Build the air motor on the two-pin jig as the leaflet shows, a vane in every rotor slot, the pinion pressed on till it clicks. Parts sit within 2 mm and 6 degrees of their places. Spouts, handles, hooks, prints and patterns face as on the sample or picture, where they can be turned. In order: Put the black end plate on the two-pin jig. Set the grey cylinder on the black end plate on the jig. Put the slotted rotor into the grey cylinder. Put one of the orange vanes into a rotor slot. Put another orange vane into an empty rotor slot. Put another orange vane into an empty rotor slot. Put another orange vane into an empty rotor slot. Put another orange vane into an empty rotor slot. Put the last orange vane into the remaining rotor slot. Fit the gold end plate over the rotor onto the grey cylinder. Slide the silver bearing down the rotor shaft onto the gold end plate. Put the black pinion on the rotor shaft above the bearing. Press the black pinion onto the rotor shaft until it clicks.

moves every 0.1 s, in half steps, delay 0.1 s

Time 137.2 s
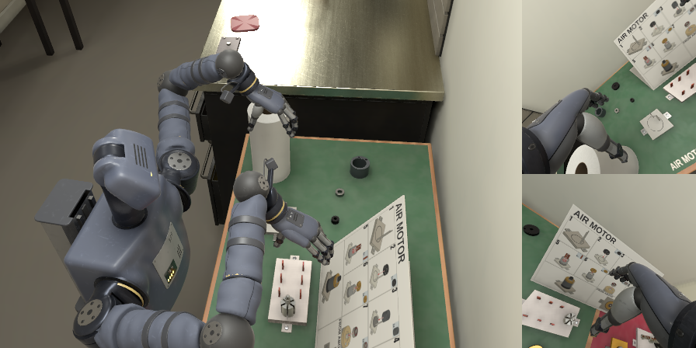C546 R512752431500600500597500476096t515488623i521606624m504606625r487607622l472604602e475719358 L496746526500600500403500524096t515512623i521394624m504394625r487393622l472396602e423742577

hold
R500494500 L500494500
R500482500e500482500 L500482500e500482500
R500464500e500464500 L500464500e500464500
R498452499e500454500 L498450499e503454500
R498448499e499454502 L498448499e507454500
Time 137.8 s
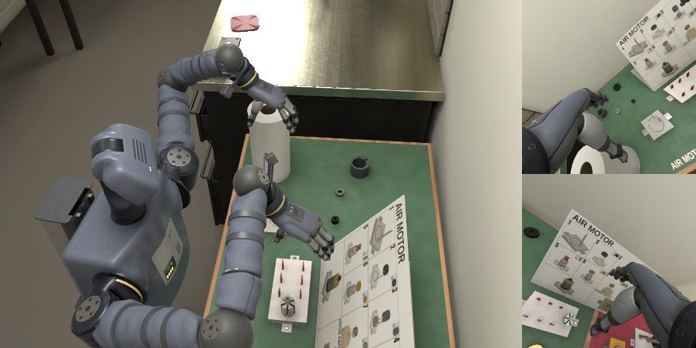C546 R512747431500600500597500476096t515488623i521606624m504606625r487607622l472604602e475715358 L496741526500600500403500524096t515512623i521394624m504394625r487393622l472396602e423739577

R500452500e499456502 L498454499e504456501
R500458500e500458500 L500458500e500458500
R500460500e500458500 L500460500e498458499
R500468500e501462498 L500468500e493460500
R498482499e502476497 L498482499e490472500
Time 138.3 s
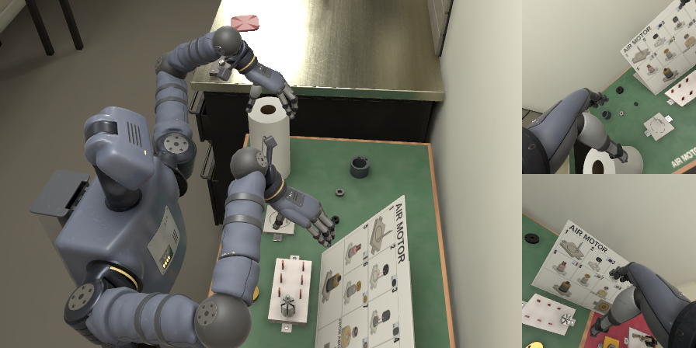C546 R512735431500600500597500476096t515488623i521606624m504606625r487607622l472604602e475703358 L496729526500600500403500524096t515512623i521394624m504394625r487393622l472396602e424727577

hold
hold
hold
hold
L500500500
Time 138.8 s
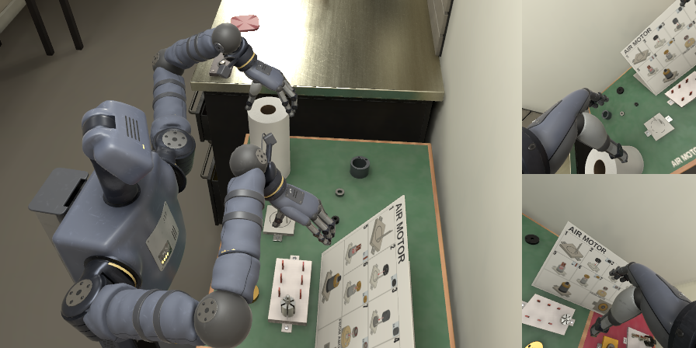C546 R512734431500600500597500476096t515488623i521606624m504606625r487607622l472604602e475700358 L496728526500600500403500524096t515512623i521394624m504394625r487393622l472396602e423723577

Le519516504
Le539534508
Le547536506
Le547532503
Le545530502
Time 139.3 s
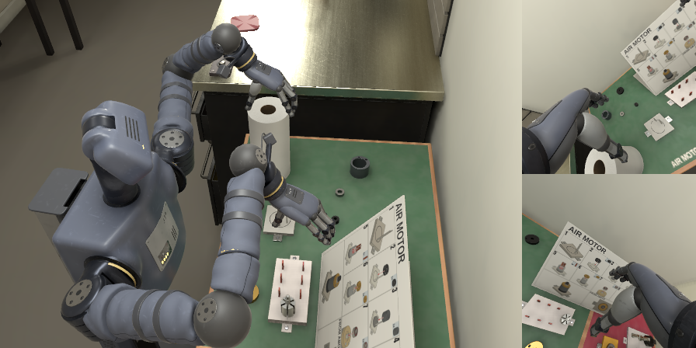C546 R512734431500600500597500476096t515488623i521606624m504606625r487607622l472604602e475700358 L496728526500600500403500524096t515512623i521394624m504394625r487393622l472396602e429729578

Le539524500
Le534520500
R500500500 Le527514500
Le526514498
Re500502500 Le524514497
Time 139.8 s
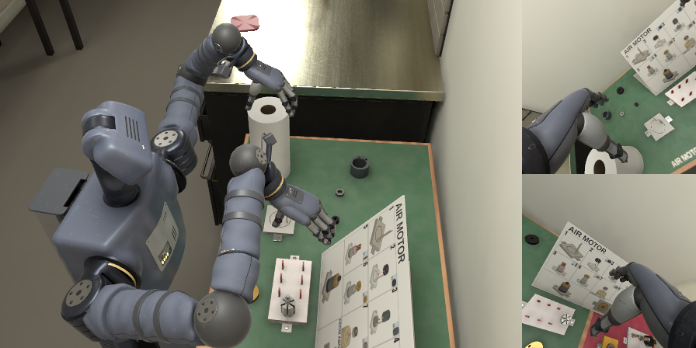C546 R512734431500600500597500476096t515488623i521606624m504606625r487607622l472604602e475700358 L496727526500600500403500524096t515512623i521394624m504394625r487393622l472396602e438735578

Re501500498 Le524514497
hold
Re500498500 Le514508498
hold
hold
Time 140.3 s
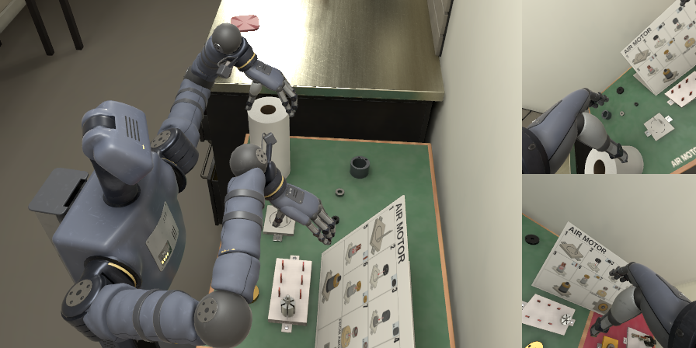C546 R512734431500600500597500476096t515488623i521606624m504606625r487607622l472604602e475700358 L496728526500600500403500524096t515512623i521394624m504394625r487393622l472396602e443738578

hold
hold
Li501500500r500505501
Lm501500500r500528499l501515506
Li502500500m502500500r501560478l505546502
Lr502558452l507563477
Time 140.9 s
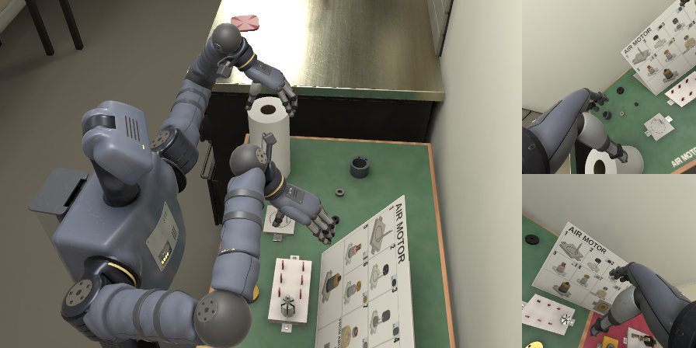C546 R512734431500600500597500476096t515488623i521606624m504606625r487607622l472604602e475700358 L496728526500600500403500524096t515512623i522395624m505394625r487413622l473406607e444738578

Lr504532448l506546454
Lr502507468l503516460
Ll501501482
Lr500500498l500498495
L506504502500504500500t500495501i500508501m500505500r500500499l501500496
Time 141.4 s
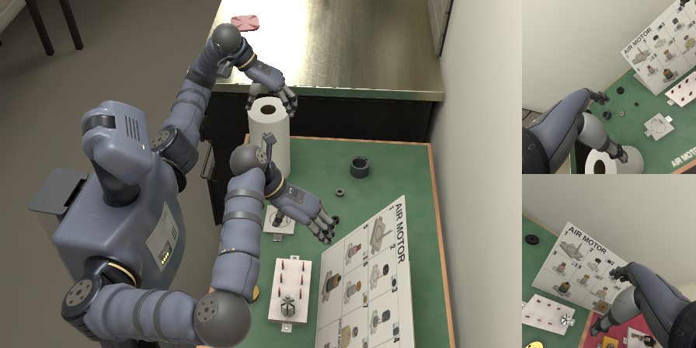C546 R512734431500600500597500476096t515488623i521606624m504606625r487607622l472604602e475700358 L496728526500600500403500524096t515512623i523394624m506394625r490460567l478462563e444738578

L523516506500512500500
L544534511500520500500t500495501i501506500m500505500
L565550516500530500500t500495500m500505500
L578562518500536500500t500493501i500502500m500503500r500500499
L585568515501538498500t500498500i500500501r500499500e497506500
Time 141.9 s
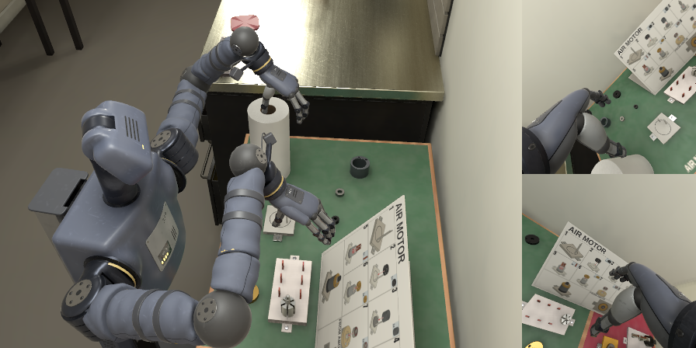C546 R512734431500600500597500476096t515488623i521606624m504606625r487607622l472604602e475700358 L506736529499600500409499541087t515504624i524403625m506401625r490460566l479461560e441740578

L585572511500538497500m500501500e514500498
L587572505500536497500
L587572502500534500500
L586572497501532498500i500500499
L585574494500530497500
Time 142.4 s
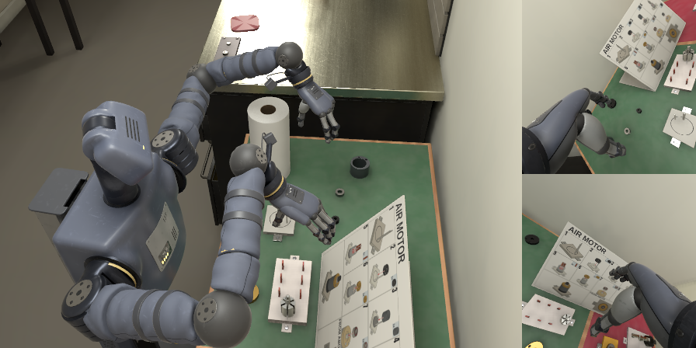C546 R512734431500600500597500476096t515488623i521606624m504606625r487607622l472604602e475700358 L527753532499600500425499566086t515503624i524403626m506402625r490459566l479461560e445738577

L584574488500526497500
L584574485500524500500
L583574480500522500500
L582574474500520497500
L578574469500518497500e579492458
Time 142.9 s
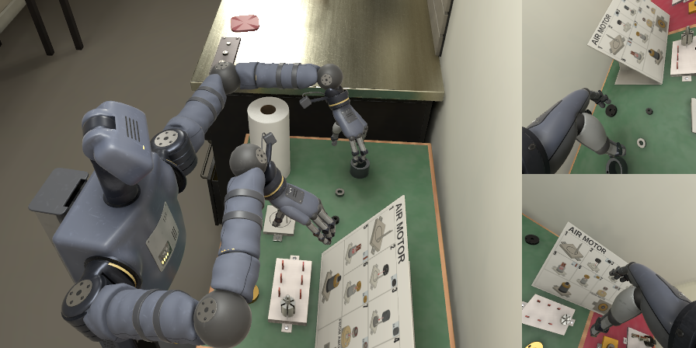C546 R512734431500600500597500476096t515488623i521606624m504606625r487607622l472604602e475700358 L549773529499600500443499582086t515503624i524403625m506402625r490459566l479461560e463734573

L576574468501516498500
L576572465501512498500
L572576460500510500500
L570576456500508500500
L568576455501506498500
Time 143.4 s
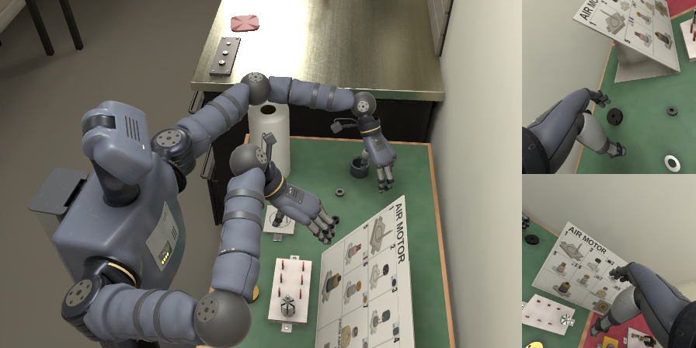C546 R512734431500600500597500476096t515488623i521606624m504606625r487607622l472604602e475700358 L572795520499600500455500589086t515503624i524403625m506402625r490459566l479461560e485736560

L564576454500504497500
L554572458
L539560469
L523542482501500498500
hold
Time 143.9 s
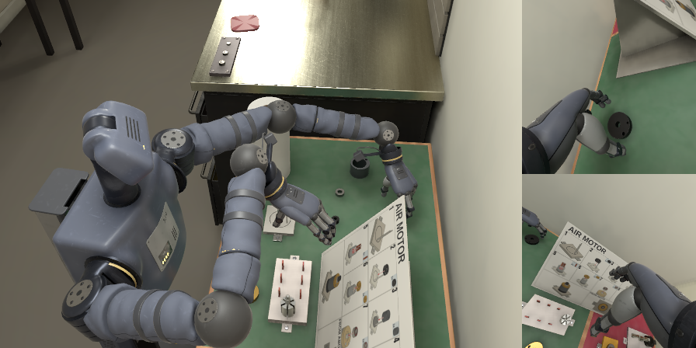C546 R512734431500600500597500476096t515488623i521606624m504606625r487607622l472604602e475700358 L586813510499600500457500590086t515503624i524403625m506402625r490459566l479461560e502746540

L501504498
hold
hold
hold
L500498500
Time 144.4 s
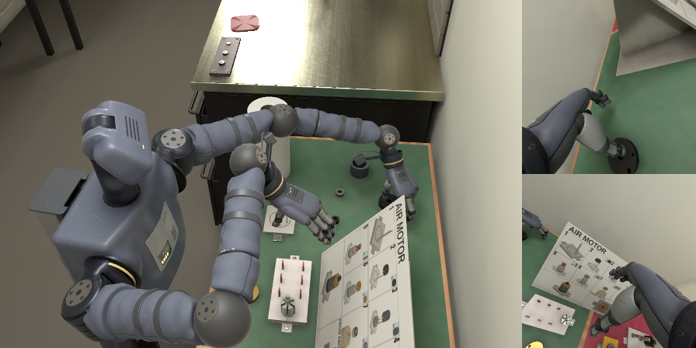C546 R512734431500600500597500476096t515488623i521606624m504606625r487607622l472604602e475700358 L586815510500600500457500590086t515503624i524403625m506402625r490459566l479461560e503748538

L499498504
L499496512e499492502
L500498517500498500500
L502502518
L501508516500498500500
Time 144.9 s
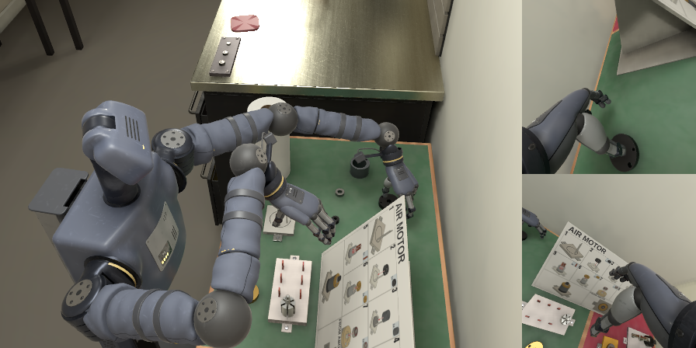C546 R512734431500600500597500476096t515488623i521606624m504606625r487607622l472604602e475700358 L587814512500600500457500590086t515503624i524403625m506402625r490459566l479461560e503747538

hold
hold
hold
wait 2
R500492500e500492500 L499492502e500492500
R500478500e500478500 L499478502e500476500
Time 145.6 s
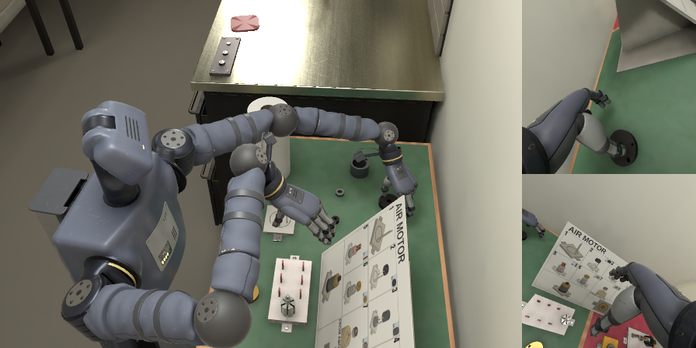C546 R512734431500600500597500476096t515488623i521606624m504606625r487607622l472604602e475700358 L587815514500600500456500590086t515503624i524403625m506402625r490459566l479461560e503748538

R498462499e500462500 L500462500e500462500
R498450499e497452500 L498448499e499454502
R498446499e497450500 L498446499e499450504
R498452499e499456502 L499452502e499454502
R500456500e500458500 L500458500e500458500
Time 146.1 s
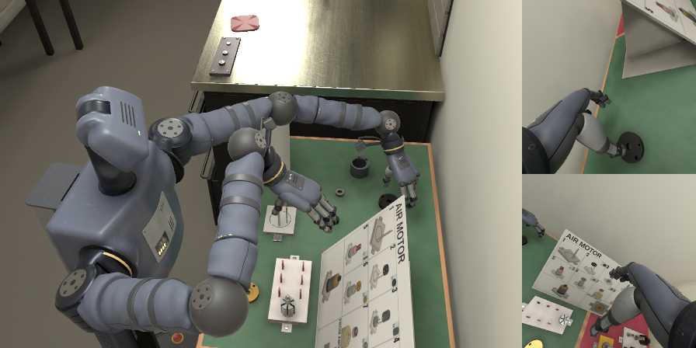C546 R512722431500600500597500476096t515488623i521606624m504606625r487607622l472604602e475690358 L587803514500600500456500590086t515503624i524403625m506402625r490459566l479461560e503738539

R502462501e502460501 L500462500e501460498
R500472500e503464500 L498472499e501466496
L498488499
R498498499
hold
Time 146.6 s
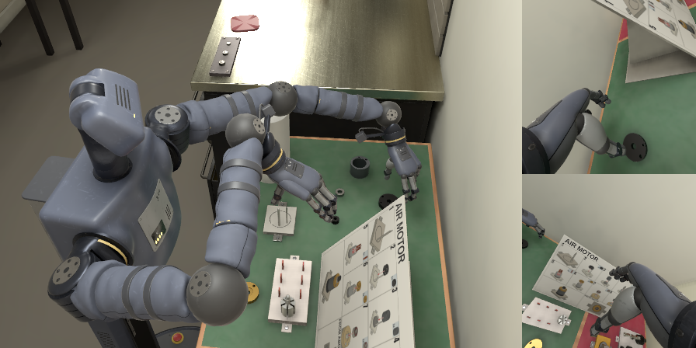C546 R512715431500600500597500476096t515488623i521606624m504606625r487607622l472604602e475681358 L586797514500600500456500590086t515503624i524403625m506402625r490459566l479461560e503729538

hold
hold
L499512512500488500500
L497530525500476500500
L494556540500462500500
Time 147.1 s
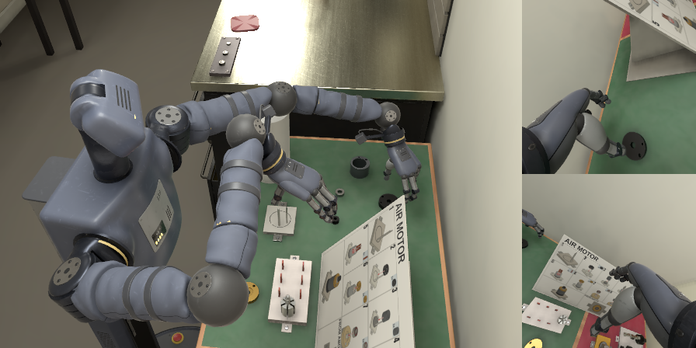C546 R512715431500600500597500476096t515488623i521606624m504606625r487607622l472604602e475681358 L587798516500600500451500587086t515503624i524403625m506402625r490459566l479461560e502729539

L494572547500456500500
L494570540500464500500
L497554522500476500500
L500530507
hold
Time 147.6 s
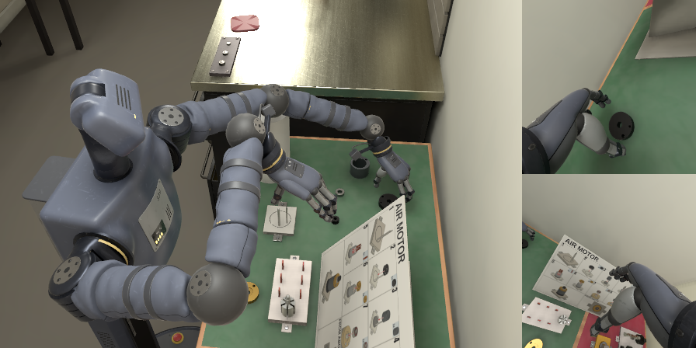C546 R512715431500600500597500476096t515488623i521606624m504606625r487607622l472604602e475681358 L585814525499600500428500569086t515503624i524403625m506402625r490459566l479461560e497735544

hold
hold
L499498502
hold
L500508500t500495500i500507500m500505500
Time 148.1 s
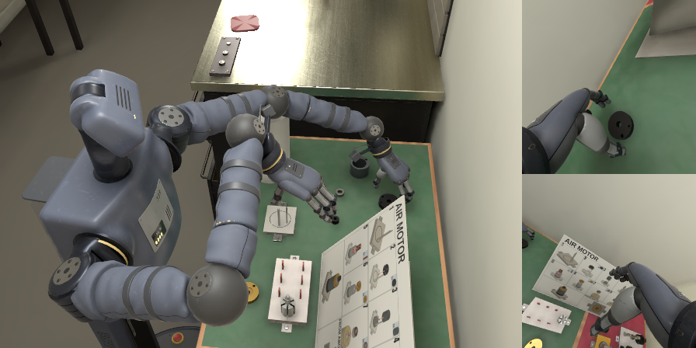C546 R512715431500600500597500476096t515488623i521606624m504606625r487607622l472604602e475681358 L585815525500600500428500569086t515503624i524403625m506402625r490459566l479461560e497736544

L500524497
L500538497t500495500i500506500m500505500e507518480
L499542502t500495500i500506500m500505500
L500530500t500495500i500507500m501505500
L498516499t500495500i500506500m501505500
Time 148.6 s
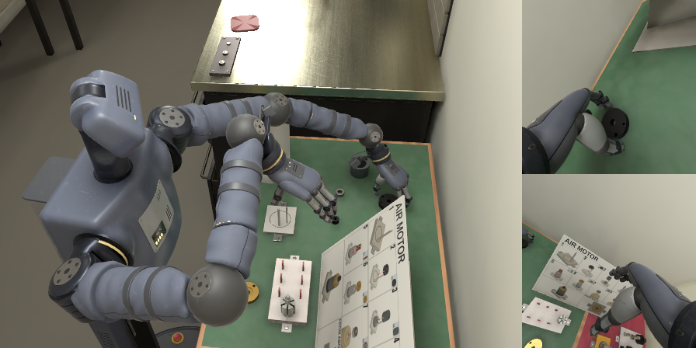C546 R512715431500600500597500476096t515488623i521606624m504606625r487607622l472604602e475681358 L585822525500600500428500569070t515496624i524413625m506410625r490459566l479461560e499740541

L498504499t500495500i500506500m500505500
Lt500495500i500506500m500505500
Lt500496500i500501500m500505500
Lt500501500m500505500
Lt500501500m500505500
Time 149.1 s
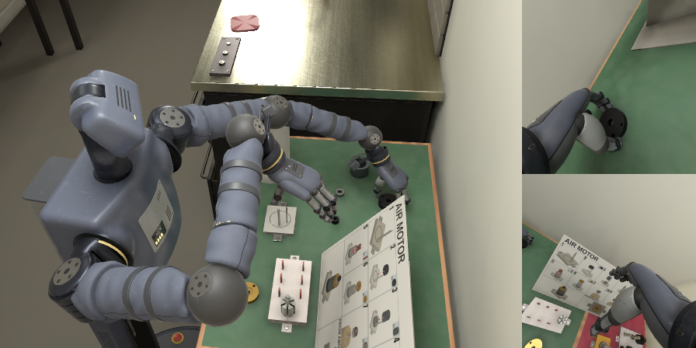C546 R512715431500600500597500476096t515488623i521606624m504606625r487607622l472604602e475681358 L585824524500600500428500569058t515491624i524418625m506417625r490459566l479461560e499742540

Lt500495500i500503500m500502500
Lt500484499i499507500m500504499r500500497l500500498
Lt501475497i499511499m500508498
Lt501475497i499511499m500510498r500500497l501500497
Lt502475496i499513498m500513497r500500497
Li499514498l501499497
Lr500500497
Ll500500498
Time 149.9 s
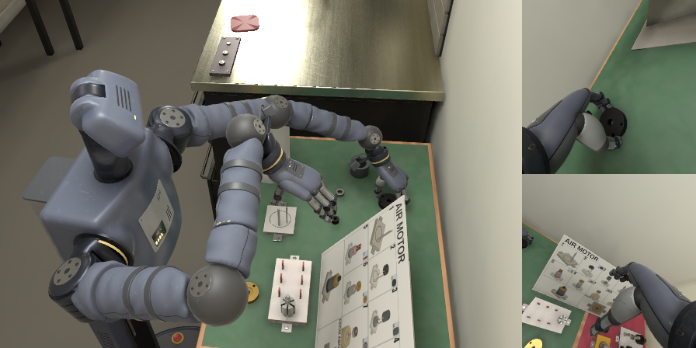C546 R512715431500600500597500476096t515488623i521606624m504606625r487607622l472604602e475681358 L585824525500600500428500569054t515489624i524420625m507419625r491459561l480461555e499742540

L498488499500496500500r499500497l500500498
L494468498500492500500
L484450498500484500500
L468442497500470500500r500499498l500499498
L457442494500462500500
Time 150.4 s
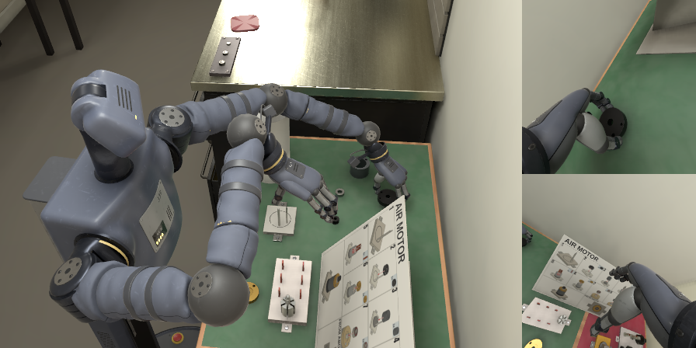C546 R512715431500600500597500476096t515488623i521606624m504606625r487607622l472604602e475681358 L583817524499600501422499562054t515489624i524420625m507419625r490460558l479460553e496736546

L457456492498464499500e471426545
L463472491498466499500e486434524
L467482491499468502500r500498499l500499499e488446516
L466488493499468502500e486462512
L465496495499468502500e483486517
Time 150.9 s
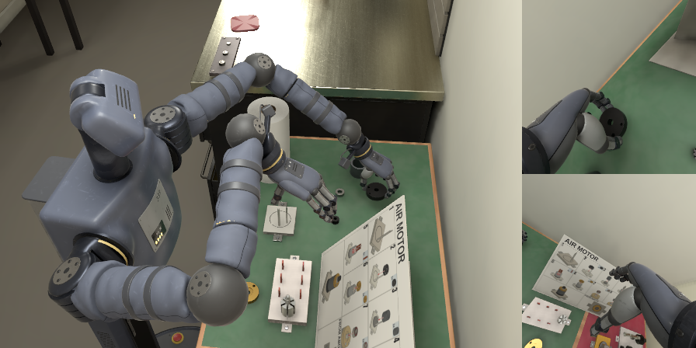C546 R512715431500600500597500476096t515488623i521606624m504606625r487607622l472604602e475681358 L573808522500600500406500535054t515489624i524420625m507419625r490458556l478459551e489718557

L463502494499468502500
L465508495500466500500
Re500500500 L466536496500464500500e484540513
L469564495500466500500
L478568497500478500500
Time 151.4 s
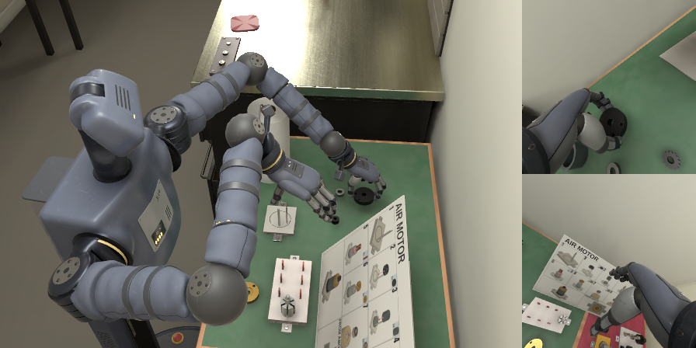C546 R512715431500600500597500476096t515488623i521606624m504606625r487607622l472604602e475681358 L563813521499600500400499505054t515489624i524420625m507419625r490457556l478458550e484720561

L492550497498490499500
L498530499
L498516499
L498506499
hold
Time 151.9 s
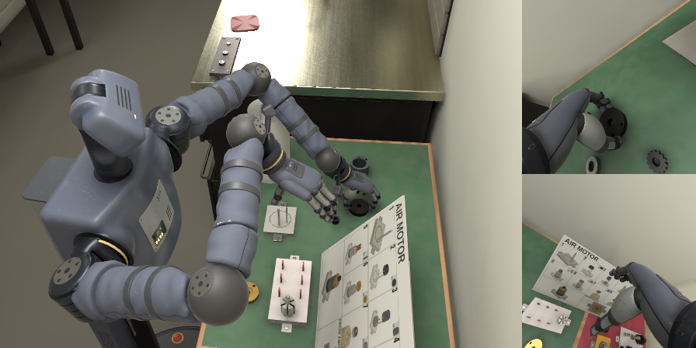C546 R512715431500600500597500476096t515488623i521606624m504606625r487607622l472604602e475681358 L562824520500600499400500498054t515489624i524420625m507419625r490457556l478458550e485727559

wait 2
Lt501488499i499507500m500506499
Lt500499500i500500501m500501500
L500500500t500501500i500498500m500498500
L500496500t500502500i500497500m500497500
L500480500t500503500i500496499m500496500
L500462500t500506500i500493500m500494500r500501502l500501501
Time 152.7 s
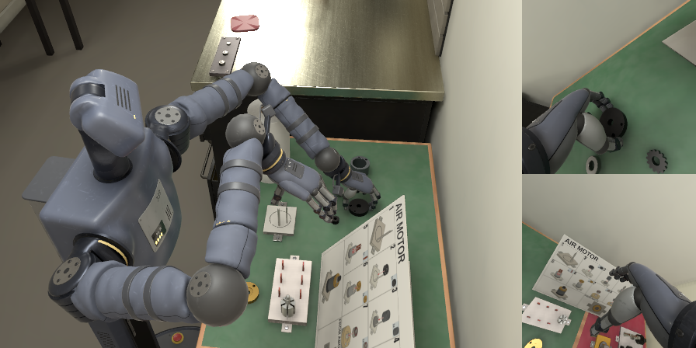C546 R512715431500600500597500476096t515488623i521606624m504606625r487607622l472604602e475681358 L561823520500600499400500498060t515491624i524417626m507416625r490457556l478458550e485727559

L500454500t500505500r500503503l500501503
L500456500t500503500i499496500r500502506l501502506
L498472499r500501504l500500504
Ll500500502
Lt500499500r500500502l500500502
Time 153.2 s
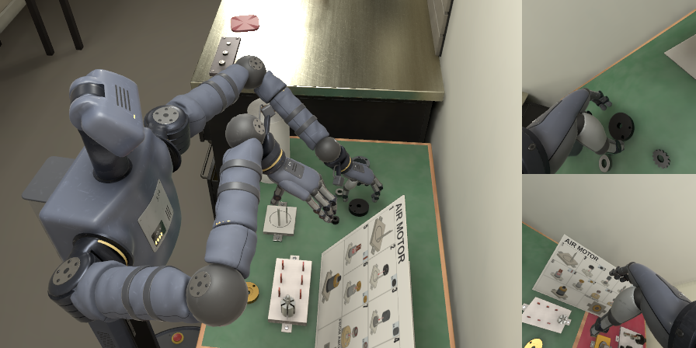C546 R512715431500600500597500476096t515488623i521606624m504606625r487607622l472604602e475681358 L561814521500600499400500498071t515497624i524410625m507411625r490459561l478460556e482723562

hold
Lr500500502 B499500500
Lr500500502l500500502 B490500500
Lr500500502 B476500500
L494496501501500498500r500500502 B465500500
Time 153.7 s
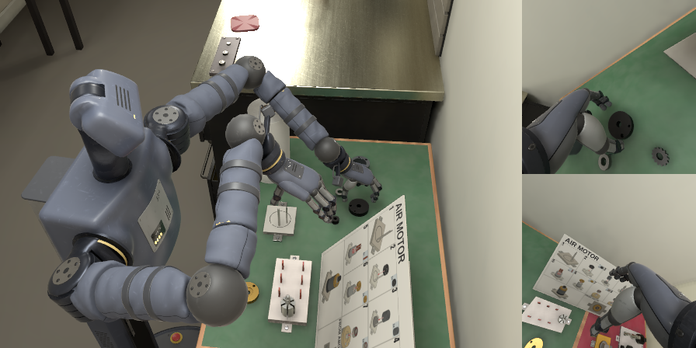C546 R511716431499600500597501476096t515488623i521606624m504606625r487607622l472604602e474681358 L560814521499600500400499498070t515496624i524410625m507411625r490460564l478460558e481723562

Ll501500501 B465500500
Ll501501501 B475500500
hold
hold
hold
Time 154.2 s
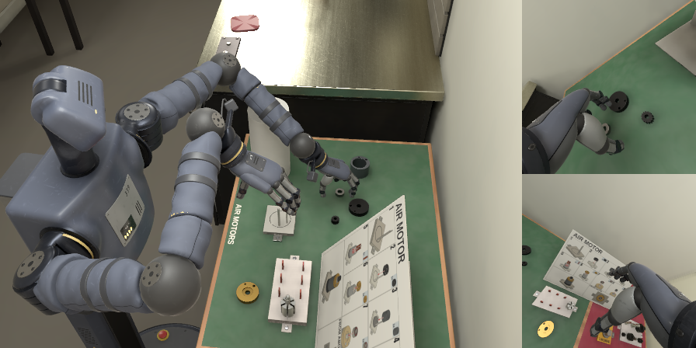C546 R495714435501600500597499476096t515488623i521606624m504606625r487607622l472604602e460681361 L545812525501600500400501498070t515496624i524410625m507411625r490460566l479461560e467723566

hold
hold
hold
hold
hold
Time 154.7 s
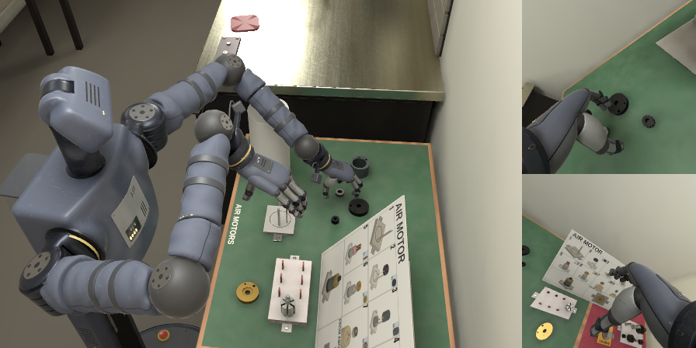C546 R496714434500600500597500476096t515488623i521606624m504606625r487607622l472604602e461681361 L546813524500600500400500498070t515496624i523410625m507411625r490460566l479461560e468723565

hold
hold
L512494496500508500500t500503500i500498500m499497500
L527488492500520500500t500508500i500493500m499492500
L548488487500530500500t500507500
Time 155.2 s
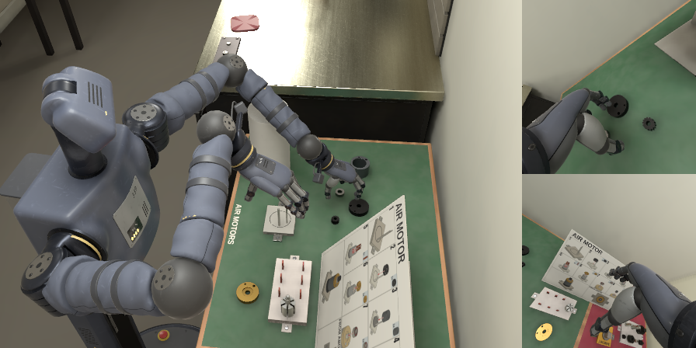C546 R498715434500600500597500476096t515488623i521606624m504606625r487607622l472604602e461681361 L549813523500600500400500502073t515497625i524409625m506409625r490460566l479461560e469723565

L560496484500536500500
L555508488500530500500
L535520493501518498500
L514516498501508498500
hold
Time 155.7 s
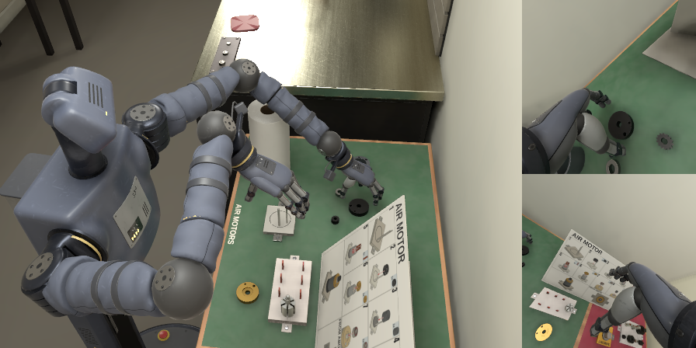C546 R498715434500600500597500476096t515488623i521606624m504606625r487607622l472604602e461681361 L561815521500600500403500525085t515504624i524403625m506403625r490460566l479461560e477722557

hold
hold
L500518497t500496500i500505500m500504500
L500534497t500495500m500505500
L500540497i500505500m500505500
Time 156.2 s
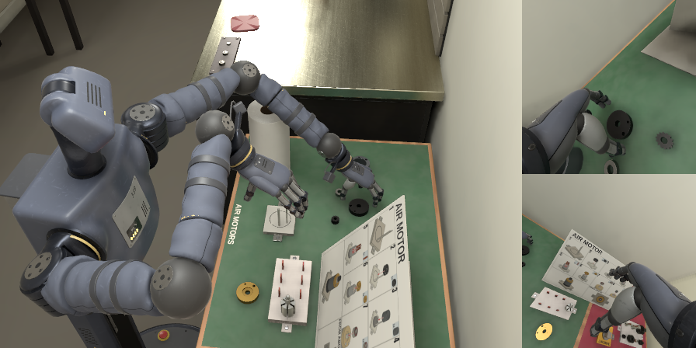C546 R498715434500600500597500476096t515488623i521606624m504606625r487607622l472604602e461681361 L561818521500600500403500526081t515501625i523406625m506405625r490460566l479461560e478723556

L498534499t500496500i500505500m500505500
L498520499t500496500i500505500m500505500
L500506500t500496500i500505500m500505500
Lt500496500i500505500m500505500
L500500500t500496500i500505500m500505500
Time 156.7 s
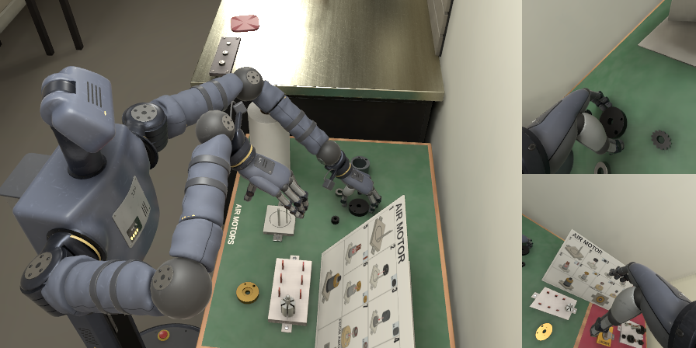C546 R498715434500600500597500476096t515488623i521606624m504606625r487607622l472604602e461681361 L561823521500600500403500526066t515495625i523414625m506413625r490460566l479461560e480727554

Lt500496500i500505500m500505500
Lt500496500i501500500m500505500
Lt500496500i500498500m501505500
Lt500499500i500501500m501500500
Lt500491500i499506500m500504499r500500499l500500499
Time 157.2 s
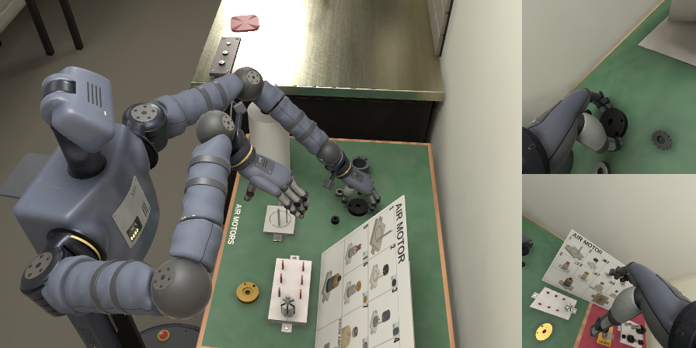C546 R498715434500600500597500476096t515488623i521606624m504606625r487607622l472604602e461681361 L561823521500600500403500526059t515491624i524416625m506418626r490460566l479461560e480727554

Lt501482498i499510499m499508498r500500497l500500497
Lt501476497i499512499m499512497l501500497
Lr500500497
Lt501476496i499513498m500513497r500500497l501499497
hold
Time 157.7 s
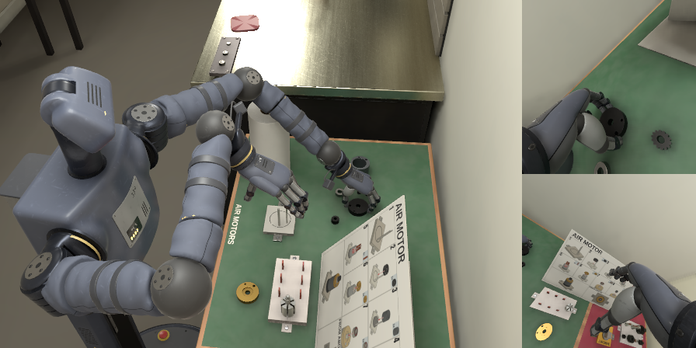C546 R498715434500600500597500476096t515488623i521606624m504606625r487607622l472604602e461681361 L561824521500600500403500526055t515489624i524419625m506419625r490460562l479461557e480727554

Lr500500497l500500498
Lm500512498r500500497l500500498
L498496499
L490482498500494500500
L478464497499486502500i499512499r499499498l500499498
L455452495499470502500
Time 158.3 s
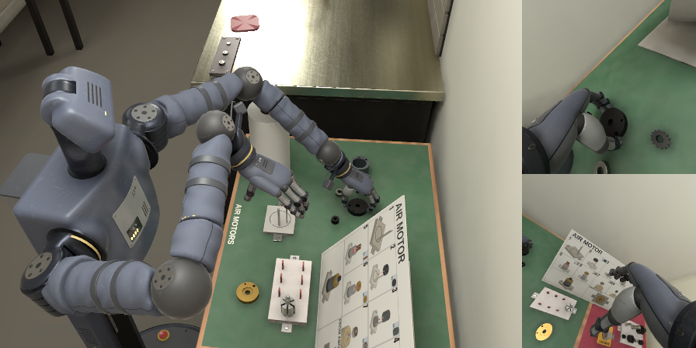C546 R498715434500600500597500476096t515488623i521606624m504606625r487607622l472604602e461681361 L560823520500600500403500524055t515489624i524420625m506420625r491460558l479460553e479726555

L435446491500456500500
L426446490501448498500r500498499l500499499
L424452490500444500500
L424460490500444500500
L425466489500446500500
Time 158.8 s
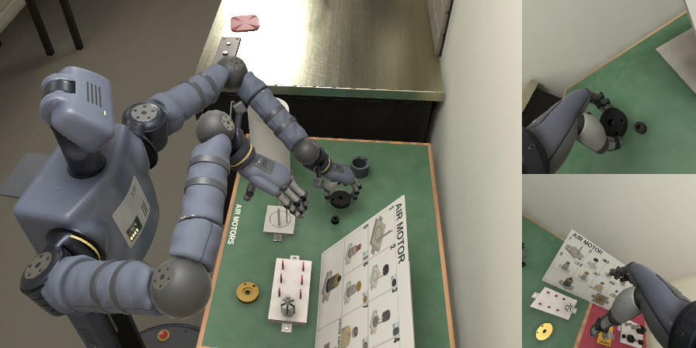C546 R497715434500600500597500476096t515488623i521606624m504606625r487607622l472604602e461681361 L544810518500600500401500485055t515489624i524419625m506419625r490458556l478459551e468724565

L422468489499446502500e500490500
L421470491500446503500e505494496
L421472491500446503500e510498492
L419476490500446503500
L422478489500444503500
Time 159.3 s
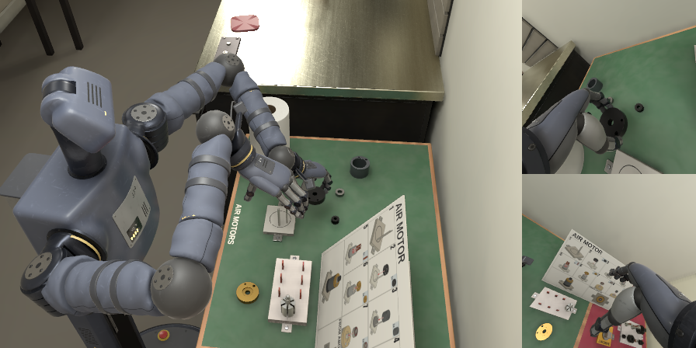C546 R498715434500600500597500476096t515488623i521606624m504606625r487607622l472604602e461681361 L524801515501600500420501440055t515489624i524419625m506419625r490457556l478459551e467723566

L422482489500444503500
L422488489500446503500
L426494490500450503500
L441506493499460504500
L459516493499472504500
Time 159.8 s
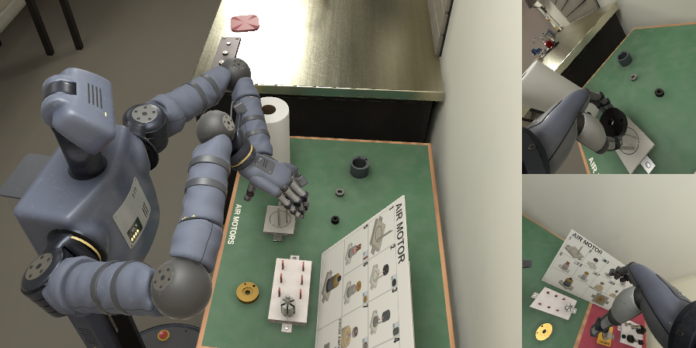C546 R498715434500600500597500476096t515488623i521606624m504606625r487607622l472604602e461681361 L505796512502600500458501409055t515489624i524419625m506419625r490457556l478459551e472725562

L478516497500486503500
hold
L498500499500500503500
hold
hold
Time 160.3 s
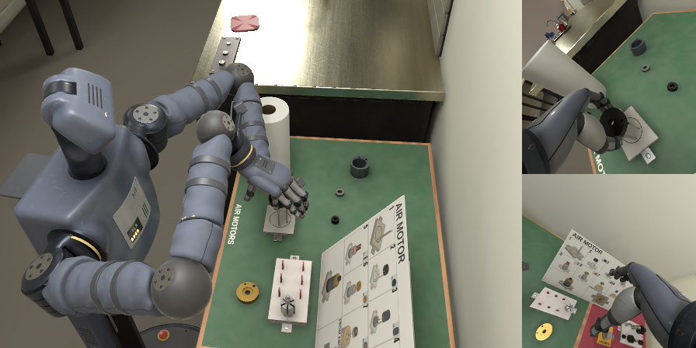C546 R498715434500600500597500476096t515488623i521606624m504606625r487607622l472604602e461681361 L499799511500600500470500405055t515489624i524419625m506419625r490457556l478459551e473727560

hold
L500504500
L503508500
L501510498
L500508500
L500508500
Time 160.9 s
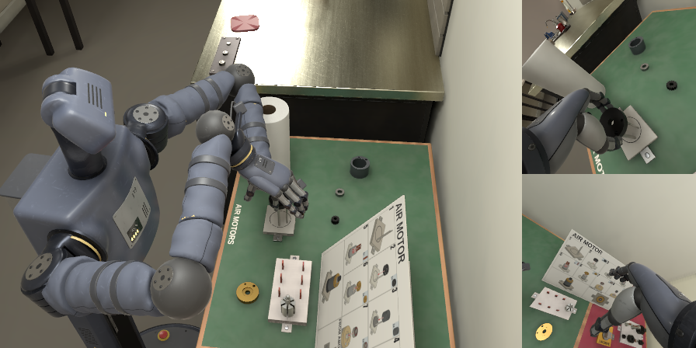C546 R498715434500600500597500476096t515488623i521606624m504606625r487607622l472604602e461681361 L500800511500600500470500405055t515489624i524419625m506419625r490457556l478459551e474728560

L500508500
L500510500
L500508500
L498504499
hold
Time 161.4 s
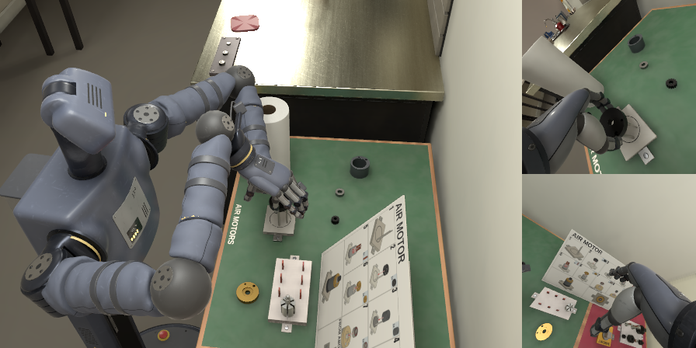C546 R498715434500600500597500476096t515488623i521606624m504606625r487607622l472604602e461681361 L500803511500600500470500405055t515489624i524419625m506420625r490457556l478459551e474729559

L500500500
hold
L500500500
L500512500
L500524500e505504493
L500532500e507506490
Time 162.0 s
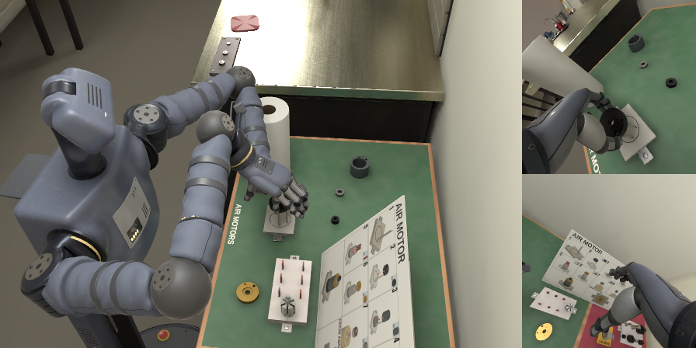C546 R498715434500600500597500476096t515488623i521606624m504606625r487607622l472604602e461681361 L500804511500600500470500405055t515489624i524419625m506420625r490457556l478459551e474730559

L497534500
L497536500
L500534500
L500536500
L500532500
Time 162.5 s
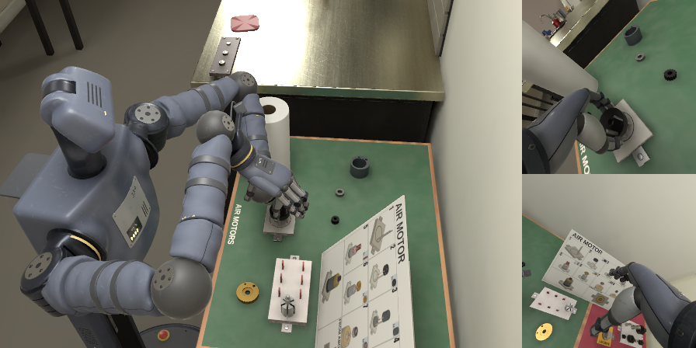C546 R498715434500600500597500476096t515488623i521606624m504606625r487607622l472604602e461681361 L500814511500600500470500405055t515489624i524419625m506420625r490457556l478459551e476733557

L500528500
L500520500
L497512500
hold
L499504502
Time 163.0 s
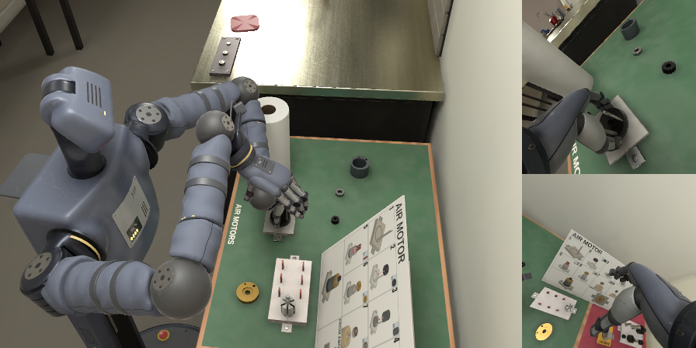C546 R498715434500600500597500476096t515488623i521606624m504606625r487607622l472604602e461681361 L500820511500600500470500405055t515489624i524419625m505419625r490457556l478459551e476736555

L499504502500502500500
hold
hold
Lt500482498i499510499m501510498
L499502502500498500500t500494500i500503500m500503500
Lt500501500i500499500m500499500
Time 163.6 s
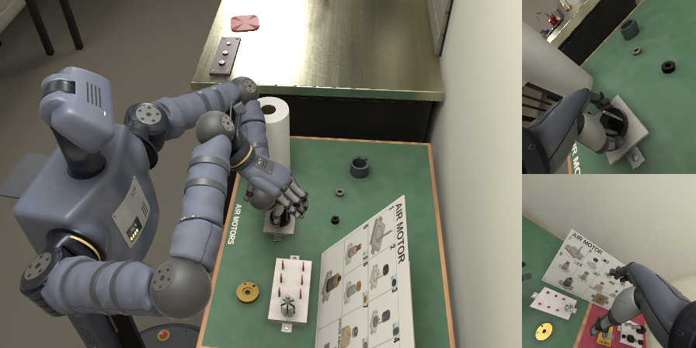C546 R498715434500600500597500476096t515488623i521606624m504606625r487607622l472604602e461681361 L500820511500600500470500405055t515489624i524419625m506419625r490457556l478459551e476736555

L499498502t500502500i500498500m500498500
L499480502500502500500t500503500i500497500m500497500
L499458502t500503500i500496500m500496500
L500430500t500510500i500489500m500489500r500500503l500500503e493468517
L502410501t500511500i500488500m500487500r500501504l500501503e491458520
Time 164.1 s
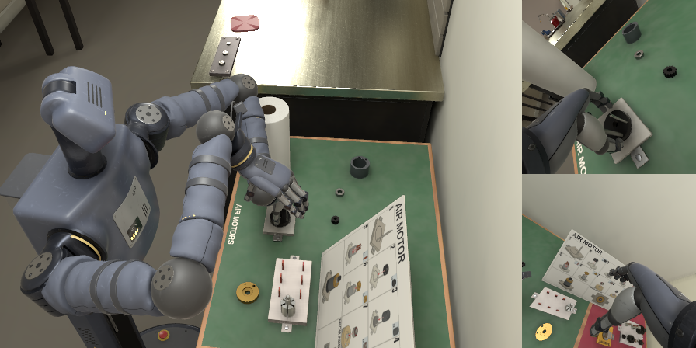C546 R498715434500600500597500476096t515488623i521606624m504606625r487607622l472604602e461681361 L499814511499600500470500405064t515494624i524414626m506414626r490457556l478459551e476734557

L516408512500498500500t500508500r500502507l501502506e484456526
L536420525500496500500l500501503e480462525
L559446541500492500500r500499503l500500503e479472522
L575468553500490500500m501500500r500500502l500500502e483480517
L583484559500490500500r500500502e490484510
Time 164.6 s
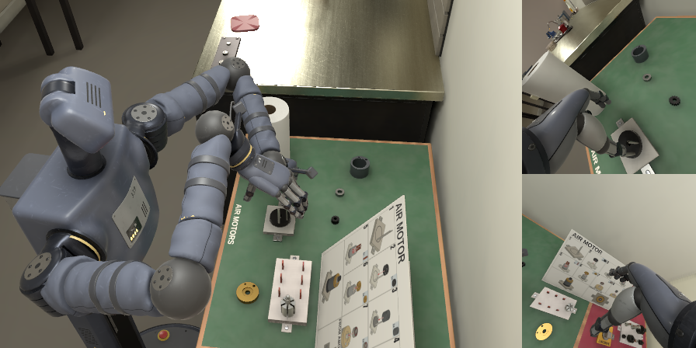C546 R497715434500600500597500476096t515488623i521606624m504606625r487607622l472604602e461681361 L509794518500600500474500404085t515504624i524404626m506403626r490459563l478460557e471724563

L587492561501490498500r500501502
L585498560501488498500l500500501
L585500560501488498500
L583506559500490500500
L585510560500490500500
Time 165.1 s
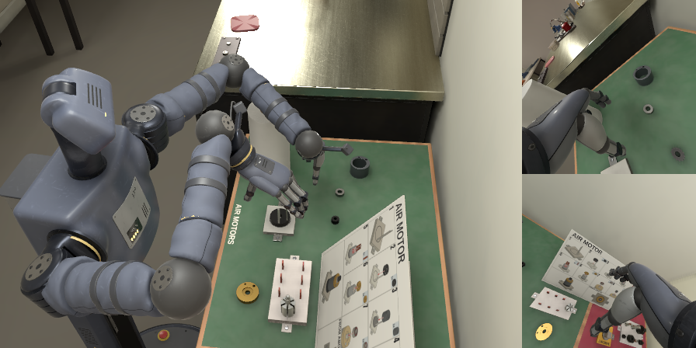C546 R498715434500600500597500476096t515488623i521606624m504606625r487607622l472604602e461681361 L531793535500600500484500401085t515504624i524404626m507403626r490460566l478460559e471722563

L585514560501490498500l501501501
L583518559501490498500
L583522556501490498500e540510457
L581528555501490498500e544514448
L578534552501490498500
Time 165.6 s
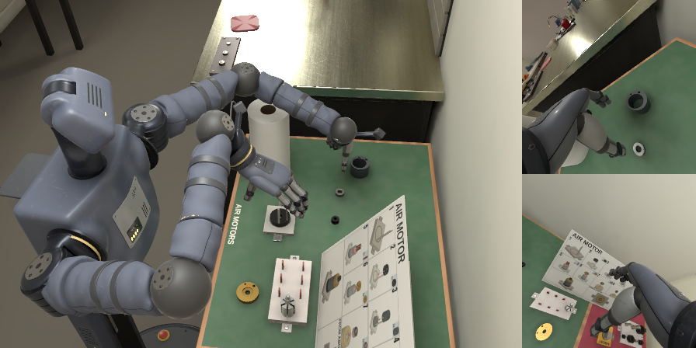C546 R498715434500600500597500476096t515488623i521606624m504606625r487607622l472604602e461681361 L553797551499600499493499400085t515504624i524404626m507403626r490460566l479461560e478724556

L569542548501492498500
L550544533501494498500
L531542519502496497500
L511528508
hold
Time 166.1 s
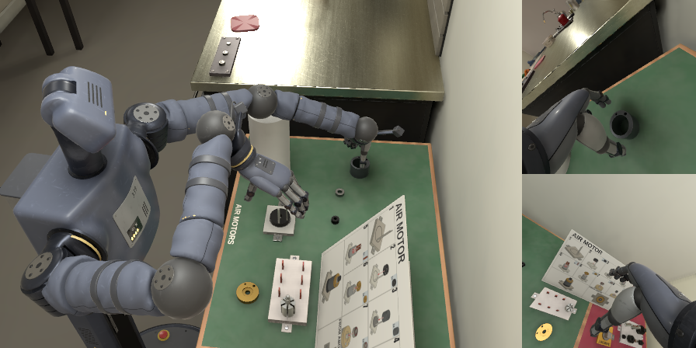C546 R498715434500600500597500476096t515488623i521606624m504606625r487607622l472604602e461681361 L566807561500600500499500400085t515504624i524404626m507403626r490460566l479461560e489732540

L498502499
hold
L501502498t500497500i500503500m500502500
L503510500t500495500i500504500m500504500
L503520500i500504500
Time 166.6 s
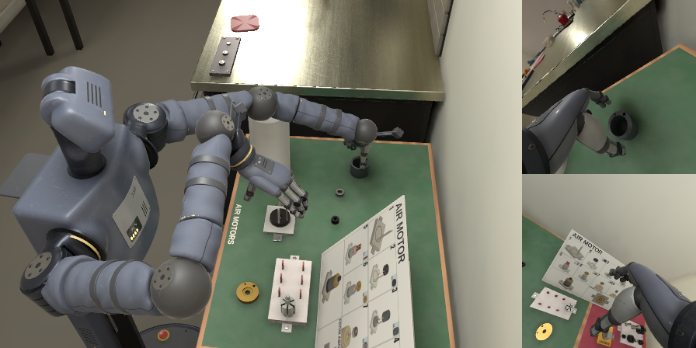C546 R498715434500600500597500476096t515488623i521606624m504606625r487607622l472604602e461681361 L567808561500600500499500400082t515502625i524405626m507404626r490460566l479461560e489733539

L503526500t500496500i500504500m500504500
L500530500t500496500i500504500m500504500
L500530500t500496500i500504500m500504500
L500526500t500496500i500504500m500505500
L500516500t500496500i500504500m500505500
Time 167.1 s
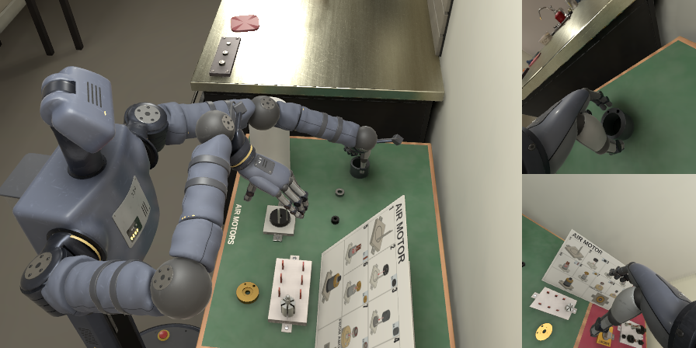C546 R498715434500600500597500476096t515488623i521606624m504606625r487607622l472604602e461681361 L567816561500600500499500400069t515495625i524412626m506410626r490460566l479461560e490738535

Lt500496500i500504500m500505500
Lt500496500i500504500m500505500
Lt500496500i500505500m500505500
Lt500496500i500505500m500506500
Lt500498500i500501500m500502499
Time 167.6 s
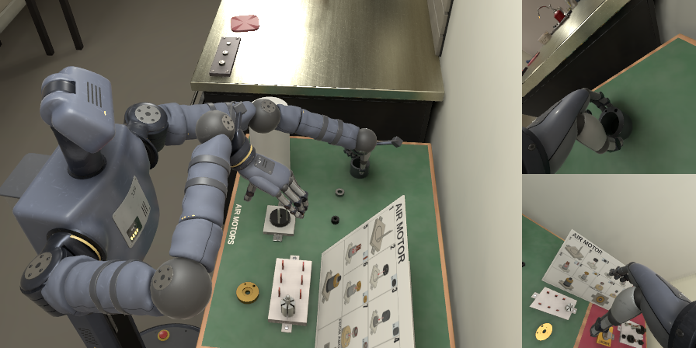C546 R498715434500600500597500476096t515488623i521606624m504606625r487607622l472604602e461681361 L567817561501600500499500400058t516491625i524418626m506418626r490460566l479461560e491739533

Lt500488499i499504499m500505498r500500498l500499498
Lt501479498i499508499m500508498r500500497l500500497
Lt501476497i499511499m500511498l501500497
Lt501475496i499513499m500513498r500500497l501500497
Lt501476496r500500497
Lr500500497l500500498
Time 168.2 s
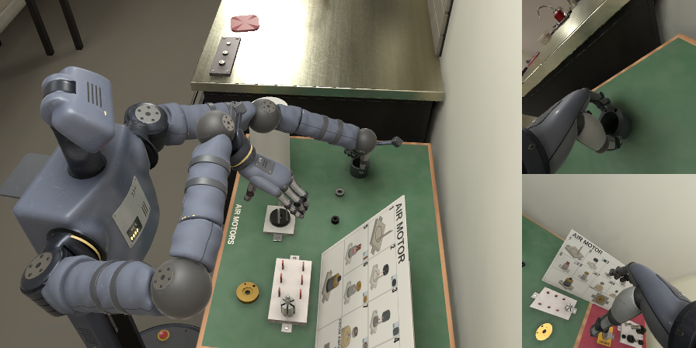C546 R498715434500600500597500476096t515488623i521606624m504606625r487607622l472604602e461681361 L567817561501600500499500400055t515488624i524419625m506418625r490460562l479461556e491739533

Lr500500497l500500498
hold
L498498499r500499497l500499498
L492484494500508500500
L482468487500518500500
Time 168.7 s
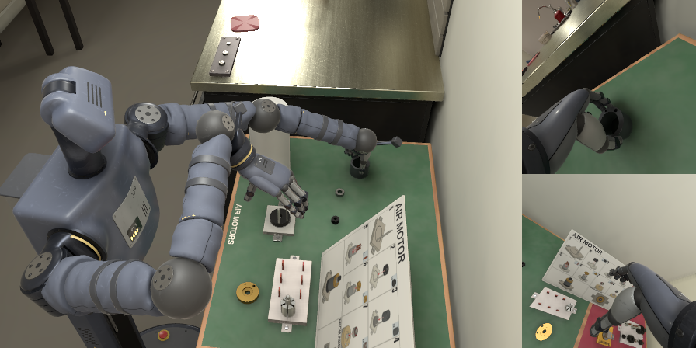C546 R498715434500600500597500476096t515488623i521606624m504606625r487607622l472604602e461681361 L567817561500600500499500400055t515488624i524419625m506419626r491459558l479460553e491739533

L468460480500528500500t502476496r499499499l500499499e465450585
L456460472499538502500
L448462466499546502500
L444464458500552500500r500499499l500499499
L441468456500556500500
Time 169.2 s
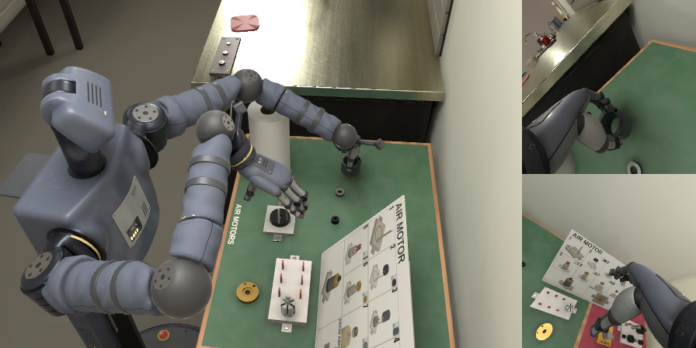C546 R498715434500600500597500476096t515488623i521606624m504606625r487607622l472604602e461681361 L557807554500600500467500406055t516488625i524419625m506419626r490458557l478459551e480728554

L439470455499558502500
L439472455499558502500
L439472455497558500500
L441474456498558499500
L441474456500556500500
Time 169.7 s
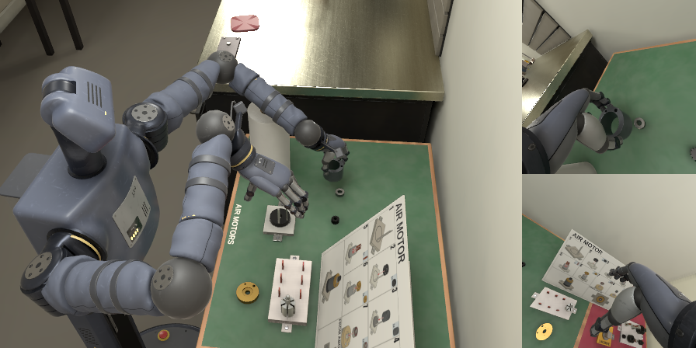C546 R498715434500600500597500476096t515488623i521606624m504606625r487607622l472604602e461681361 L541800542500600500424500436055t516488625i524419625m506419626r490458556l478458551e462723569

L441476456500556500500
L441478456499556502500
L439480457499558502500
L439480457499558502500
L439482457500556500500
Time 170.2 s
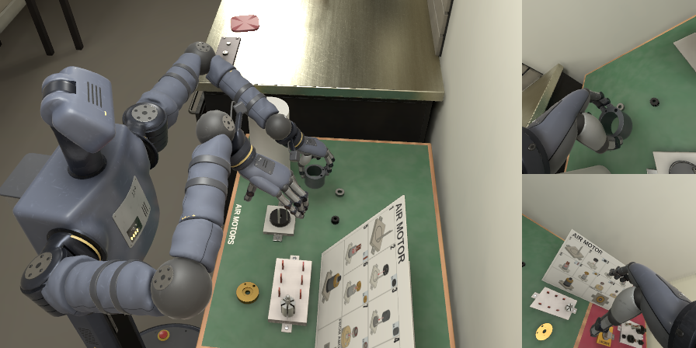C546 R498715434500600500597500476096t515488623i521606624m504606625r487607622l472604602e461681361 L526794530500600500401500483055t516488625i524419625m506419626r490458556l478458551e446720577

L439484457500556500500
L439484457500556500500
L439486457499556502500
L439490457499558502500e464496509
L441494459500556500500e471498506
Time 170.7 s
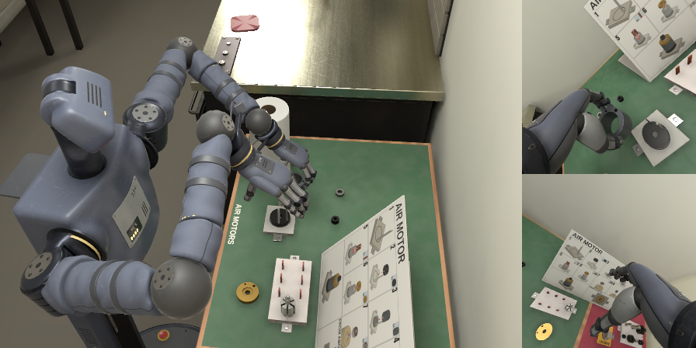C546 R498715434500600500597500476096t515488623i521606624m504606625r487607622l472604602e461681361 L510790518500600500406500534055t516488625i524419625m506419626r490458556l478458551e433717581

L448500463500550500500e482498505
L461510472500538500500e494500501
L475514483499524502500
L489510492499512502500
hold
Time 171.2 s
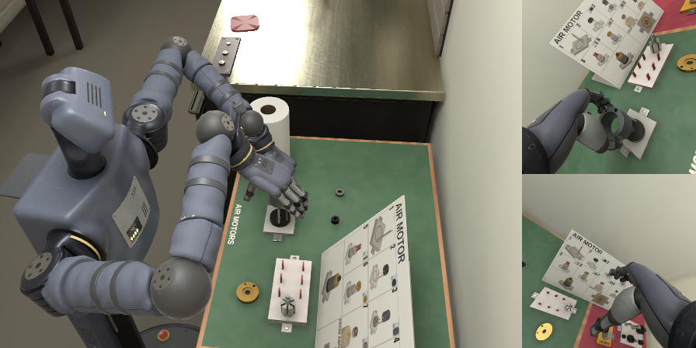C546 R498715434500600500597500476096t515488623i521606624m504606625r487607622l472604602e461681361 L499792511500600500424500565055t516488625i524419625m506419626r490458556l478458551e429717581

hold
hold
L498500499
L501504498
L501508498
L501510498
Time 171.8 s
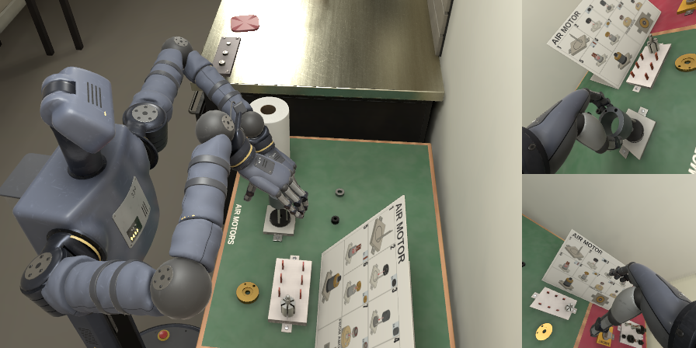C546 R498715434500600500597500476096t515488623i521606624m504606625r487607622l472604602e461681361 L500793511500600500424500565055t516488625i524419625m506419626r490458556l478458551e430717581

L500510500
L500508500
L498510499
L498510499
L500508500
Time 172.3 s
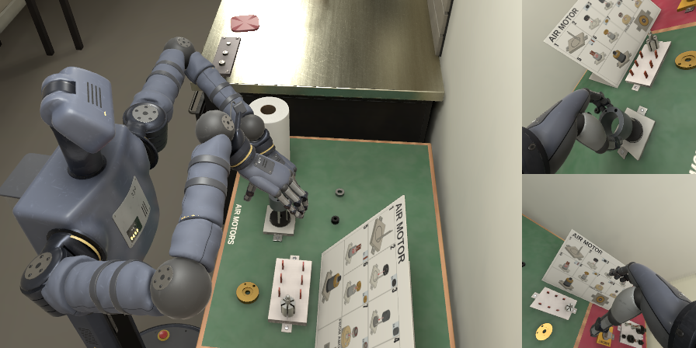C546 R498715434500600500597500476096t515488623i521606624m504606625r487607622l472604602e461681361 L500796511500600500424500565055t516489624i524419625m506419626r490458556l478458551e431717581

L500502500
hold
hold
hold
L500512500
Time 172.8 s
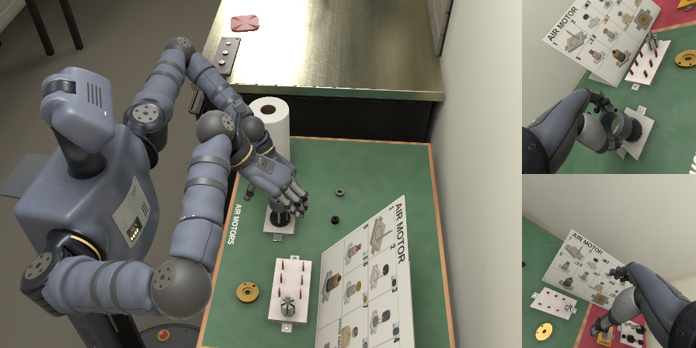C546 R498715434500600500597500476096t515488623i521606624m504606625r487607622l472604602e461681361 L500797511500600500424500565055t516489624i524419625m506419626r490458556l478458551e432717581

L500526500
L498534499
L498534499
L500534500
L500534500
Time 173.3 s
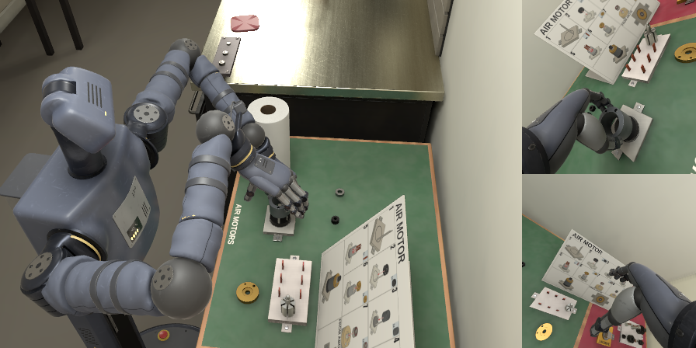C546 R498715434500600500597500476096t515488623i521606624m504606625r487607622l472604602e461681361 L500804511500600500424500565055t516489624i524419625m506419626r490458556l478458551e435718580

L498528499
L498522499
L500512500
hold
hold
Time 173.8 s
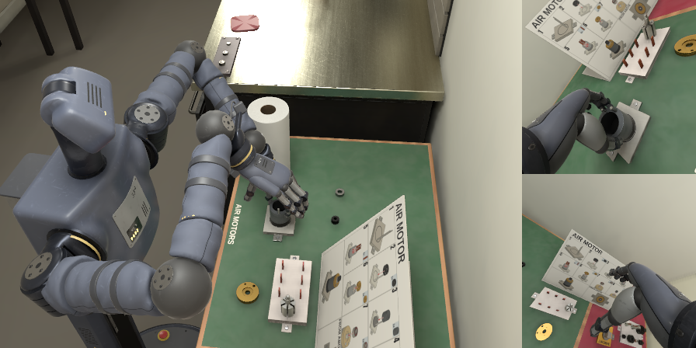C546 R498715434500600500597500476096t515488623i521606624m504606625r487607622l472604602e461681361 L500810511500600500424500565055t516489624i524419625m506419626r490458556l478458551e439719579

hold
Lt501481498i498509499m500509498
L500500500t500494500i499503500m500503500
Lt500501500i500499500m500499500
L500498500t500502500i500498500m500498500
L500486500t500503500i500497500m500497500
L500470500t500504500i500496500m500496500
L500452500t500505500i500494500m500493500r500500503l500502504
L497442500m500495500r500501504l500501503
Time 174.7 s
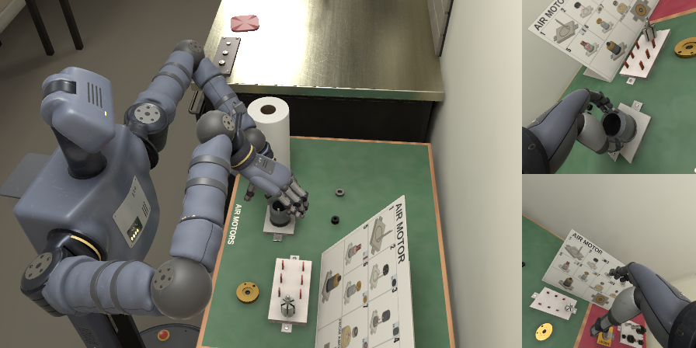C546 R498715434500600500597500476096t515488623i521606624m504606625r487607622l472604602e461681361 L500807511500600500424500565063t515493625i524415626m506415626r490458556l478458551e437719580

L497448500t500502500r500502507l501502506
L498462499r500500504l501500503
L501478498r500500504l500500503
Lt500499500r500500502l500500502
Lr500500502
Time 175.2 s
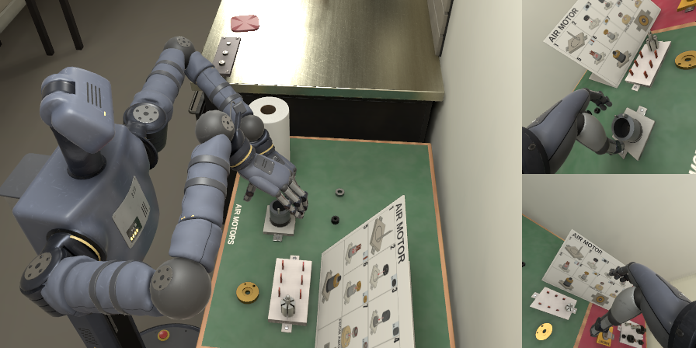C546 R498715434500600500597500476096t515488623i521606624m504606625r487607622l472604602e461681361 L500796510500600500424500565071t515497625i524411626m506410626r490459563l478460557e431717581

Lr500500502
Lr500501501l501500501 B499500500
Lr500501501 B492500500
Ll500501501 B479500500
B464500500
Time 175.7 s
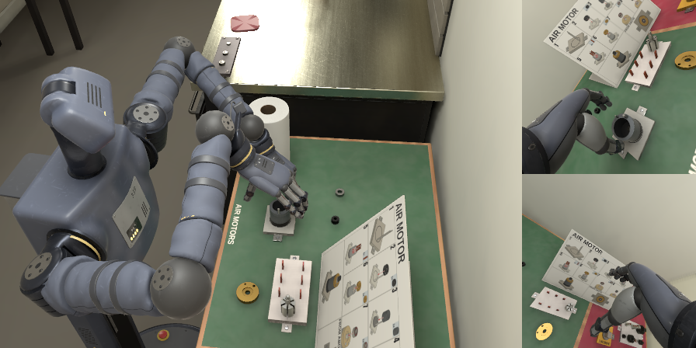C546 R497715434500600500597500476096t515488623i521606624m504606625r487607622l472604602e460681361 L499796511500600500424500565070t515496625i524411626m506410626r490460566l479460559e430717581

B452500501
B444500501
L490496503 B440500501
B442500500
B449500500
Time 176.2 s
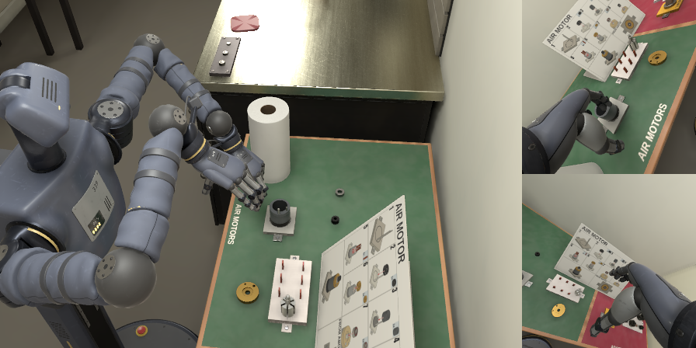C546 R471715441500600500597500477096t515488623i521606624m504606625r487607622l472604602e435681368 L473795517500600500424500565070t515496625i524411626m506410626r490460566l478461560e406717587

B460500500
B473500500
B487500500
hold
hold
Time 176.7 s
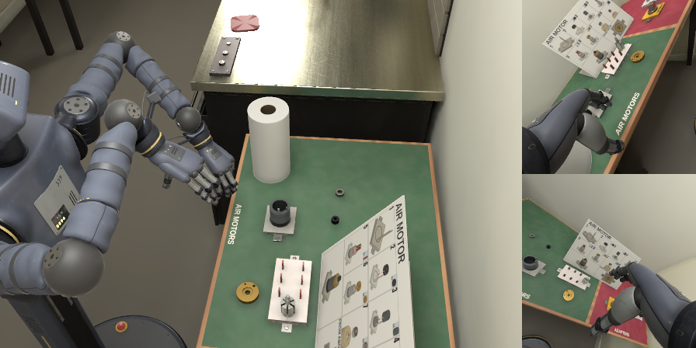C546 R452714445500600500597500477096t515488623i521606624m504606625r487607622l472604602e417681372 L454795522500600500424500565070t515496625i524411626m506410626r490460566l478461560e387717592

hold
hold
hold
hold
hold
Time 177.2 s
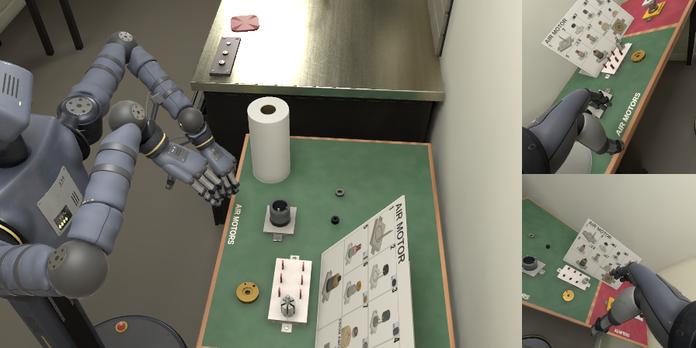C546 R454715445500600500597500477096t515488623i521606624m504606625r487607622l472604602e417681372 L456796521500600500424500565070t515496625i524411626m506410626r490460566l478461560e387717592

hold
hold
Lt500502500i499497500m500504499
Lt499506500i496492500m499519491
Lt500512499i494488499m499540471
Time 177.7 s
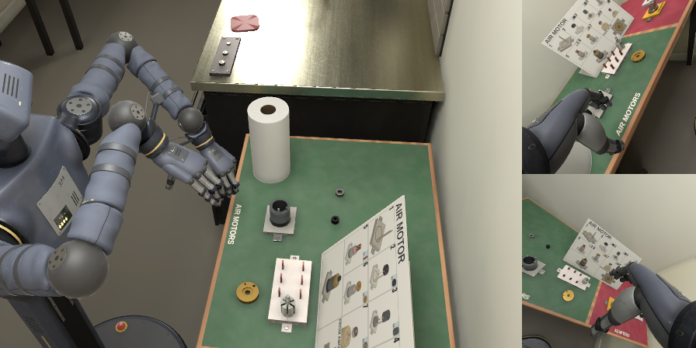C546 R454715445500600500597500477096t515488623i521606624m504606625r487607622l472604602e417681372 L456796521500600500424500565070t515496625i524410626m506411626r490460566l478461560e387717592

Lt500513498i493488498m500539456
Lt500510498i495492498
hold
Lm500502493
Lt500501500m500500495
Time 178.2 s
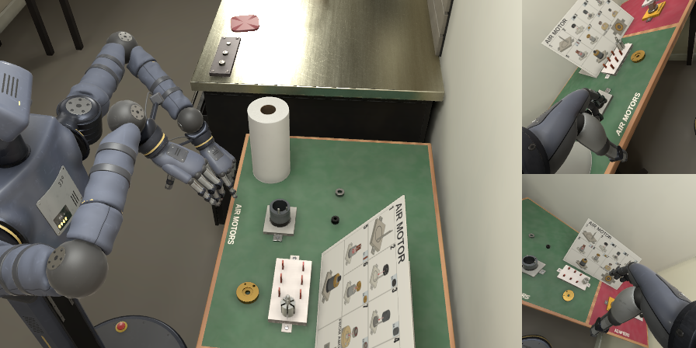C546 R454715445500600500597500477096t515488623i521606624m504606625r487607622l472604602e417681372 L456796521500600500424500565070t515511623i516395624m506457580r490460566l478461560e387717592

Lm500499496
hold
Lm500500499
hold
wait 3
L509498480500496500500t500492502i499507502
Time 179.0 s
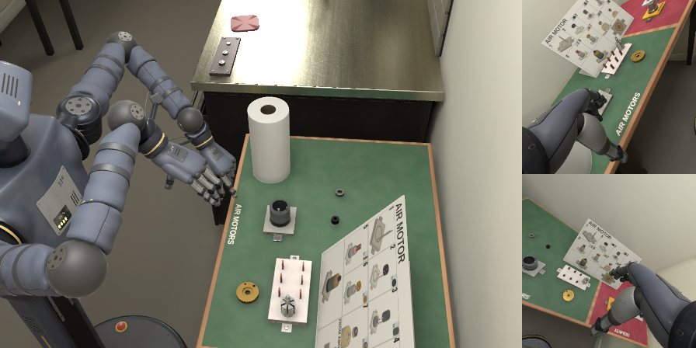C546 R454715445500600500597500477096t515488623i521606624m504606625r487607622l472604602e417681372 L456796521500600500424500565072t515512623i515395624m506456574r490460566l478461560e387717592

L520496458500492500500t500482502i499518502
L533494433500486500500i500517501
L543494415500482500500t500489500i500511500
L546492403500480500500t500490500i500511500
L547492401500480500500t500488500i500512500
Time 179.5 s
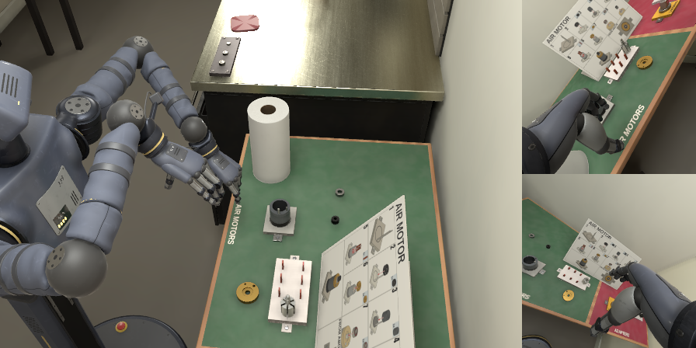C546 R454715445500600500597500477096t515488623i521606624m504606625r487607622l472604602e417681372 L462795509500600500418500558045t515495625i515413625m506456574r490460566l478461560e402720588

L547492401500480500500t500489500i500511500
L547494401500480497500t500491500i500505500e605522420
L546494400500480497500t500500499i500504500e598518413
L547494401500480500500t501493498i501512498m500500498r500500498l501499498
L546496403500480500500t501500500i500502500m500499500r500500501l501500500
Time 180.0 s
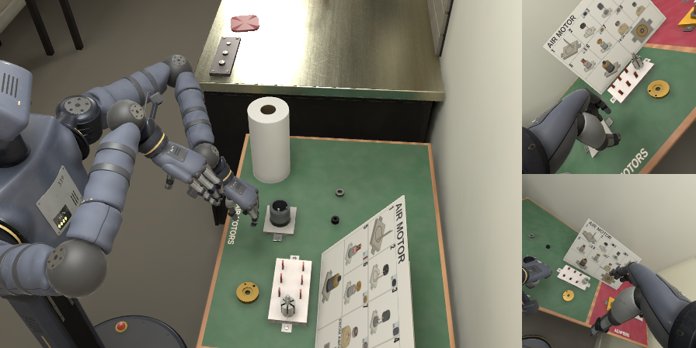C546 R454715445500600500597500477096t515488623i521606624m504606625r487607622l472604602e417681372 L476793483500600500409500542025t515481625i515426626m506457574r490460566l478461560e431727569

L546498403500480500500t501491499i501508498m500500499r500500499l500500499
L545498402500480500500t500501501i500495501m500500501r500500501l500500501
L545500402500480500500e552510388
L546500400500480497500e543506386
L547502401500480497500i499498500
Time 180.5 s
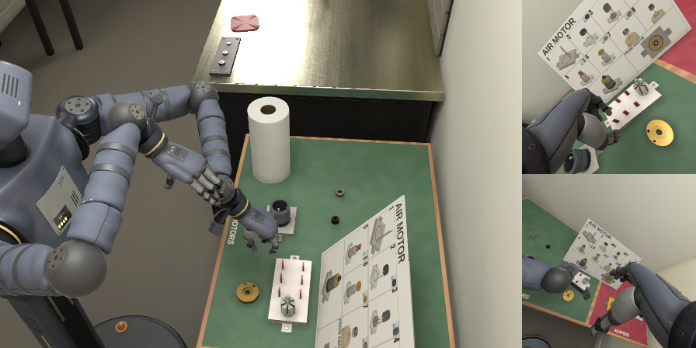C546 R454715445500600500597500477096t515488623i521606624m504606625r487607622l472604602e417681372 L489793457499600500403499524020t516478624i516429625m506457574r490460566l479461559e450731542

L547506406498480499500
L543514411500482500500
L534520431501486498500
L521522456500490497500
L509516480
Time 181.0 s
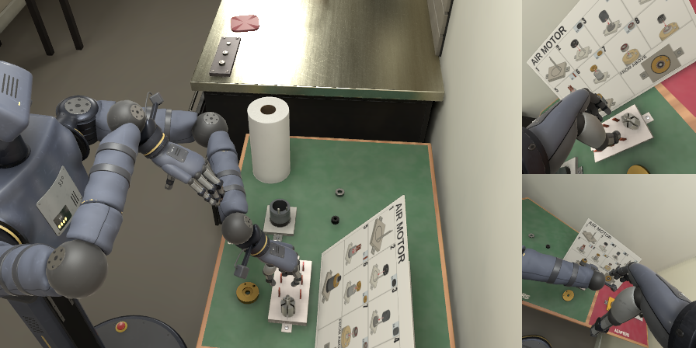C546 R454715445500600500597500477096t515488623i521606624m504606625r487607622l472604602e417681372 L501795433499600500400499508023t515480625i515427625m506456574r490460566l479461559e456735513

hold
L500500503500500500500
hold
hold
L501512498t500495500i500504500
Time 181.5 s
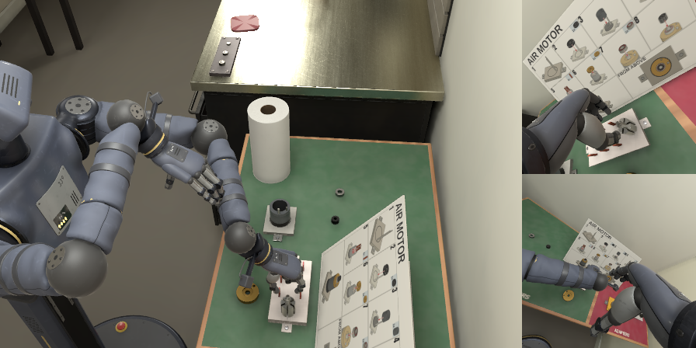C546 R454715445500600500597500477096t515488623i521606624m504606625r487607622l472604602e417681372 L502797431500600500400500505023t515480625i515427625m506456574r490460566l479461559e455736510

L501526498t500494500i500505500e498506496
L500534500t500494500i500505500
L502534501t500495500i500505500
L499534502t499495500i500505500
L500528500t499495500i500506500
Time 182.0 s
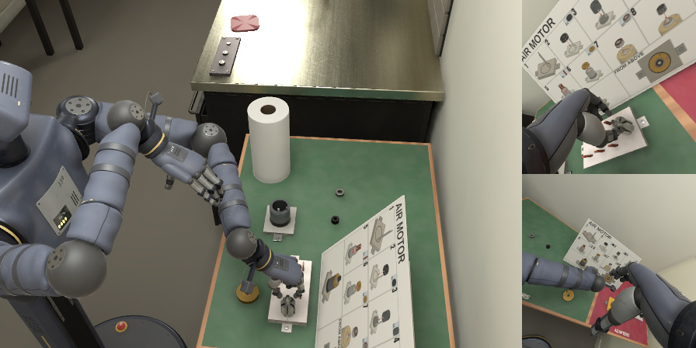C546 R454715445500600500597500477096t515488623i521606624m504606625r487607622l472604602e417681372 L503804431500600500400500505013t516473625i515433626m506457574r490460566l479461559e455739509

L500516500t500496500i501506500
Lt500495500i500506500
Lt500495500i500506500
Lt500495500i501506500
Lt500497499i501504499
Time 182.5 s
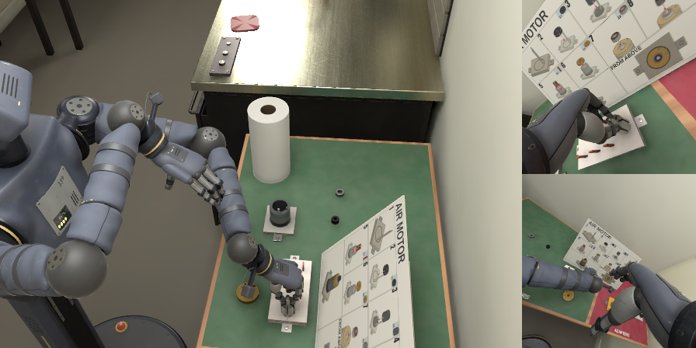C546 R454715445500600500597500477096t515488623i521606624m504606625r487607622l472604602e417681372 L503808431500600500400500505003t515466625i515440626m506456574r490460566l479461559e454741508

Lt501492497i502509496m500500498r500500498l500500499
Lt501486495i502514494m500500497r500500497l501500497
L500500500t501485494i502514494m500500497r500500497
Li502514495m500500497r500500497l501499497
Lt502485495m500500497r500500497
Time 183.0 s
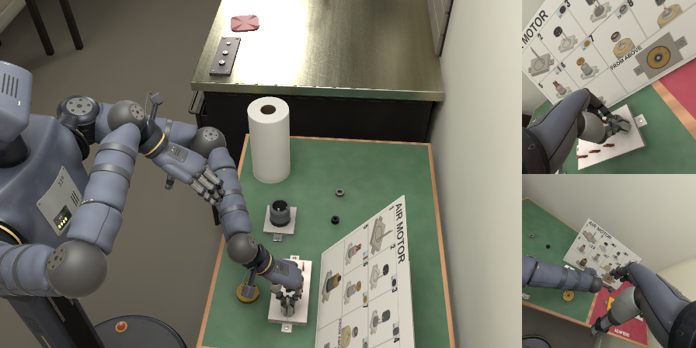C546 R454715445500600500597500477096t515488623i521606624m504606625r487607622l472604602e417681372 L503808431500600500400500505001t515465624i516442625m506456572r490460564l479461557e454741508

Lm500500497r500500497l500500498
Lm500500497r500500497l500500498
hold
L500488500m500500497r500499497l500499498
L499472502
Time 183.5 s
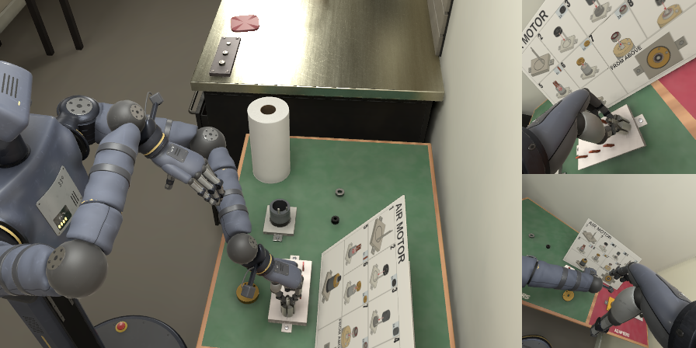C546 R454715445500600500597500477096t515488623i521606624m504606625r487607622l472604602e417681372 L503808431500600500400500505001t515465624i516442625m506456567r490460559l479460553e454741508

L499450512m500500497l500499498
L498434528r499499499e509464536
L498424552e509458557
L500422573500498500500m500499499r499499499l500499499e504456578
L499426588e498456587
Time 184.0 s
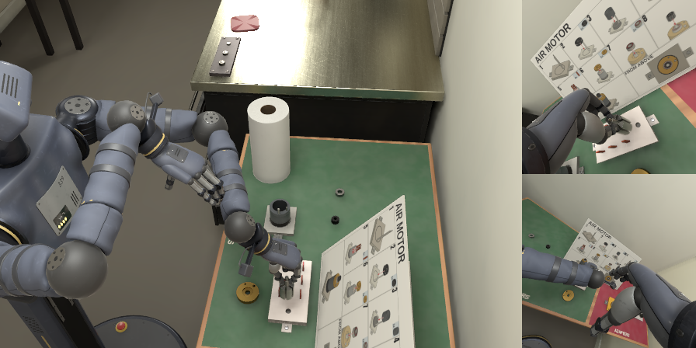C546 R454715445500600500597500477096t515488623i521606624m504606625r487607622l472604602e417681372 L502793439500600500400500505001t515465624i516442625m507456564r490458557l478459551e456734516

L499432592
L498438597
L497442598499498502500
L499446599
L498452604e461474590
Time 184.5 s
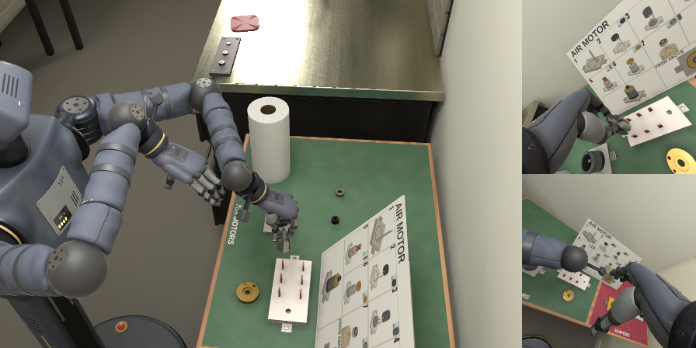C546 R454715445500600500597500477096t515488623i521606624m504606625r487607622l472604602e417681372 L501776464500600499400500503001t515465624i516442625m507455563r490458556l478458551e451725540

L498458606e455470588
L497464608500498500500
L497476608
L499490609500498500500
L498516606
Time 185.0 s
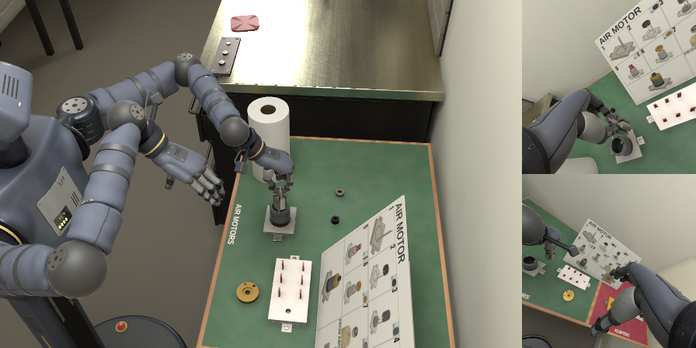C546 R454715445500600500597500477096t515488623i521606624m504606625r487607622l472604602e417681372 L500767492500600499400500502001t515465624i516442625m507455563r490458556l478458551e438720563

L498542597502498501500
L499572570e461510534
L500588542
L501582516
L500562503
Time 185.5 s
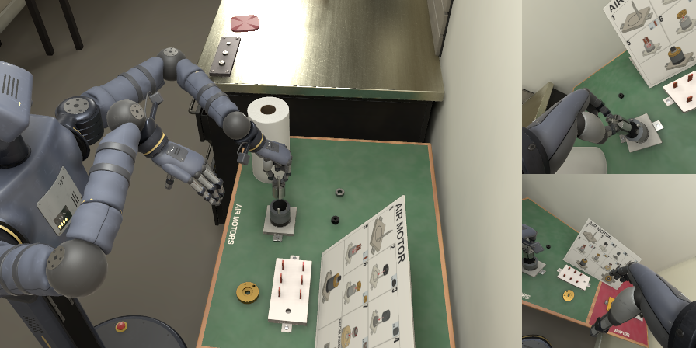C546 R454715445500600500597500477096t515488623i521606624m504606625r487607622l472604602e417682372 L500783512500600499400500501001t515465624i516442625m507455563r490458556l478458551e425722575

L498532499
hold
hold
hold
hold
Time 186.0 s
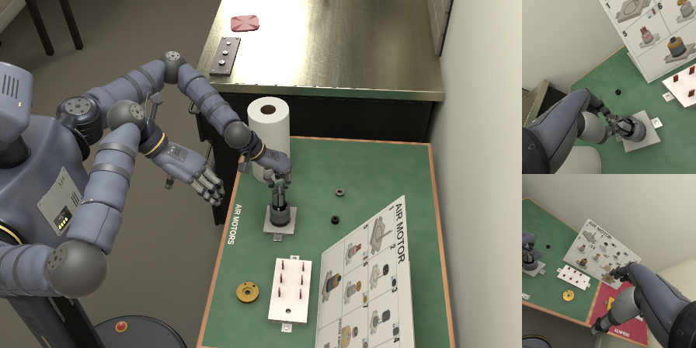C546 R454715445500600500597500477096t515488623i521606624m504606625r487607622l472604602e417682372 L499789512500600500400500501001t515465624i516442625m507455563r490458556l478458551e425725575

hold
L501498498
hold
hold
hold
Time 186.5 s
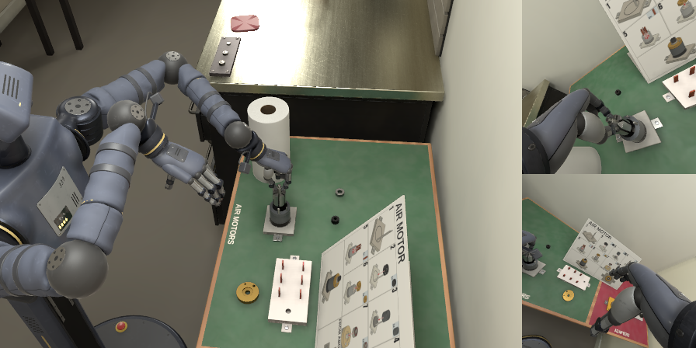C546 R454715445500600500597500477096t515488623i521606624m504606625r487607622l472604602e417682372 L500789512500600500400500501001t515465624i516442625m507455563r490458556l478458551e425725575

L500508497500502497500
L500520497498502496500
L497528498
L497528500
L498528499t503486496r500499500
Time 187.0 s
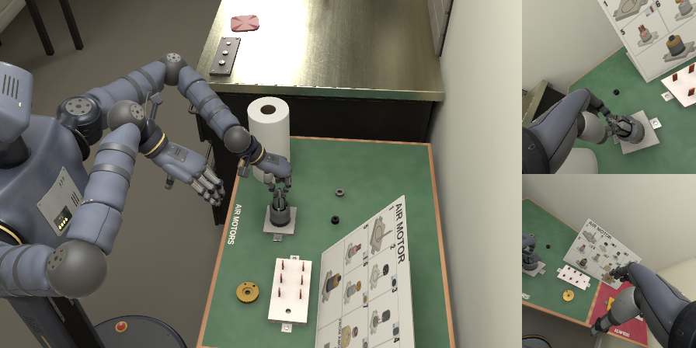C546 R454715445500600500597500477096t515488623i521606624m504606625r487607622l472604602e417682372 L500794511501600499400501502001t515465624i516442625m507455563r490458556l478458551e425726575

L498528499
L500526497
L500524500
L498516499500502500500
hold
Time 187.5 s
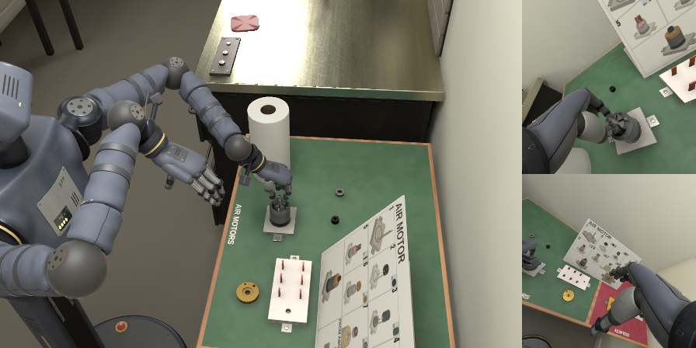C546 R454715445500600500597500477096t515488623i521606624m504606625r487607622l472604602e417682372 L500801511501600499400501502001t516465624i516442625m507455563r490457556l478458551e426729574

hold
hold
hold
hold
L500502500
L500506500
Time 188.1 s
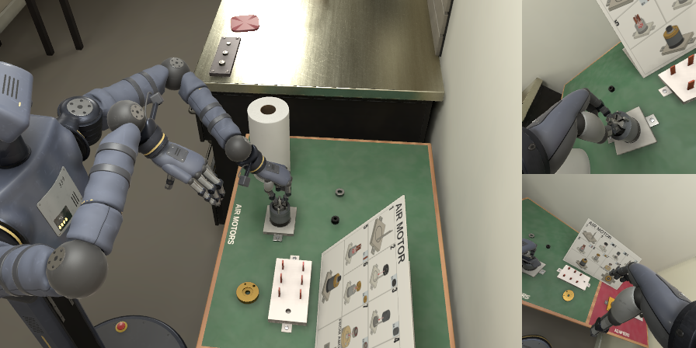C546 R454715445500600500597500477096t515488623i521606624m504606625r487607622l472604602e417682372 L500801511501600499400501503001t516465624i516442625m507455563r490457556l478458551e426729574

L500508500
L500508500
L498508499
L498508499
L500506500
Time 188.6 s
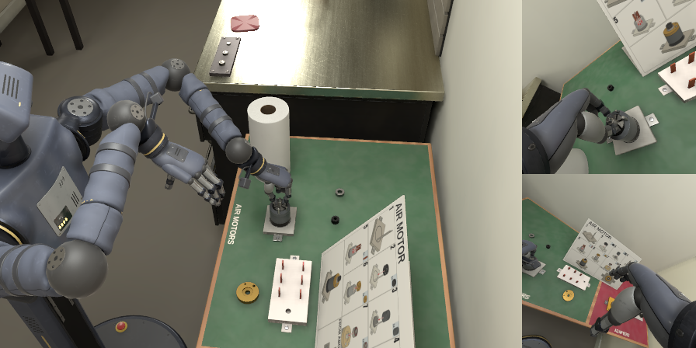C546 R454715445500600500597500477096t515488623i521606624m504606625r487607622l472604602e417682372 L500804511501600499400501503001t516465624i516442625m507455563r490457556l478458551e427730573

L500506500
hold
hold
hold
hold
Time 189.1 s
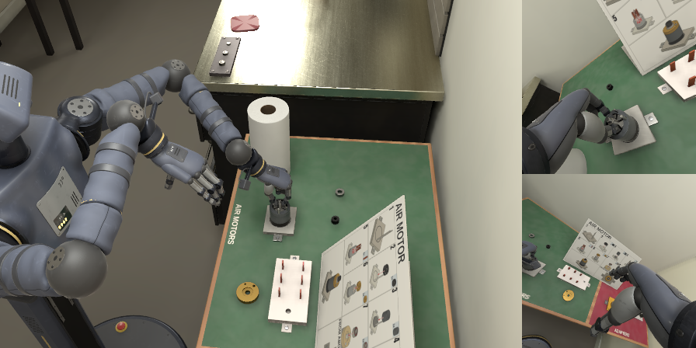C546 R454715445500600500597500477096t515488623i521606624m504606625r487607622l472604602e417682372 L500805511502600499400502503001t516465624i516442625m507455563r490457556l478458551e427731573

Lt500493498i501507498
L500498500500498500500t500499500i500500501
Lt500501500i500499500
L500498500t500503500i500498499
L500488500t500504500i499497499
L500474500502502501500t500505500i499494500m500500502r500501502l500501501
L500458500m500499504r500503503l501503503e500476503
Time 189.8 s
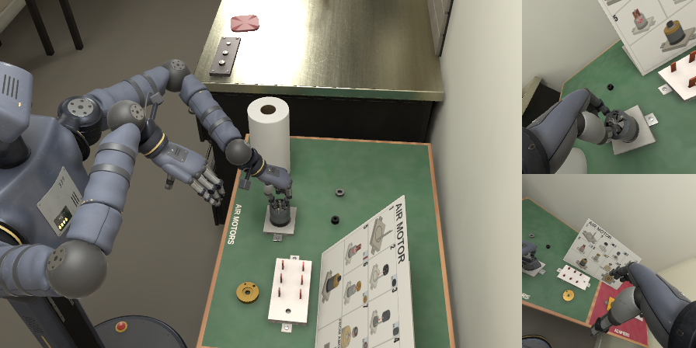C546 R454715445500600500597500477096t515488623i521606624m504606625r487607622l472604602e417682372 L500804511501600499400501502006t515468625i516439625m507455563r490457556l478458551e427730573

L498450499502500501500i500497500m500501504r500502506l501503505e500474503
L498454499m500502507r500501504e498484503
L500468500502500501500m500501506r500500503l500500505
L502484501m499499504r500500502
Lm500500502r500500502
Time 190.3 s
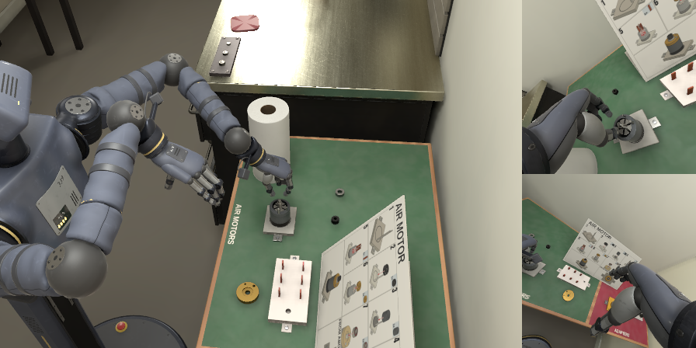C546 R454715445500600500597500477096t515488623i521606624m504606625r487607622l472604602e417681372 L499793511501600500400501503011t515472625i515434626m507457571r490460562l478461556e426726574

L500498500m500500502r500500502l501500502
Lr500500502
Lr500500502
hold
Lm500500501
L497502500
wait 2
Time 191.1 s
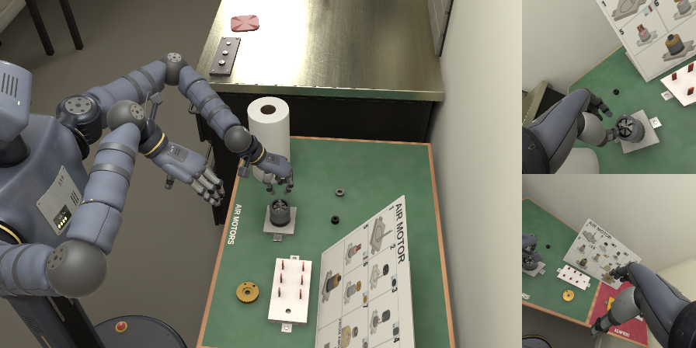C546 R454715445500600500597500477096t515488623i521606624m504606625r487607622l472604602e417681372 L500793511500600500400500503012t515472625i515434626m507456574r490460566l479461560e426726574

hold
B499500496
B497500483
B494500465
L499498494 B491500448
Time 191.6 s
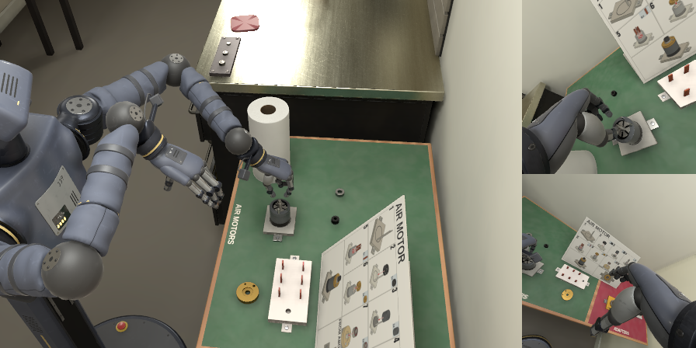C546 R453715442500600500596500474096t515488623i521606624m504606625r487607622l472604602e415681371 L500793507500600500400500506012t515472625i515434626m507456574r490460566l479461560e427726573

R496498492 L499496492 B489501438
B488501433
B488501436
R499500502 B490500445
B492500459
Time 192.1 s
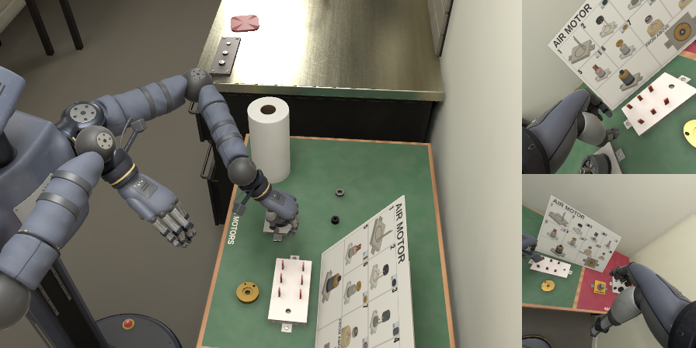C546 R440715419500600500588500452096t515488623i521606624m504606625r487607622l472604602e389681359 L501792471500600500404500528012t515472625i515434626m507456574r490460566l479461560e445726554

B495500476
L502502504
R504500505 L502502504
hold
R502500501
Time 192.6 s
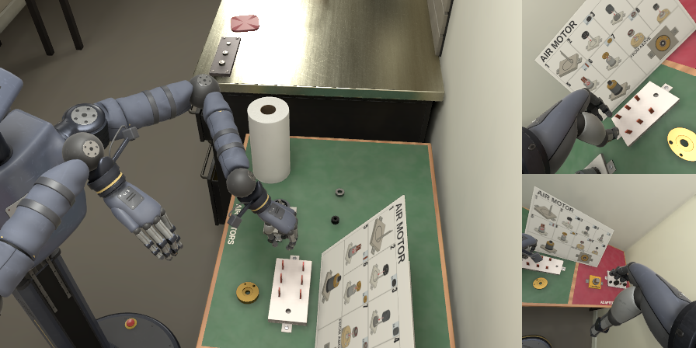C546 R436715415500600500585500447096t515488623i521606624m504606625r487607622l472604602e378681357 L500793463500600500406500534012t515472625i515434626m507456574r490460566l479461560e450726546

hold
hold
hold
hold
hold
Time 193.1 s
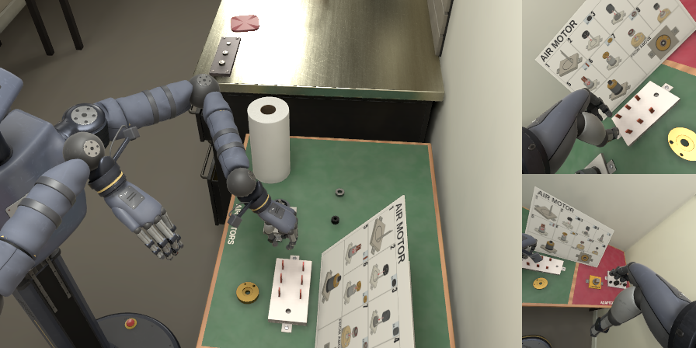C546 R436715415500600500585500447096t515488623i521606624m504606625r487607622l472604602e379681357 L500793463500600500406500534012t515472625i515434626m507456574r490460566l479461560e450726546

L500516503500494500500t500497499i500502499
L499532504500486500500t500492498i501507498m500500498r500500499l500500499
L499552509500480500500t500497499i500502499m499500500r500499500
L500562510500476500500t500494499i500505499m500500499r500500499l500500498
L500558507500480500500t501491498i501508498m500500497r500500497l500500497
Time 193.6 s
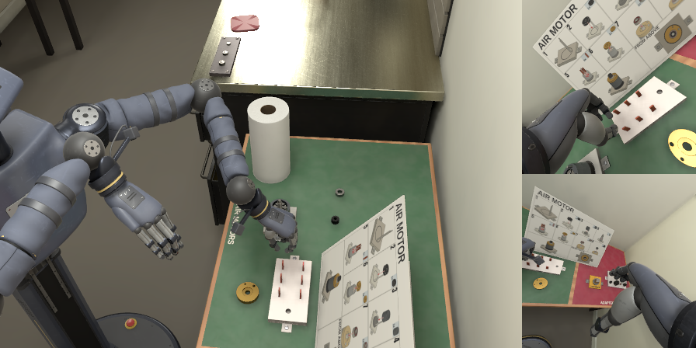C546 R436715415500600500585500447096t515488623i521606624m504606625r487607622l472604602e378681357 L500801465500600500403500523005t515467623i516438624m506456574r490460565l479461559e451728545

L499544504500486500500t501489497i502510497r500500497l501500497
L498522503500492500500t499506502i499495502m500500502r500500502l500500502
L499506502m500500502r500500502l500500502
Lm500500502r500500502
Lm500500501r500500501l500500501
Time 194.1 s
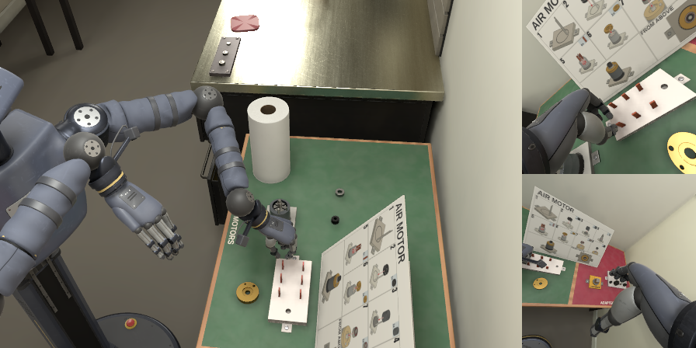C546 R436715415500600500585500447096t515488623i521606624m504606625r487607622l472604602e378681357 L500809466500600500401500514005t515468624i515438625m506456573r490460565l478461559e451733542

L500502500t500494500i500504500
L500512500t500492500
L500524500i500505500
L501530498t500494499i500505500
L500528500t500495499i500505500
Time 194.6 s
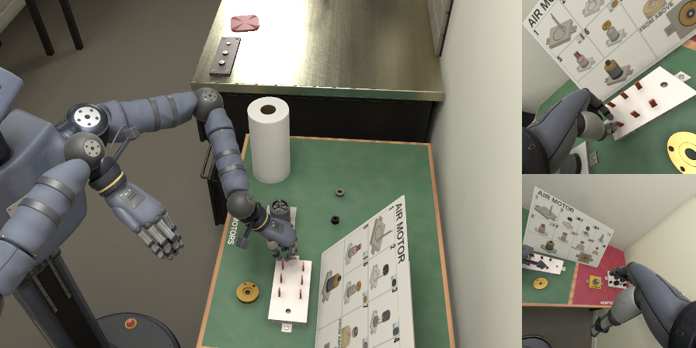C546 R436715415500600500585500447096t515488623i521606624m504606625r487607622l472604602e378681357 L500812466500600500401500514000t515462625i516442626m506456574r490460566l478461560e452734541

L500516500t500496500i501506500
Lt500499500i500502500
Lt501495498i501506497m500500499r500500499l501500499
Lt502490496i502510495m500500497r500500497l501500497
Lt502488495i502510495
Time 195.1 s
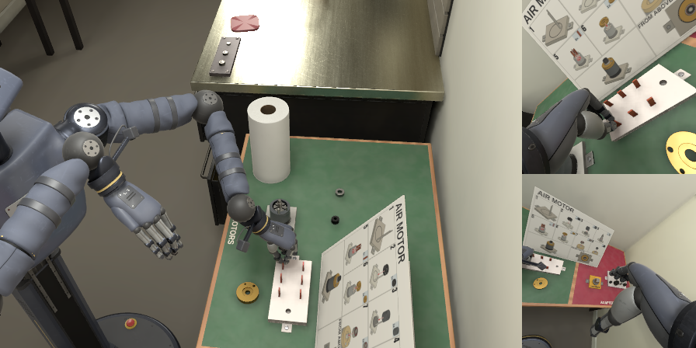C546 R436715415500600500585500447096t515488623i521606624m504606625r487607622l472604602e378681357 L500814465500600500401500514000t515459624i516446626m506456573r490460565l479461559e452735541

Lm500500497r500500497l501500497
Lm500500497r500500497l501500498
Lt501490497i502511496m500500497l501500498
L499502502m500500497r500500497l500500498
L499490502
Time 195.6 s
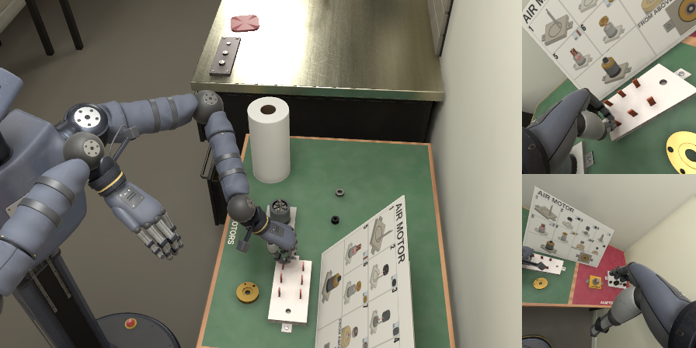C546 R436715415500600500585500447096t515488623i521606624m504606625r487607622l472604602e378681357 L500814466500600500401500514000t515458624i517445625m507456568r490460561l480461555e452735541

L499474502m500500497r500499497l500500498e502482504
L500454507500494500500
L498438520498486499500m500500497l500499498
L495430545498470499500
L494430567498454499500m500499498r499499499l500499499
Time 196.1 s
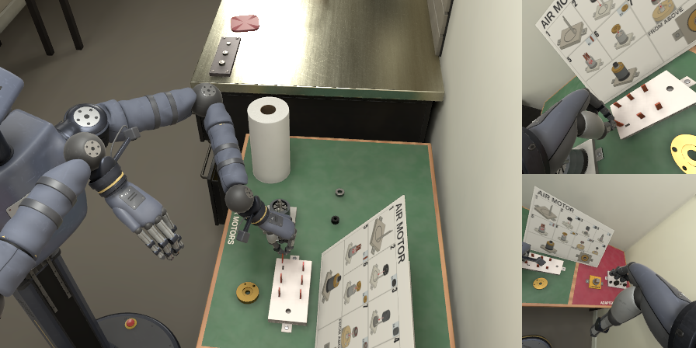C546 R436715415500600500585500447096t515488623i521606624m504606625r487607622l472604602e378681357 L500804469501600499400501507000t515458624i517445625m507456564r490459558l479460552e451731543

L494440579497446498500
L492450580498444496500
L492458580500444497500r500499499l500499499
L494464579500444497500
L494470579500444497500
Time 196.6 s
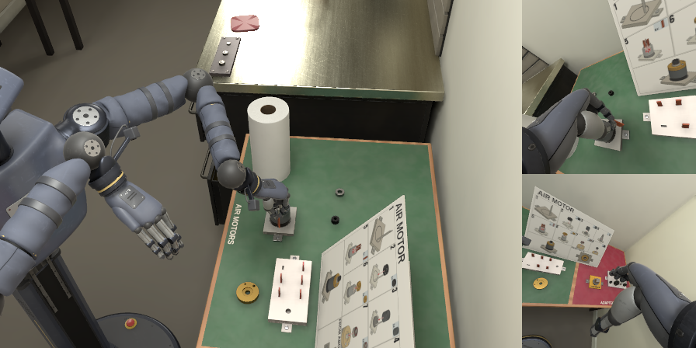C546 R436715415500600500585500447096t515488623i521606624m504606625r487607622l472604602e378681357 L498790489504600498409503459000t515458624i517445625m507455563r490458556l478459551e445726553

L494476579500444497500
L494484579500444497500
L494492574501446496500
L496506558501458498500
L497518539501474498500
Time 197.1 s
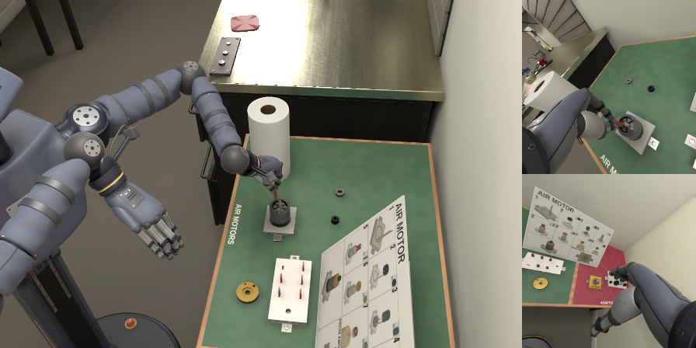C546 R436715415500600500585500447096t515488623i521606624m504606625r487607622l472604602e378681357 L496785509508600501440505420000t515458624i517445625m507455563r490458556l478459551e440723559

L499516519501488498500
L499506504500496500500
hold
hold
L498512499500494503500
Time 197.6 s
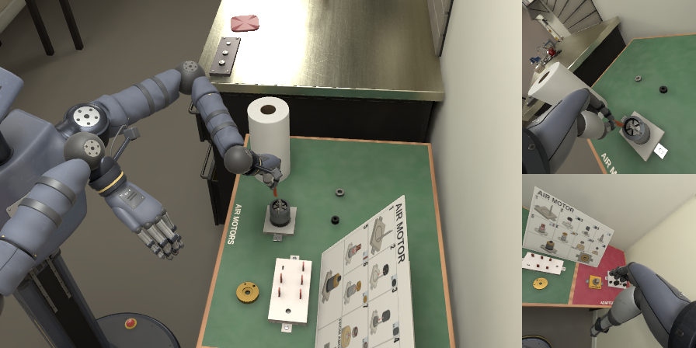C546 R436715415500600500585500447096t515488623i521606624m504606625r487607622l472604602e378681357 L495788513508600501447505415000t515458624i517445625m507455563r490458556l478459551e439724560

L501526498500488503500e515506482
L501534498500490503500e514506483
L501532498e509502491
L498528499t502490496r500499500e505506493
L500520500
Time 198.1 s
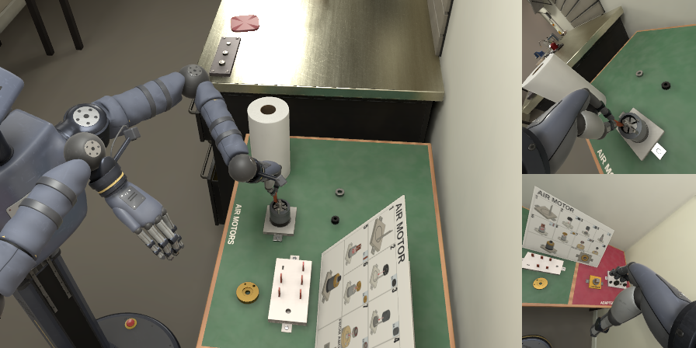C546 R436715415500600500585500447096t515488623i521606624m504606625r487607622l472604602e378681357 L496795513506600502452505412000t515458624i517445625m507455563r490458556l478459551e442725557

L500516500
L500512500
hold
L500502500
hold
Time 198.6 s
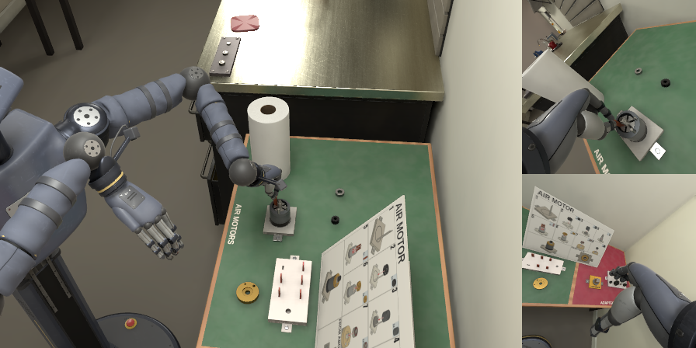C546 R436715415500600500585500447096t515488623i521606624m504606625r487607622l472604602e379681357 L496798513506600502452505412000t515458624i517445625m507455563r490457556l478459551e443726556

hold
L498510499500504500500
L500520500500508500500
L500524500500510500500
L502522501500510500500
L502522501500510500500
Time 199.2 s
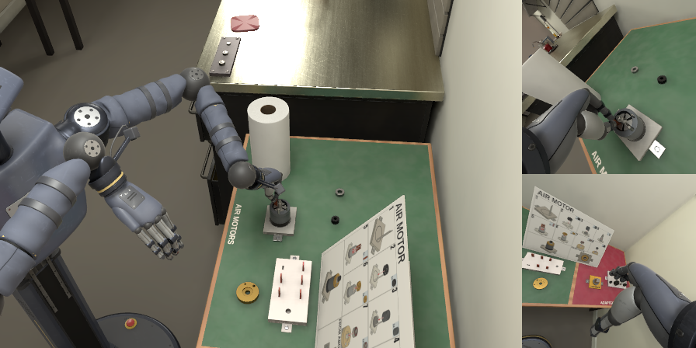C546 R436715415500600500585500447096t515488623i521606624m504606625r487607622l472604602e379681357 L496801513506600502448505415000t515458624i517445625m507455563r490457556l478459551e442727556

L500520500500508500500
L500512500
L500506500500502500500
hold
hold
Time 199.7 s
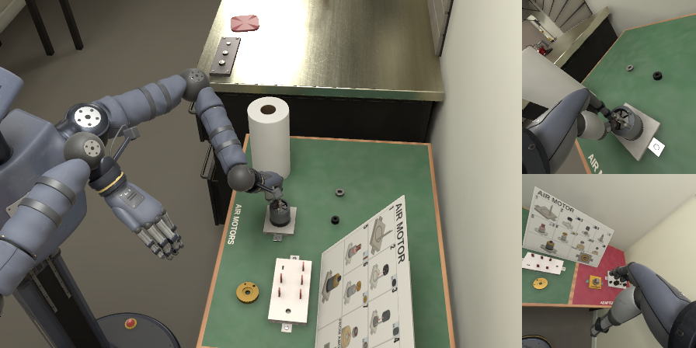C546 R436715415500600500585500447096t515488623i521606624m504606625r487607622l472604602e379681357 L496806513506600501443505418000t515458624i517446625m507455563r490457556l478459551e442728556

L500498500t502492497i501508497
L500498500500498500500t500497499i500503499
Lt500501500i500499500
L500496500500500500500t500502500i500498500
L500478500t500503500i500497500
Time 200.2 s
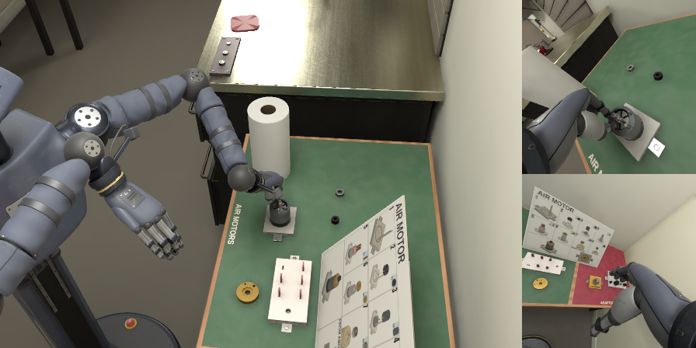C546 R436715415500600500585500447096t515488623i521606624m504606625r487607622l472604602e379681357 L496805513506600502444505417000t515460624i516444626m507455563r490457556l478459551e442728556

L501454498500502500500t500504500i499496500
L501428491500512500500t500508500i499494500m500502503r500502503l500500503
L505414482500524500500t500507500m500502505r500502506l500501503
L510428468499538502500t500505500m500501508r500500505l501502506
L516454457500550503500t500503500r500500502l500501503
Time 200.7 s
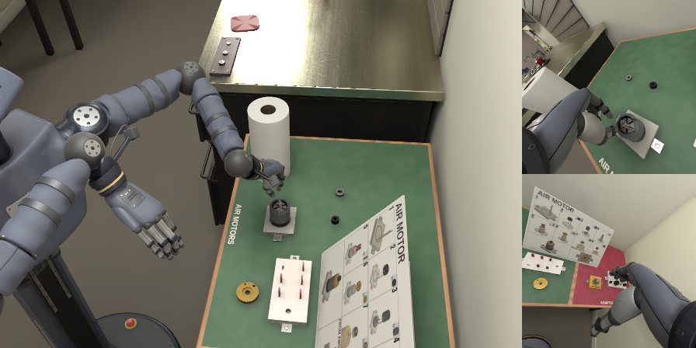C546 R436715415500600500585500447096t515488623i521606624m504606625r487607622l472604602e379681357 L497790510506600501434505425005t515468624i516438625m507457567r490459560l478459553e440724559

L518478449502556504500m500500504r500500502l500500502
L519492445500556503500m500500502r500500502l500500502
L521502439500556503500m500500502r500500502
L523510436500556503500r500500502
L526522425500556503500m499499502l501500502e524506473
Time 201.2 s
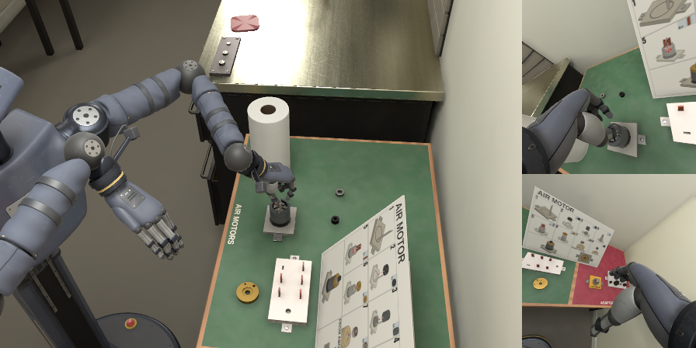C546 R436715415500600500585500447096t515488623i521606624m504606625r487607622l472604602e379681357 L502786496502600499406502467007t515470624i516437625m507457573r490459564l478460558e440723559

L529532417500554503500r500500502e532508461
L531542411502546501500r500501501
L531552411502538501500r500501501
L528562415500526500500
L525566422500516500500
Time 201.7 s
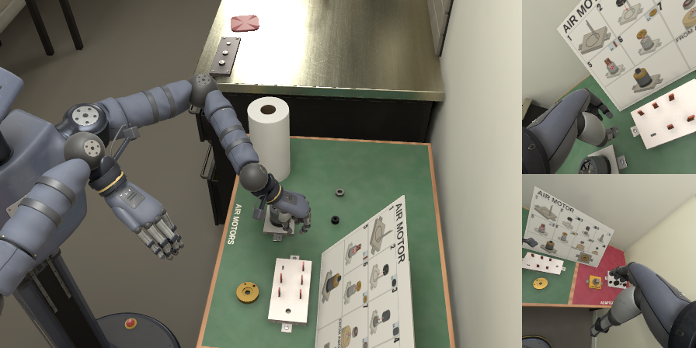C546 R436715415500600500585500447096t515488623i521606624m504606625r487607622l472604602e378681357 L511796474500600500400500509008t515470624i516437625m506456574r490460566l479460559e449727548

L516562445500508500500
L509550467
L502528487
L500510497
hold
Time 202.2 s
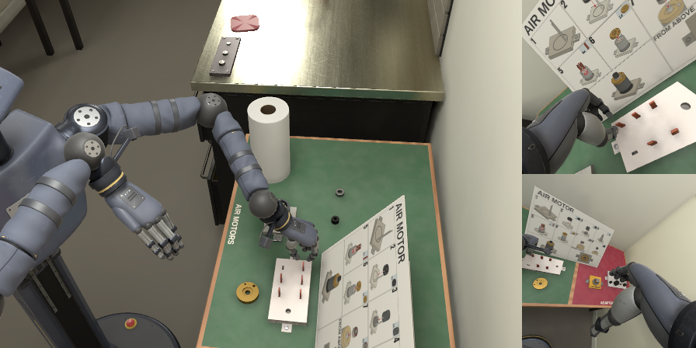C546 R436715415500600500585500447096t515488623i521606624m504606625r487607622l472604602e378681357 L514808463500600500401500514008t515470624i516437625m506456574r490460566l479460559e455734536

L500500500
Lt500497500i500504500
L500512500t500496500i500505500
L500524500i500505500
L500532500t500497500i500505500
L500528500t500497500i501505500
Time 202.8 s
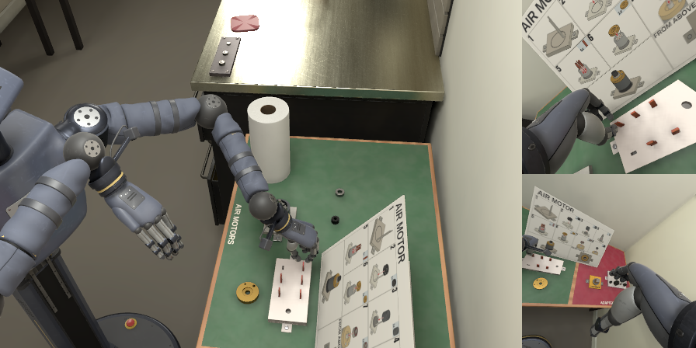C546 R436715415500600500585500447096t515488623i521606624m504606625r487607622l472604602e378681357 L514811464500600500401500514002t515466624i516442626m506456575r490460566l479460559e455735535

L498518499i501506500
Lt500497501i501505500
Lt500497500
Lt500499500i500503499
Lt501495498i501507498m500500499r500500499l500500499
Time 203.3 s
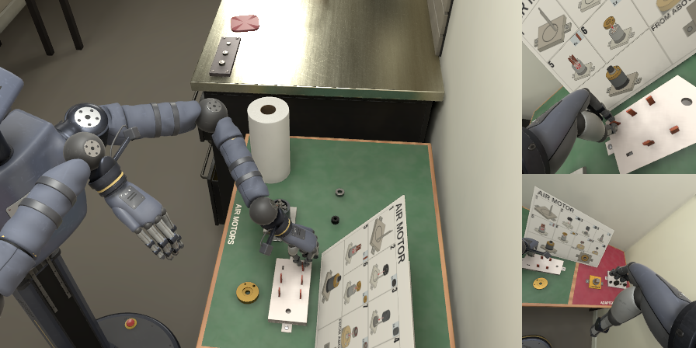C546 R436715415500600500585500447096t515488623i521606624m504606625r487607622l472604602e378681357 L514815463500600500401500514000t515463625i517447626m506456575r490460566l479460559e455737534

Lt501491497i502511496m501500497r500500497l500500497
Lt501489496i502512495
Lt501488496i502512495m500500497r500500497l501500497
Lm500500497r500500497l501499498
Lm500500497l501499498
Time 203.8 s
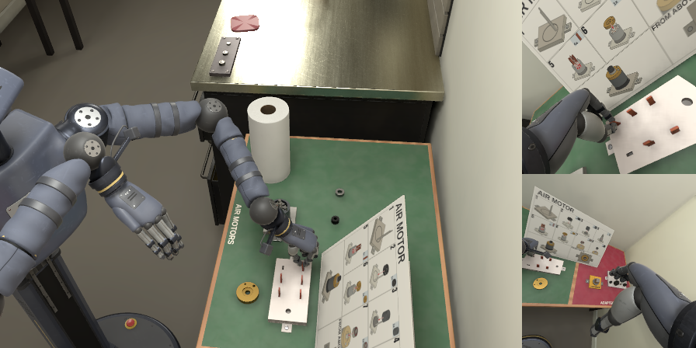C546 R436715415500600500585500447096t515488623i521606624m504606625r487607622l472604602e378681357 L515815463500600500401500514000t515462624i517449625m507456571r490460563l479460556e455737534

L500498500m500500497r500500497l500500498
L500490500
L499478502m500500497r500499497l500500498e502486504
L497462508e498476516
L493452520m500500497l500499498
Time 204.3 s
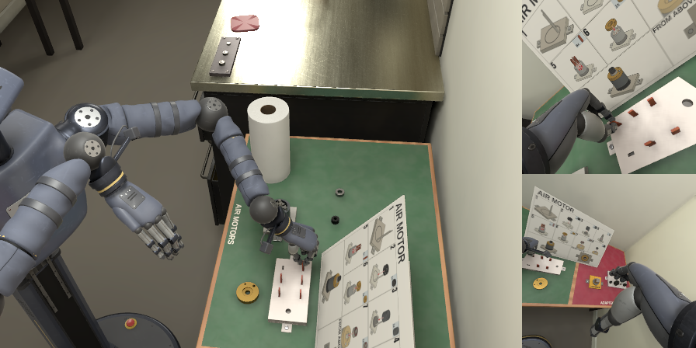C546 R436715415500600500585500447096t515488623i521606624m504606625r487607622l472604602e378681357 L515813464500600500401500514000t515462624i518449625m506456567r490460559l479460553e455736534

L489446544498496499500m500500497r499499498
L483442566497494498500
L480444581497494498500
L476450586497494498500i501512496m500499499r500498499l500499499
L475454588496492499500
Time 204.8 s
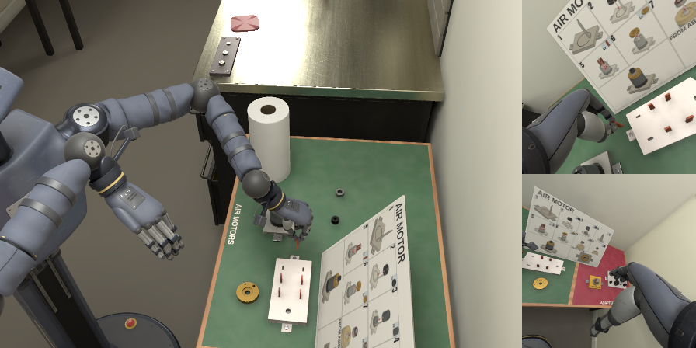C546 R436715415500600500585500447096t515488623i521606624m504606625r487607622l472604602e379681357 L511799476502600498401502510000t515462624i518449625m506456563r490458556l478459551e448728548

L477458589496492499500
L478464590498494499500
L477468592498494499500
L476474593497492498500t503489496
L477484589497492498500
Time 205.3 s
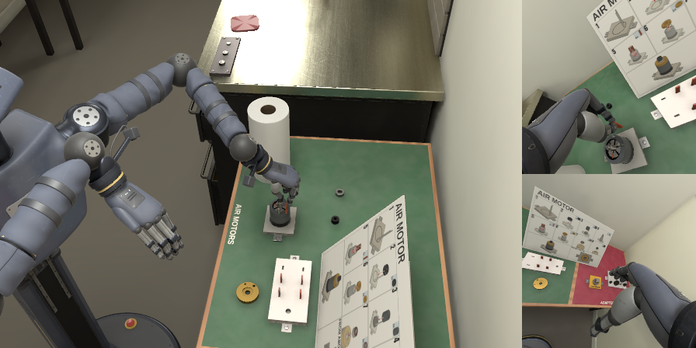C546 R436715415500600500585500447096t515488623i521606624m504606625r487607622l472604602e378681357 L504788500504600496400504504000t514462624i517449625m506455562r490457555l478458550e432720567

L481502565498494499500
L488514541
L496514519500498500500
hold
hold
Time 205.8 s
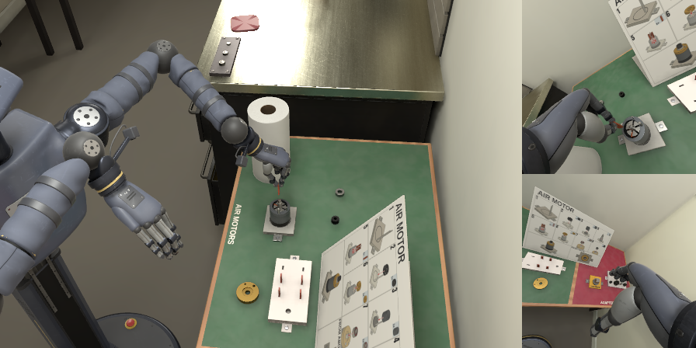C546 R436715415500600500585500447096t515488623i521606624m504606625r487607622l472604602e378681357 L500788515506600494400506499000t515463624i517450625m506455562r490457555l478458550e420715574

hold
L500512500496494499500
L502528501493490500500
L503536500494492501500
L503536500
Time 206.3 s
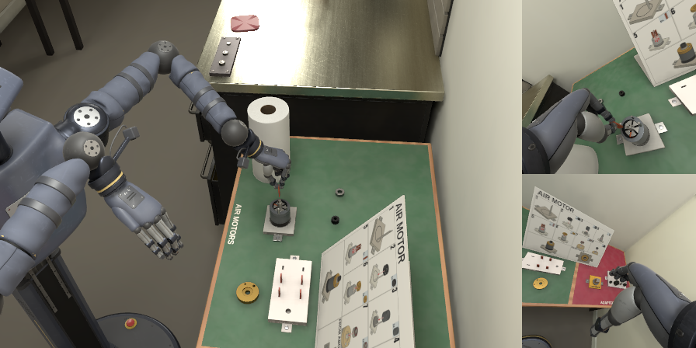C546 R436715415500600500585500447096t515488623i521606624m504606625r487607622l472604602e378681357 L500791515506599492400506495000t515463624i517450625m506455562r490457555l478458550e421715573

L500530500
L498522499
L497518500
L497514500
L500506500
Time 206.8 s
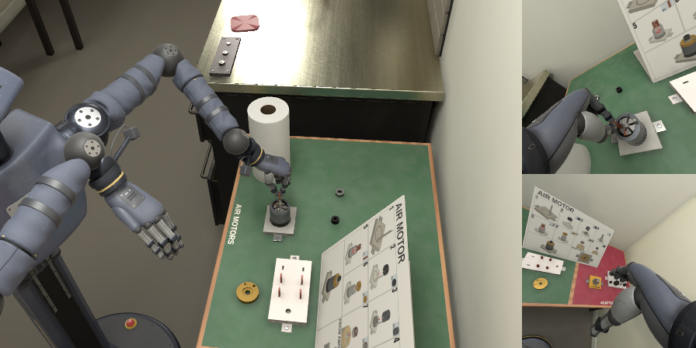C546 R436715415500600500585500447096t515488623i521606624m504606625r487607622l472604602e378681357 L500799515506599491400505494000t515463624i517450625m506455562r490457555l478458550e424717572

Lt504488496i502510496
hold
hold
L498510499
L498520499500498500500
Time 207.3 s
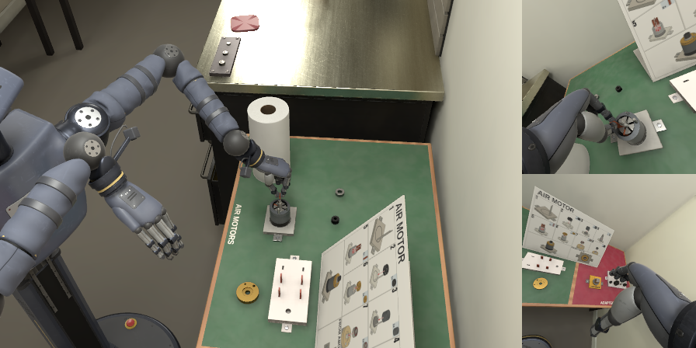C546 R436715415500600500585500447096t515488623i521606624m504606625r487607622l472604602e378681357 L501800515506599491400505493000t516462624i517449625m506455562r490457555l478458550e424717572

L497516500500486500500
L497506500500476500500
L494500501500470500500
L493500500500468500500
L493500500500468500500
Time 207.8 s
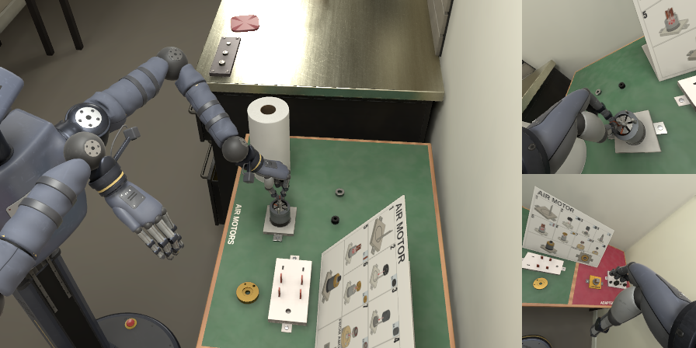C546 R436715415500600500585500447096t515488623i521606624m504606625r487607622l472604602e378681357 L500802515507599492402505479000t516462624i517449625m506455562r490457555l478458550e427718570

L494500498500470500500
L496500499500470500500
L496500499500470500500
L494500498500470500500
L494500498502470501500
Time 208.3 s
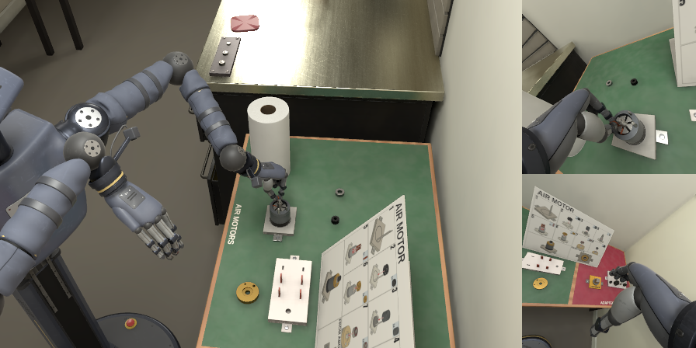C546 R436715415500600500585500447096t515488623i521606624m504606625r487607622l472604602e378681357 L499802515510599494412505452000t516462624i517449625m506455562r490457555l478458550e431721567

L495500497502468501500
L495500497500468500500
L495500497500470500500e524502480
L496500499500470500500
L498498496500470500500
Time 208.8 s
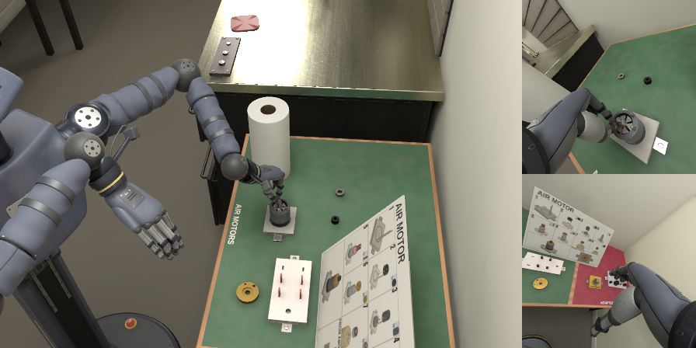C546 R436715415500600500585500447096t515488623i521606624m504606625r487607622l472604602e379681357 L497803515511599497430505429000t516462624i517449626m506455562r490457555l478458550e437724562

L495500497500468500500
L495500497500468500500
L495500497499470502500
L495500497500470503500
L496500495502470501500
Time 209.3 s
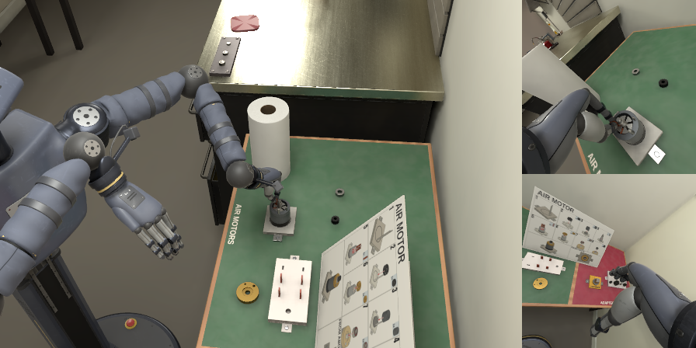C546 R436715415500600500585500447096t515488623i521606624m504606625r487607622l472604602e378681357 L496802514511599500452505412000t516462624i517449625m506455562r490457555l478458550e442726557

L496500495500470500500
L498500496500470500500
L498500496500478500500
hold
L502500501500508500500
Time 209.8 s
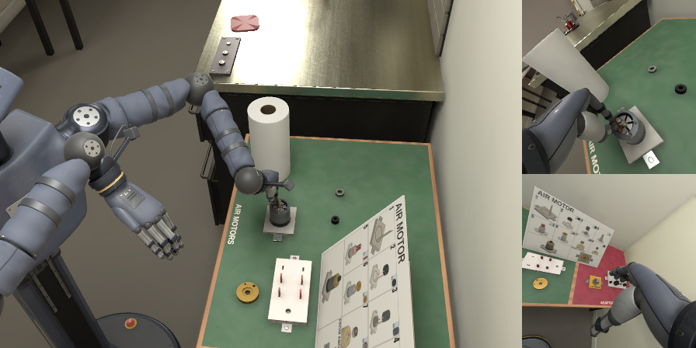C546 R436715415500600500585500447096t515488623i521606624m504606625r487607622l472604602e378681357 L495802513511599503476505403000t516462624i517449625m506455562r490457555l478458550e446728551

L502500504500520500500
L500498503500518500500
L499498502
hold
hold
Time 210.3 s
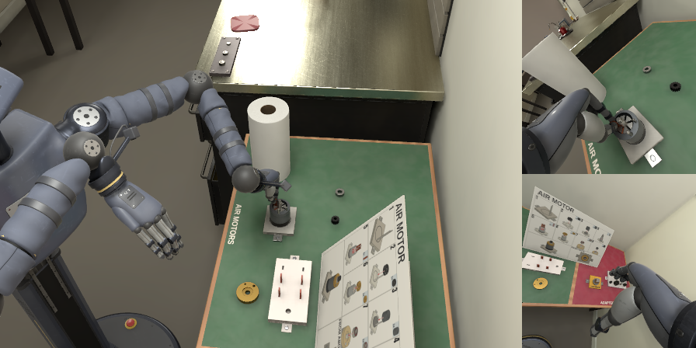C546 R436715415500600500585500447096t515488623i521606624m504606625r487607622l472604602e378681357 L496802514511599502467505406000t516462624i517449625m506455562r490457555l478458550e445727553

hold
L502506501500514500500
L503512502500526500500
L504516505500532500500
L502514504500530500500
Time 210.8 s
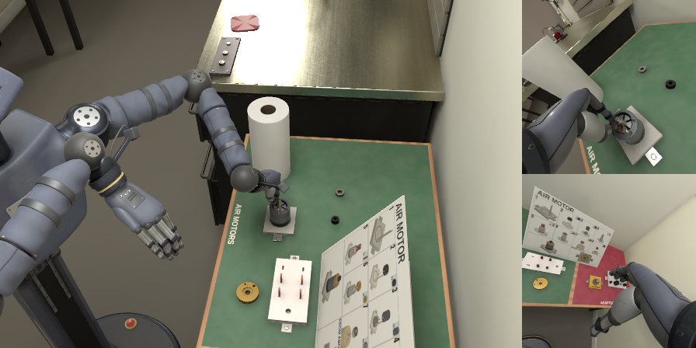C546 R436715415500600500585500447096t515488623i521606624m504606625r487607622l472604602e378681357 L496804514511599501459505409000t516462624i517449625m506455562r490457555l478458550e444727555

L502508501500520500500
L502502501
hold
L500500500
Lt502491497i501508497
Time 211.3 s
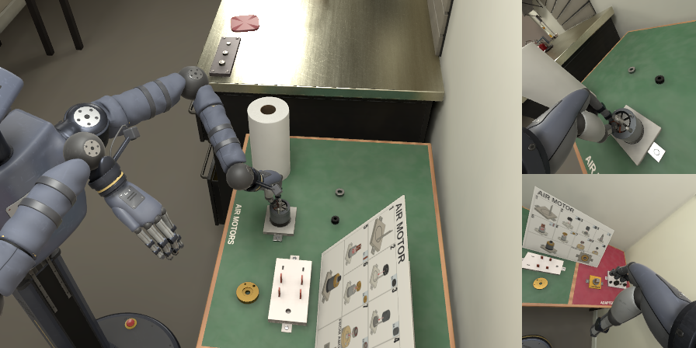C546 R436715415500600500585500447096t515488623i521606624m504606625r487607622l472604602e378681357 L497806514511599499446505416000t516462624i517449625m506455562r490457555l478458550e441726557

Lt500497499i500503499
Lt500501500i500499500
Lt500502500i500498500
L500496500t500503500i500497500
L500478500t501504500i500496500
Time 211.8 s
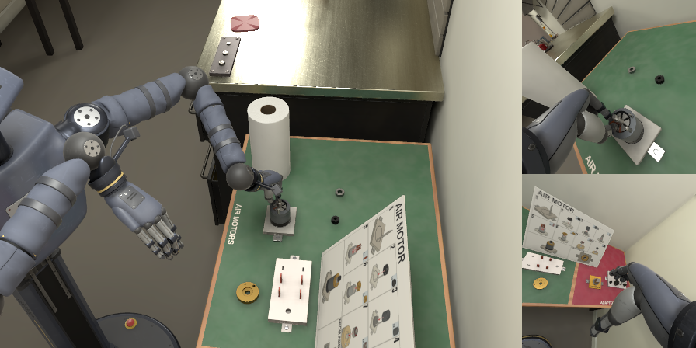C546 R436715415500600500585500447096t515488623i521606624m504606625r487607622l472604602e378681357 L497806514511599499446505416000t516464624i517447626m506455562r490457555l478458550e441726557

L500456500t500508500i499490500m500501505r500502504l500502504
L501428496500502500500t499505500i498491500m500501504l500501503
L499408487500508500500t499501500m500501507r500502507l501502505
L500406466502520501500r500501504l501501502
L500422441500532503500m500499504r500500504l500500502
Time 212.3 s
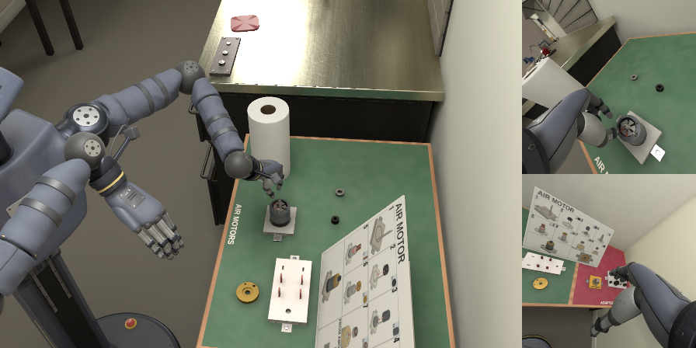C546 R436715415500600500585500447096t515488623i521606624m504606625r487607622l472604602e378681357 L497791513511599499444505418009t515471624i516437625m506456567r490459560l478460554e439723560

L502452418502544504500m500499503r500500502l500500502
L502484406501550506500m500500502r500500502e528496471
L503510399501554506500m500500502r500500502e531504463
L503526399502554504500l500500502e533512457
L500542402505554503500m500500502r500501501
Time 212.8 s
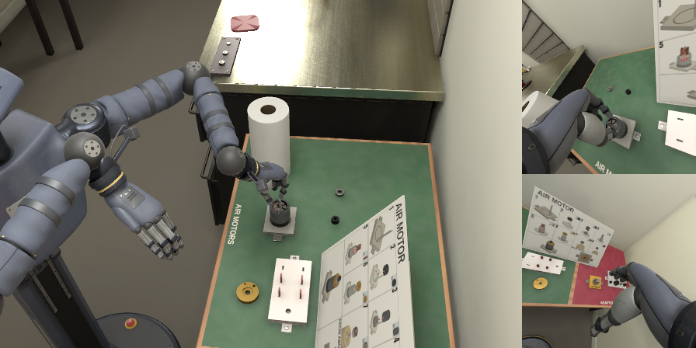C546 R436715415500600500585500447096t515488623i521606624m504606625r487607622l472604602e378681357 L498781492506600497416503446008t515469624i515436626m507456572r490459565l478460557e444722555

L501548405503552502500
L501556408502550504500l501500501
L501562412502548504500
L502568418502546501500
L500570427502540501500e520524451
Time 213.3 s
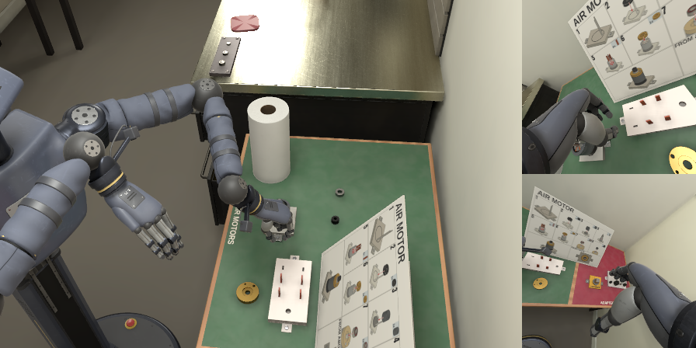C546 R436715415500600500585500447096t515488623i521606624m504606625r487607622l472604602e378681357 L498795467501600499400501490008t515469624i515436626m507456574r490460566l479460559e453728542

L500562448502528501500
L500548468500518500500
L499528487l500501500
hold
hold
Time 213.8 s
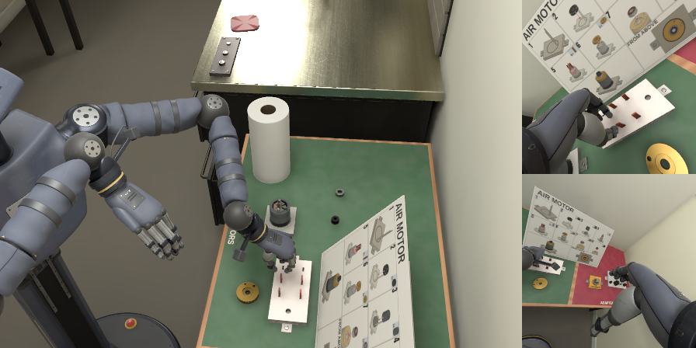C546 R436715415500600500585500447096t515488623i521606624m504606625r487607622l472604602e378681357 L499809454499600500401499514008t515469624i515436626m507456574r490460566l479461560e456733533

hold
hold
hold
L500512500t500496500i501506500
L500524500
L498530499t500496500i501506500
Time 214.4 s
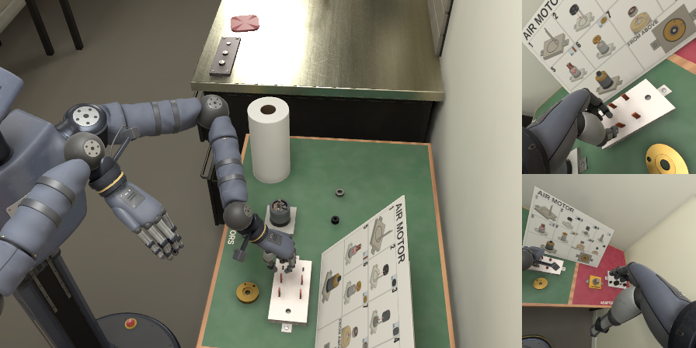C546 R436715415500600500585500447096t515488623i521606624m504606625r487607622l472604602e378681357 L499809455500600500401500514007t515469624i515438626m507456574r490460566l479461560e456734533

L498528499t500497500i501506500
L500518500t500497500i501506500
Lt499497500i500506499
Lt500496500
Lt500499499
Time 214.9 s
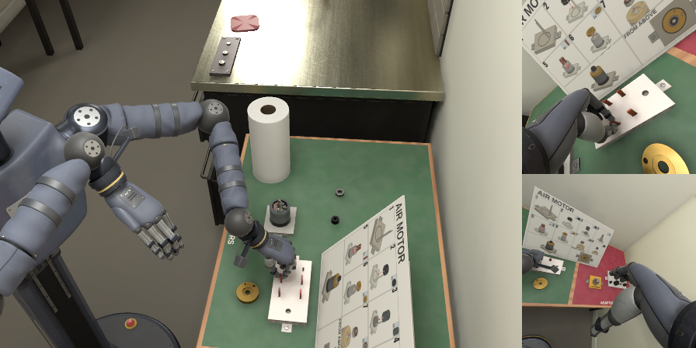C546 R436715415500600500585500447096t515488623i521606624m504606625r487607622l472604602e378681357 L499815455500600500401500514000t515464624i517447626m507456574r490460566l479461560e456736532

Lt501495498i501506498m500500499r500499499l500500499
Lt501491497i502511496m500500497r500500497l501500497
Lt501489497i502512496
Li502511496m500500497r500500497l501499497
Lm500500497r500500497l501500497
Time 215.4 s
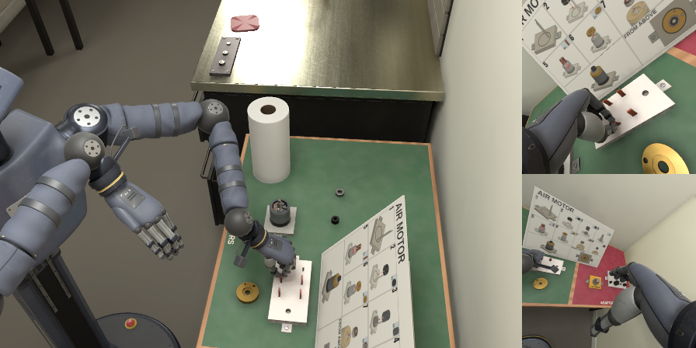C546 R436715415500600500585500447096t515488623i521606624m504606625r487607622l472604602e378681357 L499815455500600500401500514000t515462624i517449625m507456572r490460563l479461557e456736532

Lm500500497r500500497l500500498
L498498499m500500497r500500497l500500498
L498488499
L499474502m500500497r500499497l500499498
L500452510
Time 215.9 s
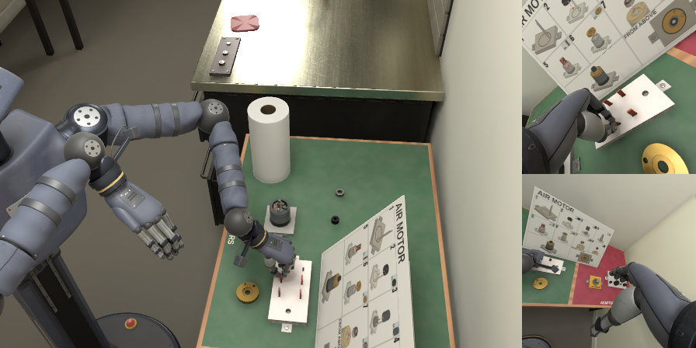C546 R436715415500600500585500447096t515488623i521606624m504606625r487607622l472604602e378681357 L499814454500600500401500514000t515462624i517449625m507456567r490460559l479461554e456736532

L501436520m500500497l500499498e496466527
L501426544498498499500
L502426570498496499500t502490496m500499498r499499499l500499499
L504434591497494498500
L506446599497492498500
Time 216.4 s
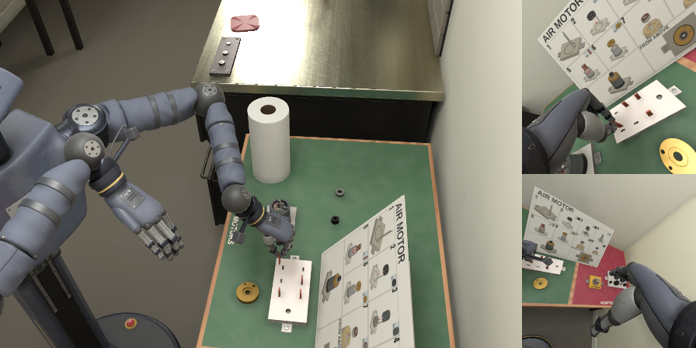C546 R436715414500600500585500447096t515488623i521606624m504606625r487607622l472604602e378681357 L499798463501600499401501512000t515462624i517449625m507456564r490459557l478459551e452728543

L505456604497492498500r500498499l500499500
L504464606497494498500
L504472608497494498500
L503480610498492499500
L503488610497492498500
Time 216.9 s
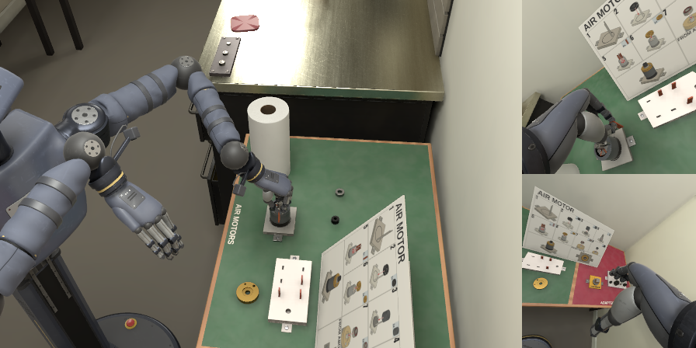C546 R436715415500600500585500447096t515488623i521606624m504606625r487607622l472604602e378681357 L500787491504600496400504506000t515462624i517449625m507455563r490457556l478458551e435720564

L505498604497494498500
L504512581498494499500
L503522551
L503518524
hold
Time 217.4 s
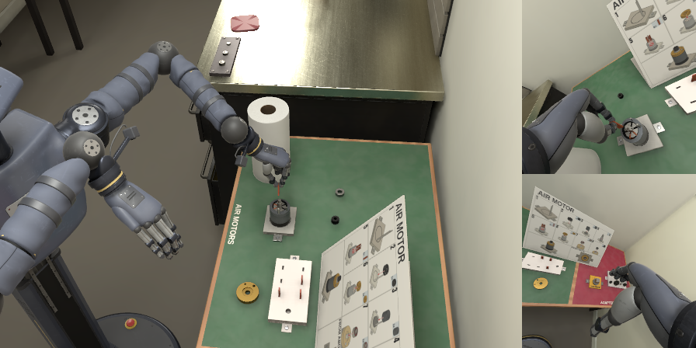C546 R436715415500600500585500447096t515488623i521606624m504606625r487607622l472604602e378681357 L500787514505600494400505500000t515462624i517449625m507455563r490457556l478458551e420716574

hold
L498498499498500499500
hold
hold
L500514500500494497500
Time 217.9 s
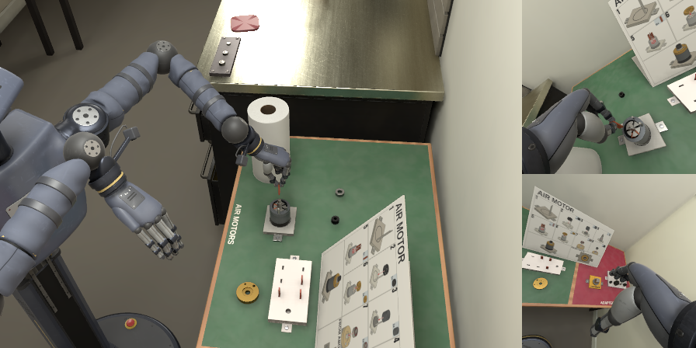C546 R436715415500600500585500447096t515488623i521606624m504606625r487607622l472604602e378681357 L500788515506600493400506500000t515462624i517449625m507455563r490457556l478458551e420715574

L500528500498490496500
L500536497497492498500
L498536499
L500530500
L500522500
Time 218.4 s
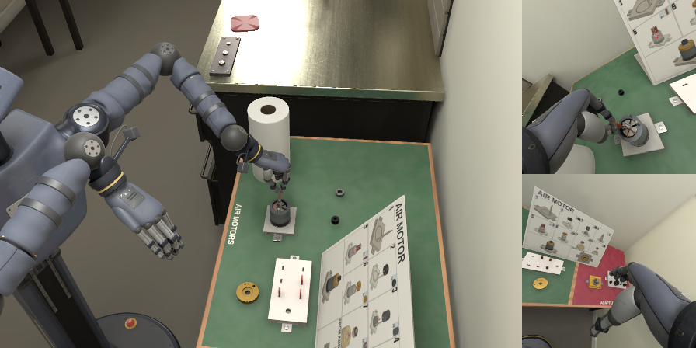C546 R436715415500600500585500447096t515488623i521606624m504606625r487607622l472604602e378681357 L500795515508599492400507495000t515462624i517449625m507455563r490457556l478458551e422716573

L500518500
L500514500
hold
hold
hold
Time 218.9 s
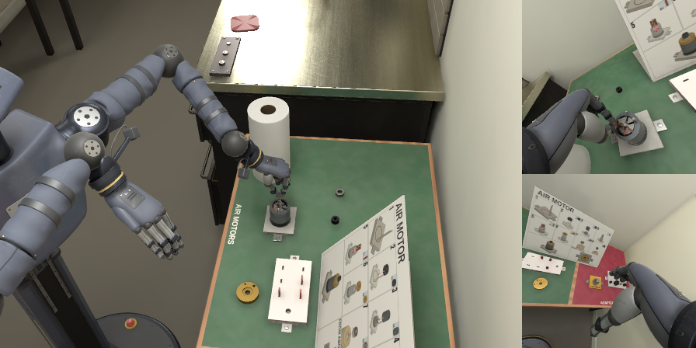C546 R436715415500600500585500447096t515488623i521606624m504606625r487607622l472604602e378681357 L500800515508599492400507495000t515462624i517449625m507455563r490457556l478458551e424717572

L498510499
L498520499500498500500
L497516500500486500500
L497506500500474500500
L493500500500466500500
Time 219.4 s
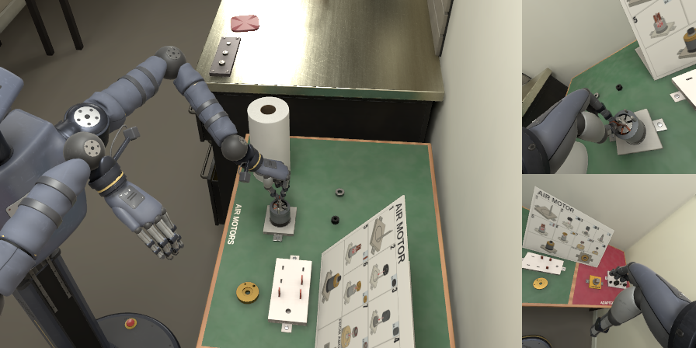C546 R436715415500600500585500447096t515488623i521606624m504606625r487607622l472604602e378681357 L500802515508599493401507488000t515462624i517449625m507455563r490457556l478458551e425718571

L491500499500466500500
L494500498500466500500
L496500499500466500500
L494500498502466501500
L494500498502466501500
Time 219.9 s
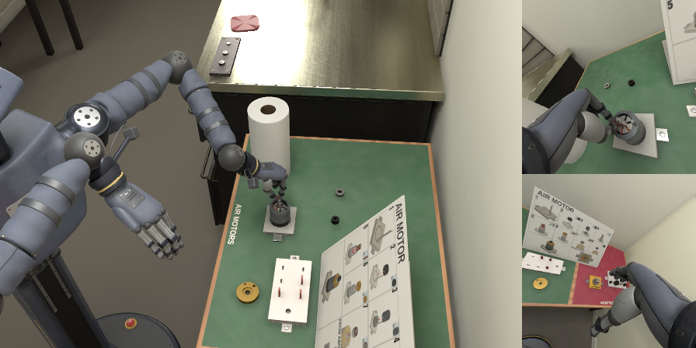C546 R436715415500600500585500447096t515488623i521606624m504606625r487607622l472604602e378681357 L499802515510599496410508458000t515462624i517449625m507455563r490457556l478458551e430720568

L493500495500466500500
L492500497500466500500
L494500498500466500500e529502476
L495500497500466500500
L498496496500466500500
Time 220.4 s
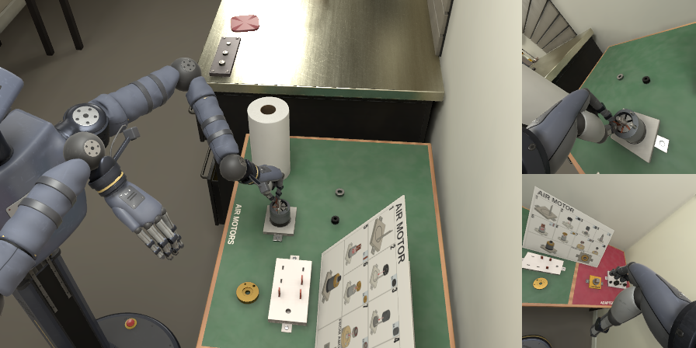C546 R436715415500600500585500447096t515488623i521606624m504606625r487607622l472604602e378681357 L497803515511599499427508432000t515462624i517449625m507455563r490457556l478458551e436723563

L495500497502466501500
L496500495502466501500t503490497i501510496
L496500495500466500500
L496500495500466500500
L496500495500464500500
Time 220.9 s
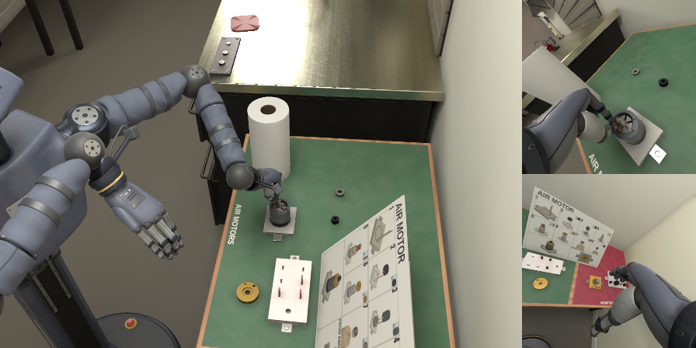C546 R436715415500600500585500447096t515488623i521606624m504606625r487607622l472604602e378681357 L496802514511599503452508413000t515462624i517449625m507455563r490457556l478458551e443725556

L496500495500466500500
L496500495500466500500
L496500495500466500500
L496500495500468500500
L498500496500480500500
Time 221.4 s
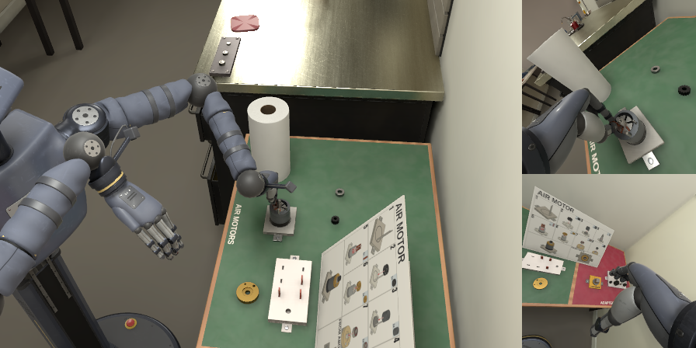C546 R436715415500600500585500447096t515488623i521606624m504606625r487607622l472604602e378681357 L495802513510599506482508402000t515462624i517449625m507455563r490457556l478458551e448727549

L500500500502496501500
L502498501500514500500
L502498504500528500500
L501500506500534500500
L501500506500534500500
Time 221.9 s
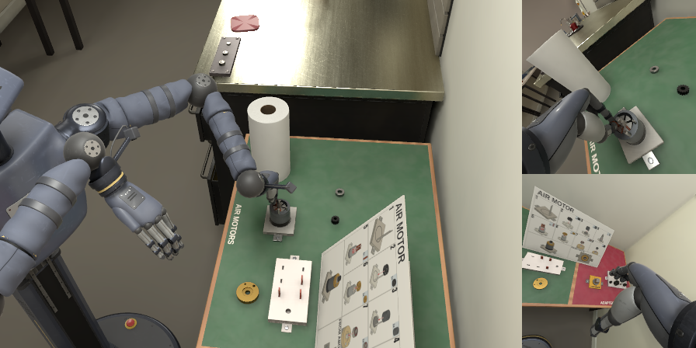C546 R436715415500600500585500447096t515488623i521606624m504606625r487607622l472604602e378681357 L495802513510599506478508403000t515462624i517449625m507455563r490457556l478458551e448727549

L501500506500534500500
L504500505500534500500
L504500505500534500500
L504498505500532500500
L502500501500520500500
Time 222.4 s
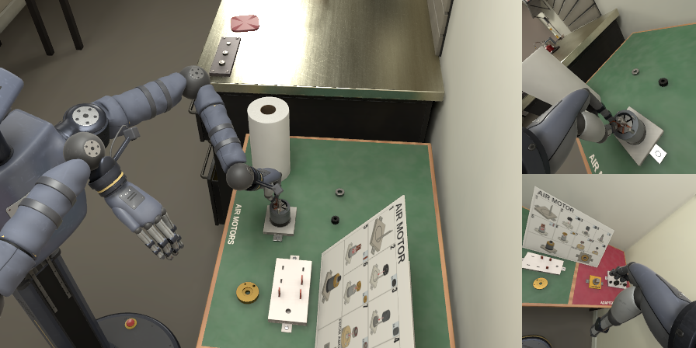C546 R436715415500600500585500447096t515488623i521606624m504606625r487607622l472604602e378681357 L496802514511599502446508416000t516462624i517449625m507455563r490457556l478458551e443725556

L500500500
L498500499500494500500
L498500499500486500500
L498500496500482500500
L498500496500482500500
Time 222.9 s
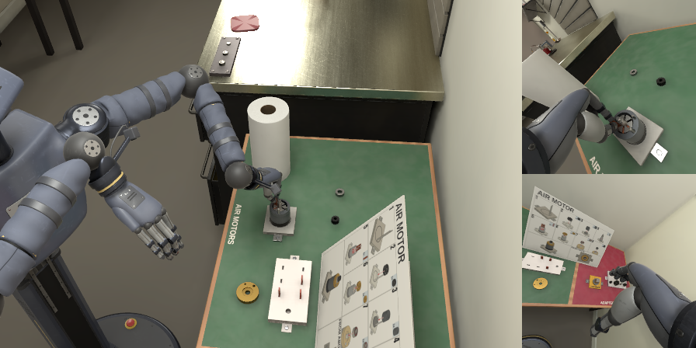C546 R436715415500600500585500447096t515488623i521606624m504606625r487607622l472604602e378681357 L496802514511599502446508416000t516462624i517449625m507455563r490457556l478458551e442725557

hold
hold
hold
L500506500
L500512500500502500500
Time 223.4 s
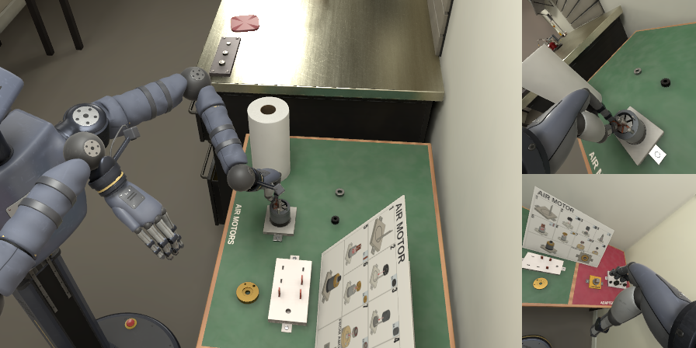C546 R436715415500600500585500447096t515488623i521606624m504606625r487607622l472604602e378681357 L496803514510599503452508413000t516462624i517449625m507455563r490457556l478458551e443726555

L500514500500504500500t501490497i502510496
L502512501
L500508500
hold
L500500500
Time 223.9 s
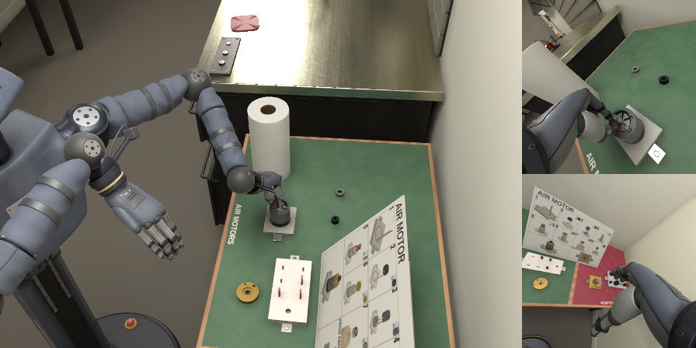C546 R436715415500600500585500447096t515488623i521606624m504606625r487607622l472604602e378681357 L496806514510599503450508414000t516462624i517449625m507455563r490457556l478458551e443727555

hold
hold
hold
Lt501495498i501505498
Lt501500500i500501500
Lt500502500i500499500
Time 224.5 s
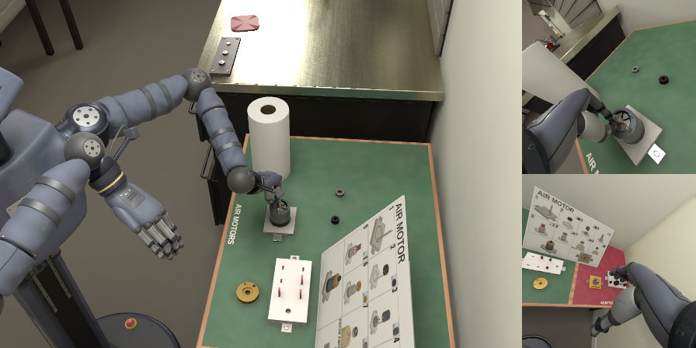C546 R436715415500600500585500447096t515488623i521606624m504606625r487607622l472604602e378681357 L496806514510599503450508414000t516462624i517448625m507455563r490457556l478458551e443727555

L500496500t500503500i500498500
L500478500t500504500i500496500
L500454500500502500500t500507500i499490500m500501503r500501502l500501501
L501424496500504500500t500505501m500502505r500503503l501502505
L502406484500508500500t500502501i499494500m500501503r500502506l500501503e492470514
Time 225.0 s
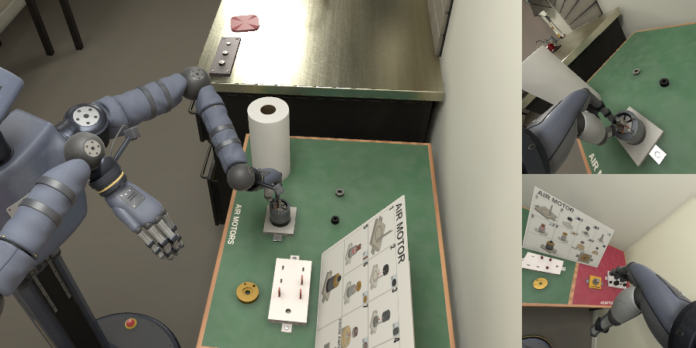C546 R436715415500600500585500447096t515488623i521606624m504606625r487607622l472604602e378681357 L496801514510599503450508414003t515467624i517443626m507455564r490457556l478458551e442725556

L509406460499522502500i499498500m500502504r500501504l501501505
L516422435499536504500i499499500m500502504l501501504
L523456416501546506500r500500502
L525486402501552506500m500500502r500500502l500501502
L525512398502556504500m500499502r500500502
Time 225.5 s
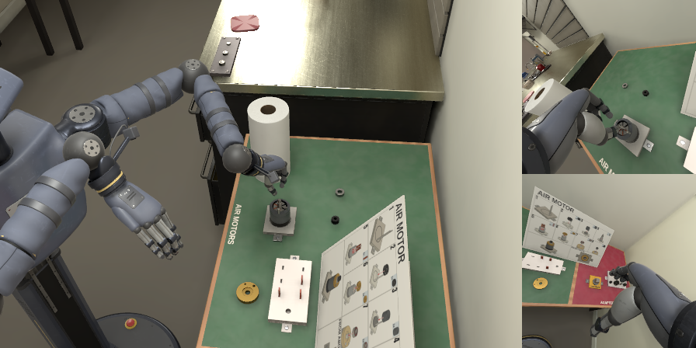C546 R436715415500600500585500447096t515488623i521606624m504606625r487607622l472604602e378681357 L500780501508600500430506428007t515470625i515437626m507458571r490460562l479461558e444720555

L527526399500556503500r500500502l500500501
L525540402499554504500r500500502
L524548404501554506500m499499502r500500502
L522556406502552504500
L523562408502550501500e527518441
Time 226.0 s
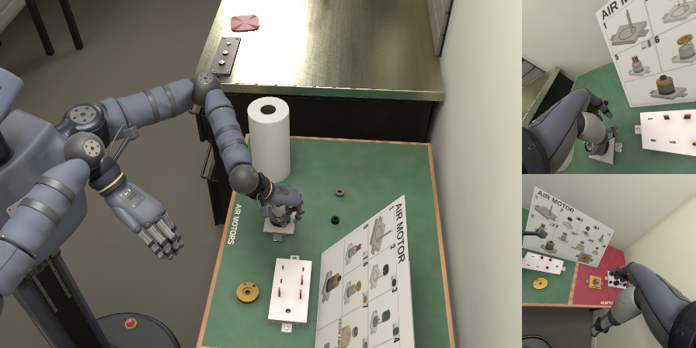C546 R436715415500600500585500447096t515488623i521606624m504606625r487607622l472604602e378681357 L507788475503600499404502471007t515469625i515437626m507457573r490460565l478461559e452724543

L520570416502546501500
L519570425502542501500
L514566446502530501500
L509552467500518500500
L502530487500508500500
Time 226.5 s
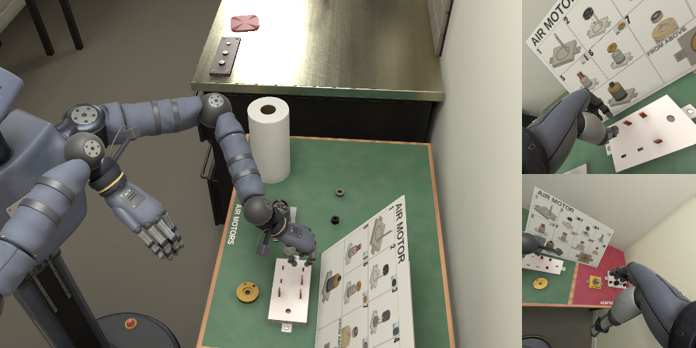C546 R436715415500600500585500447096t515488623i521606624m504606625r487607622l472604602e378681357 L513805454500600501401500510008t515469625i515437626m506457574r490460566l478461559e459730528

L500510497
hold
L499500502497500500500
hold
L500500500500500500500
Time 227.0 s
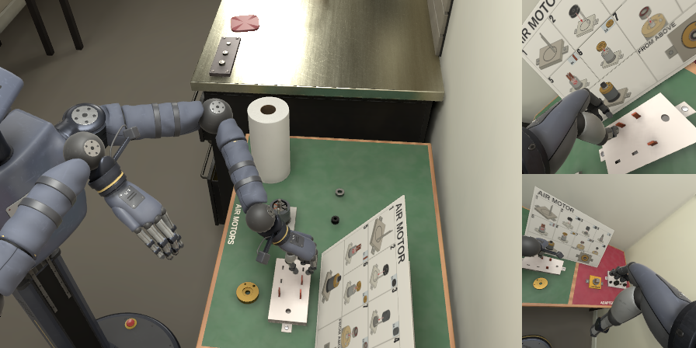C546 R436715415500600500585500447096t515488623i521606624m504606625r487607622l472604602e378681357 L513809453500600500401500514008t515469625i515437626m506457574r490460566l478461559e459732526

L500502500t499494500i500505500
L500512500i500506500
L500524500t500493500i501506500
L500530500t500494500i501506500
L500528500t500494500i501506500
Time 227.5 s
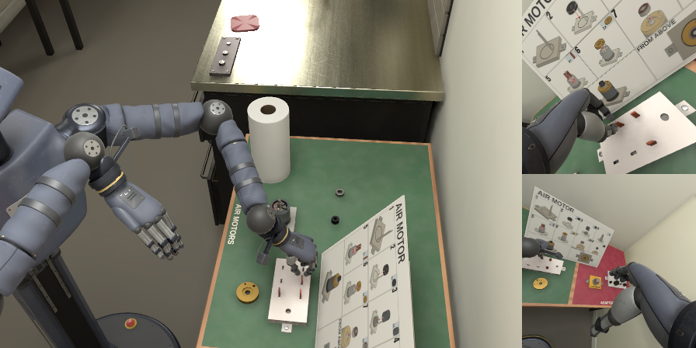C546 R436715415500600500585500447096t515488623i521606624m504606625r487607622l472604602e378681357 L513811452500600500401500514000t515464625i516442626m506457574r490460566l478461559e459733526

L500516500t500496499i500506499
Lt501493498i501506498r500500499
L499502502t501489496i502510496m500500497r500500497l501500498
Lt501486495i502512495
Lm501500497r500500497l501499497
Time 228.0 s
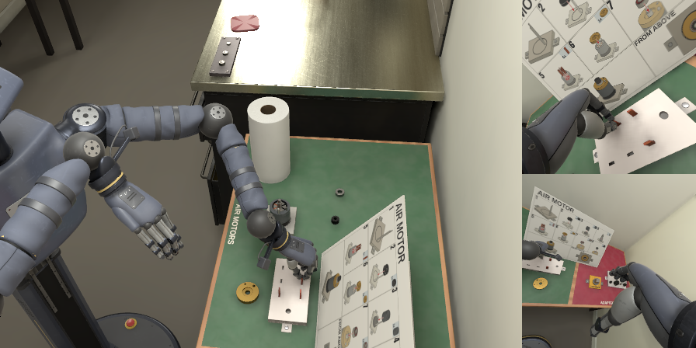C546 R436715415500600500585500447096t515488623i521606624m504606625r487607622l472604602e378681357 L513815453500600500401500514000t515460625i517446626m506457573r490460565l479461559e459735525

Lm501500497r500500497
Lt502488496m500500497r500500497l501500498
Lm500500497r500500497l500500498
L500498500
L500490500m500500497r500499497l500500498e503488500
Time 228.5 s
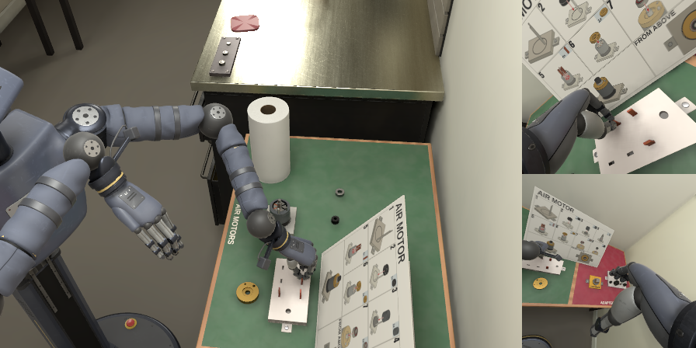C546 R436715415500600500585500447096t515488623i521606624m504606625r487607622l472604602e378681357 L513815453500600500401500514000t515459625i516446626m506457568r490460560l479460555e459735525

L499476502
L498460506m500500497l500499498
L496448517r499499498l500499498
L491436540498498499500
L487434564498496499500m500499498r500499499l500499499
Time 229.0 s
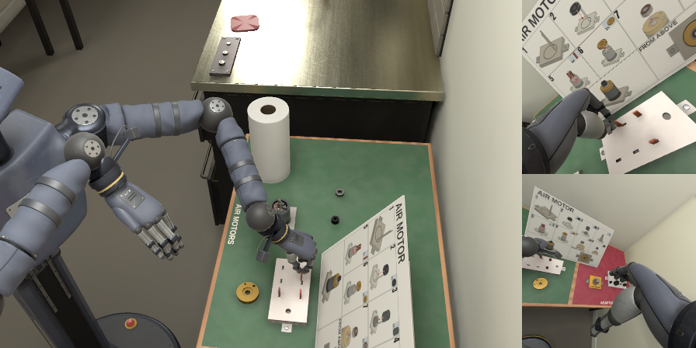C546 R436715415500600500585500447096t515488623i521606624m504606625r487607622l472604602e378681357 L513807454500600500401500514000t515459625i516446626m507456564r490459557l478459552e458731528

L484440582497494498500
L484446589497494498500
L483452591498494499500
L482458592498496499500
L480464594497496500500
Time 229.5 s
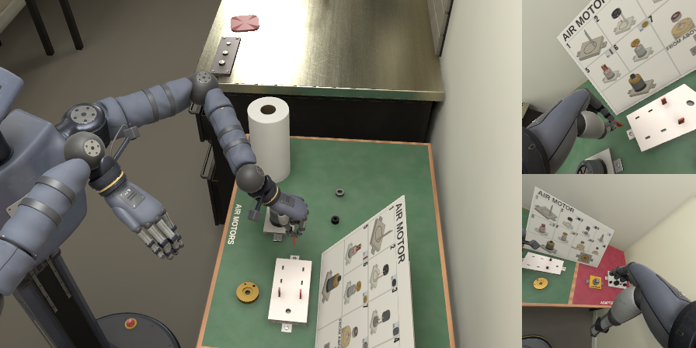C546 R436715415500600500585500447096t515488623i521606624m504606625r487607622l472604602e378681357 L508792475502600498400503509000t515459625i516446626m507455563r490458556l478458551e448723549

L481466597496494499500
L480472598497494498500
L480480598498494499500
L481492597498494499500
L483504591497494498500
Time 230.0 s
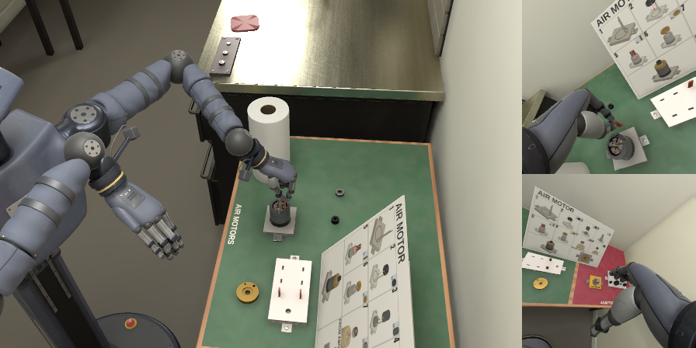C546 R436715415500600500585500447096t515488623i521606624m504606625r487607622l472604602e378681357 L502784500504600495400504504000t515459625i516446626m507455563r490458556l478458551e430719568

L487520567
L492528539
L497522515
L500508503500498500500
L501500498
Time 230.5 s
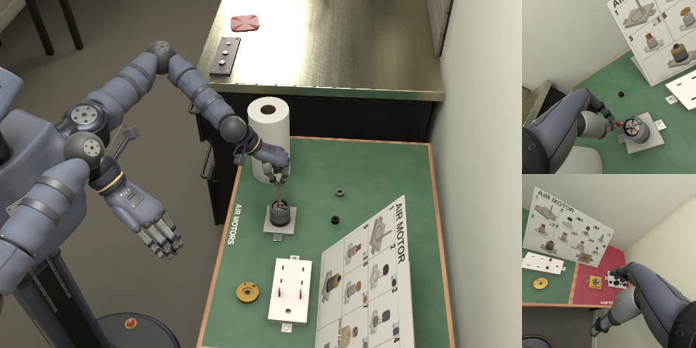C546 R436715415500600500585500447096t515488623i521606624m504606625r487607622l472604602e378681357 L499788515505600494400505501000t515459625i516446626m507455563r490458556l478458551e419716575

hold
L500502500
L501514498504498501500
L502526497506496502500
L502534494
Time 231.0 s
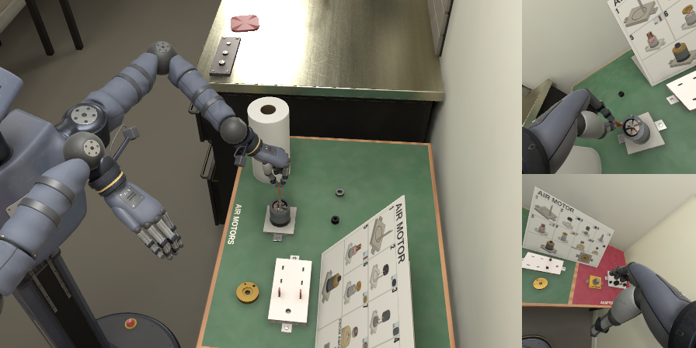C546 R436715415500600500585500447096t515488623i521606624m504606625r487607622l472604602e378681357 L499789515505600495400505500000t515459625i516446626m507455563r490458556l478458551e420716574

L500536497
L498530499
L500522500
L499518502
L500514500
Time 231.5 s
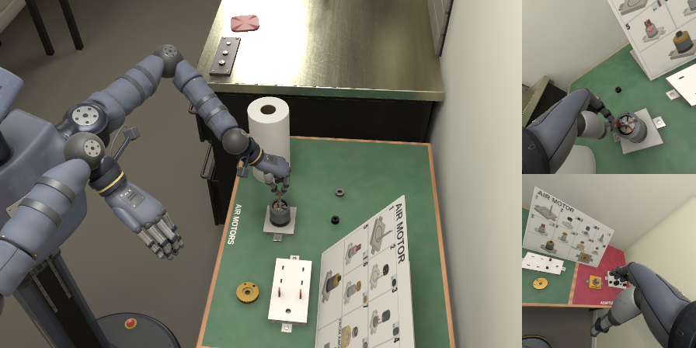C546 R436715415500600500585500447096t515488623i521606624m504606625r487607622l472604602e378681357 L500797515505600496400505499000t515459625i516446626m507455563r490458556l478458551e424718572

hold
hold
hold
hold
L498508499
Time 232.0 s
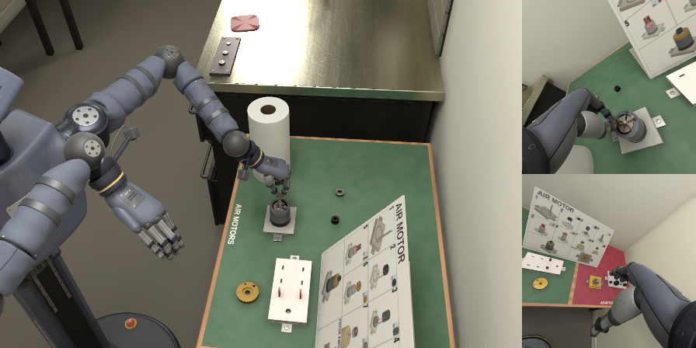C546 R436715415500600500585500447096t515488623i521606624m504606625r487607622l472604602e378681357 L500799515505600496400505499000t515459625i516446626m507455563r490458556l478458551e424718572

L498516499
L498520499
L500520500502502501500
L500520500
L500518500
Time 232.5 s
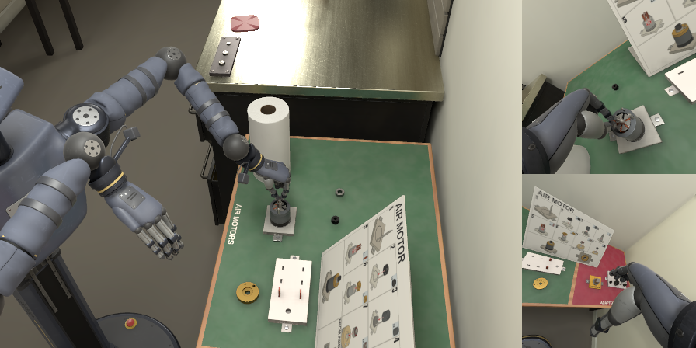C546 R436715415500600500585500447096t515488623i521606624m504606625r487607622l472604602e378681357 L500803515504600497400504500000t515459625i516446626m507455563r490458556l478458551e426719571

hold
L500502500
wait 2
Lt501494498i501506498
Lt500499500i500501500
Lt500502500i500499500
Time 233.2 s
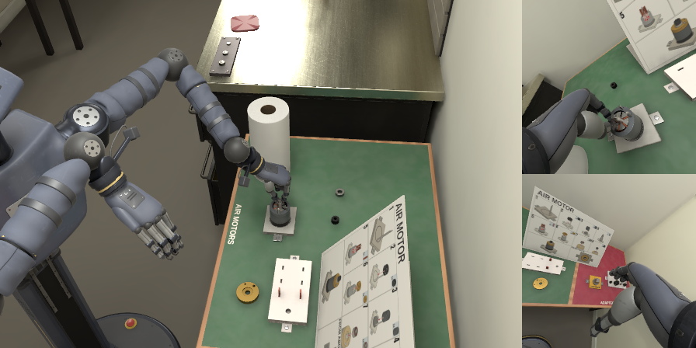C546 R436715415500600500585500447096t515488623i521606624m504606625r487607622l472604602e378681357 L500805515504600497400504500000t515459625i516445626m507455563r490458556l478458551e427719570

L500496500t500503500i500498500
L500486500t500504500i499496500
L500472500502500501500t500506500i499494500m500500502r500501502l500501501
L501458498502500504500i499496500m500503504r500503503l500501504
L500450497504500505500m500501507r500501506l500501503
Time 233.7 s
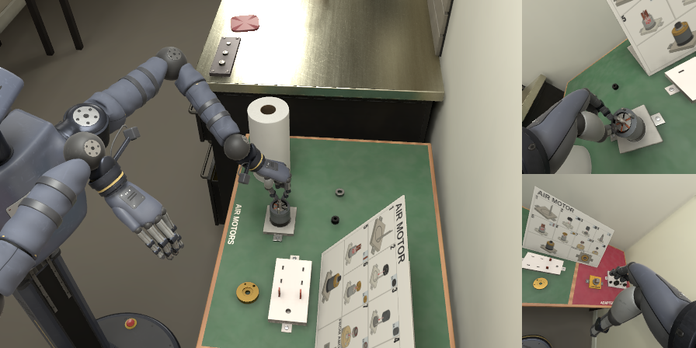C546 R436715415500600500585500447096t515488623i521606624m504606625r487607622l472604602e378681357 L500802515504600498400504500002t514465625i515440626m507456564r490459557l478459552e426719571

L498454499504500505500m500500504r500500504l501501505
L500464500504500505500t501500500m500500503r500501503
L500480500m500500502r500500502l501501504
Lm500500502r500500502
L500500500m500500502r500500502
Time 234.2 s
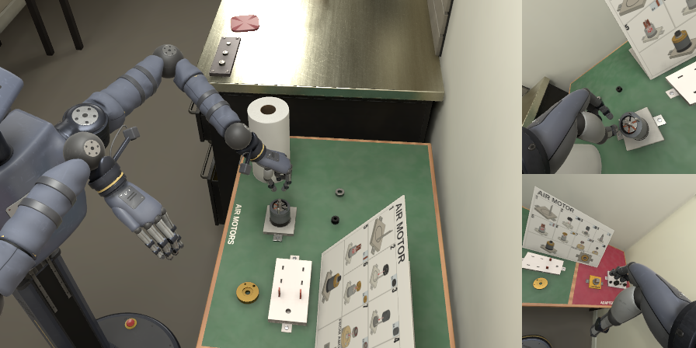C546 R436715415500600500585500447096t515488623i521606624m504606625r487607622l472604602e378681357 L500792515500600500400500500004t515467625i515439626m507457570r490460563l479461559e424717572

Lm500500502r500500502l500500501
L500498500m500500502
R500490500e500490500 L500490500m500500502e500490500
R500474500e500474500 L500474500m499499502e500474500
R498458499e500460500 L498458499e500460500
R497448500e499452502 L498448499r500500501e499454502
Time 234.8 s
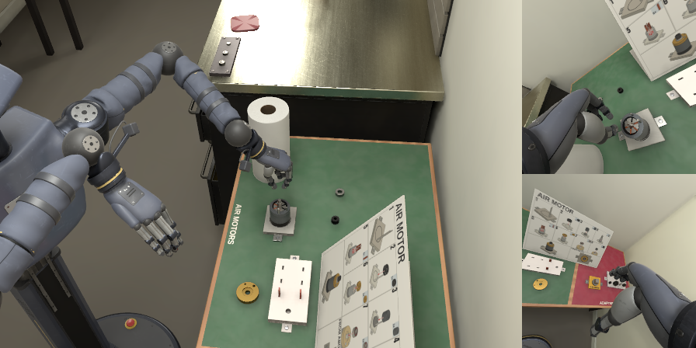C546 R437711415500600500585500447096t515488623i521606624m504606625r487607622l472604602e378679357 L500789515500600500400500500004t515467625i515439626m506457574r491460565l479461560e424715572

R498446499e499452502 L498446499e496456502
R500452500e499456502 L499454502e499458502
R500460500e500460500 L500460500e500460500
R500464500e501462498 L500466500e501460498
R500474500e502466497 L501472498e504462498
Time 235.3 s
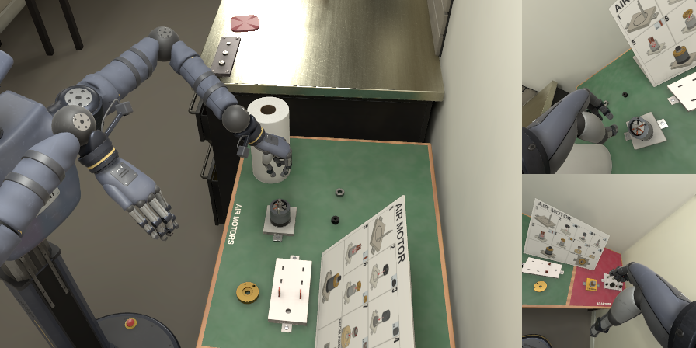C546 R436698415500600500585500447096t515488623i521606624m504606625r487607622l472604602e378667357 L500776515500600500400500500004t515467625i515439626m506456574r491460566l479461560e423703572

hold
hold
hold
hold
hold
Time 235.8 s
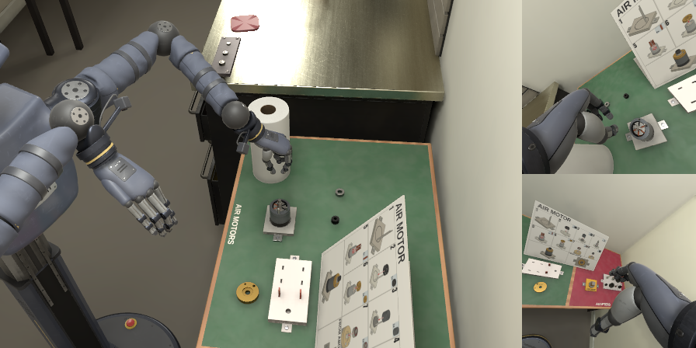C546 R436696415500600500585500447096t515488623i521606624m504606625r487607622l472604602e379662357 L500774515500600500400500500004t515467625i515439626m506456574r491460566l479461560e424699572

L499506480t500503499i500498499
L497514456500502500500
L495524428500506500500t500502500
L496532409500506500500
L494538401500506500500
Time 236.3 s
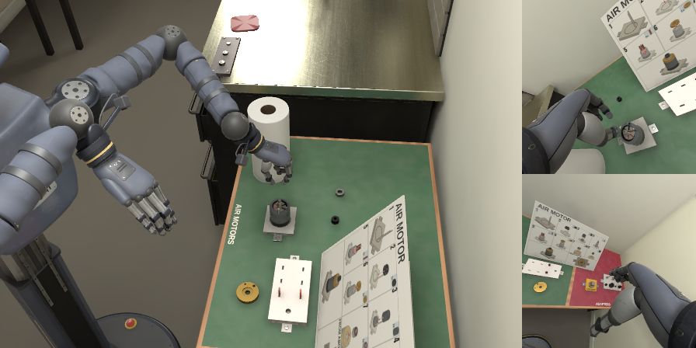C546 R436696415500600500585500447096t515488623i521606624m504606625r487607622l472604602e379662357 L499778504500600500400500502007t515470624i516438625m506456574r491460566l479461560e429700568

L494540398500506500500
L494540398500506500500
L493540399500506500500
L493540399
L494542401500506500500
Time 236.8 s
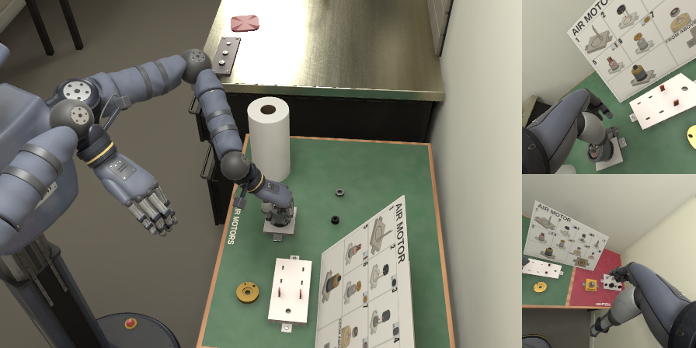C546 R436696415500600500585500447096t515488623i521606624m504606625r487607622l472604602e379662357 L498789477499600500400499508007t515469625i516438625m506456574r491460566l479461560e446709552

L494546401500506500500e540536416
L495548403500506497500e534534414
L494550408500506497500
L493554417500504500500
L493548437500504500500
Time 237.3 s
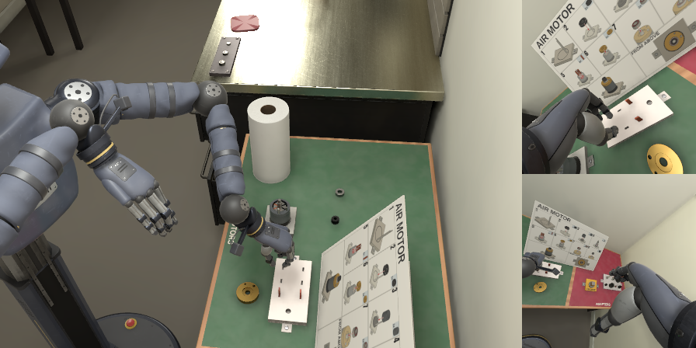C546 R436696415500600500585500447096t515488623i521606624m504606625r487607622l472604602e378662357 L497802451500600500401500513007t515469625i516438625m506456574r491460566l479461560e456719529

L496540461
L500524483
hold
hold
hold
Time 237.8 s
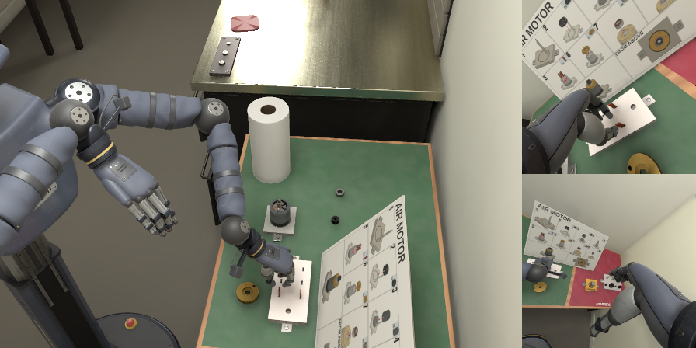C546 R436696415500600500585500447096t515488623i521606624m504606625r487607622l472604602e378662357 L497809444500600500401500514007t515469625i516438625m506456574r491460566l479461560e457726519

L500510500t500495500i500502501
L498524499t500494500i500503501
L498530499t500494500i500504500
L500528500t500495500i501507500
L502518501t500495500i501506500
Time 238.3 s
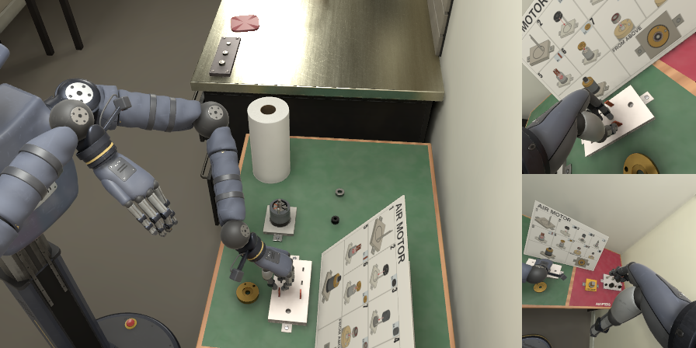C546 R436696415500600500585500447096t515488623i521606624m504606625r487607622l472604602e378662357 L497814443500600500401500514000t515463625i516441626m506456574r491460566l479461560e457728518

Lt500495500i501506500
Lt500498499i500503499
Lt500495498i501507497m500500499r500499499l500500499
Lt501490496i502511495m501500497r500500497l500500497
Lt502486495i502509496l501500497
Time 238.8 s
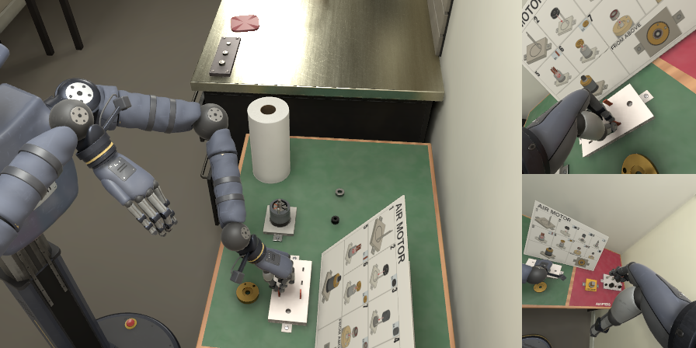C546 R436696415500600500585500447096t515488623i521606624m504606625r487607622l472604602e378662357 L497815444500600500401500514000t515462625i517448626m506456574r491460566l479461559e457729517

Li501507497m500500497r500500497
Lt501487495i501507496m500500497r500500497l501499498
L497498500m500500497l500500498
L497488500t502487495m500500497r499500497l500500498e504488501
L499474502t502489496i502510496m500500497r499500497l500500498
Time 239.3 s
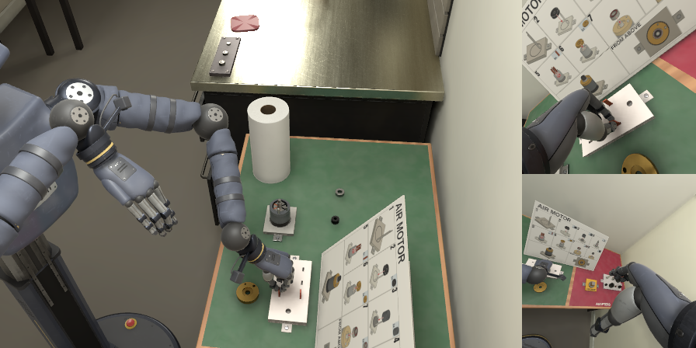C546 R436696415500600500585500447096t515488623i521606624m504606625r487607622l472604602e378662357 L497815444500600500401500514000t515460624i516446625m506456569r491460561l479460555e457729517

L503454507500492500500
L502442518500482500500i502511496m500500497r500499497l500499498
L503436534500468500500
L505440552500454500500t502490497m500500497l500499498
L506450558501446498500e502480518
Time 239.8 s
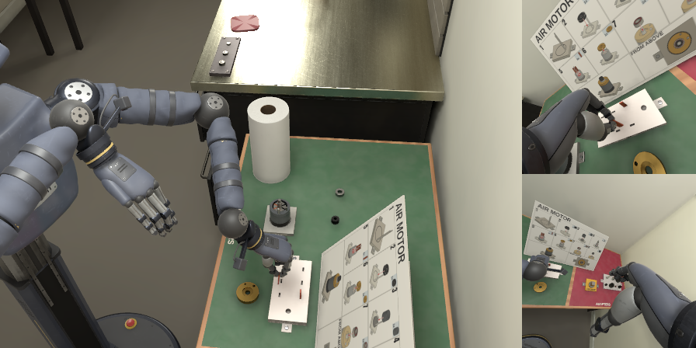C546 R436696415500600500585500447096t515488623i521606624m504606625r487607622l472604602e378662357 L497802449500600500400500497000t515459624i517446625m506456565r490459557l479459552e457723522

L506460561501442498500m500499498r500498499l500499499e502484511
L507468559503442500500e501490506
L507474559503444500500
L506476558503444500500
L506480561503444500500
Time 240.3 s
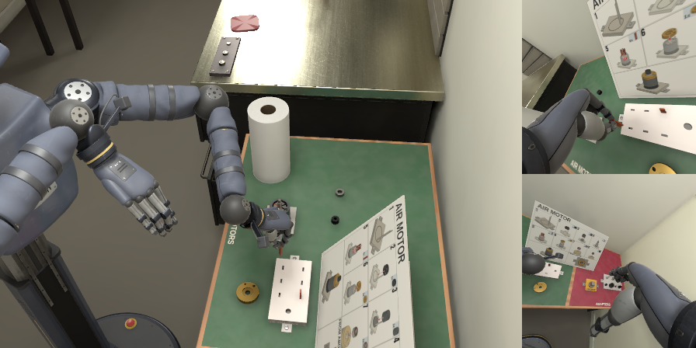C546 R436696415500600500585500447096t515488623i521606624m504606625r487607622l472604602e379662357 L499792465501600502415502448000t515459624i517446625m506455562r490458556l478458551e457720526

L506480561503444500500
L506484561503444500500
L506486561503444500500e500492507
L507486559503444500500
L507486559502444501500
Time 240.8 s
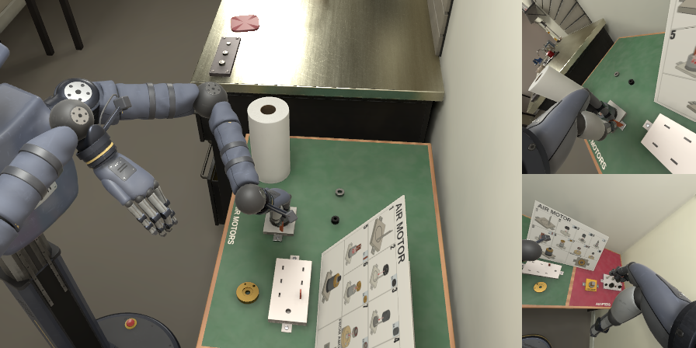C546 R436696415500600500585500447096t515488623i521606624m504606625r487607622l472604602e379662357 L500787481501600504452504412000t515459624i517446625m506455562r490458556l478458551e457720528

L505490559502444501500
L506492561502444501500
L507494559502444501500
L507496559503444502500
L506498561503444502500
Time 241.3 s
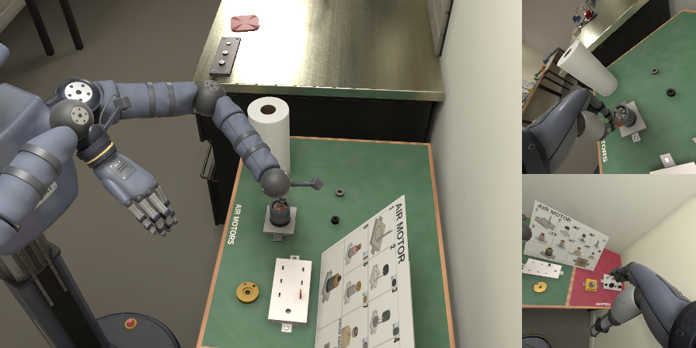C546 R436696415500600500585500447096t515488623i521606624m504606625r487607622l472604602e379662357 L501785497497600505502505400000t515459624i517446625m506455562r490458556l478458551e456720530

L506502558502446501500
L507508556503448500500e500494503
L505516545502458501500e500498500
L504518532502472501500
L501514516500486500500
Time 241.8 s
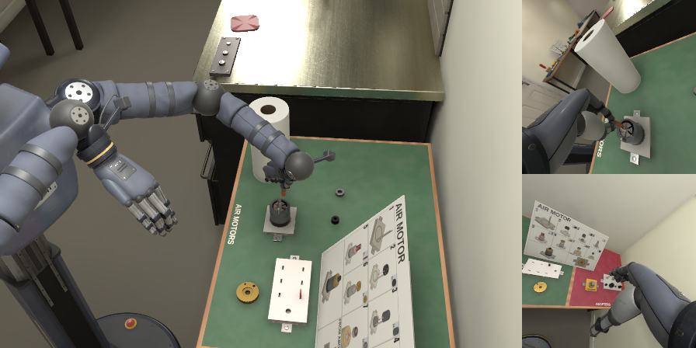C546 R436696415500600500585500447096t515488623i521606624m504606625r487607622l472604602e378662357 L502787511494600504545507411000t515459624i517446625m506455562r490458556l478458551e455720531

hold
hold
hold
L500512497500498503500t503490497
L501528496501494506500
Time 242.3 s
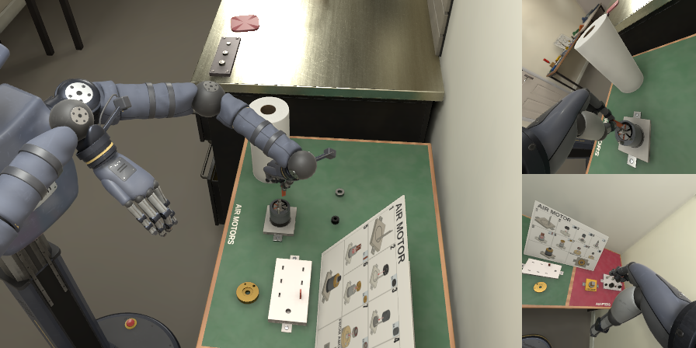C546 R436696415500600500585500447096t515488623i521606624m504606625r487607622l472604602e378662357 L503788513494600504549507413000t515459624i517446625m506455562r490458556l478458551e455721531

L501536496
L501536498
L500530500
L499522502
L498516499
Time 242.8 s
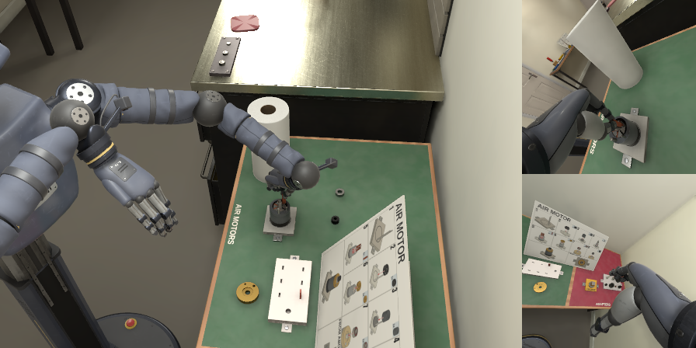C546 R436696415500600500585500447096t515488623i521606624m504606625r487607622l472604602e378662357 L503797512491600505551508414000t516459624i517446625m506455562r490458556l478458551e456725526

L498514499
hold
hold
hold
hold
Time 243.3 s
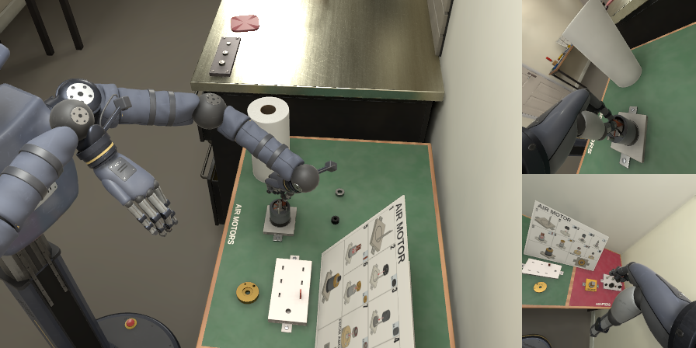C546 R436696415500600500585500447096t515488623i521606624m504606625r487607622l472604602e378662357 L503800512491600504551508414000t516459624i517446625m506455562r490458556l478458551e456726525

L500506500
L500516500
L500520500500502500500
L500520500
L498518499
L498516499
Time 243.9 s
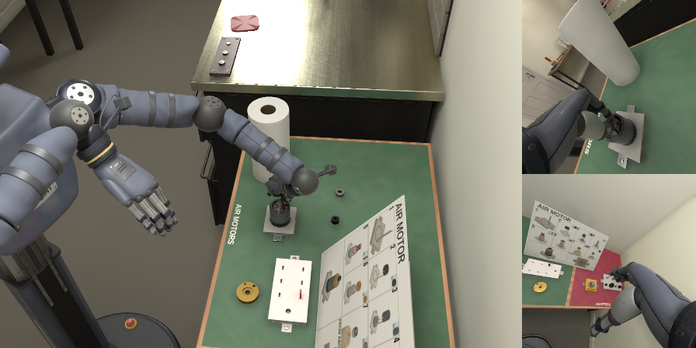C546 R436696415500600500585500447096t515488623i521606624m504606625r487607622l472604602e378662357 L503803512491600504550508414000t516459624i517446625m506455562r490458556l478458551e455728524

L500510500
hold
hold
hold
Lt501495498i500506498
Lt500499500i500501500
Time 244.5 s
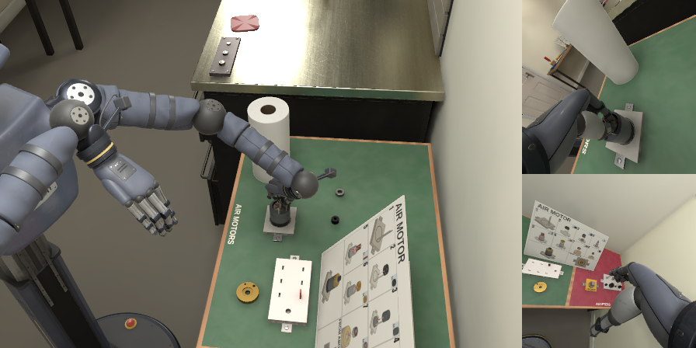C546 R436696415500600500585500447096t515488623i521606624m504606625r487607622l472604602e378662357 L503806512492600504550508414000t516459624i517446625m506455562r490458556l478458551e455729522

Lt500502500i500499500
L500496500t500503500i500498500
L500476500t500504500i500496500
L500452497500502500500t500508500i499492500m500500502r500501502l500501501
L500424493500512500500m500503504r500503503l501503503
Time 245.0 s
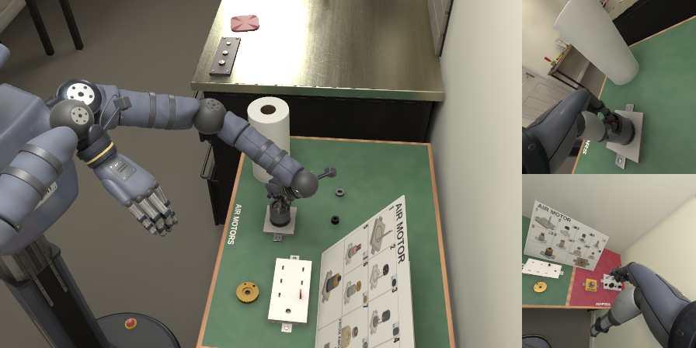C546 R436696415500600500585500447096t515488623i521606624m504606625r487607622l472604602e378662357 L503804512491600505550508414000t515463624i517443626m506455562r490458556l478458551e455728523

L499408487500524500500m500500505r500502506l501502505e504454537
L501420478498540499500m500502505r500501504l500501503e500458534
L501442471498552499500m500500507r500500503l500500502e500468524
L503462465498556499500r500500502l500500502e500476517
L504474463498556499500m500499504r500500502
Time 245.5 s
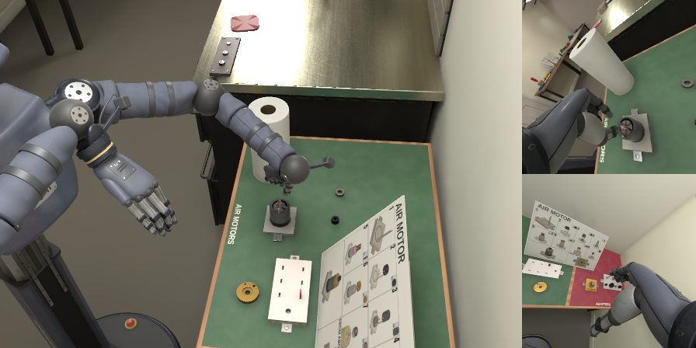C546 R436696415500600500585500447096t515488623i521606624m504606625r487607622l472604602e379662357 L503786508494600505530507405008t515469624i516436626m507457568r490460562l478461555e455719532

L504484463498558499500r500500502
L503488465498558499500r500500502l501500502
L502492462498556499500r500500502
L502496460498556499500m500500501l500500502
L503500458497558500500l500500501
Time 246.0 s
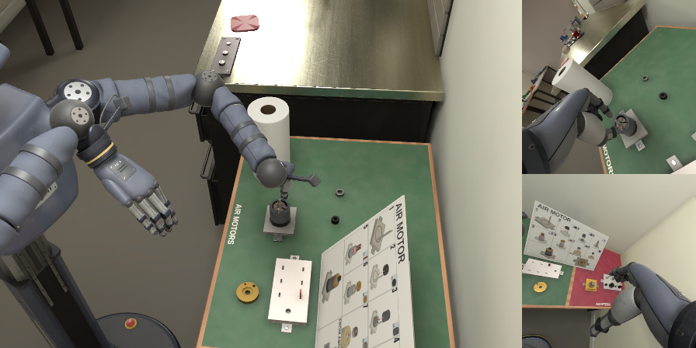C546 R436696415500600500585500447096t515488623i521606624m504606625r487607622l472604602e378662357 L504780498498600506473506404008t515469624i516436626m507456574r490460565l479461558e455715535

L503502458497558500500
L504506456496556499500e496490512
L503508453496556499500e498488510
L504510449497558500500
L505514447497558500500
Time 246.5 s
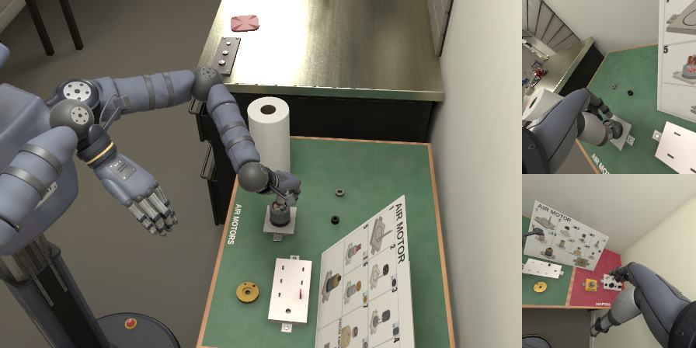C546 R436696415500600500585500447096t515488623i521606624m504606625r487607622l472604602e378662357 L506781487501600504431503427008t515469624i516436626m507456574r490460566l479461559e454713538

L506520443497556500500
L505524437497556500500
L507532427497558500500
L508538420499556502500
L508548413499550502500
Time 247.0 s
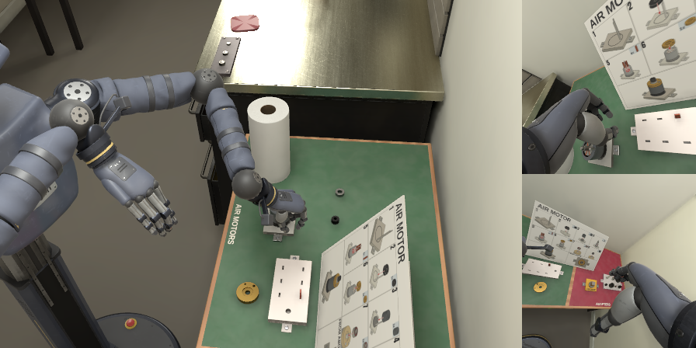C546 R436696415500600500585500447096t515488623i521606624m504606625r487607622l472604602e378662357 L508787470501600501403502478008t515469624i516436626m507456574r490460566l479461559e454715536

L508556408499544502500e515524440
L510564409497532500500e515528427
L510566416497520500500
L505562437
L502550462500502500500
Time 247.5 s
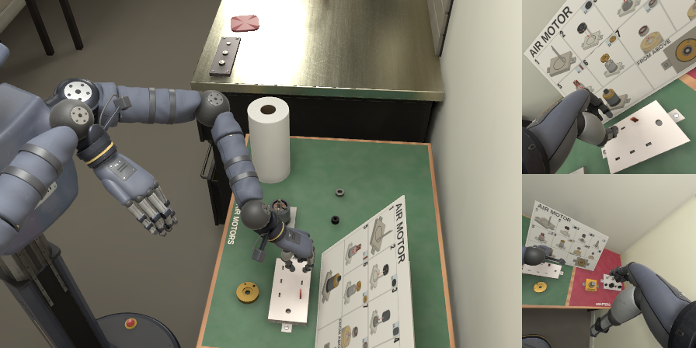C546 R436696415500600500585500447096t515488623i521606624m504606625r487607622l472604602e379662357 L511802447500600500401500513008t515469624i516436626m507456574r490460566l479461559e458723520

L502526484
L500508497
L500500500
hold
L500502500t500496500i500506500
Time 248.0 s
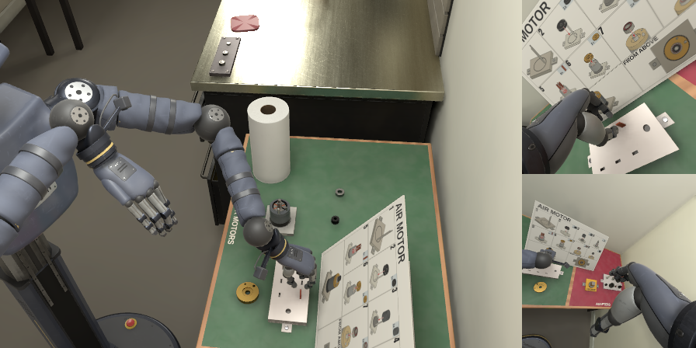C546 R436696415500600500585500447096t515488623i521606624m504606625r487607622l472604602e379662357 L511809442500600500401500514008t515469624i516436626m507456574r490460566l479461559e458727513

L500512500t500495500
L500524500i501507500
L500530500t500496500i501507500
L500530500t500496500i501507499
L500518500t500496500
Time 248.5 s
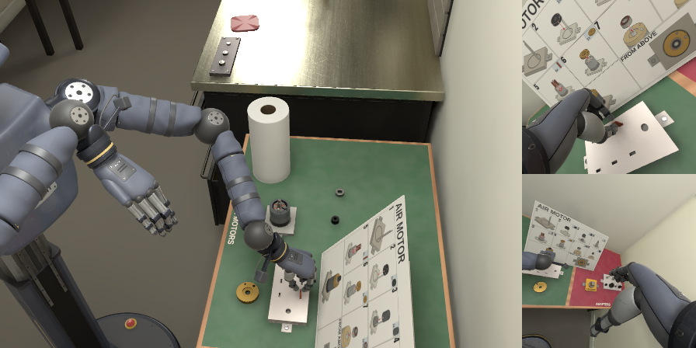C546 R436696415500600500585500447096t515488623i521606624m504606625r487607622l472604602e379662357 L511813442500600500401500514000t515464624i516444626m507456574r490460566l479461559e457729512

hold
Lt500496499i500505499m500500499
Lt501492497i502510497m500500497r500499498l500500498
Lt501489496i502513495r500500497l501500497
Lm500500497
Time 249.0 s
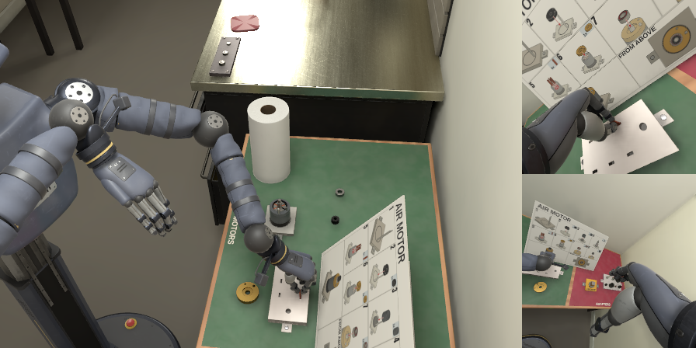C546 R436696415500600500585500447096t515488623i521606624m504606625r487607622l472604602e379662357 L511815442500600500401500514000t515462624i517448626m507456573r490460565l479461559e457730511

Lt501488496i502512496m500500497r500500497l501499497
Lm500500497r500500497
L498500499m500500497l500500498
L498490499m500500497r500500497l500500498
L499480502500502500500
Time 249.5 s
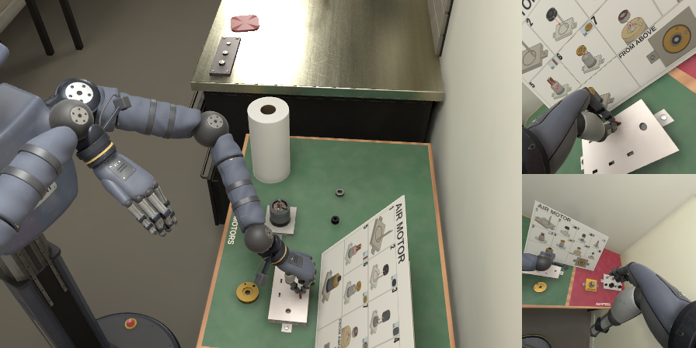C546 R436696415500600500585500447096t515488623i521606624m504606625r487607622l472604602e379662357 L511815442500600500401500514000t515462624i517449626m507456568r491460561l479460555e457730511

L500466507498512499500m500500497r499499497l500499498
L498460513498522499500e508468537
L497462522498536499500e505464548
L495470531498548499500t502488496m500499498r500499499l500499499e499462560
L496474537498554499500
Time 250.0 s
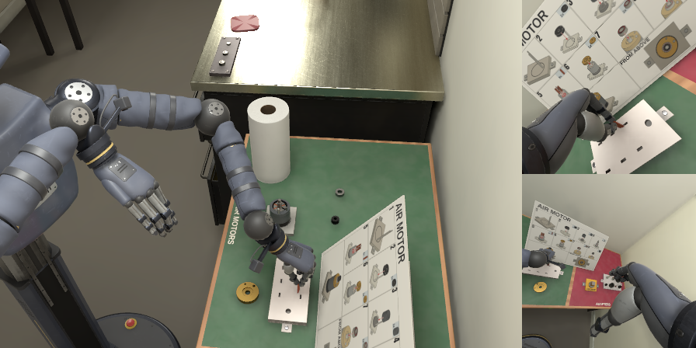C546 R436696415500600500585500447096t515488623i521606624m504606625r487607622l472604602e378662357 L511807444501600500404501529000t515462624i517449626m507456565r490459557l479459552e458724519

L496478537499554502500
L496480537499554502500r500499499
L496480537497554500500
L497482535498548499500
L498484530498540499500
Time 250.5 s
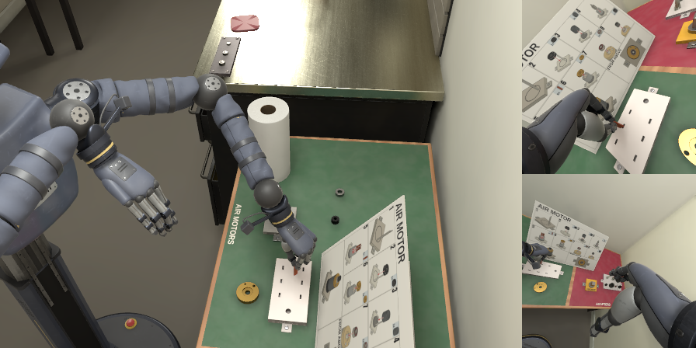C546 R436696415500600500585500447096t515488623i521606624m504606625r487607622l472604602e378662357 L509801454500600498430502571000t515462624i517449626m507455563r490458556l478458551e457714532

L496486529500538500500
L496486534500542500500
L495484538499546502500
L494482543499550502500
L494480547497554500500
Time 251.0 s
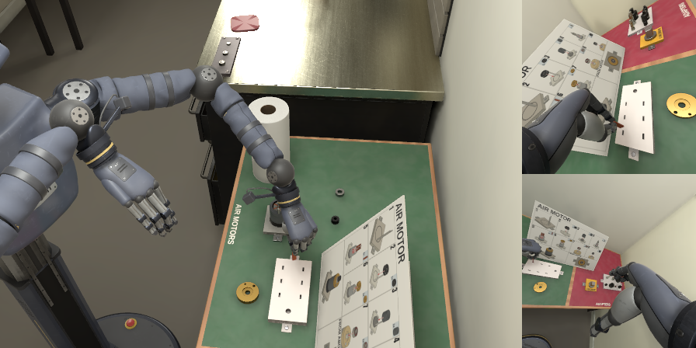C546 R436696415500600500585500447096t515488623i521606624m504606625r487607622l472604602e378662357 L509797463500600497461502592000t515462624i517449626m507455563r490458556l478458551e453714539

L493480551497556500500t503488496r500499500
L494480554497556500500
L493478561499556502500
L493478569499556502500
L492478580499554502500
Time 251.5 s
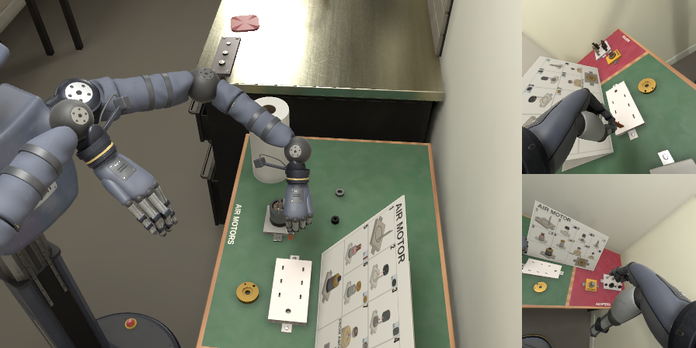C546 R436696415500600500585500447096t515488623i521606624m504606625r487607622l472604602e378662357 L507792477497600495510505599000t515462624i517449626m507455563r490457556l478458551e452717541

L490478591500552503500
L490480598502542501500
L489486600502532501500
L491500582502518501500
L494514554502508501500e499498504
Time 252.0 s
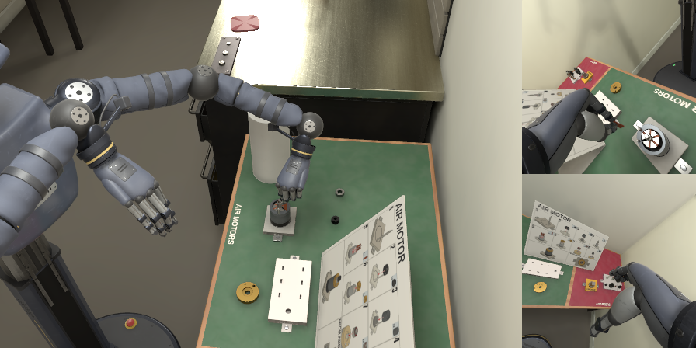C546 R436696415500600500585500447096t515488623i521606624m504606625r487607622l472604602e378662357 L504786500494600496549506587000t515462624i517449626m507455563r490457556l478458551e451716543

L498516528
L499506509
hold
hold
L501512498501488498500
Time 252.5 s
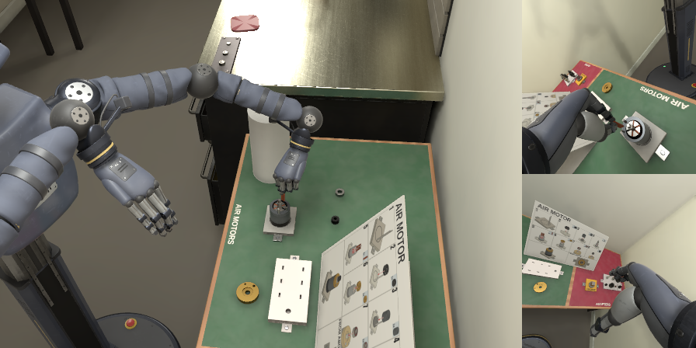C546 R436696415500600500585500447096t515488623i521606624m504606625r487607622l472604602e378662357 L503788508494600496552506585000t515462624i517449626m507455563r490457556l478458551e450715544

L501524498501478498500
L498534499503484500500
L499534502t503487495i501510496
L500532500
L498524499
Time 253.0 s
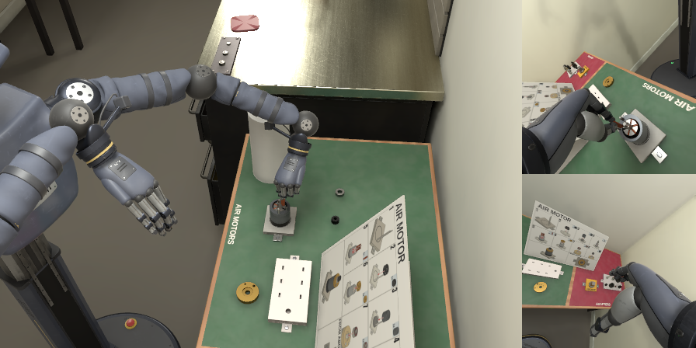C546 R436696415500600500585500447096t515488623i521606624m504606625r487607622l472604602e378662357 L503795508495600498543505590000t515462624i517449626m507455563r490457556l478458551e449717544

L498518499
L500512500
L499508502t503490497i502512496
L499508502500500500500
hold
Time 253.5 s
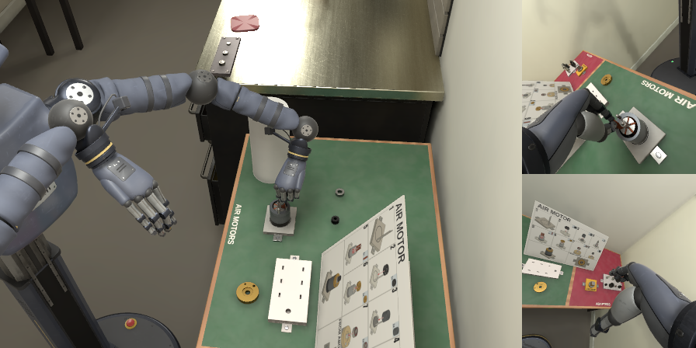C546 R436696415500600500585500447096t515488623i521606624m504606625r487607622l472604602e378662357 L502798508495600497543505590000t516460623i516447626m507455563r490457556l478458551e450720543

hold
L503500502
L500494503
hold
L500496500
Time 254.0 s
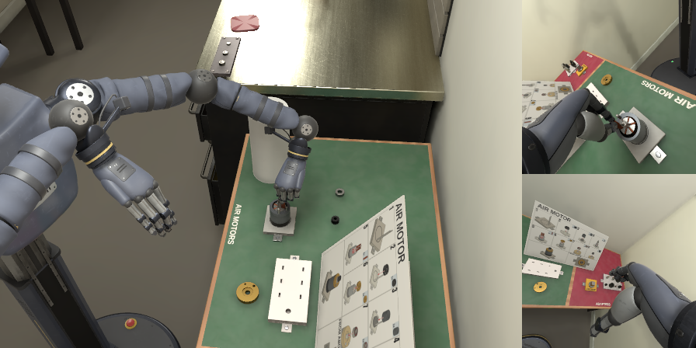C546 R436696415500600500585500447096t515488623i521606624m504606625r487607622l472604602e378662357 L502798508495600497543505590000t516462624i517449626m507455563r490457556l478458551e449719543

hold
hold
hold
hold
L503500502493510507500
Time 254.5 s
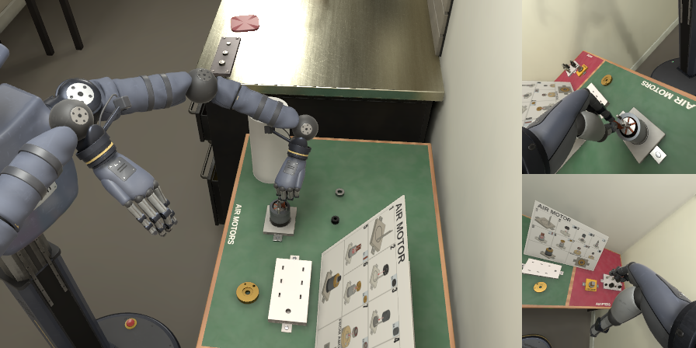C546 R436696415500600500585500447096t515488623i521606624m504606625r487607622l472604602e378662357 L502797508495600497543505590000t516462624i517449626m507455563r490457556l478458551e449719543

L505502503487518515500
L503504500489516512500
L500506497495508507500
L497508500
L497508500
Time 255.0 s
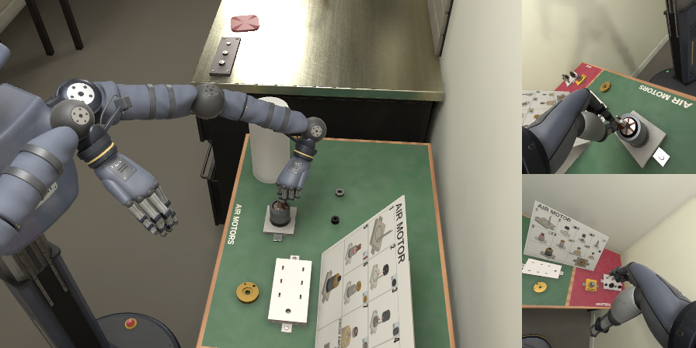C546 R437696415500600500585500447096t515488623i521606624m504606625r487607622l472604602e378662357 L503798508487599491551515585000t516462624i517449626m507455563r490457556l478458551e454724532

hold
L499502502
Lt502488496
hold
L500500500
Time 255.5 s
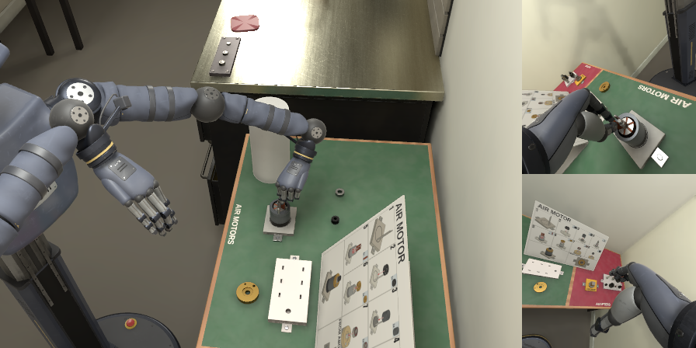C546 R436696415500600500585500447096t515488623i521606624m504606625r487607622l472604602e378662357 L503799508486599491551515585000t516462624i517449626m507455563r490457556l478458551e454725530

L500508500
L500516500
L500520500
L500520500
L501520498e507522441
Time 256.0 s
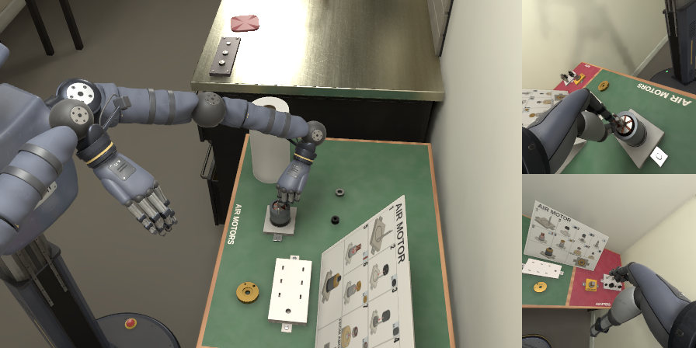C546 R436696415500600500585500447096t515488623i521606624m504606625r487607622l472604602e378662357 L503802508486599491551515585000t516462624i517449626m507455563r490457556l478458551e455727526

L498518499e505524423
L497510498e501516447
L497502498500500500500e501506481
Le500500497
L499500502
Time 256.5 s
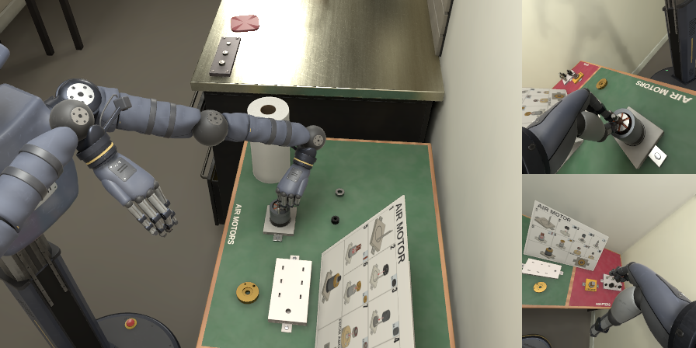C546 R436696414500600500585500447096t515488623i521606624m504606625r487607622l472604602e378662357 L502805508487599491551515585000t516462624i517449626m507455563r490457556l478458551e456732514

hold
hold
hold
hold
Lt501494498i501506498e498496520
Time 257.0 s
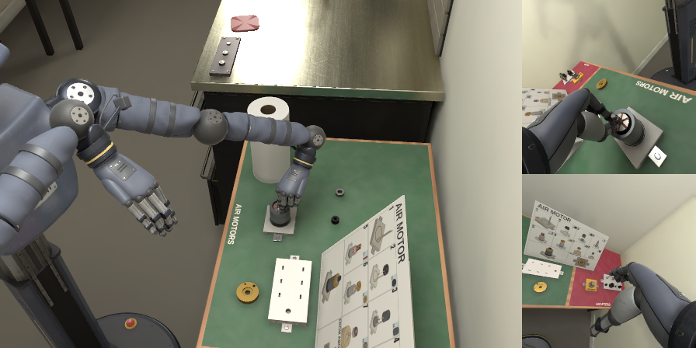C546 R436696415500600500585500447096t515488623i521606624m504606625r487607622l472604602e378662357 L502805508487599491551515585000t516462624i517449626m507455563r490457556l478458551e456732515

Lt500499500i500499500e497490539
Lt500502500i500498500
L500498500t500503500i499497501
L503490500502500497500t500504500i499496501
L503482500505500493500t501505500i499490500m500501503r500501502l500501501
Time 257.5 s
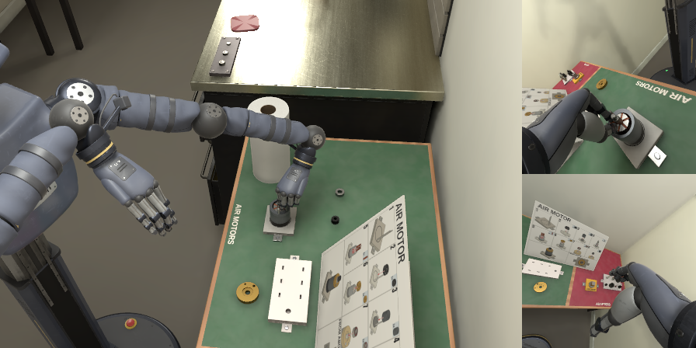C546 R436696415500600500585500447096t515488623i521606624m504606625r487607622l472604602e378662357 L502805508486599491551515585000t515464624i517448626m507455563r490457556l478458551e455730520

L499466502505498489500t500503500i499491500m500501506r500502504l500501504e481460597
L496452499508498486500t499500500i500495499m500501504r500501503l500501503
L496448499509500484500t500498500m500500507r500501506l501501505
L495458497506500487500
L498472496504500491500t500499500m499500505r500501505l501501504
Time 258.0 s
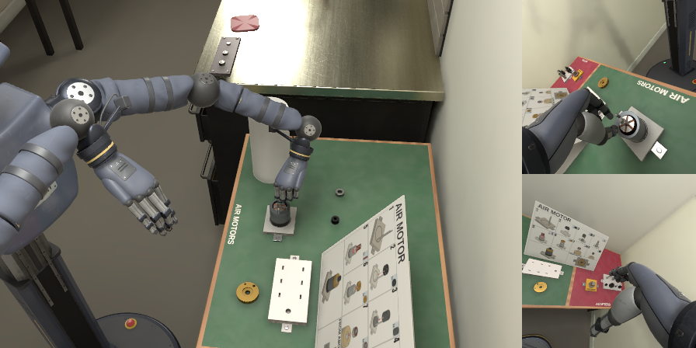C546 R436696415500600500585500447096t515488623i521606624m504606625r487607622l472604602e379662357 L503796509496600498551504586004t515467624i516440626m507457569r490459561l478460555e450719542

L500488497502500497500l500500502
hold
Ll500500501
hold
L492502490500502500500t500508500i499492500
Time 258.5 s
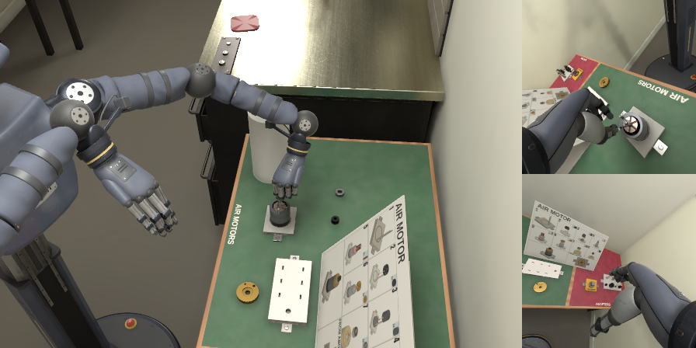C546 R436696415500600500585500447096t515488623i521606624m504606625r487607622l472604602e379662357 L503793508500600500551500586003t515466624i516440626m506457574r490460566l479461559e448716546

L483506468500504500500t500517500i499484500
L474512443500506500500t500524500i499477500
L462518419500508500500t500526500i500474500
L455524405500510500500t500522500i500479500e510506482
L451526399500512500500
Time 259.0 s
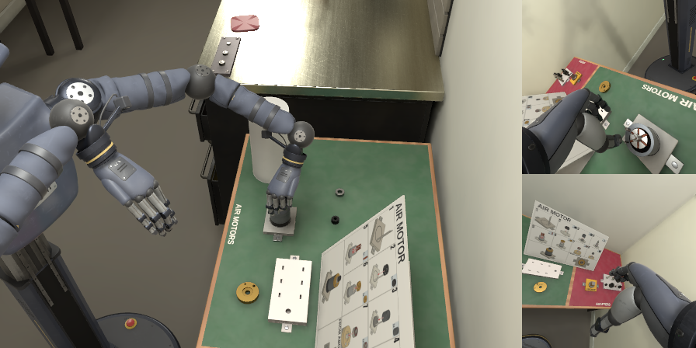C546 R436696415500600500585500447096t515488623i521606624m504606625r487607622l472604602e379662357 L498795497500600500555500584039t515490625i515415626m506456574r490460566l479461560e449718545

L451526399500510500500
L451528399500510500500
L451530402498510499500
L453532403498512499500
L455538405499510502500e515526440
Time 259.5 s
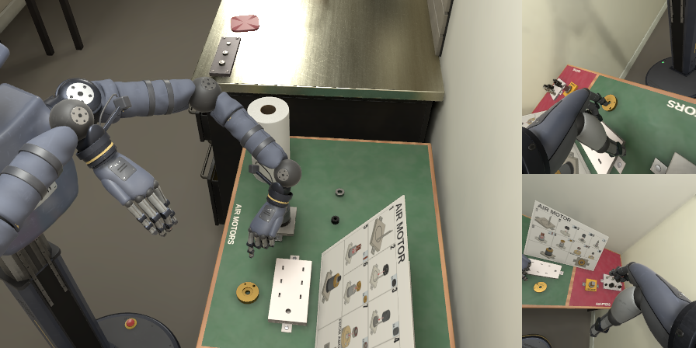C546 R436696415500600500585500447096t515488623i521606624m504606625r487607622l472604602e378662357 L487802473500600501562499579059t515504625i515403626m506456574r490460566l479461560e452723536

L455542407499510502500e514524434
L462542422498508499500e508528440
L472542446500506500500
L485532472
L495516489
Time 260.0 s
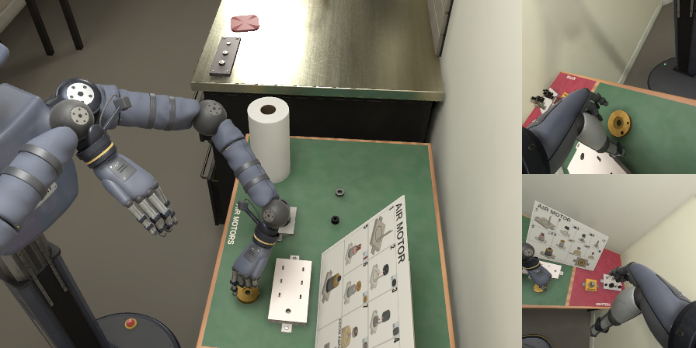C546 R436696414500600500585500447096t515488623i521606624m504606625r487607622l472604602e379662357 L475814449500600500569500572059t515504625i515403626m506456574r490460566l479461560e455730521

L500504500498500499500
hold
hold
hold
L498514499t500497500i500503500
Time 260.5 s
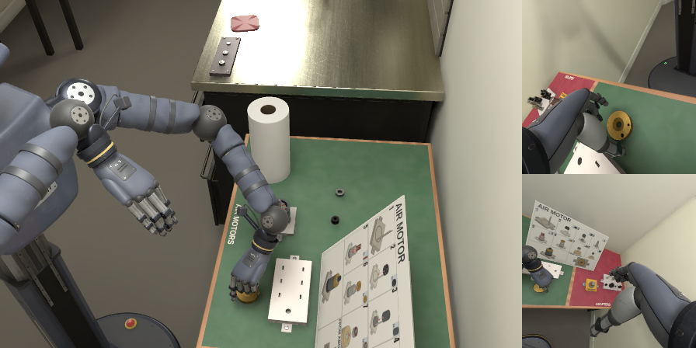C546 R436696415500600500585500447096t515488623i521606624m504606625r487607622l472604602e379662357 L475816447500600500569500572059t515504625i515403626m506456574r490460566l479461560e455731519

L498530499t500496500
L498538499i500503500
L500534500t500497500i500503500
L500522500t500497500
Lt500497500i500503500
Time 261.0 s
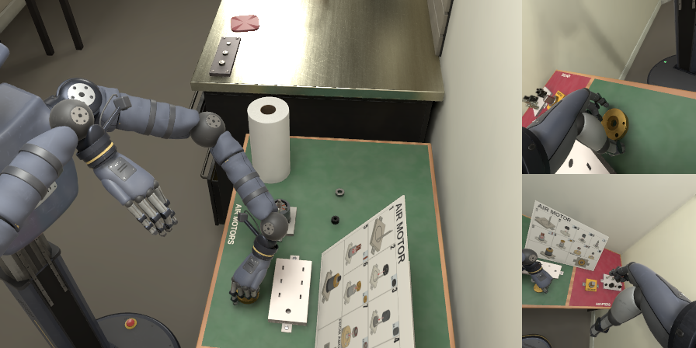C546 R436696415500600500585500447096t515488623i521606624m504606625r487607622l472604602e379662357 L475823447500600500569500572053t515500625i515407626m506456574r490460566l479461560e454735516

Lt500497500i500503500
Lt500497500
Lt500497500i500503500
Lt500497500
Lt500497500i500503500
Lt500497500i500503500
hold
Lt500497500i500503500
Li500503500
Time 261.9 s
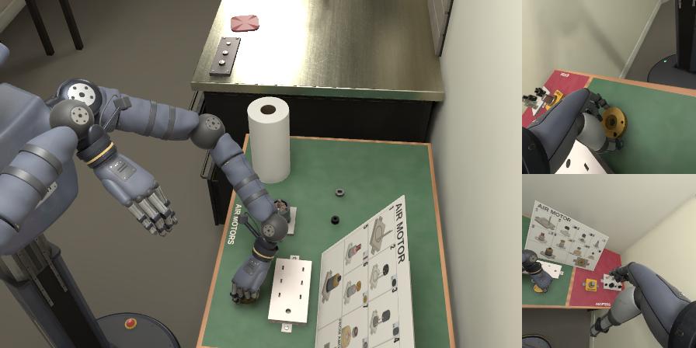C546 R436696415500600500585500447096t515488623i521606624m504606625r487607622l472604602e379662357 L475824447500600500569500572040t515491625i515416626m506456574r490460566l479461560e453736516

hold
Lt500497500i500504500
Lt501488499i501513499m501500497r500500498l500500498
Lt501479497i501521497r500500497l501500497
Lt501478497i502522497m500500497
L499496502t501476496i502524496m500500497r500500497l501499497
L501486506500490500500m500500497r500500497
L505472513500478500500m500500497l500500498
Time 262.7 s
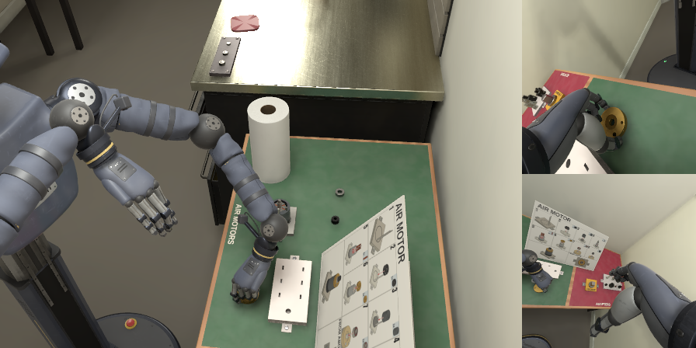C546 R436696415500600500585500447096t515488623i521606624m504606625r487607622l472604602e379662357 L475824447500600500569500572037t515489624i515418626m506456570r490460562l479460556e453736516

L509466521500464500500m500500497r500500497l500500498
L511468530500452500500e495468570
L513472534500444500500m500500497r500499497l500499498e491464572
L513474534500442500500e489464568
L514476532500442500500
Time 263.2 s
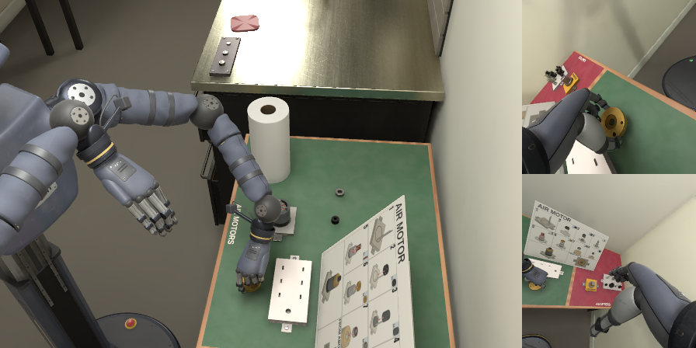C546 R436696415500600500585500447096t515488623i521606624m504606625r487607622l472604602e379662357 L477816453500600500540500592036t515489624i515418626m506456566r491460558l479460553e452729531

L513476531500444500500m500499498r499499499l500499498
L511478532498444499500
L513480534498444499500
L511482532499444502500r500498499
L511484530499448502500
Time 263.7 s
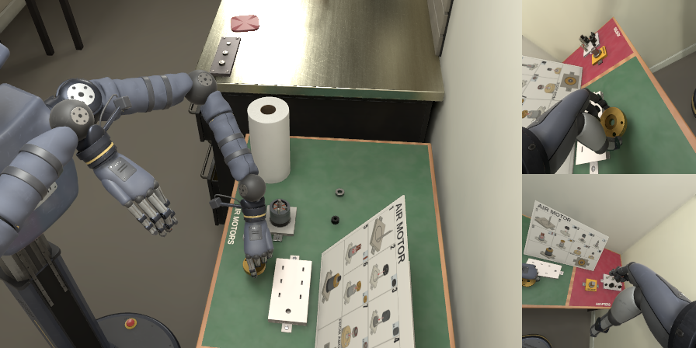C546 R436696415500600500585500447096t515488623i521606624m504606625r487607622l472604602e378662357 L481811462501600500489500599037t515489624i515418626m506455563r490458557l478458551e448720545

L510484527500450500500
L510484527502450501500
L512484528502448501500
L514484532500444500500
L516484533498442499500
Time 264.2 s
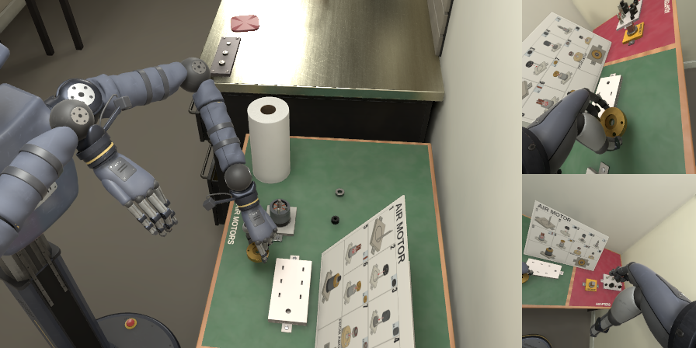C546 R436696415500600500585500447096t515488623i521606624m504606625r487607622l472604602e378662357 L483806470500600501445499584037t515489624i515418626m506455563r490457556l478458551e443716553

L516484533498442499500
L514484532500442500500
L514484532500442500500
L514484532500442500500
L513486534500442500500
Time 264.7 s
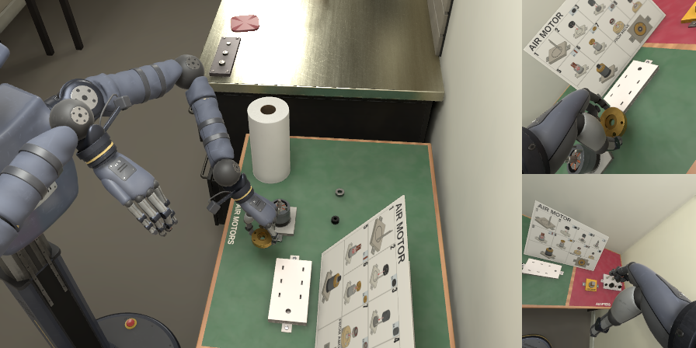C546 R436696415500600500585500447096t515488623i521606624m504606625r487607622l472604602e378662357 L487802479500600500410500544037t515489624i515418626m506455563r490457556l478458551e439717557

L511486532500442500500
L513488534500442500500
L514486532500442500500
L513488531502442501500
L513488531502444501500e510508485
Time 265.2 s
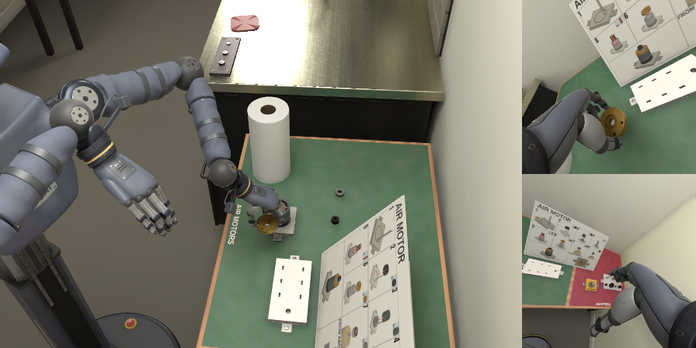C546 R436696415500600500585500447096t515488623i521606624m504606625r487607622l472604602e378662357 L491798488500600499400500492037t515489624i515418626m506455563r490457556l478458551e439718557

L514488532500444500500e512506484
L513488534500442500500e513506482
L513490534500442500500
L514490532500444500500
L514492532502444501500t503476497
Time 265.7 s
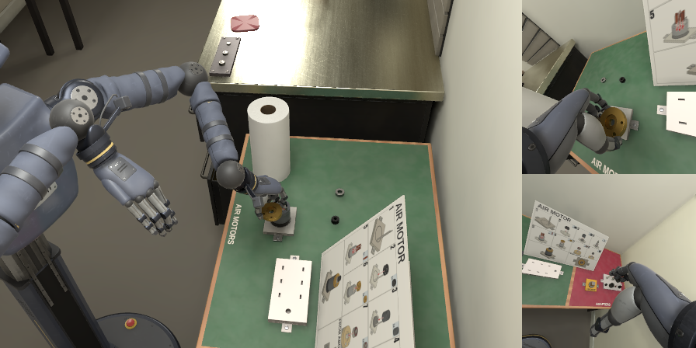C546 R436696415500600500585500447096t515488623i521606624m504606625r487607622l472604602e378662357 L493796496500600500415500447037t515489624i515418626m506455563r490457556l478458551e442720553

L513492534502442501500
L511494532500442500500
L513496534500444500500
L514498532500444500500
L512504528500450500500
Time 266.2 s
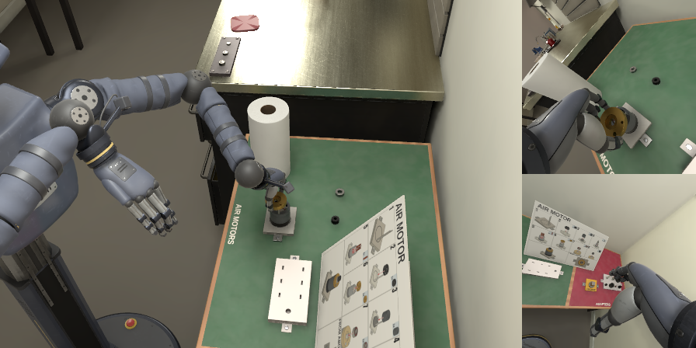C546 R436696415500600500585500447096t515488623i521606624m504606625r487607622l472604602e378662357 L497794506500600500459500409037t516489625i515418626m506455563r490457556l478458551e445724548

L509512521500462500500
L504512515502476501500
L501506506
hold
L500500500501500498500t501476496
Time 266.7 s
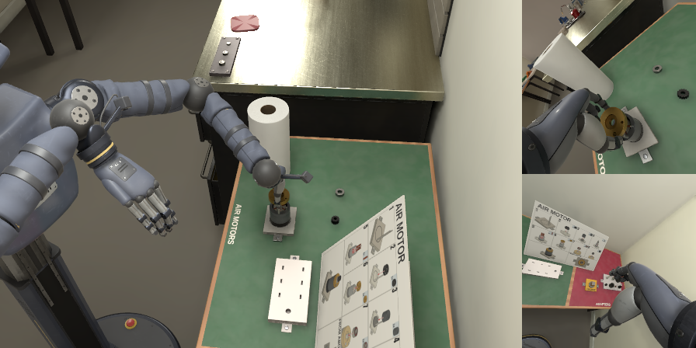C546 R436696415500600500585500447096t515488623i521606624m504606625r487607622l472604602e378662357 L499796511500600500488500401037t516489625i515418626m506455563r490457556l478458551e446727544

Le503492500
L500500500500500500500
hold
hold
L497500500
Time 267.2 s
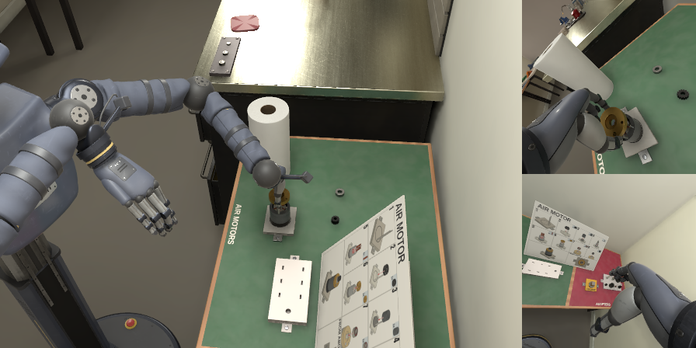C546 R436696415500600500585500447096t515488623i521606624m504606625r487607622l472604602e379662357 L499796511500600500488500401037t516489624i515418626m506455563r490457556l478458551e446726544

L498504499500498500500
L498508499
L500510500500498500500
L500510500
L500510497
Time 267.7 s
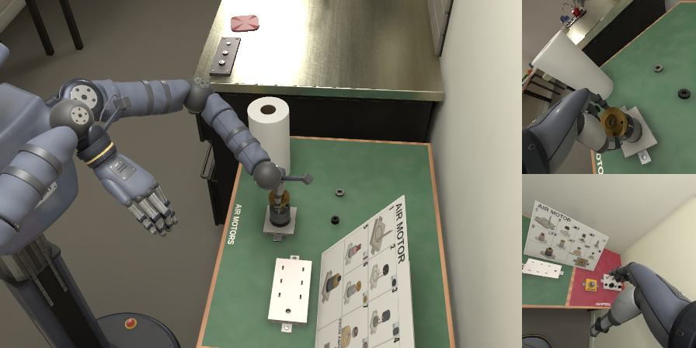C546 R436696415500600500585500447096t515488623i521606624m504606625r487607622l472604602e379662357 L499798511500600500489500401037t516489624i515418626m506455563r490457556l478458551e446727544

L500510497
L500510500
L499510502
L499510502
L500508500t500476496
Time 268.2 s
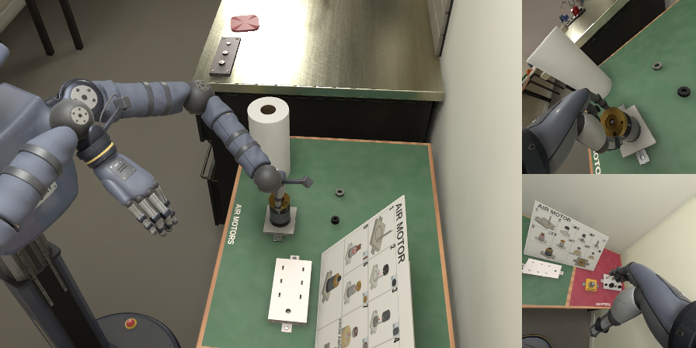C546 R436696415500600500585500447096t515488623i521606624m504606625r487607622l472604602e379662357 L499801511500600500489500401037t516489624i515418626m506455563r490457556l478458551e446728543

L500508500
L498510499
L498510499
L498510499
L498510499
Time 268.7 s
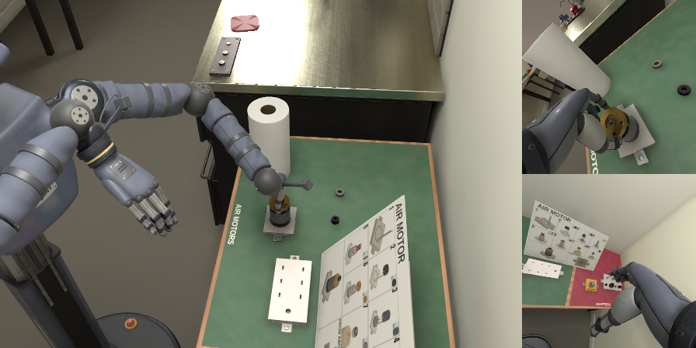C546 R436696415500600500585500447096t515488623i521606624m504606625r487607622l472604602e379662357 L499803511500600500489500401037t515488624i515418626m506455563r490457556l478458551e446729542

L498510499
L498510499
L497508500
hold
hold
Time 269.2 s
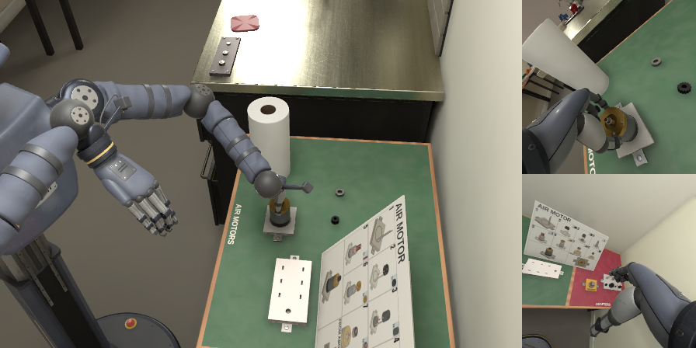C546 R436696415500600500585500447096t515488623i521606624m504606625r487607622l472604602e379662357 L499806511500600500489500401037t515488624i515418626m506455563r490457556l478458551e446730541

Lt500481498i502520497
Lt500493500i501508500
Lt500501500i500499500
L498498499t500502500i500498500
L500486500t500502500i500497500
L500472500t499503500i499496500
L500454500t499506500i499494500m500501505r500501502l500501501
L500446500t499504500i500497500m500501506r500502506l500502505
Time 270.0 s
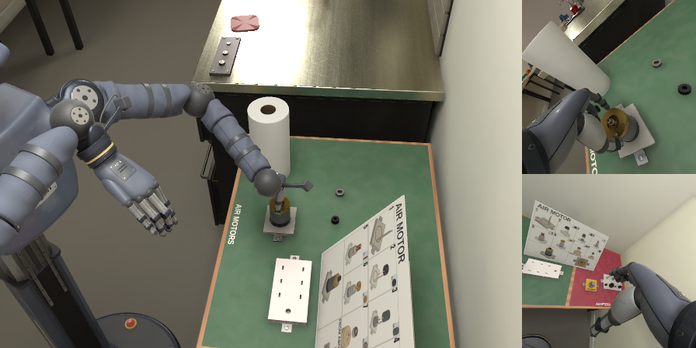C546 R436696415500600500585500447096t515488623i521606624m504606625r487607622l472604602e379662357 L499803511500600500489500401042t516492625i515414626m506455563r490457556l478458551e446729542

L500452500m500500506r500501504l500501504
L500464500m500500506r500503504l501501506
L500480500m500500505r500502504
Lm500500504l501501504
Ll500500502
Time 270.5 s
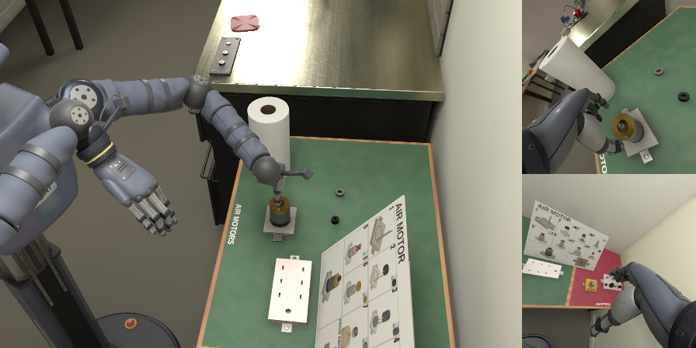C546 R436696415500600500585500447096t515488623i521606624m504606625r487607622l472604602e379662357 L499793511500600500489500401047t515496625i515411626m506456572r490461563l479461557e446725545

Lr500500502l500500501
Lr500499501
R498504499 L500498500r500499501
R498512499e500512500 Le503502502
R500520500e499522502 Le504510505
R500526500e499530502 Le501518506
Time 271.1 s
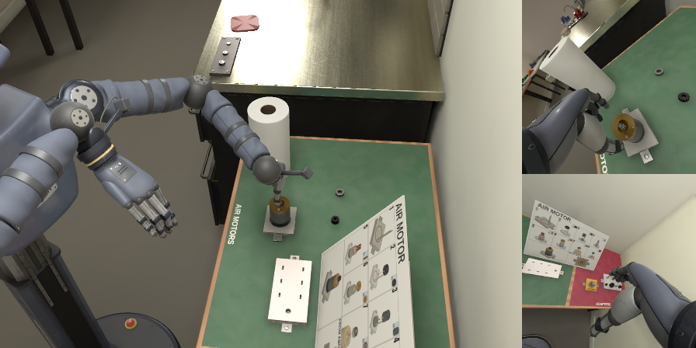C546 R436698415500600500585500447096t515488623i521606624m504606625r487607622l472604602e379663357 L499793511500600500489500401047t515496625i515411626m506456574r490460566l479461559e446725545

R500530500e500532500 Le500522507
R500536500e500536500 Le500524507
R500540500e500540500 L498498499e501526506
R500538500e500540500 Le501526506
R498536499e500538500 Le501524506
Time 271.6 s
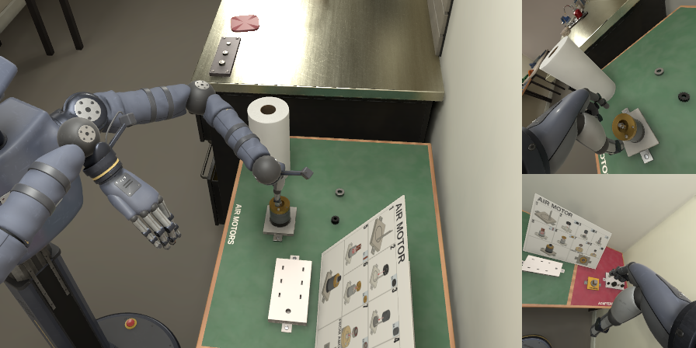C546 R436707415500600500585500447096t515488623i521606624m504606625r487607622l472604602e378672357 L499792511500600500489500401047t515496625i515411626m506456574r490460566l479461559e447731547

R498532499e500532500 L500500500e502522504
R500526500e500526500 Le500520503
R500520500e500520500 L500502500e500514503
R500512500e500512500 Le502508501
hold
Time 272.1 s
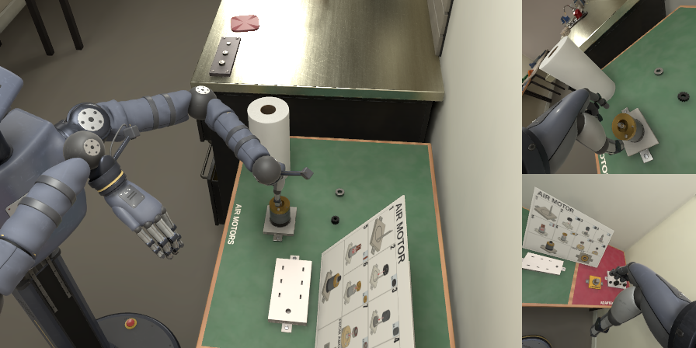C546 R436715415500600500585500447096t515488623i521606624m504606625r487607622l472604602e378680357 L499793511500600500489500401047t515496625i515411626m506456574r490460566l479461559e447737547

hold
L516504509500508500500t500499500i500501500
L533510519500516500500t500491500i500509500
L555516529500526500500t500495500i500504500
L572522536500534500500t500499500i500501500
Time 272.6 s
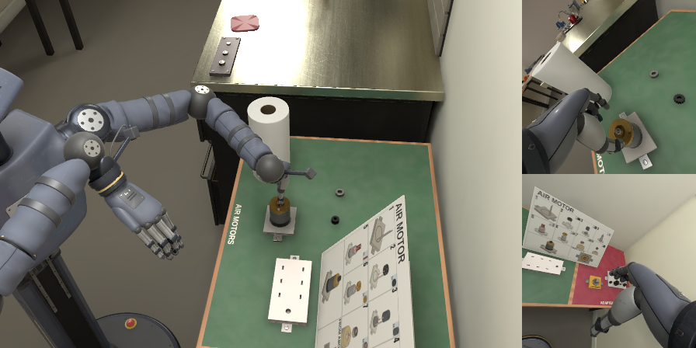C546 R436715415500600500585500447096t515488623i521606624m504606625r487607622l472604602e378681357 L504794513500600500481500402040t515492625i515416626m506456574r490460566l479461559e447737548

L583526542500540500500t500497500i500503500
L587528544498542499500t500497500
L584530544500540497500
L584532544501540498500t500496500i500505500
L585534543501540498500t501487498i501513498m500500497r500500498l500500498
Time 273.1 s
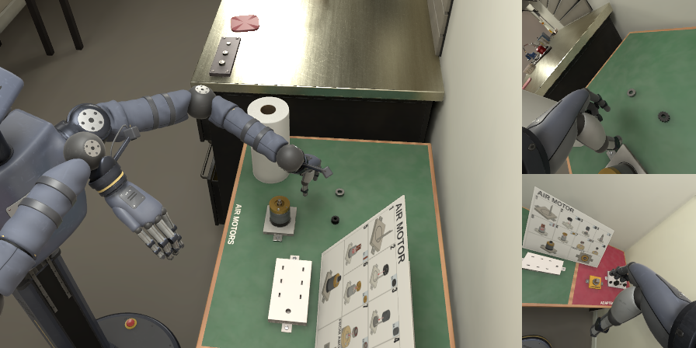C546 R436715415500600500585500447096t515488623i521606624m504606625r487607622l472604602e378681357 L525801525499600500448499414035t515488625i515420626m506456574r490460566l479461559e446737548

L583536542500540497500t500498500i500502500m500501500r500500501l501500500
L580542539500538497500t500503500i499495500m500500501r500500501l500500501
L571546535500534497500
L552542524500526497500
L530536514501516498500
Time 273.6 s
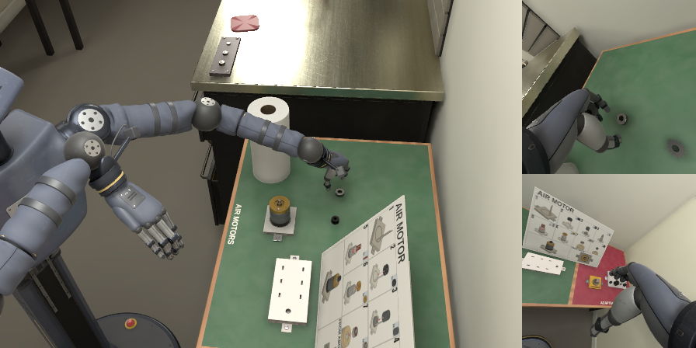C546 R437715415500600500585500447096t515488623i521606624m504606625r487607622l472604602e378681357 L546812536499600500423499436033t515486624i515420625m506456574r490460566l479461560e450741540

L513522506
R497500500
R497500500
hold
L500504500t500495500i500504500
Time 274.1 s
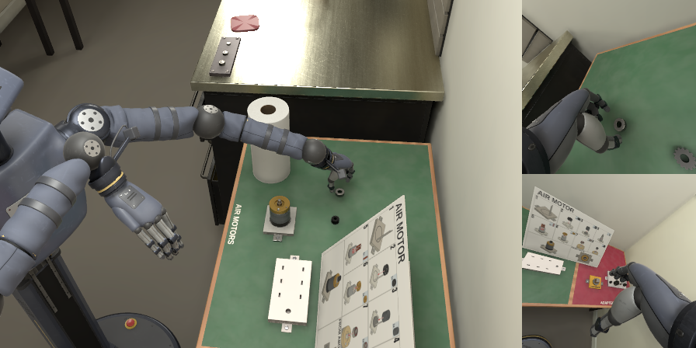C546 R436715415500600500585500447096t515488623i521606624m504606625r487607622l472604602e378681357 L548816537500600500420500440033t515487624i515420625m506456574r490460566l478461560e452744535

L501516498t500494500i500505500
L500530497i500505500
L498536499t500496500i500505500
L500534500t500496500i500505500
L500520500t500496500i500505500
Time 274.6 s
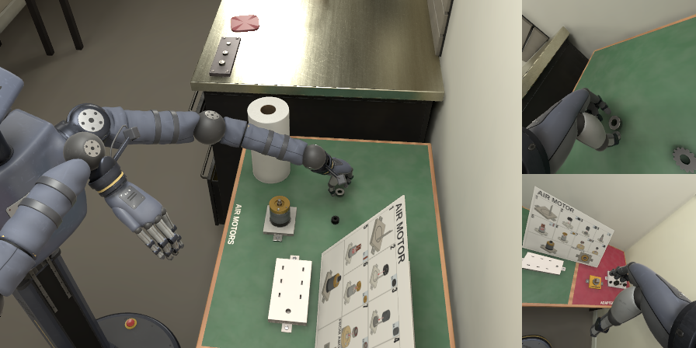C546 R436715415500600500585500447096t515488623i521606624m504606625r487607622l472604602e378681357 L548822537500600500420500440024t515480624i515426625m506456574r490460566l478461560e452747532

L500506500t500496500i500506500
Lt500496500i500506500
Lt500496500i500506500
Lt500496500i501506500
Lt500498500i500501500
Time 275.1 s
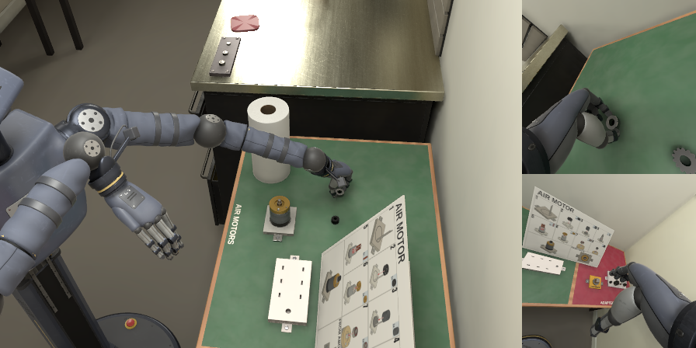C546 R436715415500600500585500447096t515488623i521606624m504606625r487607622l472604602e378681357 L548824537500600500420500440014t515475625i515434626m506456574r490460566l478461560e453748530

Lt500495499i501505499m500500499r500500499l500500499
Lt501490498i501510497m500500497r500500497l501500497
Lt501487497i502514496
Lm500500497r500500497l501499497
Lt501486496i502513496m500500497r500500497l501500498
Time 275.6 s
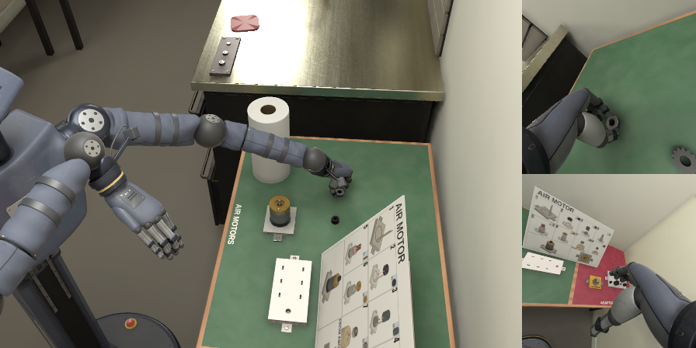C546 R436715415500600500585500447096t515488623i521606624m504606625r487607622l472604602e378681357 L548824537500600500420500440012t515474625i515436625m506456572r490460563l479461557e453748530

Lm500500497r500500497l500500498
Lm500500497r500500497l500500498
hold
L498496499m500500497r500499497l500499498
L493480495
L484464491t502486497m500500497l500499498e487470550
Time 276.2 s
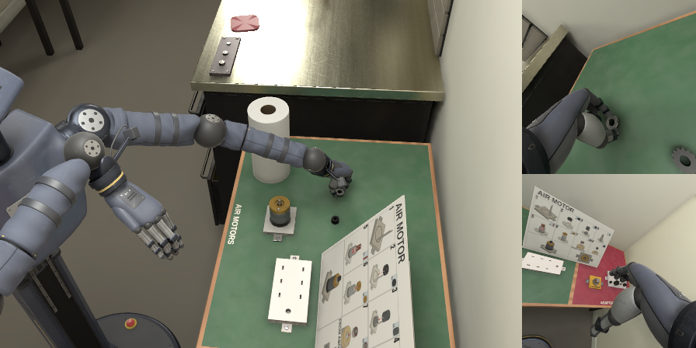C546 R436715415500600500585500447096t515488623i521606624m504606625r487607622l472604602e378681357 L548824537500600500420500440012t515473624i515436625m507456567r491460559l479460554e452748530

L464450482m500500497r499499498l500499498e478460573
L442442474
L428440467
L422442462m500499499r500498499
L418446457499502502500
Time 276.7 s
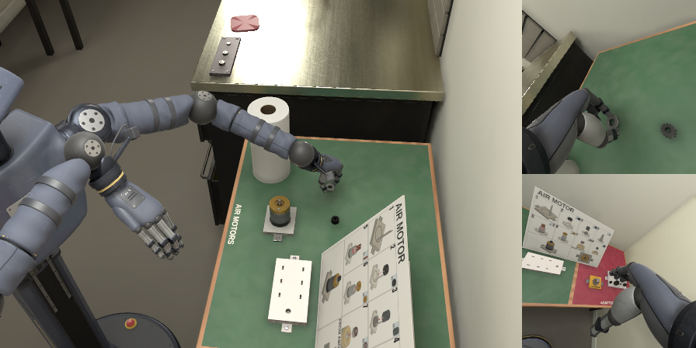C546 R436715415500600500585500447096t515488623i521606624m504606625r487607622l472604602e378681357 L537811532500600501420501440012t515473624i515436625m507456563r490458556l478458551e446739548

L416448456
L413452456
L412456455
L412464455
L413472456
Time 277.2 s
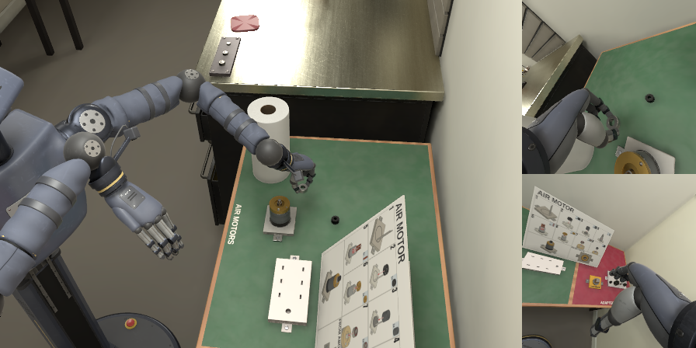C546 R436715415500600500585500447096t515488623i521606624m504606625r487607622l472604602e378681357 L515798520501600501420501440013t515473624i515436625m507455562r490457556l478458551e438730560

L430490463
L452506474
L474512484
hold
hold
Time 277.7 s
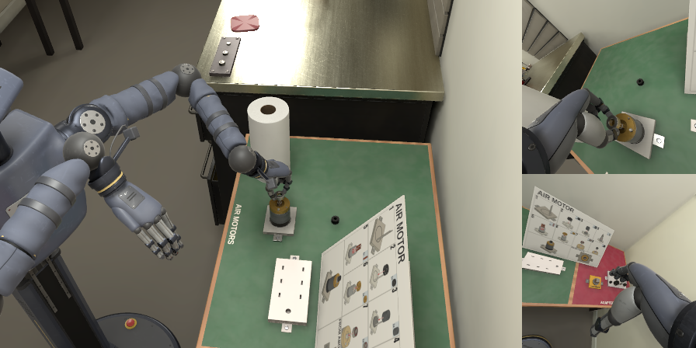C546 R436715415500600500585500447096t515488623i521606624m504606625r487607622l472604602e378681357 L500796511500600500420500440013t515473624i515436625m507455562r490457556l478458551e436728562

hold
hold
L500502500
L500508500
L500512500
L500512500
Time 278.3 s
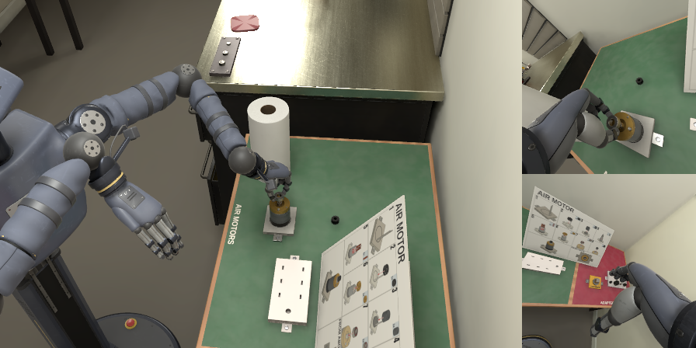C546 R436715415500600500585500447096t515488623i521606624m504606625r487607622l472604602e378681357 L500797511500600500420500440013t515473624i515436625m507455562r490457556l478458551e436728562

L500510500
L500510500
L500510500
L498512499
hold
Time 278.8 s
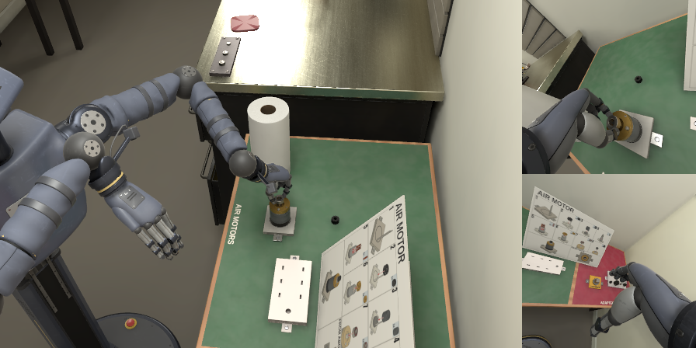C546 R436715415500600500585500447096t515488623i521606624m504606625r487607622l472604602e378681357 L500799511500600500420500440013t515473624i515436625m507455562r490457556l478458551e437729562

L500506500
hold
hold
L500500500t502488497i501511497
Lt501495499i501505499
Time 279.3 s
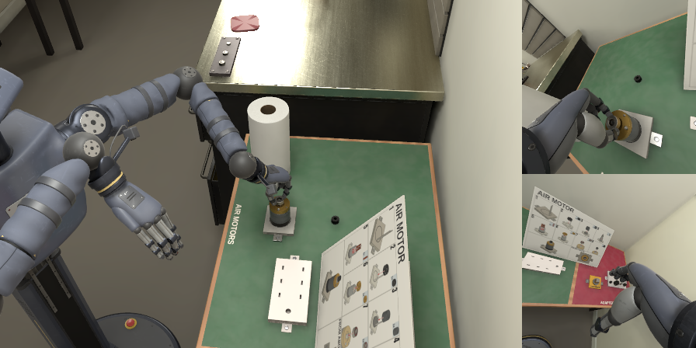C546 R436715415500600500585500447096t515488623i521606624m504606625r487607622l472604602e378681357 L500800511500600500420500440013t515473624i515436625m507455562r490457556l478458551e437729561

Lt500501500i500499500
L500498500t499502500i500498500
L498492499t500503500i500497500
L498486499t500503500i500497500
L498482499t500501500
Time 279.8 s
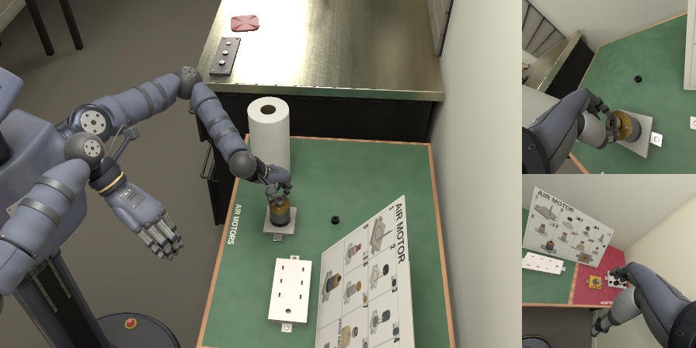C546 R436715415500600500585500447096t515488623i521606624m504606625r487607622l472604602e378681357 L500800511500600500420500440017t515476625i515434626m507455562r490457556l478458551e437729561

L498482499i500498500m500501504r500502504l500501503
Lt500499500m500502507
L500496500m500501508r500502507l501502506
Lm499500506
Lm499500505l500500503
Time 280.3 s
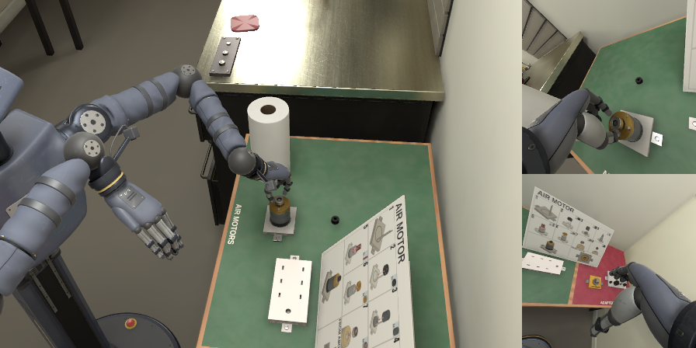C546 R436715415500600500585500447096t515488623i521606624m504606625r487607622l472604602e378681357 L499797511500600500420500440018t515477625i515431626m507457569r490459560l478460555e436728562

Lt500495500i500505500r500500504l500500503
Lt500489500i500506500m500500502
Lt500495500i500506500
Lt499495500i500506500
Lt500497499i500505499
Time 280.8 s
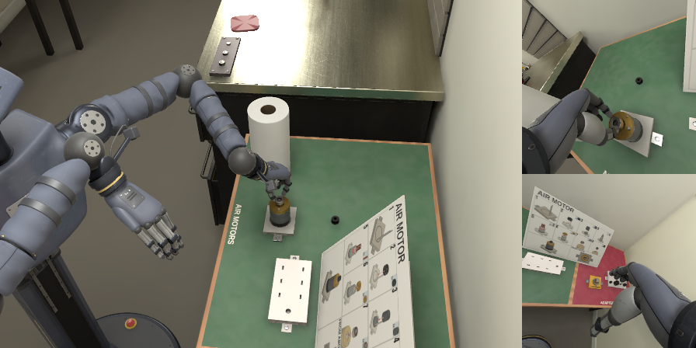C546 R436715415500600500585500447096t515488623i521606624m504606625r487607622l472604602e378681357 L499797511500600500420500440008t516469625i516436626m506457574r490459566l479461560e436728562

Lt501486496i502514496m500500498r500500498l500500498
Lt500497499i500505499m500499500r500500499l501500500
Lt501491497i502509497m500500498r500500498l500500498
Lt500503501i500497501m500500501r500500501l500500501
Lt499505502i499494502
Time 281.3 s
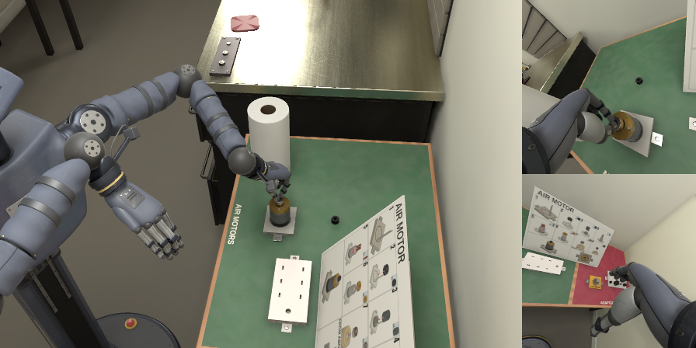C546 R436715415500600500585500447096t515488623i521606624m504606625r487607622l472604602e378681357 L499797511500600500420500440000t516460622i517448623m506456573r490459565l479461558e436728562

L500502500t499505502
L500506500m500500501
L498512499
L498514499
L497516500
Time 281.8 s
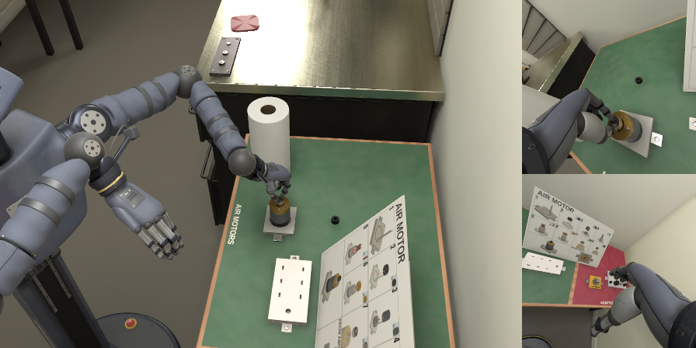C546 R436715415500600500585500447096t515488623i521606624m504606625r487607622l472604602e378681357 L499798511500600500420500440001t515465624i516441626m506456574r490459566l478461560e436729562

L499518502
L500520500t500501500
L498520499
L498520499
L498522499
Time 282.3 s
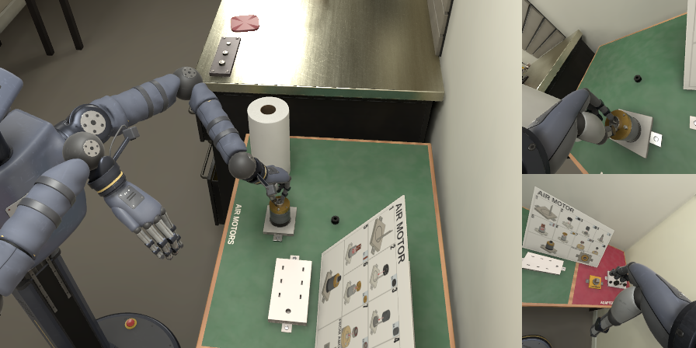C546 R436715415500600500585500447096t515488623i521606624m504606625r487607622l472604602e378681357 L499801511500600500420500440001t514465624i516441626m506456575r490459566l478461560e437730561

L500528500t501501501
L500534500
L500538500
L500540500t502502501
hold
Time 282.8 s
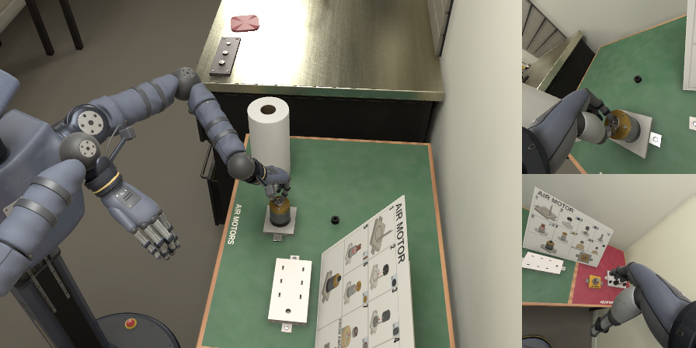C546 R435715414500600500585500447096t515488623i521606624m504606625r487607622l472604602e378681357 L499801511502600500420501440001t514464624i516440626m506456575r490459566l478461560e437730561

hold
L500520503t503512501i499491499
L502500501t503524501i499480499
L504480501t502530500i499476498
L510460497500506500500t501524499i500486499
L538458495500518497500t499504500i500498501
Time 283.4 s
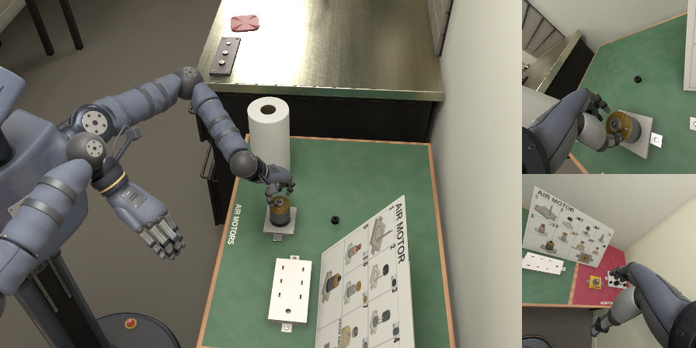C546 R437715415500600500585500447096t515488623i521606624m504606625r487607622l472604602e378681357 L500799511499600500419500441035t517488624i515420624m506456575r490459566l478461560e437729561

L571474493500532500500t498494500i500503501
L595502494500540500500i500503501e519506479
L605530493500542500500t499495500
L605546493498540499500
L596552492498538499500
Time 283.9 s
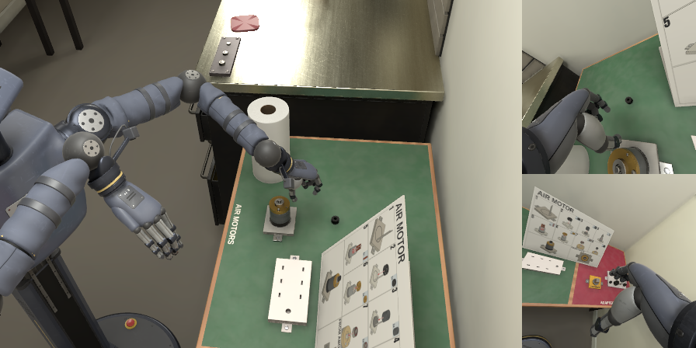C546 R436715415500600500585500447096t515488623i521606624m504606625r487607622l472604602e378681357 L521798510499600500405499468032t515485624i515421625m506456575r490459566l478461560e440730558

L586556492500536497500
L575560494500532497500
L554558496500524497500
L534550497501514498500
L513532499501506498500
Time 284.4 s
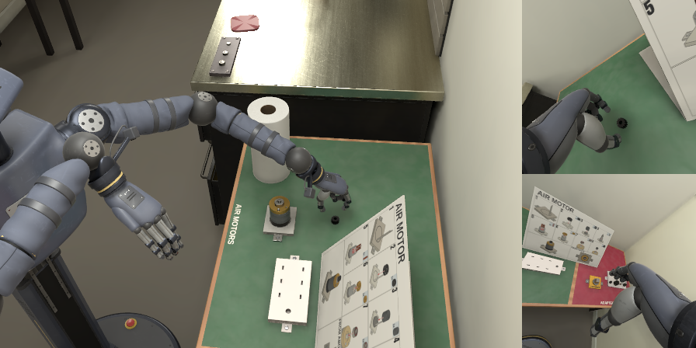C546 R436715415500600500585500447096t515488623i521606624m504606625r487607622l472604602e378681357 L541813509499600500400499495031t515485624i515421625m506456574r490459566l478461560e448740545

hold
hold
L498498499
L500502500t500497500i500504500
L501516498t500496500i500505500
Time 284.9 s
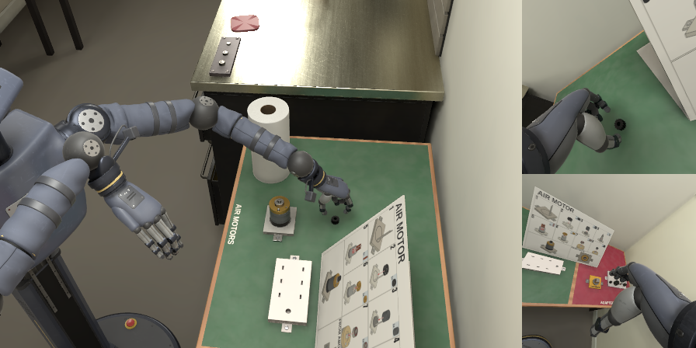C546 R436715415500600500585500447096t515488623i521606624m504606625r487607622l472604602e378681357 L541815509500600500400500497031t515485624i515421625m506456574r490459566l478461560e448742543

L501528498i500505500
L498536499t500496500i500505500
L500532500t500496500i500505500
L500520500t500496500i500505500
Lt500496500i500505500
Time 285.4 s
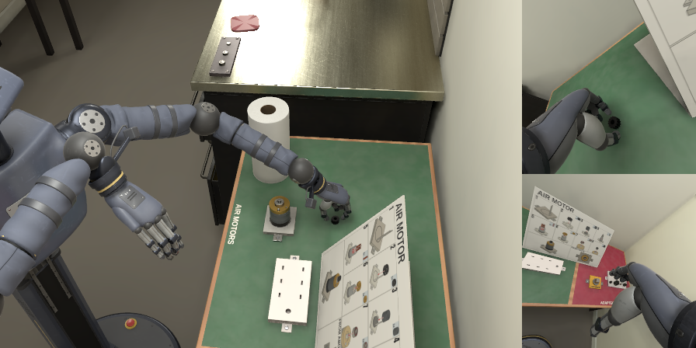C546 R436715415500600500585500447096t515488623i521606624m504606625r487607622l472604602e378681357 L542822509500600500400500497021t515479624i515429625m506457574r490459566l478461560e449745540

Lt500496500i500505500
Lt500496500i500505500
Lt500496500i500505500
Lt500496500i500505500
Lt500495500i500506500
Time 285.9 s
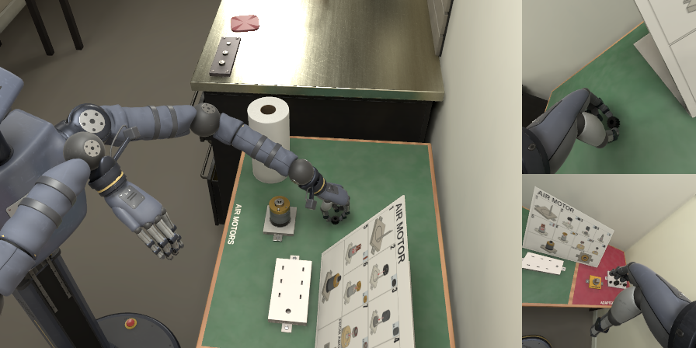C546 R436715415500600500585500447096t515488623i521606624m504606625r487607622l472604602e378681357 L542823509500600500400500497011t515473624i515436626m506457574r490459566l478461560e449746540

L498500499t500495500i500504500
Lt500494498i501506498m500500499r500500499
Lt501488496i502512495m500500497r500500497l501500497
Lt502483494i503518493
Li503516494m500500497r500500497
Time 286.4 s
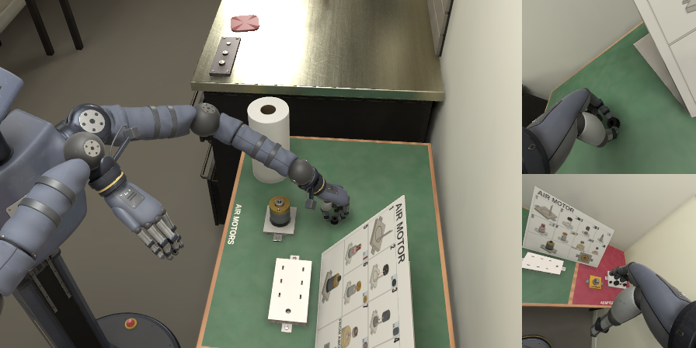C546 R436715415500600500585500447096t515488623i521606624m504606625r487607622l472604602e378681357 L542823509500600500400500497008t515471624i516439625m506456573r490459564l479461558e449746540

Lt502483495i503516494m500500497r500500497l501500498
Lm500500497l500500498
L499496502m500500497r500500497l500500498
L492480501500504500500m500500497r500500497l500500498
L483460500500508500500
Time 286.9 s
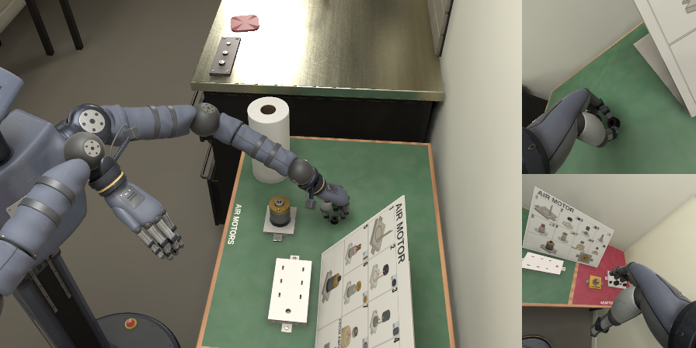C546 R436715415500600500585500447096t515488623i521606624m504606625r487607622l472604602e378681357 L541822509500600500400500497008t515471624i516439625m506456568r490460560l479461555e449746540

L462442502500516500500m500500497r500499497l500499498
L441430505500526500500
L424428508500534500500m500500497l500499498
L415432506499538502500m500499498r499499499
L411438506499540502500
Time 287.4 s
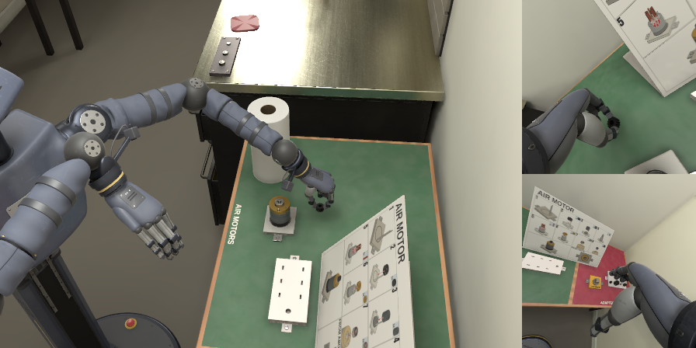C546 R436715415500600500585500447096t515488623i521606624m504606625r487607622l472604602e378681357 L530808509501600501401501515008t515471624i516439625m506456564r491459557l479459552e441735555

L409444504499542502500
L406452505499542502500m500500499r500498499l500499499
L408462506499540502500
L428486505500532500500
L452506503500522500500
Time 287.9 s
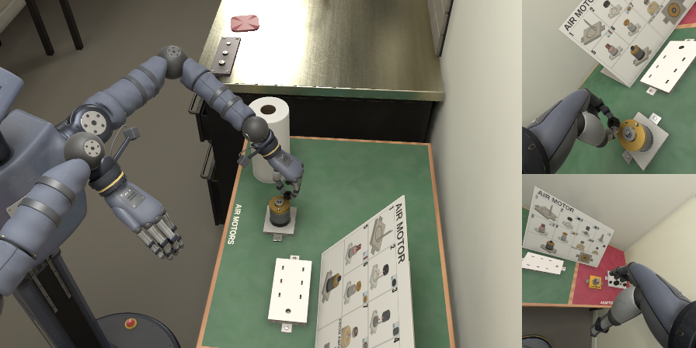C546 R436715415500600500585500447096t515488623i521606624m504606625r487607622l472604602e378681357 L504793510501600500414501552008t515471624i516440625m506455562r490457556l478458550e427717570

L476512500500512503500
hold
hold
hold
hold
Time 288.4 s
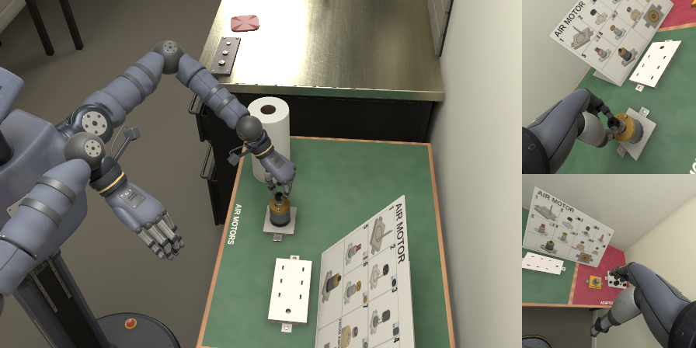C546 R437715415500600500585500447096t515488623i521606624m504606625r487607622l472604602e378681357 L500795510500600500419500558008t515471624i516439625m506455562r490457556l478458550e425714572

L499502502
L500508500500498500500
L500512500
L500512500500498500500t503483495
L500510500
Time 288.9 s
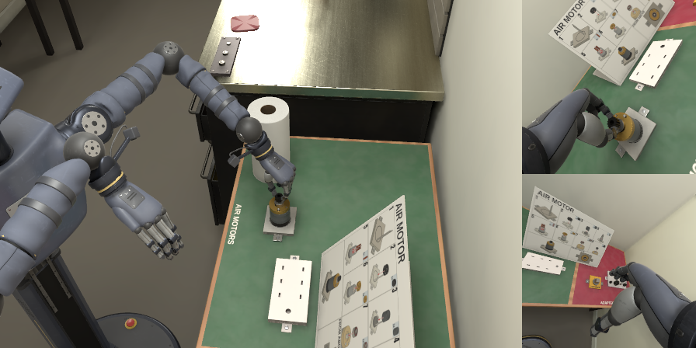C546 R436715415500600500585500447096t515488623i521606624m504606625r487607622l472604602e378681357 L500797511500600500418500557008t515471624i516439625m506455562r490457556l478458550e425714571

L500510500
L500510500
L498508499
L498506499
hold
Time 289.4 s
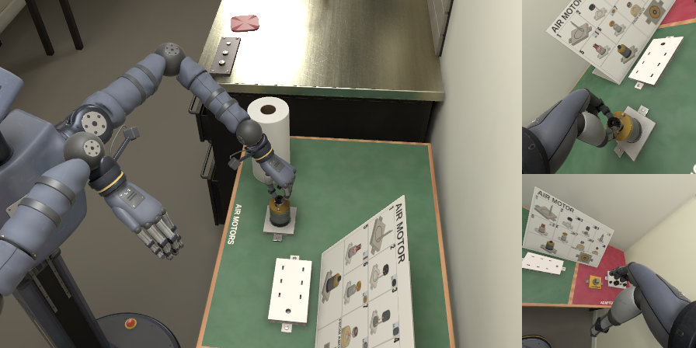C546 R436715415500600500585500447096t515488623i521606624m504606625r487607622l472604602e378681357 L500799511500600500418500557008t516471624i516440625m506455562r490457556l478458550e426715571

hold
L500500500t503479493i503519493l500500501
Lt504471488i505527488m500500501
Lt504470488i505528487
Lt503470488
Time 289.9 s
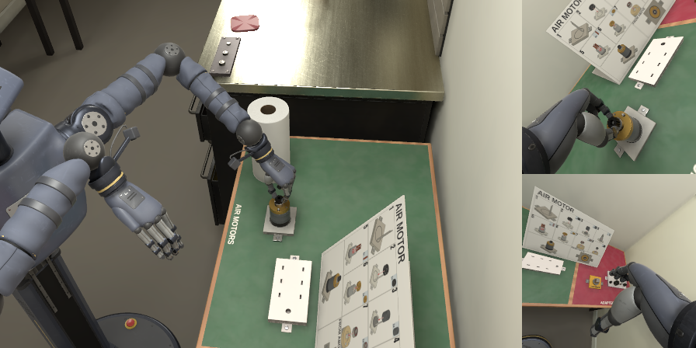C546 R436715415500600500585500447096t515488623i521606624m504606625r487607622l472604602e378681357 L500799511500600500418500557007t516470624i516440625m507455563r490457556l478458551e426715571

L498506499l501500500
L500512500
L500516500
L498520499
L498524499
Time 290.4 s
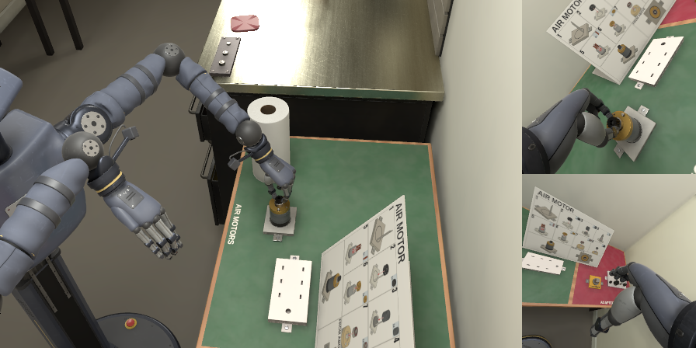C546 R436715415500600500585500447096t515488623i521606624m504606625r487607622l472604602e378681357 L500799511501600500418501557007t516470624i516440625m507455563r490456556l478458551e426715571

L500528500
L500528500
hold
hold
L500514500t502476492i504522491
L500502500t500492498i501508498
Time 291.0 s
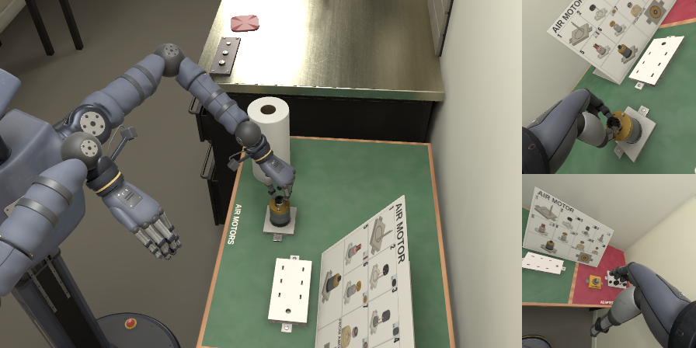C546 R435715415500600500585500447096t515488623i521606624m504606625r487607622l472604602e378681357 L500800511502600500418501557008t516471624i516441624m507455563r490456556l478458551e426716571

L500502500t500501500i500499500
L498502499t500502500i499498500
L498494499t500502500i499497500
L497488500t500502500i500497500
L500482500
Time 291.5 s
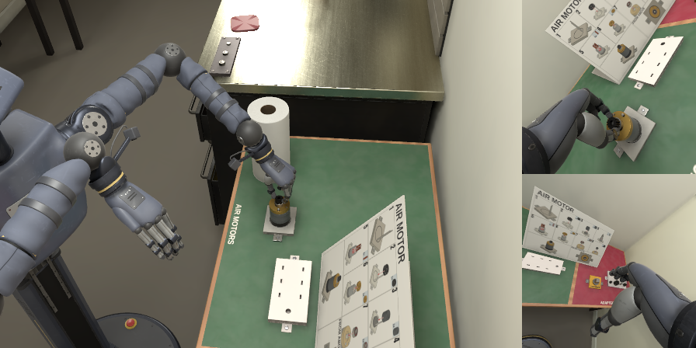C546 R436715415500600500585500447096t515488623i521606624m504606625r487607622l472604602e378681357 L500799510500600500418500557012t516474624i515438625m507455563r490456556l478458551e426715571

L500482500i500498500m500500502r500502502l500501502
Lt500499500i500498500m500503504r500501504l501502503
Li499498500m500501507r500502507l501502505
Lt499499500m500500504l500501504
Li499499500m500500503r500500503
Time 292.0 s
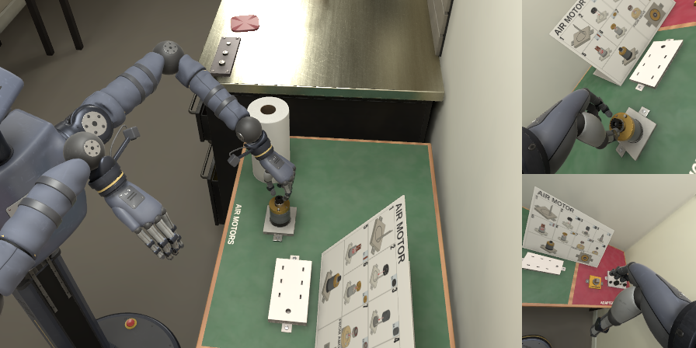C546 R436715415500600500585500447096t515488623i521606624m504606625r487607622l472604602e378681357 L500796511500600500418500557013t516474624i515434625m507457567r490458560l479460554e425714571

Lt499496500i500502500m500500505r500501504l500500504
Lt500495500i500503500
Lt500495500
Lt500496500i500504500
Lt500496500
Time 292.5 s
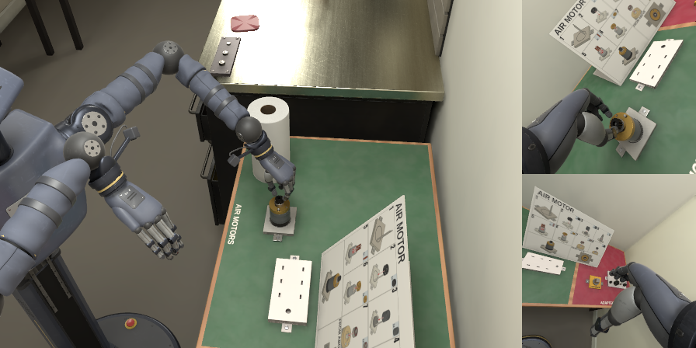C546 R436715415500600500585500447096t515488623i521606624m504606625r487607622l472604602e378681357 L500796511500600500418500557008t515470624i515436625m507457574r490460566l478461560e425714571

Lt500496500i500504500
Lt500496500i500504500
Lt500496500i501504500
Li501504500
Lt500493498i501506498m500500499r500500499l501500499
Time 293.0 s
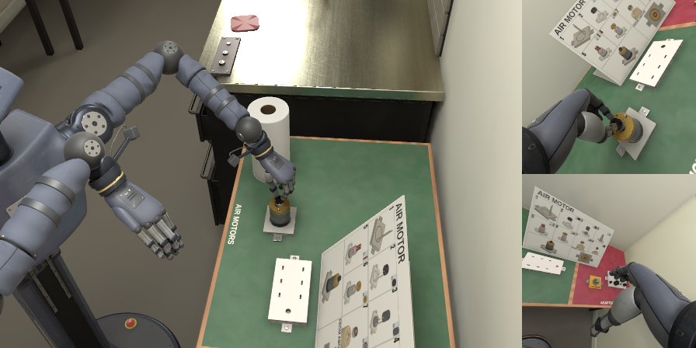C546 R436715415500600500585500447096t515488623i521606624m504606625r487607622l472604602e378681357 L500796511500600500418500557000t515464624i516441625m507457574r490460566l478461560e425714571

Lt500499500i500502500m499500500r499500500l501500500
Lt500494498i500505498m500500499r500500499l500500499
Lt501488496i502511496m500500497r500500497l500500497
Lt500499500i500499500m500500501r501500500l500501500
Li500499500m500500499r500500499l500500499
Lt500504501i499497501m500500502r500500502l500500502
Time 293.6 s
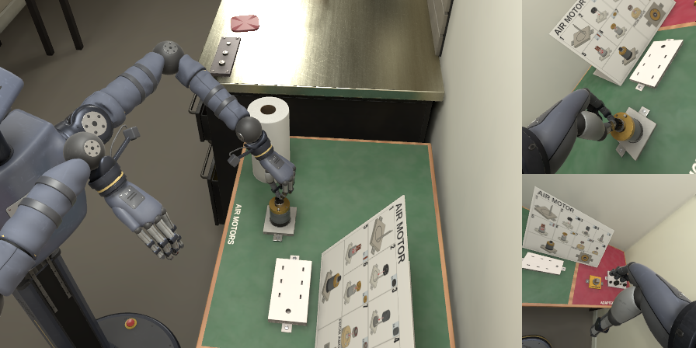C546 R436715415500600500585500447096t515488623i521606624m504606625r487607622l472604602e378681357 L500796511500600500418500557000t515458623i517446624m506457573r490460564l479461558e425714571

Lt500499500i500501500l500500501
Lt501493498i501506498m500500498r500499499l501500499
Lt501490497i501509497r500500497l501500497
Lt500504501i500498501m500500501r500500501l500500501
L500502500l500500502
L500506500
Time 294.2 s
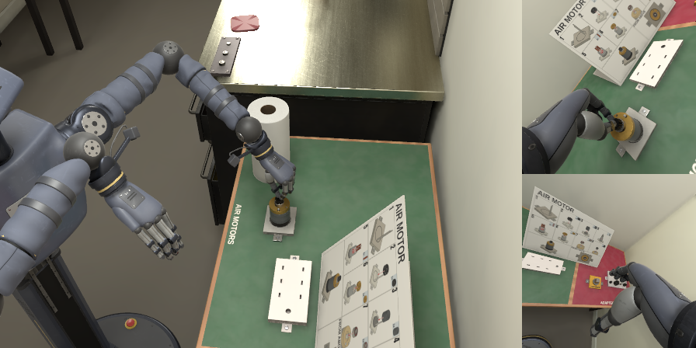C546 R436715415500600500585500447096t515488623i521606624m504606625r487607622l472604602e378681357 L500796511500600500418500557000t515459624i516445625m506457573r490460565l479461558e425714571

L500512500
L498514499
L497520500i499499501
L499526502
L499530502i499498501
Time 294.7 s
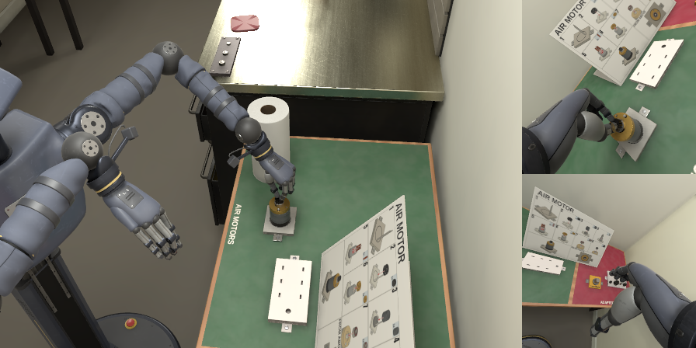C546 R436715415500600500585500447096t515488623i521606624m504606625r487607622l472604602e378681357 L500796510501600500418501557000t515462624i516446625m506457574r490460566l479461559e425715571

L499536502
L499542502i499496501
hold
Li499495501
hold
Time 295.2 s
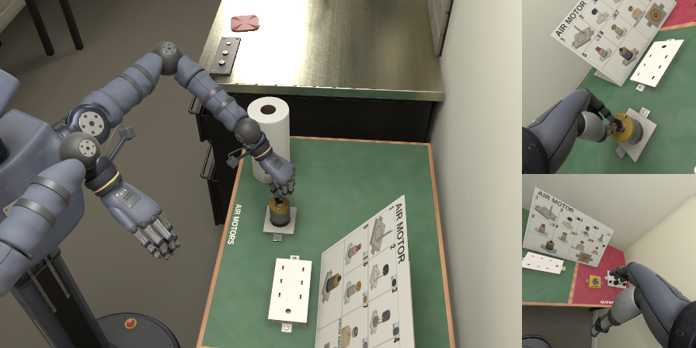C546 R435715415500600500585500447096t515488623i521606624m504606625r487607622l472604602e378681357 L500797510502600500418502557000t515463624i516446625m506457574r490460566l479461559e425715571

Li499495501
Li499495501
L500544503i499494502
L500546503
L499550502
Lt501499500
L498552503i498493502
hold
Li498492502
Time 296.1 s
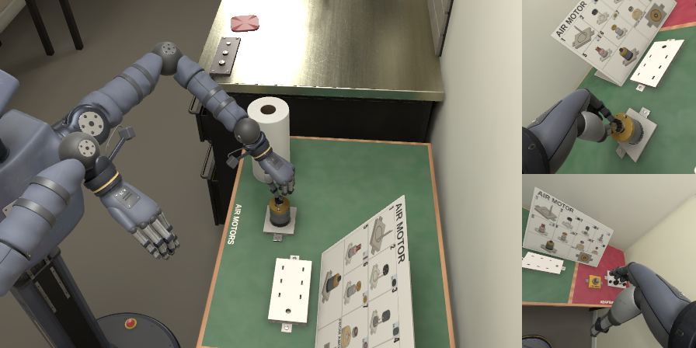C546 R434714414500600500585500447096t515488623i521606624m504606625r487607622l472604602e378681357 L500797510503600499418502557000t515463624i516446625m506457574r490460566l479461559e425715571

hold
Li498491502
L500552503503500507500t502499500
L500552503505500511500i498490502
L502552501
L502552501505500511500
L499552502506502512500i498489502
L499552502506502512500t502498500
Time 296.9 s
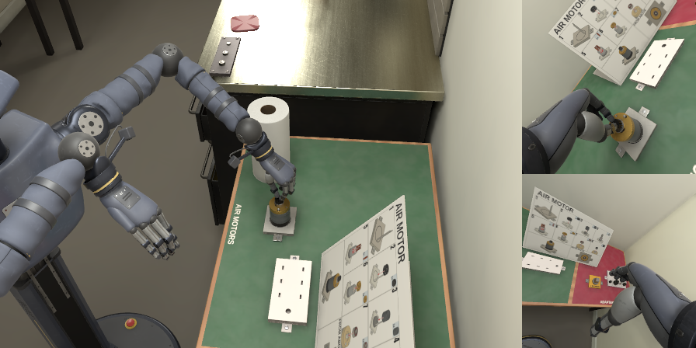C546 R434714414500600500585500447096t515488623i521606624m504606625r487607622l472604602e378681357 L500797510499600501417499556000t515463624i516446625m506457574r490460566l479461559e426716570

L499550502505500511500i498488503
L499550502506500509500t501496499i499496501
Lt501491497i500503499m500500498r500500498l500500498
Lt502485495i502509497m500500497r500500497
Lt502482494i502511496m500500497l501500497
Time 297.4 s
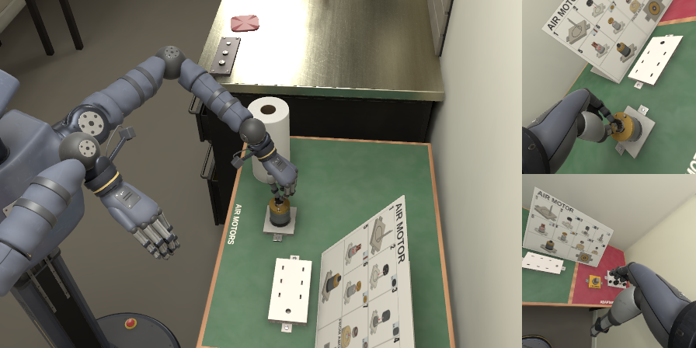C546 R435714414500600500585500447096t515488623i521606624m504606625r487607622l472604602e378681357 L500797510495600504418494557000t515464625i517447623m506457574r490460566l479461559e428718570

Lt502479493i502513495m500500497r500500497
L495548504t502480493i502512495
L495536504t501488495i501505498m500500499r500500499
L497524505t500502499i499491501m500500502r500500502l500500502
L498508503t500516501i499484501m500501503l500500503
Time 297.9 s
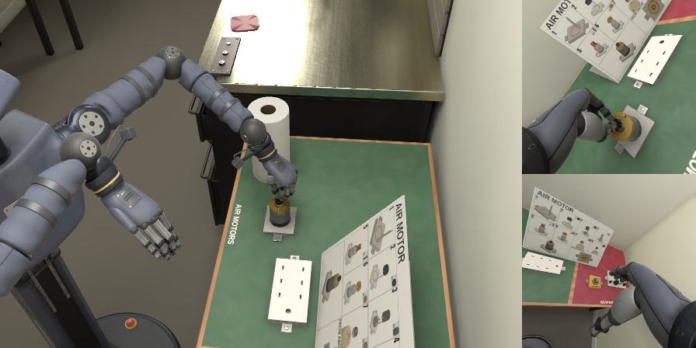C546 R435715414500600500585500447096t515488623i521606624m504606625r487607622l472604602e378681357 L500797510494600505418492557000t515460623i516445624m506456570r490460562l479461556e428718570

L498494503t500519502i499482502m500501503
L496486502498500496500t500521502i499486501m500500502r500500502l500500502
L496482499494500491500t499509500i499496500
L494484501492500490500t500501500
L496488502493500493500
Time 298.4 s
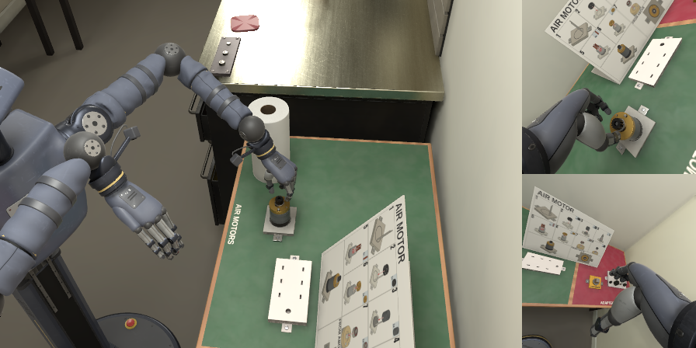C546 R436715415500600500585500447096t515488623i521606624m504606625r487607622l472604602e378681357 L500795511497600503418496557023t515480624i515428625m507457574r491460565l479461560e426715571

L497494500496500495500t500498500
hold
hold
hold
L500500500
hold
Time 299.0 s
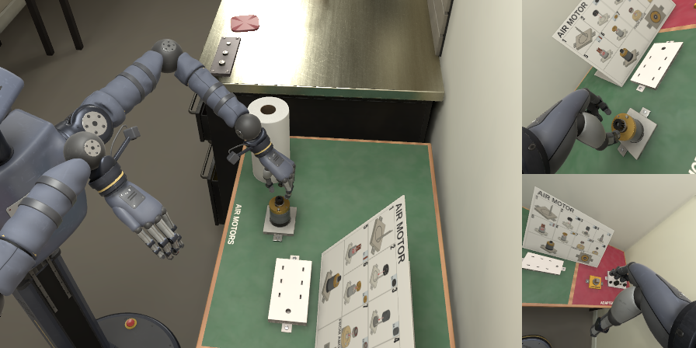C546 R436715415500600500585500447096t515488623i521606624m504606625r487607622l472604602e378681357 L500793511500600500418500557021t515478624i515428625m507457574r491460565l479461560e424713572

L500498500t500505500i500495500
L500484500t500512500i500488500
L500464500e490496508
L500442500i500493500
L498430499t500503500
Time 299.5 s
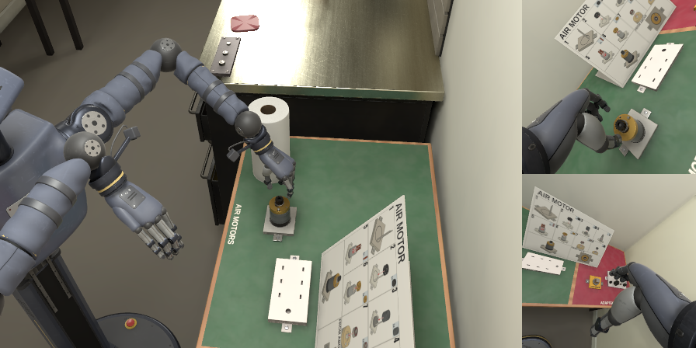C546 R436715415500600500585500447096t515488623i521606624m504606625r487607622l472604602e378681357 L500790511500600500418500557035t515488624i515418625m507457574r491460565l479461560e423712572

L497438500
L500452500
L501474498
hold
hold
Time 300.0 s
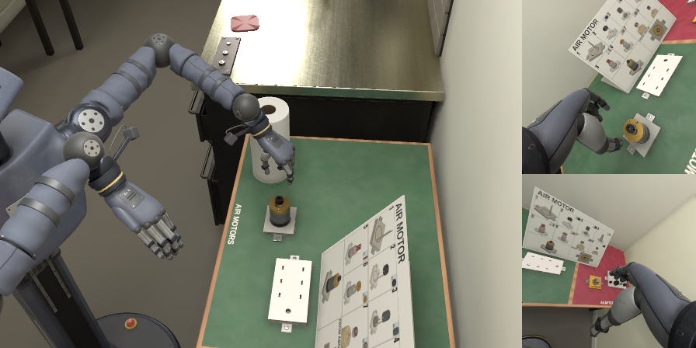C546 R436715415500600500585500447096t515488623i521606624m504606625r487607622l472604602e378681357 L500776511500600500418500557039t515491624i515416625m507457574r491460565l479461560e420710574

hold
hold
hold
hold
hold
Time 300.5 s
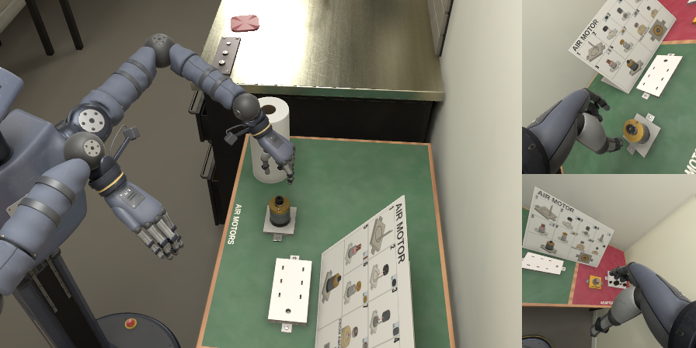C546 R436715415500600500585500447096t515488623i521606624m504606625r487607622l472604602e378681357 L500776511500600500418500557039t515491624i515416625m507457574r491460565l479461560e420710574

hold
hold
hold
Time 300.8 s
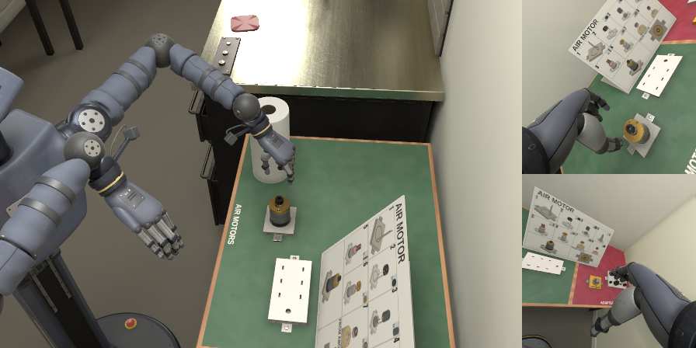C546 R436715415500600500585500447096t515488623i521606624m504606625r487607622l472604602e378681357 L500776511500600500418500557039t515491624i515416625m507457574r491460565l479461560e420710574

hold
L500500500
done
